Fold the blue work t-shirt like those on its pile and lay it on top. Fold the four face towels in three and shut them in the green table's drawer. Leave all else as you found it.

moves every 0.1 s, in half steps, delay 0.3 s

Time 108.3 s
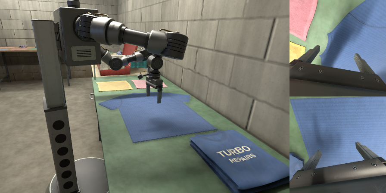C521 R514601497500600500452500588110e529519441 L518600611500600500548500412110e446568594

hold
R504496494
R509492484500502500500e499474485
R517486471500504500500e497458472
R524478460500504500500e492450458
R532472447500506500500e485442444
R541468433500508500500e477430434 Le502500499
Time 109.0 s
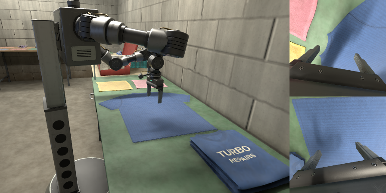C521 R516600495500600500453500588110e529517440 L518600611500600500548500412110e446568594

R544464426500510500500e470430430
R547462427500510500500e465454428
R547462427500508500500e460478427
R546462425500508500500e459486436
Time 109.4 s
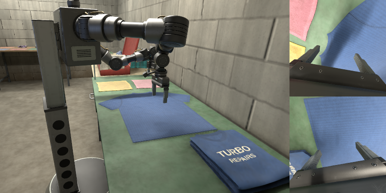C521 R523595483500600500457500590110e526505429 L518600611500600500548500412110e446568594

R546462425500508500500e460480446
R547464427498508501500e465480455
R547464427498510501500e465486455
R545462427499510498500
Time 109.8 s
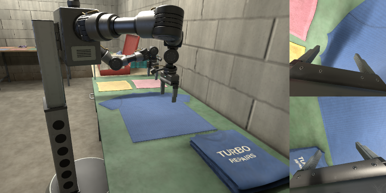C521 R532587467500600500463499593110e518499414 L518600611500600500548500412110e446568594

R545464427499508498500e473492469
R547462427498508501500e476484474
R547462427498508501500e481482481
R547464427497510499500e485482488
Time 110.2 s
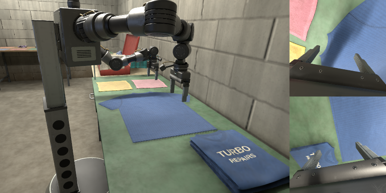C521 R542579452500600501469499595110e510496404 L518600611500600500548500412110e446569594

R547464427499510498500e486474490
R546462425500508500500e494468500
R542464433498508501500e498470505
R537470443497508499500e503474509
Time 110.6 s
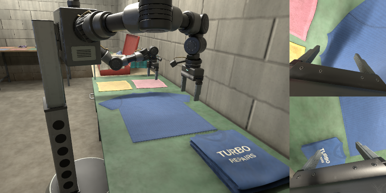C521 R552572437500600500475500597110e506493400 L518600611500600500548500412110e446568594

R529478456e503482508
R522482467497504499500e505486509
R512490479e504492507
hold
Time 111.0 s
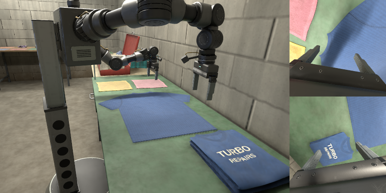C521 R560565424500600501480499598110e505487400 L518600611500600500548500412110e446568594

R499498498500500500500
R500498500
hold
B500500499
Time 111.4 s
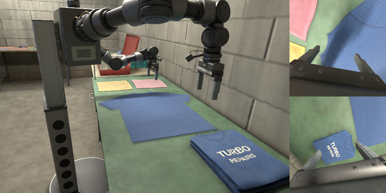C521 R562563420500600500481500598110e506485402 L518600611500600500548500412110e446568594

B500500490
B500500474
R497500497 B500500457
L500498494 B500500444
R497502492 B500500436
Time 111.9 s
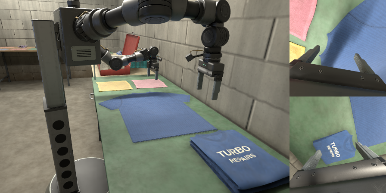C521 R561563419500600500482500598110e505485401 L519600610500600500547500412110e446568594

L501498496 B500500432
B500500434
B500500440
B500500451
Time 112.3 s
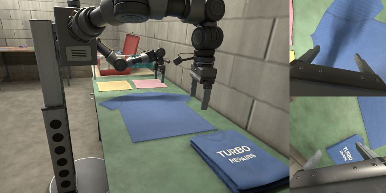C521 R544563393500600500498500600110e485485384 L532600589500600500533500406110e458568584

B500500464
R501498504 L499500504 B500500482
R504498505
R504498507 L500502506
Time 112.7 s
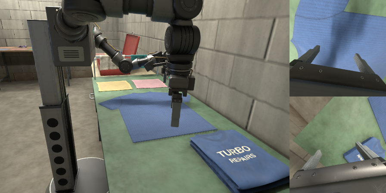C521 R519563367500600500516500599110e460485369 L543600562500600500515500401110e470568571

hold
hold
hold
hold
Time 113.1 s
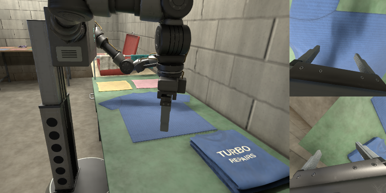C521 R515563364500600500519500598110e456485368 L545600558500600500512500401110e471568569

hold
hold
R501498502 L501498502
R500488500e500488500 L500488500e500488500
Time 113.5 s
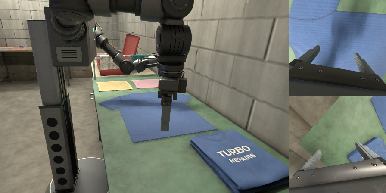C521 R515563364500600500519500598110e456485368 L544600558500600500512500401110e471568569

R500472500e500472500 L500472500e500472500
R498456501e500458500 L500456500e500458500
R498450501e500454500 L498450501e500454500
R498452501e500454500 L498454501e500454500
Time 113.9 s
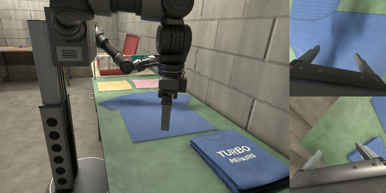C521 R515562364500600500519500598110e456484368 L544599558500600500512500401110e471567569

R500464500e500462500 L498466501e498460501
R500482500e500476500 L500482500
Re500494500 L500496500
hold
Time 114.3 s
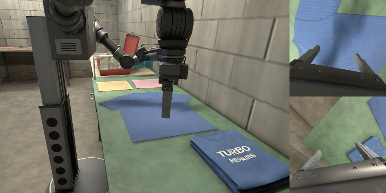C521 R515553364500600500519500598110e456475368 L544590558500600500512500401110e471558569

hold
hold
hold
L500498500
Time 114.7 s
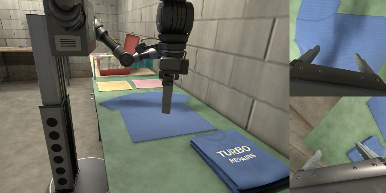C521 R515551364500600500519500598110e456473368 L544588558500600500512500401110e471556569

L504496499501500497500
L508490499504498494500
L514484497509498489500
L521476493513498483500
L525468487516496478500
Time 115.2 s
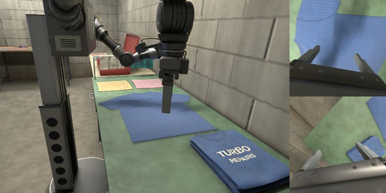C521 R515551364500600500519500598110e456473368 L545587558500600500512500401110e471556569

L529460480517496471500
L528456471518498466500e505496509
L527452461517500463500e505496509
L523452450514502459500e506496511
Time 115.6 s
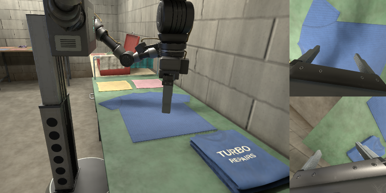C521 R515551364500600500519500598110e456473368 L549583556512599509515507401110e472555570

L516454435510506456500e506496517
L506460424508510455500e505496520
L491470412504514456500e505496521
L473484403501518460500e503496522
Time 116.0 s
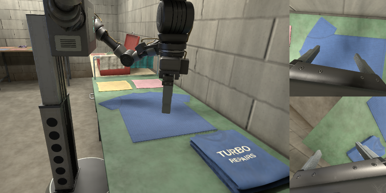C521 R515551364500600500519500598110e456473368 L554573548537591521518515403110e473554573

L454502397496524463500e502496525
L433522398492530469500e503498527
L412546403490534478500e502500529
L394568418490534489500e500500530
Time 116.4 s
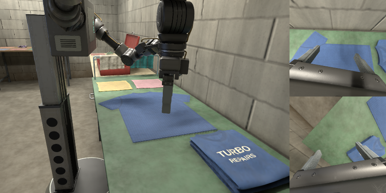C521 R515551364500600500519500598110e456473368 L553567531565574520514514402110e474553577

L378586434489536499500e500500530
R501500502 L364600454492540507500e500496532
L354604474499544515500e507490532
L340596479505556521500e512480523
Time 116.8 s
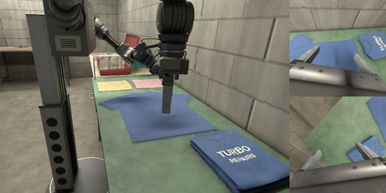C521 R515551364500600500519500598110e456473368 L536575511579562500494507400110e475552583

L326578479512568528500e524466509
L316568493520576533500e528460495
L317564527527572535500e530456488
L331562569533564535500e528454488
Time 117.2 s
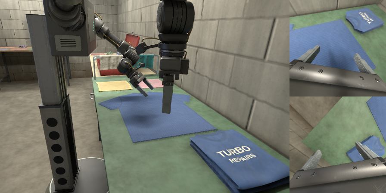C521 R515551364500600500519500598110e456473368 L505595504569568474462504408110e477549589

L353556601539556533500e530452488
L379544622543546532500e525454487
L403530631543538527500e523458488
L425518627539530522500e520460489
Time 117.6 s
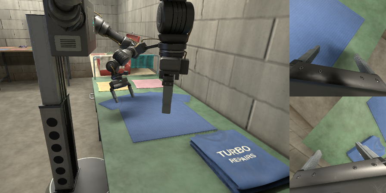C521 R515551364500600500519500598110e456473368 L469609509535586462422504438110e483541588

L445508616536524517500e516468490
L462502598530518515500e510474492
L475498574525514511500e510480492
L485496548515508507500e504486494
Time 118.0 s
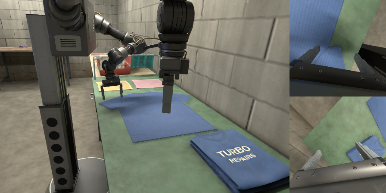C521 R515551364500600500519500598110e456473368 L448616535509598482407502462110e487532586

L493496522508504504500
hold
hold
hold
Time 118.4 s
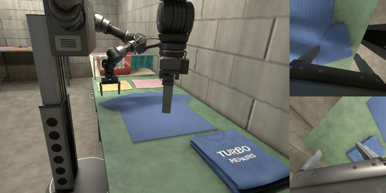C521 R515551364500600500519500598110e456473368 L442616551500600499404500472110e489528586

hold
R497500510500496500500
R492500520500490500497 L498500501500500500497
R489502529500484500500
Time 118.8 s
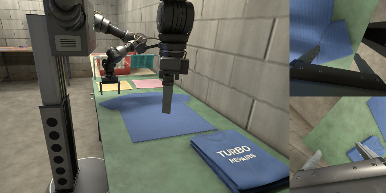C521 R515551364500600500519500598110e456473368 L441616552500600500404500472110e489528585

R486504539500480500500 L498500501500500500494
R483508550500474500497e485498494 L497500499
R482510557500468500495e490502495
R480514560500466500500e492508494 L496502499
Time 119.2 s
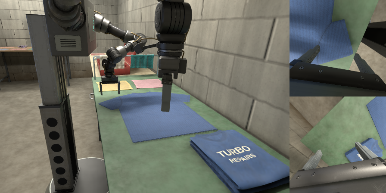C521 R514551367500600500513500599107e455473367 L441616552500600500404500472107e489528585

R478520560500466500497e494508496 L496502499500500500495
R480522558502468499500
R482524557503468501497 L497500499500500500497
R481528555501468502500 L496500499
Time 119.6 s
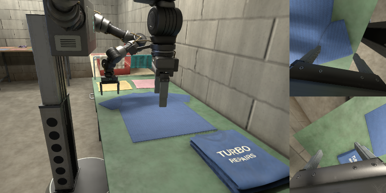C521 R510553378500600499491501600102e453474366 L441616552500600500404500472104e489528585

R481530555500466500497 L496500499500500500497
R482530553502466499500e509514501
R482532553502466499497e514514504 L496500499500500500497
R483536548500468500500e519514506 L496502499
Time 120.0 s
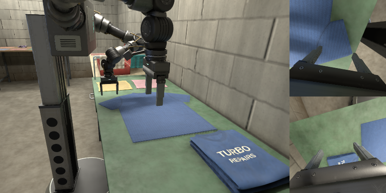C521 R506559390500600500469500595096e454475366 L440616552500600500404500472096e489529584

R483538548500468500497e522516507 L496502499500500500497
R485540548500468500500e523524507 L496502499
R485542548502466499500
R484544546502466499500 L496502499
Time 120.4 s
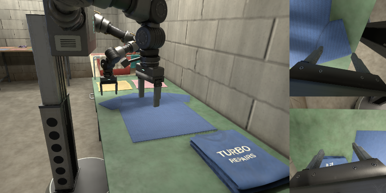C521 R503565401500600500447500585090e457477367 L439616551500600500404500472090e489529583

R484546546500466500495e533524516 L495502498500500500495
R486546545500468500500 L493502498
R487548542500468500497 L496502499500500500497
R489548542502466499500e535530522 L496502499
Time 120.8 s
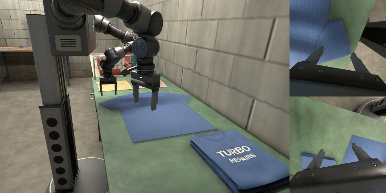C521 R500574411500600500428500569087e462481369 L438616551500600500404500472087e489530582

R486550541500466500497e531538517 L496502499500500500497
R486552541500466500500 L493502498
R488552540502468499497 L495504498500500500497
R490552537502468499500 L496504499
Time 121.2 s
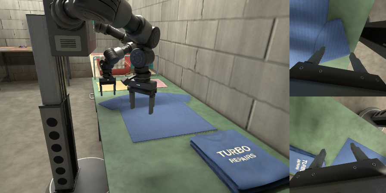C521 R497584419500600500414500551079e470486373 L438617551500600500404500472079e488531580

R487554536500466500497 L496504499500500500497
R489552536500466500500 L494502500
R491554535500468500491 L494504500500500500491
R490558533500468500500 L493510498
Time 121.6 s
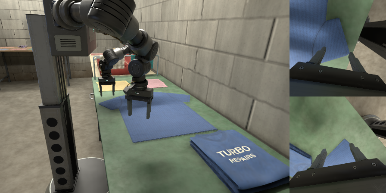C521 R494595428500600500404500529073e477494379 L436618551500600500404500472073e488532579

R490564533500466500489 L495518498500500500489
R491570530502468499500 L496528499
R491574529502468499494 L494536500500500500494
R493570522500472500500 L493538498
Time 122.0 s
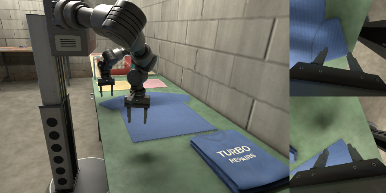C521 R492607435500600500400500505061e484502386 L435619550500600500404500472061e487534579

R494560519500476500496 L495532498500500500496
R496546514500482500500 L496524499
R497532510499488498500 L497518499
R499516504499494498500
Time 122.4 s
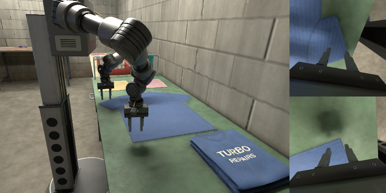C521 R491622440500600500402500482044e488513392 L434625550500600500404500472044e484539582

hold
hold
hold
R500504500 L500504500
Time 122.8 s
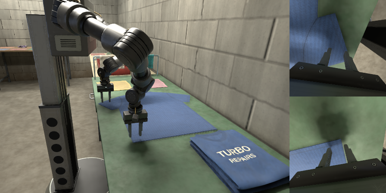C521 R490629443500600500404500473040e489518396 L434630550500600500404500472040e482542584

R500508500500500500496 L499510503
R500514500 L499514503
R500518500502500499493 L501518502
R501520497 L500520500
R501520496500500500500 L498520501e486520520
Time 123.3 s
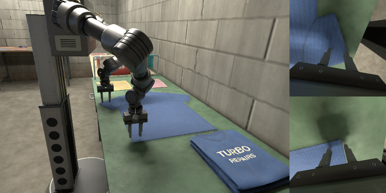C521 R490630442500600500404500473040e489519396 L433630550500600500404500473040e482543585

R502516499 L498516501
R500512500 L499512503
R500506500500500500497
hold
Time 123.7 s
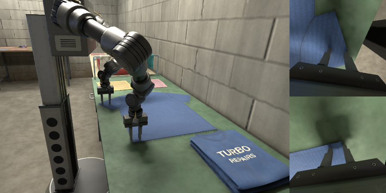C521 R490634442500600500404500473033e489521396 L433634550500600500404500472040e479546588

hold
R500504500501500502497 L501506504500500500494
R502502499501500502493 L503506503500500500490
R502502499 L506504504e495504510
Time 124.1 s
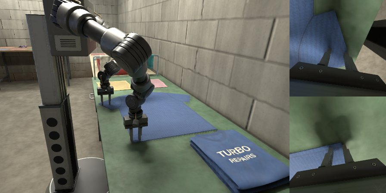C521 R491635442501600500404501473030e489522397 L433635550500600500404500472040e479547589

R502504499498500501495 L508504504502500499490e492508513
R504504501 L506504504500500500493e492506513
R504504501500500500495 L505504502500500500490
R504502501 L507504502
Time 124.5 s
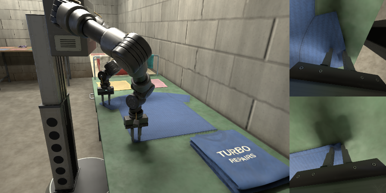C521 R491635442500600501404501472023e489522397 L434635550500600500404500473030e479547590

R504502501500500500496 L507504502502500499493
R506502500 L508504504
R506502500498500501497 L508504504500500500497
hold
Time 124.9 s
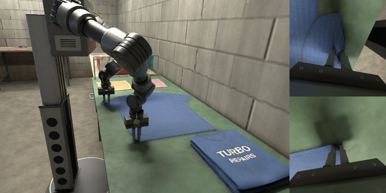C521 R492635443500600500404501472014e489522397 L435635551499600500404499473018e478547592

R504502501 L507504502500500500495
R506502500 L507504502
R507502502 L507504502
R504502501500500500490 L505504502
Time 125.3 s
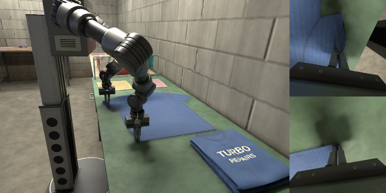C521 R492635443500600500404500472006e490522398 L436635551499600500404499473007e478547593

hold
hold
hold
hold
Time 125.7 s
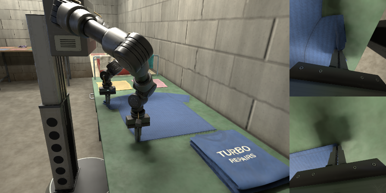C521 R493635443500600500404500472004e490522398 L437635551499600500404499473003e479546594

R501496502 L503490501
R503488501 L505474502
R503482501 L505462502
R504480501 L507458502
R504478501 L510454503
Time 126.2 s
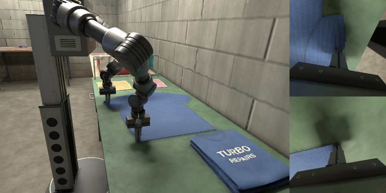C521 R493635443500600500404500472004e490522398 L437635551500600500404500473003e479546594

R507476502 L516450505
R510474503 L523448507e536432477
R513474502 L528446507e540420480
R516474503 L535446509e532424502
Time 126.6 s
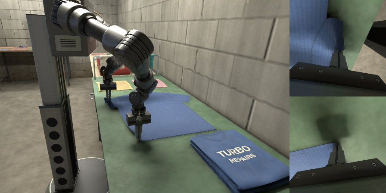C521 R494631443500600500404500472004e490519397 L438626552500600500404500472003e483540591

R518474504 L540446512500500500500e523432524
R520474508 L548448517e517432538
R524476509 L555450519e512430549
R529478509 L564456520
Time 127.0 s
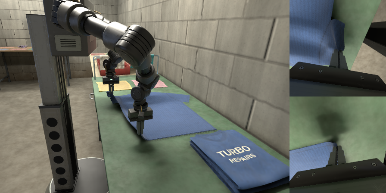C521 R497625444500600500404500472004e491515397 L444615553500600500404500473003e490526589

R530480509 L568460519
R532482508 L575466521
R535484509 L580470523
R537488510 L582478525
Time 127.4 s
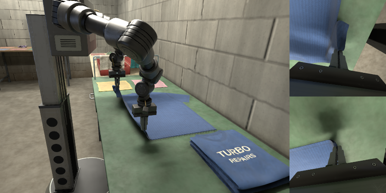C521 R501620445500600500404500472004e493512398 L455605557500600500404500473003e493511598

R537492510 L582486525
R537496510 L585494526
R537498510 L585502526
R537502510 L584510524
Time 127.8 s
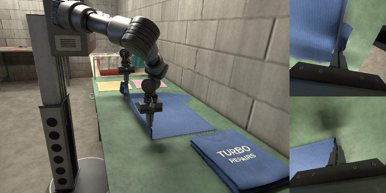C521 R509617447500600500404500472004e495510401 L471598561500600500404500473003e491501612

R535506509 L582518523
R533512510 L575524523
R530514509 L571530522
R529516509 L564538520
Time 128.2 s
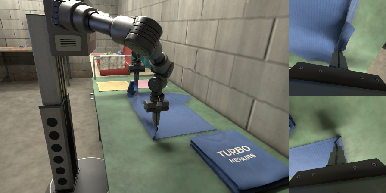C521 R516617449500600500404500472004e498509405 L489598566499600500404499473003e488499619

R526518508 L559544518
R523520507 L552546516
R520522504 L546548512
R516522503 L537550510
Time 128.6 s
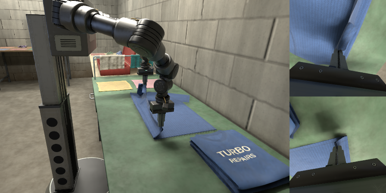C521 R523620451500600500404500472004e500511409 L504605571499600500404499473003e488502619

R514522504 L530550509
R511522502 L524548509
R507522502 L519548506e501530478
R505522502 L514546504e501528478
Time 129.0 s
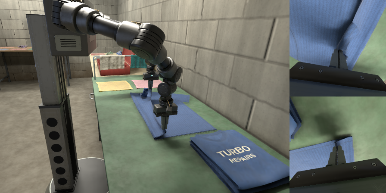C521 R527624452500600500404500472004e501514413 L514615574499600500404499473003e488509616

R505520502 L509542501e500528481
R503518501 L504540501e497528484
R500516500 L503534501
L501520502
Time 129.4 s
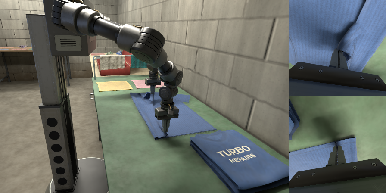C521 R529629453500600500404500472004e502518416 L518625575500600500404500473003e489516611

L500508500
R500500500
hold
hold
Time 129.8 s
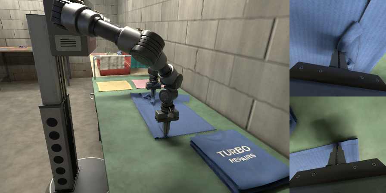C521 R529632453500600500404500472004e502520418 L519632575500600500404500473003e488521609

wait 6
R503498501500500500510 L503498501500500500510
R507496502500500500518 L505496502500500500519
R507494502 L507496502
R507494502500502500526 L507496502500500500514
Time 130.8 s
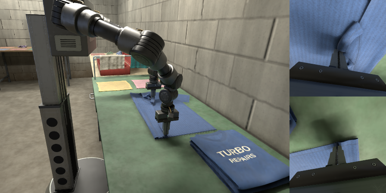C521 R529632453500600500404500472004e502520418 L519632575500600500404500473003e488521609

R507494502 L507494502
R507494502 L507492502
R505486502 L505484502
R504474501 L505474502
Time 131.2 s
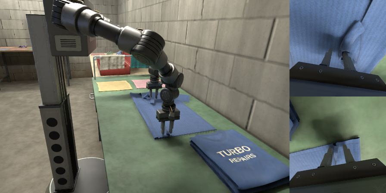C521 R531631453500600500404500473033e502520418 L520631576500600500404500473033e488520608

R505458502e506466492 L507460502
R510446503e508456491 L509446501500500500503
R515436506504504499500 L516436503497496497500
R519436506506512498500 L521436506496490495500
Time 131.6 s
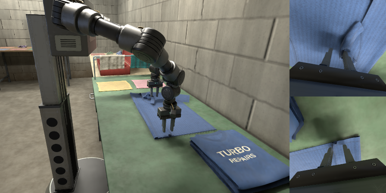C521 R532627453500600500404500473033e502518418 L521627576500600500404500472033e489518609

R524438509509520497500 L526440508493482492500
R525448511509524497500 L525448506490480491500
R517470507508516497500 L516470505494486494500
R508488504 L507488502
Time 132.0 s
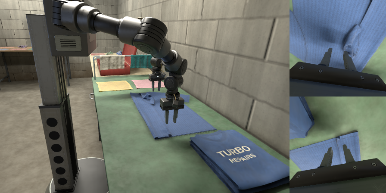C521 R536614455502600503402502478033e503509415 L525614577503600498405502468036e489510614

hold
hold
hold
hold
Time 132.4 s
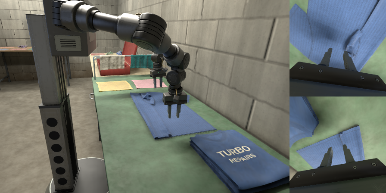C521 R539609456504600507401504488033e502506412 L528609578507600495408504460036e488506619

hold
R512480504504512499500 L512482504496490495500e498484511
R524462509509524497500 L526462508492480490500
R534452512513528495500 L536452511490476489500
R534454512513528495500 L534454512488476489500
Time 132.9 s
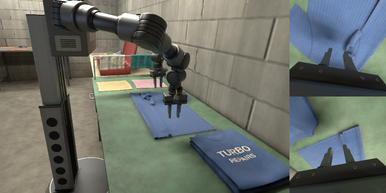C521 R539609456504600507401504487033e502506412 L528609577507600495408504460036e488506619

R536454513513528495500 L537456515490476489500
R539456514513528494500 L539458516490476489500
R542458513513528494500 L542460517490476489500
R542460513513528495500 L543462519490476489500
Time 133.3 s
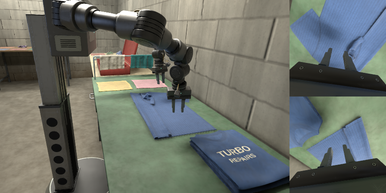C521 R545600458508599514400507506033e502503409 L534600579515598490416507446036e486502624

R543462515511528496500 L545462520489476487500
R546464516511528496500e505488509 L545464520489476487500
R548466517513528495500e505488509 L548466522490476489500
R552468516513528494500 L550468523490476489500
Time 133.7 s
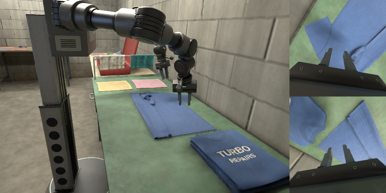C521 R553591460515597520404509527033e501501408 L543592583525596486427509432036e483499629

R554470515513528494500 L553470526490474489500
R556472515513528495500 L554474528489476487500
R557476518513528495500 L557476529489476487500e499498503
R559478518511528494500 L557478531490476489500
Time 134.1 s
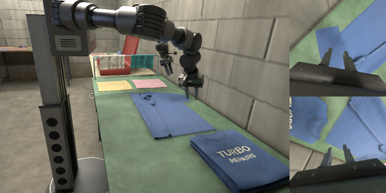C521 R563584464523594525412509546033e502499410 L553585587535592484441509420036e482498632

R562480519511528494500 L559480530490476489500
R563482518513530494500 L562482532491476486500
R565486518513530495500 L562486534492476488500
R565488518513528495500 L565486535490476489500
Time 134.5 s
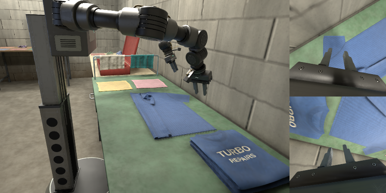C521 R575579467531591527423507564033e504500414 L564580593545588485457507410036e482498632

R559492518511524494500 L557492531490478489500
R551496514509520495500 L550494527492482490500
R540496512507516496500 L536498519496486493500
R528496507503510497500 L526496514498490494500
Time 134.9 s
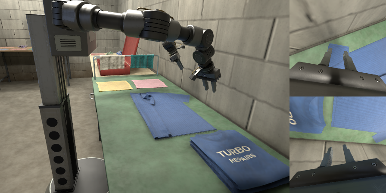C521 R588576471540587528438503579033e508501423 L577576600555583487473503404036e483501629

R513498502502506499500 L513498508
L505498502499498498500
hold
hold
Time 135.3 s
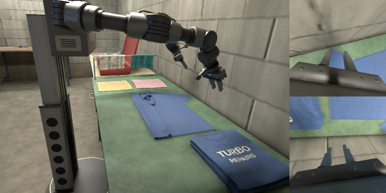C521 R597575473545585528448500585033e510503431 L585576605560579490484500401036e485504625

hold
R500502500 L498502501
R500510500e499506498 L498510501e500504500
R500522500e499518498 L500522500e502516499
R500534500e499532498 L499534498e502532499
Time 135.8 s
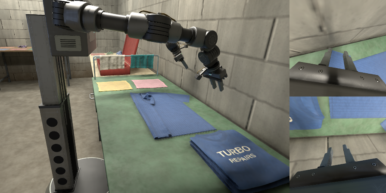C521 R598575473545585528449500586033e510503432 L586576605561579490484500401036e485504624

R502544499e499542498 L502544499e500544500
R500554500e500550500 L501552502e499552498
R498560501e499556503 L500560500e501556497
R500554500e498554501 L500554500e499552498
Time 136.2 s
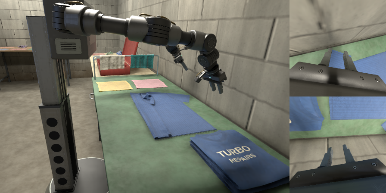C521 R597580473545585528449500586033e510507432 L586580605561579490484500401036e485507624

R500548500e500550500 L500550500e500550500
R500544500e499546498 L500542500e499546503
R498546501e500546500 L498546501e500548500
R500544500e500544500 L498544501e500544500
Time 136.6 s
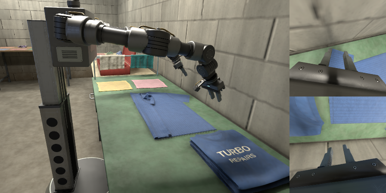C521 R598591473545585528449500586033e510518432 L586592605561579490484500401036e486518624

R500542500e500544500 L500544500e500544500
R500546500e499546498 L500544500e500546500
R500548500e499548498 L500548500e500548500
R500546500e499548498 L500546500e500546500
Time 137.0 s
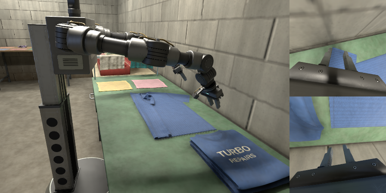C521 R598601473545585528449500586033e510527433 L586601605561579490484500401036e485528624

R500546500e499546498 L500546500e500546500
R498546501e499546498 L500546500e500548500
R500544500e499546498 L499544498e500546500
R500536500e499542498 L500538500e499542503
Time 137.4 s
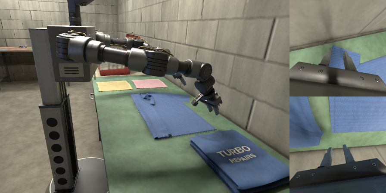C521 R598610473545585528449500586033e510537433 L586611605561579490484500401036e486538624

R500528500e499532496 L500526500e497532503
R500514500e500518500 L498514501
hold
hold
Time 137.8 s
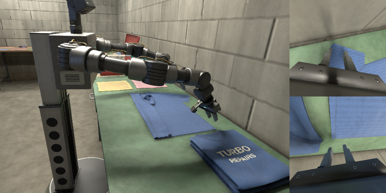C521 R598620474545585528449500586033e510547432 L586620605561579490484500401036e486547624

hold
hold
hold
L490496495501500502500
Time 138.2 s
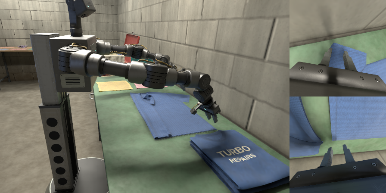C521 R598621474545585528449500586033e510549432 L586622605561579490484500401036e485549625

L477488489502500506503
L462480481505500509500
L449478475506500513507
L433476470508500516500
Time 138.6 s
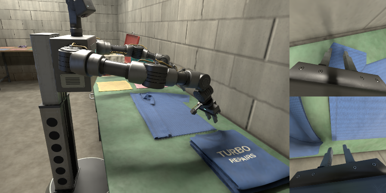C521 R598622474545585527449500586033e510549432 L585622605560579491484500401036e485549625

L423472465509500520504
L416474463510500522500e499460504
L412478465510498522503e502462499
Re500500500 L409488463509500520500e501470497
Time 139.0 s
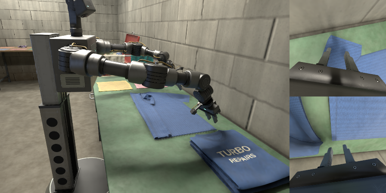C521 R598622474545585528449500586033e510549432 L575617600554584494484503401043e483544629

Re499500498 L409496463509500520500e501480497
L407502464506500519500e499484498
L409502462501500516504e498476501
L407502464501502515500e501464496
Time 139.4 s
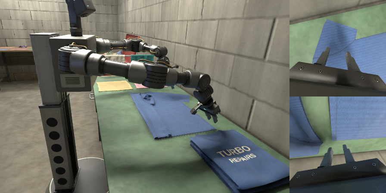C521 R598621473545585528449500586033e510549432 L558613593542591500484507402050e483537630

L405504465501502516500e502466493
L405508463501502516500e502464489
L407510464501502515504e504476488
L407512464501502515500e506476485
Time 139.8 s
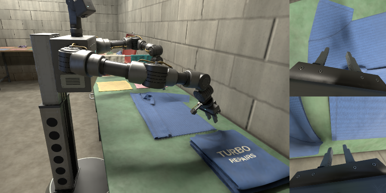C521 R598621474545585528449500586033e510548432 L539613585532595503483509402054e483531630

L408514466501500515500e508474480
L416514472501500515500e509484478
L431512477500500513500e507496485
L450512483501502510500
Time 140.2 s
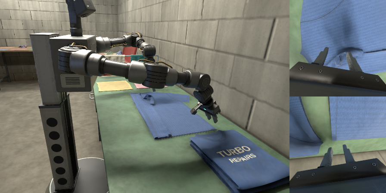C521 R598621473545585528449500586033e510548432 L520615578523597503480508402058e483526628

L464510489500500506500
L481504494
hold
hold
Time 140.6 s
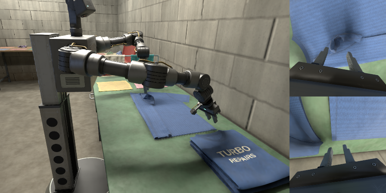C521 R598622473545585528449500586033e510549432 L506617573515599504479507402058e485524624

hold
L493504498498504501497
L484510497497506499488
L478518497494510496500
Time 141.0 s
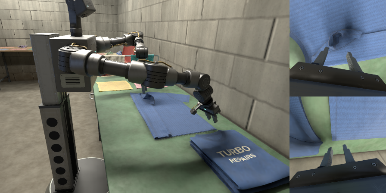C521 R598621474545585528449500586033e510548432 L503618573514599504480507402058e485524624

L473524496494514494488
L473530496492518494500
L480534496492518494493
L490538497492514494500
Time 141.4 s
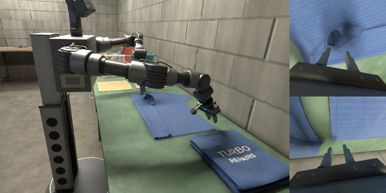C521 R598622473545585528449500586033e510548432 L500620572515599500475504403040e485526626

L497538497494510496500
L506536498
L516532499499498498504
L529520505499490498500
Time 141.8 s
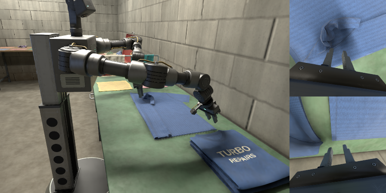C521 R598622474545585528449500586033e510548432 L497628571519598493464500407028e482534631

L537508509499484498508
L541500509499484496500e504492499
L541498509499486496505
L542498511499486496500
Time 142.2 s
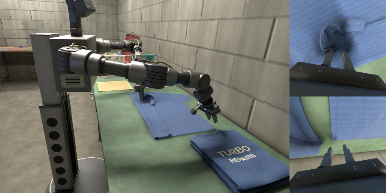C521 R598622473545585528449500586033e510548432 L501633572520598493467500406036e482540632

L540500512499484496507
L540500512499484498500
L542500511499484498507
L541500509501484496500
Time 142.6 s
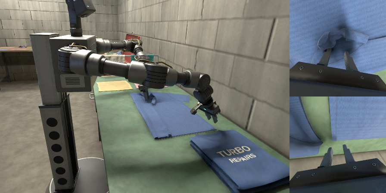C521 R598622473545585528449500586033e510549432 L509633574523597495477500403047e482539631

L539500510501482496506
L540500512499482498500
L538500512499484498504
L533500510501486497500
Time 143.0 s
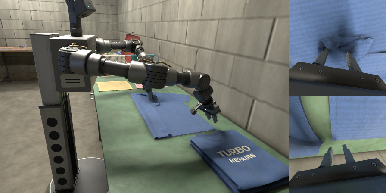C521 R598622474545585527449500586033e510549432 L518633576526597497489500401061e483540630

L523500507501490497500
L512500504
hold
hold
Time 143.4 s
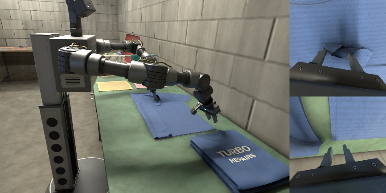C521 R598622474545585527449500586033e510549432 L525633578527596500500500400065e484540628

hold
hold
hold
hold
L510492503499500498500
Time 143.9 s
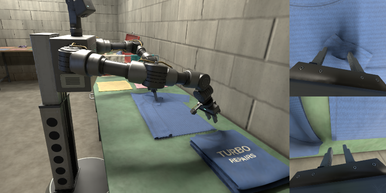C521 R598622474545585528449500586033e510549432 L526633578527596501501500400065e484540628

L521484506499500496500e501484502
L534474512499500492500
L545470514501500489495
L561470523500502487500
L576472529499504485489
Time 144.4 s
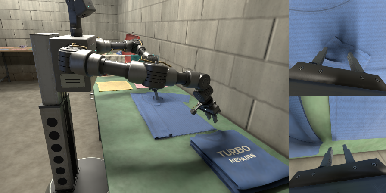C521 R598622474545585527449500586033e510549432 L529631579529596500501500400065e484539628

L582476535499506484500
L582480535500508483495e494498508
L583484537500508483500e498500505
L582484535499508484494e497502503
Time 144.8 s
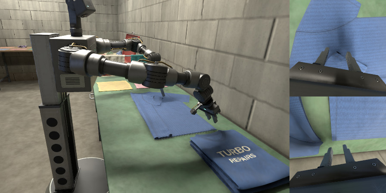C521 R598622474545585528449500586033e510549432 L542625584538593499499500400054e483537630

L583488537498508482500e501506502
L583492537500508481495
R503500501 L584494535500508483500
R501506502499500498497 L582502531499508485496
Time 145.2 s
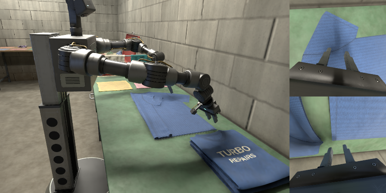C521 R598622473545585528449500586033e510548432 L559622592548588496493499400043e483536631

R504516505 L581514527497506486500
R507524508 L578524524498506488497
R508528510 L567530522499504490500
R508524510 L555530517499504492500
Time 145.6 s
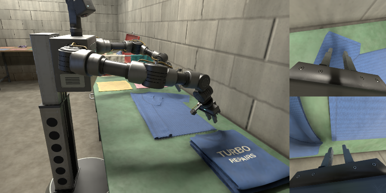C521 R598622474546585527449500586030e510549433 L577621599557582493488500401034e484540628

R506518506 L540526512499502492500
R506512504 L528516507500502494500
L514508504
L504504501
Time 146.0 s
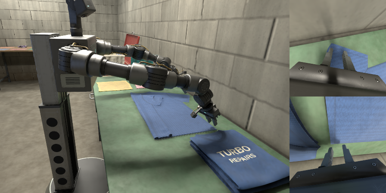C521 R600628476546585527448500586030e510552437 L590627603562578490484500401031e488549619

R499500498
hold
hold
R498506501 L502504499
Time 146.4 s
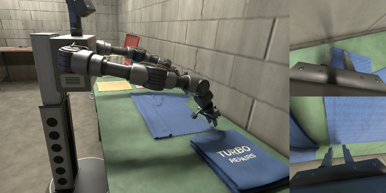C521 R600629476546585527449500586030e511553440 L593629604563577490484500401031e489553614

R498512501 L502510499
R498520501 L504520499
R498524501 L506524498
R498522501 L504522499
R498516501 L503514501
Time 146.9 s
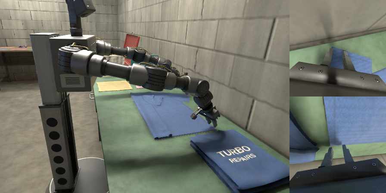C521 R600630476546585527449500586030e510554440 L593630604563577490484500401031e490554613

R498508501 L502508499
hold
hold
R500508500499500503500 L500506500
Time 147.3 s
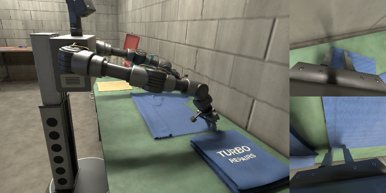C521 R600634476546584527449500586030e510557441 L594634604563577490484500401031e490558608

hold
hold
hold
R498508501500500500496 L499506498500500500496
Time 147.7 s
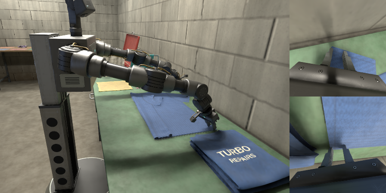C521 R600634476546584527449500586030e510557442 L594634604564576490484500401031e490559608

R497508503500500500490 L501506497500500500490
L501506496
R498508505499500503490 L501506496501500502497
R497508503499500503497
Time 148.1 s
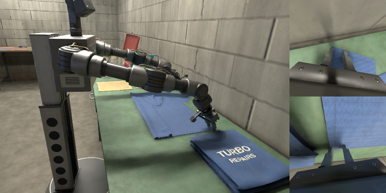C521 R600634476546584527449501586030e510557442 L594634604564576490484500401031e490559608

R498508505501500502493 L499506496501500502495
R497508503 L499506496
R497508503501500502497 L499506496500500500496
R498508505
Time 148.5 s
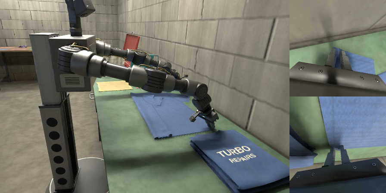C521 R599634477546584527449501586018e510557441 L594634603564576490484500401018e490558608

R498508505499498503497 L499506498499500503497
R496508506 L501506496
R496508506500500500495 L501506496
L499506496
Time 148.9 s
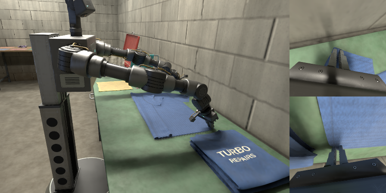C521 R599634477546584527449500586010e510557441 L594634602564576490484500401009e490558609

R497508503 L499506496500500500500
R499508504499500503500
hold
R499508503
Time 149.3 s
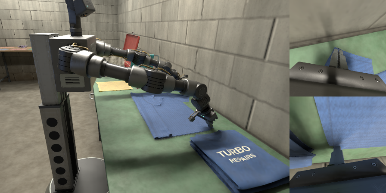C521 R598634478547584527449501586000e510557440 L593634602563577490484500401004e490558608

hold
hold
R498496501501500502510
R498486501501500502524
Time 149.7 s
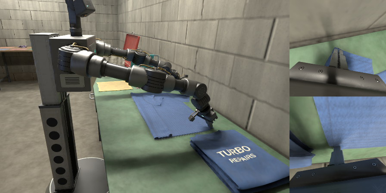C521 R598634478546585527449501586000e510557441 L593634601564576490484500401004e490558609

R500484500499502503500
R497488499497506503528
R493492498498506505500
R492494494499506504500
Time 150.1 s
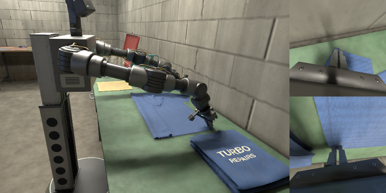C521 R598633479546585527449500586016e510556440 L593634601564576490484500401004e490558609

R496498495499504503500
R499500498
hold
hold
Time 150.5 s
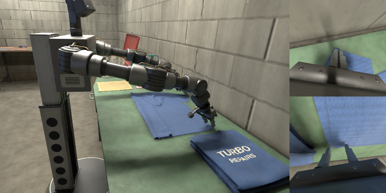C521 R597631478545586524452500588044e510554439 L593634601564576490484500401004e490558609

R498502505
R497506510499500503500
R496514514
R498518513499500503500
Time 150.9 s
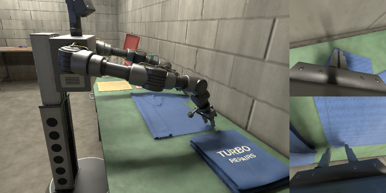C521 R596630478544586523453501588044e510554439 L594634601564576490484500401004e490558609

R498520507
R501516504
R500510500
hold
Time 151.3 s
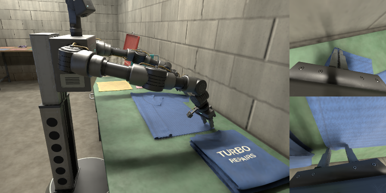C521 R596633480543587523453500588044e510555442 L593634601564576490484500401004e490558609

hold
R500506500500500500494
hold
hold
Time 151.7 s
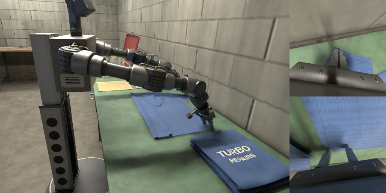C521 R596634480543587523453501588044e510556443 L593634601564576490484500401004e490558609

hold
R500506500501500502495
hold
hold
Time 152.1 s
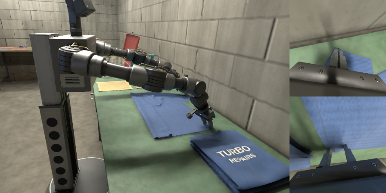C521 R596634480544587523453501588038e510556443 L593634601564576490484500401004e490558609

hold
R500506500498500501494
hold
R499506503
hold
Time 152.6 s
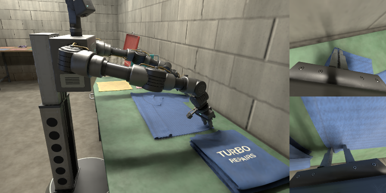C521 R596634480543587523453500588033e510556443 L593634601564576490484500401004e490558609

R500506500501500502495
R500506500
R500506500500500500497
hold
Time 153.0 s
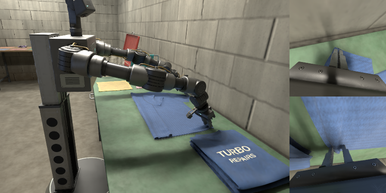C521 R596634481543587522453501588028e510556443 L593634601564576490484500401004e490558609

R500506500500500500497
hold
R500506500501500502497
R500506500501500502492
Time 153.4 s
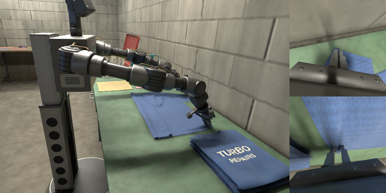C521 R596634481543587523453500588020e510556443 L593634601564576490484500401004e490558609

R500506500498500501497
hold
R500506500500500500496
R498506501
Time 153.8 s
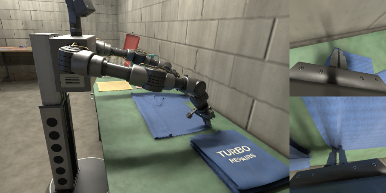C521 R596634481543587523453500588009e510556444 L593634601564576490484500401004e490558609

hold
hold
hold
R500506500499500503495
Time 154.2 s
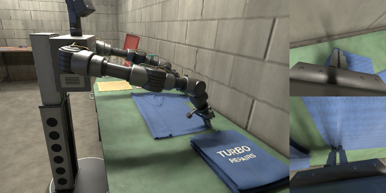C521 R595634481544587523453500588006e510556443 L593634601564576490484500401004e490558609

hold
hold
R500506500500500500500
hold
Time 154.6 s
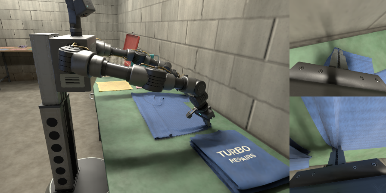C521 R595634481543587523453500588003e510556443 L593634601564576490484500401004e490558609

hold
hold
hold
hold
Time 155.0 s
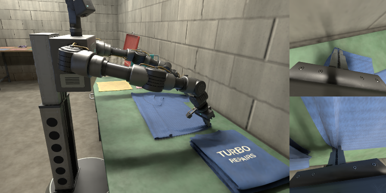C521 R595634481543587522453501588003e510556444 L593634601564576490484500401004e490558609

R500502500497494499500 L499496498505504502500
R500498500493490498500 L497486499507508502500
R499494498491486499500 L499476498509510501500
R499488498491484499500 L496472501511512502500
R497486499490482497500 L495468498511514502500e504462507
R497486499490482497500 L493468498511514502500
R497486497490480497500 L491466499513514502500
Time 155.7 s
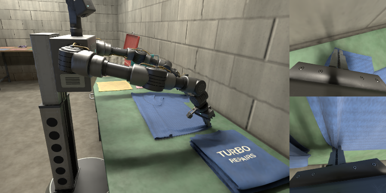C521 R595634481543588522448504585003e511555444 L593631601563577490480504402004e490555610

R496484499488478496500 L489464498513514502500
R493484498488478496500 L484462497513514502500
R493484498488478496500 L484462495514516504500
R492484496489476498500 L480462496516518503500
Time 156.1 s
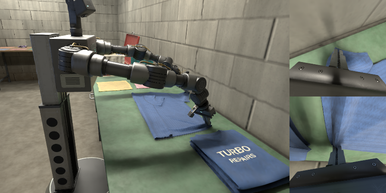C521 R595631481541588522437511577003e511552443 L592625601561579491470512405004e491548612

R490484497487476498500 L478462493516518503500
R490484497486476496500e499474490 L474462492516518503500
R489484498486474496500e501472491 L472460493514520504500
R486484496486472496500 L466460493516520503500
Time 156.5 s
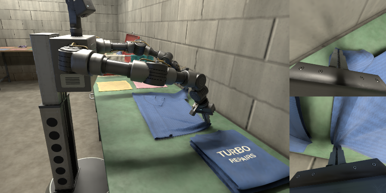C521 R594628481541589521426519565003e511549442 L589617600558581492459521411004e490539616

R486484496486472496500 L463462490516522503500
R484484495486472496500 L458464489516522505500
R484486495486472496500 L458464489516522505500
R482486496486470496500 L453468487516522505500
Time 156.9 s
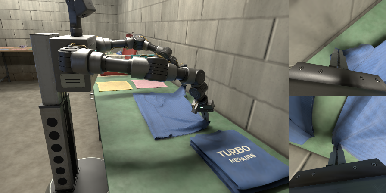C521 R591624480539590519416526548003e511544440 L583609598556583493447529420004e488529620

R481488494486470496500 L451468487516522505500
R479488494484470497500 L449472486516524505500
R479488494484468497500 L446474485516524505500
R477490493484468497500 L442478484516524505500e481480524
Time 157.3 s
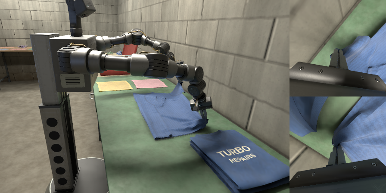C521 R588621479538591518409532527003e511539436 L574602596553585495434536434004e485520624

R477490493486468496500 L440480485516524505500e481484524
R477492493486468496500 L439484483516524505500
R477494495487468498500 L439488483516526505500
R477496493485468499500 L438492481515526506500
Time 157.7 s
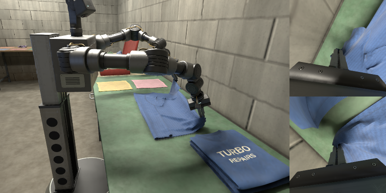C521 R584619478536592516407536503003e511535433 L563596593549587496424541451004e481513627

R476498491484468497500 L437496483515524507500
R477498493486468496500e494474489 L437500483515526507500
R475500494487468498500e496476493 L437504483515526507500
R475502494487468498500 L439506483515526506500
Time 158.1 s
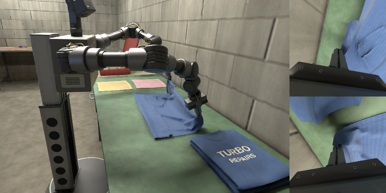C521 R579618477534593515410537478003e510531431 L550594589546589498415543470004e477508630

R477504493487468498500 L440510485515526506500
R478506493487468498500 L442516484515526506500e499486492
R478506493487468498500 L444518485515524506500e502486489
R478508493487468498500 L446520485513524506500e504492488
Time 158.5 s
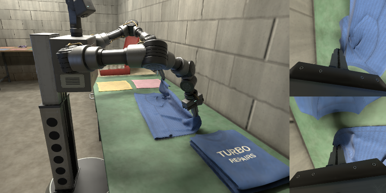C521 R574618476533593514418535455003e509527429 L537594586542591499410542491004e475504631

R481508494487468498500 L447524487513526508500
R481510494487468498500 L451528487513526508500
R484510495487470498500e499502496 L454530490513524506500
R485512494487470498500e499512492 L458532489511524507500
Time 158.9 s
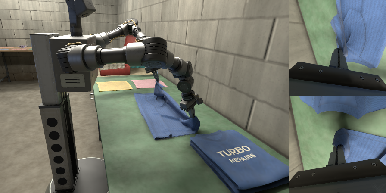C521 R569619475531594513431532435003e508525427 L526598583539592501408539511004e475502629

R485514494489470499500 L461532490511524507500
R487514494489470499500e500512494 L465534491511524507500
R488516496489472499500e501516496 L468536492511522507500e517528488
R490514497489472498500 L472536493510522505500e517538494
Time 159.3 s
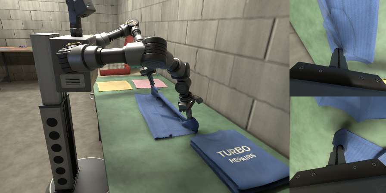C521 R566621474530595511448525419003e508526426 L516604580535594502411533531004e477504627

R490514497489474499500 L475536496510522505500e517536494
R492514496489474499500 L478536497510520505500
R493514498491474499500e503514501 L480536496508520506500
R495514498491476499500e501520496 L484536495508520506500
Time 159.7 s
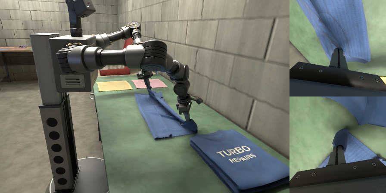C521 R563624473528595510466520408003e508528425 L510611578532595504416526547004e481509625

R494514496491478499500 L488534496508518506500
R497514497491478499500 L491532499508516506500
R497512499494480500500 L492532501506516504500
R498512501494482500500 L494530500506516504500
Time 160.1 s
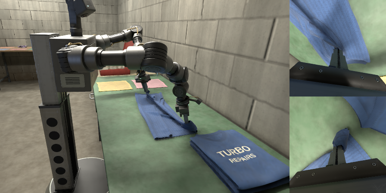C521 R561627473527596509483513402003e508530426 L506618577529596505423520561004e484515622

R497512499494482500500e501512504 L496528499506514504500e508530497
R499512498494482500500e502516499 L497526499506514504500e505536502
R501512497494484500500e502516499 L499524503506512504500e503536508
L499516503
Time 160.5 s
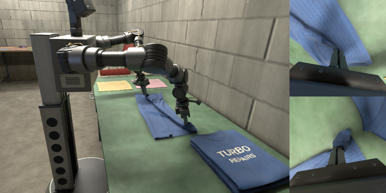C521 R561630473526596508497509400003e509531427 L504625577527596506430515570004e486520621

R499506498
hold
hold
hold
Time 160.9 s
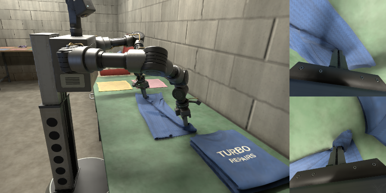C521 R561631473525597507508505400003e509533427 L504630577525597507436511576004e487527621

hold
R501500497503506501500 L503494501497494499500
R504498499504514501500 L505486502497488499500
R506494498507524502500 L509478501495480498500
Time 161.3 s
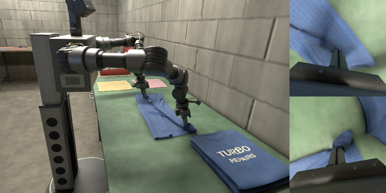C521 R561631473525596507508505400003e509533427 L504630577525597507436511576004e487527621

R508490499510532503500 L511474502493476498500
R509486501510536503500 L512472504490472497500
R507486502510536503500 L513470506490470497500
R507484502511534502500 L513470506490470497500
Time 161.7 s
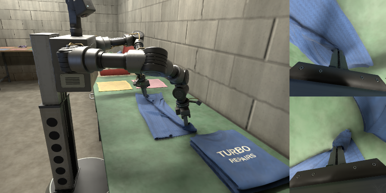C521 R562630473525596508496509401003e509534426 L505626577525596506429514569004e486525622

R509486501511534502500 L512472504491472499500
R509486501511536502500 L514472504493472498500
R509486501511536501500 L516474505492472496500
R509486501509534501500 L515476506490472497500
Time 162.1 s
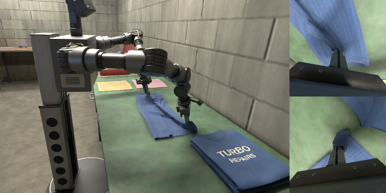C521 R563627473525596509471516406003e509534425 L508621578526596505417520551004e484521625

R509488501510534503500 L515474506490470497500e491480505
R510488503511534502500 L516474505490470497500
R509490501511534502500 L516478505490472497500
R509490501511534502500 L516478505492472496500
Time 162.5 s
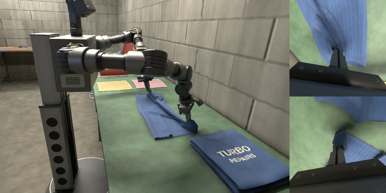C521 R565624473526596510449522417003e508535425 L511615579527596504409525532004e482518627

R507490502511536502500 L517478507492472496500
R509490501511536502500e501498502 L519480506490472497500e495494504
R509490501509534501500 L519482506490472497500e494490506
R510490503509534501500 L520482508490472497500
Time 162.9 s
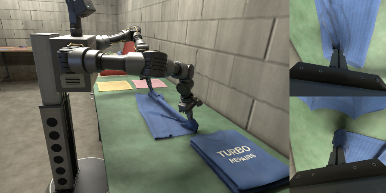C521 R567622474527596511430527434003e508536424 L514610580529596504405528511004e481515629

R510494503511534502500 L518484509491470499500
R509494501511534502500 L519484506491470499500
R509496501511534502500 L519486506492472496500
R509496501511534502500 L522486507490472495500
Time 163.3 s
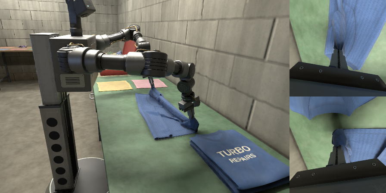C521 R569620474528595511415530456003e508536425 L518607581530595503405530489003e479513630

R509496501512534504500 L522488507488472496500
R510496503512534504500 L522488507487472498500
R510496503512534504500 L522490507487474498500
R510496503512534504500 L523488507486474496500
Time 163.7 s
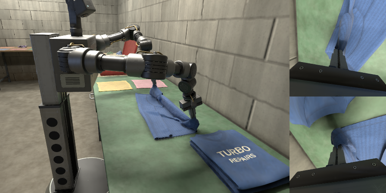C521 R571620474529595512407531480003e508538425 L523604582531595503410531468003e479513631

R509496501512534504500 L523488507486472496500
R509498501512534504500 L523488507486472496500
R509496501514534504500 L526490508487474498500
R510496503514534504500 L526490508487474498500e496500506
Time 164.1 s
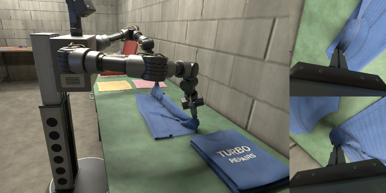C521 R573619475529595513404528506003e509540425 L527602584533594500419528448003e477514633

R510496503512534504500 L526490508486472496500e497500503
R510498503512534504500 L529490509486472496500
R509498501512534504500 L529490511486472496500
R509498501512532504500 L529492509487474498500
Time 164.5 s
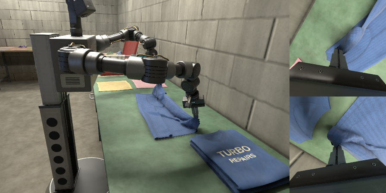C521 R575618475530594515408524532003e509541426 L533599585535594497431523431003e476515635

R511496502511532502500 L530492509487474498500
R511498502511534502500 L530492509486472496500
R510498503514534504500 L531492510486472496500
R510498503514534504500e501500502 L532494512486472496500
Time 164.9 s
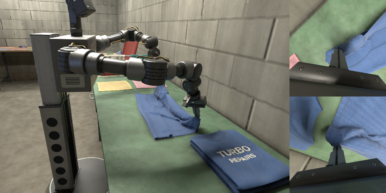C521 R577618476530594516418517555003e509543427 L539598588537593495447517417003e476516636

R511498502512534504500e500502506 L532496512487474498500
R511498502512534504500e500504506 L533496510489474498500
R509500501512532504500 L533496510488474496500
R509498501510528503500 L526498508489478498500
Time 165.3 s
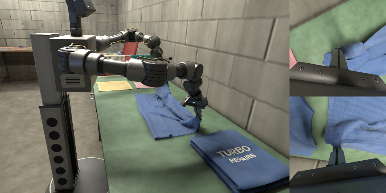C521 R579617476532593517434510574003e509545427 L545596590540591493465509407003e476518637

R506498500507520502500 L520498508491484499500
R503498501504510501500
R500500500 L503498501499496498500
hold
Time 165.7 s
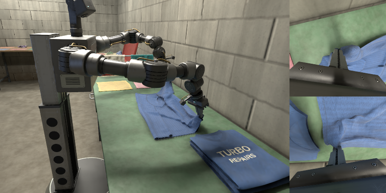C521 R581617477533593517451502587003e509546429 L551596592542590493481501402003e477520636

hold
L500500500
hold
R500500500500502500500
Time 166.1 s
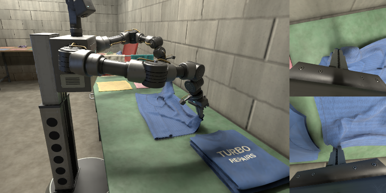C521 R581617477534593517453501588003e509546429 L552596592543590493484500401003e477520636

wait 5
R503500501 L507502502
R506500500 L515506507499500498500
R511502501501500497500 L525514512499500496500
R513504502 L533518516498500494500e507512496
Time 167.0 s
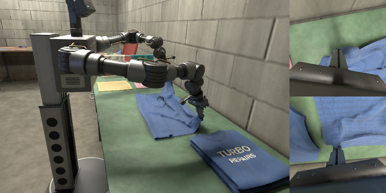C521 R581617477534593517453501588003e509546429 L552596592543590493484500401003e477521636

R514506504501500497500 L539522516500500494500
R516508505503500497500 L544524519499500492500
R518510502502500495500 L544528519499500492500
R517510500502500495500 L543530519499500492500
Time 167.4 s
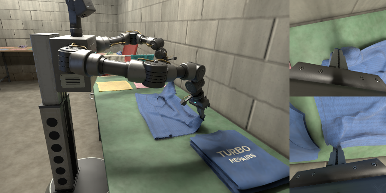C521 R583618477535592518453501588003e510546430 L557598594545589492484500401003e478523635

R518510502 L543530519499500492500
R516512503502500495500 L542532517499500492500
R516512503 L542532517499500492500
R515514501502502495500 L540532518499500490500
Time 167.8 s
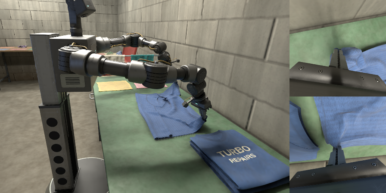C521 R587620478537591519453500588003e510548432 L566604598550586492484500401003e480528633

R516514503 L537534517499500490500
R514516504501500497500 L537536515497500492500
R514516504501500497500 L537538515497500492500
R513518502501500497500 L537540515499498492500
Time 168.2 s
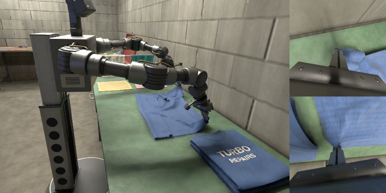C521 R590622478540589521453501588003e510550434 L575611601555583491484500401003e482535631

R513520502501500497500 L534540514500498494500e513530470
R513522500501500497500 L532540512500500494500
R511522501501502497500 L529538511500500494500
R509518501501502497500 L524536509500500494500
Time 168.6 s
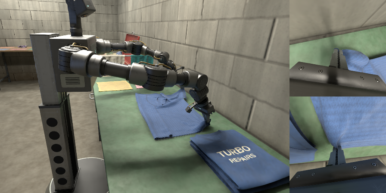C521 R593626479541589521453500588003e510552437 L583619605559580490484500401003e485543627

R507514502 L518526509
R504512501 L513520506499500496500
R503506501
hold
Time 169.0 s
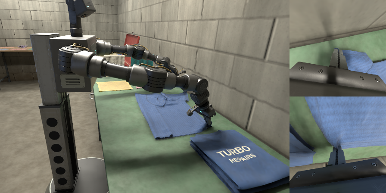C521 R595630479543588522453500588003e510555440 L589627607562578490484500401003e487550620

L500498500
hold
L500500500
hold
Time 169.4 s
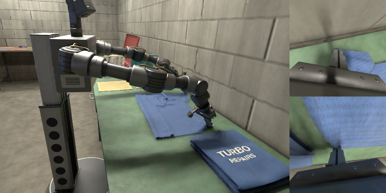C521 R596632479543588522453500588003e510556442 L591630607563577489483500401003e488553618

R499498498 L501492496
R499492498501500497500 L502480489502500499500
R497486499 L502466482
R496484499501500497500 L498460482
R496484499501500497500 L493454486503502501500
R494484500 L487454487
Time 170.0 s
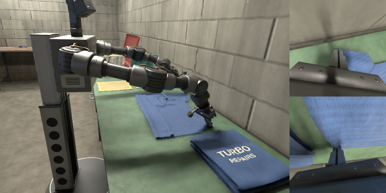C521 R596631479543587522453501588003e510556441 L591628607563577490484500401003e488552618

R494482500501500497500 L483450487502502499500
R491480499503500497500 L476450487502502499500
R487482498503500497500 L470448487503502501500e484450533
R484482497501500497500 L461448486503502501500
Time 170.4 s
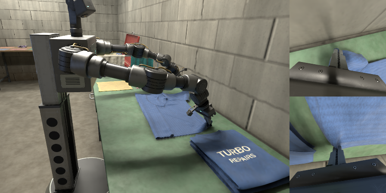C521 R595628479545586523453501588003e510555437 L590619603563577490483501402003e488545621

R482482498501500497500 L454450484504502501500
R480480496503500497500 L446454485
R478482497503500497500 L441456482503502501500
R475484496503500497500 L434460480503502501500
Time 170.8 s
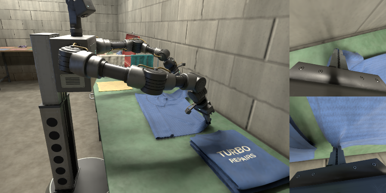C521 R593624479547585524453500588003e509554431 L584609600563577491481503402003e484536628

R473486496503500497500 L429464478503502501500e471464533
R471488495501500496500 L423472478503502501500e471466531
R469492496501500496500e488496464 L418478477503502501500e471472531
R466494495503500497500 L415488474503502501500e475480526
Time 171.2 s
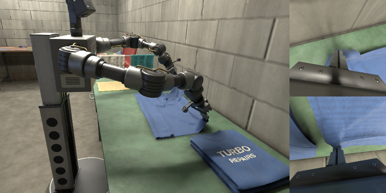C521 R588621478549584526453500588003e506554423 L572600597563577492480506402003e479529636

R469494496503500497500 L415494474503504501500e479482520
R469500496503500497500 L415504474504504501500
R469502496 L415510474
R469506496503500497500 L417518474503502501500
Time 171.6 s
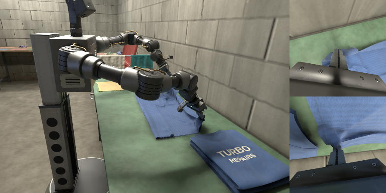C521 R582619477551582527453501588003e504554415 L555595592563577492479507402003e473523642

R471508495502500495500 L421524474503502503500
R471510495 L425532473503502503500
R475512496501500497500 L433538472503502501500e516504484
R477514495501500497500 L439542477503502501500
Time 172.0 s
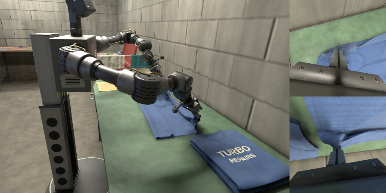C521 R576619476553580528453500588003e500555409 L538596587563577493477510403003e470522645

R478516497503500497500 L446546478504502501500
R480516498503500497500 L451548481
R484518497503502497500 L458550483503502501500
R489516498501500497500 L466550488503502501500
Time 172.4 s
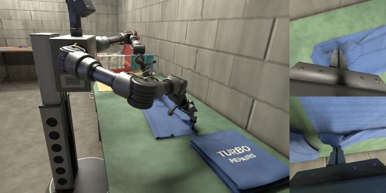C521 R570622475555578529453500588003e497558404 L524603582562578494476511404003e473523642

R489518499501500496500 L471550491503502501500
R491516499 L477550493503502501500
R493516498501500497500 L483548493
R496516499501500497500 L488544496502502499500
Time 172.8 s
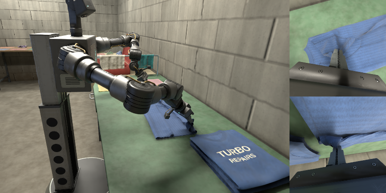C521 R567625475557577530453500588003e494561401 L515614578562579495474514404003e478530637

R498514501 L492540496
R498512501501500497500 L496536499e498530501
R498508501e497502497 L498526501503500501500e501522497
L498514501e502512499
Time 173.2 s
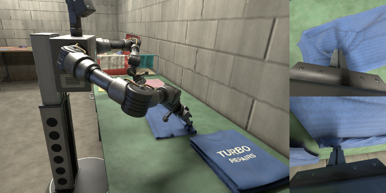C521 R566629475558575531453501588003e493564400 L511624577561579495473515405003e480539635

R500500500 L499502498500500500500e497504499
Le499502503
hold
hold
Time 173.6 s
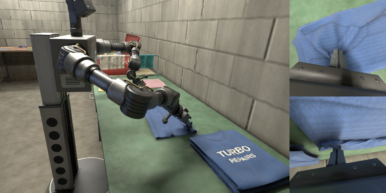C521 R565630475559574531453501588003e492564400 L510629577561579496473516405003e480544635

R502496499501502502500 L507488502501500502500
R506492500 L516476503499500504500
R511486502499500503500 L527460505498498507500
R514484504498500505500 L537452509499498509500
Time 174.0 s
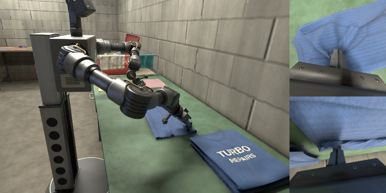C521 R565631475559574531453501588003e492565400 L510629577561579496473516405003e479544635

R518484502496500506500 L544450510499498509500e494444506
R520488504496500506500 L549456513499498509500
R523494505496500506500 L553462513499498509500
R525496506498502507500 L556468515499498509500
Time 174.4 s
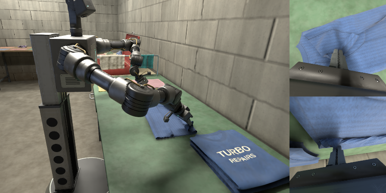C521 R567628475558576531453500588003e494563401 L515622578558582496473514405003e479536637

R528498507498502505500 L560476515500498506500
R530500507498500505500 L563480517500498506500
R530502509498500505500 L565484516e504488492
R530502507498500505500 L563486517499500504500
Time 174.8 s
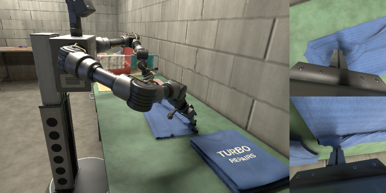C521 R572627476554579529453500588003e498561406 L526614580552585496473512404003e477529638

R523504505496502506500 L544492512502500506500
R516504503496502506500 L522498507502502506500
R504504501498500505500 L484512497503504503500
R493504498499500503500 L454522488504506499500
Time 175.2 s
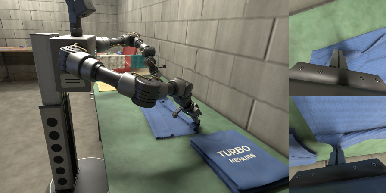C521 R578627478551582527453500588003e501559413 L539611584549587496474510404003e478527636

R486504496499500503500 L440528485504506499500
R485504494499500503500 L438532485502506499500
R488506496498500505500 L440536485500506500500e499516504
R490508497 L445542487500506500500
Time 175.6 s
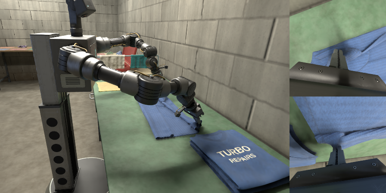C521 R580628478548584525453500588003e503559417 L538613583547588497471512405003e479527636

R491508499499500503500 L449546488501508502500
R490508497499500503500 L454548488499508503500
R491506499499500504500 L463542491498508501500
R493504498 L475532496
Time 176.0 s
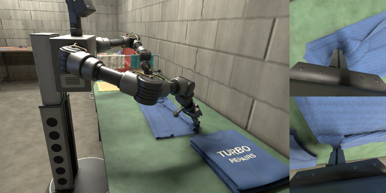C521 R577629477546585524453500588003e503559416 L526620580547588495467513406003e478531637

L487518498
R499502498498502501500
L499500498
R500500500500500500500
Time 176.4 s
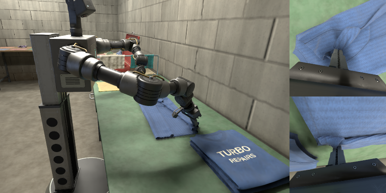C521 R575631477544586524453500588003e503559416 L518629579546588493462512408003e477538639

hold
hold
hold
hold
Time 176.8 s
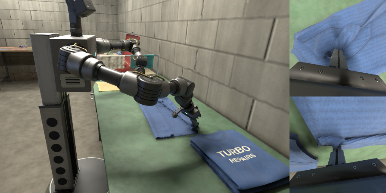C521 R575631476544587523453500588003e503559416 L518629579546588492462512408003e477539639

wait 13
R500498500500500500515 L500500500500502500515
R500498500500500500533 L500498500500502500533
R500496500 L500496500500500500500
R500492500500500500528 L500492500500498500519
R498484501499500503500 L497482499498498505500
R496476499496500506509 L496472499493496511510
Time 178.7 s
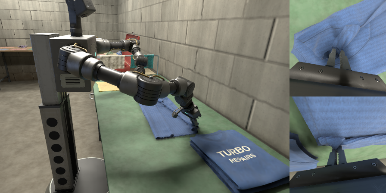C521 R575631476544587523453500588013e503559416 L518629579546588492461512408022e477539639

R494468500493500511500e515462518 L494462500489494518500
R491464499493502515506e517460526 L494458500489490523505
R491466499491504518500e518462534 L498462501495484523500
R490472501490504520505 L503470501501480523506
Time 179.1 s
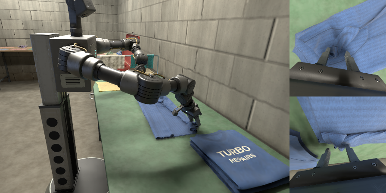C521 R575628476543588522453500588050e504557417 L517626578543590491463509408051e477536640

R492476503490504520500 L510478503503480522500
R490478508488506521506 L515482506504480524506
R487482511488506521500e518466566 L520486508506480523500
R488484515490506520503e515458567 L524488509505480521500
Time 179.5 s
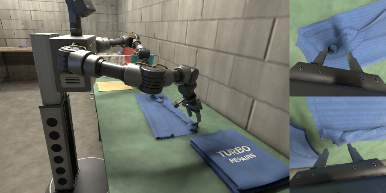C521 R573621476532593516455500589061e507549423 L517618579530595491472499404062e477528638

R491492511491504518500e512468559 L523492507504482518500e520486466
R492496507494504513500e510482547 L518496504503486514500
R495498504e503490527
Re501494510 L502500499501498502503
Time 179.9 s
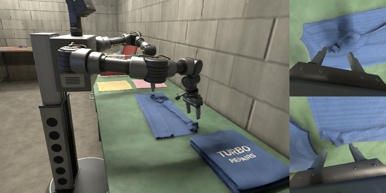C521 R571617478519598509458500591070e511542436 L521615580515599497486499401068e482524630

hold
hold
hold
hold
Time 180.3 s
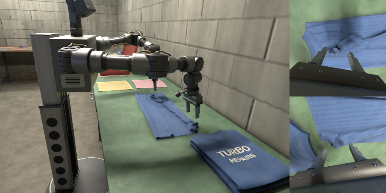C521 R570617479513599506460500592070e512539442 L523615581508600499493500400068e484523627

hold
R508500506 L508500504500500500496
R520500514501502496497e504492524 L516502505500500500488
R531504523503504490500e505490526 L528508507501498502500
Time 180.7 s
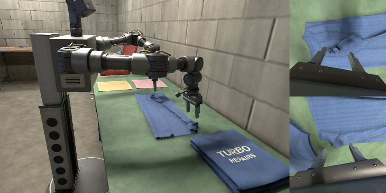C521 R570617479513599506460500591070e512539442 L523615581508600499493500400071e484523627

R539506529504504488500e503492528 L536512511501498502483
R542514530506504487495 L539518510501498502500
R541518528506506485493 L537522509501498502487
R538520525507508483500 L534526507501498502500
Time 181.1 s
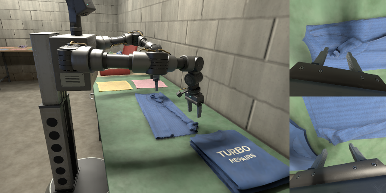C521 R574617483517598507461500592067e512538446 L527615582507600499493500400052e485523625

R531532521507508483500 L527536505501496502496
R521540512506506485500 L515544501501496502500
R508546506504502488500 L508546497501498502500
R499544498 L499546496501502504500
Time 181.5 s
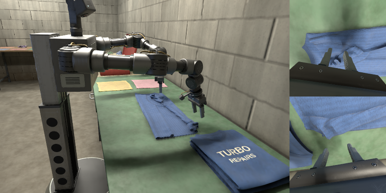C521 R583621488528596510466500594060e512541451 L534621584505600500495500400032e487527621

R490540495500500500503 L493538492499504504505
R473524490496500508500 L476522487499504503500
R458510487494500515500 L461510484501506502510e496498508
R450500483494500515500 L452502483501506502500
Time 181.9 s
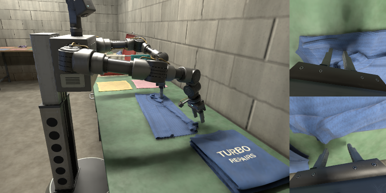C521 R584630489534593511467500594060e512548448 L536630583503600500495500400033e489534617

R447500480496500514504 L450498483501506502505
R450502477496500514500 L450498483499506503500
R449502480494500515505e499490479 L450500483499508504507
R450502479494500515500e497490478 L453502487501510502500
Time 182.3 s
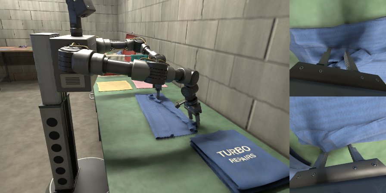C521 R576633487526596508467501594068e512549446 L528632580502600500492500400048e489535618

R450502477496500514506e497496473 L453502487501510502507
R450504473496500514500e497498473 L453500487500510500500
R452504470496500514506 L453500487500510500508
R454502469494500515500e497488480 L453500487500512500500
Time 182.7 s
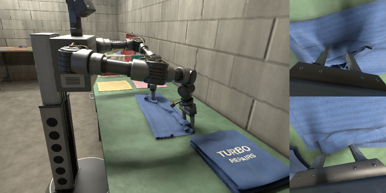C521 R566633482516599505467501594078e511548440 L518632577500600500485500401061e488535621

R455500473494500515500e499482485 L451500487499512503500
R460492476496500512500e501476485 L453492487499512503500
R465486478497500510500e498470482 L456484488500512500500
R474480486498500505500e500468487 L467478490500512500500
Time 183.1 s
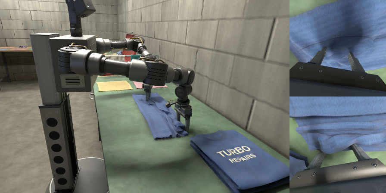C521 R556634476507600502467500594084e510547434 L508632574500600500478500403070e487535623

R482482491499500504500e499474492 L478480493500508500500
R492490496499500503500 L489490498
hold
R500500500
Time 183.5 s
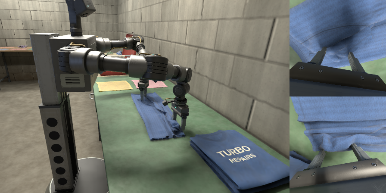C521 R549630472501600500467500594084e510541431 L500629572500600500469500405070e486533624

hold
hold
hold
R500490500 L500492500500504500500
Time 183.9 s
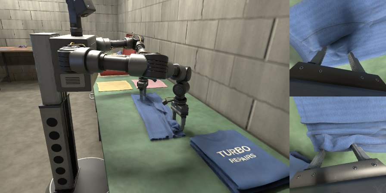C521 R549630472500600500467501595084e510539431 L500628572500600500469500405070e486532624

R499478498e499480496 L500482500500508500495
R499464496e498460494 L500470500500512500500
R496456495e497448497 L500464500500516500492
R497450497e496444499 L498460501500518500500
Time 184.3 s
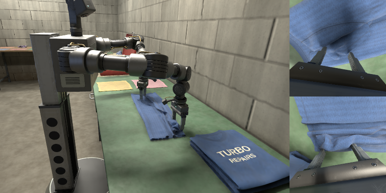C521 R549629472500600500467501595084e510539431 L500627571500600500467500406070e486531624

R497454497e494452496 L500460500500518500500
R497462497e494464496 L500468500500514500500
R499472496e496478493 L502476499500510500500
R497486497e497486499 L497490499
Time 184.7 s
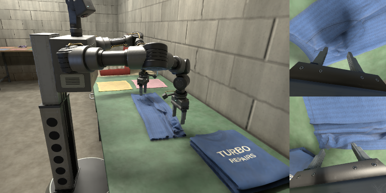C521 R548620471501600500467501595084e509529430 L499620571500600500457500410062e485526625

R500494500e499496498 L500494500
Re501500502
hold
hold
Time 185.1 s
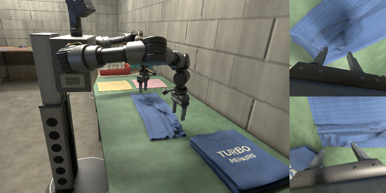C521 R548615470501600500467501595084e508524429 L499616571500600500451500413062e484522625

R500502494500500500497 L494506500500498500496
R501504489501500497488 L487514500500494500491
R500510483 L481524500500490500500
R501516478503500497491 L477530500500488500490
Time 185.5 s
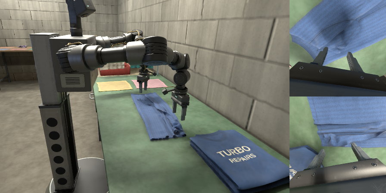C521 R548615471500600500467501594084e509524429 L500616571500600500451500413062e484522625

R501522478502500495500 L477534500500486500500
R500526483502500495495 L481536500500484500500
R501532489501500496500 L489538499500486500500e505522496
R501538496 L496538501500492500500e504524494
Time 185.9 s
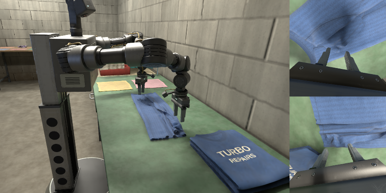C521 R548617467503600501467500595063e508525426 L495621572500600500458500409046e485525625

R502542499 L498534501
R503538501500500500497 L500530500
R500532500 L500522500
R497524499 L498516501
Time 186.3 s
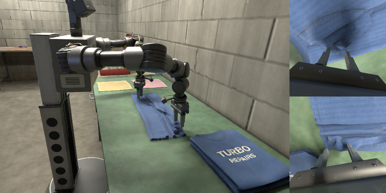C521 R548625465505600501467500595058e507530423 L493629572500600500465500406046e486531625

R498512501 L500506500
L500502500500500500497
L500500500500500500509
hold
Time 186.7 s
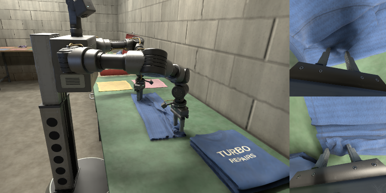C521 R548631465505600501467500595055e508534423 L493633572500600500465500406046e486535624

hold
hold
hold
R500500500500500500490 L500500500500500500490
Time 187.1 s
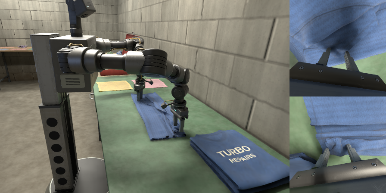C521 R548631465505600501467500595055e508535423 L494633571500600500465500406045e486535624

R500500500500500500490
R500500500500500500490
R500500500500500500494
L500500500500500500497
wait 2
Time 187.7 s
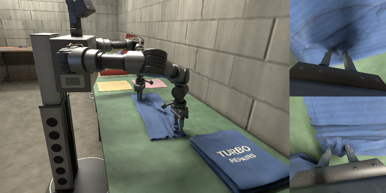C521 R548631465505600501467500595045e508535423 L494633572500600500465500406035e486535624

hold
R500500500500500500490 L498500501500500500490
R500500500500500500490
R500500500500500500497
hold
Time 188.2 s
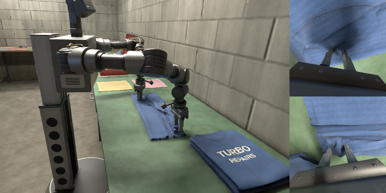C521 R548631465505600501467500595034e508535423 L494633572500600500465500406025e486535624

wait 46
R500498500500500500490 L500500500500500500490
R500498500500500500490
R500500500500500500490
R500500500500500500490
R500500500500500500496 L500498500500500500497
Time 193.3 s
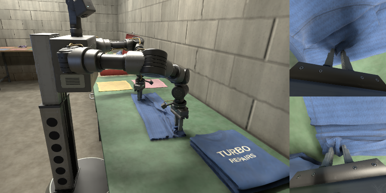C521 R548631465505600501467500595028e508535424 L493633572500600500465500406022e486535624

hold
hold
hold
hold
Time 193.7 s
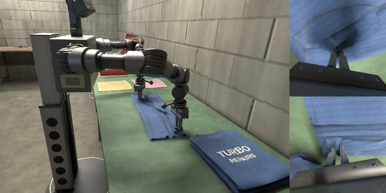C521 R548631465505600501467500595014e508535424 L494633572500600500465500406009e486535624

hold
L500500500500500500505
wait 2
L499500498500500500497
hold
L500500500
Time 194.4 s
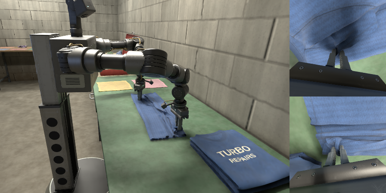C521 R548631465505600501467500595014e508535424 L494633572500600500465500406014e486535624

hold
hold
hold
hold
hold
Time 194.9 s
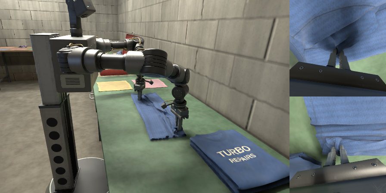C521 R548631465505600501467500595014e508535424 L494633572500600500465500406011e486535624

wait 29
R498500501500500500493 L500500500500500500494
R498500501500500500493 L500500500500500500494
R499500498500500500493
hold
R500500500500500500495
hold
hold
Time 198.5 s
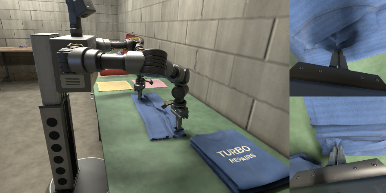C521 R548631465505600501467500595005e508535423 L494633572500600500465500406004e486535624

hold
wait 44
R500494500501500497500 L500484500499500498500
R502488499501500496500 L503466501498498494500
R503484501502500495500 L505452502499498492500
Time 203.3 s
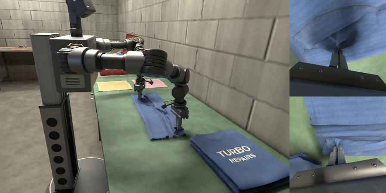C521 R548631465505600501467500595003e508535423 L494633572500600500465500406004e486535624

R503484501502498495500e497484491 L508448504499498492500
R507484502502498495500 L516444503499498492500
R511482502502498495500 L523442507497496491500
R514482504502500493500 L529440511497496491500
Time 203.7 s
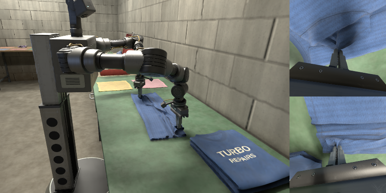C521 R549629465508600503467500594003e507534422 L494626572504600500466501406004e485531626

R519480506502498493500 L536438513499498490500
R523480507504498492500 L546438516498498488500e477452514
R528482507504498492500 L556438517498496488500e476456517
R532482508504498492500 L567440522498496488500e478466516
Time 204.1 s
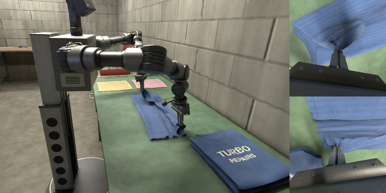C521 R551625466512599504466500594003e507531421 L500614574511599498468501405004e482522629

R537482510504498492500 L574444525497496486500e482474515
R540486512503498490500 L582450529497496486500
R542488513503498490500 L589456531497496486500
R546492512503500490500 L596466533497496486500
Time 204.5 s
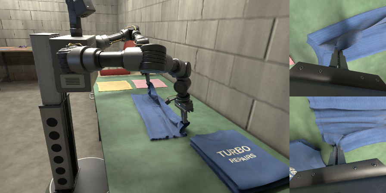C521 R557621467517598507465499594003e507530421 L512601577519598497471503404004e478514632

R551494512504500492500 L602474533497496486500
R551498514504498492500e508502531 L603484535497496486500e506506494
R554500515503498490500 L605492536497496484500e509510490
R551502514503498490500 L603504535497496484500e515522488
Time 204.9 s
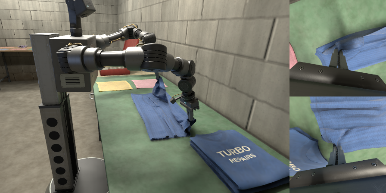C521 R566619470523597509464499593003e508530424 L530593584528596495474503404004e476511634

R551504512503498490500 L602514533497496484500e521528482
R548508511503498490500 L600524531497496484500e521534482
R546512512503498490500 L595532531497496484500e523540480
R542514511503498490500 L586542530495496485500e523546480
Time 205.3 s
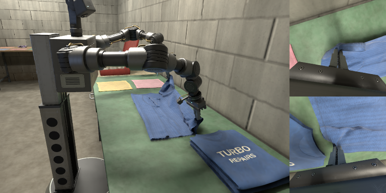C521 R577619473528595512463499593003e510531431 L552592591537593494476503403004e478514632

R538516512503498490500 L579548526495496487500
R535516509503498490500 L569552523497496486500
R530518509504498492500 L560556520497498486500
R527518505502500493500 L550562517497498486500
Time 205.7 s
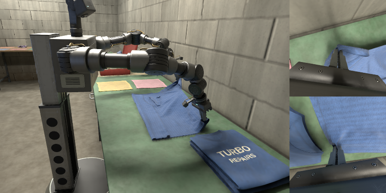C521 R587622475534593515461499592003e511535437 L571599597546588492479502402004e483522627

R521520506502500493500 L542562513495496487500
R516518505501498491500 L533562510496496489500
R511518502502498493500 L526560508496496489500
R509516501502498493500 L518556504498498488500
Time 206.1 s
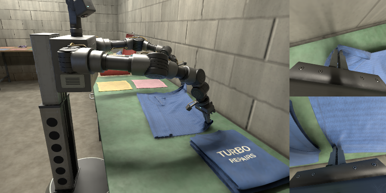C521 R593626477538591517461500592003e512541441 L583610601554584491481502402004e487533623

R506516500502500495500 L511554502499498490500
R504514501502500495500 L507548502497498492500
R502512499 L504540501497498492500
R500506500501498497500 L503524501
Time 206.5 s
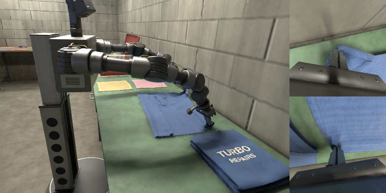C521 R595629477543589518460500591003e512545442 L588622603560579490483501401004e488545620

hold
hold
hold
hold
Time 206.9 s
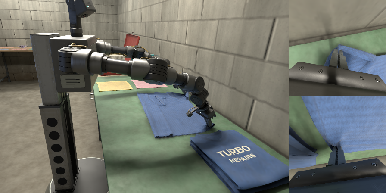C521 R596631478544587520459500591003e511547441 L589629603563577490484500401004e487552620

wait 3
R500500500
hold
R500502500
R500508500
R499514498500500500510
R499514498500500500505
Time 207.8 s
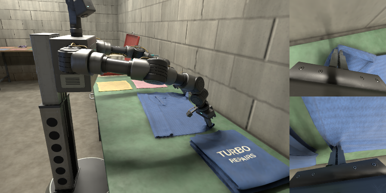C521 R596631478544587520459500591003e511547441 L589629603563577490484500401004e487552620

R502512495499500498510
R504506492
R504502488500500500524
R506502487
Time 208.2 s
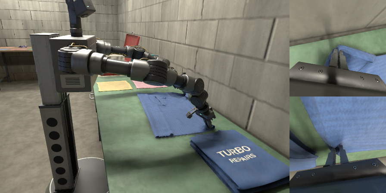C521 R596634477544588520459500591013e511549441 L589629603563577490484500401004e487552620

R507502489500500500512
R503500490
R499494492
R497484497
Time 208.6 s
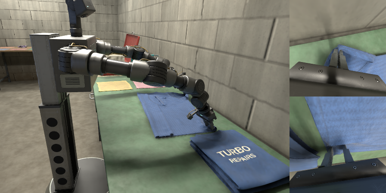C521 R597634476545587520459500591030e511549441 L589629603563577490484500401004e487552620

R494470502500498500500
R487456511500494500500
R479446518500490500503e498448475
R466442537500486500500e500444477
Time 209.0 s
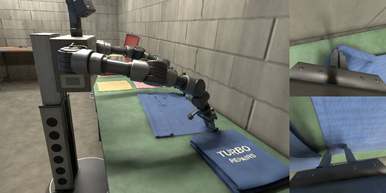C521 R597633474545587520459500591038e511548440 L589629603563577490484500401004e487552620

R457448553500482500500
R452464569502482499500
R450476576501482497500
R451484580501484497500
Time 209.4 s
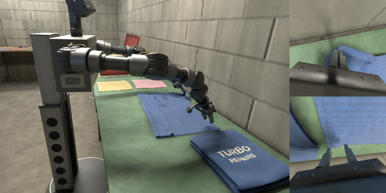C521 R593623478544587523453501588041e511539435 L589629603563577490484500401004e487552620

R455486583504484499500e503484520
R453488586504484499500e505490528
R453490586502486499500e505494534
R455492585501486497500e504494537
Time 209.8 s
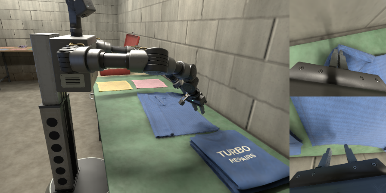C521 R583617493542586528443501582041e511534434 L589629603563577490484500401004e487552620

R456494587501486497500 Le502496499
R457494585501486497500
R455496585502486499500
R455498585504486499500
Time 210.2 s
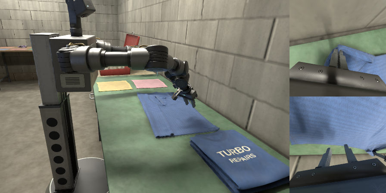C521 R573615511540585534434500575041e512532441 L589630603563577490484500401004e487552620

R455500585503486497500
R455502585503484497500e500506549
R456506587505484496500e499508551
R458508586505484496500e497512552
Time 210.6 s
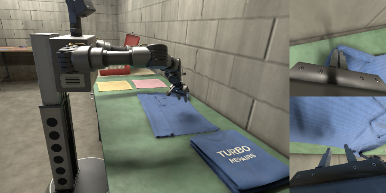C521 R564614529537584539427500569041e512532450 L589629603563577490484500401004e488551620

R457514585505486496500e495516553
R459514584506486498500
R460518579506486498500
R465516571503488497500
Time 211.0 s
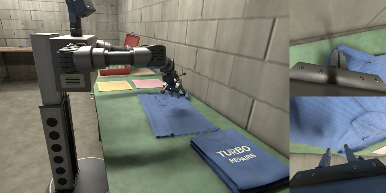C521 R555615547535582545420500560041e512534460 L589629603563577490484500401004e488551620

R471514558503490497500
R479510543504492499500
R484508529502494499500
R492504513
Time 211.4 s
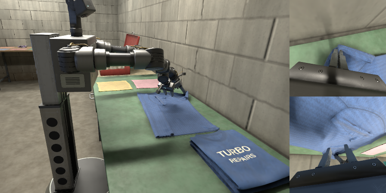C521 R547618563532580551415500552041e511539472 L589629603563577490484500401004e488551620

hold
hold
R498500505502504499500
R496500512502508499500e496496518
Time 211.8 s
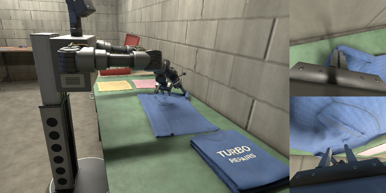C521 R544620570530579553413500548041e509542476 L589629603563577490484500401004e488551620

R494500521500512500500e491498530
R495500529499514498500e489502536
R492506532501518497500e485512543
R491508535501522497500
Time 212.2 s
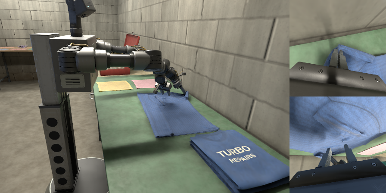C521 R544620571532579553414500552041e509542478 L589629603563577490484500401004e488551620

R493510534502526499500
R493514534502528499500
R495518529501528497500
R495520523501528497500
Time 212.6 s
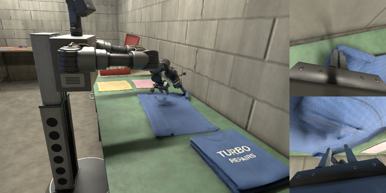C521 R542621578540578548422501563041e506543486 L589629603563577490484500401004e488551619

R498524513501524497500
R499526509502518499500
R501530504502510499500
R501532504
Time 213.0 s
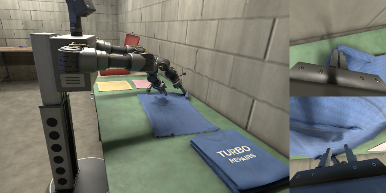C521 R541625584549577540436501577041e501548497 L589629603563577490484500401004e488551619

R503526501
R501518502
R500510500
hold
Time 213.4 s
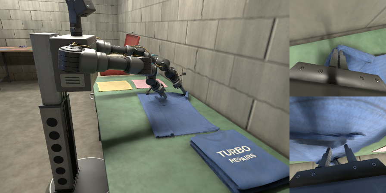C521 R542632585552577538441500581041e498554501 L589629603563577490484500401004e488551619

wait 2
R500502500500500500490
R502502499500500500490
R502502499500500500490e499494504
R502502499498500501490
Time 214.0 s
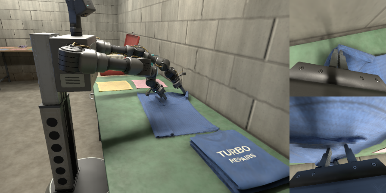C521 R542633585552576538441500581041e497556501 L589629603563577490484500401004e488551619

R502502499498500501490
R502502499501500502490
R501502497501500502490
R501502497500500500493 L500500500
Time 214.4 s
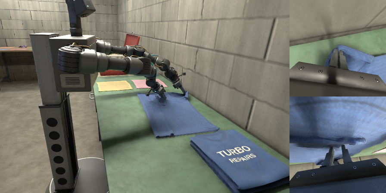C521 R542633585553576537441501581023e497555502 L589629603563577490484500401004e488551620

R500502500500500500494
hold
R500502500
hold
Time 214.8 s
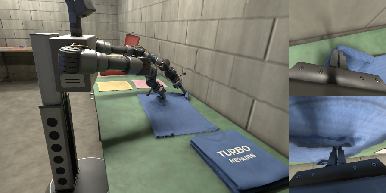C521 R543633584553576537442501581004e497555502 L589629603563577490484500401004e488551620

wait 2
R496488499500498500500
R489472498500496500500
R484456495501494497500
R479446494503494497500
R473444495503490497500e519460475
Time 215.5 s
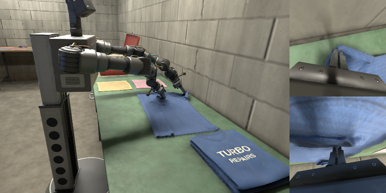C521 R542632585552576538441500581004e497554501 L589629603563577490484500401004e488551620

R469444496501486497500e519454475
R465448495501484497500e516458473
R464450493502486499500e518462473
R466458495502488499500
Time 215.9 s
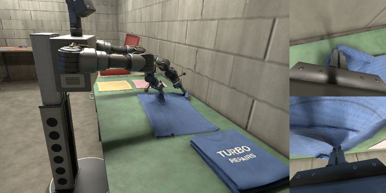C521 R538622584552575541437500578004e501547496 L589629603563577490484500401004e488551620

R473468496502490499500
R485484499
R496494499
hold
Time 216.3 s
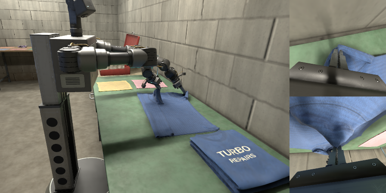C521 R531612582548574547430500571004e504539491 L589629603563577490484500401004e488551620

hold
hold
hold
hold
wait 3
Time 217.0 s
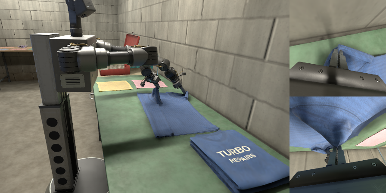C521 R529610582547573549428500570004e505538490 L589629603563577490484500401004e488551620

R490490497501498497500
R479480494501494497500
R465468491501492497500
R456460490502490499500e505468484
R452458489504488499500e506466479
R449460488504486499500
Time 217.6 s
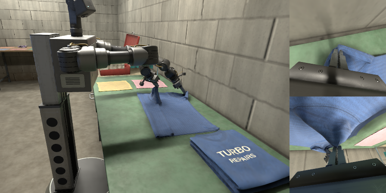C521 R526608581547573550426501568004e505537489 L589629603563577490484500401004e488551620

R445464487503486497500
R443466488503488497500
R442470486503488497500
R440474487504486499500e501474489
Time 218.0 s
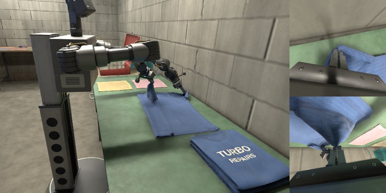C521 R516599579543571556421500561004e506531485 L589629603563577490484500401004e487551620

R440478487504486499500e500480494
R438482485505486496500e500486494
R436484486505484496500e501494496
R436486486508484497500e501492496
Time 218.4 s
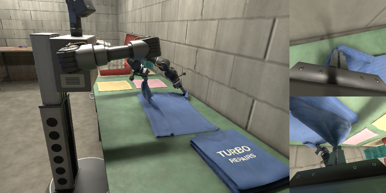C521 R504593576539568562415500553004e507526482 L589629603563577490484500401004e488551620

R436488486508484497500e501496496
R436492486508484497500
R435498484506486498500
R437506483502490499500
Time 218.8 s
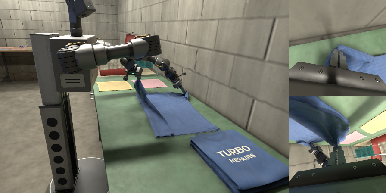C521 R491590573534564569410500544004e507524481 L589629603563577490484500401004e488551620

R440518485500492500500
R442526486500492500500
R456526488500494500500
R470520491500496500500
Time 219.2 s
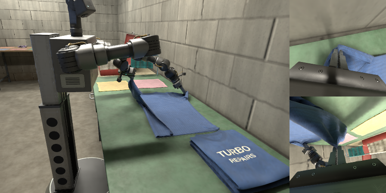C521 R478590570529562573407500536004e506524483 L589629603563577490484500401004e488551620

R484512495
hold
hold
hold
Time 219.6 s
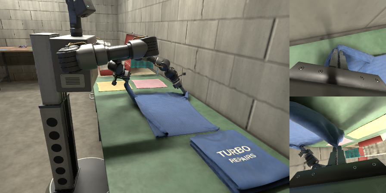C521 R469595568526562574405500533004e504526489 L589629603563577490484500401004e488551620

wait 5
R499500498
R504498501
R514492504500502500500
R529488509498506501500
R541484514498508501500e502480489
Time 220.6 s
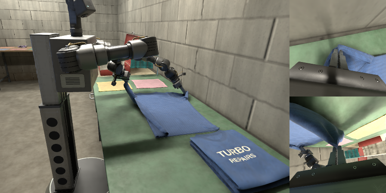C521 R469595568526562574405500533004e504526490 L589629603563577490484500401004e488551620

R552482516498510501500
R559482518498510501500
R566486520496512501500
R568492521496514501500
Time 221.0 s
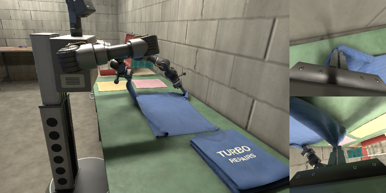C521 R476593570529563573407500537004e505525487 L589629603563577490484500401004e488551620

R568500521496514501500
R567508522497516503500e500500500
R566514520495516504500e498504507
R565516518494516502500e498510511
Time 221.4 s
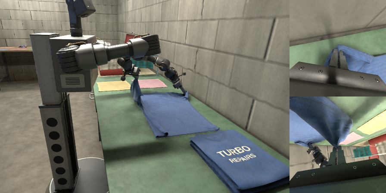C521 R490590574535565568411500545004e506523484 L589629603563577490484500401004e488551620

R565520518494516502500e498518513
R565524518497516503500e498518513
R563528517497516503500
R561530517494518502500
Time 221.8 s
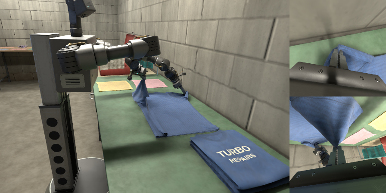C521 R503593578540568561416500555004e506525484 L589629603563577490484500401004e488551620

R558536516494516502500
R556540515497514503500
R551544512499512503500
R548548511499510503500e494530521
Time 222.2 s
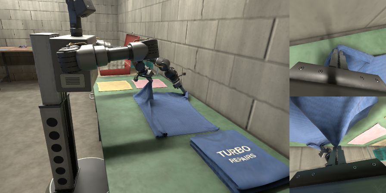C521 R516599582546571554423501564004e505529488 L589629603563577490484500401004e488551620

R544552510497510503500
R541554509496510501500
R537558509498510501500
R534562507499508503500
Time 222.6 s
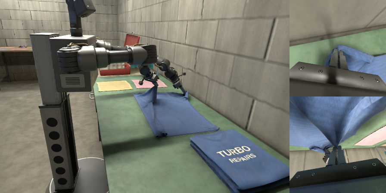C521 R527609585548573549429500570004e504536492 L589629603563577490484500401004e488551620

R529560505499506503500e484542522
R522556503498506501500e484532522
R516546503e486530520
R511536502500502500500
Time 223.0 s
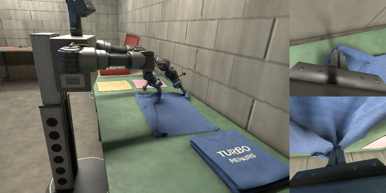C521 R535622587549575544433500575004e501545497 L589629603563577490484500401004e488551620

R508522499500502500500
hold
hold
R498500501
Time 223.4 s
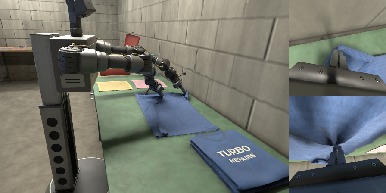C521 R538631587550575542435501576004e498551500 L589629603563577490484500401004e488551620

hold
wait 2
R507502496
R514504491
R518506490
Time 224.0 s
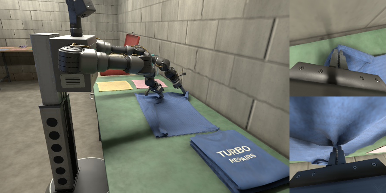C521 R538631587551575542436501577004e498553501 L589629603563577490484500401004e488551620

R516506490500500500511
R511504494
hold
hold
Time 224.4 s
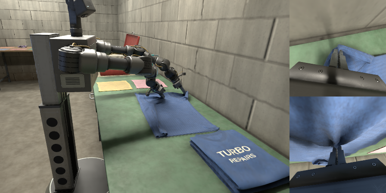C521 R541632586551575542436501576004e498553500 L589629603563577490484500401004e488551620

R498500501500500500517
R500498500
R500494500500500500505
R499482498
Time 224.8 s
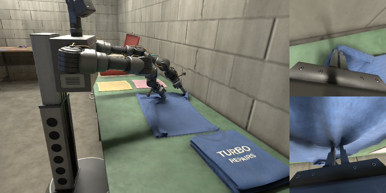C521 R542633585551575542436501577022e499554499 L589629603563577490484500401004e488551620

R497472497498498501504
R496458493499496503500
R492450488499494503504
R488448470495488504500e524448464
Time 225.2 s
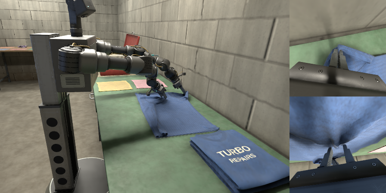C521 R542630585551575542436501576038e499553499 L589629603563577490484500401004e488551620

R484454453490482508500e528442452
R486462435486478509500e528448440
R490472421486478509503e528454429
R491478412486478509500
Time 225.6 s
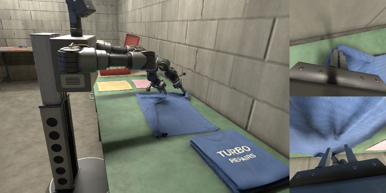C521 R540621581546578543431501572042e502545494 L589629603563577490484500401004e488551620

R494482409489480510500
R494486409489482510500
R495490406488482508500e514470423
R496490408489482506500e509470423
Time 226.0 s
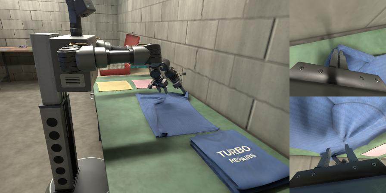C521 R537615565535584542420503560045e508535480 L589629603563577490484500401004e488551620

R497492406490484508503e506474420
R496494408490484508500e503480423
R496496408490484508500e500482426
R494496409490484508500e497480429
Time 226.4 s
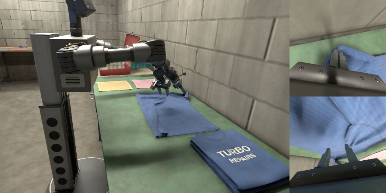C521 R537612546525588539413503550045e511529464 L589629603563577490484500401004e488551620

R493498407490484508500e494480432
R492498408487480506500
R491500406487478505503
R490502408486476503500
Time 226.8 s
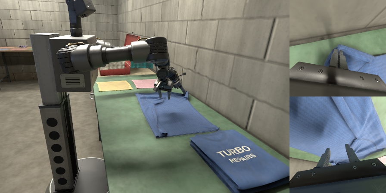C521 R536611527517592535408501539048e511525448 L589629603563577490484500401004e488551620

R489502406484476501500
R487504407484474501500e486474458
R487504407484474501500
R487506407484474501500
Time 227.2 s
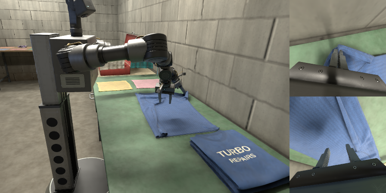C521 R534611508509595529403502524051e509521435 L589629603563577490484500401004e488551620

R485508408484474501500
R485510408484474501500
R483510408483474500500
R483510408485474499500e481486462
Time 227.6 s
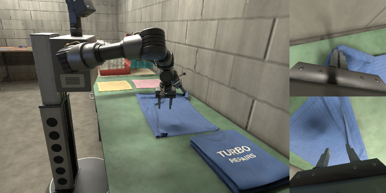C521 R531613488504598519400503505051e506517426 L589629603563577490484500401004e488551620

R484512410485474501500e482498460
R485512420485478501500e486514458
R487514432487482500500e488514466
R491510450492486501500
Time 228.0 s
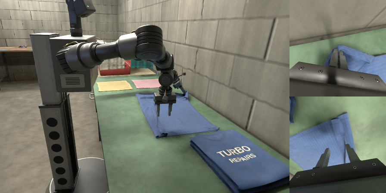C521 R528615469501600508401503486051e502515417 L589629603563577490484500401004e488551620

R495506466494490500500
R496502482
hold
hold
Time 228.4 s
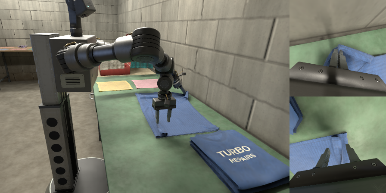C521 R525617456500600501404501474051e500517410 L589629603563577490484500401004e488551620

hold
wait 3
R496506501500500500496
R494514502500500500489
R491524505e506528500
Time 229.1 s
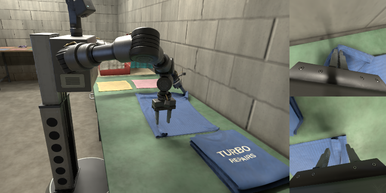C521 R525617455501600500404501473051e499517409 L589629603563577490484500401004e488551620

R489532506500500500494e508540497
R491536503e506536500
R494538502e505528502
R496536501e506528504
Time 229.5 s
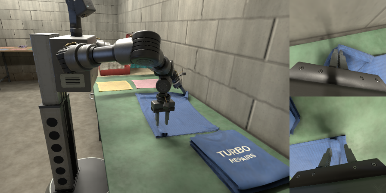C521 R524621456500600500404500473034e500519409 L589629603563577490484500401004e488551620

R498534501
R500530500
R500524500
hold
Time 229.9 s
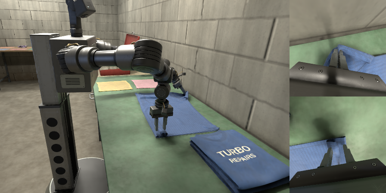C521 R523628456500600500404500473034e501526409 L589629603563577490484500401004e487551620

R500502500500500500497
hold
hold
hold
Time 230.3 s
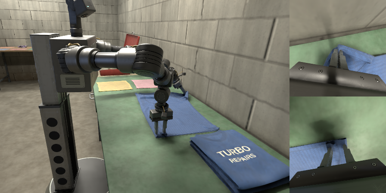C521 R523632456500600500404500473034e502530409 L589629603563577490484500401004e488551620

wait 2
R500500500500500500493
R503500501500500500490
R505500502500500500492
R505498502500500500490
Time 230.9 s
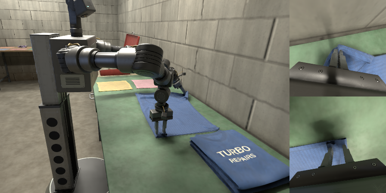C521 R523632456500600500404500473031e502530409 L589629603563577490484500401004e488551620

R504498501
R504498501500500500495
R504500501500500500495
R503500501
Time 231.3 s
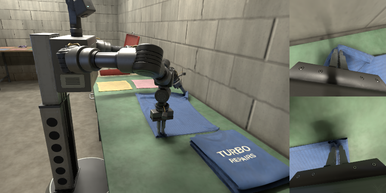C521 R523632456500600500404500473011e502530410 L589629603563577490484500401004e488551620

R503500501
hold
hold
hold
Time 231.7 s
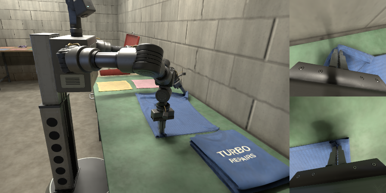C521 R524632456500600500404500473004e502530410 L589629603563577490484500401004e488551620

R500494500
R503486501
R507480502
R511480502
R518482504
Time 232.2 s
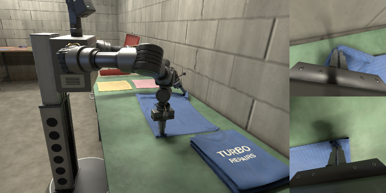C521 R525632457500600500404500473004e502529410 L589629603563577490484500401004e488551620

R523486505
R527492505
R530500507
R530506507
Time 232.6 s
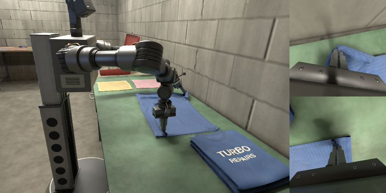C521 R527628457500600500404500473004e502527411 L589629603563577490484500401004e488551620

R527512505
R520518504
R513520502
R509518501
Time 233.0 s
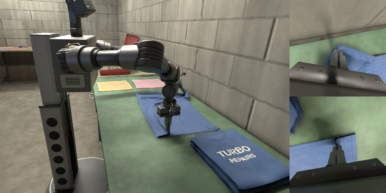C521 R533628458500600500404500473004e504527414 L589629603563577490484500401004e488551620

R504516501e503502509
Re503498509
hold
R500500500
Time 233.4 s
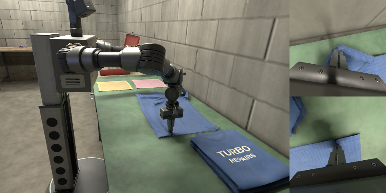C521 R536631459500600500404500473004e505530417 L589629603563577490484500401004e488551620

hold
hold
hold
hold
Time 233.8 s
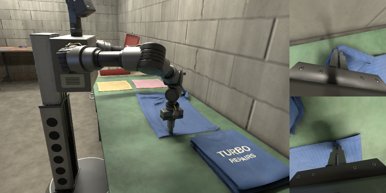C521 R536632459500600500404500473004e506530418 L589629603563577490484500401004e488551620

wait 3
R505500502500500500508
R508500504500500500520
R512498504
R511494502500500500510
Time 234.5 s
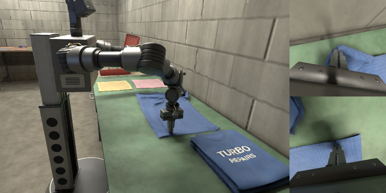C521 R537632459500600500404500473004e505530417 L589629603563577490484500401004e488551620

R510486503
R509476501500500500507
R516466505
R528462507
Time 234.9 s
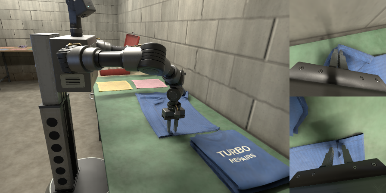C521 R539632460500600500404500473027e506530419 L589629603563577490484500401004e488551620

R548472517
R568484525
R580494530
R582498529
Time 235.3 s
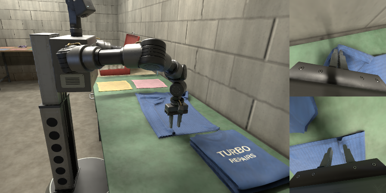C521 R543625461500600500404500473034e506526421 L589629603563577490484500401004e488551620

R582498529
R580498530
R570500527
R558502522
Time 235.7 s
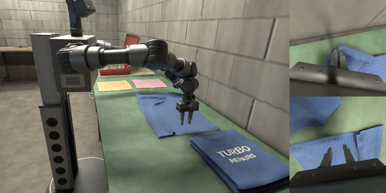C521 R560624467500600500404500473034e510528435 L589629603563577490484500401004e488551620

R543502515
R532498512
R519496506
hold
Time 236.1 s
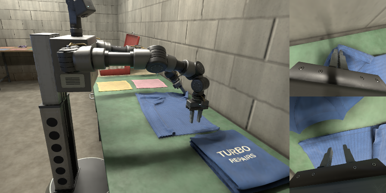C521 R573624472499600500404500473034e512536457 L589629603563577490484500401004e488551620

hold
hold
R500500500
hold
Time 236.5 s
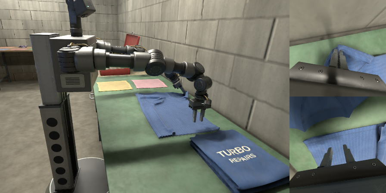C521 R576623473500600500404500473034e511542466 L589629603563577490484500401004e488551620

L496500499 B501500500
L493500498 B503500500
L489500499 B505500500
L486500496 B507500500
L480500498 B510500500
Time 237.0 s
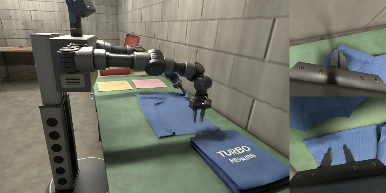C521 R576623473500600500404500473034e512542466 L588629603563577490484500401004e487551620

L476500498 B512500500
L474502498 B512500500
L472502497 B513500500
L469498496 B515500500
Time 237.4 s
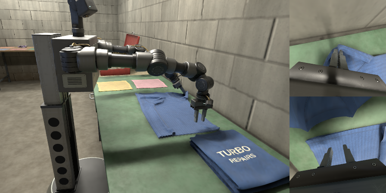C521 R579623473500600500404500473034e515542467 L588629603564577490484500401004e489550624

L469498496 B516500500
L469500496 B516500500
L466502495e485490524 B516500500
L466500495e486486522 B515500500
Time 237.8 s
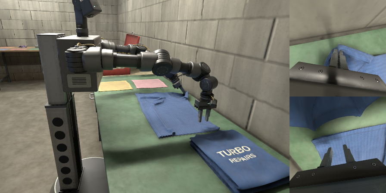C521 R585623474500600500404500473034e520542468 L588629603564577490484500401004e492549631

L466498495 B515500500
L469500496 B514500500
L472500497 B513500500
L476500498 B512500500
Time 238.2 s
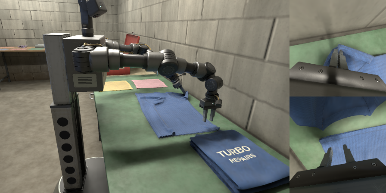C521 R592623475500600500404500473034e527542468 L588629603564577490484500401004e495547637

L478498499 B510500500
L482498498 B508500500
L485500499 B506500500
L491500499 B505500500
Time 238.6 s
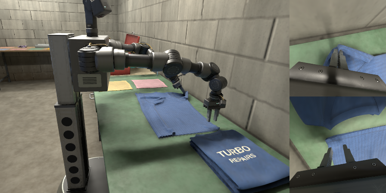C521 R598624476500600500404500473034e533542469 L588629603563577490484500401004e498546641

L496500499
hold
hold
hold
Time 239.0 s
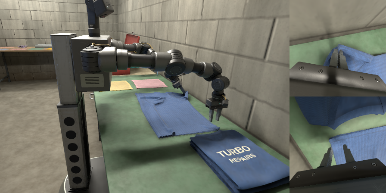C521 R600623476500600500404500473034e536542469 L588629603563577490484500401004e500546643

hold
hold
hold
R500504500
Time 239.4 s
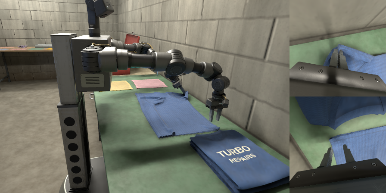C521 R600623476500600500404500473034e536542469 L588629603563577490484500401004e500546644

R500512500e500512500 Le499504503
R498522501e500522500 L500498500e498508505
R500528500e499530498 Le496512506
R500530500e500532500 L500498500e498510505
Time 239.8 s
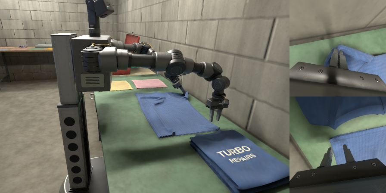C521 R601624476500600500404500473034e536542470 L588629603563577490484500401004e500546644

R499530498e500530500 Le498512505
R500522500e500522500 L500498500e499508503
R500512500 L500500500e499504504
hold
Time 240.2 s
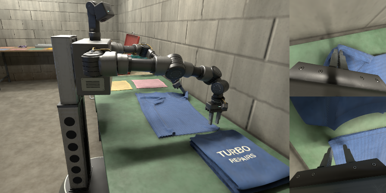C521 R601629476500600500404500473034e536548470 L588630603563577490484500401004e499548645

hold
hold
hold
hold
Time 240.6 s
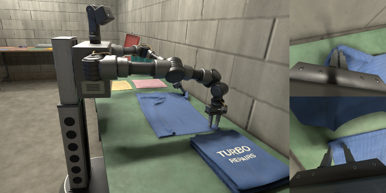C521 R601632476500600500404500473034e536551469 L588629603563577490484500401004e499549645

hold
R499504498
R499508498501500497500
R501512497
R502512499501500496500
R500512500
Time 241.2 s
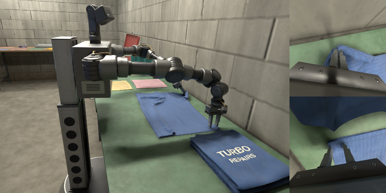C521 R601633476500600500404500473034e536551469 L588629603563577490484500401004e499549645

R500508500501500497500
hold
hold
hold
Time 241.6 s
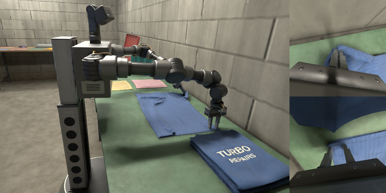C521 R601635476503600500404503473034e536551467 L588629603563577490484500401004e499549645

R497506499500500500494
R497506499500500500490
R495506498
R495506498500500500490
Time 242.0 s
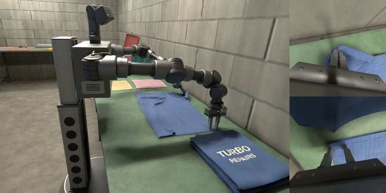C521 R601635476503600501404503473034e536551466 L588629603563577490484500401004e499549645

R496504499500500500493
R495504498500500500490
R495504498500500500494
R495504498500500500494
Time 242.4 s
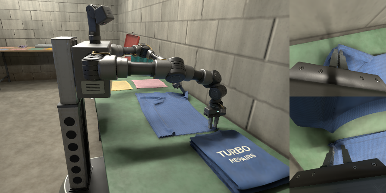C521 R600635476503600501404503473018e536550464 L588629603563577490484500401004e499549645

R495504498
R495504498500500500495
R493504498
R493504498
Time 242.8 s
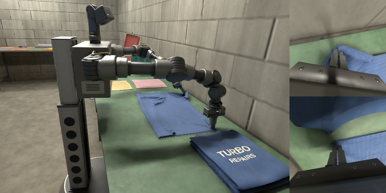C521 R599635475503600501404503473006e537549462 L588629603563577490484500401004e499549645

hold
hold
hold
hold
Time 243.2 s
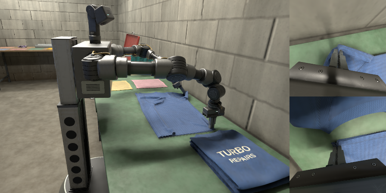C521 R598635475503600501404504473003e537547460 L588629603563577490484500401004e499549645

R499498498 L497480499501500502500
R497492499 L497460499502502506500
R497486497 L495444498504502507500
R497482497 L490442495504502507500
R493478498 L483436493504504507500
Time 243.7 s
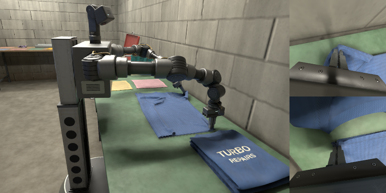C521 R598635475503600501404503473003e537547459 L588627603563577490484500401004e499549645

R491478499 L477434493505504509500e497444497
R490476497 L469430490506504511500
R488476496 L461430486506504511500
R486476496501500502500 L454430482506504511500
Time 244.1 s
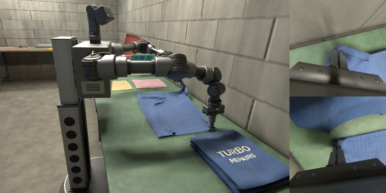C521 R597631475503600501404503473003e537544457 L585615602558581491481503402004e499540645

R484478495 L445434481506506513500
R479480494 L433438477506506513500e484442497
R477480493 L425444473506506513500e484442495
R473482490 L416452472506506513500e482446496
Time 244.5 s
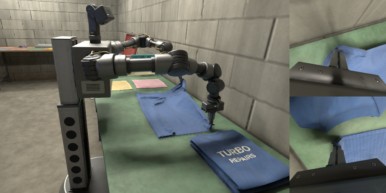C521 R594626474502600501404503473003e537539453 L577600599552585493478505403004e497529645

R471484491 L411460467506506513500
R472488493 L406474467505506515500
R470492493499500503500 L404484465505506515500e489462491
R470496491 L402498466505506515500e488452483
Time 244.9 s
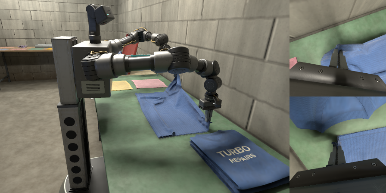C521 R589623472502600501404503473003e536535445 L561589594545589495473508404004e493517644

R470498491 L399508465505508515500e491456480
R469502490 L401520464505508515500e501472478
R471506491 L405532465505508513500e511488477
R475510494 L413544469505508513500
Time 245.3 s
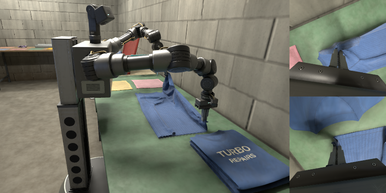C521 R583621471501600500404501473003e534532439 L542587587536593497468509406004e491509642

R477512493 L419552473505508515500
R479516494501498502500 L428558474505506515500
R481518494 L435562476503506514500
R484518495 L447566480502506512500
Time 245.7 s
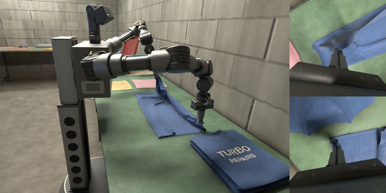C521 R578622469501600500404502473003e533532432 L523594581528596498462509408004e492505638

R486518496498500501500 L455570486502506512500
R489520498 L464568489504506511500
R490522497 L471568491503506509500e536548469
R495520498 L480564492503506509500
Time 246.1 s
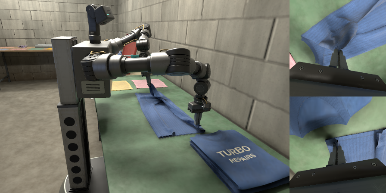C521 R574626468501600501404501472003e532534429 L511607576519598500458508410004e500511631

R497516497 L487558494501504508500
R497516499 L493552498501504508500
R498514501 L494546502502504506500
R498508501 L498528501
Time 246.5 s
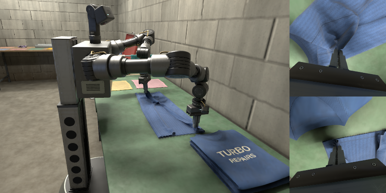C521 R572630468500600500404500472003e532536428 L505620574512599502454507412004e508521625

hold
L499500498500500500500
R500500500
L500500500
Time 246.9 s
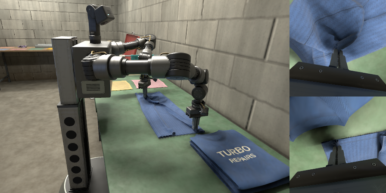C521 R572632468500600500404500472003e532538428 L505628574509600503452506413004e511530624

L505492502
L514474504499498496500
L528454507497496492500
L541436514495494491500
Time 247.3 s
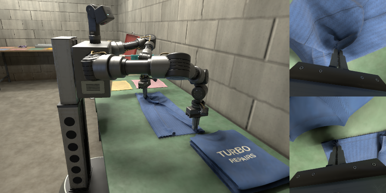C521 R572632468500600500404500472003e532538428 L504628574508600503452506413004e511530624

L553430518494494489500
L562430519494494487500
L571440522495492485500e464464536
L581456525495490485500e469478534
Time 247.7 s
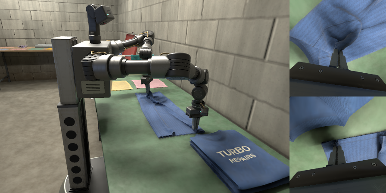C521 R572632467500600500404500472003e532538428 L511618576513599500455506411004e507523628

L588470527494490483500
L590480528494490483500
L593484531494490483500
L593488531496490482500
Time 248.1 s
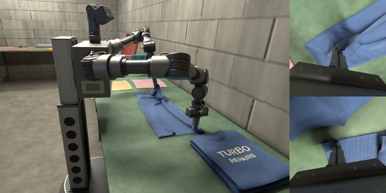C521 R572632467501600500404501472003e532538428 L526607581523597497461507408004e499516636

L593492531496490482500e496514512
L593498530494490483500e499518509
L590510528494490483500e503528509
L588524527494490483500e507538508
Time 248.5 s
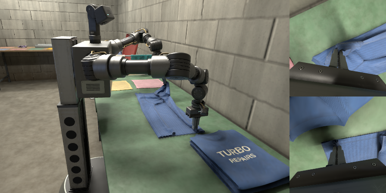C521 R572632468501600500404500472003e532538428 L545604587535594496468508405004e496519641

L581540525492492484500e509548508
L576552525492492484500e510552505
L564550520495494487500e510550503
L549544515496496489500e512546498
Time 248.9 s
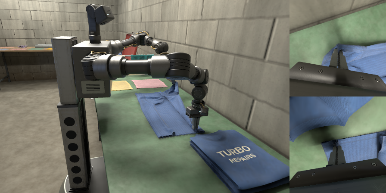C521 R572632468501600500404501472003e532538428 L564607593545589494476506403004e497524643

hold
L492500496500500500500
L466478486502502506500
L447468480505504509500
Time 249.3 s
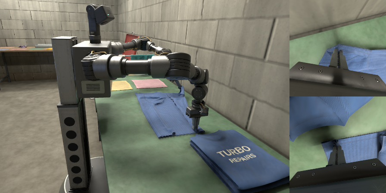C521 R572632468500600500404500472003e532538428 L576616597552585493480505402004e499534643

L435464476506506511500
L425466473507506514500e494454494
L416474472506508517500e496456489
L411486469508508516500e500466487
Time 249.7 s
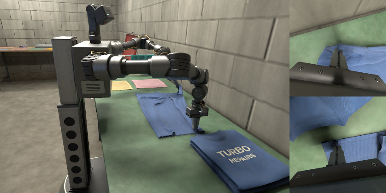C521 R572632468500600500404500472003e532538428 L568612594549587494477506403004e498531644

L409500470506510517500e502476487
L409508470506510517500
L412514471506510519500
L411518469505510520500
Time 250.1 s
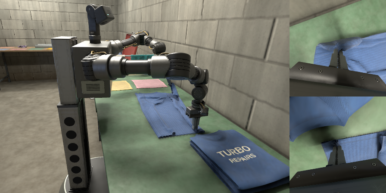C521 R572632468500600500404500472003e532538428 L551607588540592496471508404004e497523642

L411520469505512520500
L412526471506512517500e518494473
L414534472506510517500
L421542474506508517500
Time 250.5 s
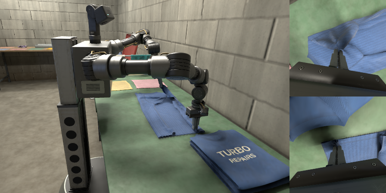C521 R572632468500600500404500472003e532538428 L533610583528596497464507407004e499521639

L429550478506508517500
L437556482507508514500
L448550484506508511500
L462540488503506509500
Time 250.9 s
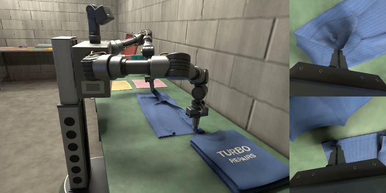C521 R572632468501600500404500472003e532538428 L516617577516599499456507410004e503521633

L477526493
hold
hold
hold
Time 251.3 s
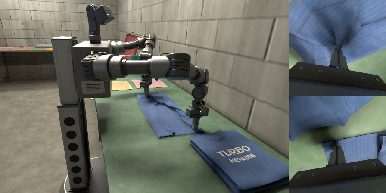C521 R572632467500600500404500472003e532538428 L507627574509600502452506413004e510529625

hold
hold
hold
hold
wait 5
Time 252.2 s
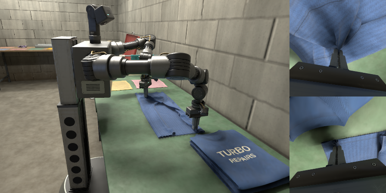C521 R572632468500600500404500472003e532538428 L506628574509600502452506413004e510530625

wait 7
R499500498 L499502498
R494500494 L497506499
R487500492501500502511 L495512498501500502510
R482500491 L493510498
R481500494500500500525 L497506499500502500526
R481498494 L498500501
R482494496500500500518 L500494500502506499508
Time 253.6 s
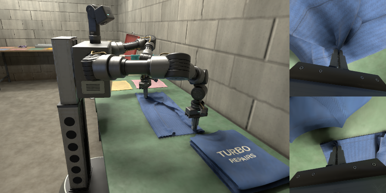C521 R570632466500600500404500472003e532538426 L505629574508600502452506413008e511531624

R486480496500494500500 L500478500502514499500
R490468497500490500500 L499466498502522499500
R493474498500492500500 L498474501500516500500
hold
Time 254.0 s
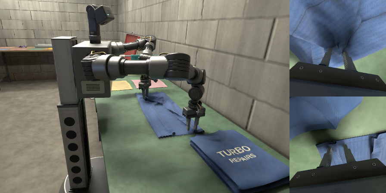C521 R566631465500600500404500472036e531538423 L505629574508600503449507414036e511532624

hold
hold
hold
hold
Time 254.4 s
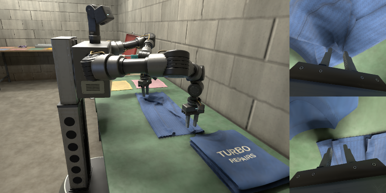C521 R565627465500600500405500468036e530535421 L505625574509600502442507419036e510528625

hold
hold
R500496500e501488502 L500496500e499488492
R500484500e501478502 L500484500e500478494
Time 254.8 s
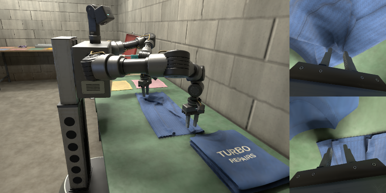C521 R565627465500600500405500468036e530535421 L505625574509600502442507419036e510528625

R500466500e501466502 L500468500e501466496
R500454500e500456500 L498454501e499456498
R500444500e497448499 L500446500e497446499
R500446500e497450499 L500446500e498448501
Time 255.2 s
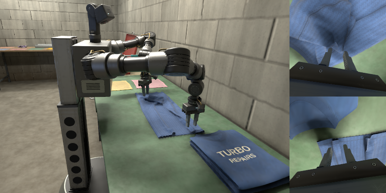C521 R565625465500600500405500468036e530533422 L505622574508600502442507419036e510525624

R499450498e499452498 L500452500e500452500
R499454498e500454500 L500454500e502456499
R500452500e500452500 L500452500e501454497
R500454500e501454502 L500454500e502454499
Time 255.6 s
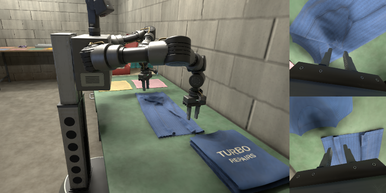C521 R565614465500600500405500468036e530523422 L505612574509600502442507419036e509515624

R498464501e501460502 L500464500e503462497
R500480500e501474502 L500478500e503478497
hold
R500500500
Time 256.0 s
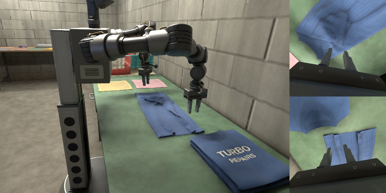C521 R565605465500600500405500468036e530513421 L505602574509600502442507419036e509505624

hold
hold
hold
B500500501
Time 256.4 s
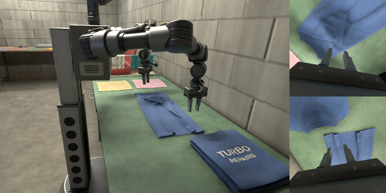C521 R565603465500600500405500468036e530510422 L505601574508600502442507419036e510503624

B500500507
B500500520
R501498504 L499500503 B500500535
B500500548
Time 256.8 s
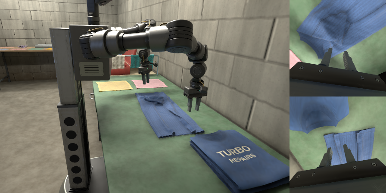C521 R565603465500600500405500467036e530510422 L505600574509600502442507419036e510502624

R500498506 L498500505500500500500 B500500558
L497500503 B500500566
B500500571
R498500501 B500500575
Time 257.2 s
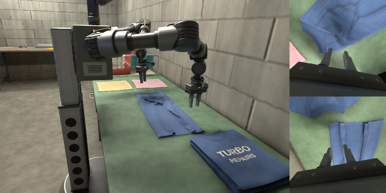C521 R571603483500600500410500457036e538509433 L498600584508600503451507413036e499502632

B500500574
R499498503500498500500 L499500503 B500500570
B500500564
R501500497500500500500 B500500555
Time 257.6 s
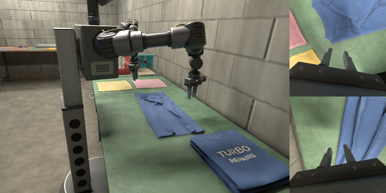C521 R575603517500600500421500439036e553510460 L482600600507600505471507405036e474502647

R501500496 B500500543
B500500530
R501500496 L503498497 B500500516
R502500495
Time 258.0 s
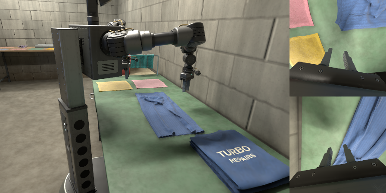C521 R572603546500600500434500425036e562510488 L466601611506600506489507401036e447503656

L503500497
hold
hold
hold
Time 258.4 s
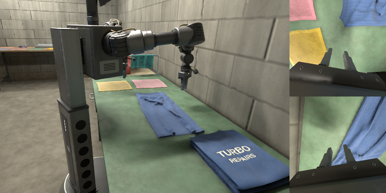C521 R571603552500600500437500422036e563510497 L462600612506600506493507400036e439502657

R498500505500498500500 L502502499500506500500
R495502510499496498500 L504502499500514500500
R491504518499492496500 L508504497500522500500
R489506523499490496500 L510506499501528502500
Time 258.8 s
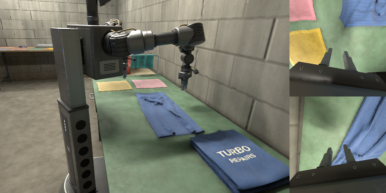C521 R571603552500600500437500422036e563510496 L462601612506600506493507400036e440503657

R486506528499488496500 L510508499501532502500
R484506529499488496500 L511508496501536502500
R485508530501488496500 L513508495502538499500
R485508530501488496500 L513508495502538499500
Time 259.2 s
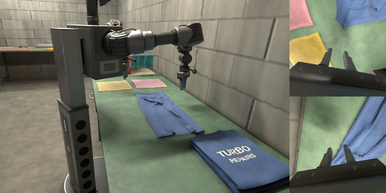C521 R569604555502600499442501419036e563510500 L464602612506600506476507403036e440504657

R485506530500488494500 L511508496501538502500
R485506530498486494500 L512508498501538502500
R486506532498486494500 L514508497501538502500
R486506532499488496500 L513508495501538502500e509502495
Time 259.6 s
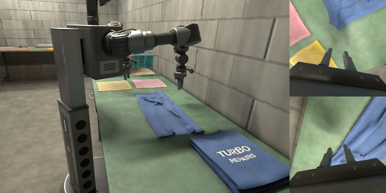C521 R566606562505600499449502414036e561511506 L466603611507600505451508413036e441506657

R485506530501488496500 L513508495501538502500
R485508530501486496500 L511506496500536500500
R485508530498486494500 L511508496500536500500
R485506530498488494500 L512508498502538499500
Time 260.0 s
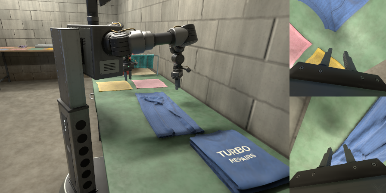C521 R563607568509600499458503409036e558511514 L469605610506600503429507430036e442508657

R485506530501488496500 L512508498503538501500
R485506530501488496500 L511506496501538502500
R485508530499486496500 L513508495501538502500
R485506530498486494500 L513508495501538502500
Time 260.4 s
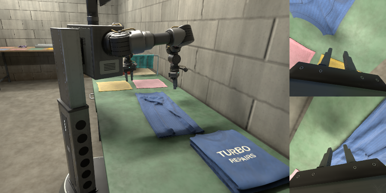C521 R560609575513599499466503406036e555512520 L472607610507600502413507451036e443510656

R486506532500488494500e478498535 L512508498500538500500
R486506532500488494500 L511508496500538500500
R485506530499488496500 L511508496503536501500e512500492
R485506530499486496500 L513508495503538501500e511498494
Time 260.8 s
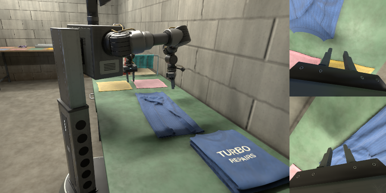C521 R557610581516599500476504403036e552513527 L474609609506600501403506477036e445511656

R487508530501486496500 L514508497501538502500e510498492
R485508530500486494500 L512508498501538502500e507504496
R485506530498488494500 L511508496500538500500e508504493
R484506533499488496500 L511508496500538500500e507506496
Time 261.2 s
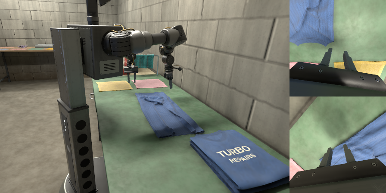C521 R554612588519598501485504401036e547513534 L477610608505600500400505504036e447512654

R486506532501488496500 L512508498503536501500
R485508530500486494500 L511508496503536501500
R485508530500486494500 L513508495501538502500
R485506530499488496500 L511508496500538500500
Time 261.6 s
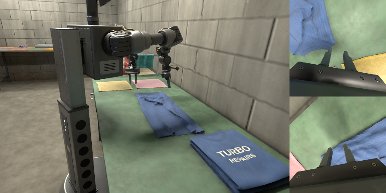C521 R551613594522597502494503400036e543515540 L479612608504600499405504531036e448513653

R486506532499488496500 L512508498500538500500
R484506533498488494500 L511508496501538502500
R483506531500486494500 L511508496501538502500
R485506530501486496500 L511508496501538502500
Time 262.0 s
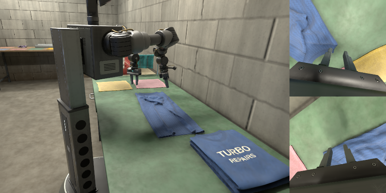C521 R548615601526597504503503400036e538516545 L482614607503600499417503555036e450514651

R487506530501488496500 L512508498503538501500
R485508530499488496500 L514508497502538499500e516494484
R484508533498488494500 L511508496500538500500e513494487
R484506533500486494500e475522519 L512506498501536502500
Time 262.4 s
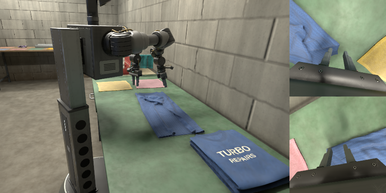C521 R545616607529596506513502401036e532518550 L484616606501600499435502576036e453515650

R487504530501488496500e481522513 L510506499501534502500e508502493
R489504525499490496500e483520512 L509506497501530502500e510502492
R492504520499492496500e483516512 L509504497500524500500e508500493
R490504514501494497500e492514507 L506504498500518500500
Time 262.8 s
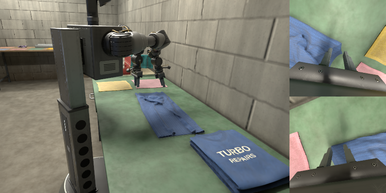C521 R542617614532595508522501402036e526521555 L487617606500600499457501590036e455514647

hold
R499500503500498500500
hold
hold
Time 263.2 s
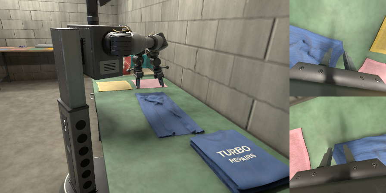C521 R540618618533594509527500404036e523525557 L488618605500600500472500596036e457514645

hold
R499506498 L499508498
R501514496 L499516496
R500524494499500503500e506530494 L501526496
R499530492 L501534496
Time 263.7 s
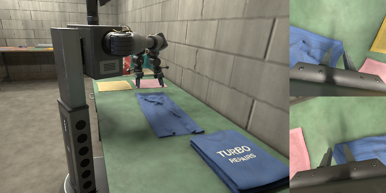C521 R540618618533594509528500404036e523525558 L488618605500600500472500596036e457514645

R499542490499500503500 L501544496
R498548494499500503500 L499550496
R499546496 L499546498
R497538499501500502500e497540497 L498538501
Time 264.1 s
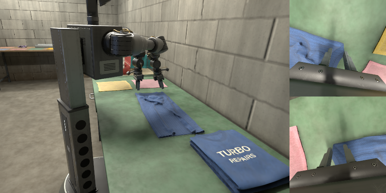C521 R540624616531595509528500404036e524530557 L488624604500600499472500596036e458518645

R500528500 L500528500
R499522498 L500522500
R500510500
hold
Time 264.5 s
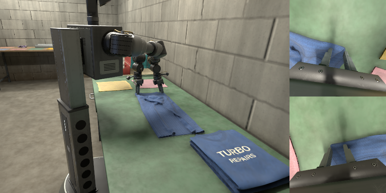C521 R540633616530595508528500404036e522537557 L488633604500600499472500596036e459526644

L500506500
hold
hold
R499504498501500502495 L499504498503500501495
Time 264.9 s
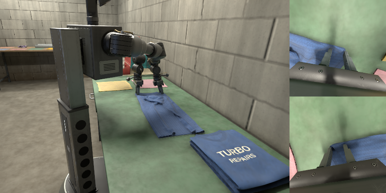C521 R540634616530595509528500404036e522540556 L488635604500600499472501596036e459528644

R501504497501500502490 L501504497503500501490
R502504495 L501504496500502500500
R501504497500500500495 L499504498500500500495
R501504497 L501506497500500500500
R499504498500500500494 L501504497501500502494
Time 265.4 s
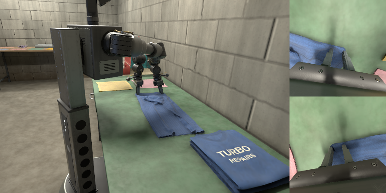C521 R540634615530595508528500404026e523540556 L488635604500600500472500596026e460528643

R501504497
R501504497501500502495 L499506498501500502495
R501504497 L501504497
R501506497500500500497 L501504497502500499497
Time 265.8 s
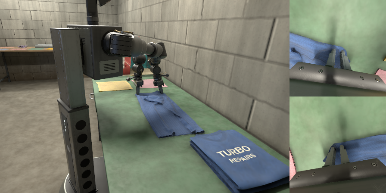C521 R540634615530595508528500404016e523540556 L489635603500600499473501596016e460528643

R501504496 L501506496
R502504495500500500495 L499504496500500500495
L501504496
R503504497
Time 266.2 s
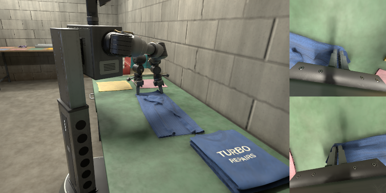C521 R540634614530595509528500404007e524539555 L489635602500600500473500596007e460528642

hold
L499506498
R501504497
hold
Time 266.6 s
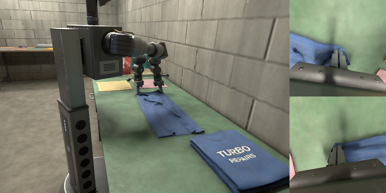C521 R540634613530595509528500404002e525539555 L489635602500600500473500596002e461528642

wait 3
R502498493 L502498493
R504490488501500502500 L504490488
R506478481501500504500 L506480481498500501500
R506468475504500505500 L506468475
R506458468504500505500 L506456468
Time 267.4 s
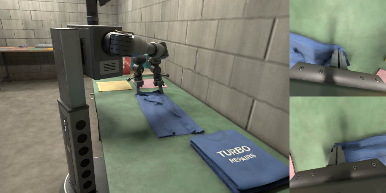C521 R540634613530595509528500404002e526539554 L489634601500600500473500596002e461528641

R509452463504500505500 L509450463497500499500
R509450463504500505500 L510448463e514458480
R509452463504498505500 L509450463
R508456468504498505500 L508454468498500501500
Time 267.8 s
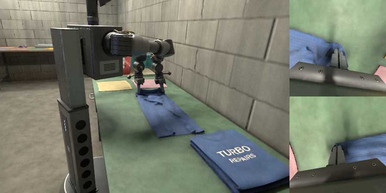C521 R542627607527596511528503404002e534534548 L491627596500600499473501596002e463524639

R507466470 L505464473
R504472482503500503500 L506470479
R502482487 L503480484497500499500
R502490493501500502500 L502490493
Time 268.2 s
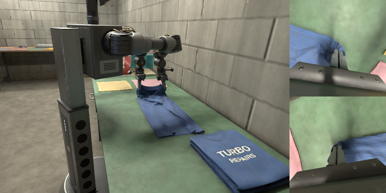C521 R544617600524596514528507404002e544526539 L492617589501600497473503596002e466517636

R501496497
L500500500
hold
hold
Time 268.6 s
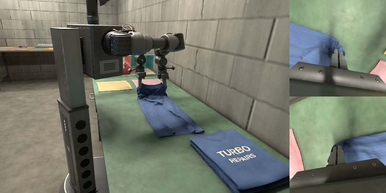C521 R544614597523596515528508405002e547523535 L493614586501600496473504596002e466514634

hold
hold
hold
hold
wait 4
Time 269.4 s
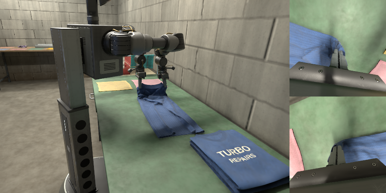C521 R544614598523596515528508404002e547523535 L493614586501600496473504596002e466514634

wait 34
R500492494 L500490494
R502482487501500502500 L502482487498500501500
R505470477501500504500 L505470477497500499500
R509462470502500506500 L506462468496500499500
R510452461502500506500 L510452461493500498500
R512444454503498508500 L512446454493500498500
R512442449503498508500 L512444449491500499500
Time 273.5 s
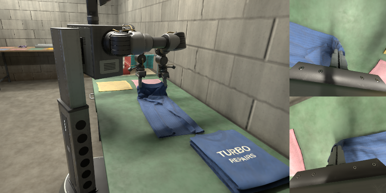C521 R545610595521596516528509405002e549521532 L494610583502600495473505596002e467512633

R513444447504500507500e528456433 L512444447491500499500
R513446447503500508500e522444433 L513444445491500499500
R513448445503498508500e516444431 L513446445492500496500e507464472
R513446445503498509500 L513446445490500497500
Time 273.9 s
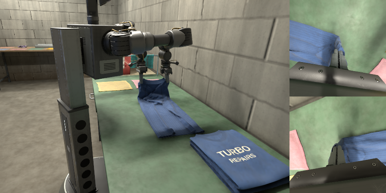C521 R547600586517597518529512405002e556514520 L496600575503600490473510596002e468505630

R512448443505500509500 L512450443491500499500
R515450444506500506500 L514450442492500501500
R515452444506498506500 L514450442492500501500
R515450444506498506500 L514450442491500499500
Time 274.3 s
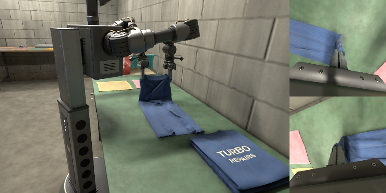C521 R550589575512597520529516406002e560504506 L499589563505599485473516595002e469499625

R514452442509500508500 L514452442491500499500
R513456440509500508500 L513456440492500501500
R514460436509498508500 L517460437492500501500
R517470433508498506500 L517470433492500501500
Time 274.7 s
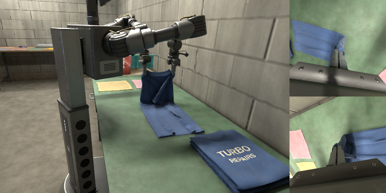C521 R553578563507597525528522407002e563500488 L502578551505598479473521594002e471494619

R518478430510498505500e490508398 L516478429490502501500
R518484428511500507500e485514395 L517484426490502501500
R516488429511500507500e481520401 L516490431492500501500
R514492436508500506500 L515492438492500501500
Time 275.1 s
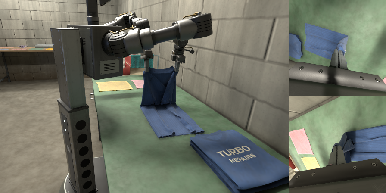C521 R556570550502595531528530409002e563499468 L505570538504596474473526593002e473491610

R512496449508498504500 L512494447492500501500
R510498463505498502500 L510496461494500500500
R506498475504500501500 L506500475496500499500
R502498487 L504500488
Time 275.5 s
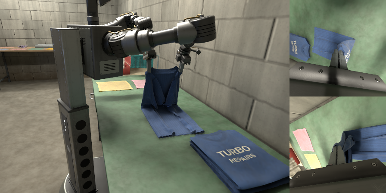C521 R559568536498592538527537411002e559503448 L508568524503595468473531591002e477492601

L501500496
hold
hold
hold
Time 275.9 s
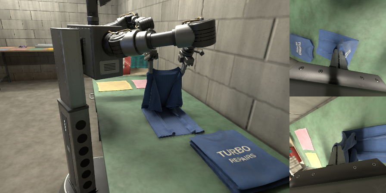C521 R561567529497591541527541413002e556506440 L510567518502594465473534590002e478493596

R500500500
hold
hold
hold
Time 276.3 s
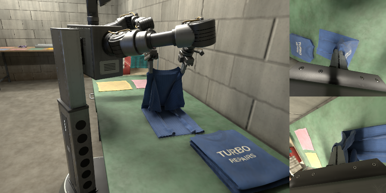C521 R561567530497591541527540413002e556506440 L510567518503594465473534590002e478493596

hold
hold
hold
hold
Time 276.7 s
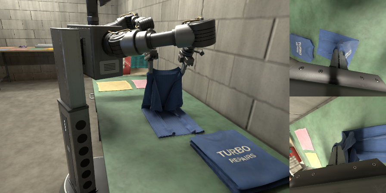C521 R561567529497591541527540413002e556506440 L510567518503594465473534590002e478493596

hold
hold
hold
hold
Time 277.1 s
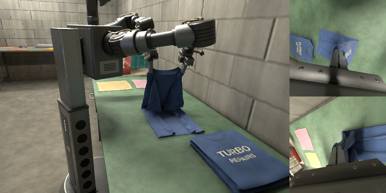C521 R561567529497591541527540413002e556506440 L510567518503594465473534590002e478493596

hold
hold
hold
hold
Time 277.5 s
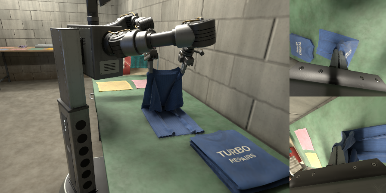C521 R561567529497591541527540413002e556506440 L510567518503594465473534590002e478493596

hold
hold
hold
hold
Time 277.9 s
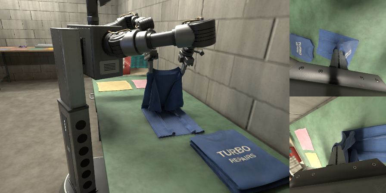C521 R561567529497591541527540413002e556506440 L510567518503594465473534590002e478493596

hold
hold
hold
hold
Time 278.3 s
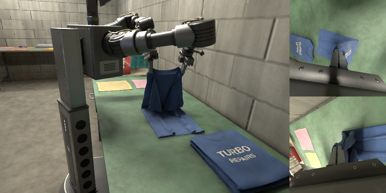C521 R561567529497591541527540413002e556506440 L510567518503594465473534590002e478493596

hold
hold
hold
hold
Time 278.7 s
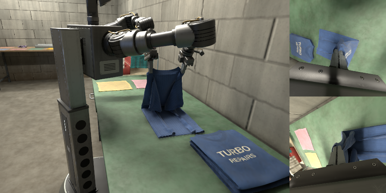C521 R561567529497591541527540413002e556506440 L510567518503594465473534590002e478493596

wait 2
R499500503 L499498503
R499500504 B500500498
R499498504 L499500503 B500500496
R499498504500498500500 L499500503500498500500 B500500495
R499498504 L499500503 B500500494
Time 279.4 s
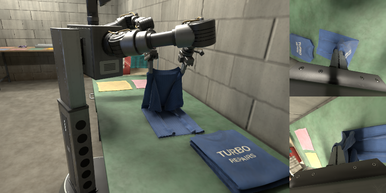C521 R561568530497591541527540413002e556506440 L510567518503594465473534590002e478493596

R499500509501498502500 L499500504500498500500 B500500493
R498500513 L501500508500498500500 B500500491
R499500515500498500500 L499500511500496500500 B500500490
R500500517500496500500 L499498511 B500500489
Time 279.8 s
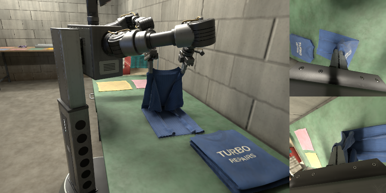C521 R561567528498591541526540412002e556505439 L510567517502594465474534590002e479493596

R498500520500496500500 L498498513500496500500 B500500488
R497498522502496499500 L499498515500496500500 B500500488
R498498524502496499500 L499500515500496500500 B500500487
R496498527500494500500 L499500515498494501500 B500500485
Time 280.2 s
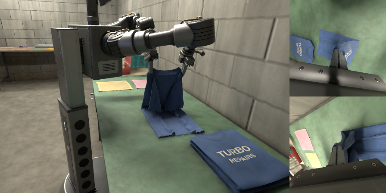C521 R561568527497591541525540412002e555505438 L510567516502594465475534591002e481493596

R497500528500494500500 L500500517498494501500 B500500484
R497500528500494500500 L500500519500494500500 B500500483
R496500533500494500500 L499500522500494500500 B500500483
R497498535500494500500 L499498522500494500500 B500500482
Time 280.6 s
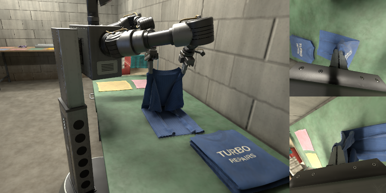C521 R561567526498591541525540412002e553504437 L510567516502594465475534590002e483494596

R496498537502492499500e510488535 L500498523500494500500e493492523 B500500481
R496498537502492499500 L500500525500492500500 B500500480
R497500539500492500500 L500500525500492500500 B500500479
R497500541500492500500 L499500528500492500500 B500500478
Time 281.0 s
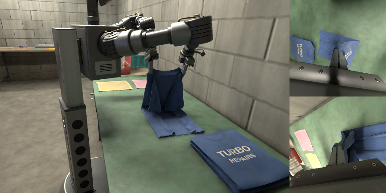C521 R561567525498591541524540412002e552503437 L510567515501594465476534591002e487494597

R498498543500492500500 L499500528500492500500 B500500478
R496498544502492499500 L500500530500490500500 B500500477
R495500546500492500500 L500500530500490500500 B500500477
R495500546500490500500 L500498530500490500500 B500500476
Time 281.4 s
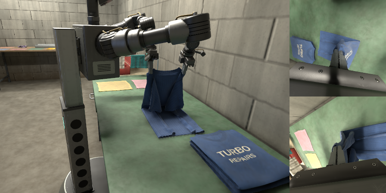C521 R561567524498591541524540412002e549501436 L510567515501594465476534591002e491493597

R496500550500490500500 L500498530500492500500 B500500476
R498500549502490499500 L500500532500492500500 B500500476
R497498552502490499500 L501500534500490500500 B500500476
R497498552500490500500 L499500534500490500500 B500500475
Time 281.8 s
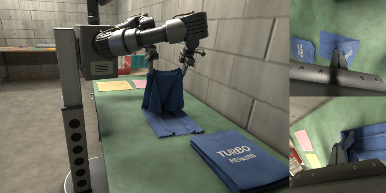C521 R561567524498591541523540411002e546500436 L510567514501594465476534591002e496493598

R495498553500490500500 L498500532500490500500 B500500475
R496500550500490500500e510492547 L499500534500490500500 B500500475
R496500550502490499500e508490548 L501498534500490500500 B500500475
R497500552502490499500 L501498534500490500500 B500500474
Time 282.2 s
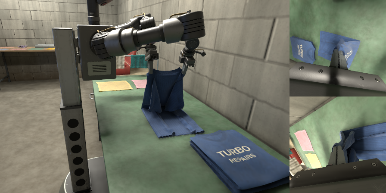C521 R561567524499591541523540411002e543500436 L510567514501594465477534591002e501494599

R497500552500490500500 L501500534500490500500 B500500474
R495498553500490500500 L498500532500490500500 B500500475
R495498554500490500500 L499500534500490500500 B500500476
R495500554500490500500 L500498536500488500500 B500500476
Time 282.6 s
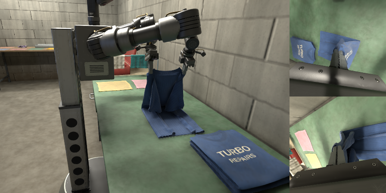C521 R561568523499591542523541412002e539498437 L510567514501594465477534591002e506494599

R497500552500490500500 L500500536500488500500 B500500475
R496500550502490499500 L500500532500490500500 B500500476
R496498550502490499500 L500500530500490500500 B500500477
R496498550500490500500 L500498532500490500500 B500500477
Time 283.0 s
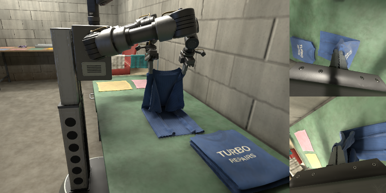C521 R561568524499591541523540411002e536498439 L510567514501594465477534591002e511494599

R498498549500490500500 L500498532500490500500 B500500477
R496500550500492500500 L500500532498492501500 B500500478
R497500547500492500500 L500500532498492501500 B500500479
R497500546502490499500 L500500530500490500500e493492530 B500500479
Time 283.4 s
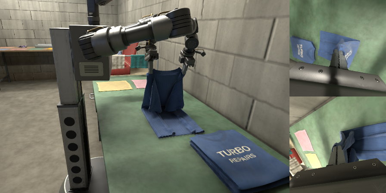C521 R561567524499591541523540412002e532498441 L510567514501594465477534591002e516494598

R497500546502490499500 L500500530500490500500 B500500480
R496500544500492500500 L499500528500492500500 B500500481
R495500542500492500500 L499500528500492500500 B500500482
R497498541500492500500 L500498525500492500500 B500500482
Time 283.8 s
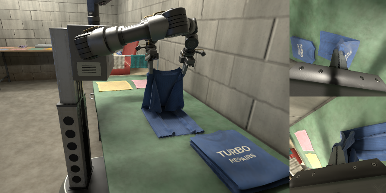C521 R561567524498591541524541412002e528498443 L510567515501594465476534591002e520494598

R498498539500492500500 L500500523500492500500 B500500483
R498500537500494500500 L500500523500494500500 B500500484
R497500535502494499500 L500500523500494500500 B500500486
R497500535502494499500 L499498522500494500500 B500500487
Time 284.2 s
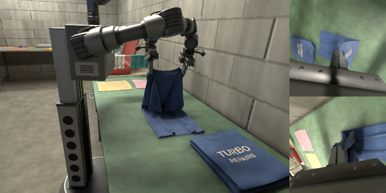C521 R561567525498591541524540412002e525497446 L510567515501594465476534591002e523493598

R496498533500494500500 L500500519500492500500 B500500487
R497498528500494500500 L500500519500494500500 B500500488
R498498526500494500500 L500500517500494500500 B500500490
R498500524500494500500 L499498515 B500500491
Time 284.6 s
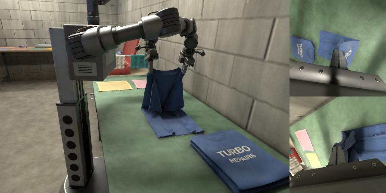C521 R561568526498591541524541412002e522497448 L510567516502594465476534591002e526493598

R497500522500496500500 L499500515500496500500 B500500492
R498500520 L500500513500496500500 B500500493
R500500517500498500500 L499500511500496500500 B500500494
R499500515500496500500 L499500509 B500500495
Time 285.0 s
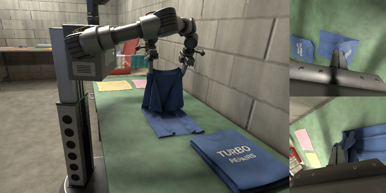C521 R561567527498591541525540412002e520497451 L510567516502594465475534591002e528493597

R498500513 L499500509500498500500 B500500496
R499498511502498499500 L500498506500498500500
R499498509 L500498506
R498500507500498500500 L499500504500498500500
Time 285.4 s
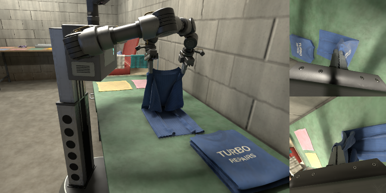C521 R561568528497591541526540412002e519497454 L510567517502594465474534590002e529493597

R499500504
L501500502
hold
R498500501
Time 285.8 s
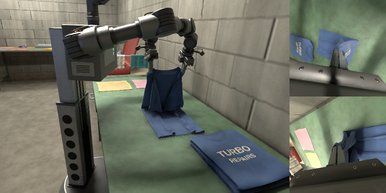C521 R561568529497591541527540413002e519497455 L510567518503594465473534590002e529493598

hold
hold
R500498500
hold
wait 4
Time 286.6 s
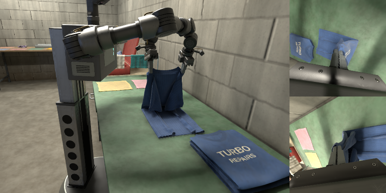C521 R561567530497591541527540413002e519497456 L510567518503594465473534590002e529493598

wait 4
R501502491 L501502491
R504504482 L504504482
R507508470499500498500 L508508468501500502500
R509512463 L508512457503500501500
R511518452497500499500 L512518447503500501500
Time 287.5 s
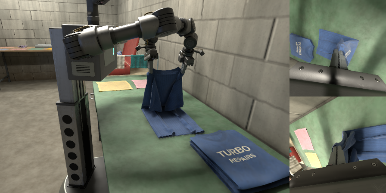C521 R561568529497591541527540412002e519497455 L510568517503594465473534590002e529493598

R513524445497502497500 L513524440503500501500
R514530442497502497500 L515528438501500502500
R515532444494502496500 L515532438501500502500
R513536447494500496500 L516534442
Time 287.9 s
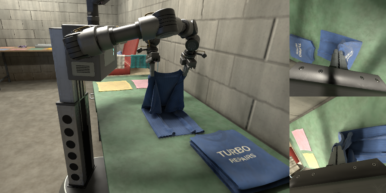C521 R563571521498592540527539412002e519498450 L512571508501594467473532591002e531495589

R512538449494500496500 L513538447
R513544451494502496500 L513542447498500501500
R511544452494502494500 L512546447
R512548454494500494500 L513548451e499530454
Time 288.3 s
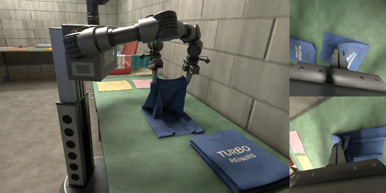C521 R566578509501593537528535410002e519501442 L515578496500595468472531591002e533501576

R512548454494500494500 L513548451
R510550456496502493500 L511550452
R510550456496502493500 L512550454
R509552459496502493500 L510552456500500500500
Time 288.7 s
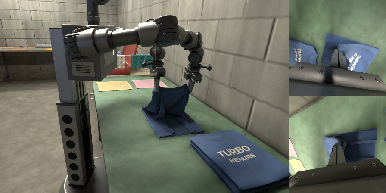C521 R568587499505594532528530409002e519505436 L518587485499595468472531591002e533508566

R510554461494502494500 L511554458
R509556463496502493500 L509556459
R509556465496500493500 L510554461501500497500
R509558463496500493500 L510556463
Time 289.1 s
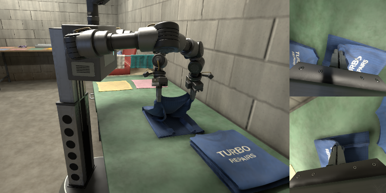C521 R570598490510595529528525408002e519511431 L520598475499595468472530591002e532516557

R509558465495502491500 L509558463
R508560468495502491500 L507560466502498499500
R505560471496502493500 L508560468
R505554477497502492500 L505554473501500497500
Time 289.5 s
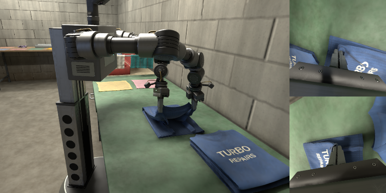C521 R572610483514596526529521407002e519518428 L522610467499595469473529592002e530524547

R504546480497502492500e500526494 L506546479501500497500
R504532486498500494500e499518496 L504532486501500497500
R502524493499500496500e500514500 L501522491
R501512496 L501512496
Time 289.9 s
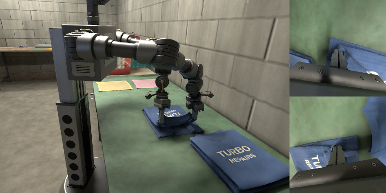C521 R574622477520595523529517406002e519526425 L524622461500596471473528592002e526533539

hold
R500500500 L500500500
hold
hold
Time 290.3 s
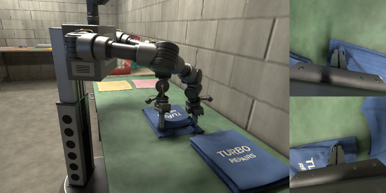C521 R574626476522595522529515406002e518529425 L524626459501596471473528592002e524536536

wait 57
R500500500503500501500 L499502498
R501504497507498502500 L499504498502500499500
R501508496510498503500 L499508498503500501500
R502510493514498504500 L501510497503500501500
R504510492519498506500 L501512497503500501500
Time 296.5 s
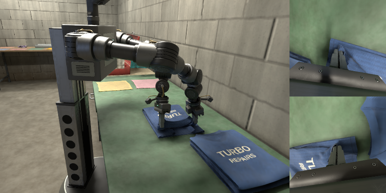C521 R574626476522595524529517406002e518529424 L524626459501596471473528592002e523536536

R504510492522496507500 L501512497504498501500
R502512495519496506500 L499512496504500501500
R501510496516498505500 L501512496
R501506497512498504500 L501508497503500501500
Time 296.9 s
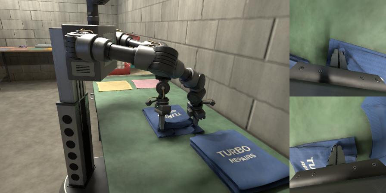C521 R575628474518592534530528409002e517532421 L525628459500597474473525593002e522537534

R501504497510498503500 L500506500
hold
hold
hold
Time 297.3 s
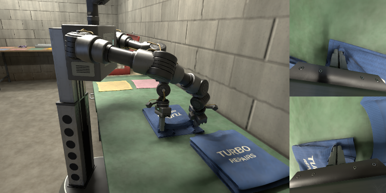C521 R575630474514589544530539413002e515536419 L525630458500597476472523593002e520538531

hold
R502498493500500500514 L502500493500500500514
R504496488 L504500488
R502496489
R500496494500502500514 L501500496500500500505
R501496496 L501498496
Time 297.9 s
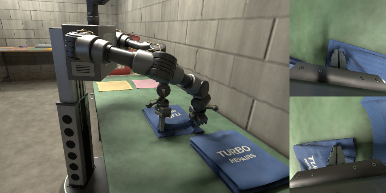C521 R575630473513588546531540414002e515537418 L525631458500597476472523593002e520538530

R504492494500500500503 L502492493497500499500
R504486488497500499500 L502486489495500498500
R505480484493500498500 L504480486493500498503
R506472479490500497500 L504472486489500498500
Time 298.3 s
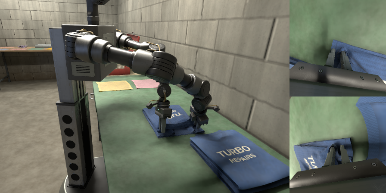C521 R575629471513588545530540413018e515537417 L525631456499597477472522593018e519538528

R506468479487502498500 L506464485486498496500
R505466484486502496500 L505464490488498496500e515478520
R503472490489502498500 L501470491490500497500
R501478491493502498500 L501478496493500498500
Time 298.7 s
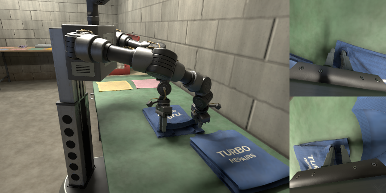C521 R576626468514590542530536412021e515533416 L526627453501596472473528592021e520537530

R502484493496500499500 L501484496496500499500
R503490497497500499500
L500496500
hold
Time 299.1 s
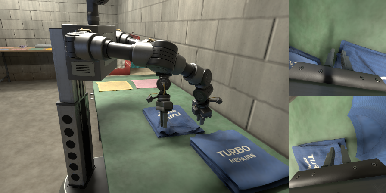C521 R577620465517592535530529409021e515527415 L526621452503594465473535590021e523533534

R498500501
hold
R500496500 L500496500
R500482500e501478504 L500484500e501482502
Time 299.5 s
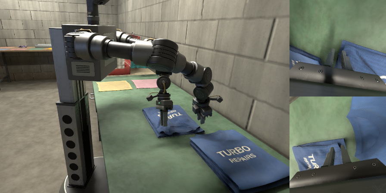C521 R578619465517593534530528409021e515526415 L527619451503593464473535590021e523533534

R500464500e501460504 L501464502e501464502
R498450501e501450502 L499450503e501452502
R498446501e500450500 L498448501e501450502
R500450500e500452500 L498452501e501452502
R500462500e501460502 L500462500e500460500
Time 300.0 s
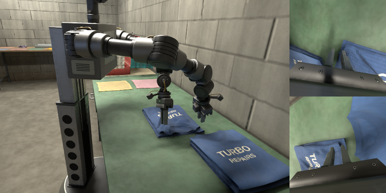C521 R578615465517593534530528409021e515521416 L527616451503593464473535590021e523529534

R500480500 L500478500e499476503
L500494500e499492503
Le500502500
hold
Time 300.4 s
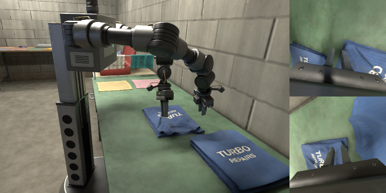C521 R577605465517593534530528409021e515512415 L526606452503593464473535590021e523519534

hold
hold
R498498501498500501503 L498500505500496500500
R497500503498502501500 L497500510500490500503
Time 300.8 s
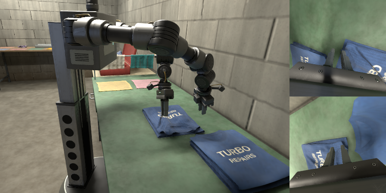C521 R577605465517593534530528409021e515511416 L527605451503593464473535590021e523519534

R494500506498504501500 L494500515501484502500
R492502507496504501500 L493500517501480504500
R489502506496506501500 L489502523502474506500
R488502508496506501504 L488502527504468505503
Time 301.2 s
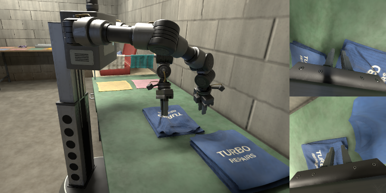C521 R577604465517593533529527408024e515511416 L526605452504593464470535589025e523519535

R486502509497506503500 L489504529503466503500
R486502509497508503500 L486502528503468503500
R486504509495508504500 L487504530504468505500
R486504509494508502504 L487502530504466505504e502502506
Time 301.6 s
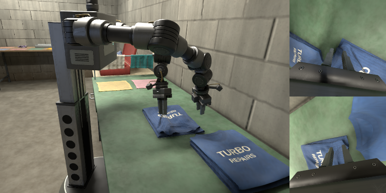C521 R575605466518594530525525407028e515510416 L524605457508594467454533582027e525520538

R486502509496506501500 L487502530504466505500e501502504
R486502509496506501500 L487502530504466505500e501504504
R486502509497508503500 L487504530504468505500e502506506
R488502508497508503503 L487504530504468505504
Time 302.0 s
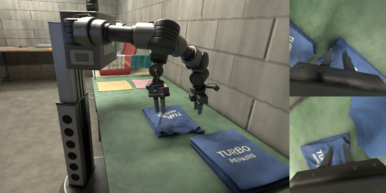C521 R572606468517595526520523405032e516510417 L522606463512595471434530569031e525522540

R488502508495508504500 L487504530504466505500
R486504509494506502500 L485504530504466505500
R486502509496506501500 L487502530504466505500e499496496
R486502509497508503504 L485502530504466505503e500482494
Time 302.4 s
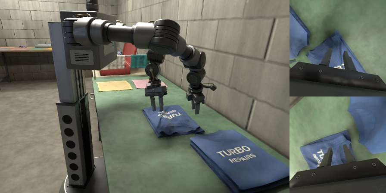C521 R570606470517596523514521403035e516510418 L519607469515596477419526552035e526523541

R486502509497508503500 L486502528504466505500e502472495
R486504509494506502500 L484504529504468505500e502472495
R486504507494506502500 L485502530504468505500e499476492
R488502508497508503504 L485502530504466505504e500476494
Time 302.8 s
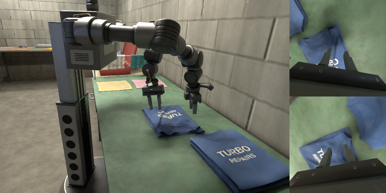C521 R567607471516597519509518402039e517510420 L516607475517597483408522531038e526523541

R486502509497508503500 L485502530504466505500e502482499
R486504509494508502500 L487504530504466505500e503488501
R486504509494506502500 L485502530504466505500e500494500
R486502509497506503504 L485502530504466505504e499490498
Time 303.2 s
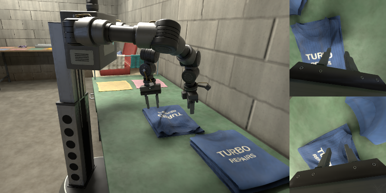C521 R564607473515598516504515401043e518510422 L513608481517598489402518509042e526517539

R486502509497508503500 L485502530504468505500e502478499
R486504509496508501500 L484504529504468505500e502478499
R488502508496508501500 L484502529504466505500e500490500
R488500508497506503503 L484502529504466505504e502502506
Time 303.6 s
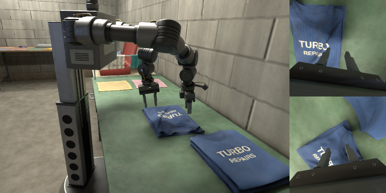C521 R562608475514598512498512401047e518510425 L511608488515599495402514485046e526515539

R484506510495506504500 L483506531502466506500e506510513
R486504509494508502500 L485504530502468506500
R490500508496506501500 L488500525504472505500
R491498505496506501500 L490500520504476505500e501494502
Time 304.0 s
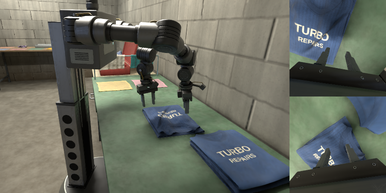C521 R559609477513599509493510401050e519510427 L507609493512599501408512463050e526513539

R491502503 L491502516503482503500e501492502
R493502504499502503503 L493500511501488502500
L494502506501494502500
L499500503
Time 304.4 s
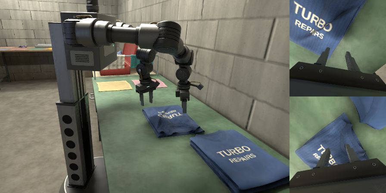C521 R557609478512599505488506401050e520511429 L505610499508600505417509445050e527514541

hold
hold
hold
hold
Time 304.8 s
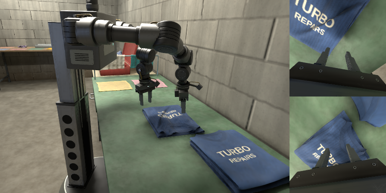C521 R556610479511599504487505401053e520511431 L504610501506600506421509440050e527514542

hold
B499500502
B498500509
B495500519
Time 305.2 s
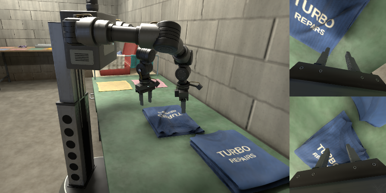C521 R556610479511599504487506401053e520511431 L504610500507600506420509440050e527514542

B492500530
B489500539
R499498504 B487499547
L499500503 B484499555
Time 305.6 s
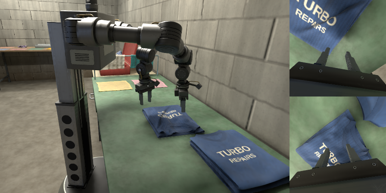C521 R556610484511599505491506401053e521511433 L503610503506600507423509437050e526514545

R499500503 L499500503 B482499562
B481499568
B480499574
B478498578
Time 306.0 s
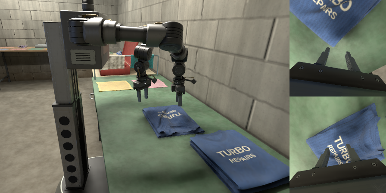C521 R553610506510599506506506400053e526511449 L498610517505600507433509426050e515514560

L499498503500498500500 B477498579
R498498501 L498498501 B477498580
B477498580
B478498579
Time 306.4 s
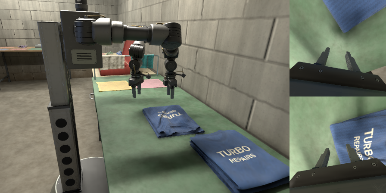C521 R543610537508599508528506404053e530511474 L487610536503600508451509413050e495514580

B478498577
B480498573
B481498568
B482499563
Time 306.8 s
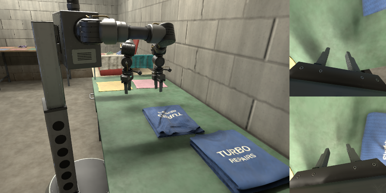C521 R525610567506599510550505414053e527511503 L471610552501600509474509404050e468514597

B484499555
L501500497 B486499549
R501500497 B489499541
B492499531
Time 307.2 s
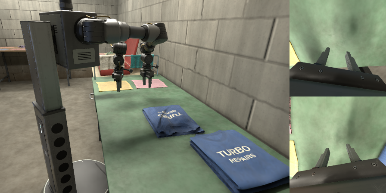C521 R505610587504599511566505425053e519511526 L454610562499600509494509401050e441514606

R504500499 B494499521
L504500499 B497499511
R503500497 L503500497500502500500 B497499503
B491499501
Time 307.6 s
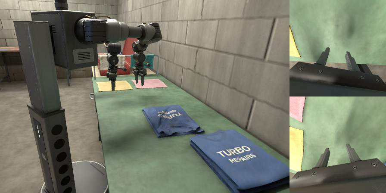C521 R492609597503599511574505433053e512511539 L445610566498600509505509401050e425514609

B481499500
B471500498
B462500495
B454500495
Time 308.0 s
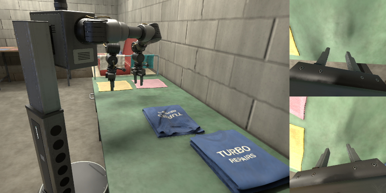C521 R489610596502599511576506435053e510511540 L443610565498600509506509401050e421514608

B447500497
B441500497
B436500497
B432500497
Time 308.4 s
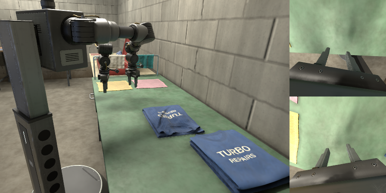C521 R478610582503599511575506435053e500511528 L431610551498600509506509401050e411514596

L497498499 B431501497
B432501497
B433501498
B436501500
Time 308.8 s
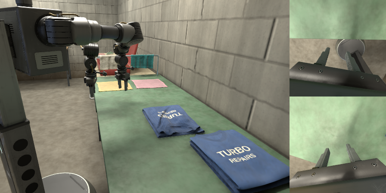C521 R460610561503599511575506435053e483511507 L413610530498600509506509401050e394514575

B439500500
B446500501
B453500500
B462501499
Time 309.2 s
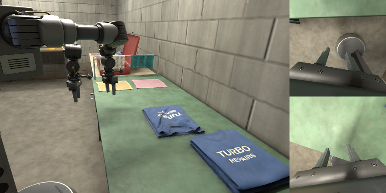C521 R443609538503599511575506434053e465511484 L396610507498600509505509401050e376514552

B470501499
B479500501
B489500503
B497500499
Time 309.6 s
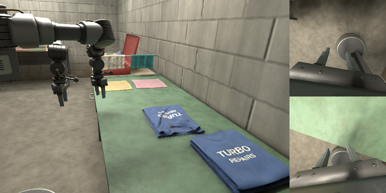C521 R430609522503599512575506434053e452511468 L383610492499600509505509401050e363514536

B501500491
B501500481
B500500470
R501498496502502499500 B500500460
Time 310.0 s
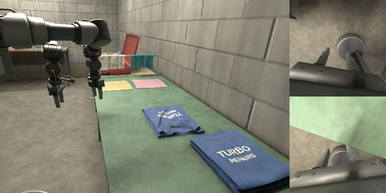C521 R428609519503599511575505434053e448511463 L381610489499600509505509401050e360514532

R500498494 L500498494 B500500452
B500500445
B500500437
R502500499 B500500430
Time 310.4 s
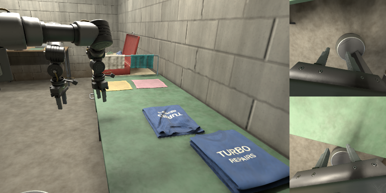C521 R437609508504599511567506426053e451511452 L387610482499600509495509401050e368514528

B500500427
B500500423
B500500420
B500500419
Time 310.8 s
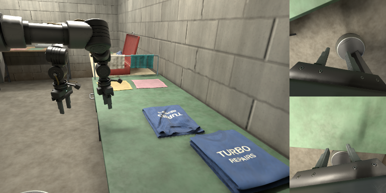C521 R451610483506599510551506414053e453511427 L397610468501600509476509403050e386514517

B500500419
B499500420
B499500424
B500500427
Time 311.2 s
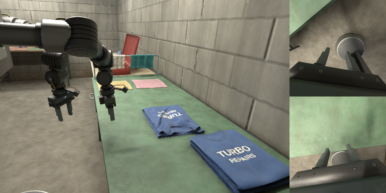C521 R460610450509599509529506405053e450511395 L404610448503600508453509412050e406514498

B500500432
B500500439
B500500446
B500500453
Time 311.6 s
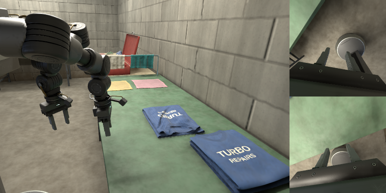C521 R462609417511599507507506400053e438511365 L407610427505600508435509425050e420514476

B500500463
R499500503 B500500472
R501500504 B500500481
L501500504
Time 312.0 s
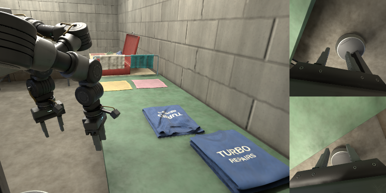C521 R459610394511599505492506401053e427511346 L406610414506600507424509436050e426514458

R501500504
hold
hold
hold
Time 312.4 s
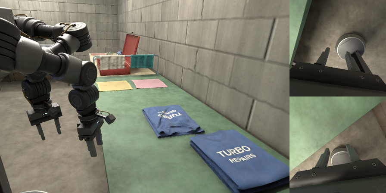C521 R457610388512599504487506401053e421511340 L405610410506600506421509440050e428514451

hold
B501500500
B506500499
B513500499
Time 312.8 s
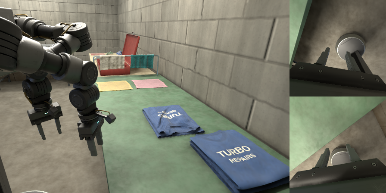C521 R457610389512599504487506401053e422511340 L405610410506600506421509439050e428514452

B522500499
B530500499
B537500498
B543500497
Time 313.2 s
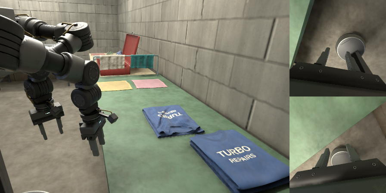C521 R460609388512599504487506401053e424511340 L408609410507600506421509440050e431514451

B549500497
B555500496
B561500496
B564500496
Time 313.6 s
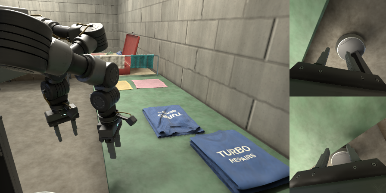C521 R477610386512599504486506401053e439511338 L425610407507600506420509440050e446514449

B568500496
B568500495
B570499495
B570499495
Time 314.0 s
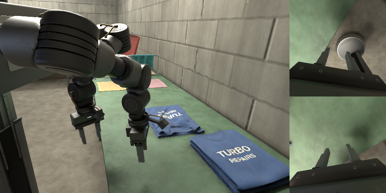C521 R503610381512599504485506401053e463511334 L452610404507600506420509441050e472514445

B570500497
B568500498
B564500496
B562500495
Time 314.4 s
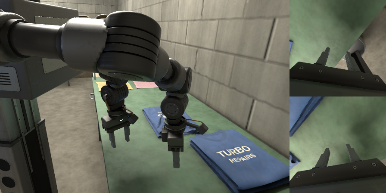C521 R532609375512599504484506402053e492511328 L481610398507600506419509442050e502514440

B557500496
B552500496
B546500497
B540500497
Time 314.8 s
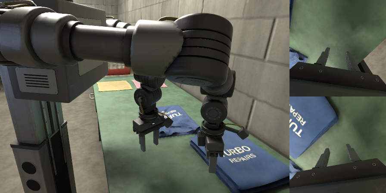C521 R560610370512599504483506402053e519511324 L509610394506600506418509443050e530514435

B532500498
B525500498
B517500499
B509500499
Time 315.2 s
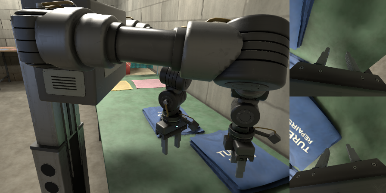C521 R579610366511599504482506402053e539511320 L528610390506600506418509444050e551514431

hold
hold
hold
hold
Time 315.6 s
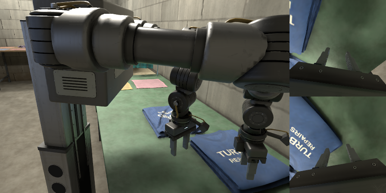C521 R585610365512599504481506402053e546511318 L534610389506600506418509444050e559514430

hold
hold
B500500506
B500500517
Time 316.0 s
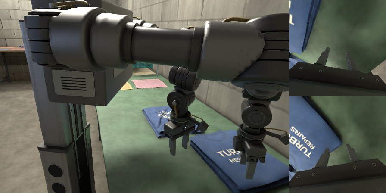C521 R584610365512599504481506402053e546511318 L533610389507600506418509444050e559514429

B500500530
R502500506 L501500504 B500500541
B500500551
B500500560
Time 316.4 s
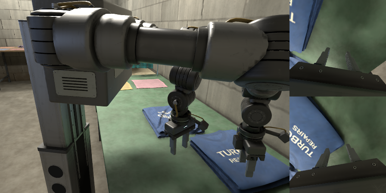C521 R585610369512599504485506401053e548511320 L534610392507600506419509441050e558514432

L499500503 B500500567
R499498503 B500500572
B500500577
B500500578
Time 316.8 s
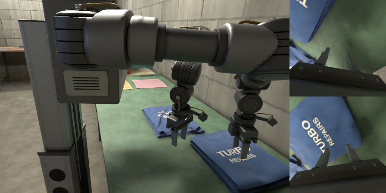C521 R591610392511599506501506400053e560511336 L536610406505600507430509429050e554514448

B500500578
B500500576
B500500571
B500500564
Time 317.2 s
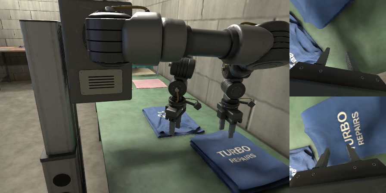C521 R591610426509599508523506403053e574511364 L535610427504600508448509415050e543514471

R499500498 B500500556
B500500547
B500500536
R501500496 B500500525
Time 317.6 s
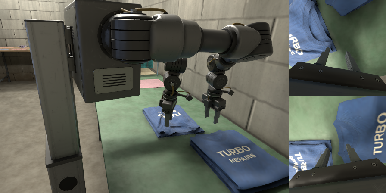C521 R585610455507599510543506410053e581511392 L529610445502600509466509406050e528514490

L501498497 B500500512
R502500495
hold
L501500497
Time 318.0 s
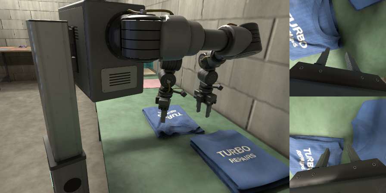C521 R580610468507599510552505414053e582511407 L526610453501600509476509403050e518514499

hold
hold
L498500501
hold
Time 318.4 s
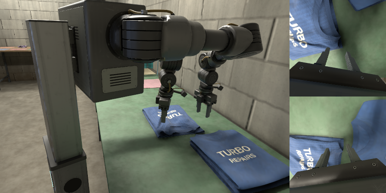C521 R580610468506599511552506415053e582511408 L526610452501600509476509403050e518514499

hold
hold
hold
R497506499 L499506503500500500503
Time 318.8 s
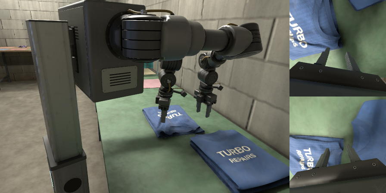C521 R580610468506599511552506415053e582511408 L526610452501600509476509403050e518514499

R495514498499500503503 L499514503
R494522496497500503500 L499522504498500501500
R492530496498500505505 L500528506
R490538495496500506500 L499538509497500499500
R489544493496500506503 L498546507497500499504
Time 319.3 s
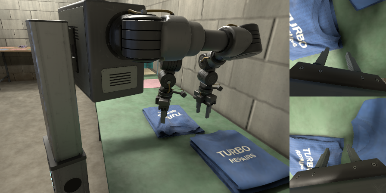C521 R579611468506599510552506414053e582512408 L526611452501600509476509403053e518515499

R491548492496500508500 L498548505496500499500
R494550494494500508500 L499548504
R496550495 L499550503
R497548499497500503500 L501548502
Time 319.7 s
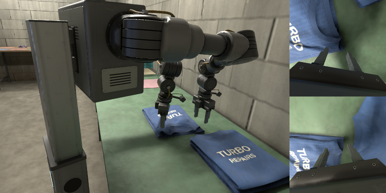C521 R578619467502600507551505414061e581517409 L526619454501600507476507403057e517521501

R500542500 L500542500
R499548498 L500536500e487544505
R501552496503500501503 L504528501498500501500
R502544493 L504520501
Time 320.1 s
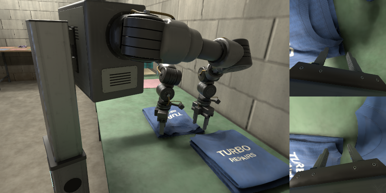C521 R577627466498600504551505414061e579524412 L525629454501600506476506403057e515529502

R504512499503500501500 L504510499
hold
hold
hold
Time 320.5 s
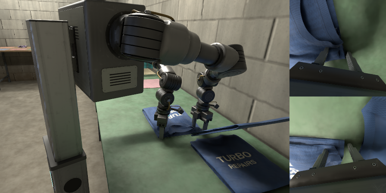C521 R577634466498600504551504414063e577529413 L526634455501600505476505403057e513535502

hold
L499506498
hold
hold
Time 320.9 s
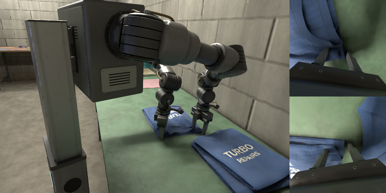C521 R577634466497600505551506414063e577529413 L525634455501600506476506403057e513535502

hold
R500508500500500500495 L502508499500500500497
R501508502503500501490 L503508501504500499492
R499508503505500502500 L501508502504500499500
R500510500503500503492 L501508504504500499490
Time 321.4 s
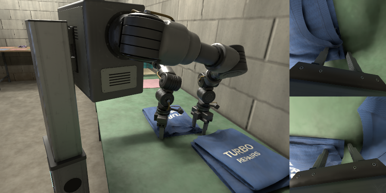C521 R577634466497600505551506414063e577529412 L525634455502600506476506403058e513535502

R500508500 L501510504
R501508502500500500492 L501510504500500500491
R499510504 L502508506
R499510503497500499492 L501510504499500503493
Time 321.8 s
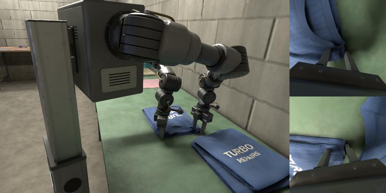C521 R576635467495599509551510415046e578530410 L526635455503599510476511403044e514535500

R498510505 L502510506
R499510503497500499492 L502510506496500501492
R499510504 L503510508
R499512503497500499492 L502512506498502501492
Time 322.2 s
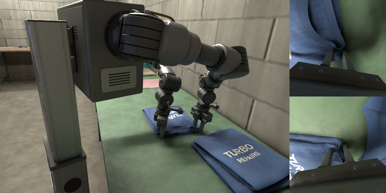C521 R575634468494599510551512415031e578530410 L526634456503599512476512404030e514535499

R499512504 L502512506
R499512503496500501491 L502512506499500503491
R499512504 L501512508
R499512504497500499495 L501512508496500501495
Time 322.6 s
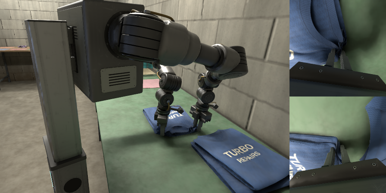C521 R575634469495599510551512415018e578530411 L526634457503599511476512404017e514535501

R499510503497500499495 L501510508498500501495
hold
R501508502
L500508506
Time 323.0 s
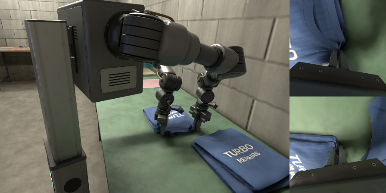C521 R574634470494599510551511415009e577530413 L526634458503599511476511404007e513535502

hold
R501506502 L499506504
hold
hold
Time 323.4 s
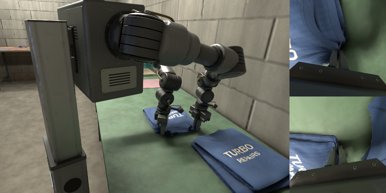C521 R574634470494599509551511415008e577530413 L527634458503599510476511404007e513535502

R501498502 L499498504
R501488504499500498500 L500488506
R502476506501500497500 L500476506
R500462506501500497500 L498464505499500503500
R498450505501500497500 L497452503
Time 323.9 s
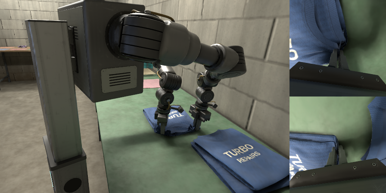C521 R574634470494599509551511415008e577530413 L526633459503599510476511404007e513534502

R496440508501500496500 L496442506
R497438510e507452502 L496438508e507440514
R498438511501500496500e505450502 L497440510498500501500e508424512
R498440511 L497440510e506426511
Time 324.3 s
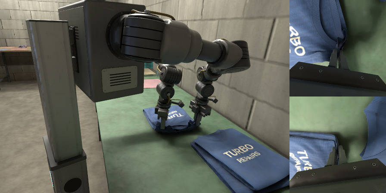C521 R574625471496599510551510415008e578525412 L526625460502599510476510403007e514530505

R497440510501500496500 L497440510498500501500
R497438510501500496500 L497440510
R496438512 L496440512498500501500e494440519
R498440513501500497500 L496440514498500501500e494424513
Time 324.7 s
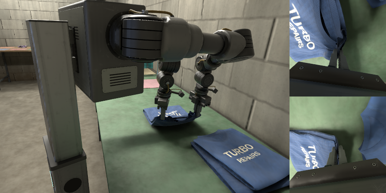C521 R573613473499599510551509415008e580516412 L526612462502600509476509403007e515516507

R496442514501500496500 L496442512498500501500e491432516
R496448512501500496500 L495448510e489452517
R497456510 L497456510498500501500e488462519
R498468507501500497500 L499468509
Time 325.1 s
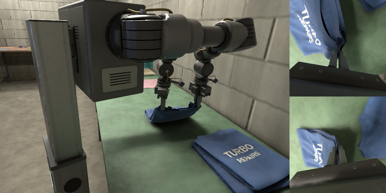C521 R573600476501599511552509415008e580507413 L525600464503600508476508403007e514503511

R498478507 L500478506
R499488504 L499488503499500503500
hold
hold
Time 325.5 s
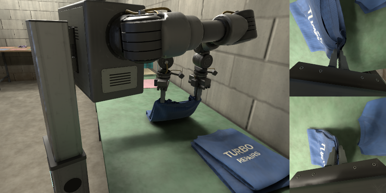C521 R572592478504599512552508415008e579501413 L525592466503600507476507403006e512495514

hold
hold
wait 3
R500490500 L500492500
R500480500 L498480501499502498500
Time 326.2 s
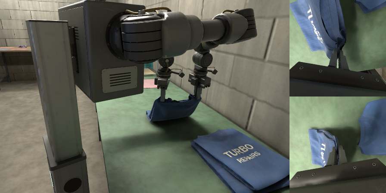C521 R572591478504599512552508415008e579500414 L525591466502600506476506403006e511494514

R500466500501502497500 L498466501
R500458500 L496458501
R501444502501502497500 L499446504498502501500
R500436500501502497500 L499436504496502499500e476434510
R501432502501502496500 L499430504e470418506
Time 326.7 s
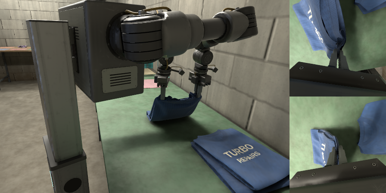C521 R572587478504599512551508415008e579497413 L524587467503600506475506403006e510491515

R500430500e486438496 L498430505497502499500e470426506
R498430501501502497500e482430496 L499432504497504499500e468442513
R500432500501504497500e483438493 L499432504497506499500
R501438496501512497500e487454492 L500438506497512499500
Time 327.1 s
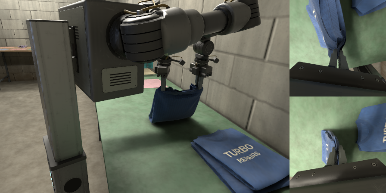C521 R573575478506599513550508414008e578489412 L525575468503600504475505403006e506478517

R503442490502518499500e488452485 L502442506499518498500
R507446477502524499500e492448475 L504448507501524497500
R509450463501528502500e498456465 L506450506502528499500
R508454451501530502500e505462454 L506454506504530499500
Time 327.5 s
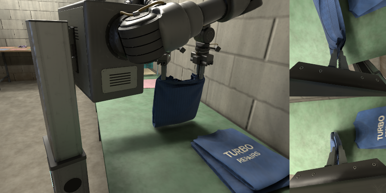C521 R572561478509599513547508412008e575477410 L524561469505600502470503405006e499467519

R509460446501528504500e501458449 L508460506504528499500
R510468448503528501500e502464451 L511468507504528499500
R508478451503530501500e507478453 L511478507502530499500
R506488456501530502500 L511490507504530499500
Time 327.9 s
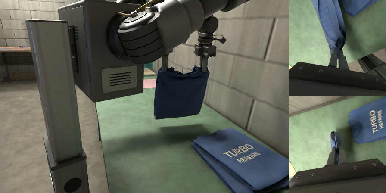C521 R574551471510599513529509405008e574468403 L525551470507600502453505412006e494460520

R505496458499528503500 L513496506504528499500
R503500461499528503500e502488474 L513500506504528499500
R499500460501530502500e495480474 L515500506504530499500
R496500459500530500500e495482474 L515500506504530499500
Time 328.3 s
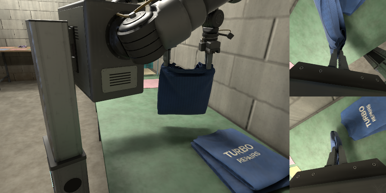C521 R575546461512599512509511401008e576462394 L528546471508600503436507424006e492456520

R495500460498528501500 L516498505504528499500
R493498462498528501500 L516498505504528499500
R493498462499530503500 L519500506504530499500
R494500464501530502500 L522500507503530497500
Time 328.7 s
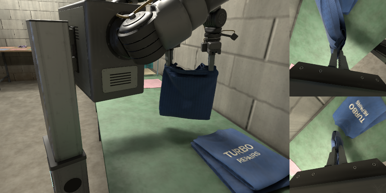C521 R575546453513599510489511401008e576460388 L531546473510599503422510439006e492456519

R491500467501530502500e495486480 L519500506505528496500
R489500468498528501500e488476485 L519500506506528498500
R487498468498528501500e489478487 L519498506504528499500
R486498473501530502500 L521498506504528501500
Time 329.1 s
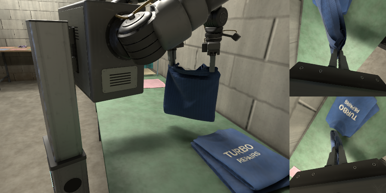C521 R574546445513599507468511406008e577459383 L535546474512599503411512456006e493457519

R488498477503530501500 L521500506504530501500
R488500477504530501500 L523500505504530501500
R488500477504528501500 L525500504504530501500
R486500477503528501500 L524498502504528501500
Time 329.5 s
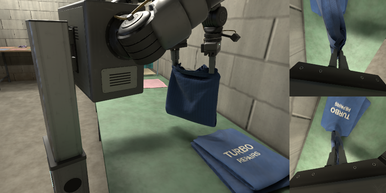C521 R572546439513599504450510414008e575456380 L539546475513599504404514475006e493457518

R482500479503530501500 L524498502504528501500
R480500479503530501500 L527500504504528501500
R481498481504528501500 L528500503504528501500e507496483
R484498484503524501500 L524500502503526501500e505494484
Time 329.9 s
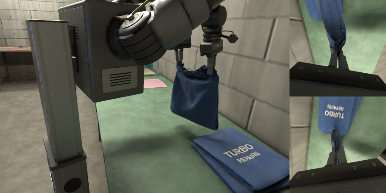C521 R569546434514599504433512426008e576456376 L544546476513599504401513496006e495457516

R485500488503522501500 L520498502503522501500
R489500491503516501500 L515498501502516499500
R492498494503512501500 L511500501502510499500
R495498498 L506500500502506499500
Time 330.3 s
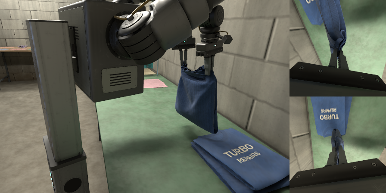C521 R566546430514599504420513441008e576455374 L550546476513599504402512516006e496456513

hold
hold
hold
hold
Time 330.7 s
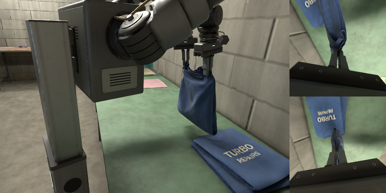C521 R564546429513599504415514449008e576455373 L552546477513599504404512524006e497456511

hold
hold
hold
hold
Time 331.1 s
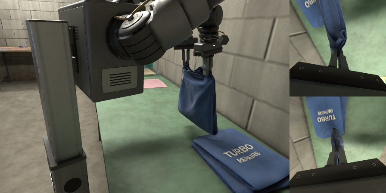C521 R564546429513599504415513449008e576455373 L552546477513599504404512525006e497456511

B500500498
B500500489
B500500476
R501500496 B500500462
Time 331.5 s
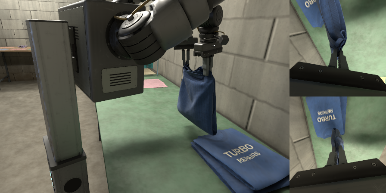C521 R564546429513599504415513449008e576455373 L552546476513599504404512525006e497456511

R502500493500502500500 B500500450
L502498493 B500500440
B500500432
B500500428
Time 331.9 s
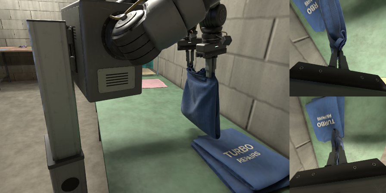C521 R565546420514599503411513456008e573455365 L557546468514599503406512532006e503456508

R497498499 B500500425
B500500424
B500500425
B500500431
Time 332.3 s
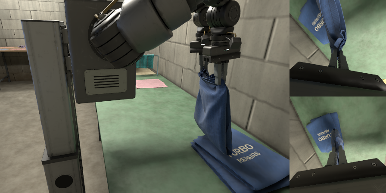C521 R564546395514599500404513475008e562455341 L567546444514599500415512551006e521456494

B500500439
B500500448
B500500458
L499500504 B500500470
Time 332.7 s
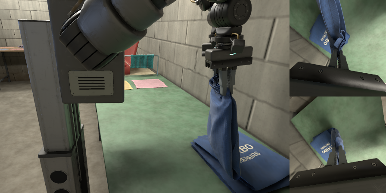C521 R558546369513599497401513497008e543455317 L571546417514599497428512568006e538456476

R501500504 B500500483
R502500506 L500500506
hold
hold
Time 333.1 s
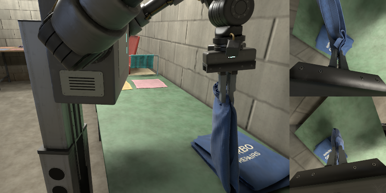C521 R552546357513599495401513508008e530455305 L571546403513599496436512576006e546456463

hold
hold
hold
hold
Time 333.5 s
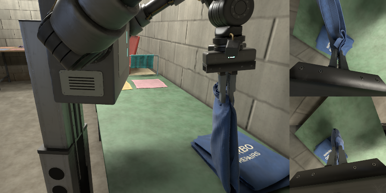C521 R553546358513599495401513508008e529455305 L571546403513599495436512576006e546456463

hold
hold
hold
hold
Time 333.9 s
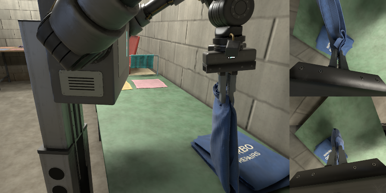C521 R553546357513599495401513508008e530455305 L571546403513599496436512576006e546456463

hold
hold
hold
hold
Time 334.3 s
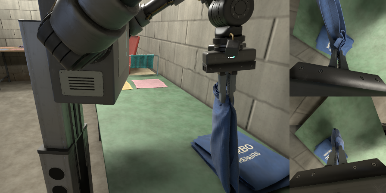C521 R553546358513599495401513508008e530455305 L571546403513599496436512576006e546456463

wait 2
R504498499500504500500 L509498497499504498500
R509498497499506498500 L521498493499506496500
R518498496499510498500 L534498488499510492500
R523496494499514498500 L544498485499512490500
R530496494499518498500 L557498481498516488500
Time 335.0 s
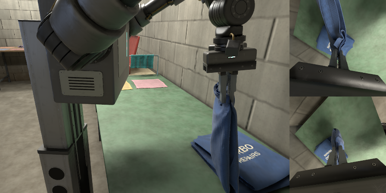C521 R553546357513599495401513510008e530455305 L572546402514599495438513577006e546456463

R533496493497520497500e502488518 L566496477497520486500
R539496495497522497500e499480528 L573496477497522484500
R542496498499524496500e501484527 L573496479497522484500
R541498503499524496500 L572498482497522484500
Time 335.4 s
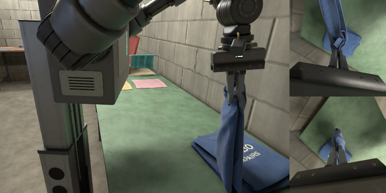C521 R558545356514599493403515520008e530456306 L582545399520598492446517583006e547458460

R543498502499522496500 L572496482496522482500
R544498504499522496500 L574498481498522482500
R544498506499522496500 L574498481499522484500
R546500510499522496500 L574498483499522484500
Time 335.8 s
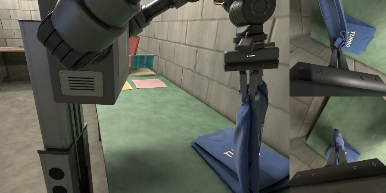C521 R567545356514598490408517535008e531453311 L597545395528595487462524589006e548461457

R547500513499522496500 L574498487498520482500e506518487
R548502515499524496500 L573500490497520480500e509524490
R548504517499524498500 L573502490497520480500e517538494
R551506519499522498500 L573506492499520479500
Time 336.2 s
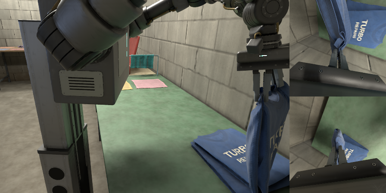C521 R576545357515598487415519548008e535455317 L612545391536591480479528594006e550465453

R552508522499522498500 L575508489499518479500
R553510524501522496500 L573512492499518479500e518552490
R553512524501520496500 L570510493500518481500e518558490
R548510524501518497500 L562510496499516484500e516556490
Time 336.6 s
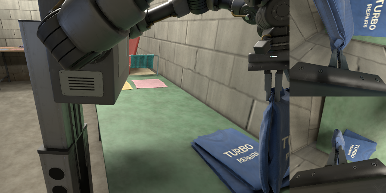C521 R587546361513598484424520561008e540458326 L628545389545586474497531595006e552472451

R539508521499516498500 L552508497499514484500
R529506516499512498500 L539506497500510487500
R519504512499508498500 L527502497499508492500
R510500505 L512500498
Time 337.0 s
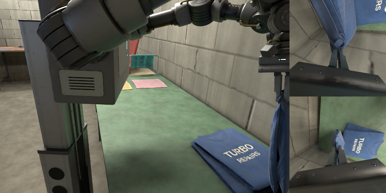C521 R597548366512598483433521571008e544463336 L642548387551580468512531594006e555483448

R503500501 L504498501499502496500
R498500501500502500500 L500498500
hold
hold
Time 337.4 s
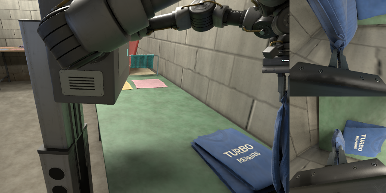C521 R601549368512598482437522574008e546465343 L646549387553577465518530594006e556489446

R500498500
hold
hold
hold
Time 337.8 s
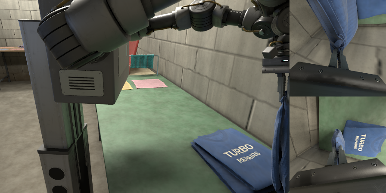C521 R601549368512598482437522575008e546466343 L646549387554577465518530594006e556488447

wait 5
R492500503 L493500504
R484500508 L486500507501500502500
R475500513 L475500515
R468500517e492488496 L469502519
R464508523e492486503 L464510523503500501500
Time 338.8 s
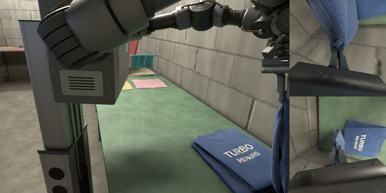C521 R600549368512598482437522575008e546465343 L646549387553577465518530594006e556488448

R465520527e493488511 L467520526503500503500
R476538523e504506511 L478534522
R489550517e511522509 L489550518
R493552522 L493554522501502502500
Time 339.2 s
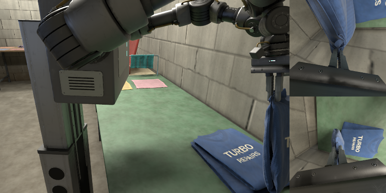C521 R594550372512598482437522575008e545463342 L639551391553578466518529594006e557483456

R491546529501500502500 L491548530501502504500
R486540539 L486540539499500504500
R483536544499502503500 L483534544499500504500
R481536544 L483536544501500504500
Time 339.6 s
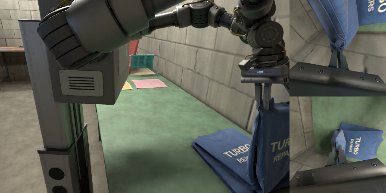C521 R591560377512598482437522575008e547467345 L637560396551579466517529594006e559485461

R485538541501500502500 L486540541502502506500
R488540538503500501500 L486544539503502508500
R487542536 L487542536503502508500
R487542536504500499500 L487540536503500508500
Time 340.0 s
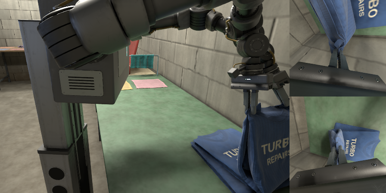C521 R588568386511598481437521575008e549473351 L633568404549581466516529594006e560488470

R485540537504500501500 L485540537502500506500
R486534534 L486536532502502506500
R490530527 L489530525502502506500
R492524520 L494522519
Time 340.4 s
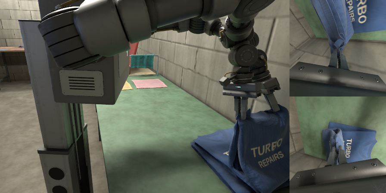C521 R586577393510598483437519575008e551479357 L631577412544584468515529595006e561492476

R494518513 L494516515501500502500
R498508505502500499500 L496508508
hold
hold
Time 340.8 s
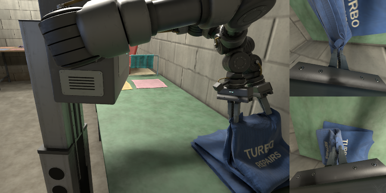C521 R584583398510598484437518575008e552485361 L629583417541586468515528595006e562495480

hold
hold
hold
R498498501
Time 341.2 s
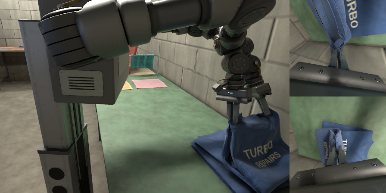C521 R584584399510598485437518575008e552486361 L629583418541586468515528595006e562495480

hold
hold
R500500500
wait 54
R498504505 L498506505501500502500
R495512510 L497512510503500503500
R493520517503502501500 L495518516503500503500e500516513
R493524522 L493524523503500503500
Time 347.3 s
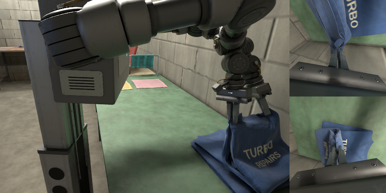C521 R584583399510598485437518575008e552486361 L629583418541586468515528595006e562495480

R491530529504500501500 L489534529504500505500
R486538534504500501500 L486538534504502507500
R487542536504500501500 L486540534505502509500
R487542536504500501500 L486540534505500509500
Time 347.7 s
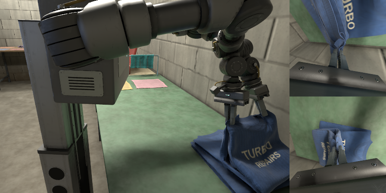C521 R582587402509599486437517576008e553489363 L628587421539587470514527595006e562498482

R486540534504500501500 L486542534506500506500
R486542534505500502500 L487542536506500506500
R488540534506500500500e501546515 L486542534506500506500e497530516
R486542534506500500500e500550513 L486542534506500506500e500534517
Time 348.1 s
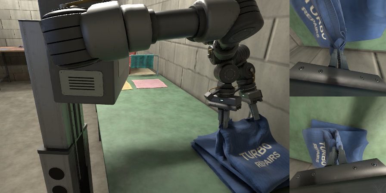C521 R580595409509599489437514576008e553496368 L625595428533590472513525596006e562502485

R486542534506500500500e497544516 L488542534506500506500e499526509
R487542536506500500500e494538519 L488542534506500506500e498524505
R486542534506500500500 L486542534507500508500e500522500
R486542534506500500500 L486542534507500508500
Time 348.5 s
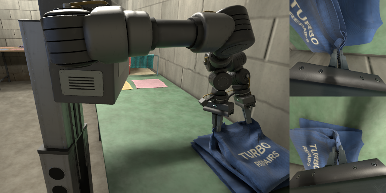C521 R577604416508599492436511576008e553505372 L622604435529593476512521597006e562508488

R486542534508500499500e494546513 L488540534506500506500
R488540532508500499500e492548509 L488540532506500506500e497534510
R489536529506502500500 L490536531506500506500
R490530527504500501500 L488532527506500506500
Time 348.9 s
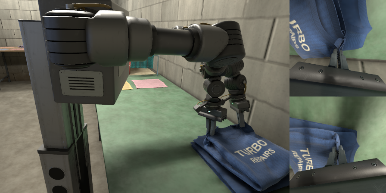C521 R575613423508600497436508577008e551513376 L620613442524595480511517598006e562512488

R492520520504500499500 L492520520
R494514513504500499500 L494516513503500503500
R496508508
L499502503
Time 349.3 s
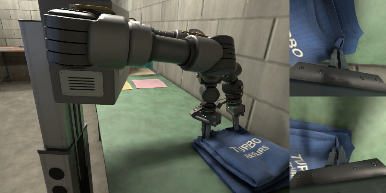C521 R573620430508600501436504577008e549521379 L618620449520597484510514599006e561518489

hold
hold
R498500501
hold
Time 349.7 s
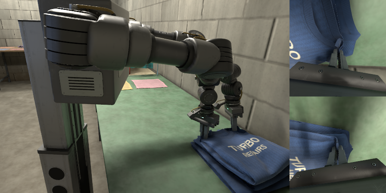C521 R572622431509600502436504577008e549522380 L617622450519597485510513599006e561519489

hold
hold
hold
hold
hold
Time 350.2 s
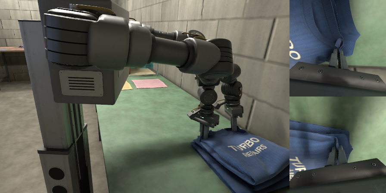C521 R572622431509600502436504577008e549522380 L617622450519597485510513599006e561519489

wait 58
R499506503504500501500 L499508504503500501500
R498512505507500502500 L498512507504500501500
R498510505507500502500 L498510505
R499506503
hold
hold
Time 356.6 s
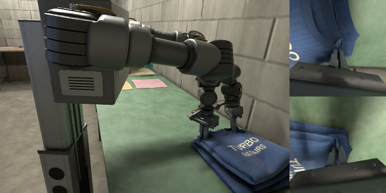C521 R572623432508600505436501577008e549523379 L617623451518597486510512599006e561520489

hold
hold
hold
R499502503501500502513 L499504504503500501514
R496504508 L496504508
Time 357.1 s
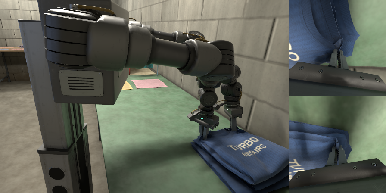C521 R572623432508599506436501577008e549524378 L617623451518597486510512599006e561520489

R496504512503500503519 L496504512500500500521
R497502510504500501500 L494504513500500500500
R498500507504500501511 L496502508500500500513
R496498512504500501500 L495498510
R496494514504500501500 L494492515
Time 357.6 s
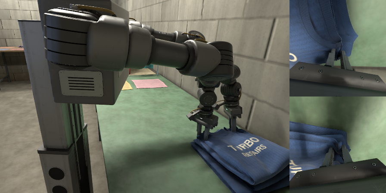C521 R571624433507600506436500577027e549524379 L616624452518597487510511599025e561520490

R493482517507500502500 L491478518
R493468517507500502497 L491466518501500497497
R496458512507500502500 L494458513
R496454506504500501495 L498456505501500497497
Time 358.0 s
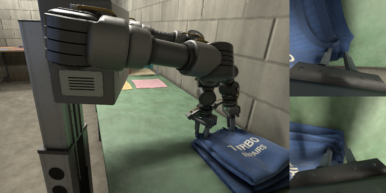C521 R570623436507599509436497577038e549524378 L615623454518597487510511599038e560519493

R499454498503500501500 L499454498
R503456497e506466487 L501456497501500497500
R503462497e505470490 L501462497
R501468496e504472492 L502468495
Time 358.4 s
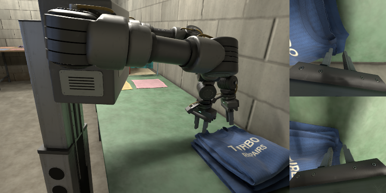C521 R568615438505599513436493576033e551520376 L614616457520597488510511599032e560513498

R501476496 L501476496
R502484495500500500497 L502482495500500500497
L501494496500500500497
L501496497500500500497
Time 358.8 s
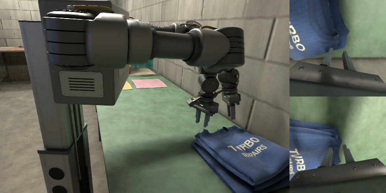C521 R569607438505599514436492576033e552514373 L614608457521597488510510599032e559507499

R500498500 L500500500
hold
hold
hold
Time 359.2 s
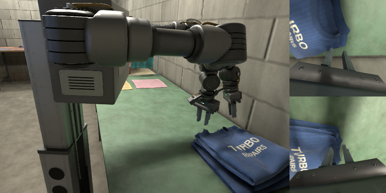C521 R569605437505599514436492576030e552512373 L614605456521597488510510599029e559506499

hold
B500500495
B500500481
L501500497 B500500463
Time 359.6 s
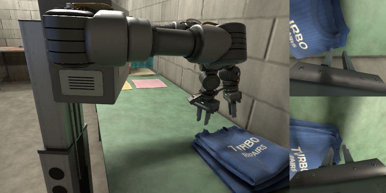C521 R569605437505599514436492576030e552512373 L614605456521597488510510599029e559506499

R500500494 B500500448
R501500491 L501498489 B500500440
B500500441
B500500450
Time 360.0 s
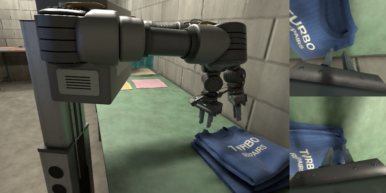C521 R571605429506599513442493581030e550512367 L617605444520597486517510598029e564506493

B500500467
R498500507 L499500509 B500500486
R501500508 L501500510
hold
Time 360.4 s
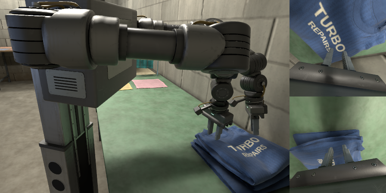C521 R572605407508599513456492589030e541512350 L620605414518597484533510594029e576506471

hold
hold
hold
R497496497 L500496500500494500500
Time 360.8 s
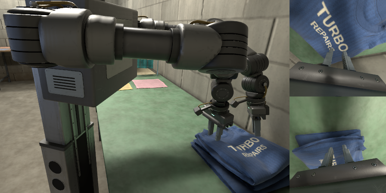C521 R572605407508599512457492590030e540512348 L621605414517597483534510594029e578506469

R495494498 L501494504498490501500
R494492494 L502492506496482501500
R493490492500498500500 L501490504496476499497
R490484489 L501486504494470500500
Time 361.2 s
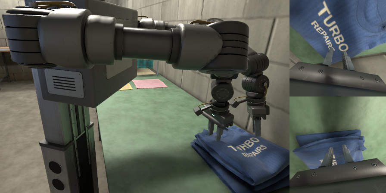C521 R572605406508599512457492590030e540512348 L621605413518597484531510594029e578506469

R487482486499498498500 L504484505492466503500
R486482484499498498500 L504484507492462503500
R487484486 L504484507494462500500
R487484486500498500500 L506484506494462500500
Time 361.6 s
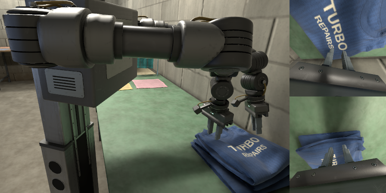C521 R570602404509599513456493589030e540510345 L621602415520596483514514598026e578505471

R487484486 L506484506492462503496
R487482486500498500500 L506484506492462503500
R487484486500498500500 L506484506492464501500
R487484486499498498500 L507486508494464500500
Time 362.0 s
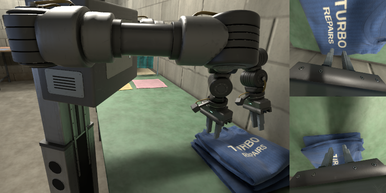C521 R567599401509599512454493589030e540508340 L622599416524596484487519597022e578505474

R487484486 L507488508494462500497
R487484486500498500500 L508488506492462503500
R487486486500498500500 L508488506492462503500
R488488485 L509488508492462501500e501494496
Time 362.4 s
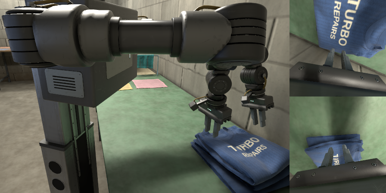C521 R565595398510599512453494588030e540505336 L624596417527595486461524589019e577506476

R488488485500498500500 L508490506494462500497
R487486486 L510490505492462501500
R487486487499498498500 L510492505492462503500
R489488487499498498500e497484486 L508494506494464502500
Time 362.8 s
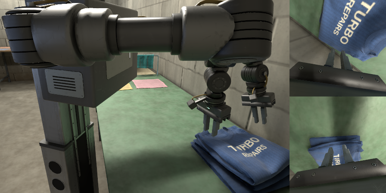C521 R562593395510599512452494588030e539503332 L626594419530595489438528574016e577506476

R489490487e497484484 L508496506494464500496
R487490486500498500500 L510496505492462501500
R487490486 L510498503492462501500
R489488487499498498500 L510496503492462501500
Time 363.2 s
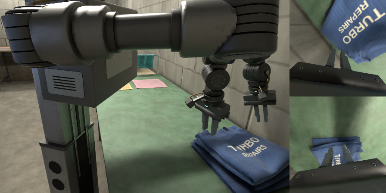C521 R560590392511599512451495587030e539501329 L628592420531595492421530553012e577506475

R487490487 L510498503491464499500
R487492487499498498500 L512500504491464499500
R489492487501496497500 L514500504489464498503
R489490487 L514500504489462498500
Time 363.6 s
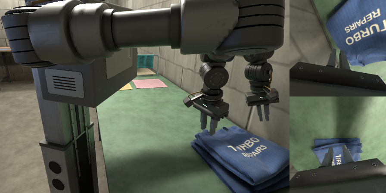C521 R557588389512599512450495586030e538498326 L630592421532594495410533527012e578507474

R489490487 L514500504489462498497
R489492487500498500500 L514498504489464498500
R489492487499496498500 L515498506489464498500
R488492489 L515498506489464498500
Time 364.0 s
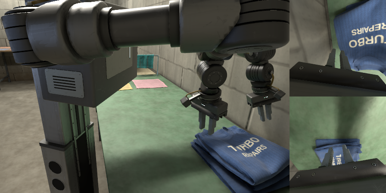C521 R555586387513598513448495585030e537497322 L632592422535594497406535500015e578509473

R490492489501498497500 L516500503489464498500
R489492487501498497500 L516500503489464498500
R489492487501496497500 L516500503489464499500
R489492487 L518498502489462499500
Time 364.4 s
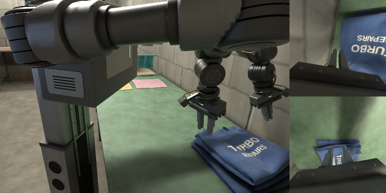C521 R553584384513598513446496584030e536496319 L636592423537593498410535473008e578512473

R490494489 L518498504490462497503
R490494489499498498500 L516500505490462497503e499504485
R490494489501496497500 L516500503489464498503e500498483
R489494487 L518500502489464498495e500500481
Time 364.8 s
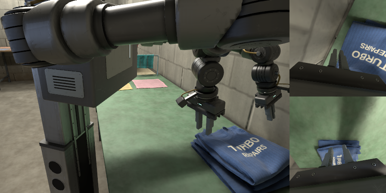C521 R551583382515598514445496583030e535495315 L639592423538593501421533448008e578513470

R489494487501498497500 L520498502489464498489e499506479
R490494489 L520500504489464498500
R490494489499498498500 L520500504489464498500
R490496491 L518500504491468499500
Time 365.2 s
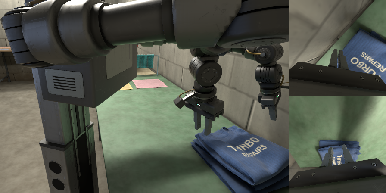C521 R548582379516598515443496582030e533494312 L643592424539592504439529426000e578514466

R493498492500498500500 L513498502493474498500
R494498494502498499500 L509498501495480498500
R496498495 L507500502495486498500
L504500501497492499500
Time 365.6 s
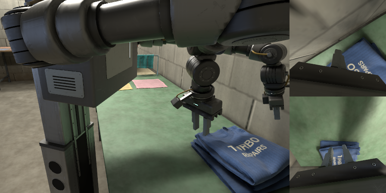C521 R547581377517597515442497582030e532493310 L647592425538592507459524412000e577515461

hold
hold
hold
hold
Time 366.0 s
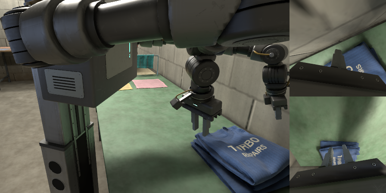C521 R546580376517597516442497581030e532493308 L648592425539592508467522408000e577516459

R498508501e501502504 L500508500e500506500
R498524501e501516504 L500522500e502520499
R500540500e501536502 L500540500e499538498
R502550499e503548501 L500550500e500548500
R502542499e501542502 L500544500e500540500
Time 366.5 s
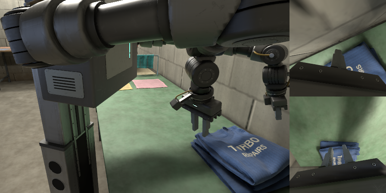C521 R546582376517597516442497581030e532493308 L648593425539592508467522408000e577516459

R499540498e500540500 L500540500e500538500
R497536499e500538500 L500534500e500536500
R498534501e501536502 L498534501e500536500
R500532500e501534502 L500532500e503532501
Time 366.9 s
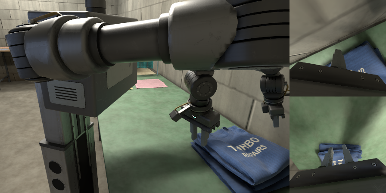C521 R546591376517597516442497581030e532501308 L648602425539592508467522408000e577525458

R500538500e501538502 L500538500e503538501
R500538500e500538500 L500538500e503542501
R500528500e498530501 L500528500e501534502
Re498514501 L500512500
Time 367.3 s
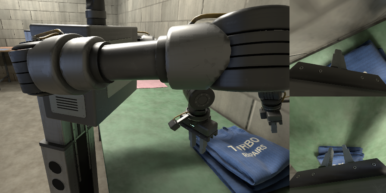C521 R546598376517597516442497581030e532509308 L648609425539592508467522408000e577532458

hold
hold
hold
hold
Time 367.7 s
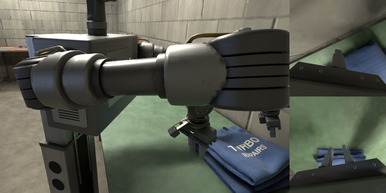C521 R546603376517597516442497581030e532515308 L648614425539592508467522408000e577539459

hold
L500504500
L500510500
L501518502
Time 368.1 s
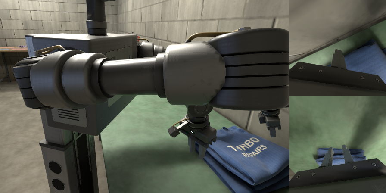C521 R546603376517597516442497581030e532514308 L648614425539592508467522408000e577538459

L501524502
L501530502
L501534502
L501536502
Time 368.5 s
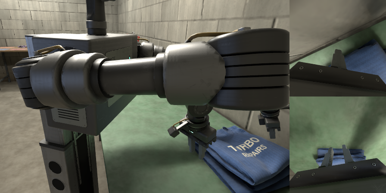C521 R546603376517597516442497581030e532515308 L648617425539592508467522408000e577540458

L500536500
L499532498498502501500
L497528499
L498520501500500500500
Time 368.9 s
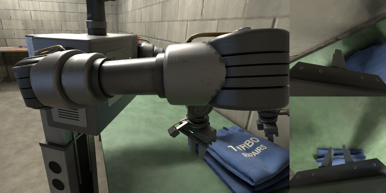C521 R546603376517597516442497581030e532515308 L649624425539592508467522408000e576544457

L497512499
L497506497
L494502496
L489500493
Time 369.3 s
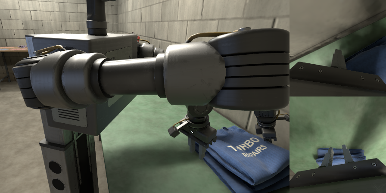C521 R546603376517597516442497581030e532515308 L648629425538592507466521408000e575547456

L489500491
L487500487
L486500484
L488500483
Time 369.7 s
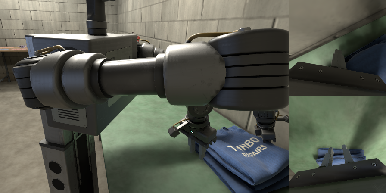C521 R546603376517597516442497581030e532515308 L647629424539592507467521408000e575548456

L488500485
L490500482
L492500484
L493500486
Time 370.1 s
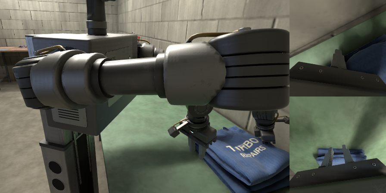C521 R546603376517597516442497581030e532515308 L645630421539592508467522408000e575548456

L494500489
hold
hold
hold
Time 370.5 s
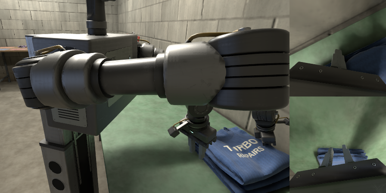C521 R546603376517597516442497581030e532515308 L643630418539592507467521408000e575548454

hold
L499500498
L498500494
L496500493
L493500492
L493500492
L493500492
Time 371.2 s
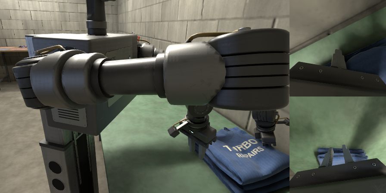C521 R546603376517597516442497581030e532515308 L643630417539592507467521408000e575548454

L496500493
L496500495
hold
hold
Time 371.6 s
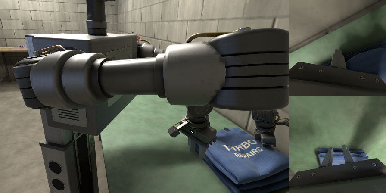C521 R546603376517597516442497581030e532515308 L642629416539592508467521408000e575548453

hold
L508498504
L518492509
L524480513
L524464515
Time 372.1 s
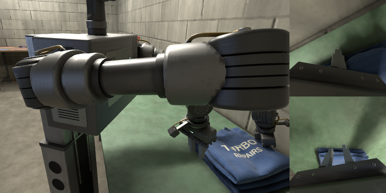C521 R546603376517597516442497581030e532515308 L641629415539592507467521408000e575548453

L517446511
L511430509500502500500
L501424508503506501500
L492424509504512505510
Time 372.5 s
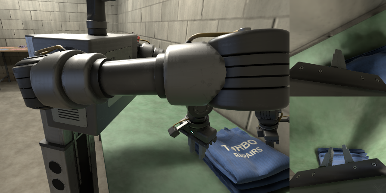C521 R546603376517597516442497581030e532515308 L645626417538592507466521408000e575546452

L482426508504518507508e507448527
L470430510507522508509e507442532
L460436512508524510500e502436535
L451438512508524510505e500434538
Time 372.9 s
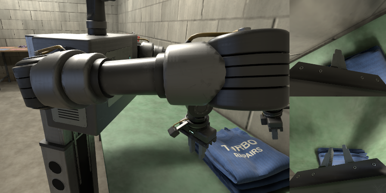C521 R546603376517597516442497581030e532515308 L646611419538592507462522410000e577537455

L446446514508526510500e498436539
L444450517508528510500e494436544
L442458522506528511500e492434543
L440460523506528511504e487432542
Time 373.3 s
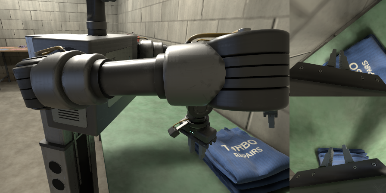C521 R546603376517597516442497581030e532515308 L639597421533594505447523419011e577525463

L436462522506528511500e484432539
L432464523508526510500e481434536
L431468526508526510500e477436538
L431474526506526511504e474438534
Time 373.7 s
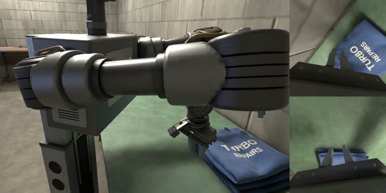C521 R546603376517597516442497581030e532515308 L627588425528596504430523432015e576511472

L430478530506524511500e471438533
L428482531506522511500e473448532
L435488527505520509500
L446494521504518507500
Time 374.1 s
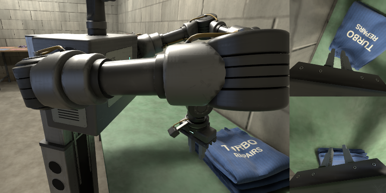C521 R546603376517597516442497581030e532515308 L613581431523597504417521448019e571498480

L461496516502514506500
R500500500 L474498511501508504500
L485500505501504502500
hold
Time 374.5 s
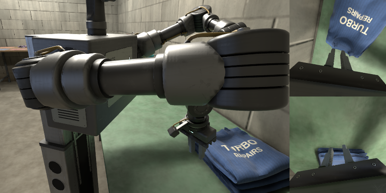C521 R546603376517597516442497581030e532515308 L600578436518598505410518461019e567491487

hold
hold
R500496500 L500494500
R500482500e501482502 L500482500e499478498
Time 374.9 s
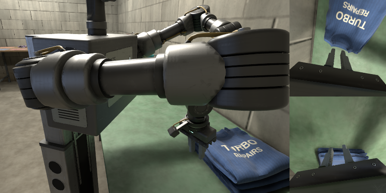C521 R546603376517597516442497581030e532515308 L596578438517598504408517465019e566490489

R500464500e501464502 L500464500e499460498
R498452501e501454502 L500452500e499452498
R497454499e500456500 L498452501e500456500
R500458500e501458502 L500458500e502456499
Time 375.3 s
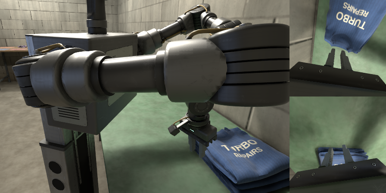C521 R546600376517597516442497581030e532513308 L596576438516599504408517465019e566489489

R500472500 L500472500e502468499
hold
hold
hold
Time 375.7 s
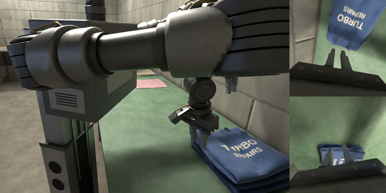C521 R546591376517597516442497581030e532504308 L596566438517599504408517465019e566479489

hold
hold
R497498499498498501500 L496500501500506500500
R497500499 L494502500503512501500
R496502499498496501500 L492504501503518501500
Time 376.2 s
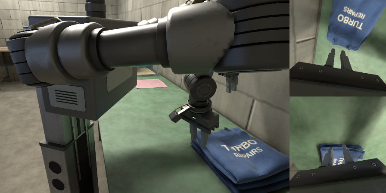C521 R546591376517597516442497581030e532502308 L596566438517599504408517465019e566477489

R494502500498494501500 L489504499503524501503
R493502498498494501500 L487506500503530501500
R491502499498494501500 L483506500505536502500
R490502497498494501500 L483508500505538502500
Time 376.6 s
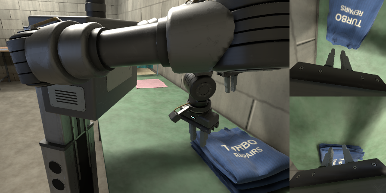C521 R545591376516597515440497580030e532502309 L595566438516599504405517474019e566477489

R490502497498492501500 L483508500505538502500
R490502497496492501500 L483508500505538502500
R491504499496492501500 L481510500505538502500
R491504499496494501500 L481510500505538502500e498496501
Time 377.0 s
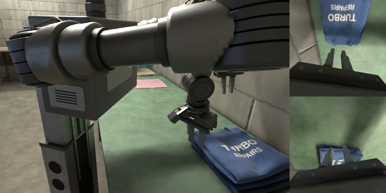C521 R544591376515598515436498577030e532502309 L592568438516599503401516499022e566478490

R491504499498494501500 L481510500505538502500e498496501
R490502497498492501500 L480508498505540502500e498498501
R490502497498492501500 L482508498503538503500e499502503
R490502497496494501500 L482510498503538503500
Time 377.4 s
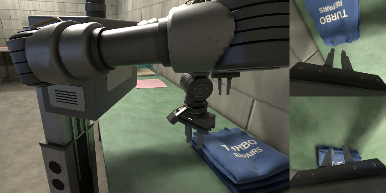C521 R542592375514598513432500574030e532502310 L588570438515599502405514527022e566478491

R491502499496494501500 L481510500505538502500
R491504499498492501500 L481510500505538502500
R491504499499492503500 L480510498505538502500
R492504496499494503500 L482510498505538502500
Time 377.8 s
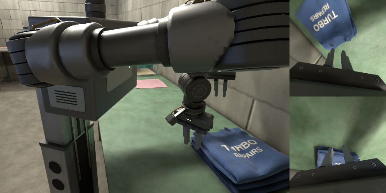C521 R540593375512599512429501570030e532502310 L584572437514599501416511553022e565478491

R492502496496494501500 L482512498505540502503
R490504497496492501500 L480512498506540504500
R491504499496492501500 L480512498504538505500e502498493
R493504498498494501500 L480510498503538503500
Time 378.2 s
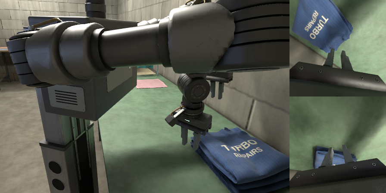C521 R538594374511599511425500566030e533502310 L581574437512599502433507574022e566479491

R492502496498494501500 L482510496504538501500
R490504497498492501500 L480512496505538502500
R490504497496492501500 L480512496505538502500
R492504496496492501500 L482512498503538503500
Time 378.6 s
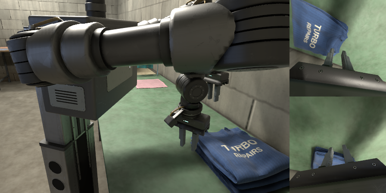C521 R537594374509599510422501562030e533502311 L577577437510599501456503590025e566479490

R493504498496494501500 L482512496503538503500
R491504499498494501500 L482512496505538502500
R490504497499492503500 L481512494505540502500
R492504494499492503500 L481512494503540501500e502502489
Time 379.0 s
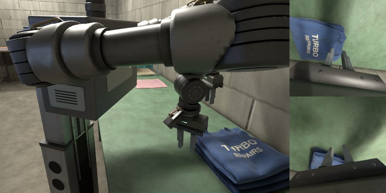C521 R535595373508599508419502558030e533503312 L573579436509600502483500598025e567480488

R492504496498494501500 L481512494501538502500e502502493
R491504499498494501500 L482512496501538502500e502504493
R493504498498494501500 L480514496501538502500
R493504498498494501500 L479514494501540502500
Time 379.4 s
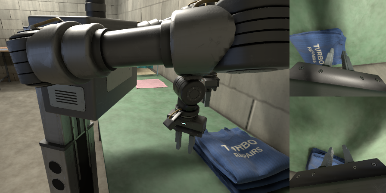C521 R533596372506600507416502554030e534503312 L569582435508600502511497599025e568481486

R492504496498494501500 L481514494501538502503
R492504496499494503500 L481514494503538501500
R492504496499494503500 L479514494503538501500
R492504496498494501500 L479514494501540502500
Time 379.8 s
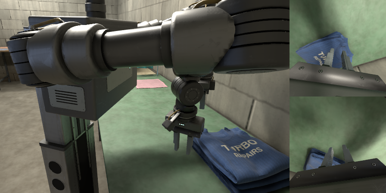C521 R532597372506600506413502550030e534504313 L565585434508600501538497592025e569482484

R492504496498494501500 L479516494501540504500
R492504496498494501500 L479516494501538504500
R492506496498494501500 L481516494501538502500e506506485
R492506496498494501500 L479516494501538502500
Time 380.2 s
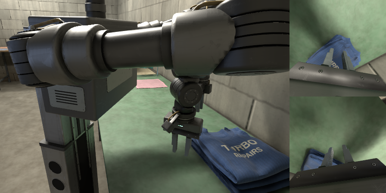C521 R530598371505600505411502546030e534504313 L561588433506600500562496578028e571485482

R494506496499494503500 L479516494503538501500
R494506496497494503500 L479516494501538502500
R494506496496494501500 L479516494501538502500
R492504496498494501500 L479516494501538502500
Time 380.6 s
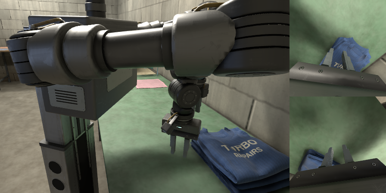C521 R529599371504600504409502542030e534505313 L557591432504600500581497558028e572487479

R492504496498494501500 L479516494501540502500
R492506494498494501500 L479516494501540502500
R492506496498492501500 L479518494501538502500
R494506496499494503500 L479518494501538502500
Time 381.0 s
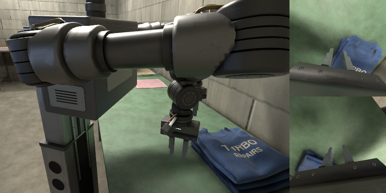C521 R528600370502600502408501538030e534506314 L553595431503600499594497533028e573491476

R494504496499494503500 L477518495503538501500e505512473
R494506496498494501500 L477518495503538501500e505512473
R494506496498494501500 L478516493501538502500e502514474
R494504496498494501500 L481514494501534502500e505516484
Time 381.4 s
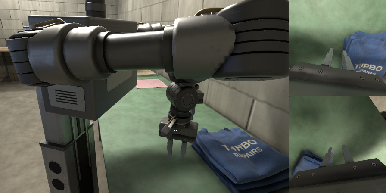C521 R526601369501600501406501534030e535507314 L548598430502600499600498506028e575495473

R495504498 L484512497501528502500e504516486
R496502499500496500500 L489510498501520502500e502512487
R497502499 L490508497500514500500
L495504498500508500500
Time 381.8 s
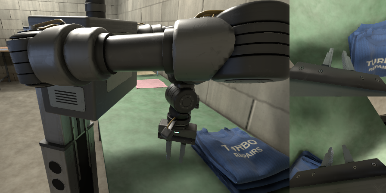C521 R525602368501600500405501530030e535507314 L544602428501600500598500480028e576498468

hold
hold
R500500500498500501500
hold
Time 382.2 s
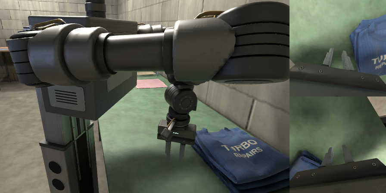C521 R525603368501600500404501528030e535508314 L542603428500600500596500471028e576499465

hold
B497500497
B490500488
B479500474
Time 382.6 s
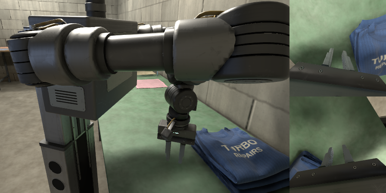C521 R525603368500600499404500528030e535508315 L542603428500600500596500471028e576499466

R494498500 B468501461
L491496499 B458502449
R491498499 L493496498 B449503439
B443503433
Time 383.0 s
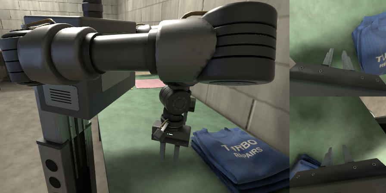C521 R518603366500600499406500533030e527508313 L538603425499600500594501467028e574499463

B440504429
L501500502 B437504425
B436505425
B438504428
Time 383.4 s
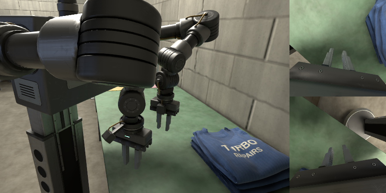C521 R486603362500600499413500550030e490508308 L518603416500600500586500450028e561499447

B443504433
B448503440
B455503448
L504502501 B464502459
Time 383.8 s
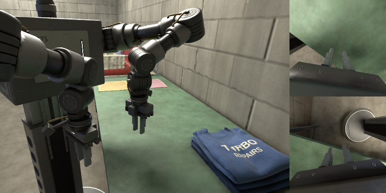C521 R449603365500600499427501568030e440508312 L492603411500600500573500432028e541499431

B475501471
B486501485
R506502498 L506502500
R508502497 B496501499
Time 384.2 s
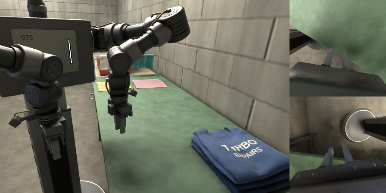C521 R425603372500600499438501578030e406508322 L474603411500600500562500421028e525499423

B490501500
B483501500
B477501501
B471501502
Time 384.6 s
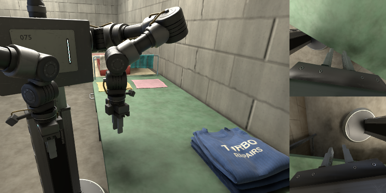C521 R423603373500600499439500579030e400508324 L473603412500600500561500420028e522499423

B466500503
B461500504
B456500503
B451500502
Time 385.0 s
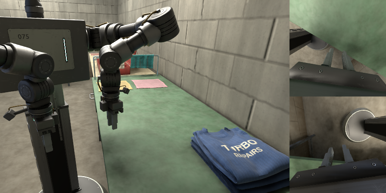C521 R415603382500600499440501580030e393508332 L465603420500600500560500420028e516499429

B446500503
B442500503
B439500502
B436500502
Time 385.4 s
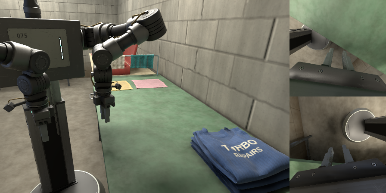C521 R404603398500600499440500580030e383508347 L454603436500600500560500420028e505499444

B433500502
B430499502
B428499502
B427499500
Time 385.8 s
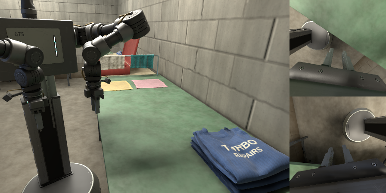C521 R388603419500600499439500580030e367508368 L438603458500600500560500420028e489499465

B425500499
B426500499
B425500500
B427500501
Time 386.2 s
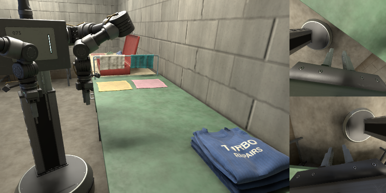C521 R369603445500600499439501579030e349508393 L419603483500600500561500420028e471499491

B427500500
B428500500
B431500500
B433500500
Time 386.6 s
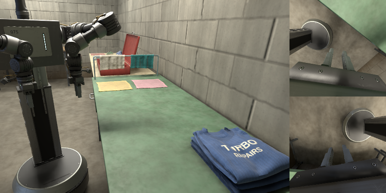C521 R350603470500600499439501579030e329508418 L400603509500600500561500420028e451499516

B437500500
B440500500
B444500500
B447500500
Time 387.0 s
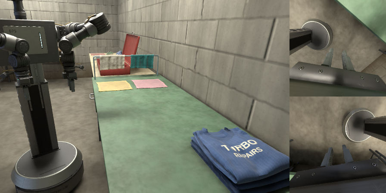C521 R332603494500600499439501579030e311508442 L382603532500600500561500420028e433499540

B452500500
B457500500
B462500500
B467500500
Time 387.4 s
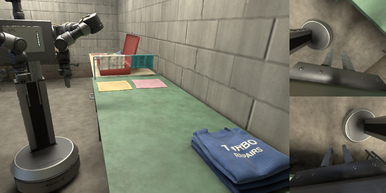C521 R317603513500600499439501579030e296508462 L367603552500600500561500420028e418499560

B473500500
B478500500
B484500500
B490500499
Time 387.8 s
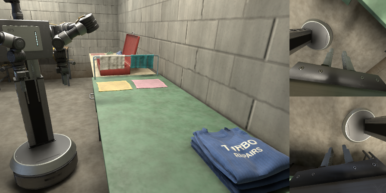C521 R308603526500600499439501579030e286508476 L358603564500600500561500420028e408499574

B496500499
B500500503
B501500511
B500500520
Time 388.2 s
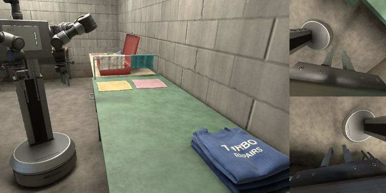C521 R304603531500600499439501579030e282508482 L354603569500600500561500421028e403499580

B500500529
B500500537
R501500504 B500500545
R503500501 B500500552
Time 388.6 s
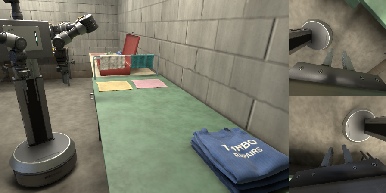C521 R308603532500600499436500577030e286508482 L356603572500600500564500423028e404499584

L501500502 B500500559
B500500564
B500500569
B500500574
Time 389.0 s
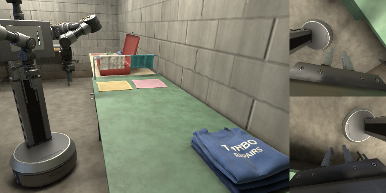C521 R319603539500600499426500567030e302508486 L360603585500600500574500433028e407499602

B500500578
B500500580
B500500582
B499500583
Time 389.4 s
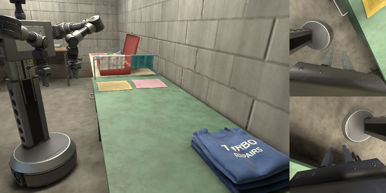C521 R333603551500600499413500550030e327508496 L364603606500600500587500450028e406499631

B499500583
B500500583
B500500581
R500500500 L500500500 B500500578
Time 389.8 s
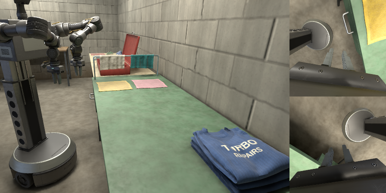C521 R345603569500600499404500527030e353508514 L362603630500600500596500473028e396499664

B500500574
B500500570
B500500564
B500500557
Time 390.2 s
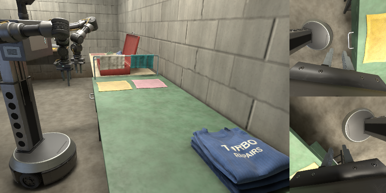C521 R353603589500600499400500503030e374508538 L355603652500600500600500497028e380499694

B500500552
L501500497 B500500545
R499500498 B500500537
B500500529
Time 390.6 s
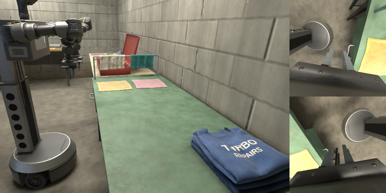C521 R355603606501600499401500484030e386508560 L345603668500600500599500515028e361499714

B500500521
R501500497 B500500512
L501500497
hold
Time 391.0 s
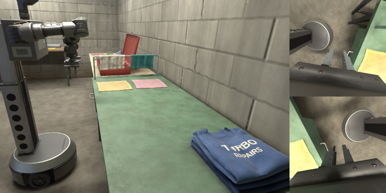C521 R355603615501600499403501474030e392508574 L339603676500600500597500526028e349499725

R499500498
hold
hold
hold
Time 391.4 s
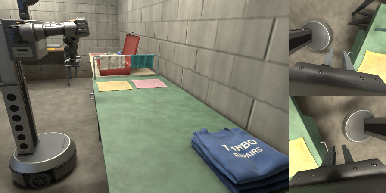C521 R355603616501600500404500473030e392508577 L338603676500600500596500527028e346500726

B505500500
B516500498
B531500497
B544500495
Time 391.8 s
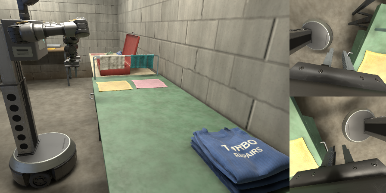C521 R355603616501600500404501473030e392508577 L338603677500600500596500527028e346500726

B554500493
B559499492
B560499493
B558500495
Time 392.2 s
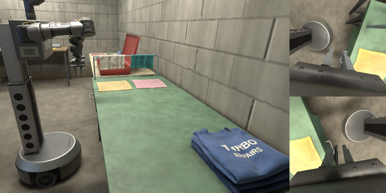C521 R369603619501600500404501474030e404508579 L352603680500600500597500526028e358500729

B551500496
B542500495
B529500496
B515500498
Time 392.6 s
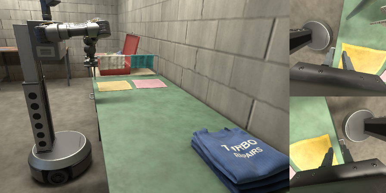C521 R394603624500600500403500475030e427508583 L379603685500600500597500524028e385500734

hold
hold
hold
hold
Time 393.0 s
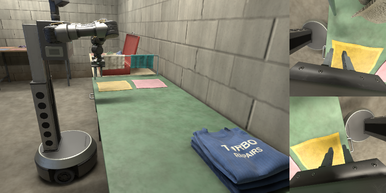C521 R405603625500600499403500476030e440508585 L391603687499600500597501523028e399500736

hold
hold
hold
hold
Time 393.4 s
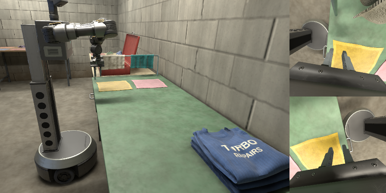C521 R404603625501600500403501476030e440508585 L389603686500600500597500523028e399500736

hold
hold
R502508499 L501508497
R503518497 L500518494
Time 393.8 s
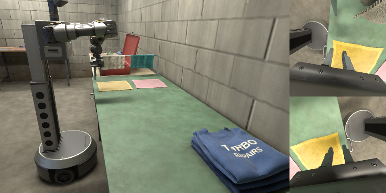C521 R404603625501600500403501476030e440508585 L389603686500600500597500523028e399500736

R503530497500498500500 L497528491500498500500
R505538496 L498538488
R507548496500498500500 L497550486500498500500
R507558496500498500500 L497558484500498500500
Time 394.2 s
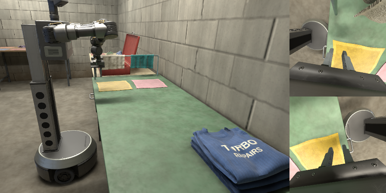C521 R405605625501600500403501476030e440509585 L389605686500600500597500523028e400501735

R505562496 L497562486500496500500
R505562496500498500500 L498562488
R503562497503496501500 L499562492499498498500e505556490
R501562497 L499562496499498498500e497564503
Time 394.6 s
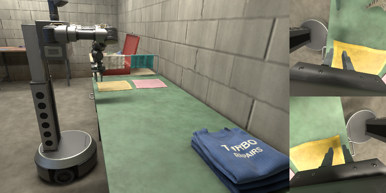C521 R406616624500600499403500475030e441518584 L389616683500600500597500525028e403511732

R499556498 L499554498e487570513
R500546500 L500546500500498500500e487560511
R499534503 L501534502
R500524500 L500524500
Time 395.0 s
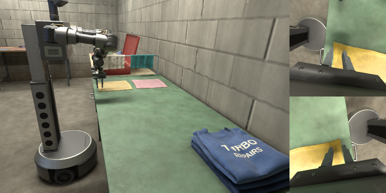C521 R406629623500600500404500473030e440530582 L389629681500600500596500527028e404524730

R499512498
L499506498
hold
R500506500498500501500
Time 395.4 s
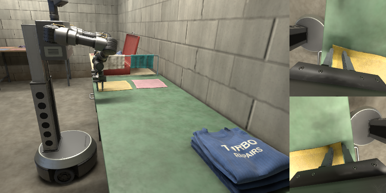C521 R406635624500600500404500473030e439536581 L389635681500600500596500528028e402533732

hold
hold
R500506500501500496497 L500506500501500496500
R500506500503500490495 L500508500503500490497
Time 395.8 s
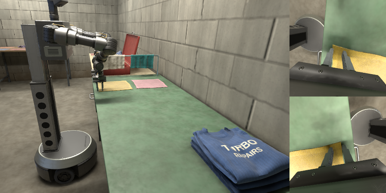C521 R406635624501600500404501473030e439536582 L389635681501600500596499528028e402533732

R502506499504500492500 L502508499503500490500
R502506499501500496495 L503508501500500494492
R504506501 L507508502
R504506501500500500495 L508508504499500498495
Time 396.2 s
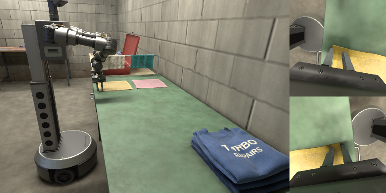C521 R407635624506600502404506473025e439537583 L389635681505600502596495527025e402534731

R504506501 L510508503502500499500
R504506501499500503495 L510508503502500499494
R507506502499500503500 L510508503
R507506502499500503497 L510508505500500500496
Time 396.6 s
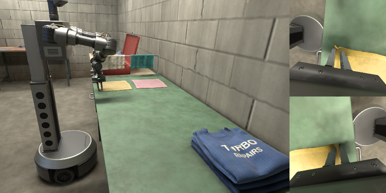C521 R407635624508600502404508473015e439537584 L389635681506600501596493527016e402534730

R509506501e500496500 L510508505
R507506502 L510508505
R506506500500500500500
hold
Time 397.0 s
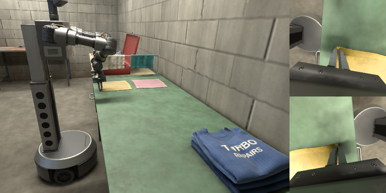C521 R408635624507600502404507473006e439537583 L390635681506600502596494527008e402534730

R504506501 L505506502
hold
hold
hold
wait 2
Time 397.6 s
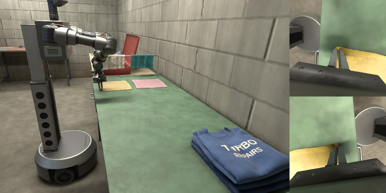C521 R409635624507600502404507473006e439536583 L391635682506600502596494527008e402534731

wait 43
R504504501
hold
L503504503
R502504499
hold
hold
R503494501499500503500 L503494503501500502500
R504482501498500507500 L505484502498500505500
R509472501497500510500 L510474503497500510500
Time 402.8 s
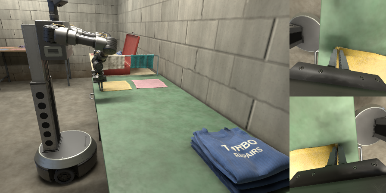C521 R409635624507600502404507473006e439535583 L391635682506600502596494527008e402533731

R514466504496500512500 L512466504498500511500
R519464506496500512500 L518464504498500511500
R528464507496500514500 L526464508496500514500
R535466509496500514500 L535466509497500516500
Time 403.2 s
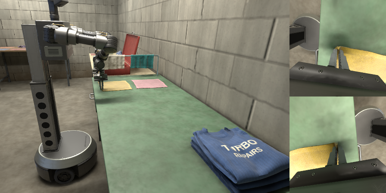C521 R410631625502600501404502473006e440533582 L392631682502600500596498527008e402530733

R544468512495500516500 L542468513497500516500
R551474514495500516500 L547474513495500516495
R556482517495500516500 L551482514494500515500
R556492517497500516500 L554492515494500515500
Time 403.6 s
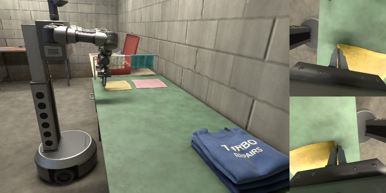C521 R416624627492600498404492473006e441526579 L398624684492600498596509527005e401523736

R555500517496500514500e496494527 L554500515495500516500
R552510516494500515500 L549510515495500516500
R549516515494500515500 L544516512496500514500
R540522512496500514500 L538524512496500514500
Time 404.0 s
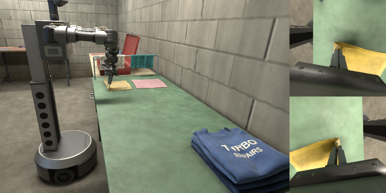C521 R428621630480598495406479473006e441523580 L409621687480598494594520527002e400519737

R532528508496500514500 L530528509496500514500
R522532507496500512500 L521530506498500511500
R516532505497500510500 L516530503498500511500
R510530503497500510500 L510528503497500510500
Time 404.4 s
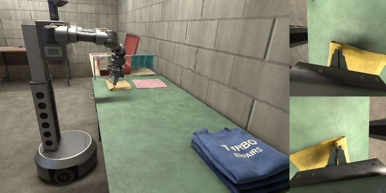C521 R437624633470595492409468474006e439525588 L418624690470595491591532526002e403521732

R506524500496500508500 L503524501496500508500
R502514499 L500516500499500504500
hold
L500500500
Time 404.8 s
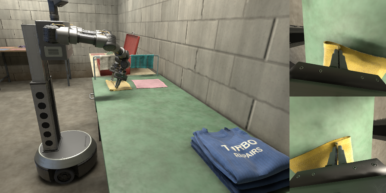C521 R440630634462592489412460475006e436531597 L421630690463592489589539525002e406527726

hold
hold
R507502502499500504500 L510502503499500504500
R514500504499500509508 L519500506496500508512
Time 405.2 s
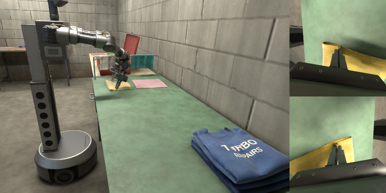C521 R440631633461591489412460475006e434533600 L421631690461592489588540525002e406529724

R513498506 L516498505498500507500
R508496504499500503525 L510496503499500503528
R502492499 L503492501
R499488498499500498510 L500488500502500499512
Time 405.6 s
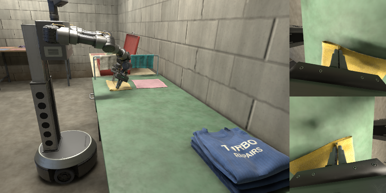C521 R442631634458590488414456475006e433534604 L423631691458590488587543525002e407529721

R500484500501500497500 L500484500501500497500
R501484502501500497500 L502484499501500497500
R502488499 L502490499501500497500
L500496500
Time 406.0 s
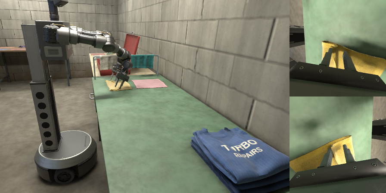C521 R443630634458590488413456475034e432534605 L424630691458590488587544525034e407528720

hold
hold
hold
R505496502501500497500 L506494500499500498500
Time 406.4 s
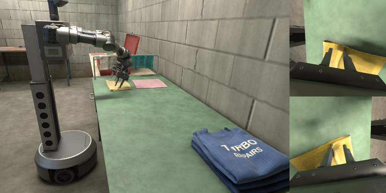C521 R443628634459590488413457475034e433532603 L424628691459591489587542525034e407527722

R515490506502500493500 L514488504501500496500
R524482509503500490500 L523482507503500490500
R531480510502500489497 L530482509504500488497
R543482515504500486500 L542484513504500486500
R555488517506500481500 L553488518504500482500
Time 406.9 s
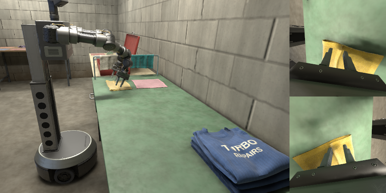C521 R445627635462592489412460475034e434531603 L426626692461592489588540525034e407525722

R560494522506500479500 L558494520506500479500
R563498523506500479500 L560498520506500479500
R561500523506500479500 L559500518507500478500
R560502522507500478500 L557502518507500478500
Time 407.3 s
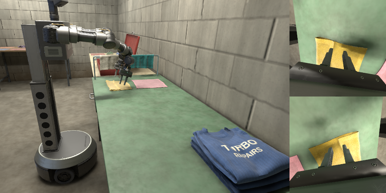C521 R454623638472596492408471474031e433528604 L435623695472596492592529526031e407522722

R546512516506500481500 L544512512506500481497
R530522509505500484500 L530522509504500486500
R516526505502500489500 L516524505503500490500e495524504
R510520503502500493500 L508520504502500493500
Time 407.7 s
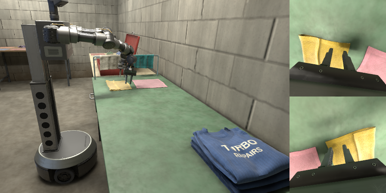C521 R467623643486599496405486473031e431528608 L447624699487599496595514527031e408521721

R503512503 L503512501
hold
hold
hold
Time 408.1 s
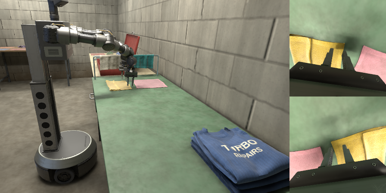C521 R470628644493600498404493473031e431531608 L451628700493600498596507527028e407525721

hold
R500504500 L500504500
R500510500 L500510500
R500518500 L498518501
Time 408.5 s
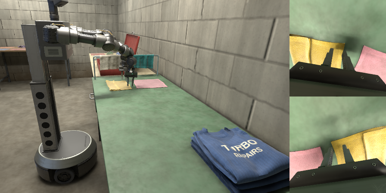C521 R470628644493600498404493473031e431532608 L451628700493600498596507527028e407525721

R500522500 L500522500
R498524501 L500524500
R500522500 L500522500
R500518500 L500518500
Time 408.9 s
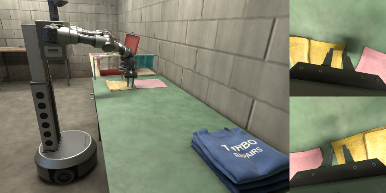C521 R470631644493600498404493473031e430534608 L451631700493600498596507527028e407527721

R500514500 L500514500
R500508500500500500497
R500508500500500500493 L498508501500500500496
R497508499
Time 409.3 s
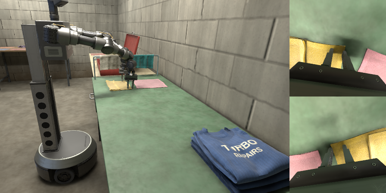C521 R470635644493600498404493473031e428538610 L451635700493600498596507527028e407530719

R496508499501500502490 L496508499501500502494
R493508498 L493508498
R493508498499500503493 L493508498499500503495
R492508496 L493508498
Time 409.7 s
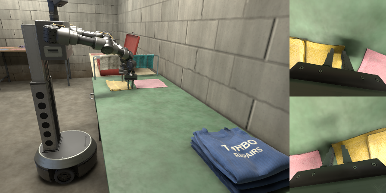C521 R470635644494600498404494473021e428538610 L451635700494600498596506527019e407530720

R493508498498500501495 L494508500499500503495
R492508496 L492508501
R492508496501500502497 L491508499501500502497
R492508496 L491508499
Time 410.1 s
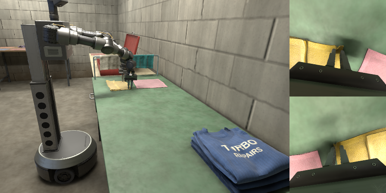C521 R469635643494600498404493473010e429538610 L450635699494600498596507527010e407530720

R493508498 L492508501
R492506496 L492508501
R492506496 L492506501
L491506499
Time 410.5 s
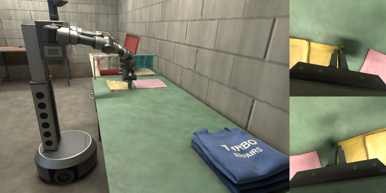C521 R469635643494600499404494473005e430537608 L449635699494600498596507527005e407530721

R495506498
R495506498
hold
hold
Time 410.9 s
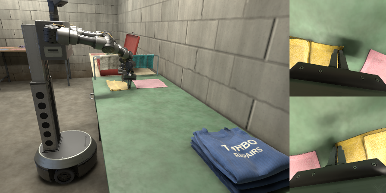C521 R468635643494600499404494473005e431536607 L448635699494600498596507527005e407530721

R497496497499500498500 L494496500501500497500
R494484496500500494500 L492484501502500493500
R490470495502500489500 L489470499503500490495
R485462494504500488500 L485462494502500489500
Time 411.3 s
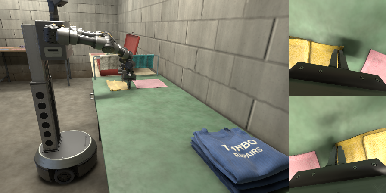C521 R467635643494600499404494473005e431536606 L448635699494600498596506527005e407530721

R476458491504500488500 L476458491504500486500
R467460490504500486500 L467458490504500486500
R456460488505500484500 L458462489506500485500
R449464486505500484500 L449466486506500485500
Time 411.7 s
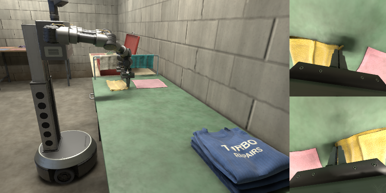C521 R465629642501600500404501473005e436529597 L446629698501600500596499528002e405525728

R439470483506500485500 L443472482505500484500
R434478480506500485495 L436478480505500484500
R432488479505500484500e504486482 L434488480505500484500
R432498479503500484500 L436498480505500484500
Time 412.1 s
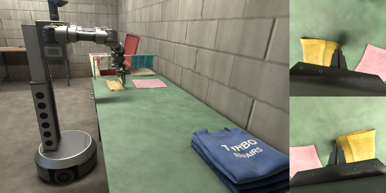C521 R456621639513599504405513473004e440522585 L437621696512599504595487527002e402518735

R437508482503500484500 L439510483505500484500
R444518483503500484500 L445516483505500484500
R452526485505498484500 L453524487505500484500
R462530488505500484500 L463530490506500485500
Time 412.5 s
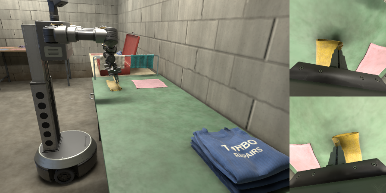C521 R442619635524597507407525474003e441519581 L423619691524597507593475527002e400517737

R471532491504500486500 L472532493504500486500e514534461
R479532494502500489500 L481532494504500488500e513536464
R488530496502500489500 L489530498505500490500e511534471
R493526498503500490500 L493528498503500490500e505534477
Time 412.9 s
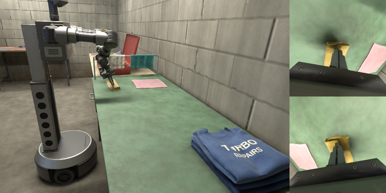C521 R433624632535593510410537475003e440525584 L414624689535593510590464526002e403523732

R497518499502500493500 L497518499502500493500
R500506500
hold
hold
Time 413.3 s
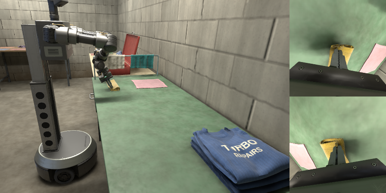C521 R430630632542590512413543476003e439531588 L412630688542590512587457525002e405530726

hold
R500498500500500500511 L498498501500500500512
R497496499500500500526 L496496499500500500526
R495494498 L496494499
R493492498500500500524 L495490498500500500512
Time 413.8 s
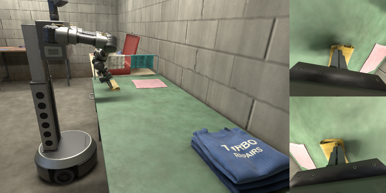C521 R430630632542590512414544476003e438532589 L412630688542590512586456525002e405531725

R490488497499500503500 L492488496499500503500
R486486496498500505500 L488486496499500504500
R482484496499500509500 L480484496499500509500
R477482493498500511500 L477482493498500511500
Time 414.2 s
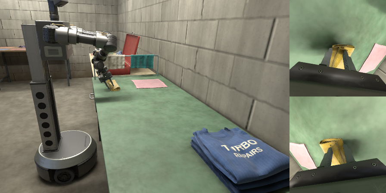C521 R429629631542590512413544476035e438531589 L411629688542590512586456525034e406530724

R481482494497500510500 L481482494497500510500
R486482496496500508500 L488482496496500508500
R486478496497500510500 L490478497497500510500
R486470496496500512497 L490472497496500514497
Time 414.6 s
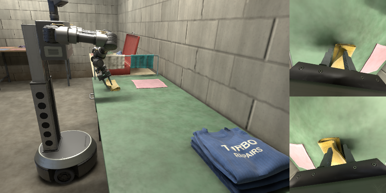C521 R426625630536593511411538475035e439528589 L407625687536593510589462525034e406527724

R488462496495500516500e505460484 L492462496495500516500
R490458497494500521500e509452476 L495456498494500519496
R496460499494500521500 L500460500494500519500
R498466501495500516500 L504466501496500518500
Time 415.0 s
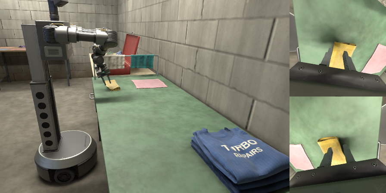C521 R423620630529595508408530474031e439524588 L405620686529595508592470526033e405522727

R501476502496500514500 L506476500496500514500
R503482501497500510500 L506482500497500510500
L503492501
R500496500
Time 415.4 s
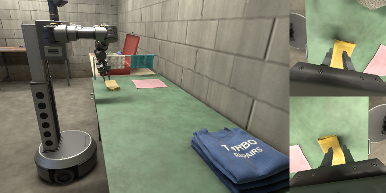C521 R422612630517598505405517473032e441516583 L405612686517599505595483527030e403513733

L500498500
hold
hold
B504500500
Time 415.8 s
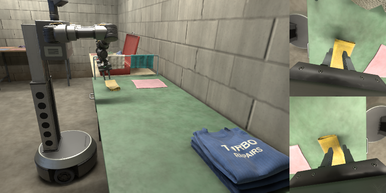C521 R422611630514599504405514473032e441514582 L406611686514599504595486527030e401511735

B514500502
B529500503
R507504502501500502500 B543500505
B553500506
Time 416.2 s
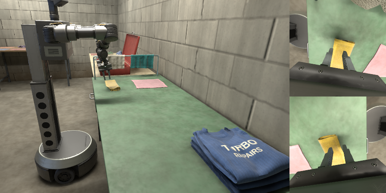C521 R423610630514599504405514473032e441514582 L407610686514599504595486527030e402510735

B558500507
B558500507
B553500507
B544500506
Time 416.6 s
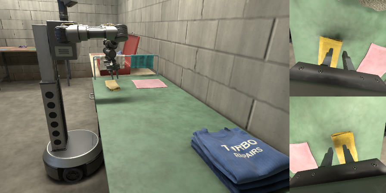C521 R442611636513599504405514472032e458514587 L425611692514599504595486528030e417510740

B532500504
B517500502
hold
hold
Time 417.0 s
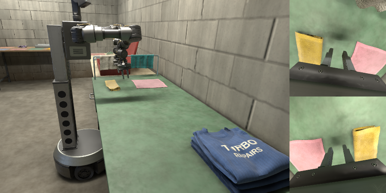C521 R463611643513599504406514470032e481514595 L445611699513599504594486530030e437510748

hold
hold
hold
R510502503 L512502504
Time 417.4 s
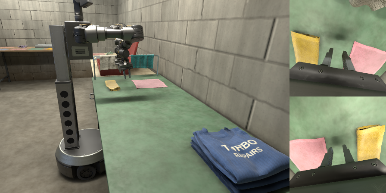C521 R464610644513599505406514470032e486514597 L446610700514599504594486530030e440510749

R514500504 L519500506
R521500506499502503500 L529500509499500503500
R530502509 L538502512499502503500
R542508513499502504500 L553508518499502504500
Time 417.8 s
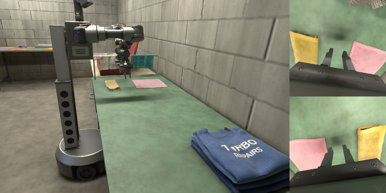C521 R466611644513599504406514470032e485514597 L448611701513599504594486530030e440510749

R549514515499502504497 L562514519499502504500
R551520514499502504500 L563520518498502505500
R549526515499502504500 L560526520498502505500
R547534513498502505500 L555536519499502504500
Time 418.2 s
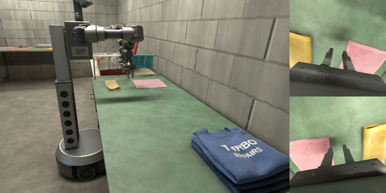C521 R473612647510599503405511471032e486514595 L457612703511599503595489529030e439511752

R545542514499502503500 L548542515499504504500
R535546509 L536546511
R521542506e496524514 L523542507
R511534502500500500500 L511534502
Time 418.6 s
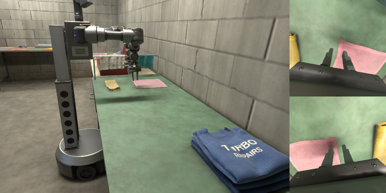C521 R483618649507600502404507472029e486519595 L469618707507600502596493528030e439515751

R506524504 L507524502
R503514501 L503514501
hold
hold
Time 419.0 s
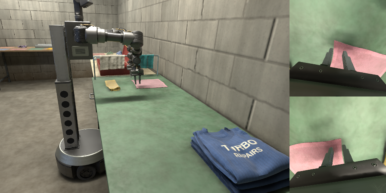C521 R487626651506600502404507472029e485524598 L474626708506600502596494527030e441521749

hold
hold
hold
R500506500 L500506500
R500512500 L500512500
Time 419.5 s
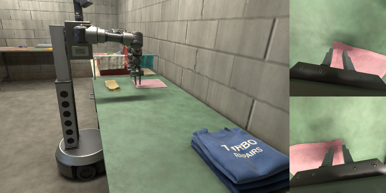C521 R488627651507600502404507473029e485525598 L474627709506600502596493527030e441523748

R500520500 L499520498
R503526501 L500524500
R502528499 L500528500
R502526499 L500528500
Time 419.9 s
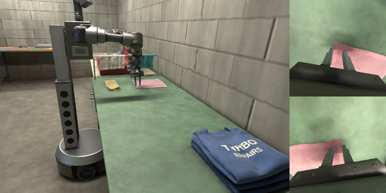C521 R488629651507600502404507473029e485526598 L474629709506600502596493527030e441524748

R503522501 L500522500
R501518502 L500516500
L500510500500500500497
R501510502500500500497 L500510500500500500495
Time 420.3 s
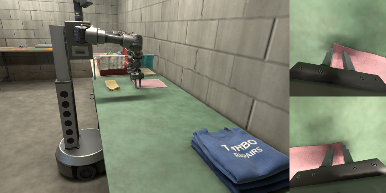C521 R488634651506600502404507473029e484530599 L474635709506600502596494527030e441528747

R503510501 L503510501
R504510501500500500490 L505510502500500500494
R507510502 L508510504
R507510502500500500496 L508510504500498500495
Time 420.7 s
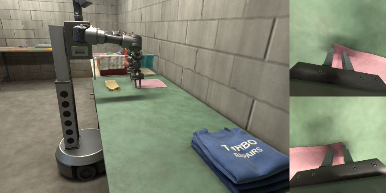C521 R488635651507600502404507472027e484531599 L474635708506600502596493527026e441529747

R509510501 L510510503
R509510501500500500494 L508510504500500500494
R509510501 L508510504
R509510501500502500497 L507510502500500500497
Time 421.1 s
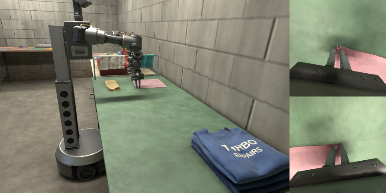C521 R489635651506600502404507472016e484532600 L474635709506600502596493527015e441529746

L508510504
R508510499
R508510499 L508508504e501498497
R509508501 L508508504e501498497
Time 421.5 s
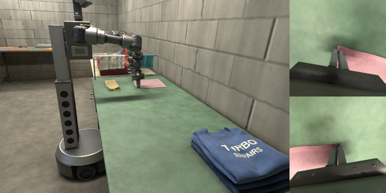C521 R490635652506600502404507473005e484532600 L475635709506600502596493527006e442529746

R509508501 L510508503e502500495
R509508501 L508508504
hold
hold
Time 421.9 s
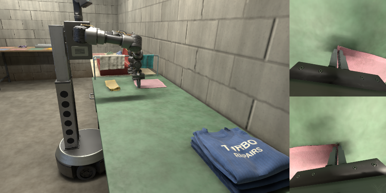C521 R490635652506600502404507473005e484532600 L476635709506600502596493527005e442528746

hold
R499502498 L499502503
R494496496 L494494500
R487486494 L486486496
R478478491 L477478493
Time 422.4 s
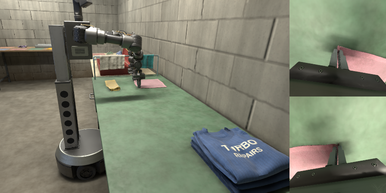C521 R491635652507600502404507473005e484532600 L476635709506600502596493527005e442528745

R464478489 L464478489
R453484487 L453484487
R451490485e502490495 L451490485
R451492485 L450492483
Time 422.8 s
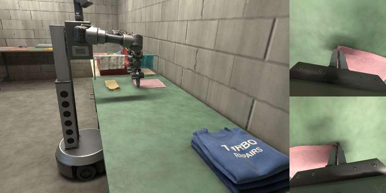C521 R488632651507600502404507473005e484530598 L473632708506600502596493527005e441526747

R451494485 L448494484
R451494485 L446494485
R451494485 L446494485
R451494485 L448494484
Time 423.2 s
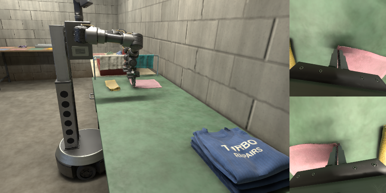C521 R477630648507600502404507473005e485528596 L463630705507600502596493527005e440525749

R451496485 L449496486
R451496485 L449496486e503500497
R456496488 L453496487e504500494
R464496489 L463496490e504500494
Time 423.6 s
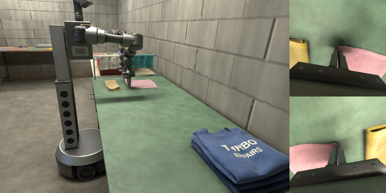C521 R467628645507600502404507473005e485528596 L452628702507600502596493527005e439525750

R474498492 L472498493e503502497
R481500494 L479498494e503500497
R489500498 Le502500499
hold
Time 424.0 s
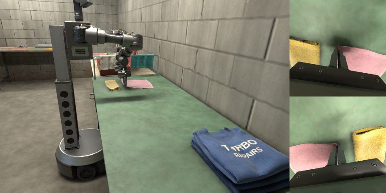C521 R459628642507600502404507473005e485529597 L443628699507600502596493527005e440525750

hold
hold
hold
hold
R504496501498500501500 L503496501498500501500
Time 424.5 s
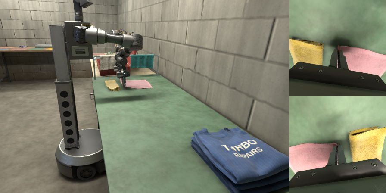C521 R457627642506600502404507473005e484529598 L441627699506600502596493527005e440526749

R509490501499500503500 L510492503499500503500
R514486504498500505500 L516486505499500504500
R518484504498500507500 L521482506499500509500
R526482508498500511500 L528482507498500511500
R533482510496500514500 L535484509496500514500
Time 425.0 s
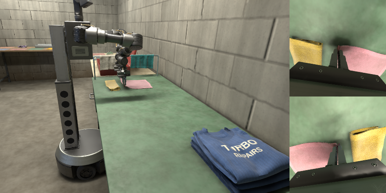C521 R458626642505600501404505473005e485529598 L443626699505600501596495527005e440525750

R537486510495500516500 L540488512494500515500
R537490510495500516500e501488497 L540492512495500516500
R538494512495500516500e499490504 L541494514495500516500
R538496512496500518500e498490513 L540494512495500516500
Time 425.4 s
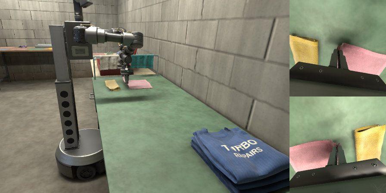C521 R464623644497600499404497473005e485525595 L449623701497600499596503527005e439521751

R539500510496500518500e497496516 L542498511495500516500
R539502510495500516500e495502523 L542502511496500518500
R537508510495500516500 L540508512496500518500
R537512510495500516500 L540512512495500516500
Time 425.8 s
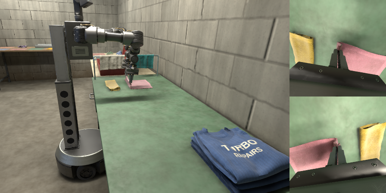C521 R472622646484599496405484473005e485523596 L457621703485599495595516527004e440519750

R537516510494500515500 L538518512497500516500
R535520509494500515500 L536520513497500516500
R533522510494500515500 L536522511496500514500
R532526508496500512500 L533524510496500512500
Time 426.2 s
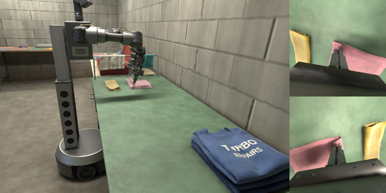C521 R480623648472596492408471474005e484525602 L466623706472596492592529526004e444521743

R528526507497500510500 L526526508497500510500
R521524506498500507500 L521524506498500507500
R514518504498500505500 L514520504499500504500
R510512503499500503500 L511512502499500504500
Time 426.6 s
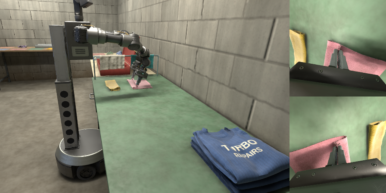C521 R487628650463592489411461475005e479530614 L473628708463592489589539525004e448527731

R505506502 L505506502501500502500
R502504499
L500500500
hold
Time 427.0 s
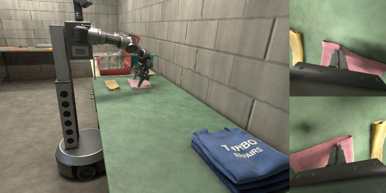C521 R489631651459591489413458475005e472537624 L476632709459590488587543525005e450533721

hold
R502498499500500500509 L503498501500500500509
R504496501500500500523 L504496501500500500523
R505492502 L504494501
R505490502500500500515 L504490501500500500510
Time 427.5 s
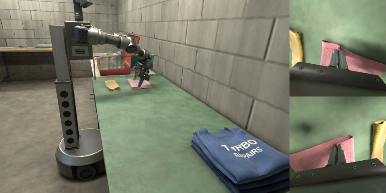C521 R489632651460591489413458475005e472537624 L476632709459591488587542525005e450533721

R507488502 L507488502499500498500
R511486502501500496500 L512486504501500496500
R519482506503500490500 L519484506502500493500
R525482506503500490500 L523482507503500490500
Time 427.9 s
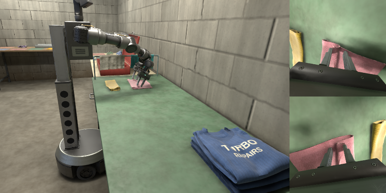C521 R491630652460591489413458475034e472536625 L477630709459591488587542525034e450533720

R523484505503500490500 L523484505502500489500
R521486506503500490500 L523486505502500489497
R527484505504500488500 L525486506504500488497
R534486507505500484497 L534484507506500485500
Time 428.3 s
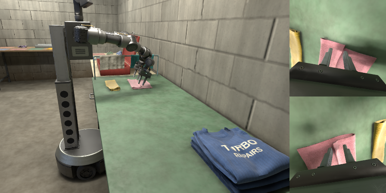C521 R495627653465593490411463475034e473533624 L481627710464593490589537525034e451530721

R549490507506500481500 L549488507506500481500
R560494507506500479500 L557494506506500479500
R566498507505500477500 L562500508507500477500e502512489
R563502510506500479500 L563504510507500478500e500518483
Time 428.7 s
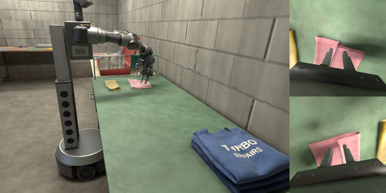C521 R501624654474596493407473474031e475530621 L487624711474596492592527526031e450526724

R551512508505500484500 L549512508505500484500e501524478
R536518507504500488500 L536518507502500489500
R523518505503500490500 L523518505502500493500
R510520505 L511518502
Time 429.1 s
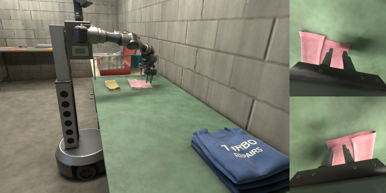C521 R513624656488599497405488473031e475530622 L499624713488599497595512527031e451527721

R505512502 L504510501501500497500
L501504502
hold
hold
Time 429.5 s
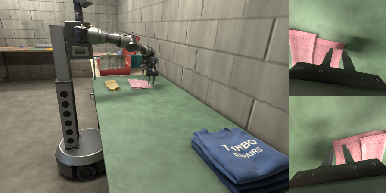C521 R518628656493600498404493473031e473534624 L504628714492600498596508527031e451532717

hold
R500504500 L500504500
R500510500 L500510500
R498518501 L497518499
R497522499 L497524499
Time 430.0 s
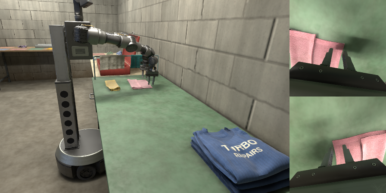C521 R518628656493600498404493473031e473535624 L504628714493600498596507527031e451532717

R496524499 L496526499
R496524499 L497524499
R497520499 L497518499
R499516498 L497514499
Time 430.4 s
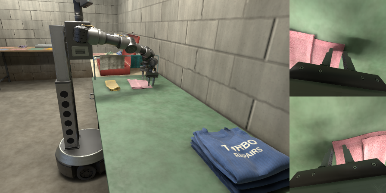C521 R518631656493600498404493473031e471538625 L503632714493600498596507527031e451535716

L497510499500500500497
R500508500500500500494 L499510498498500501493
R497510499 L497510499499500503500
R496508499499500503490 L496510499499500503492
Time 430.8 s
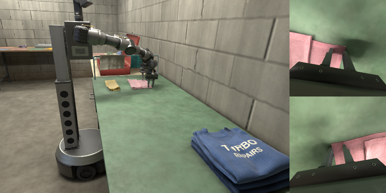C521 R517635656493600498404493473031e470541626 L503635714494600498596507527031e450538714

R495508498 L493510498
R493508498499500503494 L491510499499500503494
R493508498 L491510499
R493508498500500500495 L494510500501500502495
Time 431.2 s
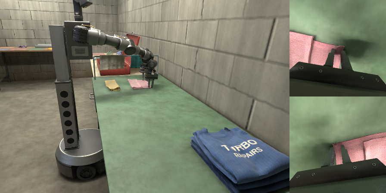C521 R517635656494600498404494473021e470541626 L503635714494600498596507527020e450538714

R492508496 L491508499
R492508496499500503497 L491508499501500502497
R492508496499500503500 L492510501
R492508496498500501495 L494510500
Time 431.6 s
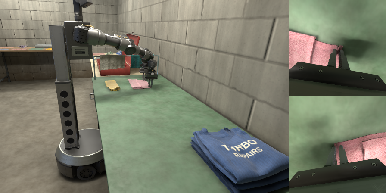C521 R516635656494600498404494473011e471541625 L502635713494600498596507527010e450537716

L492508501
R494508496 L492508501
R494506496 L492508501
R492506496 L492508501
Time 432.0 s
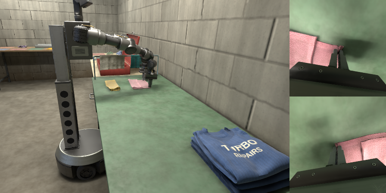C521 R515635656494600498404494473003e472539624 L502635713494600498596507527006e450536717

hold
hold
hold
R496498495501500497500 L494498502501500497500
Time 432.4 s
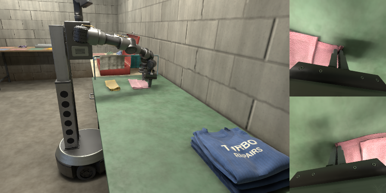C521 R515635656494600498404493473003e473539623 L501635713493600498596507527006e450536719

R494486496502500493500 L492486501502500493500
R492474496503500490500 L489474499503500490500
R488464496502498489500 L487466498502500489500
R480460492504498486500 L480460496504500486500
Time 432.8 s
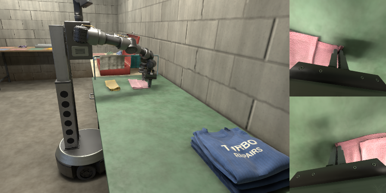C521 R514635656494600498404494473003e474537621 L500635713494600499596506527006e450535721

R471460491504500486500 L470460493504500486500
R463462490504500486500 L463462490506500485500
R456464488505500484500 L456466490505500484500
R447472487505500484500 L449470488505500484500
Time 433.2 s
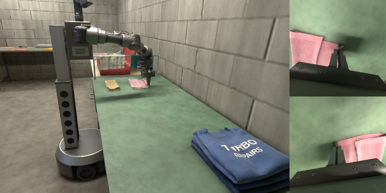C521 R511629655502600501404502472003e481529609 L498629712502600501596498527005e447527733

R442478484505500484500e509478465 L442478486505500484500
R439488483504500482500 L440488485505500484500
R442496484504500482500 L442498486505500484500
R444508485505500484500 L445508487505500484495
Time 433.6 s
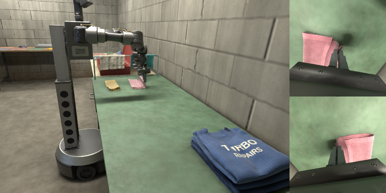C521 R502621653514599504405514473003e485523597 L489621710514599504595486527005e443521745

R451516487503500484500 L451516487505500484500
R458524489503500484500 L459522491504500486500
R466526493504500486500 L468526492504500486500
R475528494504500486500 L475528494504500486500
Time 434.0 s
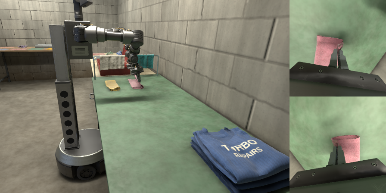C521 R490620650526596508407527474003e486522594 L477620707526596507593473526005e440520750

R484530495504500486500e493526522 L482530496504500488500
R490528497502500489500 L491528499505500490500
R495524498503500490500 L496524499503500490500
R497514499 L497514499502500493500
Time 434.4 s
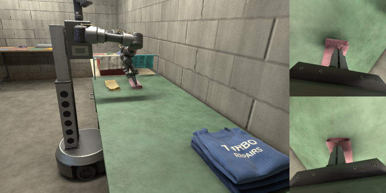C521 R483625648536593510411537475003e485528596 L470625705536593510589463526004e440526749

hold
hold
hold
hold
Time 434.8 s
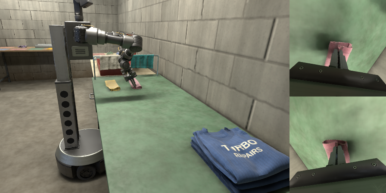C521 R482630647542590512413543475003e484532599 L468630705541590512587457525004e440531748

hold
R499498498500500500511 L498498501500500500510
R497496499500500500525 L497496499500500500524
R495494498 L496494499
R494492500500500500515 L495490498500500500521
R491488499498500501500 L491488499501500502500
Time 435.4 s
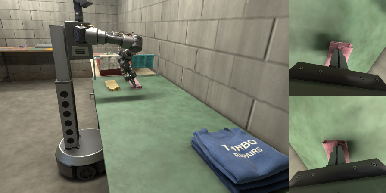C521 R481630647542590512413543476005e484532599 L468630705542590512587457525004e440531748

R486486496498500505500 L488486496499500504500
R481482494497500510500 L481484494498500507500
R476482491497500510500 L477482493497500510500
R479482494497500510500 L481482494497500510500
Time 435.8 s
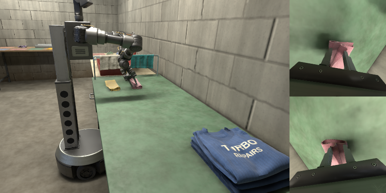C521 R480628647542590512413543475034e484531599 L467628704541590512587457525034e440530748

R488482496499500509500 L486482496497500510500
R492478496497500510500 L490478495498500511500
R490474495496500512497 L489472493496500514497
R490462497495500516500 L488462489495500516500
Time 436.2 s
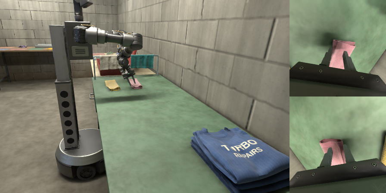C521 R476625646536593510411537475034e484528599 L463625703536593510589463526034e441527748

R490456497494500521500 L486458490494500519500
R491460499494500521497 L488460489496500518500
R493468498495500516500 L490466491496500518500
R497476499496500512500e501474496 L494476494496500514500
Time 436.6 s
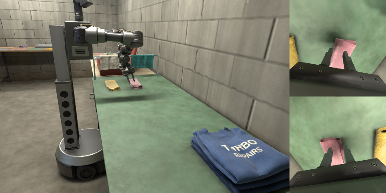C521 R474619645528596508408529474033e485523596 L461619702527596507592472526031e441521749

R497484499497500510500 L497484497497500510500
R498492501 L497492499
hold
hold
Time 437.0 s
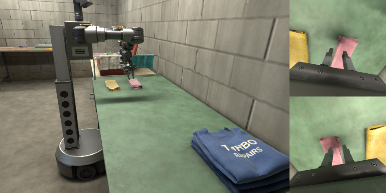C521 R473612645516599504405516473030e486516594 L459612700515599504595484527031e440514750

hold
R500496500e500494500 L500496500e501492497
R500482500e500482500 L500482500e501478497
R500464500e499466498 L500464500e502462499
R497452499e499454498 L498452501e500454500
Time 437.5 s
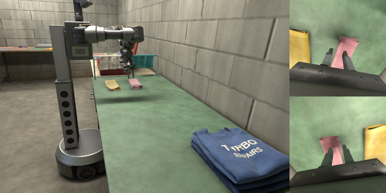C521 R473611645514599504405514473030e486515593 L458611700513599504595486527031e440514750

R497450499e499452498 L497450499e500454500
R500456500e499458498 L500456500e501458502
R502460499e500460500 L500462500e500460500
R500472500e500470500 L500474500e502470499
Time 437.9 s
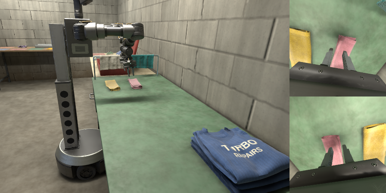C521 R473604645514599504405514473030e486509593 L458604700513599504595486527031e440507750

Re501486502 L500488500
Re500496500 Le500496500
hold
hold
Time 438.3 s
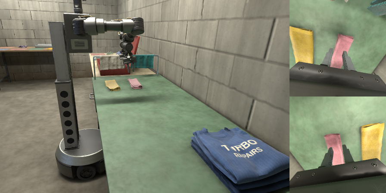C521 R473596645514599504405514473030e486501593 L458597700513599504595486527031e440499750

hold
R510496499498496501500 L504494494498496501500
R522490497496492499500 L510488486497492499500
R539482495496488499500 L520482478496488499500
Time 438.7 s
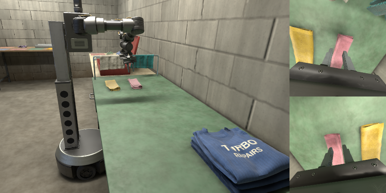C521 R473596645514599504405514473030e486500593 L459596700513599504595486527031e440498749

R551476495495484498503 L526478472495484498500
R566470494492478496500 L534470463493478498500
R574466494490474495500 L540464457490474497503
R580462494488474496500 L543462453490474497500
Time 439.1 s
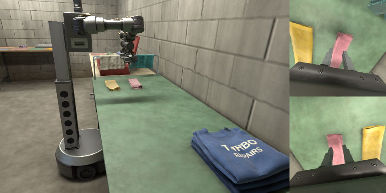C521 R477594644514599502406514468030e486498592 L461594698513599502594486532031e441497748

R580462494488474496500e495460504 L543462453490474497500
R580462494490472495500e494464508 L541462454490472497500
R580462494490472495500e494464506 L542462456488472496500
R583462495490472495503 L543462453488472496500
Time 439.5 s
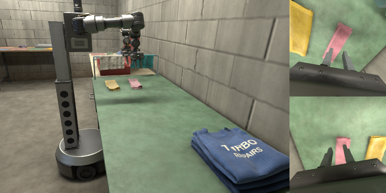C521 R492588643516599498414513451033e486492590 L468587689515599499587487548033e443494743

R583462495488474496500 L544462455490472497503
R582462493488474496500 L544462455490474497500
R580462494490472495500 L544462455490474497500
R582462493490472495500 L544462455490472497500
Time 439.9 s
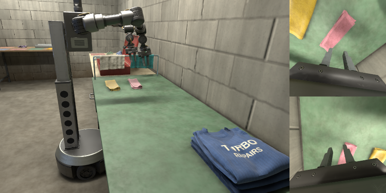C521 R509580642519598494425511435033e485485592 L477580680518598495575490566034e446490737

R580462494490472495503 L543462453490472495500
R580462494490474495500 L542462456490474495500
R579462496490474495500 L542462456490474497503
R571468497490476497500 L538466462492476496500
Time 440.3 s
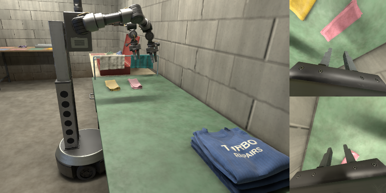C521 R526572640523597491440507421036e483481597 L486572670521597492560494579037e448488729

R560474496490480497500 L531472468492480496500
R544480498493484498500 L521480476495486498500
R532484500497488497500 L516486484496490499500
R516492499 L508492493
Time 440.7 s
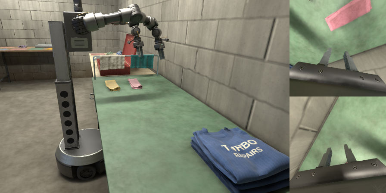C521 R542565639527596489455502411039e480481605 L495564661525596490544498590040e450485720

L503496497
hold
hold
hold
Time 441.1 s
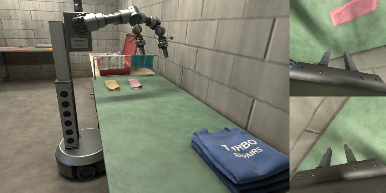C521 R549561639530595488463500407039e479483611 L499561658526596489537500593040e450484717

L500500500 B504500501
B515500500
R502500499 B529500500
B537500500
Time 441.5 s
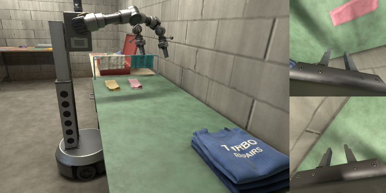C521 R549562639530595488463500407039e479483610 L499561658527596489537500593040e450484717

B535500501
B524500500
B509500502
B500500509
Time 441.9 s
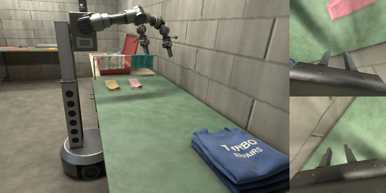C521 R561561642530595488463500407039e489483613 L511561661527596489537500593040e460484719

B498500522
R466486493 L468488494 B499500535
R472496497 B499500546
R485508501496500501500 L497500510500498500500 B499500556
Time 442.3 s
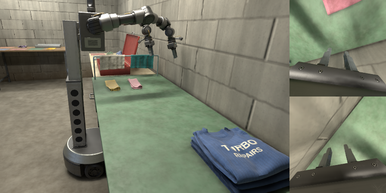C521 R569563647529595489465500406039e496480613 L517562665526596489536501593040e465483722

R508516506 B500500565
R523524511 B501500571
R520514510 B502500575
B501500576
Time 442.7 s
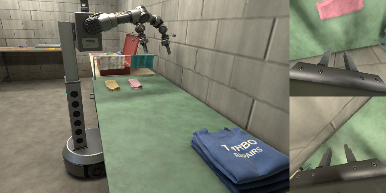C521 R558559673532594493479500402039e497481631 L505559684529595495521499598040e453483733

R484486497 B500500577
B499500574
R494494496502500499500 B499500568
R506504498 B500500560
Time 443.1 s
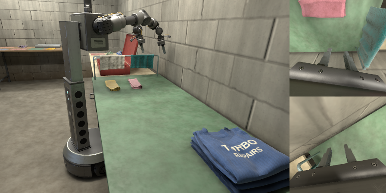C521 R550563717532595499502499400039e494484661 L496562715528596500498500600040e431484748

R512506498 B500500551
B500500541
R499496496 B500500529
R496494495 L496496495 B500500516
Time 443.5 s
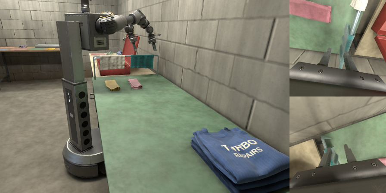C521 R529561749532595506521500402039e488484684 L477561736528596506479500598040e407484757

R502498493 L502498495
hold
hold
hold
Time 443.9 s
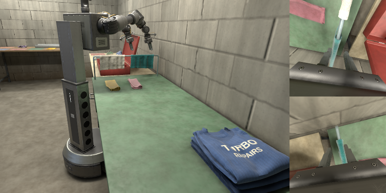C521 R520561760531595509529499404039e483483695 L469561744528596508471500596040e396484760

hold
hold
hold
L501500497
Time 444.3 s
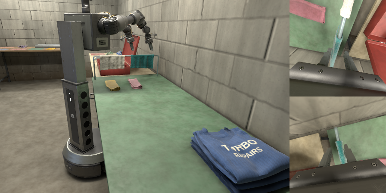C521 R522562759531595509528500404039e484483694 L471561743527596508471500596040e396484759

hold
hold
R500504500 L501504502
R504510501 L505510502e506498494
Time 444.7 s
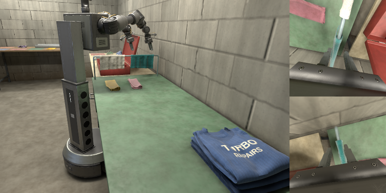C521 R521561759531595509528500404039e484483694 L470561743527596508471500596040e396484760

R509518501 L509520501e508502493
R511524501e502530506 L511526502
R511534501500502500500e504540505 L512534504500502500500
R509540501e502542506 L510538505
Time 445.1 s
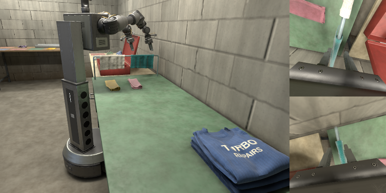C521 R522563759531595509528500404039e484484694 L471563743527596508471500596040e396484759

R505538502e500536506 L505540502
R501530502 L501532502
R498522501 L497524499
R498518501501500497500 L497516499
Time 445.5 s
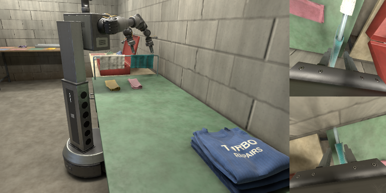C521 R524570759531595509527500404039e484491695 L473570744527596508472500596040e398488758

L500508500
R500504500500500500500
hold
hold
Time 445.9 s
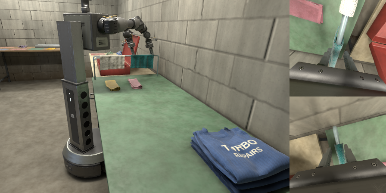C521 R524575760532594509527500404039e484495696 L473574744528596508472500596040e399491758

hold
hold
R499500503 L497502503
R498500507 L496502508
R497502510 L497504510
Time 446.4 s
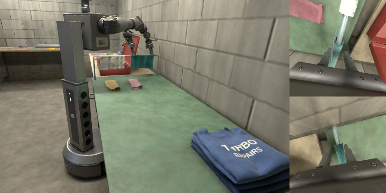C521 R524575760531595509527500404039e484496696 L473575744528596508472500596040e399492758

R497504510 L496504508
R498504507 L498504505
R498504505 L499504504
hold
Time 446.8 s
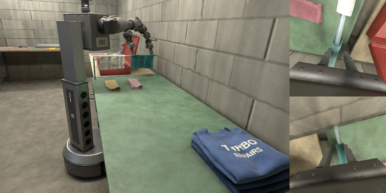C521 R524575761531595509527500404040e481497698 L473575746528596508472500596040e398492759

R498504505
hold
hold
hold
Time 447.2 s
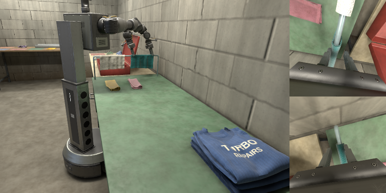C521 R524575761532595508527499404040e479499699 L473576746528596508473500596040e398492759

hold
R498506505 L498504505
R498512505 L499510504
R498516505 L499516504
R498520507 L499518504502500499500
R500520506 L500520506
R500520506 L500520506
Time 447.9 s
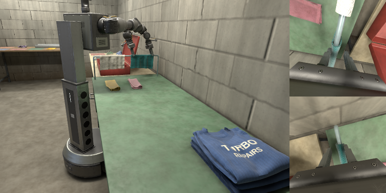C521 R524576761532594508527499404040e479500699 L473576746528596508473500596040e398493759

R498520505 L499520504500500500500
R498522505 L499520504
R500520506 L502520506
R500520506 L502520506
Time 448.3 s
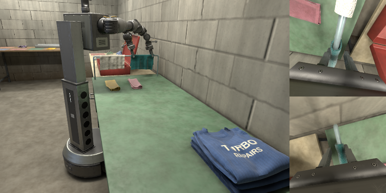C521 R524580761532594508527499404040e479502699 L473580746528596508473500596040e398495759

R498522505 L499520504
R498522505 L499520504
R500516506 L499516504
R499512504 L499512504
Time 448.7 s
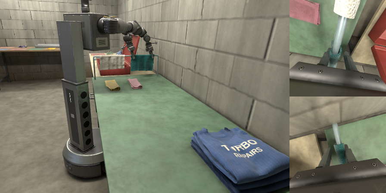C521 R524583761532595509527500404040e478506700 L473584746528596508473500596040e399498759

R498510505
hold
hold
hold
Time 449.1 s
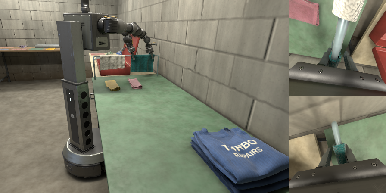C521 R525586761532594509527500404040e477508700 L473587746528596508473500596040e399500759

hold
hold
hold
hold
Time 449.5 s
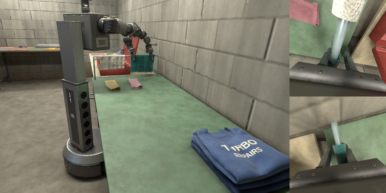C521 R525587761531595509527500404040e477509700 L473587746528596508473500596040e399500759

hold
hold
hold
hold
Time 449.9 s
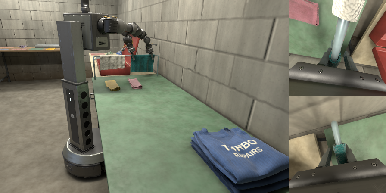C521 R525587761531595509527500404040e477509700 L473587746528596508473500596040e399500759

hold
hold
hold
hold
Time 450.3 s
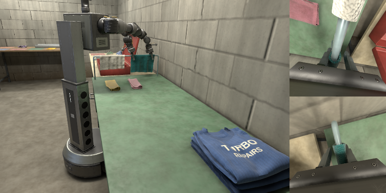C521 R525587761531595509527500404040e477509700 L473587746528596508473500596040e399500759

hold
hold
hold
R498500501500500500497 L501502502500500500497
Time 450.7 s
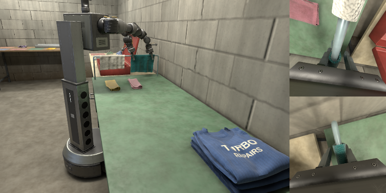C521 R525587761531595509527500404040e477509700 L473587746528596508473500596040e399500759

R499500496 L501502497
R500502494 L502500495
R500500494500500500497 L504500492500500500497
R501500491 L504498492
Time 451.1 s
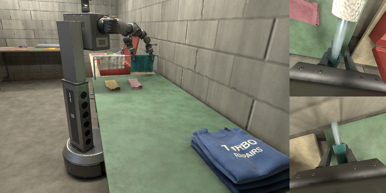C521 R525587761531595509527500404040e477509700 L473587746528596508473500596040e399500759

R501498491500500500497 L502500493499500498497
L502500493
R501498496500500500497 L500500494500500500497
L501498496
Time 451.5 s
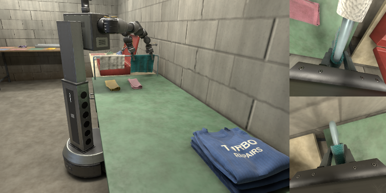C521 R525587760531594509527500404035e482506698 L474587745528596508473500596035e400500758

R501498497500500500497 L499496498500500500497
R501498497
R499496498500500500497 L500496500500500500497
hold
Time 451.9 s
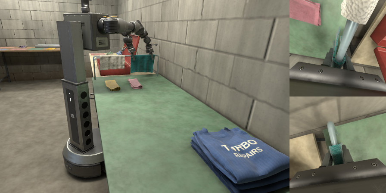C521 R525587759531595509528500404029e484504696 L474587743528596508473500596029e401500758

R500498500500500500497 L500498500500500500497
hold
R500498500500500500497 L499498498500500500497
hold
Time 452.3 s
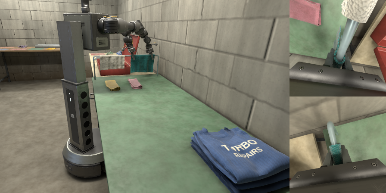C521 R525587759531595509528500404023e485504696 L474587743528596508473500596023e401500758

hold
hold
hold
R500492500 L499492498
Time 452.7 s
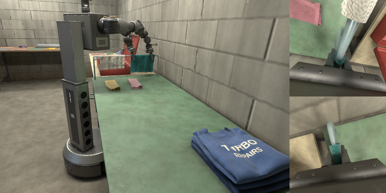C521 R525587759531595509528500404020e484504696 L474587743528596508473500596019e401500758

R500486500 L499486498
R500478500 L499478498
R499472498 L499474498
R497470499 L499472498
R497470499 L497474499
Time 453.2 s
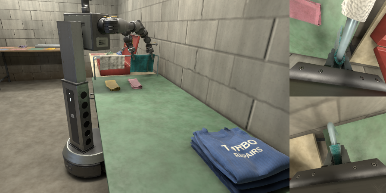C521 R525586759531595509528500404019e485503696 L474586743528596508473500596019e400500758

R497468499 L497470499
R497468499 L497470499
R497472499 L497474499
R497478497 L497478499
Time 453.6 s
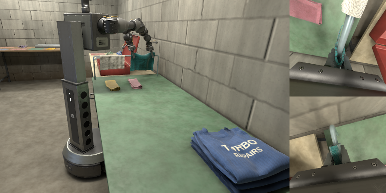C521 R525581759531595509528500404020e485500696 L474581744528596508473500596019e400497758

R497480499 L497482499
R497484499 L499484498
R497486499 L497486499
R497490499500500500497 L497488499
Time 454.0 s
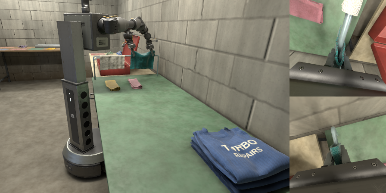C521 R525576759531595509528500404020e486496695 L474577743528596508473500596019e400493758

R497494499 L499492498500500500497
R499496498 L499494498
R501494497500500500497 L499494498
R500492500 L499494498500500500497
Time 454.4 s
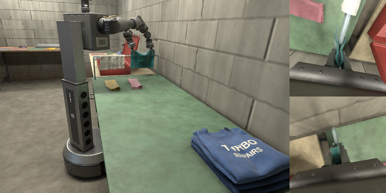C521 R525574759531595509528500404018e486495695 L474574743528596508473500596018e399492758

R499492498498500501497 L500492500
R499492498 L500492500500500500497
R500490500499500498497 L500492500
R501490502 L500490500500500500497
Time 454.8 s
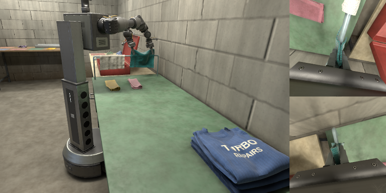C521 R525573759531595509528500404012e486494695 L474573743528596508472500596013e399491758

R500490500 L500490500
R500490500 L498490501
hold
hold
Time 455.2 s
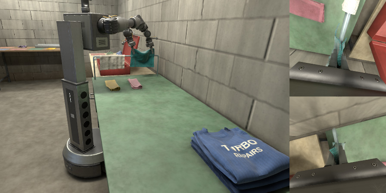C521 R525571759532594509528500404009e485493695 L474571743528596508472500596007e399490758

hold
hold
hold
hold
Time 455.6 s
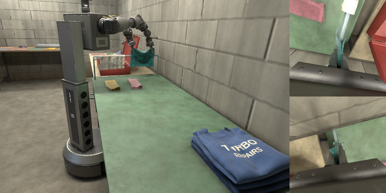C521 R525570759532594509528500404009e485492695 L474570743528596508472500596007e399489758

hold
hold
hold
hold
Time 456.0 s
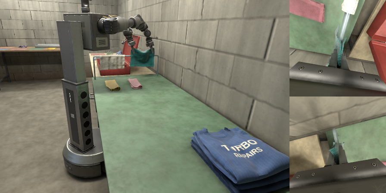C521 R525570759532594509528500404009e485492695 L474570743528596508472500596007e399489758

hold
hold
hold
hold
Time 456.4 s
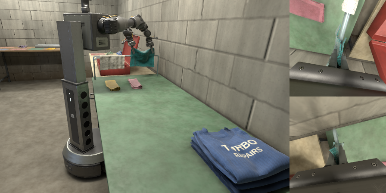C521 R525570759532594509528500404009e485492695 L474570743528596508472500596007e399489758

hold
hold
hold
hold
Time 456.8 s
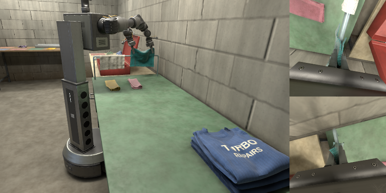C521 R525570759532594509528500404009e485492695 L474570743528596508472500596007e399489758

hold
hold
hold
R500492500500500500495 L499492498
R502482499500500500495 L497482499
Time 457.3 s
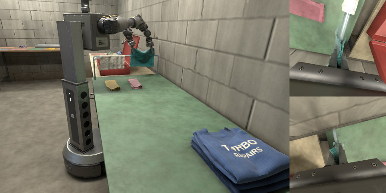C521 R525570759532594509528500404009e485492695 L474570743528596508472500596007e399489758

R504470501500500500495 L495470498
R506462498 L492462496500498500500
R504452494 L493452492500500500500
R506448485500502500500 L491448486498502501500
R507452470500506500500 L491452480500506500500
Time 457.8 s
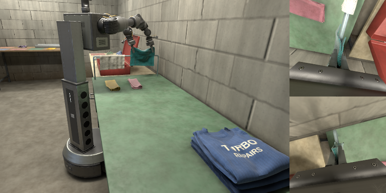C521 R526567759532594509528500404006e485491695 L474567743528596508472500596006e398487758

R508462455500510500500 L493464473500510500500e495462491
R508474444501514502500 L492476469501514502500e497458486
R506486439499516503500 L488486466499516504500e499470490
R501492436499518503500e544466451 L485492467499518504500e500484494
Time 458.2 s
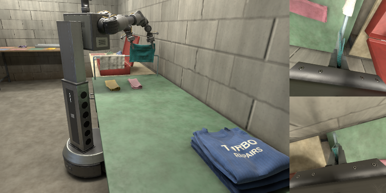C521 R527557756532594508526500403006e487483692 L472557741529595508474500597006e397481758

R495494436499518503500e538464451 L481496470498518505500e499490496
R491498436499518504500e532464453 L478498474498518505500
R489498438499518504500e527468457 L478498474500516506500
R489498444499516503500e524478464 L481500477499514504500
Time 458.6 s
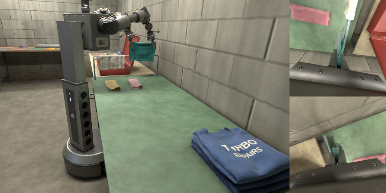C521 R527553744531595505516500401006e497476682 L470553734528596505484499599006e396474756

R490500453499514503500e517482471 L485500480499512504500
R493502467498510501500e508484480 L487502487499508504500
R495502479500508500500e504486486 L489500491499506503500
R498500488e502492493
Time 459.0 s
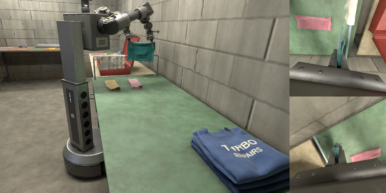C521 R524552732528596502505500400006e504469673 L467553729526597502495500600006e396473755

R500500494e501496497 L496500499501502502500
Re499500503
hold
hold
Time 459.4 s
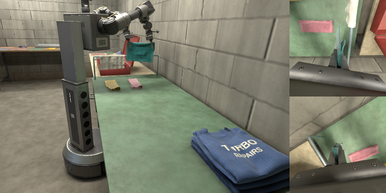C521 R523553727528596500500500400006e505467669 L465553727525597500500500600006e395473756

hold
hold
hold
hold
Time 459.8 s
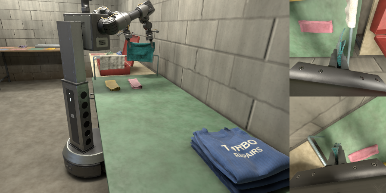C521 R523553727528596500500500400006e505466669 L465553727525597500500500600006e396472755

hold
hold
hold
hold
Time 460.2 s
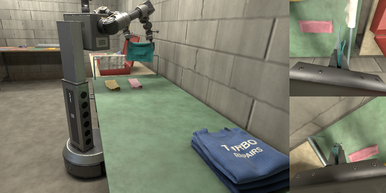C521 R523553727528596500500500400006e505466669 L465553727525597500500500600006e396472755

hold
hold
hold
hold
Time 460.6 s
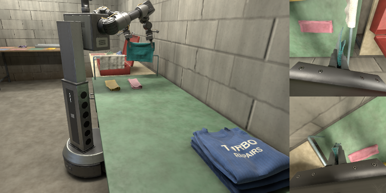C521 R523553727528596500500500400006e505466669 L465553727525597500500500600006e396472755

hold
hold
hold
hold
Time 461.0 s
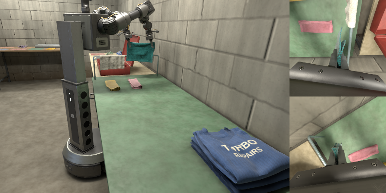C521 R523553727528596500500500400006e505466669 L465553727525597500500500600006e396472755

hold
hold
hold
hold
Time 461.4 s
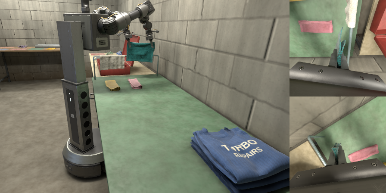C521 R523553727528596500500500400006e505466669 L465553727525597500500500600006e396472755

hold
hold
hold
hold
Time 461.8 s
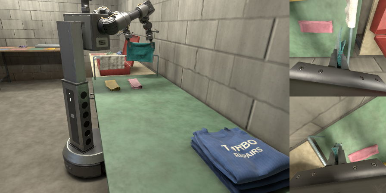C521 R523553727528596500500500400006e505466669 L465553727525597500500500600006e396472755

hold
hold
hold
hold
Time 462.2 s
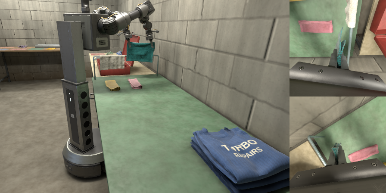C521 R523553727528596500500500400006e505466669 L465553727525597500500500600006e396472755

hold
B500500498
B500500491
B500500478
R505500496 B500500463
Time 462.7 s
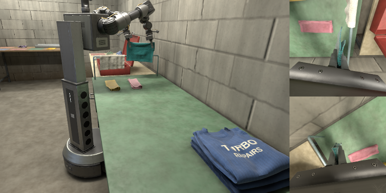C521 R523553727528596500500500400006e505466669 L465553727525597500500500600006e396472755

L502502495 B500500451
R508502493 B500500440
R506502494 L500500494 B500500433
B500500428
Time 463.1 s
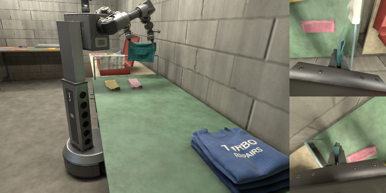C521 R527552719528596498494500400006e507466661 L470553722525597499506500600006e403472754

B500500426
B500500426
B500500429
B500500435
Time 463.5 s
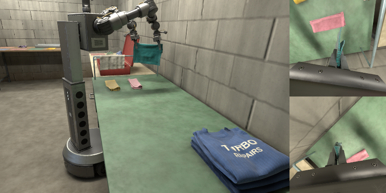C521 R541553686527596493475500403006e509466635 L485553701524597494525500597006e425472746

B500500442
B500500454
B500500466
R499500504 B500500480
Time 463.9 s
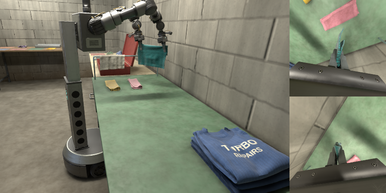C521 R547553649525596488455500411006e505466606 L496553676522597489545500589006e447472732

L496502508
R502500506
L498502507
hold
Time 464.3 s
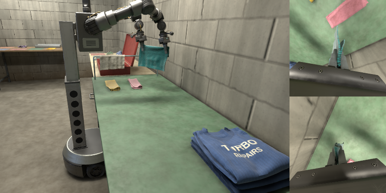C521 R547553630523596486445501416006e501466592 L499553662521597487555500584006e456472724

hold
hold
R500496500500500500500 L500496500500500500500
hold
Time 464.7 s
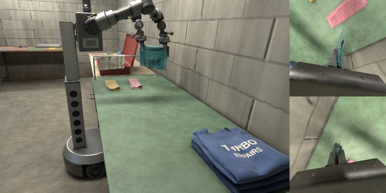C521 R547553631523596485445500416006e500466592 L499553663521597487555500584006e456472724

L499498503
hold
hold
hold
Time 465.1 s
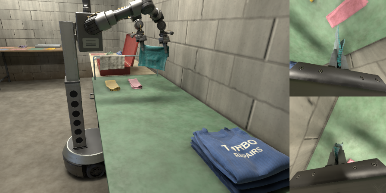C521 R547552631523596485446500416006e500466592 L499552663521597487555500584006e456472724

hold
hold
hold
R495504504500504500500 L497504510502504499500
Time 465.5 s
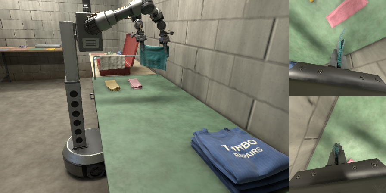C521 R547552631523596485446500416006e500466592 L499552663521597487555500584006e456472724

R490506508502508499500 L496508520503506501500
R486512513502512499500 L496512533503510501500
R481516519504514501500 L498514543504514501500
R475522526504518501500 L497520554506518500500
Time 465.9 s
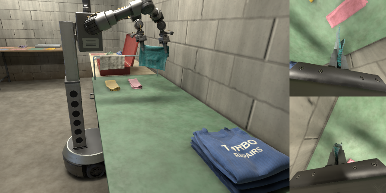C521 R547552632523596485445500416006e500466593 L499552663521597487555499583006e456472725

R470526529506522500500 L499526564507520502500
R468530530507522502500e502512518 L499530564507522502500
R466534531509522501500e500508519 L499532564509524501500
R465536529509524501500e502514518 L500534561509524501500
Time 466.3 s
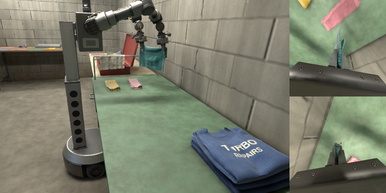C521 R543555635522597486437503422006e501468594 L499556671520597488563497578006e455473731

R465538529507524502500e506524517 L502538561509522501500
R465540529507524502500e508530516 L503540558509524501500
R465544529509524501500e508532516 L504542556509524501500
R465546529508526499500e507534514 L506546553508524499500
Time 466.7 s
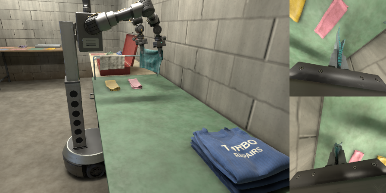C521 R536562642519597488426506433006e501471598 L499562684517598490575494566006e453476739

R465548527508526499500e507536514 L506548553508524499500
R465550527508524497500e507540514 L507550551510524499500
R467554526509522497500e507542514 L507554546510522499500
R470556523508522497500e505542515 L510556541509522497500
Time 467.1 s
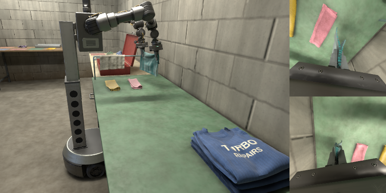C521 R529571648517598490415509447006e503477601 L500571696515599493585491552006e452480744

R470556523508522499500e504546518 L511554538508520497500
R473552520508518499500e503540514 L509550533508518499500
R478542516506516498500 L507542527508514497500
R484530510504512499500 L504532518506512498500
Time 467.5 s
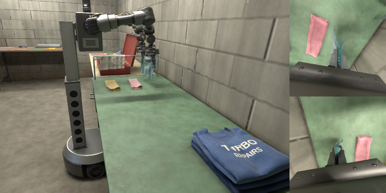C521 R522582653517598493408513462006e504486605 L501582706515599497592487537006e452486747

R487522506504508499500 L504522511504508499500
L502510506
R497504499 L501504502
R499500498500502500500
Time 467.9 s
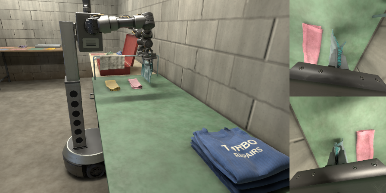C521 R518591657517598495405515473006e504493608 L503591711516599500595484526006e453491747

hold
hold
hold
hold
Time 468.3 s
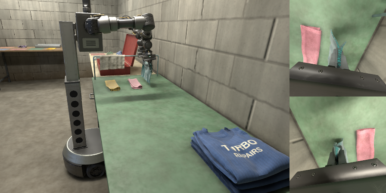C521 R517593657517598495404516475006e505494608 L503593712516599500596484525006e453492747

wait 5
R506500500 L504502501
R512502498 L510504499
R518508496501500497500 L518508498501502497500
R521512495502500495500 L522512497502502495500
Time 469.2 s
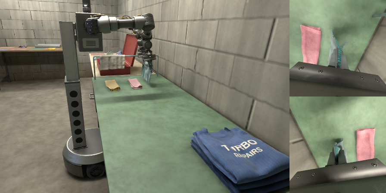C521 R517593657517598495404516475006e505494608 L503593712516599500596484525006e453492747

R518522496502500493500 L516520497502500493500
R509530495502500493500 L507530496502500493500
R494534496502500493500 L494536496502500493500
R485534494502502493500 L485534494502500493500
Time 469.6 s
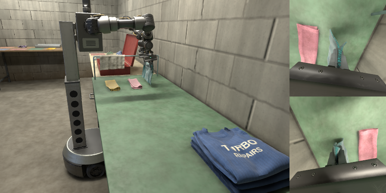C521 R520594657519598496405517475006e505495607 L507594712518598501595482524006e454494745

R477528493502502493500 L475528494502500493500
R470524491502500493500 L470522493502500493500
R467518490502500493500 L468518492502500493500
R465516491502500493500e501508504 L465516491502500493500
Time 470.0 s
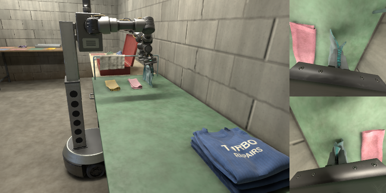C521 R520601656523597497406522475006e505500607 L506601711523597502595478524006e455499745

R465516491502500493500e500508506 L465516491502500493500
R465516491502500493500e498512507 L465518491502500493500
R468518492503500490500e499514509 L466520493502500493500
R470520491503500490500 L468520494504500492500
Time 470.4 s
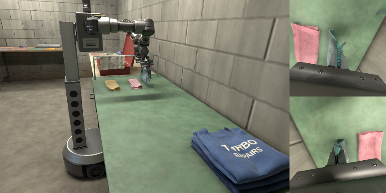C521 R513605654528596498407526476006e505503607 L500605709527596503593473524006e453501748

R468522492501500491500 L468522494504500492500
R470522491501500491500 L470522491503500490500
R470522493503500490500 L470522493503500490500
R470522493503500490500 L468524494501500491500e489544512
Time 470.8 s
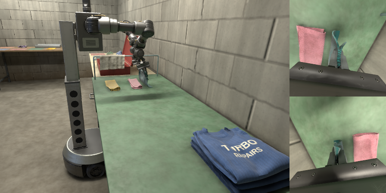C521 R507609652533594500408532476006e505506609 L493609707532595504592468523006e453504749

R470522491503500490500 L470522493501500491500
R470524493503500490500 L468524494503500490500
R470524493501498491500 L473524495503500490500
R472526493501498489500 L472526493503500490500
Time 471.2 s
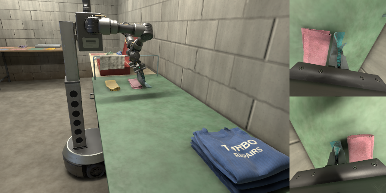C521 R500614651539592501411538476006e503512613 L487614706538592506589462523006e452510750

R473526495501500491500 L473526495504500492500e490546501
R473526495501500491500 L473528496502500493500e482554508
R477524495502500493500 L476526498501498496500e484548508
R482520496 L482522498501500496500e491530499
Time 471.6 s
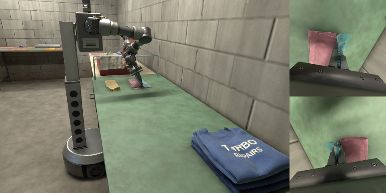C521 R494619649544590503413544476006e500518618 L481619704544589507587456522006e451517750

R488516496 L488516496501500497500e497518497
R492512496 L492512496501500497500
R497508497
hold
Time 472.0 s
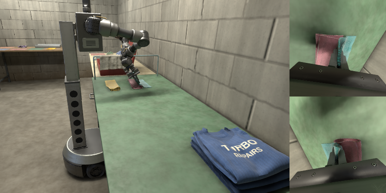C521 R489624649548588503415548477006e497524623 L476624704547588508585452522006e448526751

hold
hold
R500500500501500497500
hold
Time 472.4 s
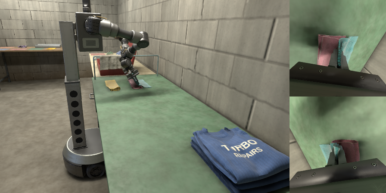C521 R488626648548588503415548477006e496526623 L475626703548587508585451522006e448528751

hold
R500498500
R500500500500500500510 L498502501500500500510
R497500499 L496500499
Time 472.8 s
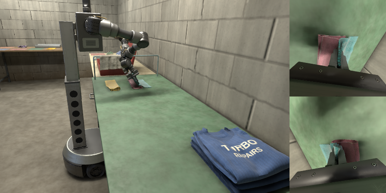C521 R488626648549587504415548477006e496526624 L475626703548587508585451522006e448528751

R495496498500500500526 L493496498500500500526
R490492497 L491492499
R486492496499500498511e493492522 L488492496500500500530
R479492494e491490529 L481492494
R475488494500500500500e486484534 L474488492
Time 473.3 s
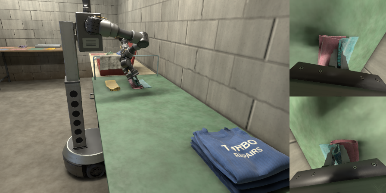C521 R488626648548587504415548477025e496526624 L474626703548587508585452522006e448528751

R470482491499500503500e488472538 L470482491501500502500
R469474490498500505500e485456543 L469476490499500504500
R469468490498500507500e490454533 L467468490499500509500
R471460491498502511497e498452513 L470462491498500511500
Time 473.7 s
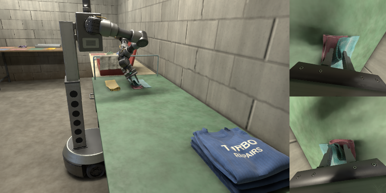C521 R484624647549587504416548477036e494524629 L470624702548588508585452522035e448528750

R477454493497502516500 L479454494497500516500
R486462496496500514500 L488462496498500513500
L495480498498500507497
R500496500499500503500 L498496501
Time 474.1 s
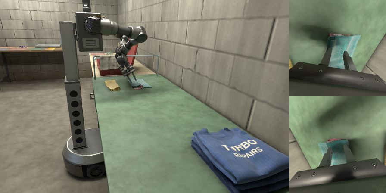C521 R478617645544590503413544476036e492515635 L464617700543590507587456522036e451523747

hold
hold
hold
hold
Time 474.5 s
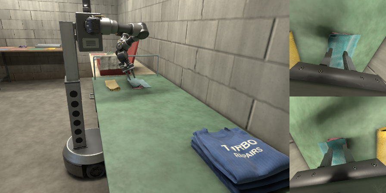C521 R476612644539592501411538476033e494510632 L462612700538592505590462523033e452518748

hold
hold
R508500504499500504500 L508500504501498504500
R517498507500500506500 L515498507500498506500
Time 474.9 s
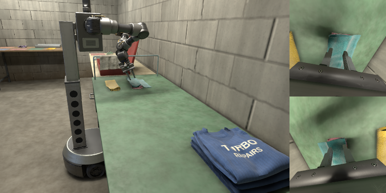C521 R476612645539592501411538476033e494510632 L462612700538592505590462523033e452518748

R530498509501500510500 L527496510499498511500
R538498512503498514500 L536496513498498513500
R549498519502496518500 L544498519498498518500
R558498522501496523500 L551498520496496520500
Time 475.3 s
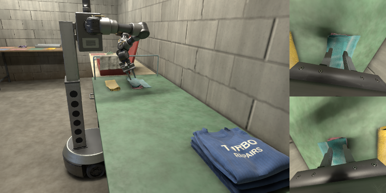C521 R478612645536593501410536476033e496509629 L464612701536593506590464523033e452517749

R562498525504496524500e527482423 L555498524496496520500
R563500525503496522497 L555500524496498520497
R563504525500496519497 L555504524496498520497
R561510523498498518500 L555510524496500518500
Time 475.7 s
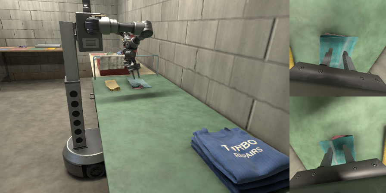C521 R487612649525597502406524474033e503506613 L472612704524597505593475526033e450514753

R558516522497500516500 L553516524496500514500
R558524522497500516500 L550524523496500514500
R553534520495500516500 L546534518495500516500
R548542515495500516500 L543540515495500516500
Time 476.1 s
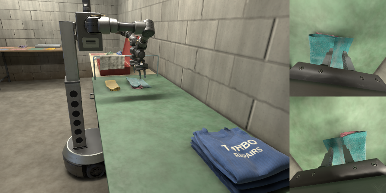C521 R500613654510599503404511473030e505505606 L484613709510599503596490527030e451512752

R534544512496500514500 L531544510496500512500
R521542506498500507500 L520544508498500507500
R510536503499500503500 L510536505499500504500
R503526501499500503500 L504524501
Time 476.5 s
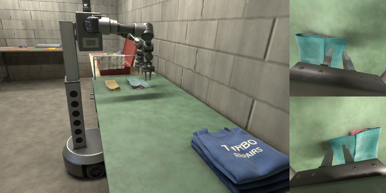C521 R511620658498600499404498472030e504512611 L494619713498600499596502527030e454517744

R500512500 L502512499
hold
R500500500
hold
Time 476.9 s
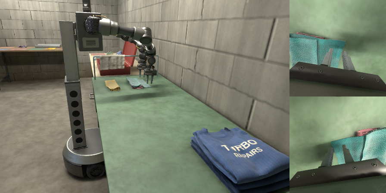C521 R514627659493600498404493472030e501518615 L497627714494600498596507527030e455523737

hold
R500506500 L499506503
R500512500 L499512503
R501518502 L499518503
R501522502 L499522503
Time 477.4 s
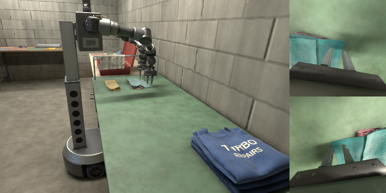C521 R514628659493600498404493472030e501519615 L497628714494600498596506527030e455523737

R499526503 L497526503
R499526503 L497526503
R501520502e494526502 L497520503
R500514500e496524495 L499514503
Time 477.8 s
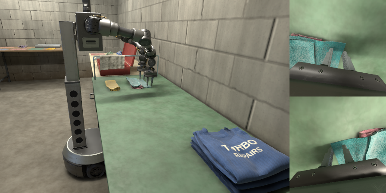C521 R514632659493600498404493472030e500522616 L496632714494600498596506527030e455526736

R500508500
R500508500500500500495 L498508501501500502494
R497508499
R495508498500500500493 L496506499499500503490
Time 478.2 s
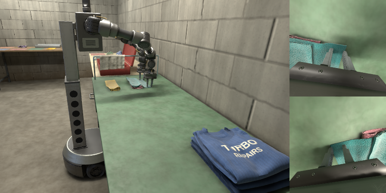C521 R514635659493600498404493472030e499526617 L496635715494600498596506527030e455529735

L494506500
R493506498499500503495 L491506499498500501494
R492506496
R493508498499500503495 L493506498501500502495
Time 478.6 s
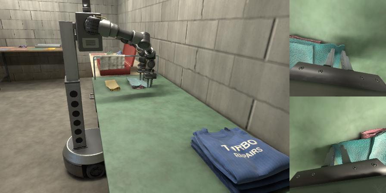C521 R514635659494600499404494473020e499527616 L496635715494600498596506527021e455529735

R492508496 L493506498
R492508496500500500496 L493506498501500502497
L494506500
R495508498 L494506500
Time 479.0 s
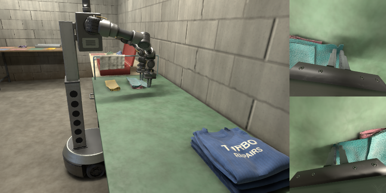C521 R513635659493600498404493473011e499527616 L495635714494600498596506527011e454529736

R492506496 L491506499
hold
R492506496 L493504498
R492506496 L493504498
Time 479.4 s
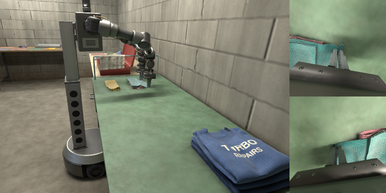C521 R512635659494600499404494473007e499526615 L494635714494600498596506527007e454529736

L494504500
hold
hold
hold
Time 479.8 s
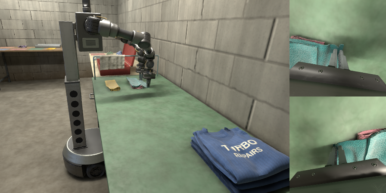C521 R511635659494600499404494473007e500526615 L493635714494600498596507527007e454528737

R497494497499500498500 L496494501501500497500
R494482496502500493500 L494482500502500493500
R492470494503500490500 L491468499503500490495
R486460496502500489495 L490460495502500489500
R478454493504500488500 L483456493504500486500
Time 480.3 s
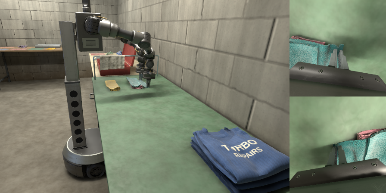C521 R511634659494600499404494473006e500526614 L493634714494600499596506527006e454528738

R471454491504500486500 L475454494504500486500
R464458489504500486500 L470456491504500486500
R475474494 L479472494
R490490497 L490492497
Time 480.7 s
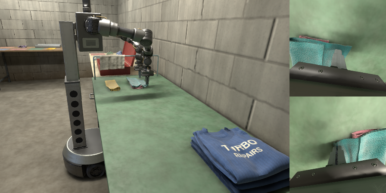C521 R508627658502600501404502473003e503520609 L491627713503600501596497527000e452522746

R500500500500500500500
hold
hold
hold
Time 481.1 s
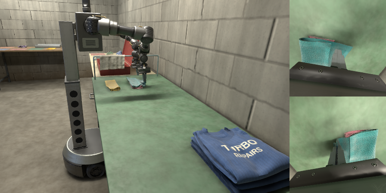C521 R503621656508600502404509473003e505516605 L486621712509600503596491527000e450518751

R503500501500500500500 L504498501499500503507
R507502502499500503500 L511500502499500504512
R512508504499500504500 L523502505498500507500
R516512505499500504500 L527506505497500510522
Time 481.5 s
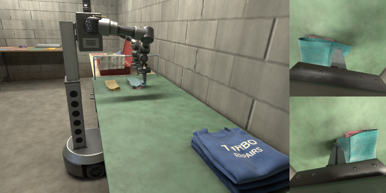C521 R504621656508600502404508473003e505516605 L487621712509600502596491527000e450518751

R518516504498500505500 L530508507498500511500
R518520504498500507500 L529510505498500511509
R516524505498500507500 L527516505497500510500
R516528505498500507500 L527520504496500508500
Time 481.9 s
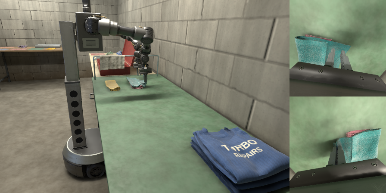C521 R506623657505600502404506473003e504517606 L490622713504600501596496527022e452519748

R512530504498500507500 L522524503498500507500
R509532501498500507500 L516522505499500504500
R504526501498500505500 L509518501499500503500
R503518501498500505500 L504512501499500503503
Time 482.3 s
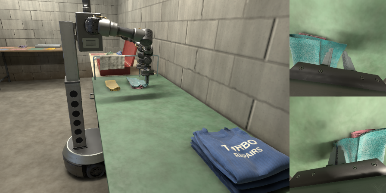C521 R509627658500600500404500472003e503521609 L496625714496600499596504527031e455521740

L502508499
R500502500
L500500500
hold
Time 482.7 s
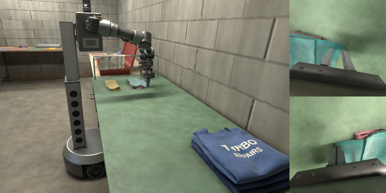C521 R511633658496600498404495472003e501525613 L499629714493600498596507527031e456525735

hold
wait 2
L499504498
L497508497
L496514495
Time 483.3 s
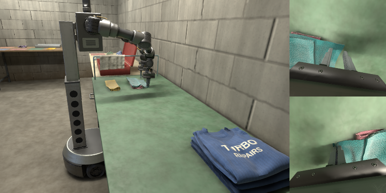C521 R511633658495600498404495472003e501526613 L499629714493600498596507527034e456525734

L496520495
L494522496
L494522496
L497516497
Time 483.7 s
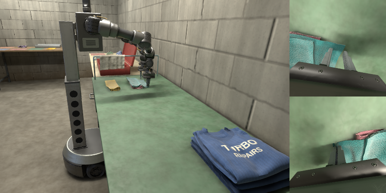C521 R511633658495600498404495472003e501526613 L498631714493600498596507527034e456526734

L497512497
L497508497500500500497
L497508497500500500493
L495508498
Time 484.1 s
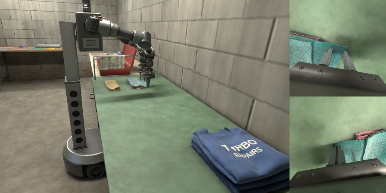C521 R511633658495600498404495472003e501526613 L498635713493600498596507527034e455529732

L493506498500500500494
L493506498
L491506499499500503495
L491506499
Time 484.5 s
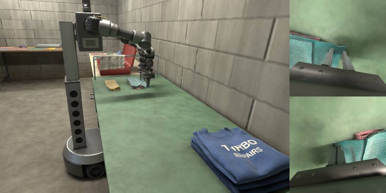C521 R511633658495600498404495472003e501526613 L498635713494600498596506527022e455529732

L491506499499500503494
L491506499
L493506498500500500496
L493506498
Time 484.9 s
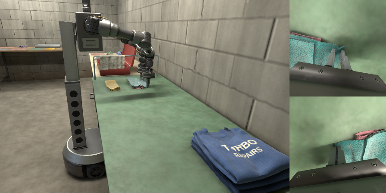C521 R511633658495600498404495472003e501526613 L497635713494600498596506527012e455529733

L493506498
L491506499
L491506499
L491506499
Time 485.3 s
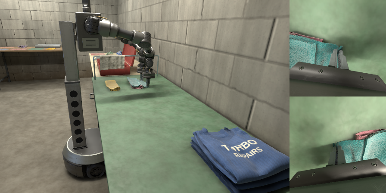C521 R511633658495600498404495472003e501526613 L496635712494600498596506528006e455529734

L491504499
hold
hold
hold
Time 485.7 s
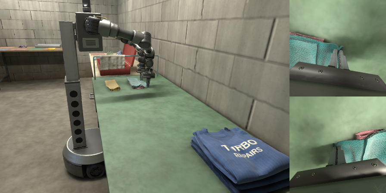C521 R511633658495600498404495472003e501526613 L495635712494600498596506528006e455529735

hold
R498490501501500497500 L496496501502500499500
R497480499502500493500 L494484500502500495500
R495472498503500490500 L493474498501500491500
R488468496503500490500 L490466497502500489495
R482464496503500490500 L484462497502500489500
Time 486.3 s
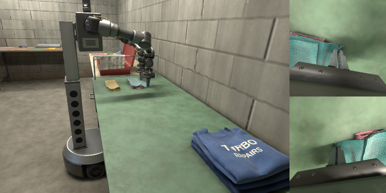C521 R511633658496600499404496472003e501525612 L494635712494600499596506528006e455529736

R477462493502500489500e511470482 L479460494502500489500
R470462493504500488500e510466486 L474458492504500488500
R465462491504500486500e508470487 L468460492504500488500
R456464488504500486500 L461462490504500486500
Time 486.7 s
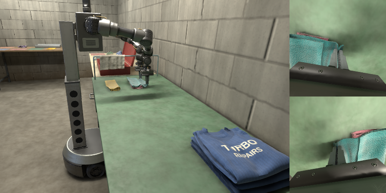C521 R509626658503600501404503472003e503520608 L492628711502600500596498528004e453524743

R449468488504500486500 L456466488503500484500
R447476487504500486500 L454472488505500484500
R446484485504500486500 L454478488506500485500
R449492486504500486500 L453488487504500486500
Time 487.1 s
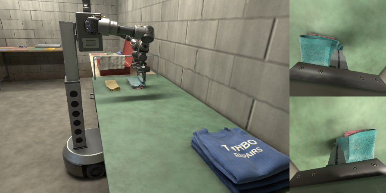C521 R501618656512599504405513472003e505514605 L486620710511599503595489528004e450518751

R449500486504500486500 L456496488504500486500
R454506488503500484500e487514542 L458506489504500486500
R460514488503500484500e483518548 L463512491506500485500
R468520492504500486500 L470518491506500485500
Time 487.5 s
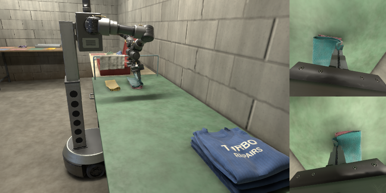C521 R490615653522597506406523473003e505514606 L476615707522597506594477527003e449516754

R473524495504500488500 L478522493504500488500
R481526494502500489500 L484524495504500488500
R485526494502500489500 L489526498504500488500
R493526498503500490500 L493524498503500490500
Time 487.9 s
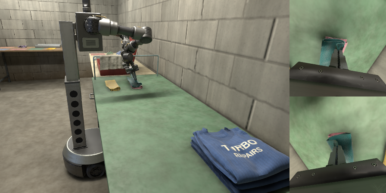C521 R482617651532594509409533474003e502518615 L469617705532594509591467526003e449520752

R496522499503500490500 L496522499502500493500
R499514498 L497514499502500495500
hold
hold
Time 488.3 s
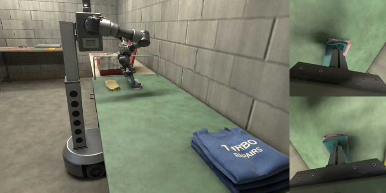C521 R479622650539592511412540475003e498525620 L466622704539591511588460525003e449527750

hold
hold
R498498501500500500511 L498498501500500500511
R496496499500500500525 L496496499500500500525
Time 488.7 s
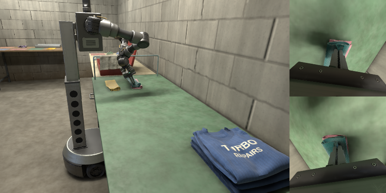C521 R479624650541591512413542475003e497527621 L466624704541591512587458525003e449529749

R496492499e497486516 L496492499
R495490498500500500520e494480521 L495490498500500500521
R493488498 L493488498498500501500
R486486496498500505500 L488486496498500505500
R481484494497500510500 L481484494498500507500
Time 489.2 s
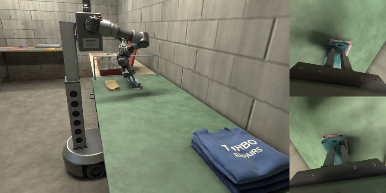C521 R478623650540591512413542475028e497526622 L465623704540591512587458525027e449528749

R476480491498502511500 L474480492498500511500
R471472491496502518500 L472470493496500518500
R472460493491500524500 L474460492492500526500
R479448494491500530500 L478450491491500530500
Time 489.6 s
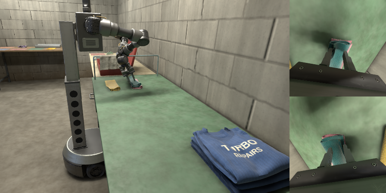C521 R475620649538592511412539474034e497522624 L463621704538592511588461525034e450526748

R484444495492500532503 L485444488492500532503
R490448497493500528500 L491448486493500528500
R493460498493498522500 L495460487493500522500
R496478501496500512500 L498478494496500512500e499476504
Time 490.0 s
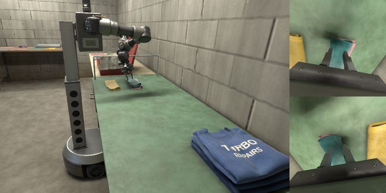C521 R470613647523597506406524474034e501515619 L457613702523597506593476527034e450518751

R498492501 L500492500e502486499
R498500501501500502500
R500500500
hold
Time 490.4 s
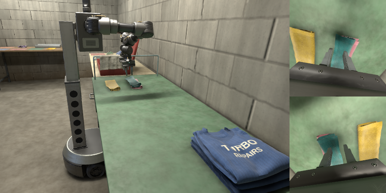C521 R469604647507600502404508473037e504507611 L456604699507600502596492527034e450510753

hold
hold
hold
R508488504499496498500 L502488499500496500500
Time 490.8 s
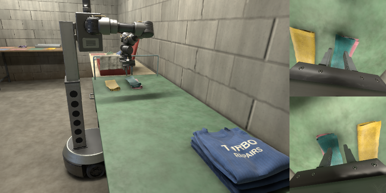C521 R468604647506600502404507473037e504507610 L456604700507600502596493527037e451509753

R518474509497490499500 L505472496499490503500
R530456515498484501500e502450493 L509456495499484503500e507442489
R541444522498480501500 L511444496500480500500e507428485
R550432527498476501500 L513434494500476500500e503428490
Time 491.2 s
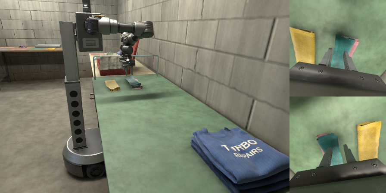C521 R469604647507600502404507472037e504506610 L456604700507600502596493528037e451508753

R553430531498472501503 L514430491499472503503e498436494
R558428533498470501500 L516430492499470503500
R562432534496468501500 L517432494499468503500
R563438535496468501500 L516438492499468503500e493440492
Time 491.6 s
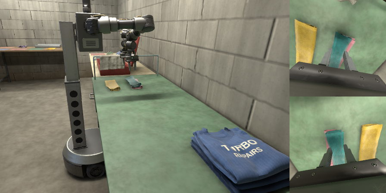C521 R477593651506600501409506459037e505495608 L459593699506600502591493541037e452496751

R563442535497466499500 L518442492496468501500e489432487
R563448535497466499500 L518448492498468501500e490440489
R562450534497468499500 L518450492499466503500e491456492
R562454534498468501500 L518454492499466503500e494468494
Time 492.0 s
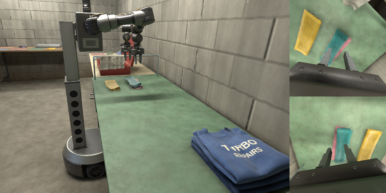C521 R489579658505600500421504439040e503483606 L462579697504600502579495561040e450484749

R565456535496468501500 L519458494499468503500e494472494
R565460535496466499500 L518460492499468503500
R563462535497466499500 L516462492499468503500
R560468532497470499500 L516468492498470501500
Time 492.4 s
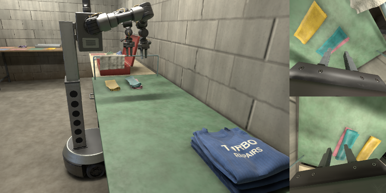C521 R502568665505600500437503422040e501476609 L466568695502600502563497578040e449474747

R555474530497474499500 L514474493498474501500
R542482524497478499500 L513484494498480501500
R531488517500484500500 L509488495498484501500
R516494509500492500500
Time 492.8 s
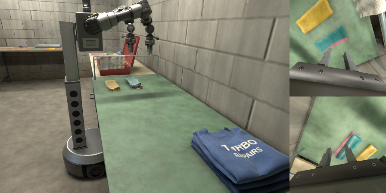C521 R515560672505600499456501410040e496471617 L470560694501600501544499590040e447469746

R507498502 L502496499
hold
hold
hold
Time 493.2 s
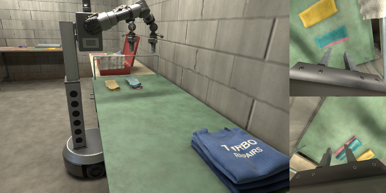C521 R522558676505600498467500406040e494471623 L471558693500600500533500594040e447468745

B499500503
B495500512
B489500526
R492498503 B483499539
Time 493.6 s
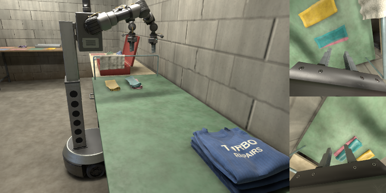C521 R522558676505600498467500406040e494471623 L472558693500600500533500594040e447468745

L491498503 B478499551
R491496505 L491498503500498500500 B474499560
B471498567
B469498573
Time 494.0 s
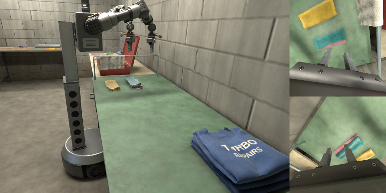C521 R516558684505600499474500404040e491471630 L465558697500600500527500596040e436468749

R499500498 L499500498 B468498575
R497498499 B468498574
L497498499 B468498572
B470498567
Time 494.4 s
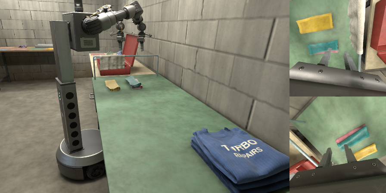C521 R492558707505600499493500400040e479471648 L439558709500600500506500600040e402468753

B474498561
B479499550
R506502500 L506502500 B483499539
R508502499 B488499526
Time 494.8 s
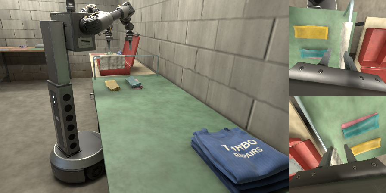C521 R462558725505600501515500401040e462471664 L409558716500600500484500599040e364468751

B494499514
R506502498 L506500498
L506500500
hold
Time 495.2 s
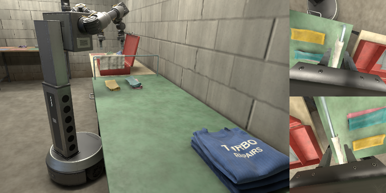C521 R444557732505600501527500404040e451471672 L392558716500600500472500596040e343468745

hold
hold
hold
hold
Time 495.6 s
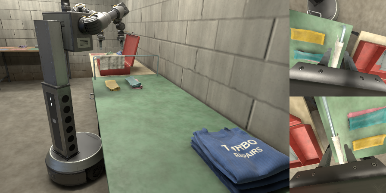C521 R444558732505600501528500404040e451471672 L393558716500600500472500596040e342468745

hold
L503502501
R501508502 L501508504
R499516504 L502518506
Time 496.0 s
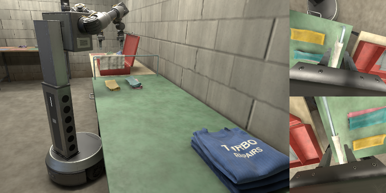C521 R443558732505600501528500404040e451471672 L392558716500600500472500596040e342468745

R501526508 L506528511
R504534511 L507538514500502500500
R504542511 L505546515
R501544510 L501550510
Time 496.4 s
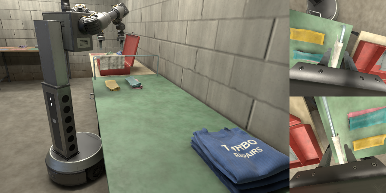C521 R443559732505600501528500404040e451472673 L393559717500600500471500596040e343469745

R498542507 L500548506
R498540505 L499544504
R497532503 L499536503
R499524503 L499526503
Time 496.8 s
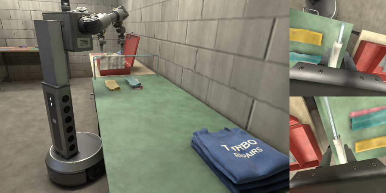C521 R444567735505600501528500404040e450478675 L394568719500600500472500596040e344476747

R499514504 L498516505
R498508507 L498510507
R496502508 L496506508
R496502508 L496504508
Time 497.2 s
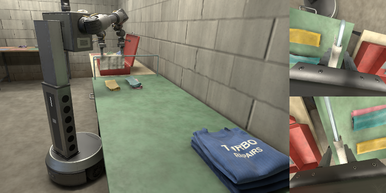C521 R444574736505600501528500404040e449483677 L394576720500600500472500596040e346482748

R498502505 L498502507
R498504505 L499504504
R498508505 L498508505
R498514505 L498512505
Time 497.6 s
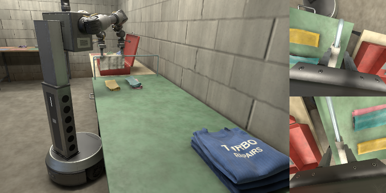C521 R443576737505600501528500404040e447485678 L393578722500600500472500596040e345483749

R498518505 L498514505
R498522505 L499518504
R499524504 L499520504
R499524504 L498520505
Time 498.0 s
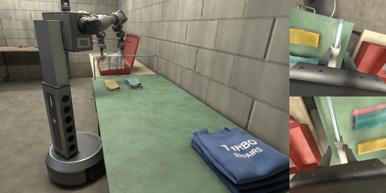C521 R443577737505600501528499404041e447486678 L393579722500600500472500596040e345484749

R500524506 L498520505
R498524505 L498522505
R498524505 L498522505
R498524505 L498520507
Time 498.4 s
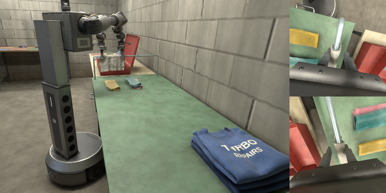C521 R443581737505600501528499404041e447489679 L393582722500600500472500596040e345487749

R498522505 L498518505
R498520505 L498516505
R498516507 L498514505
R498512507 L499512504
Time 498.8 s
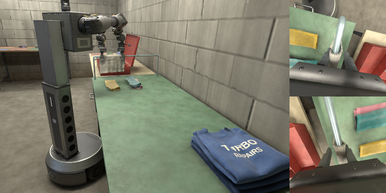C521 R443585737505600501528500404041e447492679 L393586722500600500472500596040e346490749

R498508505
hold
L498502507
hold
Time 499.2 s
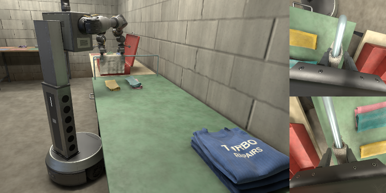C521 R443589737505600501528500404041e447494680 L393589722500600500472500596040e347492749

L498502505
hold
hold
hold
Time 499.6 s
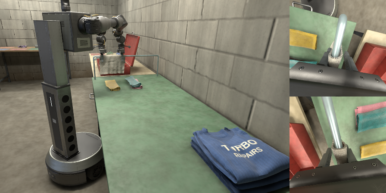C521 R443589737505600502528500404041e447495680 L393589722500600500472500596040e347492749

hold
R501502502500502500497 L499502503500500500497
R501502497 L499502498
R502502495 L502502495
R502500493500500500497 L502502493500500500497e507492496
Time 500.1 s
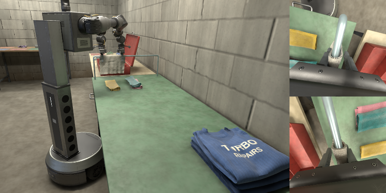C521 R443589737505600502528500404041e447495680 L393589722500600500472500596040e347492749

R502500493 L501500491e507494496
R502500493500500500497 L501498491500500500497
R502500493 L502498493
R502500493498500501497 L501500496500502500497
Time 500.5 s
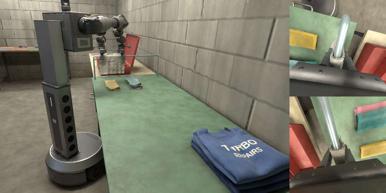C521 R444589736505600502527500404035e449494679 L394589721500600500472500596035e348492749

R501498496 L501500497
R499498498500500500497 L501498497500500500497
R500496500 L500496500
R500494500500500500497 L500494500500500500497
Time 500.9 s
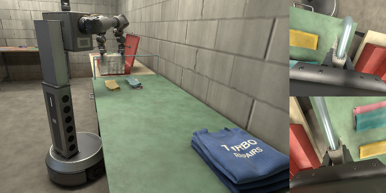C521 R444589734505600501527500404029e450494678 L394589719500600500473500596029e349491748

R500490500 L500490500
R500486500500500500497 L499486498500500500497
R499482498 L499482498
R499478498500500500497 L499480498500500500497
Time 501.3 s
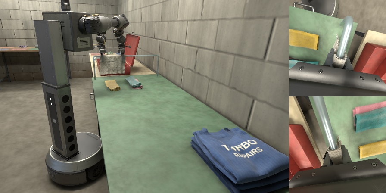C521 R444588734505600501527500404023e451493678 L394588719500600500473500596023e349491748

R499476498 L499476498
R500470500 L499470498
R497470499 L499470498
R497470499 L499474498
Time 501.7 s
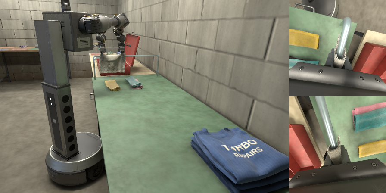C521 R444586734505600501527500404020e451491677 L394586719500600500473500596020e348489748

R497470499 L499474498
R500472500 L499474498
R500472500 L499474498
R499474498 L499476498
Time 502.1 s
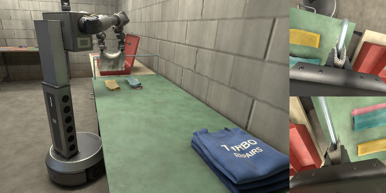C521 R444580734505600501527500404020e451488677 L394580719500600500473500596019e347485748

R497476499 L499476498
R499476498e497480497 L499474498
R499480498500500500497e497482497 L497478499500500500497
R499484498e497490499 L499484498
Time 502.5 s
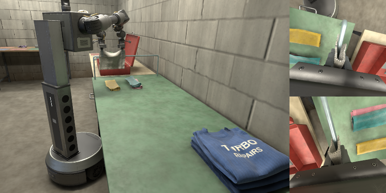C521 R444576734505600501527500404020e451485676 L394576719500600500473500596019e347482747

R500486500e497490499 L501486502
R501490502500500500497 L501490502500500500497
R500494500 L500492500
R499498498500500500497 L499498498500500500497
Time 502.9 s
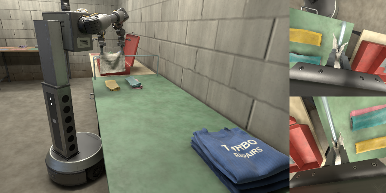C521 R444571734505600501527500404016e451481676 L394571719500600500473500596016e345479747

hold
L500500500500500500497
hold
L500500500500500500497
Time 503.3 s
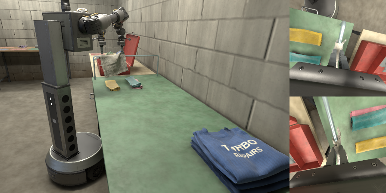C521 R444570734505600501527500404011e450480675 L394570719500600500473500596009e345478747

B500500500
hold
hold
hold
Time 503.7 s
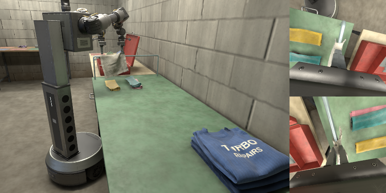C521 R444570734505600501527500404011e450480675 L394570719500600500473500596000e345478747

hold
hold
hold
hold
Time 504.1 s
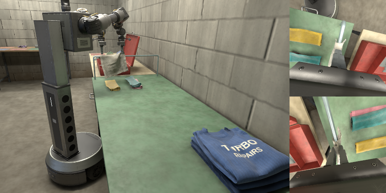C521 R444570734505600501527500404011e450480675 L394570719500600500473500596000e345478747

hold
hold
hold
hold
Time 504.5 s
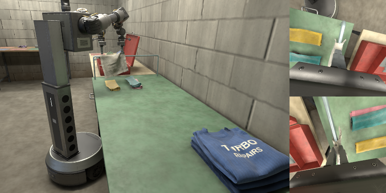C521 R444570734505600501527500404011e450480675 L394570719500600500473500596000e345478747

hold
hold
hold
hold
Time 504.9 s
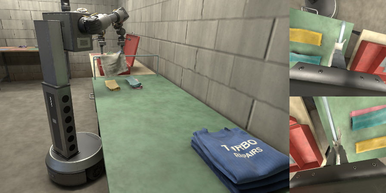C521 R444570734505600501527500404011e450480675 L394570719500600500473500596000e345478747

hold
hold
hold
hold
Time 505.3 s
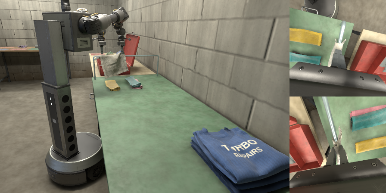C521 R444570734505600501527500404011e450480675 L394570719500600500473500596000e345478747

hold
hold
hold
hold
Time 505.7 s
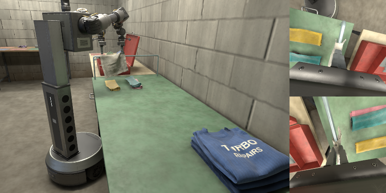C521 R444570734505600501527500404011e450480675 L394570719500600500473500596000e345478747

hold
hold
hold
R500500500500500500494 L499498498500500500520
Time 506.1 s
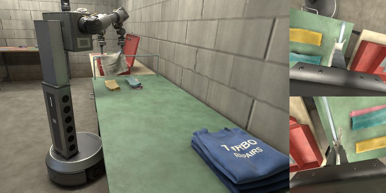C521 R444570734505600501527500404011e450480675 L394570719500600500473500596000e345478747

R500500500500500500494 L497498499500500500540
R500500500500500500494 L497500499
L498504501
L499512498
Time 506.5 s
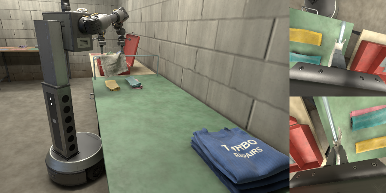C521 R444570734505600501527500404008e450480675 L394570719500600500473500596003e345478747

L501516497
R500498500500500500490 L502520495
L502518493
L502514489
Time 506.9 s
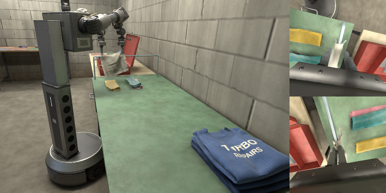C521 R444570734505600501527500404006e450480675 L394572719500600500473500596040e345478747

L502508489
L503504490
L502502493
L502504493
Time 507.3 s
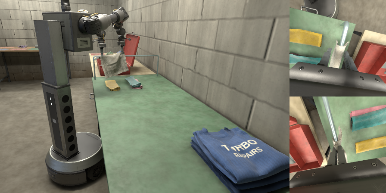C521 R444570734505600501527500404005e450480675 L394575717500600500473500596040e347481747

R499500498 L501504491
L502508493
L502510493
L502514493
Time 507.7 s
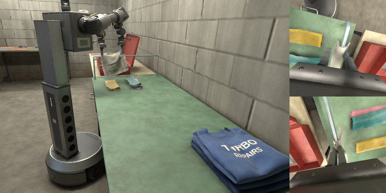C521 R444570735505600501527500404005e450480675 L394576717500600501472499596041e348482746

L502516493
L502520493
L502522493
L502522493
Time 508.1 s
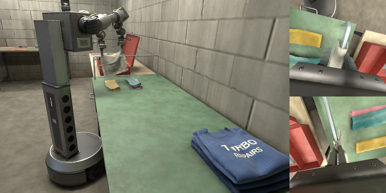C521 R444570735505600501527500404005e450480675 L394578717500600501472499596041e349483746

L502522493
L502520493
L501520491
L504518492
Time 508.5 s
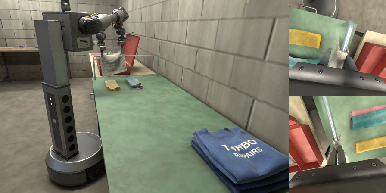C521 R444570735505600501527500404005e450480675 L394582717500600501472499596041e349486747

L504518492
L504514492
L501512491
hold
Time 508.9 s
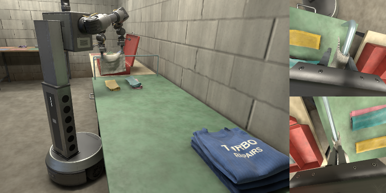C521 R444570735505600501527500404005e450480675 L394586717500600501472499596041e350489747

hold
hold
hold
hold
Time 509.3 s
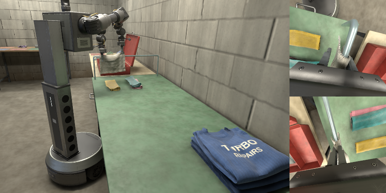C521 R444570735505600501527500404005e450480675 L394588717500600500472500596041e350491747

R501498496
hold
hold
hold
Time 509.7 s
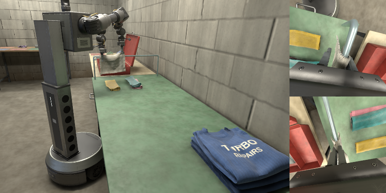C521 R444570735505600501527500404005e450480675 L394588717500600500472500596041e350491747

R501498497
hold
hold
hold
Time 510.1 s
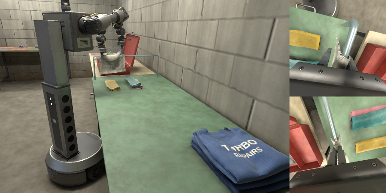C521 R444570734505600501527500404005e451480675 L394588717500600500472500596041e350491747

hold
hold
hold
hold
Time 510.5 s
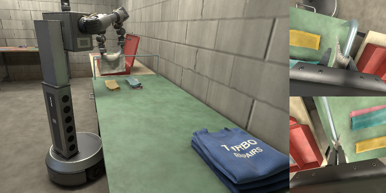C521 R444570734505600501527500404005e451480675 L394588717500600500472500596041e350491747

hold
hold
L501502496500500500495
L499502498500500500490
L500500500
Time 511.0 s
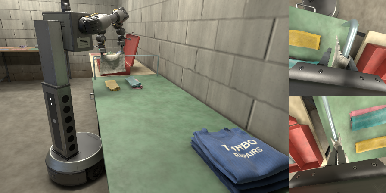C521 R444570734505600501527500404005e451480675 L394588717500600500472500596041e350491747

L501500496500502500494
L499500498
L501500496500500500494
L499500498
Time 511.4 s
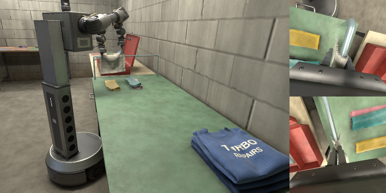C521 R444570734505600501527500404005e451480675 L394588718500600500472500596028e349491748

L501500497500500500495
L499500498
L499500498
hold
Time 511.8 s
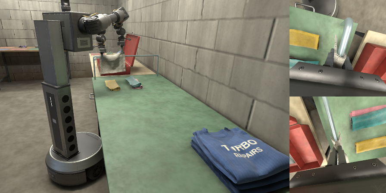C521 R444570734505600501527500404005e451480675 L394588719500600500472500596019e348491748

hold
hold
hold
hold
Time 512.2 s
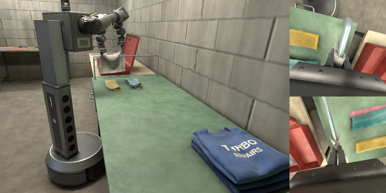C521 R444570734505600501527500404005e451480675 L394588719500600500472500596019e348491749

hold
hold
L501498497
L499496498
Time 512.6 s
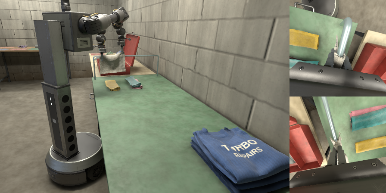C521 R444570734505600501527500404005e451480675 L394588719500600500472500596019e348491748

L499492498
L499488498
L501482497
L499478498
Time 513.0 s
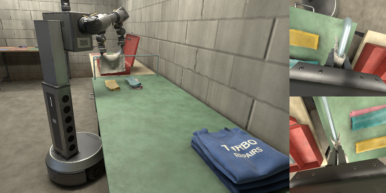C521 R444570734505600501527500404005e451480675 L394587719500600500472500596019e348491748

L499476498
L501478497
L502478499
L502476499
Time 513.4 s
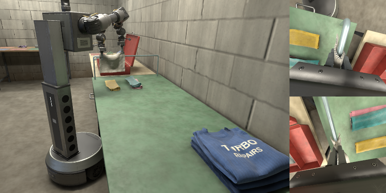C521 R444570734505600501527500404005e451480675 L394585719500600500472500596019e347489748

L499476498
L499480498
L499482498
L499488498
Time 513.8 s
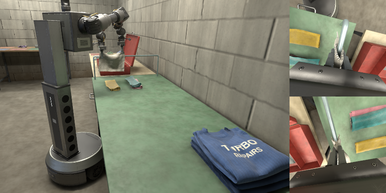C521 R444570734505600501527500404005e451480675 L394581719500600500472500596019e347486748

hold
L499496498
hold
hold
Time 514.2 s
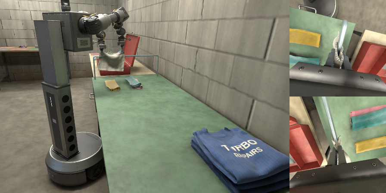C521 R444570734505600501527500404005e451480675 L394578719500600500472500596019e346484748

hold
hold
hold
hold
L499492498
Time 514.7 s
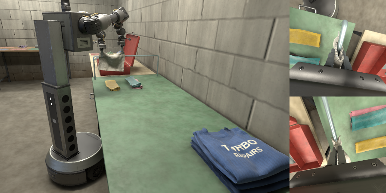C521 R444570734505600501527500404005e451480675 L394578719500600500472500596019e346484748

L499488498
L499486498
L499486498e499484496
L499488498
L499490498
L499492498
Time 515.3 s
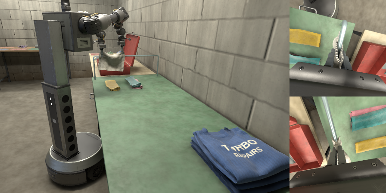C521 R444570734505600501527500404005e451480675 L394577719500600500472500596019e346483748

L501492497
L501494497500500500497
L499496498
L499498498498502501497
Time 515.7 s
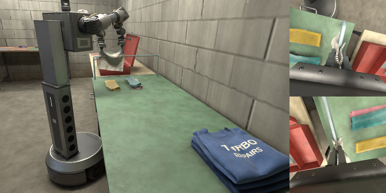C521 R444570734505600501527500404005e451480675 L394575719500600500472500596018e346481748

L499498498
L500498500500500500497
L500498500
L502498499500500500497
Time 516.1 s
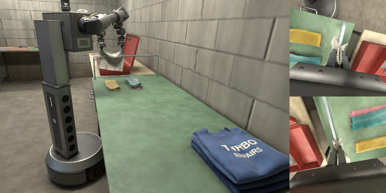C521 R444570734505600501527500404005e451480675 L394574719500600500473500596014e346480748

hold
L500500500
R500500500 L498498501
hold
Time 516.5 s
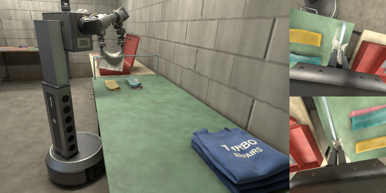C521 R444570734505600501527500404005e451480675 L394573719500600500473500596010e346480747

L500498500
L500498500
L500498500500500500497
L500498500
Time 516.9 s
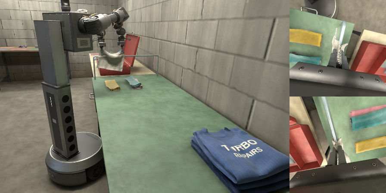C521 R444570734505600501527500404005e451480675 L394573719500600500473500596009e345480747

L500496500
L500496500
hold
L499496498
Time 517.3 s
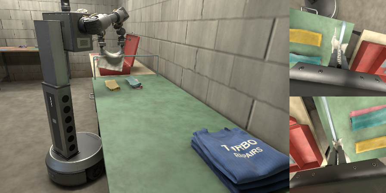C521 R444570734505600501527500404005e451480675 L394572719500600500473500596007e345480747

hold
L500496500
hold
hold
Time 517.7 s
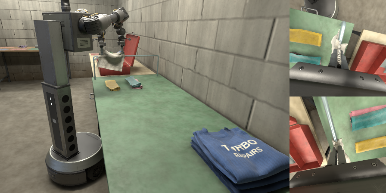C521 R444570734505600501527500404005e451480675 L394572719500600500473500596006e345479747

hold
hold
hold
R500488500 L499498498
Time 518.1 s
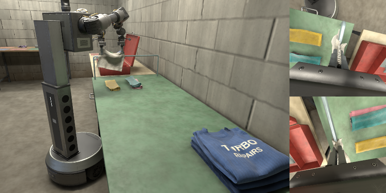C521 R444570734505600501527500404005e451480675 L394571719500600500473500596006e345479747

R500476500500498500500 L499494498500498500500
R499460498 L499486498
R499450498500498500500 L497480499500498500500
R499442498500498500500 L497474499
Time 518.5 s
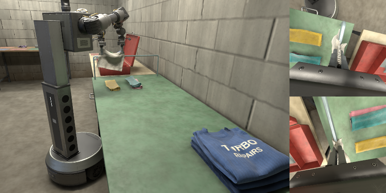C521 R444569734505600501527500404005e451480675 L394571719500600500473500596006e345479747

R501442497 L499472498
R504442492 L501468496e498462488
R507446485500502500500 L501468489500502500500e500450481
R513462470500508500500 L506476479500508500500e508462480
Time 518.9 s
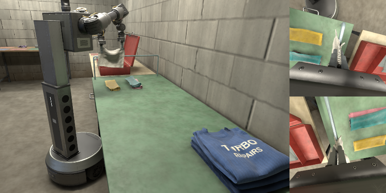C521 R444558734505600501528500404005e450473673 L393567719500600500472500596006e344476747

R518482454500512500500 L511488471500512500500
R520496449500512500500 L515496470500514500500
R521504450500510500500e542484462 L516502471500512500500
R516504461500508500500e529482469 L512504479500508500500
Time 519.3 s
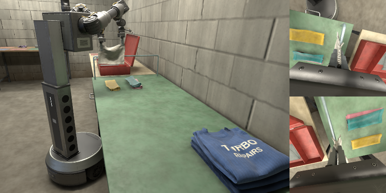C521 R446549729505600501525500403005e452466670 L394562716500600500475500597006e344468744

R509502471500506500500e519484476 L507504485500506500500
R503500484e511492488 L503500490
R500500494498502501500e502496495
hold
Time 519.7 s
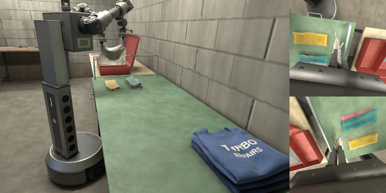C521 R450549720505600501519500402005e460463662 L397562711500600500482500598006e349468741

R500500500500502500500
hold
hold
hold
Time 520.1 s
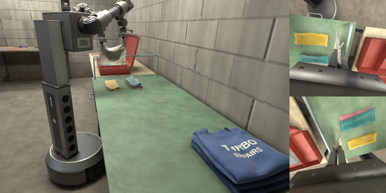C521 R450549719505600501518500402005e461462660 L397562710500600500483500599006e350468740

hold
hold
hold
hold
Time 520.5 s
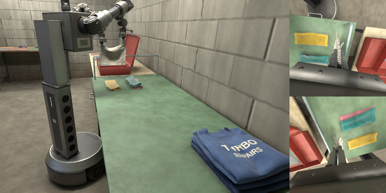C521 R450549719505600501517500401005e462462660 L397562710500600500483500599006e350468741

hold
hold
hold
hold
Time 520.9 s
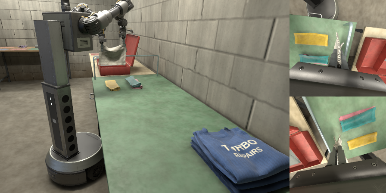C521 R450550719505600501517500401005e462462660 L397562710500600500483500599006e350468741

hold
hold
hold
B500500499
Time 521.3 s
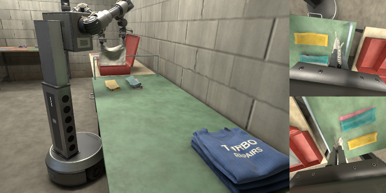C521 R450550719505600501517500401005e462462660 L397562710500600500483500599006e350468741

B497500493
B492500480
B486500466
R501496491 B481501452
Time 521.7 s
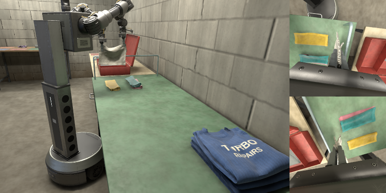C521 R450550719505600501517500401005e462462660 L397562710500600500483500599006e350468741

L501498491 B478501442
R502498493 L502498493 B474502433
R501500497 B472502428
R499500498500502500500 L498500501500502500500 B470502426
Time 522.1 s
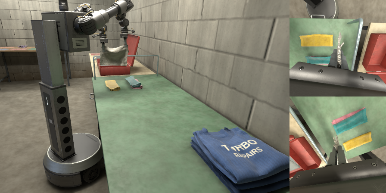C521 R457550701505600500506500400005e462462645 L404562699500600500494500600006e358468735

L498498501 B470502427
B471502429
R498498501 L497498499 B474502435
B478501444
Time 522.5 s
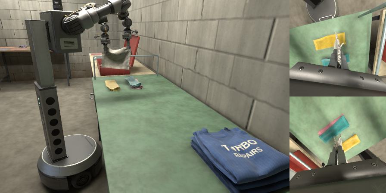C521 R465550665505600499484500401005e458462611 L413562674500600500516500599006e375468721

B482501455
L500502506 B487501468
R501500508 B492501481
R500500506
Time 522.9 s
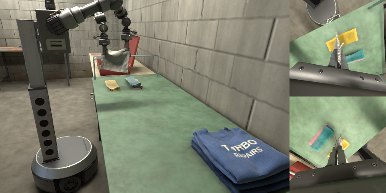C521 R465549633505600499466501406005e448462579 L415562651500600500534500594006e388468704

R500500506 L500500506
hold
L501500502500500500500
R499500498500500500500
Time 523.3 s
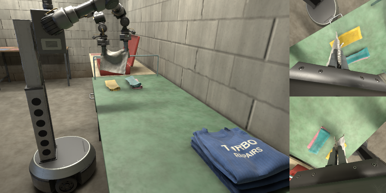C521 R464549625505600498461500408005e443462570 L415562646500600500539500592006e391468698

hold
hold
hold
hold
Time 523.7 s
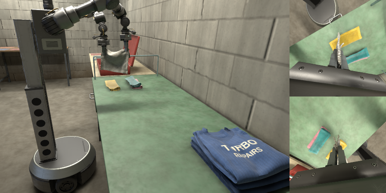C521 R464550626505600498462500408005e443462571 L415562647500600500539500592006e391468698

B500500500
hold
hold
hold
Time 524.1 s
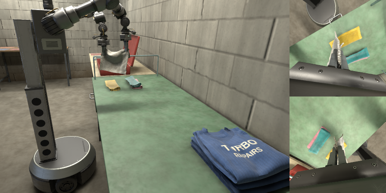C521 R464550626505600498462500408005e443462571 L415562647500600500539500592006e391468698

hold
hold
R501500504500504500500 L504500511500504500500
R501502508500510500500 L508502523500510500500
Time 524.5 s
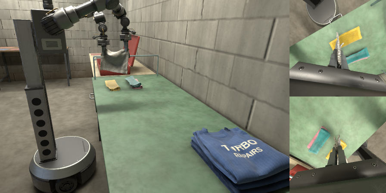C521 R464550626505600498462500408005e443462571 L415562647500600500539500592006e391468698

R503504514502516499500 L513504538502514499500
R504506518502520499500 L517506549502518499500
R505510520501524497500 L524508557502522499500
R503512522501526497500 L528512562501526497500
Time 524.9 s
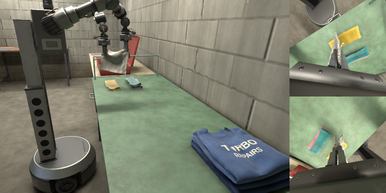C521 R465550627505600498458500409005e443462571 L416562650500600500543500590006e391468700

R504514524502528499500 L530516564501528497500
R502516525502528499500 L532516563502528499500
R501518523501528497500 L533518560502528499500
R500520519503528497500 L535520558503528497500
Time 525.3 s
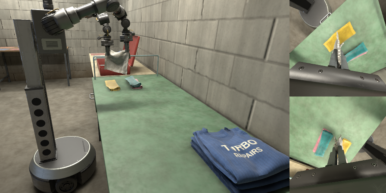C521 R465552631506600498443502418005e443465575 L421564662501600501557498582006e388469705

R498522520503528497500 L538522555503528497500
R498522520503528497500 L542522553503528497500
R498524520503528497500 L543522551502528495500
R498526518503528497500 L543526551502528495500e503514503
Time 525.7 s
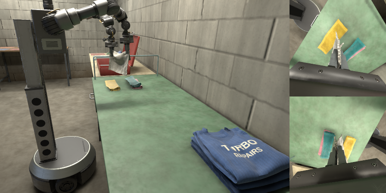C521 R466556636506600499428504430005e443470580 L428568674503600502572497570006e386472710

R498530518502528495500 L542530549504528494500e506514498
R498532518502528495500 L543532546504528494500
R497536516504528494500 L541536539504528494500
R496542514504528494500 L537542534504528494500e509546508
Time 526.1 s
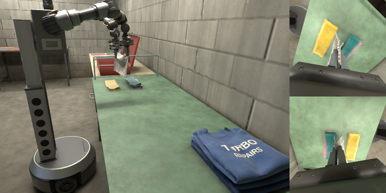C521 R465561640508600499416506446005e443475583 L437574685506600503584494554006e387475712

R496548512504522494500 L530546526504522492500
R497548510504516492500 L524548521503516490500
R496540506502512493500 L515540514502512493500
R496528501502508495500 L508528506501508496500
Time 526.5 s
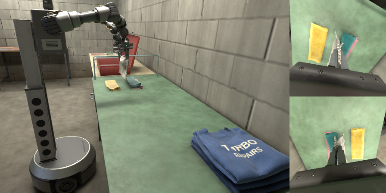C521 R465569643512599499408511463005e443481587 L445582693510599504592489537006e389481711

R496514499501504497500 L505514502
L502504499501502497500
R500500500
hold
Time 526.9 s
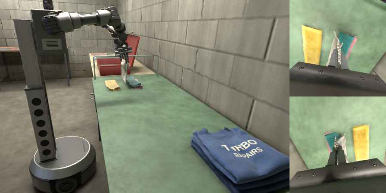C521 R464577644516599500406515470005e443487588 L449589695514599504594485530006e389488713

hold
L500500500
hold
R501500502
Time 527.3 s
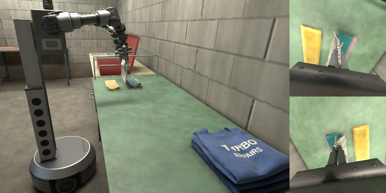C521 R464577644516599500406515470005e443487588 L449590695515599504594484529006e389489713

hold
hold
hold
hold
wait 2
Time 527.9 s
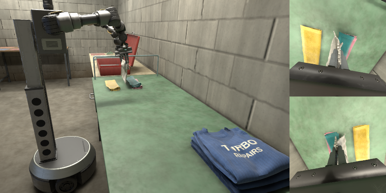C521 R464577645516599500406515470005e443488589 L449590695515599504594484529006e389489713

R503502501 L501506502499500498500
R507508502503500497500 L504512505497498497500
R511516502505498496500 L506522506494498496500
R511520502505498496500 L508528506494498494500
R507526502505498496500e506510492 L505536502495498491500
R502532499507498496500 L502540499497498491500
R494536496504498494500 L496538499499500492500
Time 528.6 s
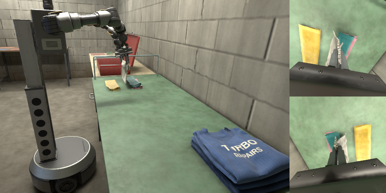C521 R465579645517598501406517469005e444489588 L449592696517599502594484531006e389491714

R485536494502500495500 L491534499500500494500
R479532494502500493500 L488528496502500493500
R472528493504500492500 L484524495502500493500e489522517
R467522490504500492500 L479518494502500493500e484522522
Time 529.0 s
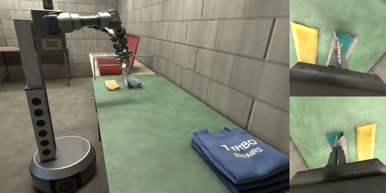C521 R466586645520598505407520468005e445492586 L450600697522598500592479532006e388497717

R464516489502500493500 L477512493502500493500e484520522
R464514489502500493500 L474510492502500495500e486512520
R462514488502500495500 L474508492502500495500
R464514487502502495500 L474510492502500493500
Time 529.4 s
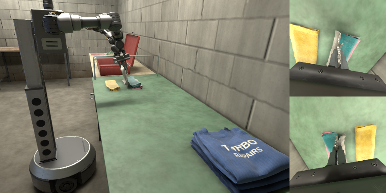C521 R461592643524597507409525468005e446495585 L447605696526597501591475532006e385501720

R464516489502502493500 L474512492502500493500
R464518489502500493500 L474514492502500495500
R465520491502500493500 L476514491502500495500
R467522490502500495500 L477514493502500495500
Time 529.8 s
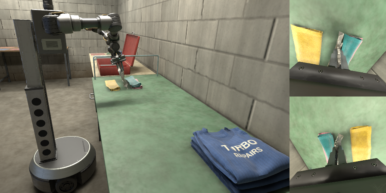C521 R453595641528596508409529469005e447497585 L442607694530595503590471532006e383504724

R469524490502500495500e494514515 L477514495502500493500
R469524490502500493500e491514518 L477516493502500493500
R468524492e491516518 L478518493e487524513
R470526491502500493500 L478518493502498495500e486532513
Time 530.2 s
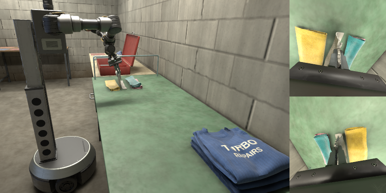C521 R446599639532594509411533470005e446501586 L436610693533594504589467531006e381506726

R471526491 L477518495502498493500e482532515
R471524491502500493500 L479514494502500493500e485522512
R471528489502500493500 L478516493502500495500e490520508
R470530491 L478516493502500495500
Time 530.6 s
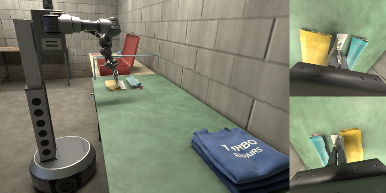C521 R440604637536593510412537470005e444504590 L432614691537593505588463531006e378511728

R474528492502500495500 L479516494502500495500
R474530492502500493500 L482518496502500495500
R474530492502500493500 L481516494502500495500
R474530492502500495500 L481516494500500494500
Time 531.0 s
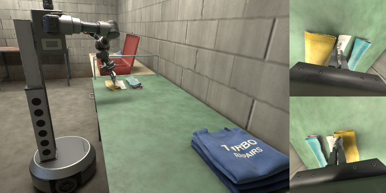C521 R434610635539591511414540470005e441509593 L427617690541591507586459531006e376515730

R477532493502500495500 L481518494500500494500
R478536493502500495500 L484518495502500495500
R481536494502500493500 L484518495502500495500e485528505
R485534494 L486516496e480530509
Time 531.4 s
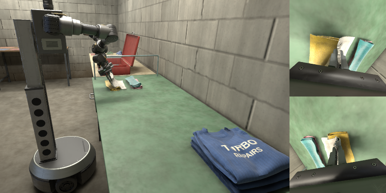C521 R428616634542590513415544471005e438516597 L423621689544590508584456531006e374519731

R486530496501500496500 L489514498501500496500e478530510
R491524499 L492510496e487520505
R493518498501500497500 L493508498501500497500e492514501
L497504499
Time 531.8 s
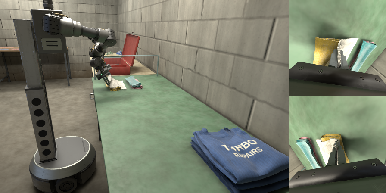C521 R424623632545588513417547471005e434523600 L420624688546588509583453530006e371524732

hold
hold
R500500500
hold
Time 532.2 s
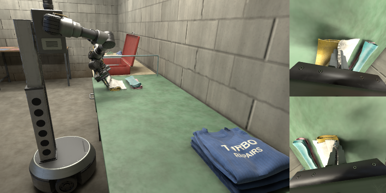C521 R423627632546587514417548472005e432527601 L419626688548587509582452530006e369527733

R499500498500500500511 L497498499500500500510
R497498499 L495496498
R496494499500500500519 L495494498500500500520
R496492499 L492492496
R493492498500500500504 L488492496500500500506
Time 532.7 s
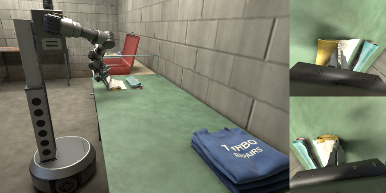C521 R423627632546588514417548471011e433527601 L419626688548587509582452530012e369527733

R490490497499500503500 L481492494
R488486496499500504500 L474488492
R488480496498500507500 L470482491499500503500
R490472497497500510500 L467476490498500505500
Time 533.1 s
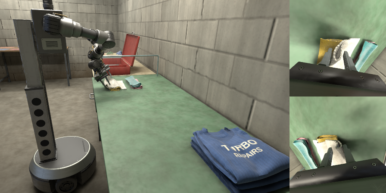C521 R422626632546588514417548471034e432526601 L417625687548587509582452530036e368527733

R495466498497500510500 L469468490498500507500
R497462499497500510500e516460492 L471460491498500511497
R504458501496500512500e519454487 L478454493495500516500
R507458502496500512500 L491456499497500516500
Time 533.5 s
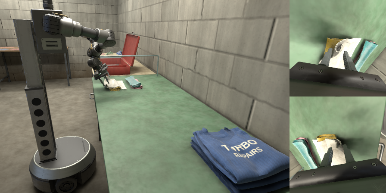C521 R420622631542590513415544471034e434523600 L411621685546588508583453530036e367525734

R510464503498502511500 L508466504501502515500
R508476504498504507500 L514478504501504510500
hold
R500498500 L501498502501500502500
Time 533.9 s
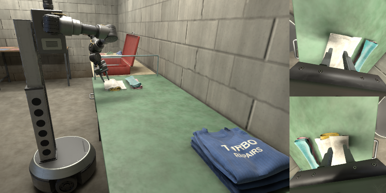C521 R420614631535593510412536470034e438515598 L406613684538592506587462531033e371516734

hold
hold
R512488504499504509500 L518488504501504510500
R529476511499506515500 L539480510505506520500
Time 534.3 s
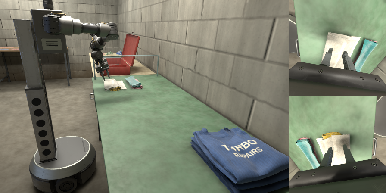C521 R421611632532594509410533471034e440512596 L408610685534594506589466530033e373512733

R546480516498504518500 L553484513501504523500
R555496517496502518497 L555498513498502520497
R560506520495500516500 L554504515495500516497
R558508522497500516500 L550508517494500515497
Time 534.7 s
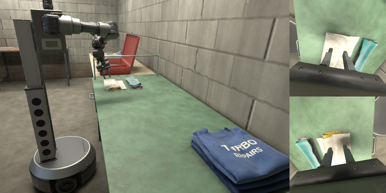C521 R423608633528596507408529473034e442510593 L412608686528596507592471527033e375509731

R558510520496500514500 L548510515496500514500
R558514520496500514500e499504503 L549514513496500514500
R557520518496500514500 L551518512496500514500
R555524519496500514500 L551526514496500514500
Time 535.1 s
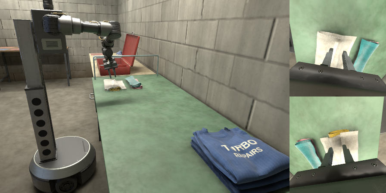C521 R435608637516599504405516473031e446509586 L423608689515599504595484527030e380507726

R550532517496500514500 L547534513496500514500
R546538516496500514500 L544536512496500512500
R536534513497500510500 L536532511497500510500
R526524508498500507500 L526524508498500507500
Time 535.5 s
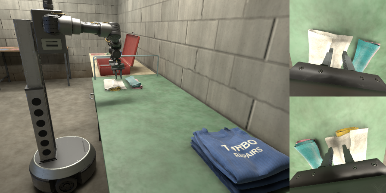C521 R447612641505600501404505472031e445512588 L433612692505600501596495527030e386510718

R514512504 L512514504
hold
hold
hold
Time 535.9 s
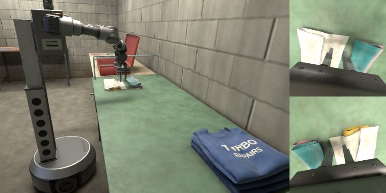C521 R455619643497600499404496472031e440518594 L441619694497600499596504527030e393516708

hold
R503504501 L501504504
R503510501 L503510508
R503518501501500502500 L502518512501500502500
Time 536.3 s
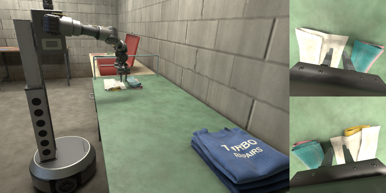C521 R455620643496600499404496472031e440519594 L441620694496600499596504527030e393517707

R504524501499500503500 L501524515499500503500
R504530499499500503500 L501530516499500503500
R504534501499500503500 L501534516499500503500
R504536501 L501536510
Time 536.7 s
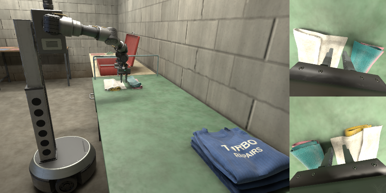C521 R456621644496600499404496472031e439520595 L442621695496600499596504527030e393518706

R503536501499500503500 L502536506501500502500
R502534499 L501534504501500502500
R500530500 L501532502
R500524500 L498526501
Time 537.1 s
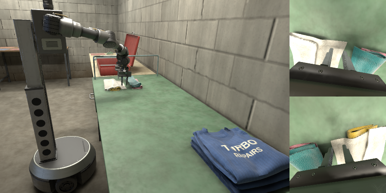C521 R457628644494600498404494472031e434527599 L442628698494600498596506527030e394524702

R500518500502500499495 L500518500500500500495
R498510501
R497510499500500500494 L497510499500500500490
R495510498 L496510499
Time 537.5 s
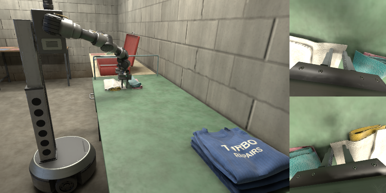C521 R457635644493600498404492472031e429533602 L442635699493600498596507527030e395530696

R495508498498500501494 L493508498498500501494
R493508498 L491508499499500503500
R495508498499500503495 L494510500501500502495
R492508496 L494508500
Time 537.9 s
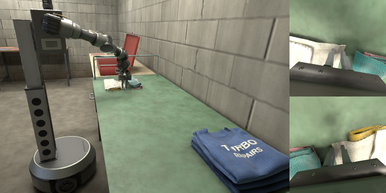C521 R457635644494600499404494472021e429533602 L442635699494600498596506527021e394531696

R494508496500500500497 L494510500500500500497
R494508496 L491510499
R495508498 L494510500501500502495
R494508496499500503500 L492508501
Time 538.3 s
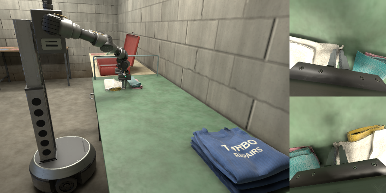C521 R456635644493600498404493472011e429533602 L441635699494600498596507527010e394530697

R492508496499500503495 L492508501
R492508496 L491508499
hold
R495506498 L494506500
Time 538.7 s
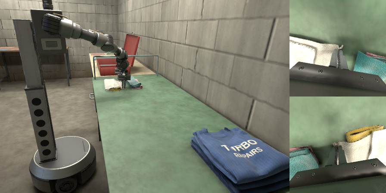C521 R455635643494600499404494472006e431532600 L440635698494600498596507527004e394530698

hold
hold
hold
R497498497499502498500 L494498502499500498500
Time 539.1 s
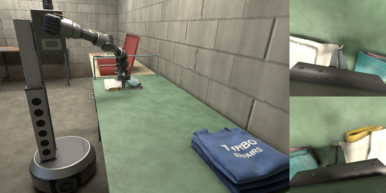C521 R455635643494600498404493472004e431532600 L440635698494600498596507527004e393529700

R494488496501502496500 L494488500501500496500
R494476496501500491500 L494476500503500490500
R492466496503500490500 L493466498505500490500
R485462494504500488500 L486462496504500488500
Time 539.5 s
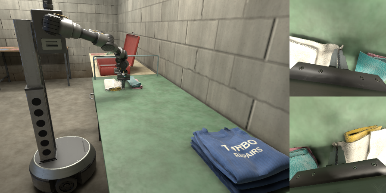C521 R454634643495600498404494473004e432532599 L439634698495600498596506527004e393529701

R480460492504500488500 L481460494502500489500
R473460490504500486500 L477460493502500487500
R469460490504500486500 L472460493504500486500
R462464488504500486500 L465464491506500485500
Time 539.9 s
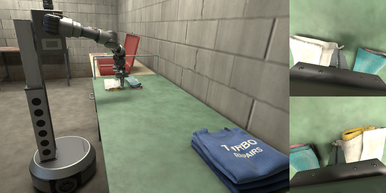C521 R452628642502600501404502473004e439525592 L437628697502600501596498527004e389522711

R459468486504500486500 L461468486506500485500
R457474485504500486500 L459474485504500486500
R455480486503500484500 L459480485503500484500
R455490486503500484500e494496513 L459490486503500484500
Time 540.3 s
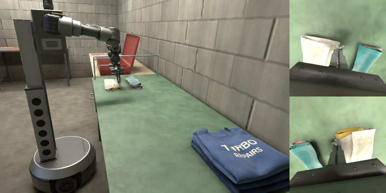C521 R445620640512599504405513473004e444519587 L431620695512599504595487527004e383516721

R455498486503500484500e491498518 L460496488505500484500
R459506486504500486500 L464506487506500485500
R464512489504500486500 L468512488504500486500
R471518491504500486500 L473518490504500488500
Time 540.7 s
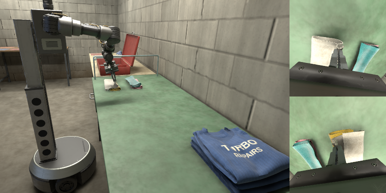C521 R436616637523597507407524473004e444517586 L423616692523597506593476527004e377513729

R478522493504500486500 L479522494504500488500e491522503
R483526493504500486500 L484526495504500488500e491526503
R488526496504500488500 L490526495502500487500e488528502
R495524498502500489500 L495524498502500489500e489526504
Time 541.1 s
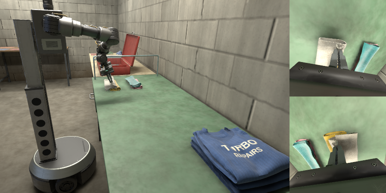C521 R429619635532594509409533474004e442520590 L416619690532594509591467526004e374517731

R497522499501500491500 L497522499503500490500
hold
R499504498501500497500
L500500500
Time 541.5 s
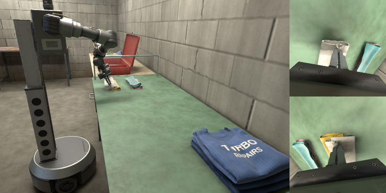C521 R427624634539591511412541475004e438525594 L414624689539591511588459525004e372522732

hold
hold
R498498501500500500510 L498498501500500500510
R496496499500500500524 L496496499500500500524
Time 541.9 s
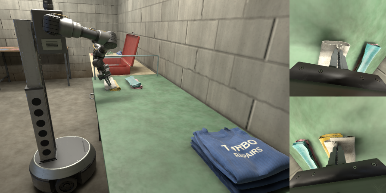C521 R427625634541591512413542475004e437527595 L414625689541591511587458525004e371524732

R495492498 L495492498
R495490498500500500514 L495490498500500500522
R493488498499500503500 L492488496501500502500
R489486498498500505500 L488486496499500504500
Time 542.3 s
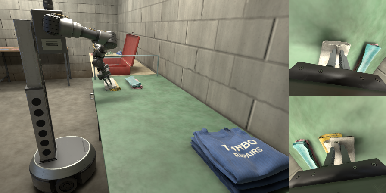C521 R426625634540591512413542475027e437527595 L414625690540591511587458525019e371523732

R481484494498500507500 L481484494496500508500
R474480492497500510500 L475480494498500511500
R470470491496500514500e503462508 L471470491496500514500
R469460490496500514500e506442511 L468458488496500514500
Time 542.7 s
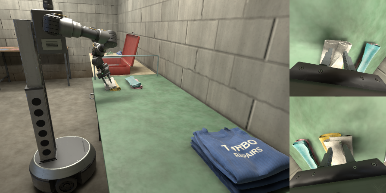C521 R424622634538592511412540475034e437525595 L412622689539592511588460525034e372522732

R467452490496500514500e505442509 L468452488496500514500
R467450490494500515500e506446504 L470450485496500514503
R474454492496500514500e503450501 L474456486496500514500
R481464494498500511500e503464497 L478464486498500511500
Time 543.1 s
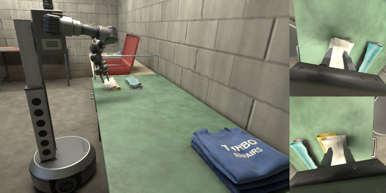C521 R418615632530595509409531474034e438518596 L405615687530595508591469526034e373516732

R489480498 L487480492
hold
L500500500
hold
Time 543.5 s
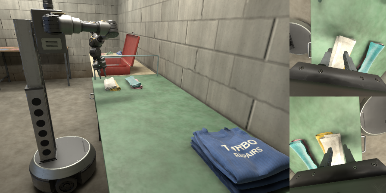C521 R413607630522597507406523473034e440508596 L400607684522597506594477527037e375507731

hold
hold
hold
B497500500
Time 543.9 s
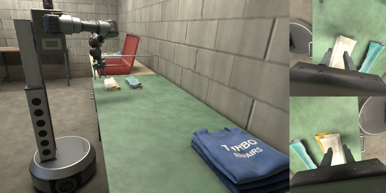C521 R413607631522597506406522473034e440508596 L400607684522597506594477527037e375506731

B487500500
B473500500
B460500500
B449500500
B442500500
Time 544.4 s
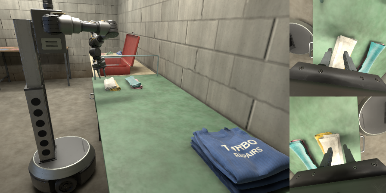C521 R412607630521598506406522473034e438508595 L399607684521597506594478527037e373506730

B439500499
B440500499
B445500499
B452500500
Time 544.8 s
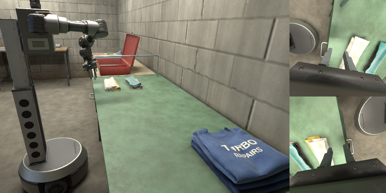C521 R392607621522597507406522473034e419508587 L379606675522597506594477527037e354506722

B463500500
B476500500
hold
hold
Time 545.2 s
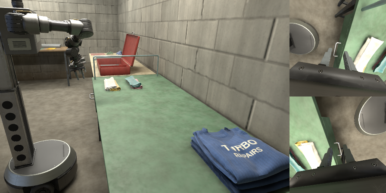C521 R369606612522597507406523473034e397508577 L357606665522597506594477526037e333507713

L508504504
hold
hold
hold
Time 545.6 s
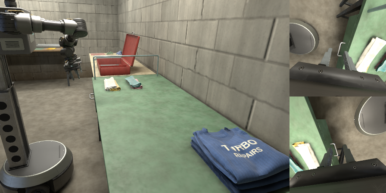C521 R364606609522597507406523473034e391508575 L351606663522597506594477526037e327507710

hold
hold
hold
hold
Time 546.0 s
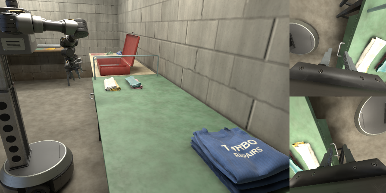C521 R364606609522597507406523473034e391508575 L352606663522597506594477526037e327506710

hold
R506490500498494501500 L500504494501500497500
R517482500498488501503 L502514489502500495500
R530472502496482501500 L505524484502500493500
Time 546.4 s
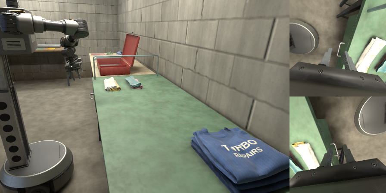C521 R365607610521597506406522473034e391508575 L352607663522597506594477526037e327506710

R539466502494476502504 L508528480502500489500
R546460503492470503500 L509532476504500486500
R548456505492468503500 L508536474504500486500
R549456508492466503500 L510538473504500486500
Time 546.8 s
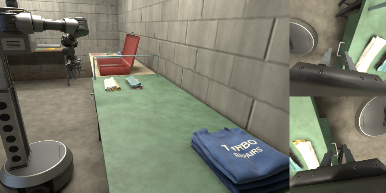C521 R367603610521598507409522466038e393504573 L352609661525597507593474526037e329509708

R549458508492466503503 L512538475504500486500
R548460511493466504500 L512538475504500486500
R549462513494464502500 L512540473504500486500
R547464513496464501500e502460482 L512540475504500488500
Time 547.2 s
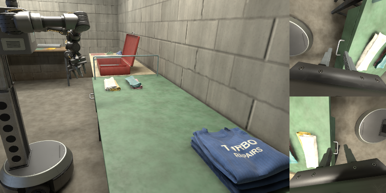C521 R377595611517598505418518445038e397496566 L354616656534594510590465526037e332518703

R545464514498464501504e501464485 L516540473502500489500
R546464516498466501500 L520540472502500489500
R546468516498466501500 L521538476503500490500
R548468515498464501500 L521538476503500490500e498542475
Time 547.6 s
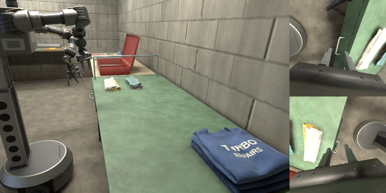C521 R387587613514599505434513426041e398488561 L357625651542590512586456524037e334528697

R545470514498464501503 L523538480502500489500e488544485
R546470516498464501500 L521538482502500489500e492536484
R544472517498466501500 L521534487502500489500e502524480
R544474517497466499500 L518532492503500490500e501518485
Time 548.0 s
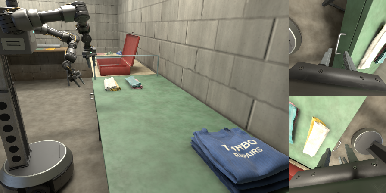C521 R397580616512599507455512412045e398483558 L361633646549586514583449524037e334537692

R546476516497464499505 L516530499501500491500e495518491
R546478518497464499500 L515528501501500491500e499512490
R544480519500466500500 L514526504502500493500e501512489
R545480520500466500500 L514524504502500495500e501512489
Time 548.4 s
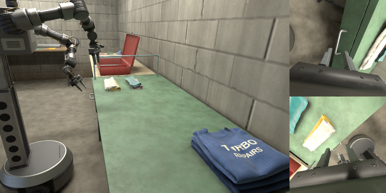C521 R406574620509599508478510403048e397479559 L366641643555582516579443523037e334544688

R544482519499464498504 L514524504501500496500e499512492
R541484520501468497500 L513520502501502496500e499510492
R536486517501472497500 L511516502501502496500e497510492
R528490514499478498500 L510512503501500496500e496510495
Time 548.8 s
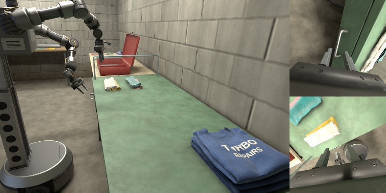C521 R416570624507599509503509400053e395476562 L369646644559579518576439522037e333547686

R520492510499484498500 L507508502e495508498
R510496505500490500500 Le496506499
hold
hold
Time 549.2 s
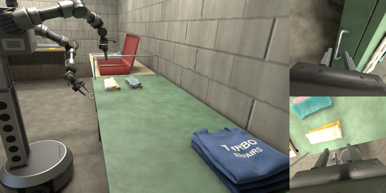C521 R423567627506599511524509403057e393476566 L372650644561577518574436521037e333549684

hold
hold
R500500500 L505506502500500500497
L510512505e494510500
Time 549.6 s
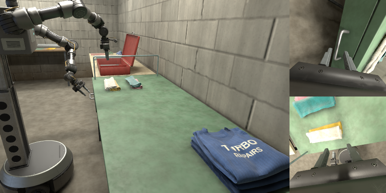C521 R425567628506599511528509404057e392476567 L372651644562577518574436521037e332549684

L516520505e485520501
L522526507500500500496e483524500
L526530508e490522491
L524530509e490522489
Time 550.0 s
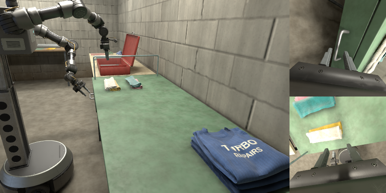C521 R425567628506599511528509404057e392476567 L373652645562577518574436521034e332550684

L520522504e492518490
L514516504
L507508502
hold
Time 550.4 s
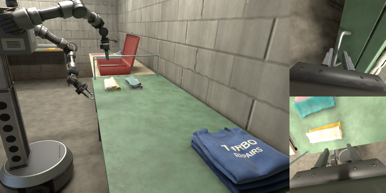C521 R425567628506599511528509404057e392476567 L378658646561577518574436521030e329555683

hold
L500500500500500500470
L500500500
hold
hold
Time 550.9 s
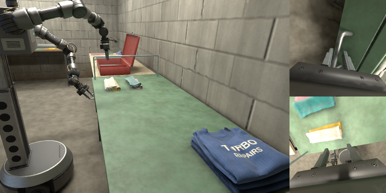C521 R425567628506599511528509404057e392476567 L380660647562577518574436521030e328557682

hold
hold
hold
hold
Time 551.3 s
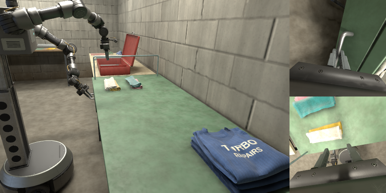C521 R425567628506599511528509404057e392476567 L379660647561577518574436522012e328557682

L497496499
L490496497
L479496494
L467496490
L454496484501502502500
L447498482501502504500
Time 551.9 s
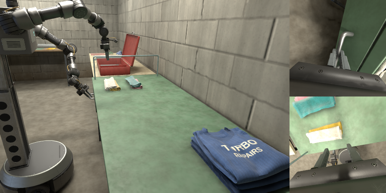C521 R425567628506599511528509404057e392476567 L379660647562577518574436522012e328557682

L440498480500502506500
L435498478501502508500
L432498479499502509500
L431498477499502509500
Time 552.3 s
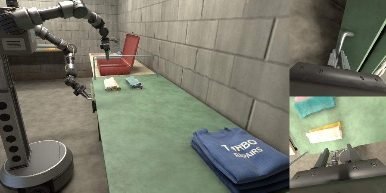C521 R425567628506599511528509404057e392476567 L372660644561577518574436523012e327557682

L431498477499502509500
L431498477499502509500
L431498477499502509500
L429498478499502509500
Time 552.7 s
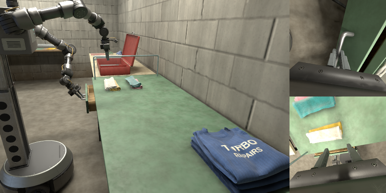C521 R425567628506599511528509404057e392476567 L360660641558580517576440523012e325559684

L431498477499502511500
L431500477499502511500e475518507
L435500478499502509500e478518503
L440500480499504509500e482516502
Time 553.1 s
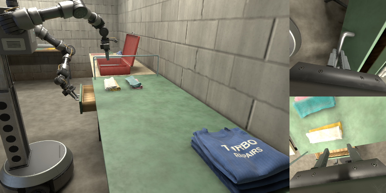C521 R425567628506599511528509404057e392476567 L348660637554583516579444524012e323561684

L449500481e484514503
L457500485500504506500e485512501
L464500487500502506500e490510501
L471500489e490508501
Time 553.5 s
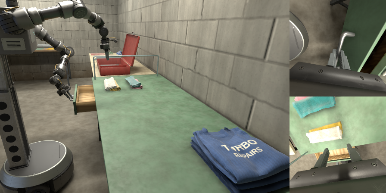C521 R425567628506599511528509404057e392476567 L338660634551585515581447525012e320563685

hold
hold
hold
L483500493
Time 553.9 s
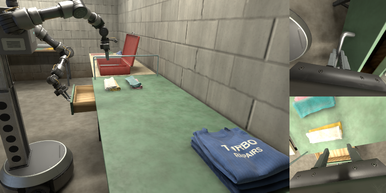C521 R425567628506599511528509404057e392476567 L333660633549586514582449525012e319565684

L478500491499504504500
L471500489
L464500487500504506500
L457500485
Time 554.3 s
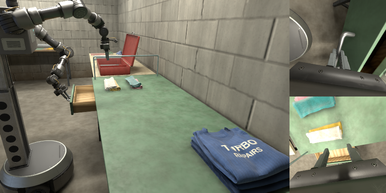C521 R425567628506599511528509404057e392476567 L332660632549586514582449525012e319565684

L452500483500502506500
L450500483500502506500
L449500481499504509500
L450500483
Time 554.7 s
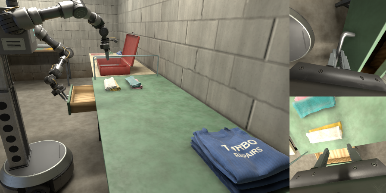C521 R425567628506599511528509404057e392476567 L327660631548587514583450525012e318566683

L450500483498504507500
L454500484500502506500
L461500486500502506500
L466500488500504506500
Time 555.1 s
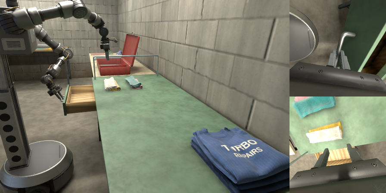C521 R425567628506599511528509404057e392476567 L319660628546588513584453526012e317568681

L473500490
L480500492
hold
hold
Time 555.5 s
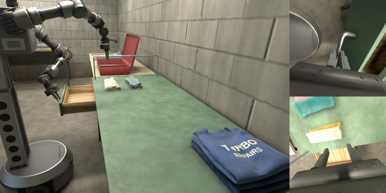C521 R425567628506599511528509404057e392476567 L314660627544589513585454526012e316570680

L482500491499502504500
L475500489
L471500489500504506500
L473500488
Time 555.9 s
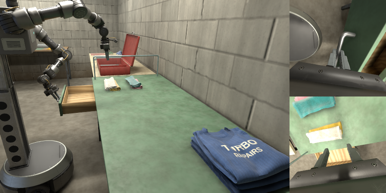C521 R425567628506599511528509404057e392476567 L313660627543589513585455526012e316570679

L475500489
L478500491
L482500491
hold
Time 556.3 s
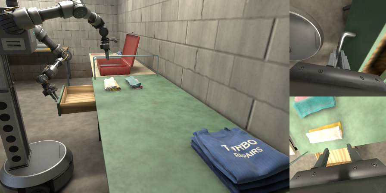C521 R425567628506599511528509404057e392476567 L310660626542590512586456526012e315571679

hold
hold
L494500496499504504514
L497498497499504504515
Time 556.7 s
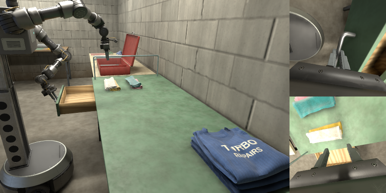C521 R425567628506599511528509404057e392476567 L308660625542590512586456526012e315572678

L492484494
L485470494501502502511
L482462496
L482460496499500503503e483502518
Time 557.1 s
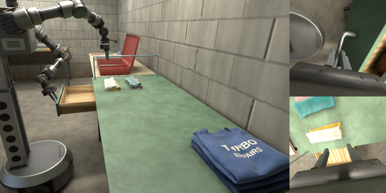C521 R425567628506599511528509404057e392476567 L308660625541591512587457526024e314571679

L485456494495496504500e475500532
L490454495489492504500e472496537
L495470498
L497488499
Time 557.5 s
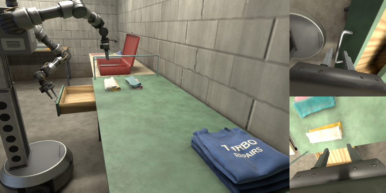C521 R425567628506599511528509404057e392476567 L304652624540591511588459526031e312571682

hold
hold
hold
L504488499488492502500
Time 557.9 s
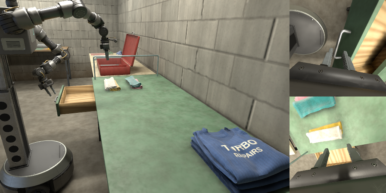C521 R424567628506599511528509404057e392476567 L303647623538592508587461530031e309571687

L508476499475484507503e508470535
L517472500470480506500
L522476501471480508504
L524480502473482507500
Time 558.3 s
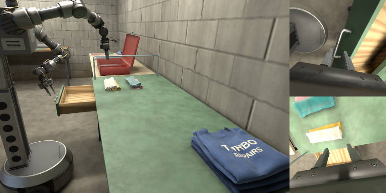C521 R424567628506599511528509404057e392476567 L304645623537593504586464535031e310570688

L523482505475484507500e518450534
L532480506478484503503e499460540
L541478515480480505500e490460546
L556474521484478508503e497456541
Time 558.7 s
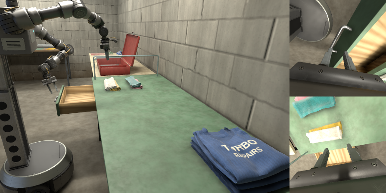C521 R425567628506599511528509404057e392476567 L308641623532594490582478553036e316559694

L570472533487476511500e498452539
L585474545491476510504e500450536
L592472551492474509500e512438530
L588470554493474511504
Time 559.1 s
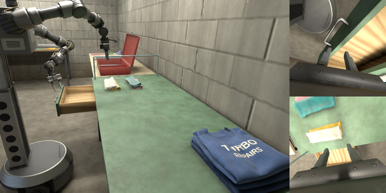C521 R424567628506599511528509404057e392476567 L317636626530594482574489566042e316551702

L585464557494472513500
L581462559496472514504
L580458559498472513500
L576456563500472513504
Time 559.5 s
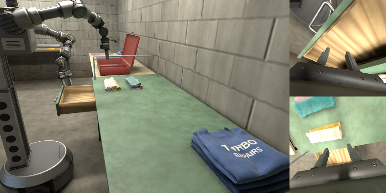C521 R425567628506599511528509404057e392476567 L336630637527595482561498579050e318538709

L572452562498472513500
L571448560498472513503
L568442557499472511500e513436502
L568438555499472509503e511438501
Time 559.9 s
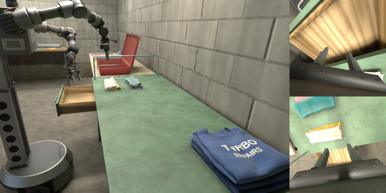C521 R425567628506599511528509404057e392476567 L352621650521597485543505590058e321524712

L565432554498472507500
R500500500500500500504 L560428551500472506504
R501500502 L557422550500472506500
R502498506503500501505 L556422546500472506503
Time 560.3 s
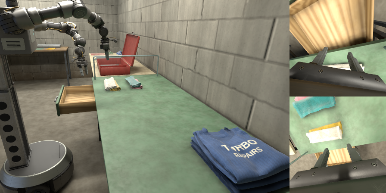C521 R425567628506599511528509404057e392476567 L366609662516598487524509597064e323511713

R504498505 L560422545500472506500
R504498505503500501503 L564424544498472507503
R504498505 L567426541498474505500
R504498505503500501504 L572430539498476505500
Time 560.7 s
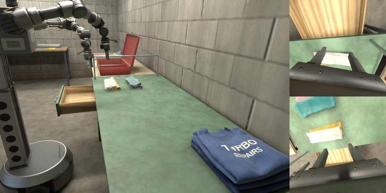C521 R425566629505599512528510405065e392476567 L378593672514598489503510599071e324500713

R502498506 L579434539498480505500
R502498506503500501503 L580440536497484503503
R504498505503500501500 L576448531499486503500
R504498505503500501503 L569456527499488503500
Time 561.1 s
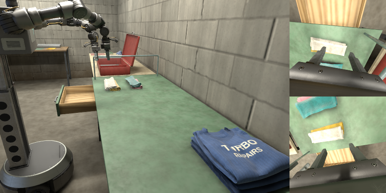C521 R426566630505599513528511405072e392477567 L392578680512599490485512598074e328492708

R504498505503500501500 L556466521498492501500
R502498506 L541476515500494500500
R501498504501500502500 L520488508
R499498503
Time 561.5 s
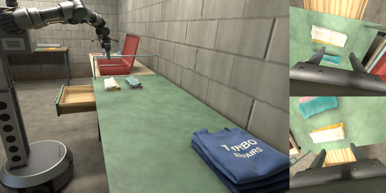C521 R426566631504599515528513405078e392477568 L408568686510599488475514596077e338487696

L499500503
hold
hold
R500502500 L500504500
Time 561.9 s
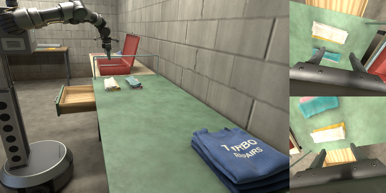C521 R427566631503599515528514405078e392478568 L411565688510599489473514595077e343486689

R500512500e499510498 L500512500e498508501
R500524500e499524498 L500524500e498520501
R500536500e499536498 L500536500e498534501
R500544500e502544499 L500544500e500544500
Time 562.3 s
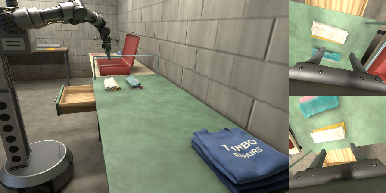C521 R427566632503599515528514405078e392478568 L411566688511599489473514595077e343487689

R500554500e502550499 L500552500e501550502
R500552500e502548499 L500552500e501548502
R500542500e500540500 L500544500e500542500
R500534500e499536498 L499536498e500538500
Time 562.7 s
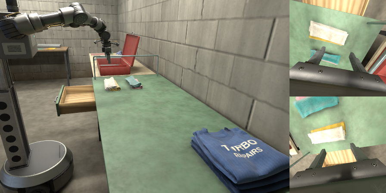C521 R427574632503599515528514405078e392485568 L411574688511599489474514595077e343493689

R499538498e500538500 L499536498e500538500
R499538498e500540500 L500538500e498538501
R500542500e500542500 L500542500e498542501
R500540500e500542500 L500540500e500542500
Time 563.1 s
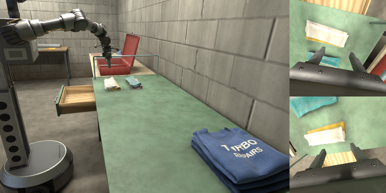C521 R427583632503599515528514405078e392494568 L411583688511599489473514595077e343502689

R498542501e500542500 L500542500e500542500
R498540501e500542500 L500542500e500542500
R500542500e500542500 L499542498e500542500
R500540500e500540500 L500540500e498540501
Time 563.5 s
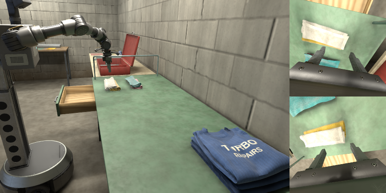C521 R427592631503599515528514405078e392503568 L411592688511599489473514595077e343511689

R500540500e500540500 L500540500e498542501
R500542500e500542500 L500542500e498544501
R500540500e500542500 L500540500e500542500
R499538498e499540498 L500538500e500540500
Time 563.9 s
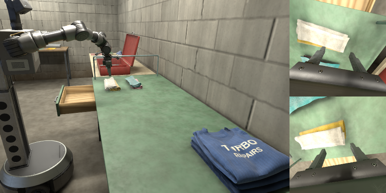C521 R427601632503599515528514405078e392511568 L412601688511599489474514595077e343519689

R500530500e499536498 L500530500e498536501
R500520500e499524498 L499520498e498524501
hold
L498500501
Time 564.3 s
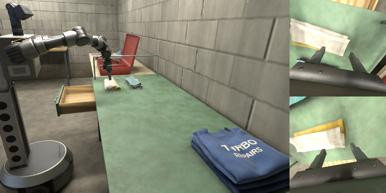C521 R427609631503599515528514405078e392520568 L412609688511599489473514595077e343528689

hold
hold
hold
R502504499 L502504499
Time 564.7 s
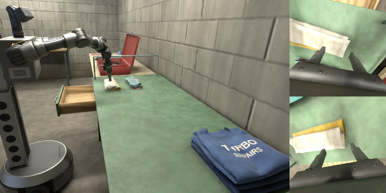C521 R427610632503599515528514405078e392523568 L411610688511599489473514595077e343531689

R502508499 L504508501498500501500
R504514501 L507514502
R509518501503500501500 L510518503498500501500
R511524502 L510524503498500501500
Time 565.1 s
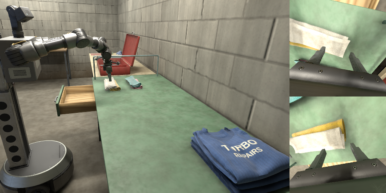C521 R427611632503599515528514405078e392523568 L412611688511599489473514595077e343531689

R511528502501500504500 L510528505496500501500
R510532503 L511532502
R509534501503500503500 L510536503496500501500
R507536502 L509536501
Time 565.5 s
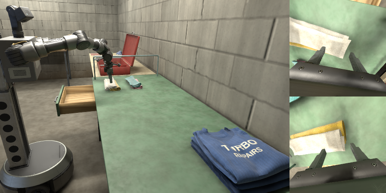C521 R429615632502599516528515405078e393526569 L413615689510599487473515595077e345534685

R507538502 L506536500498500501500
R503538503501500502500e498540511 L506536498498500501500
R501538504e499546511 L504538499
R499534504 L504536499
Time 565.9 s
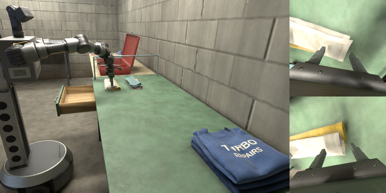C521 R430622632500598518527517405078e393532570 L415622689509598485473517595077e349541680

R500532500 L502534499
R500528500 L500528500
R500524500 L500522500
R500518500 L500518500
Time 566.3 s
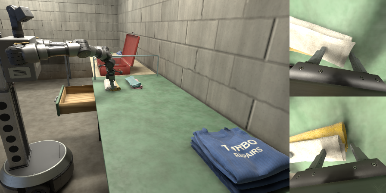C521 R431630633499598518527518405078e393541573 L416630689508598484473518595077e350548677

R500514500 L500516500
R499514498498500501500
L500510500501500502500
hold
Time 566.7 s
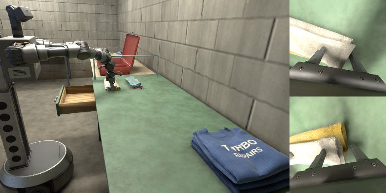C521 R431633633499598519527518406078e393544573 L416633689509598484473518595077e350551676

hold
R501512502498500501493 L499510498501500502494
R499512504501500502488 L501512497498500501489
R498512505 L502512495496500501500
R498512507501500502485 L502512495498500501489
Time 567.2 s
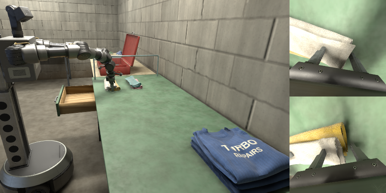C521 R431633633499598519527519406078e393544573 L416633689509598483473519594077e350552675

R501512502500500500500 L501510496498500501500
R500512500500500500495 L499510498498500501494
R499510503501500502500 L501510497498500501500
R501512502501500502494 L501512497498500501495
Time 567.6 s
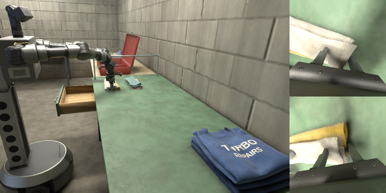C521 R430633635498598522527522406061e393545573 L417633687509598480473522594062e350553675

R499510504501500502500 L501510496498500501500
R501510502501500502494 L501510497496500499494
R499512503503500501500 L502510495496500499500
R501512502503500501495 L501512497498500501495
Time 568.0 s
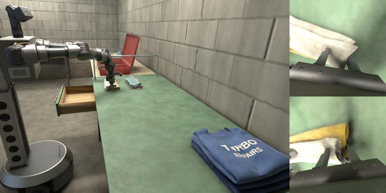C521 R430633636497597525527525407052e394545571 L417633686510597478474524593052e350553676

R499512503 L501512496498500501500
R501512502498500501494 L501512497501500502494
R499514504 L501514497
R499514503496500499493 L502514499503500501494
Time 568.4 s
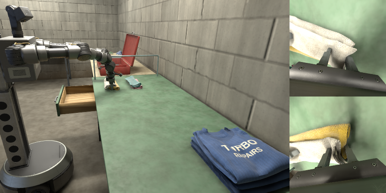C521 R430633637496596528527528408043e395546570 L417633685512596474474528592042e350553677

R499514504 L501514497
R499518504496500501489 L501516497503500501490
hold
R500520500498500501487 L501518502501500504490
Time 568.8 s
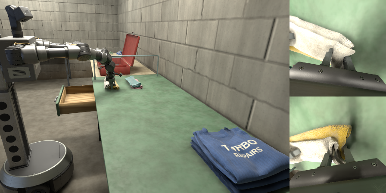C521 R429633638496596529527529408033e394546570 L418633684512596473474529592032e350553677

L501520502501500504490
L499520504503500503490
R502522499
hold
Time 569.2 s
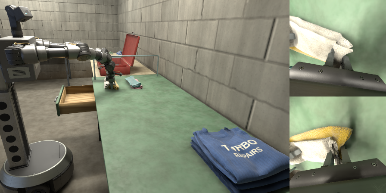C521 R429632639496596529527529408019e394546571 L418633683512596473475529592020e350553677

hold
hold
L500522506501500504504
hold
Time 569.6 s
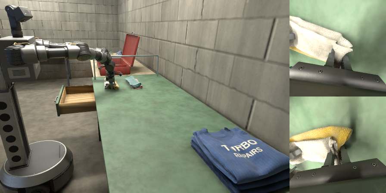C521 R429632639496596529527529408019e394546571 L418632682512596474475529592019e350553676

hold
hold
hold
hold
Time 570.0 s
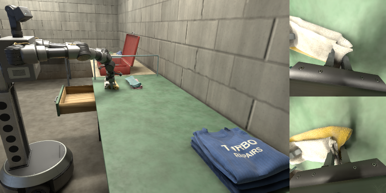C521 R429632639496596529527529408019e394546571 L418633682512596473475529592019e350553676

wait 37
R502522499496500501481 L499520504503498501490
hold
hold
R501522497 L500520506501500504500
hold
hold
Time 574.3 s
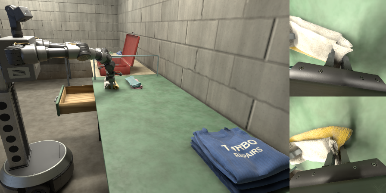C521 R429632639496596529527529408017e394546572 L418632682513596474474529592019e350552677

hold
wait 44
R501520497 L498518507
R501518497
L500518506
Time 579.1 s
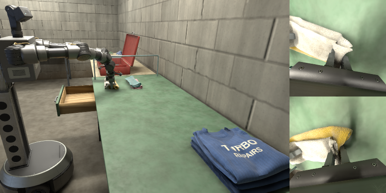C521 R429632639496596529527529408017e394546571 L418632682512596473474529592018e350553676

hold
hold
hold
hold
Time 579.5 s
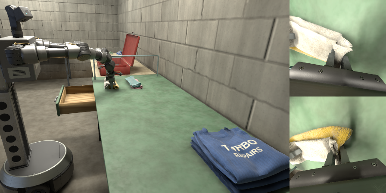C521 R429632639496596529527529408017e394546571 L418632682512596473474529592018e350552676

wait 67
R502516499 L499514504
R502512499 L499508503
R500504500498500501500 L501502502501500502500
R500496500 L500494500
R499490498 L500486500
R499482498 L498480501
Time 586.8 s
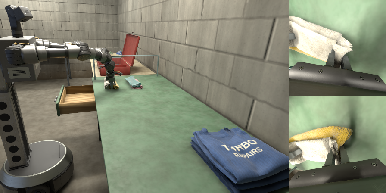C521 R429632639496596529527529408016e394545572 L418632682512596474474529592018e350552677

R499476498 L496476501
R497472497 L496472499
R495476498 L496474499
R495478498 L494478500
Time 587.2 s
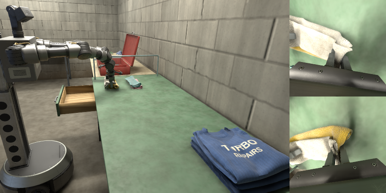C521 R429629639496596528527528408016e394543571 L418629682511596473474529592017e350549678

R495484498 L496482499
R497488499 L496488501
R497494499 L496494499
hold
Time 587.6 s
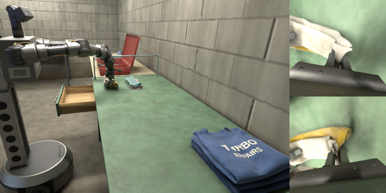C521 R428624639496596528527528408016e395539569 L417624682511596473474529592017e349545680

hold
hold
hold
hold
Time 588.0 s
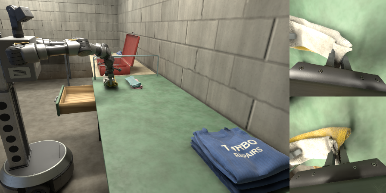C521 R427623639496596528527528408016e395538569 L417623682511596473474529592017e348543682

hold
hold
hold
hold
L500500500
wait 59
R495496498 L493498498
R487494494 L486496496
R478492493 L477492495
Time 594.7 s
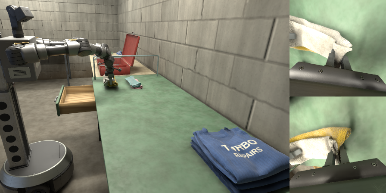C521 R428623639496596528527528408016e395538569 L417623682511596473474529592017e348543681

R471490491502500499500 L470488491
R464488487 L463486490499500498500e459492565
R456486483501500497500 L455486486e454498569
R447490480 L445488483499500498500
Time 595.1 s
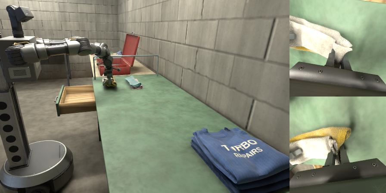C521 R424622638496596528527528408016e396536566 L414622681511596474474528592017e345542686

R440492480 L438490481
R435498478e509484471 L434496480
R435500478 L433498478500500500500
R437502477 L435500478
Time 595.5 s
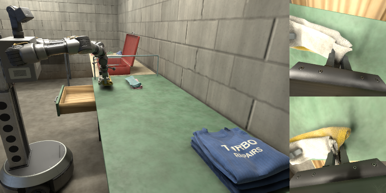C521 R415620635498596529527528408016e399533559 L404620678513596474474529592017e336541700

R437502477 L435502478
R435502478 L435502478
R435502478 L433502478
R435502478 L433502478
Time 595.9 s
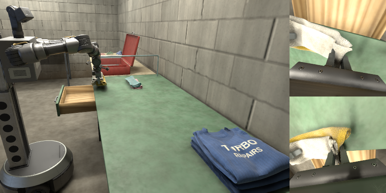C521 R402620630498596529527528408016e401531553 L391620673513596474474529592017e326542711

R435502478 L434502480
R435502478 L434504480
R438504479 L433504478
R438506479e496494508 L433506478
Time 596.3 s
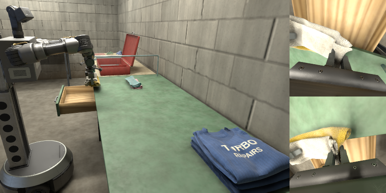C521 R388620626498596529527528408016e402530550 L378620669513596474474529592017e318543718

R438508479 L433506478e470500519
R435510478 L433510478
R435512478 L434512480499500503500
R438516479499500503500 L436516480
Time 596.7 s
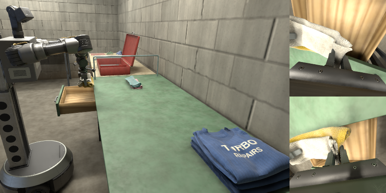C521 R376621622497596529527528408016e402530551 L365621665513596474475529592017e311545722

R440520480 L438522479
R440526480 L438526481501500502500
R443530482 L441530482
R450538483501498502500 L449540486
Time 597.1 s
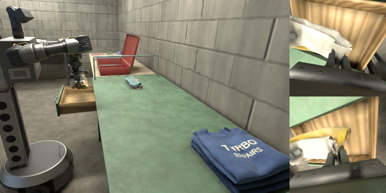C521 R363624618497596528527528408016e401531554 L352624660513595473474529592017e306547725

R459548486 L458548487499500503500
R469556490e494548521 L467556490
R476562491 L476560491
R483564493498500501500 L482562496501500502500
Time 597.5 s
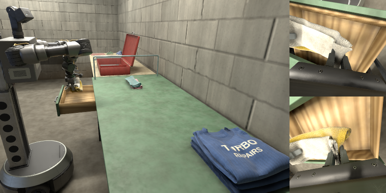C521 R351631614496596528527528408016e399537561 L340631657512596473474529592017e303552727

R488566496 L489566498
R493564498 L493566498e496542493
R497566499 L496566499
R499560498 L498560501
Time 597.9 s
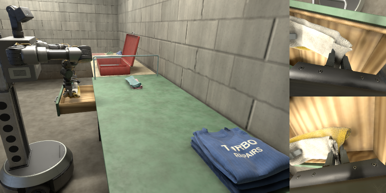C521 R347644613495596527527528408016e398549565 L336644655510596473473529592017e301561726

R499552498 L500552500
R501544497 L500542500
R502536499 L500534500
R502526499e498520494 L500526500
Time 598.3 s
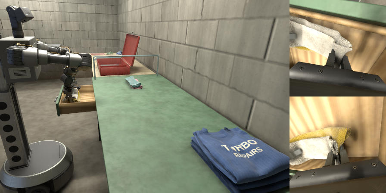C521 R346657612495596527527528408016e397561564 L335657655510596473473529592017e300570725

R502520499e497512499 L500520500
R500516500e499512498
Re499508498 L500510500
hold
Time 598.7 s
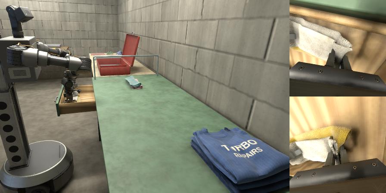C521 R346663612495596528527528408016e396568563 L335663655511596473474529592017e299575724

hold
hold
hold
hold
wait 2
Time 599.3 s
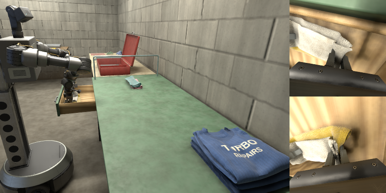C521 R346663612495596528527529408016e396568562 L335664655511596473474529592017e298576724

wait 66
R501510497498500501510 L501508502503500501510
R502510493496500499518 L499506504505500502517
R505510490493498498500 L498506507507500502500
R504508488491498499522 L499502509507500502512
R504504488491500499500 L498504513510500503500
R504504488490500497511 L498504513510500503512
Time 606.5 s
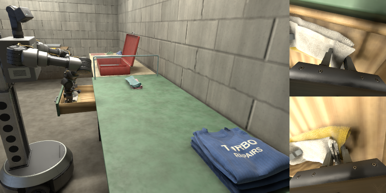C521 R346664611496596527527527408032e396568562 L334664656510596474473527592034e299576724

R506504485488500496500 L496502514510500503500
R504502488489500498512 L496502514510500503511
R506502485490500497500 L495502516510500503500
R506502485491500499510 L496502514510500503510
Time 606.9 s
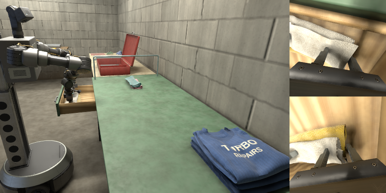C521 R347664609497598522527522406058e395567564 L334664658509598480473522594059e301575723

R506504485491500499500 L496502514508500504500
R504504488493500498506 L498502511507500502506
R502502489 L498502511
R504500492 L496502508504500501500
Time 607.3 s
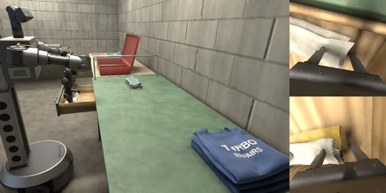C521 R347664606498599516528516405080e395566566 L333664661507599485473516595080e303574723

R502498495496500499500 L498498507
R502492495e497486510 L499492504
R501484497e501478508 L499482503
R502474499e499472509 L499474503
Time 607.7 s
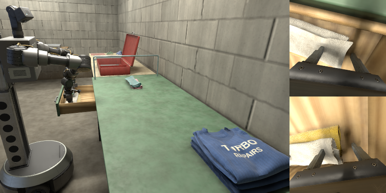C521 R348664604499599514528514405086e395565567 L332664663507599488473514595086e303573723

R500466500 L500464500
R500458500 L500458500501500502500
R500450500 L502450499
R501446502 L502448499e512456504
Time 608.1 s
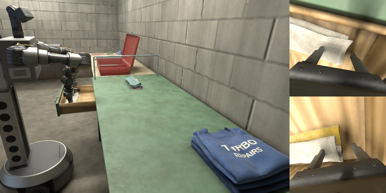C521 R348660604499599512528512405086e395561568 L332660663507599488473513595085e304571723

R503452503 L504452501
R506458506502500499497 L509458501498500501497
R515452512 L516452503
R522444514503500501500 L523444505497500499500
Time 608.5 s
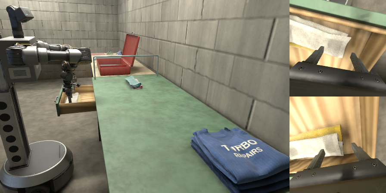C521 R348650604499599512528512405086e395553569 L333650663506599489473513595085e305564724

R527440516503500501500 L528440507e507438502
R529442516502500499496 L532442508499500498496e507432502
R534444518503500497500 L539444510499500496500e503442501
R538448519 L540448512
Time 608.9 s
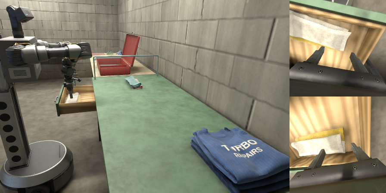C521 R352639606499599514528514405083e396543567 L336639664507599487473514595082e306556725

R536456517 L536456511499500496500
R527470512502500499500 L528470507
R515484506 L516484505
R505494502 L507494502
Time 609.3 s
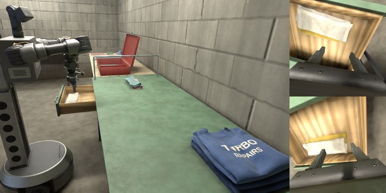C521 R359628610500599515528515405079e398533562 L344628667509599486473515595078e307544725

R501500502
hold
hold
hold
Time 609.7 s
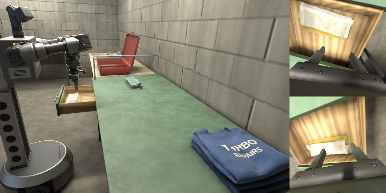C521 R362625611500599516528515405079e398530560 L347625667509599486473516595078e307541725

R516492503 L516492503
R537484509502500499500e502484482 L536484507
R560474513 L560474513499500498500
R577470516502502499497 L575470516499500498497
R587466521 L589466520499500498500
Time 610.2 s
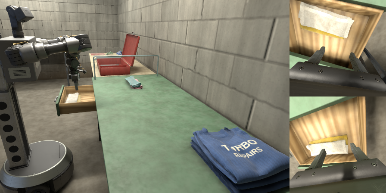C521 R362624612501599516528515405079e398530559 L348624668509599486473516595078e307541724

R594468521502500499500 L594468521499500498500
R596472522 L598472521499500496500e542478469
R599478523501500497500 L598478521e546478463
R599480523501500497500 L598480521
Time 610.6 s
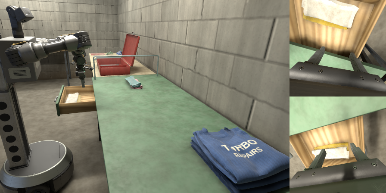C521 R377619615501598517527516405078e400525553 L362619671510598486473517595075e312538721

R599482523 L596482522
R599484523e493492515 L599484523
R596488522 L599488523
R594490521 L594490523
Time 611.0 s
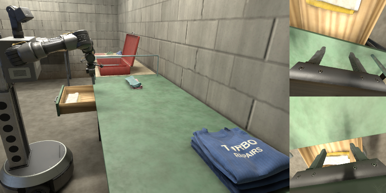C521 R397614620502598518528517405076e401524550 L383614675511598485474518595075e322534714

R589492520 L589492520
R574496517 L571496516
R553496513 L553500512
R528498507 L528500507
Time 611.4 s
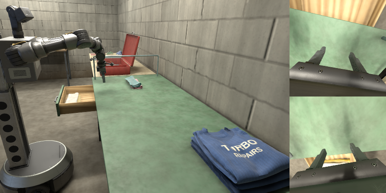C521 R418611624502598518528517406076e399523555 L403611680511598484474518595075e335532700

hold
hold
hold
hold
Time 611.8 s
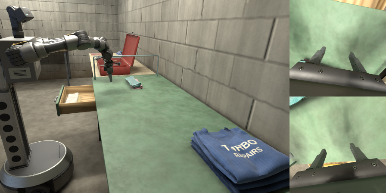C521 R430610627502598518528517406076e396526562 L414610682511598485474518595075e345533685

B503500500
B512500500
B525500500
B538500500
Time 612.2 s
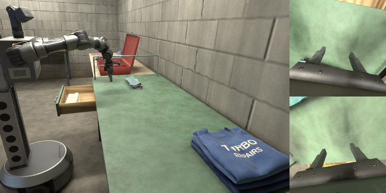C521 R429610627502598518528517405076e396526562 L414610682512598485474518595075e345533685

B548500500
B555500500
B558500500
B559500500
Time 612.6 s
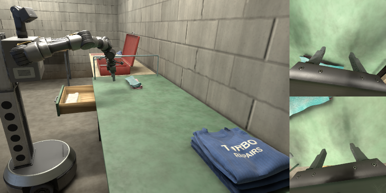C521 R438609631503598519528517406076e405526565 L422609686512598485474518595075e354533689

B555500500
B550500500
B540500500
B528500500
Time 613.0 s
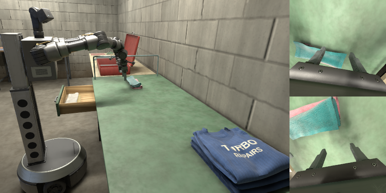C521 R461610640502598518528517405076e428526575 L446610696512598485474518595075e376533699

B515500500
hold
hold
hold
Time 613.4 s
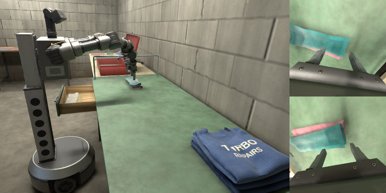C521 R478611648502598518528517405076e444526582 L463611703511598485473518595075e392533706

hold
hold
hold
hold
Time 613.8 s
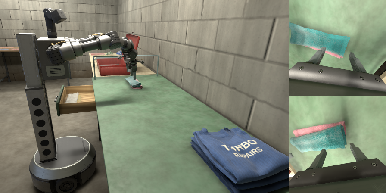C521 R478610648502598518528517406076e445526583 L462609703512598485474518595075e393533706

hold
hold
hold
R503504501 L503504501
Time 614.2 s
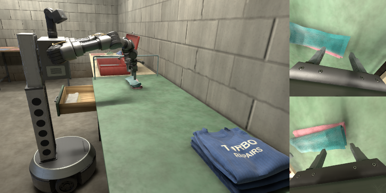C521 R478610648502598518528517405076e445526583 L463610703512598485474518595075e393533706

R504508501 L504508501
R507512502 L507512502
R509518501501500502500 L509518501499500503500
R510524503499500503500 L512524504
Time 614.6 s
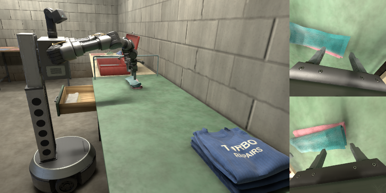C521 R478610648502598518528517405076e445526583 L463610703512598485474518595075e394533706

R511528502499500503500 L515528501501500502500
R510532505499500503500 L513532502501500502500
R510536503 L511536501
R508536504501500502500 L509538501501500502500
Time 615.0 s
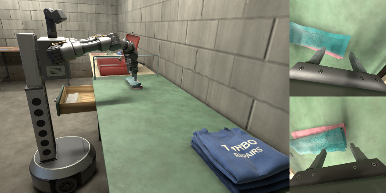C521 R480614648501598518528517405076e445529585 L465614704511598484473518595075e397537701

R506538504 L506538500501500502500
R503538503 L504536499
R501538502 L502536499
R501534502500500500500 L502536499500500500500
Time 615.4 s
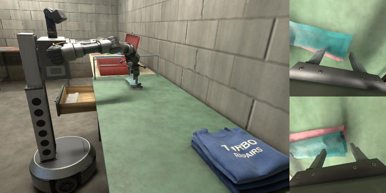C521 R482621649499598518528517405076e444535589 L467621704509598484473517595075e400544693

R498532501 L502534499
R500528500 L500530500
R500524500 L500522500500500500500
R500518500 L500518500
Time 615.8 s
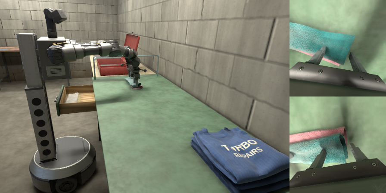C521 R482629650499598518527517405076e443542591 L468629704509598484473517595075e401550691

R500514500 L501516502
L501514502
R502512499
hold
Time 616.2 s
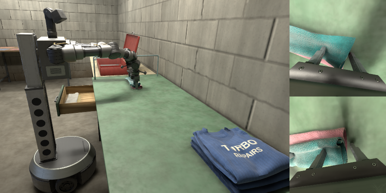C521 R482633650499598518527518406076e443545591 L468633704509598484473518595076e401553690

hold
L501512502
hold
R500510500498500501495 L501512502503500501495
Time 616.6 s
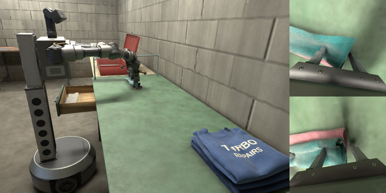C521 R482633650499598519527519406076e443545591 L468633704509598483473519595076e401554690

R501510502501500502500 L502512499499500503500
R499510504503500503490 L501512497496500501490
R499510503 L501512497498500501500
R501510502501500502495 L500512500500500500495
R499510504501500502500 L501512497498500501500
R499510503503500501494 L502512499498500501494
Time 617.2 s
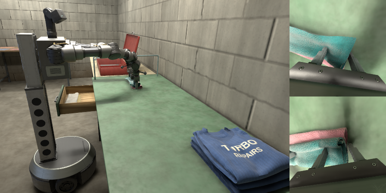C521 R482633651498598521527521406066e444546590 L468633703509598481474521594066e401555690

R499510504 L501512497498500501500
R501510502503500501495 L501510497498498501494
R499510504503500501500 L501512497498498501500
R499510504503500501494 L502512499498500501495
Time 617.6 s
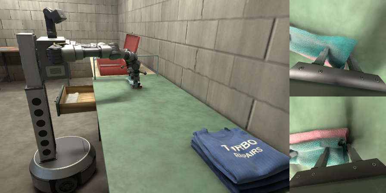C521 R482633652497597524527524407056e444546589 L469633702510597477474524593057e401555691

R498512507 L501512497
R499512504501500502495 L501512497500500500494
R499512504 L501514496
R501512504498500501494 L501516497501500502494
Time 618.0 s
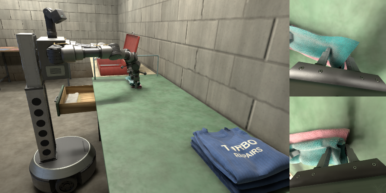C521 R481633653496596528527527408046e445546587 L469633700511596474474528593047e400555692

R499512504
R499514503496500499494 L501516497503500503494
R499516504 L502518495e500510487
R499516504496500501490 L501518497503498501490e502512489
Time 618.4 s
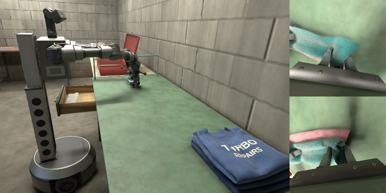C521 R481633654496596529527529408037e445547587 L469633699512596473475529592037e400555692

R499516504 L501518497e501512491
R502520499496502501490 L501522502503500503490e498510494
R502518499496500501490 L501520502503500503490e498508494
R503520497496500501490 L499522504503500503490e499508498
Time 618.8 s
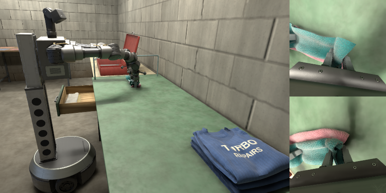C521 R481633655496596529527529408025e444547589 L470633698512596473474529592026e401555690

R503518497496500499490 L499522504501500504490
R503518497496500499490 L499520504501500504491
R503518497496500501490 L499520504501500502491
R503516497496500501490 L500518506503500501491
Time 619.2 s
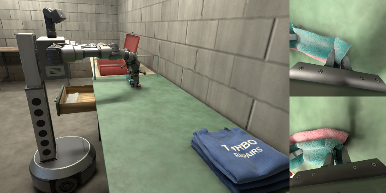C521 R481633656496596529527529408021e444547589 L470632698512596474474529592019e401555690

R503516497496502501490
hold
hold
hold
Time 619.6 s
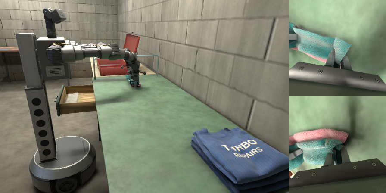C521 R480633656496596529527529408019e444547589 L470632698512596473475529592018e401555690

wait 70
R503512497 L499514504
R503508497 L501510502
R504500499 L500502500501500502500
R502492499498500501500 L500494500
R502484499 L500486500
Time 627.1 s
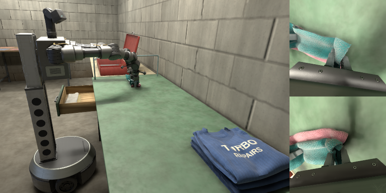C521 R480632656496596529527529408019e444547589 L470632698512596474475529592018e401555690

R501478497 L498478501501500502500
R499472496 L496472499
R497470497 L494470500
R495474498 L494472500e498480505
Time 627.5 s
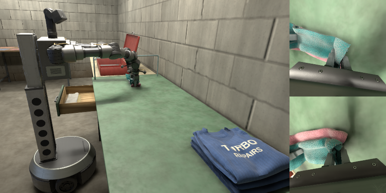C521 R481630656495596528527529408018e444545589 L470630697512596474474529592017e401553691

R495478498 L494476500e497484503
R497482497 L496482499e499488503
R497486497 L496488501
hold
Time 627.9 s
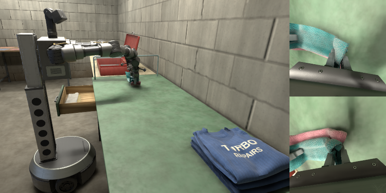C521 R480625656496596528527528408018e445541588 L469625697511596474474528592017e401548692

hold
L498498501
hold
hold
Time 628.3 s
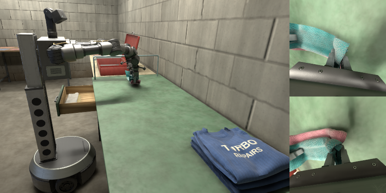C521 R479622656496596528527528408018e445538586 L469622697511596474474528592017e400546693

hold
hold
B497500500
B487500500
B473500500
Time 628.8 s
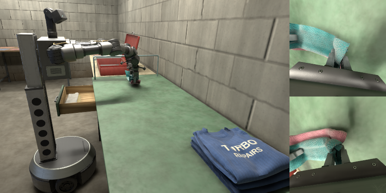C521 R479622656496596528527528408018e445538586 L469622697511596474474528592017e400546693

B460500500
B451500501
L485490494 B443500501
B439500501
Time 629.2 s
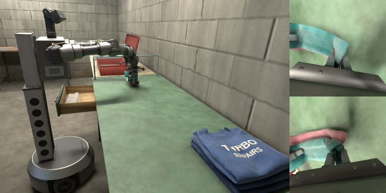C521 R476623654495596528526528408018e440538584 L465623695510596473474529592017e395546691

B439500501
B443500501
B451500500
B460500500
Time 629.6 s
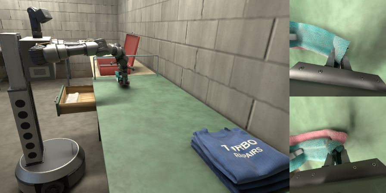C521 R452621644496596528527529408018e419538574 L442621686511596474474528592017e373546682

B472500500
B486500500
hold
hold
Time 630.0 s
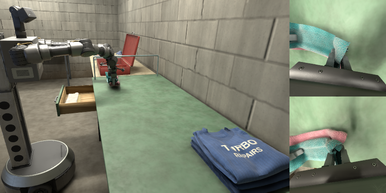C521 R432622636495596528527528408018e399538567 L422622677511596474474528592017e353546673

hold
hold
hold
hold
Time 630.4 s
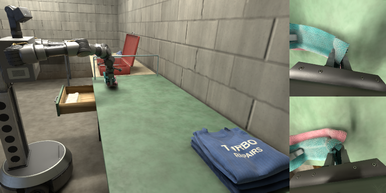C521 R429622635495596528527528408018e395538565 L418622676511596474474528592017e350546672

hold
R503502501 L503502501
hold
R497498499
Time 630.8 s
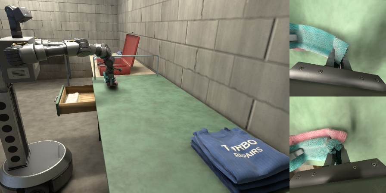C521 R429622635496596528527528408018e395538565 L418622676511596474474528592017e350546672

hold
hold
hold
R495498498 L493500498
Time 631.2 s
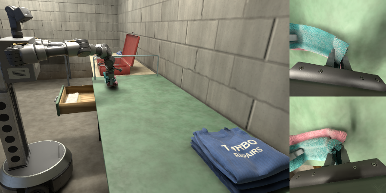C521 R429622635495596528527528408018e395538566 L418622676511596474474528592017e350546672

R486496496 L484498497e485488537
R479496494 L475498496e475484562
R472496493501500497500 L471494495
R465494491 L466492495499500498500
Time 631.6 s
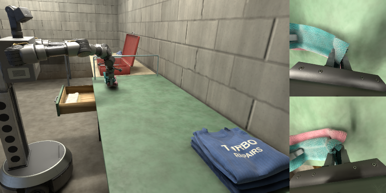C521 R429622635495596528527528408018e395538565 L418622676511596474474528592017e350546672

R460494488 L459492491
R451494487 L450494490501500497500
R445494487499500498500 L444494490
R442494486501502497500 L441494489499500498500
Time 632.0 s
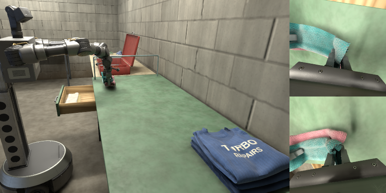C521 R423621634497596529527528408018e398536560 L413622675512596474474528592017e344544686

R442496484501502497500 L439496487499498498500
R442500484 L440498485501500497500
R442500484499500498500 L440500487501500497500e455496547
R442500486501500497500 L439502489e457492542
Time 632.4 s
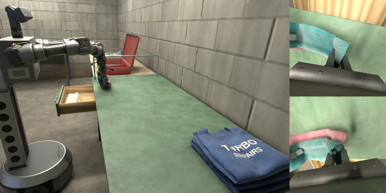C521 R413620631498596529527529408018e400534553 L402620672513596475475528593017e334544701

R442500486501500497500 L439502487499498498500e457494540
R442502486499500498500 L439502487
R442504484499500498500 L439502487501500497500
R442504484501500497500 L440504487
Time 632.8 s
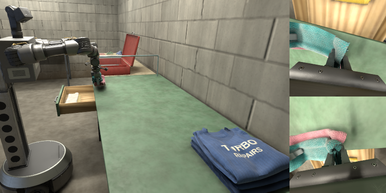C521 R401620628500595530527529408018e401534549 L390620670516596475475528593017e324544711

R442504486501502496500 L440504487499500498500
R442506484 L440506485501500497500
R442510486499500498500e494498515 L440510487
R446518485501500497500e493502517 L442518486501500497500
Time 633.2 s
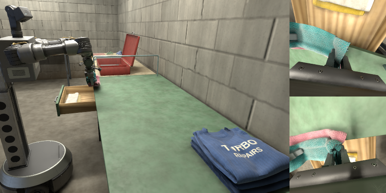C521 R389620626502595531528529408018e402534548 L378620667518595476475528593017e316545717

R451526485501500496500 L449528486499498498500
R462538488501500496500 L458540489501498497500
R474548492501502496500 L470548493501500496500
R486556496501502496500 L482556496501500496500
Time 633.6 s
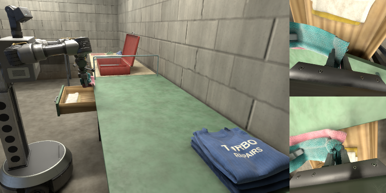C521 R377623623505595531528529408018e401534551 L367622664521595476476528593017e309547722

R493558498501500496500 L491560499501500496500
R499560498501500496500 L498562501502498495500
R504558499502502495500 L501560502
R508560499502502493500 L503562501502500495500
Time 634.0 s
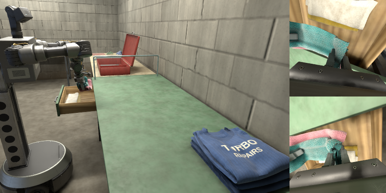C521 R371632621508595532528528408018e400540556 L361631662523594477476529593017e306554724

R511560502502500493500 L507560502502500495500
R511560502501500496500 L508562504502498495500
R509558501501502496500e496544501 L506560504501498496500
R506554500502502495500e493538504 L503556501501500496500
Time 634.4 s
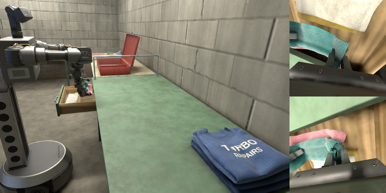C521 R371644621511594533529528409018e400551557 L361644662527594478477528593017e305563723

R504548499 L501548502
R504540499 L500540500501500497500
R504532499499500498500 L500534500
R504526499 L498526501
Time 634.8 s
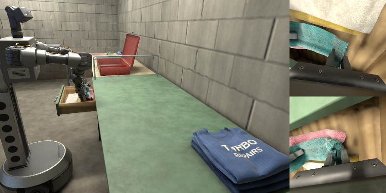C521 R373656622514593534529528409018e399560558 L363656663530593479477528593017e303571722

R502518499 L498518501
R502512499 L498512501
hold
hold
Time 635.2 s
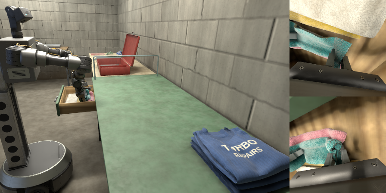C521 R373663622515593534530528409018e398565558 L363662663531593479477528593017e302576721

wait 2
R503506497497500499510 L499506503503500501510
R504506494495500498516 L498506507504500501517
R505506490493502498500 L495506510507500502500
R506506487490502497524 L494506515510498503529
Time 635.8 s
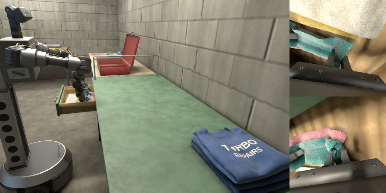C521 R373663622515593534530529409018e398566557 L363663663531593479477529593017e302577721

R504502488490502497500 L494506515510498505500
R504502488490500497512 L493506517510498505540
R506504485489500498500 L494506519512500504500
R506502487489502498512 L496504514511500502536
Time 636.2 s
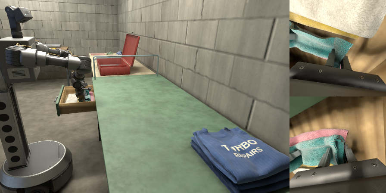C521 R374664620517594531529525408046e397566559 L362663665531593482477525594017e303576721

R507502485490502497500 L495504510510500503500
R506502485493502498510 L495502510508498504517
R504502486493500498500 L496502512508498504500
R502502489493500498506 L495502510505500502506
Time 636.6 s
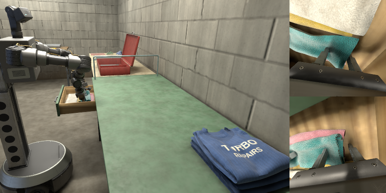C521 R374664618519595524529518406071e396564561 L361664668529595489475518595063e304575720

R503502490 L497504510505500502500
R504500492496500499500 L496502508
R504496492 L498498505
R501492496 L499492503
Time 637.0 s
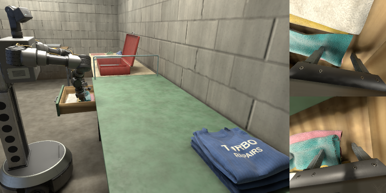C521 R375664615520596520529514405087e396564562 L361663670528596494474514596086e305574720

R501486497 L499486503
R500480500 L499480503
R500474500 L500474500
R500474500 L499474498
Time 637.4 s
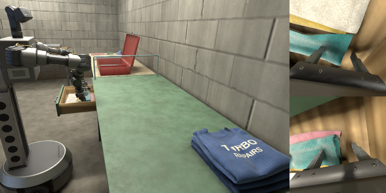C521 R376663614521596519529513405087e396563562 L360663671527596495474513596086e305573720

R500482500 L500482500
hold
hold
hold
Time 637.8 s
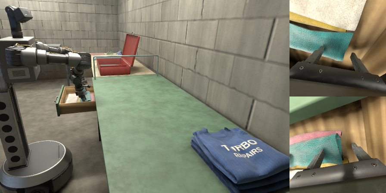C521 R376658614521596518529512405087e397559562 L360658671527596495474512596086e306570721

hold
hold
R500498500 L499496498
R500488500e499482503 L499488498e502482499
R500474500e499468503 L500474500e502468499
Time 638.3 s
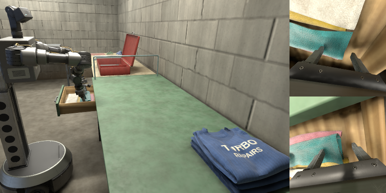C521 R376657614521596518529512405087e397558562 L360657672527596495474512596086e306570721

R500460500e500458500 L500460500e502458499
R499452498e502454499 L498452501e500456500
R500444500e502446499 L500444500e501450502
R500450500e500452500 L500450500e501452502
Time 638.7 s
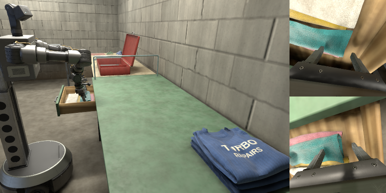C521 R376653614521596518529512405087e397555563 L360653672527596495474512596086e306566721

R500460500e500460500 L500460500e502458499
R500460500e500462500 L500460500e500460500
R500462500e500462500 L500462500e500462500
R500464500e500462500 L499462498e500464500
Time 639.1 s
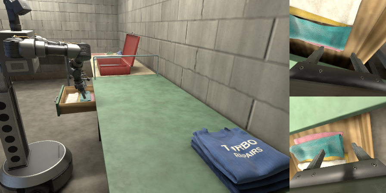C521 R376643614521596518529512405087e397545563 L360643672527596495474512596086e306557721

R499466498e500464500 L500464500e499464498
R500460500e500460500 L500460500e500460500
R500458500e500458500 L500458500e500458500
R500458500e500460500 L499458498e500460500
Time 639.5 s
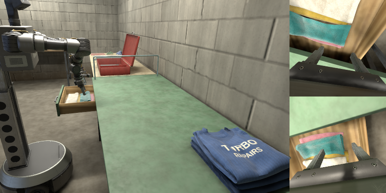C521 R376635614521596518529512405087e397537563 L360635672527596495474512596086e306549721

R499460498e500460500 L500460500e500460500
R499462498e500462500 L500464500e500462500
R500464500e500464500 L500464500e500462500
R500472500e498470501 L500472500e499468498
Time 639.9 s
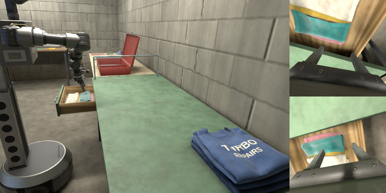C521 R376626614521596518529512405087e397528563 L360626672527596495474512596086e306540721

R500484500 L500484500e499480498
hold
hold
hold
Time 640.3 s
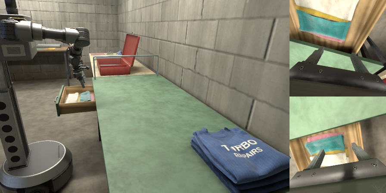C521 R376620614521596518529512405087e397521563 L360620672527596495474512596086e306533721

hold
hold
R498496494 L489498491501500502497
R499492490 L475500481
R499486484499500503500 L460500469501500504500
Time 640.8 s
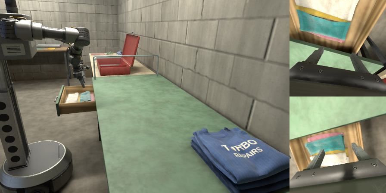C521 R376620614521596518529512405087e397520563 L360620672527596495474512596086e306532721

R499482477 L449502463500500506483
R497480472499500503500 L435504453501500508500
R498478469497500503500 L426506445499500511487
R497476467497500503500 L423508442499502511500
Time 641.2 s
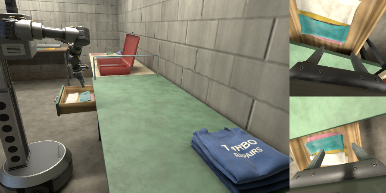C521 R375618612520596518529512405087e397519561 L355620668525597496474511596083e307532720

R497474467497500503503 L422510440501502510491e547508465
R498474469 L424512439501500510500e565496455
R498474471499500503500 L426512439499500511491e568496445
R500478470497500503500 L426516439500500513500e565512437
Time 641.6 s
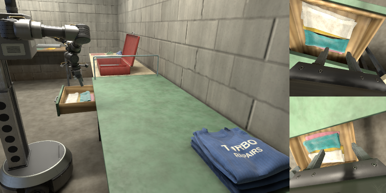C521 R375614606518597517528511405087e400515557 L341621658519598495473510596056e311535717

R499476473 L426520439499500511491e570514425
R498476471 L426528439499500511500e564528417
R498476471499500503500 L429532442499500511490e551542415
R500474468497500503500 L431536441500500513500e533558417
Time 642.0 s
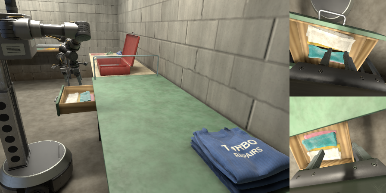C521 R375609600516597515528510405090e401510553 L326624645512599496473507596038e324536706

R497472467 L436542444499500511490e520564421
R497470465496500501500 L439552447501500508500e505572428
R497472465 L446562453501500508493e489576443
R497474465497500503500 L460574463e467576471
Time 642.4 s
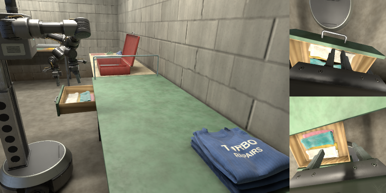C521 R374604593515598514528509405090e403506548 L311630633505600496473506596019e334545689

R495480468497500503500 L473582477501500504500
R496484476497500503500 L489578491
R497490484 L499568498e441546531
R499496490499500503500 L505552502498500501500e440538535
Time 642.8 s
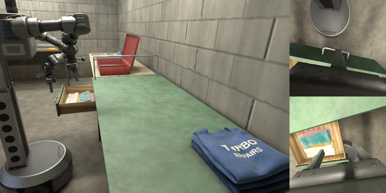C521 R374598586514598512528508404090e404500543 L300643623499600496472504596000e332560677

R498498494 L506538504e454526526
L503520501
L502506499
hold
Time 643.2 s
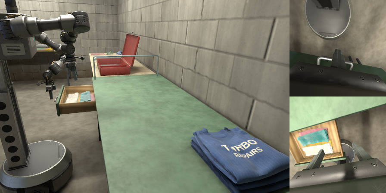C521 R373596582512599511528507404090e404498539 L299658622498600496472503596000e321570682

hold
hold
L504500501
R499500498 L511500502
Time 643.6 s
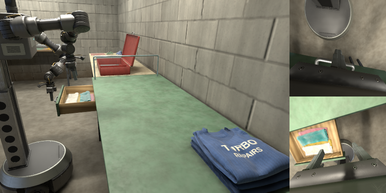C521 R373596582512599511528507404090e404498539 L299660622498600496472503596000e318572683

L519500506501500497500
L523498507
L530498509
L537500510501500497500
L550500517502500495500
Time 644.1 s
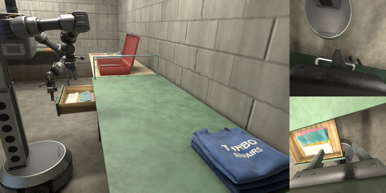C521 R373596582512599511528507404090e404498539 L301660623498600496472503596000e318571684

L559500518502500493500
L564500520502500493500
L562500521504500494500
L562500519504498494500
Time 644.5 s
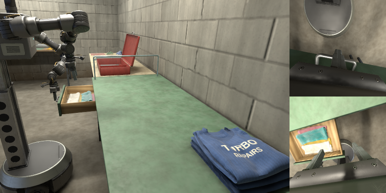C521 R372595582512599511528507404090e404498539 L307660625499600497473503596000e320569685

L562498519504498492500
L562498519504500492500e518478502
L562498519504500494500e519478500
L562498519504500494500e517480500
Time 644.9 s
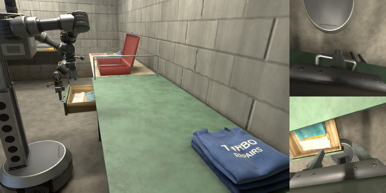C521 R373595582512599511528507404090e404498539 L318660628502600498473502596000e322565687

L562498519504500492500e513482502
L562498519504500492500
L562496519504498492500
L562496519504498492500
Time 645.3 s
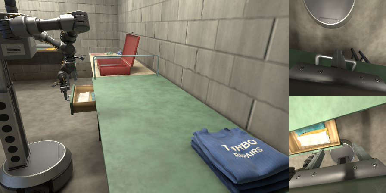C521 R373595582512599511528507404090e404498539 L328660631504600500473501596000e325562687

L564496520504500492500
L562496521504500492500
L562496519504500492500
L562496519504500492500
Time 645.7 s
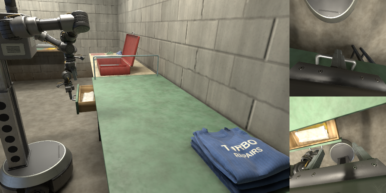C521 R373595582512599511528507404090e404498539 L339661634508600502472500596000e327559687

L562496519502500493500
L563496518501500491500
L562496519503500490500
L562496519503498490500
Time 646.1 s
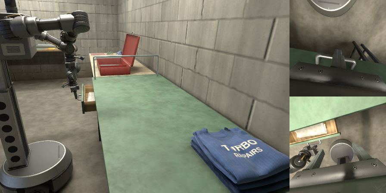C521 R373595582512599511528507404090e404498539 L349661638511599504473499596000e329557686

L562496519504498492500
L557496518502500493500e516484490
L552494516502500493500
L542494513502500493500
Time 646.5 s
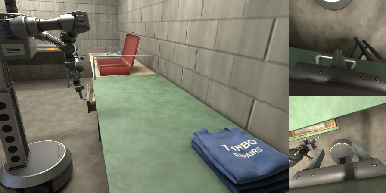C521 R373595582512599511528507404090e404498539 L360661641515599504473500596000e331555685

L538494512
L531494510
L526494508502500495500
L523496507
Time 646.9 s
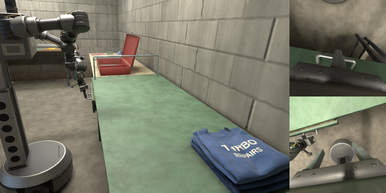C521 R373596582512599511528507404090e404498539 L369661643518598505473500596000e333553683

L522496507
L519496506
L519496506
hold
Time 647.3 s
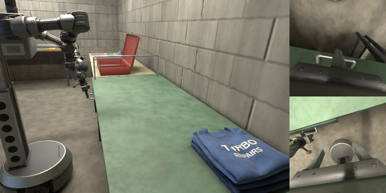C521 R373595582512599511528507404090e404498539 L373661645519598506473500596000e334553682

hold
hold
hold
L517496507
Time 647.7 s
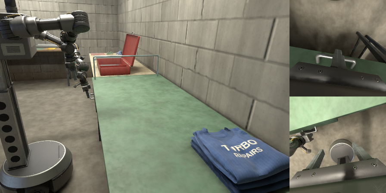C521 R373595582512599511528507404090e404498539 L374661645519598506473500596000e334553682

L522496507501498496500
hold
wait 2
L510494503
L497494499
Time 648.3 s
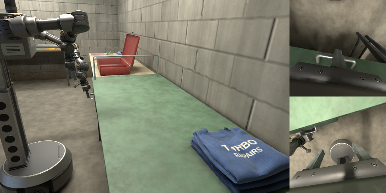C521 R372595582512599511528507404090e404498539 L374661645518598505473500596000e334553681

L477492493
L454488488501500497517
L435476489500500500500
L430460494496500501531
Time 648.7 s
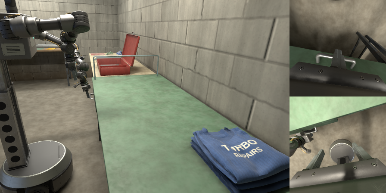C521 R373596582512599511528507404090e404498539 L374660645519598506473500596000e334553682

L437446507
R501500502500500500503 L446438516496500501531
L459430522496502501500e486452551
R500500500500500500503 L464426525496502501515e489444548
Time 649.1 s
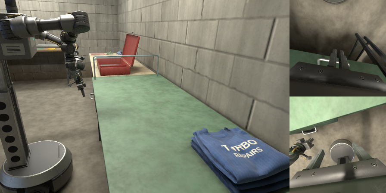C521 R373596582512599511528507404090e404498539 L362655643520598505473501596016e331551689

L469422527496500501500
R499500498500500500503 L474422530496500501513
L479422531496500501500
R500500500500500500503 L481422532497500503513
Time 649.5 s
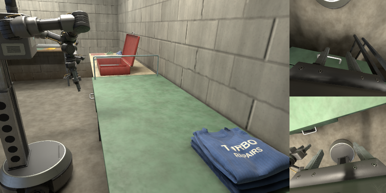C521 R373596582511599511528507404095e404498539 L353641647520598502473503596060e327542699

L483422531
R500498500500500500505 L486420532496500501512
L488420532497500503500e475428532
R498498501500500500503 L488422534499500504508
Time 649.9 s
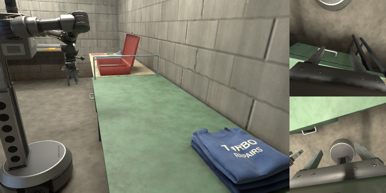C521 R373596582511599511528507404101e404498539 L348625654519598500473506596086e323530708

R500500500 L491432529499500504500
L493444523499500504504
L496456518
L498470511
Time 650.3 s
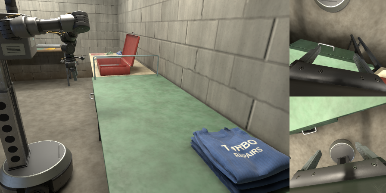C521 R373595582511599511528507404109e404498539 L345608660518598498473507596106e318516716

L498484505
L501494502
hold
hold
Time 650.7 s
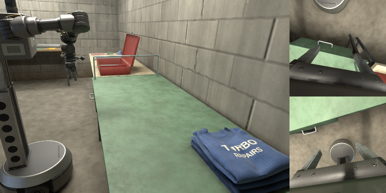C521 R373596582511599511528507404109e404498538 L344599664516599498473507596110e314508719

hold
hold
hold
hold
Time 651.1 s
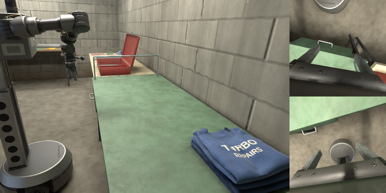C521 R373596582511599511528507404109e404498538 L344598665516599498473506596110e314508719

hold
hold
hold
hold
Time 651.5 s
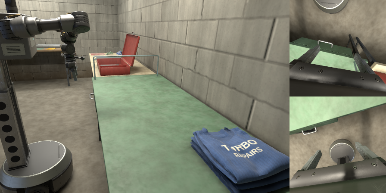C521 R373596582511599511528507404109e404498538 L344598665516599498473506596110e314508719

hold
hold
hold
hold
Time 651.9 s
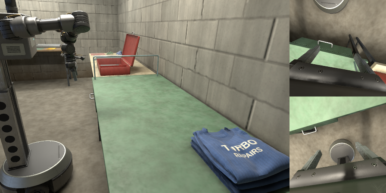C521 R373596582511599511528507404109e404498538 L344598665516599498473506596110e314508719

done
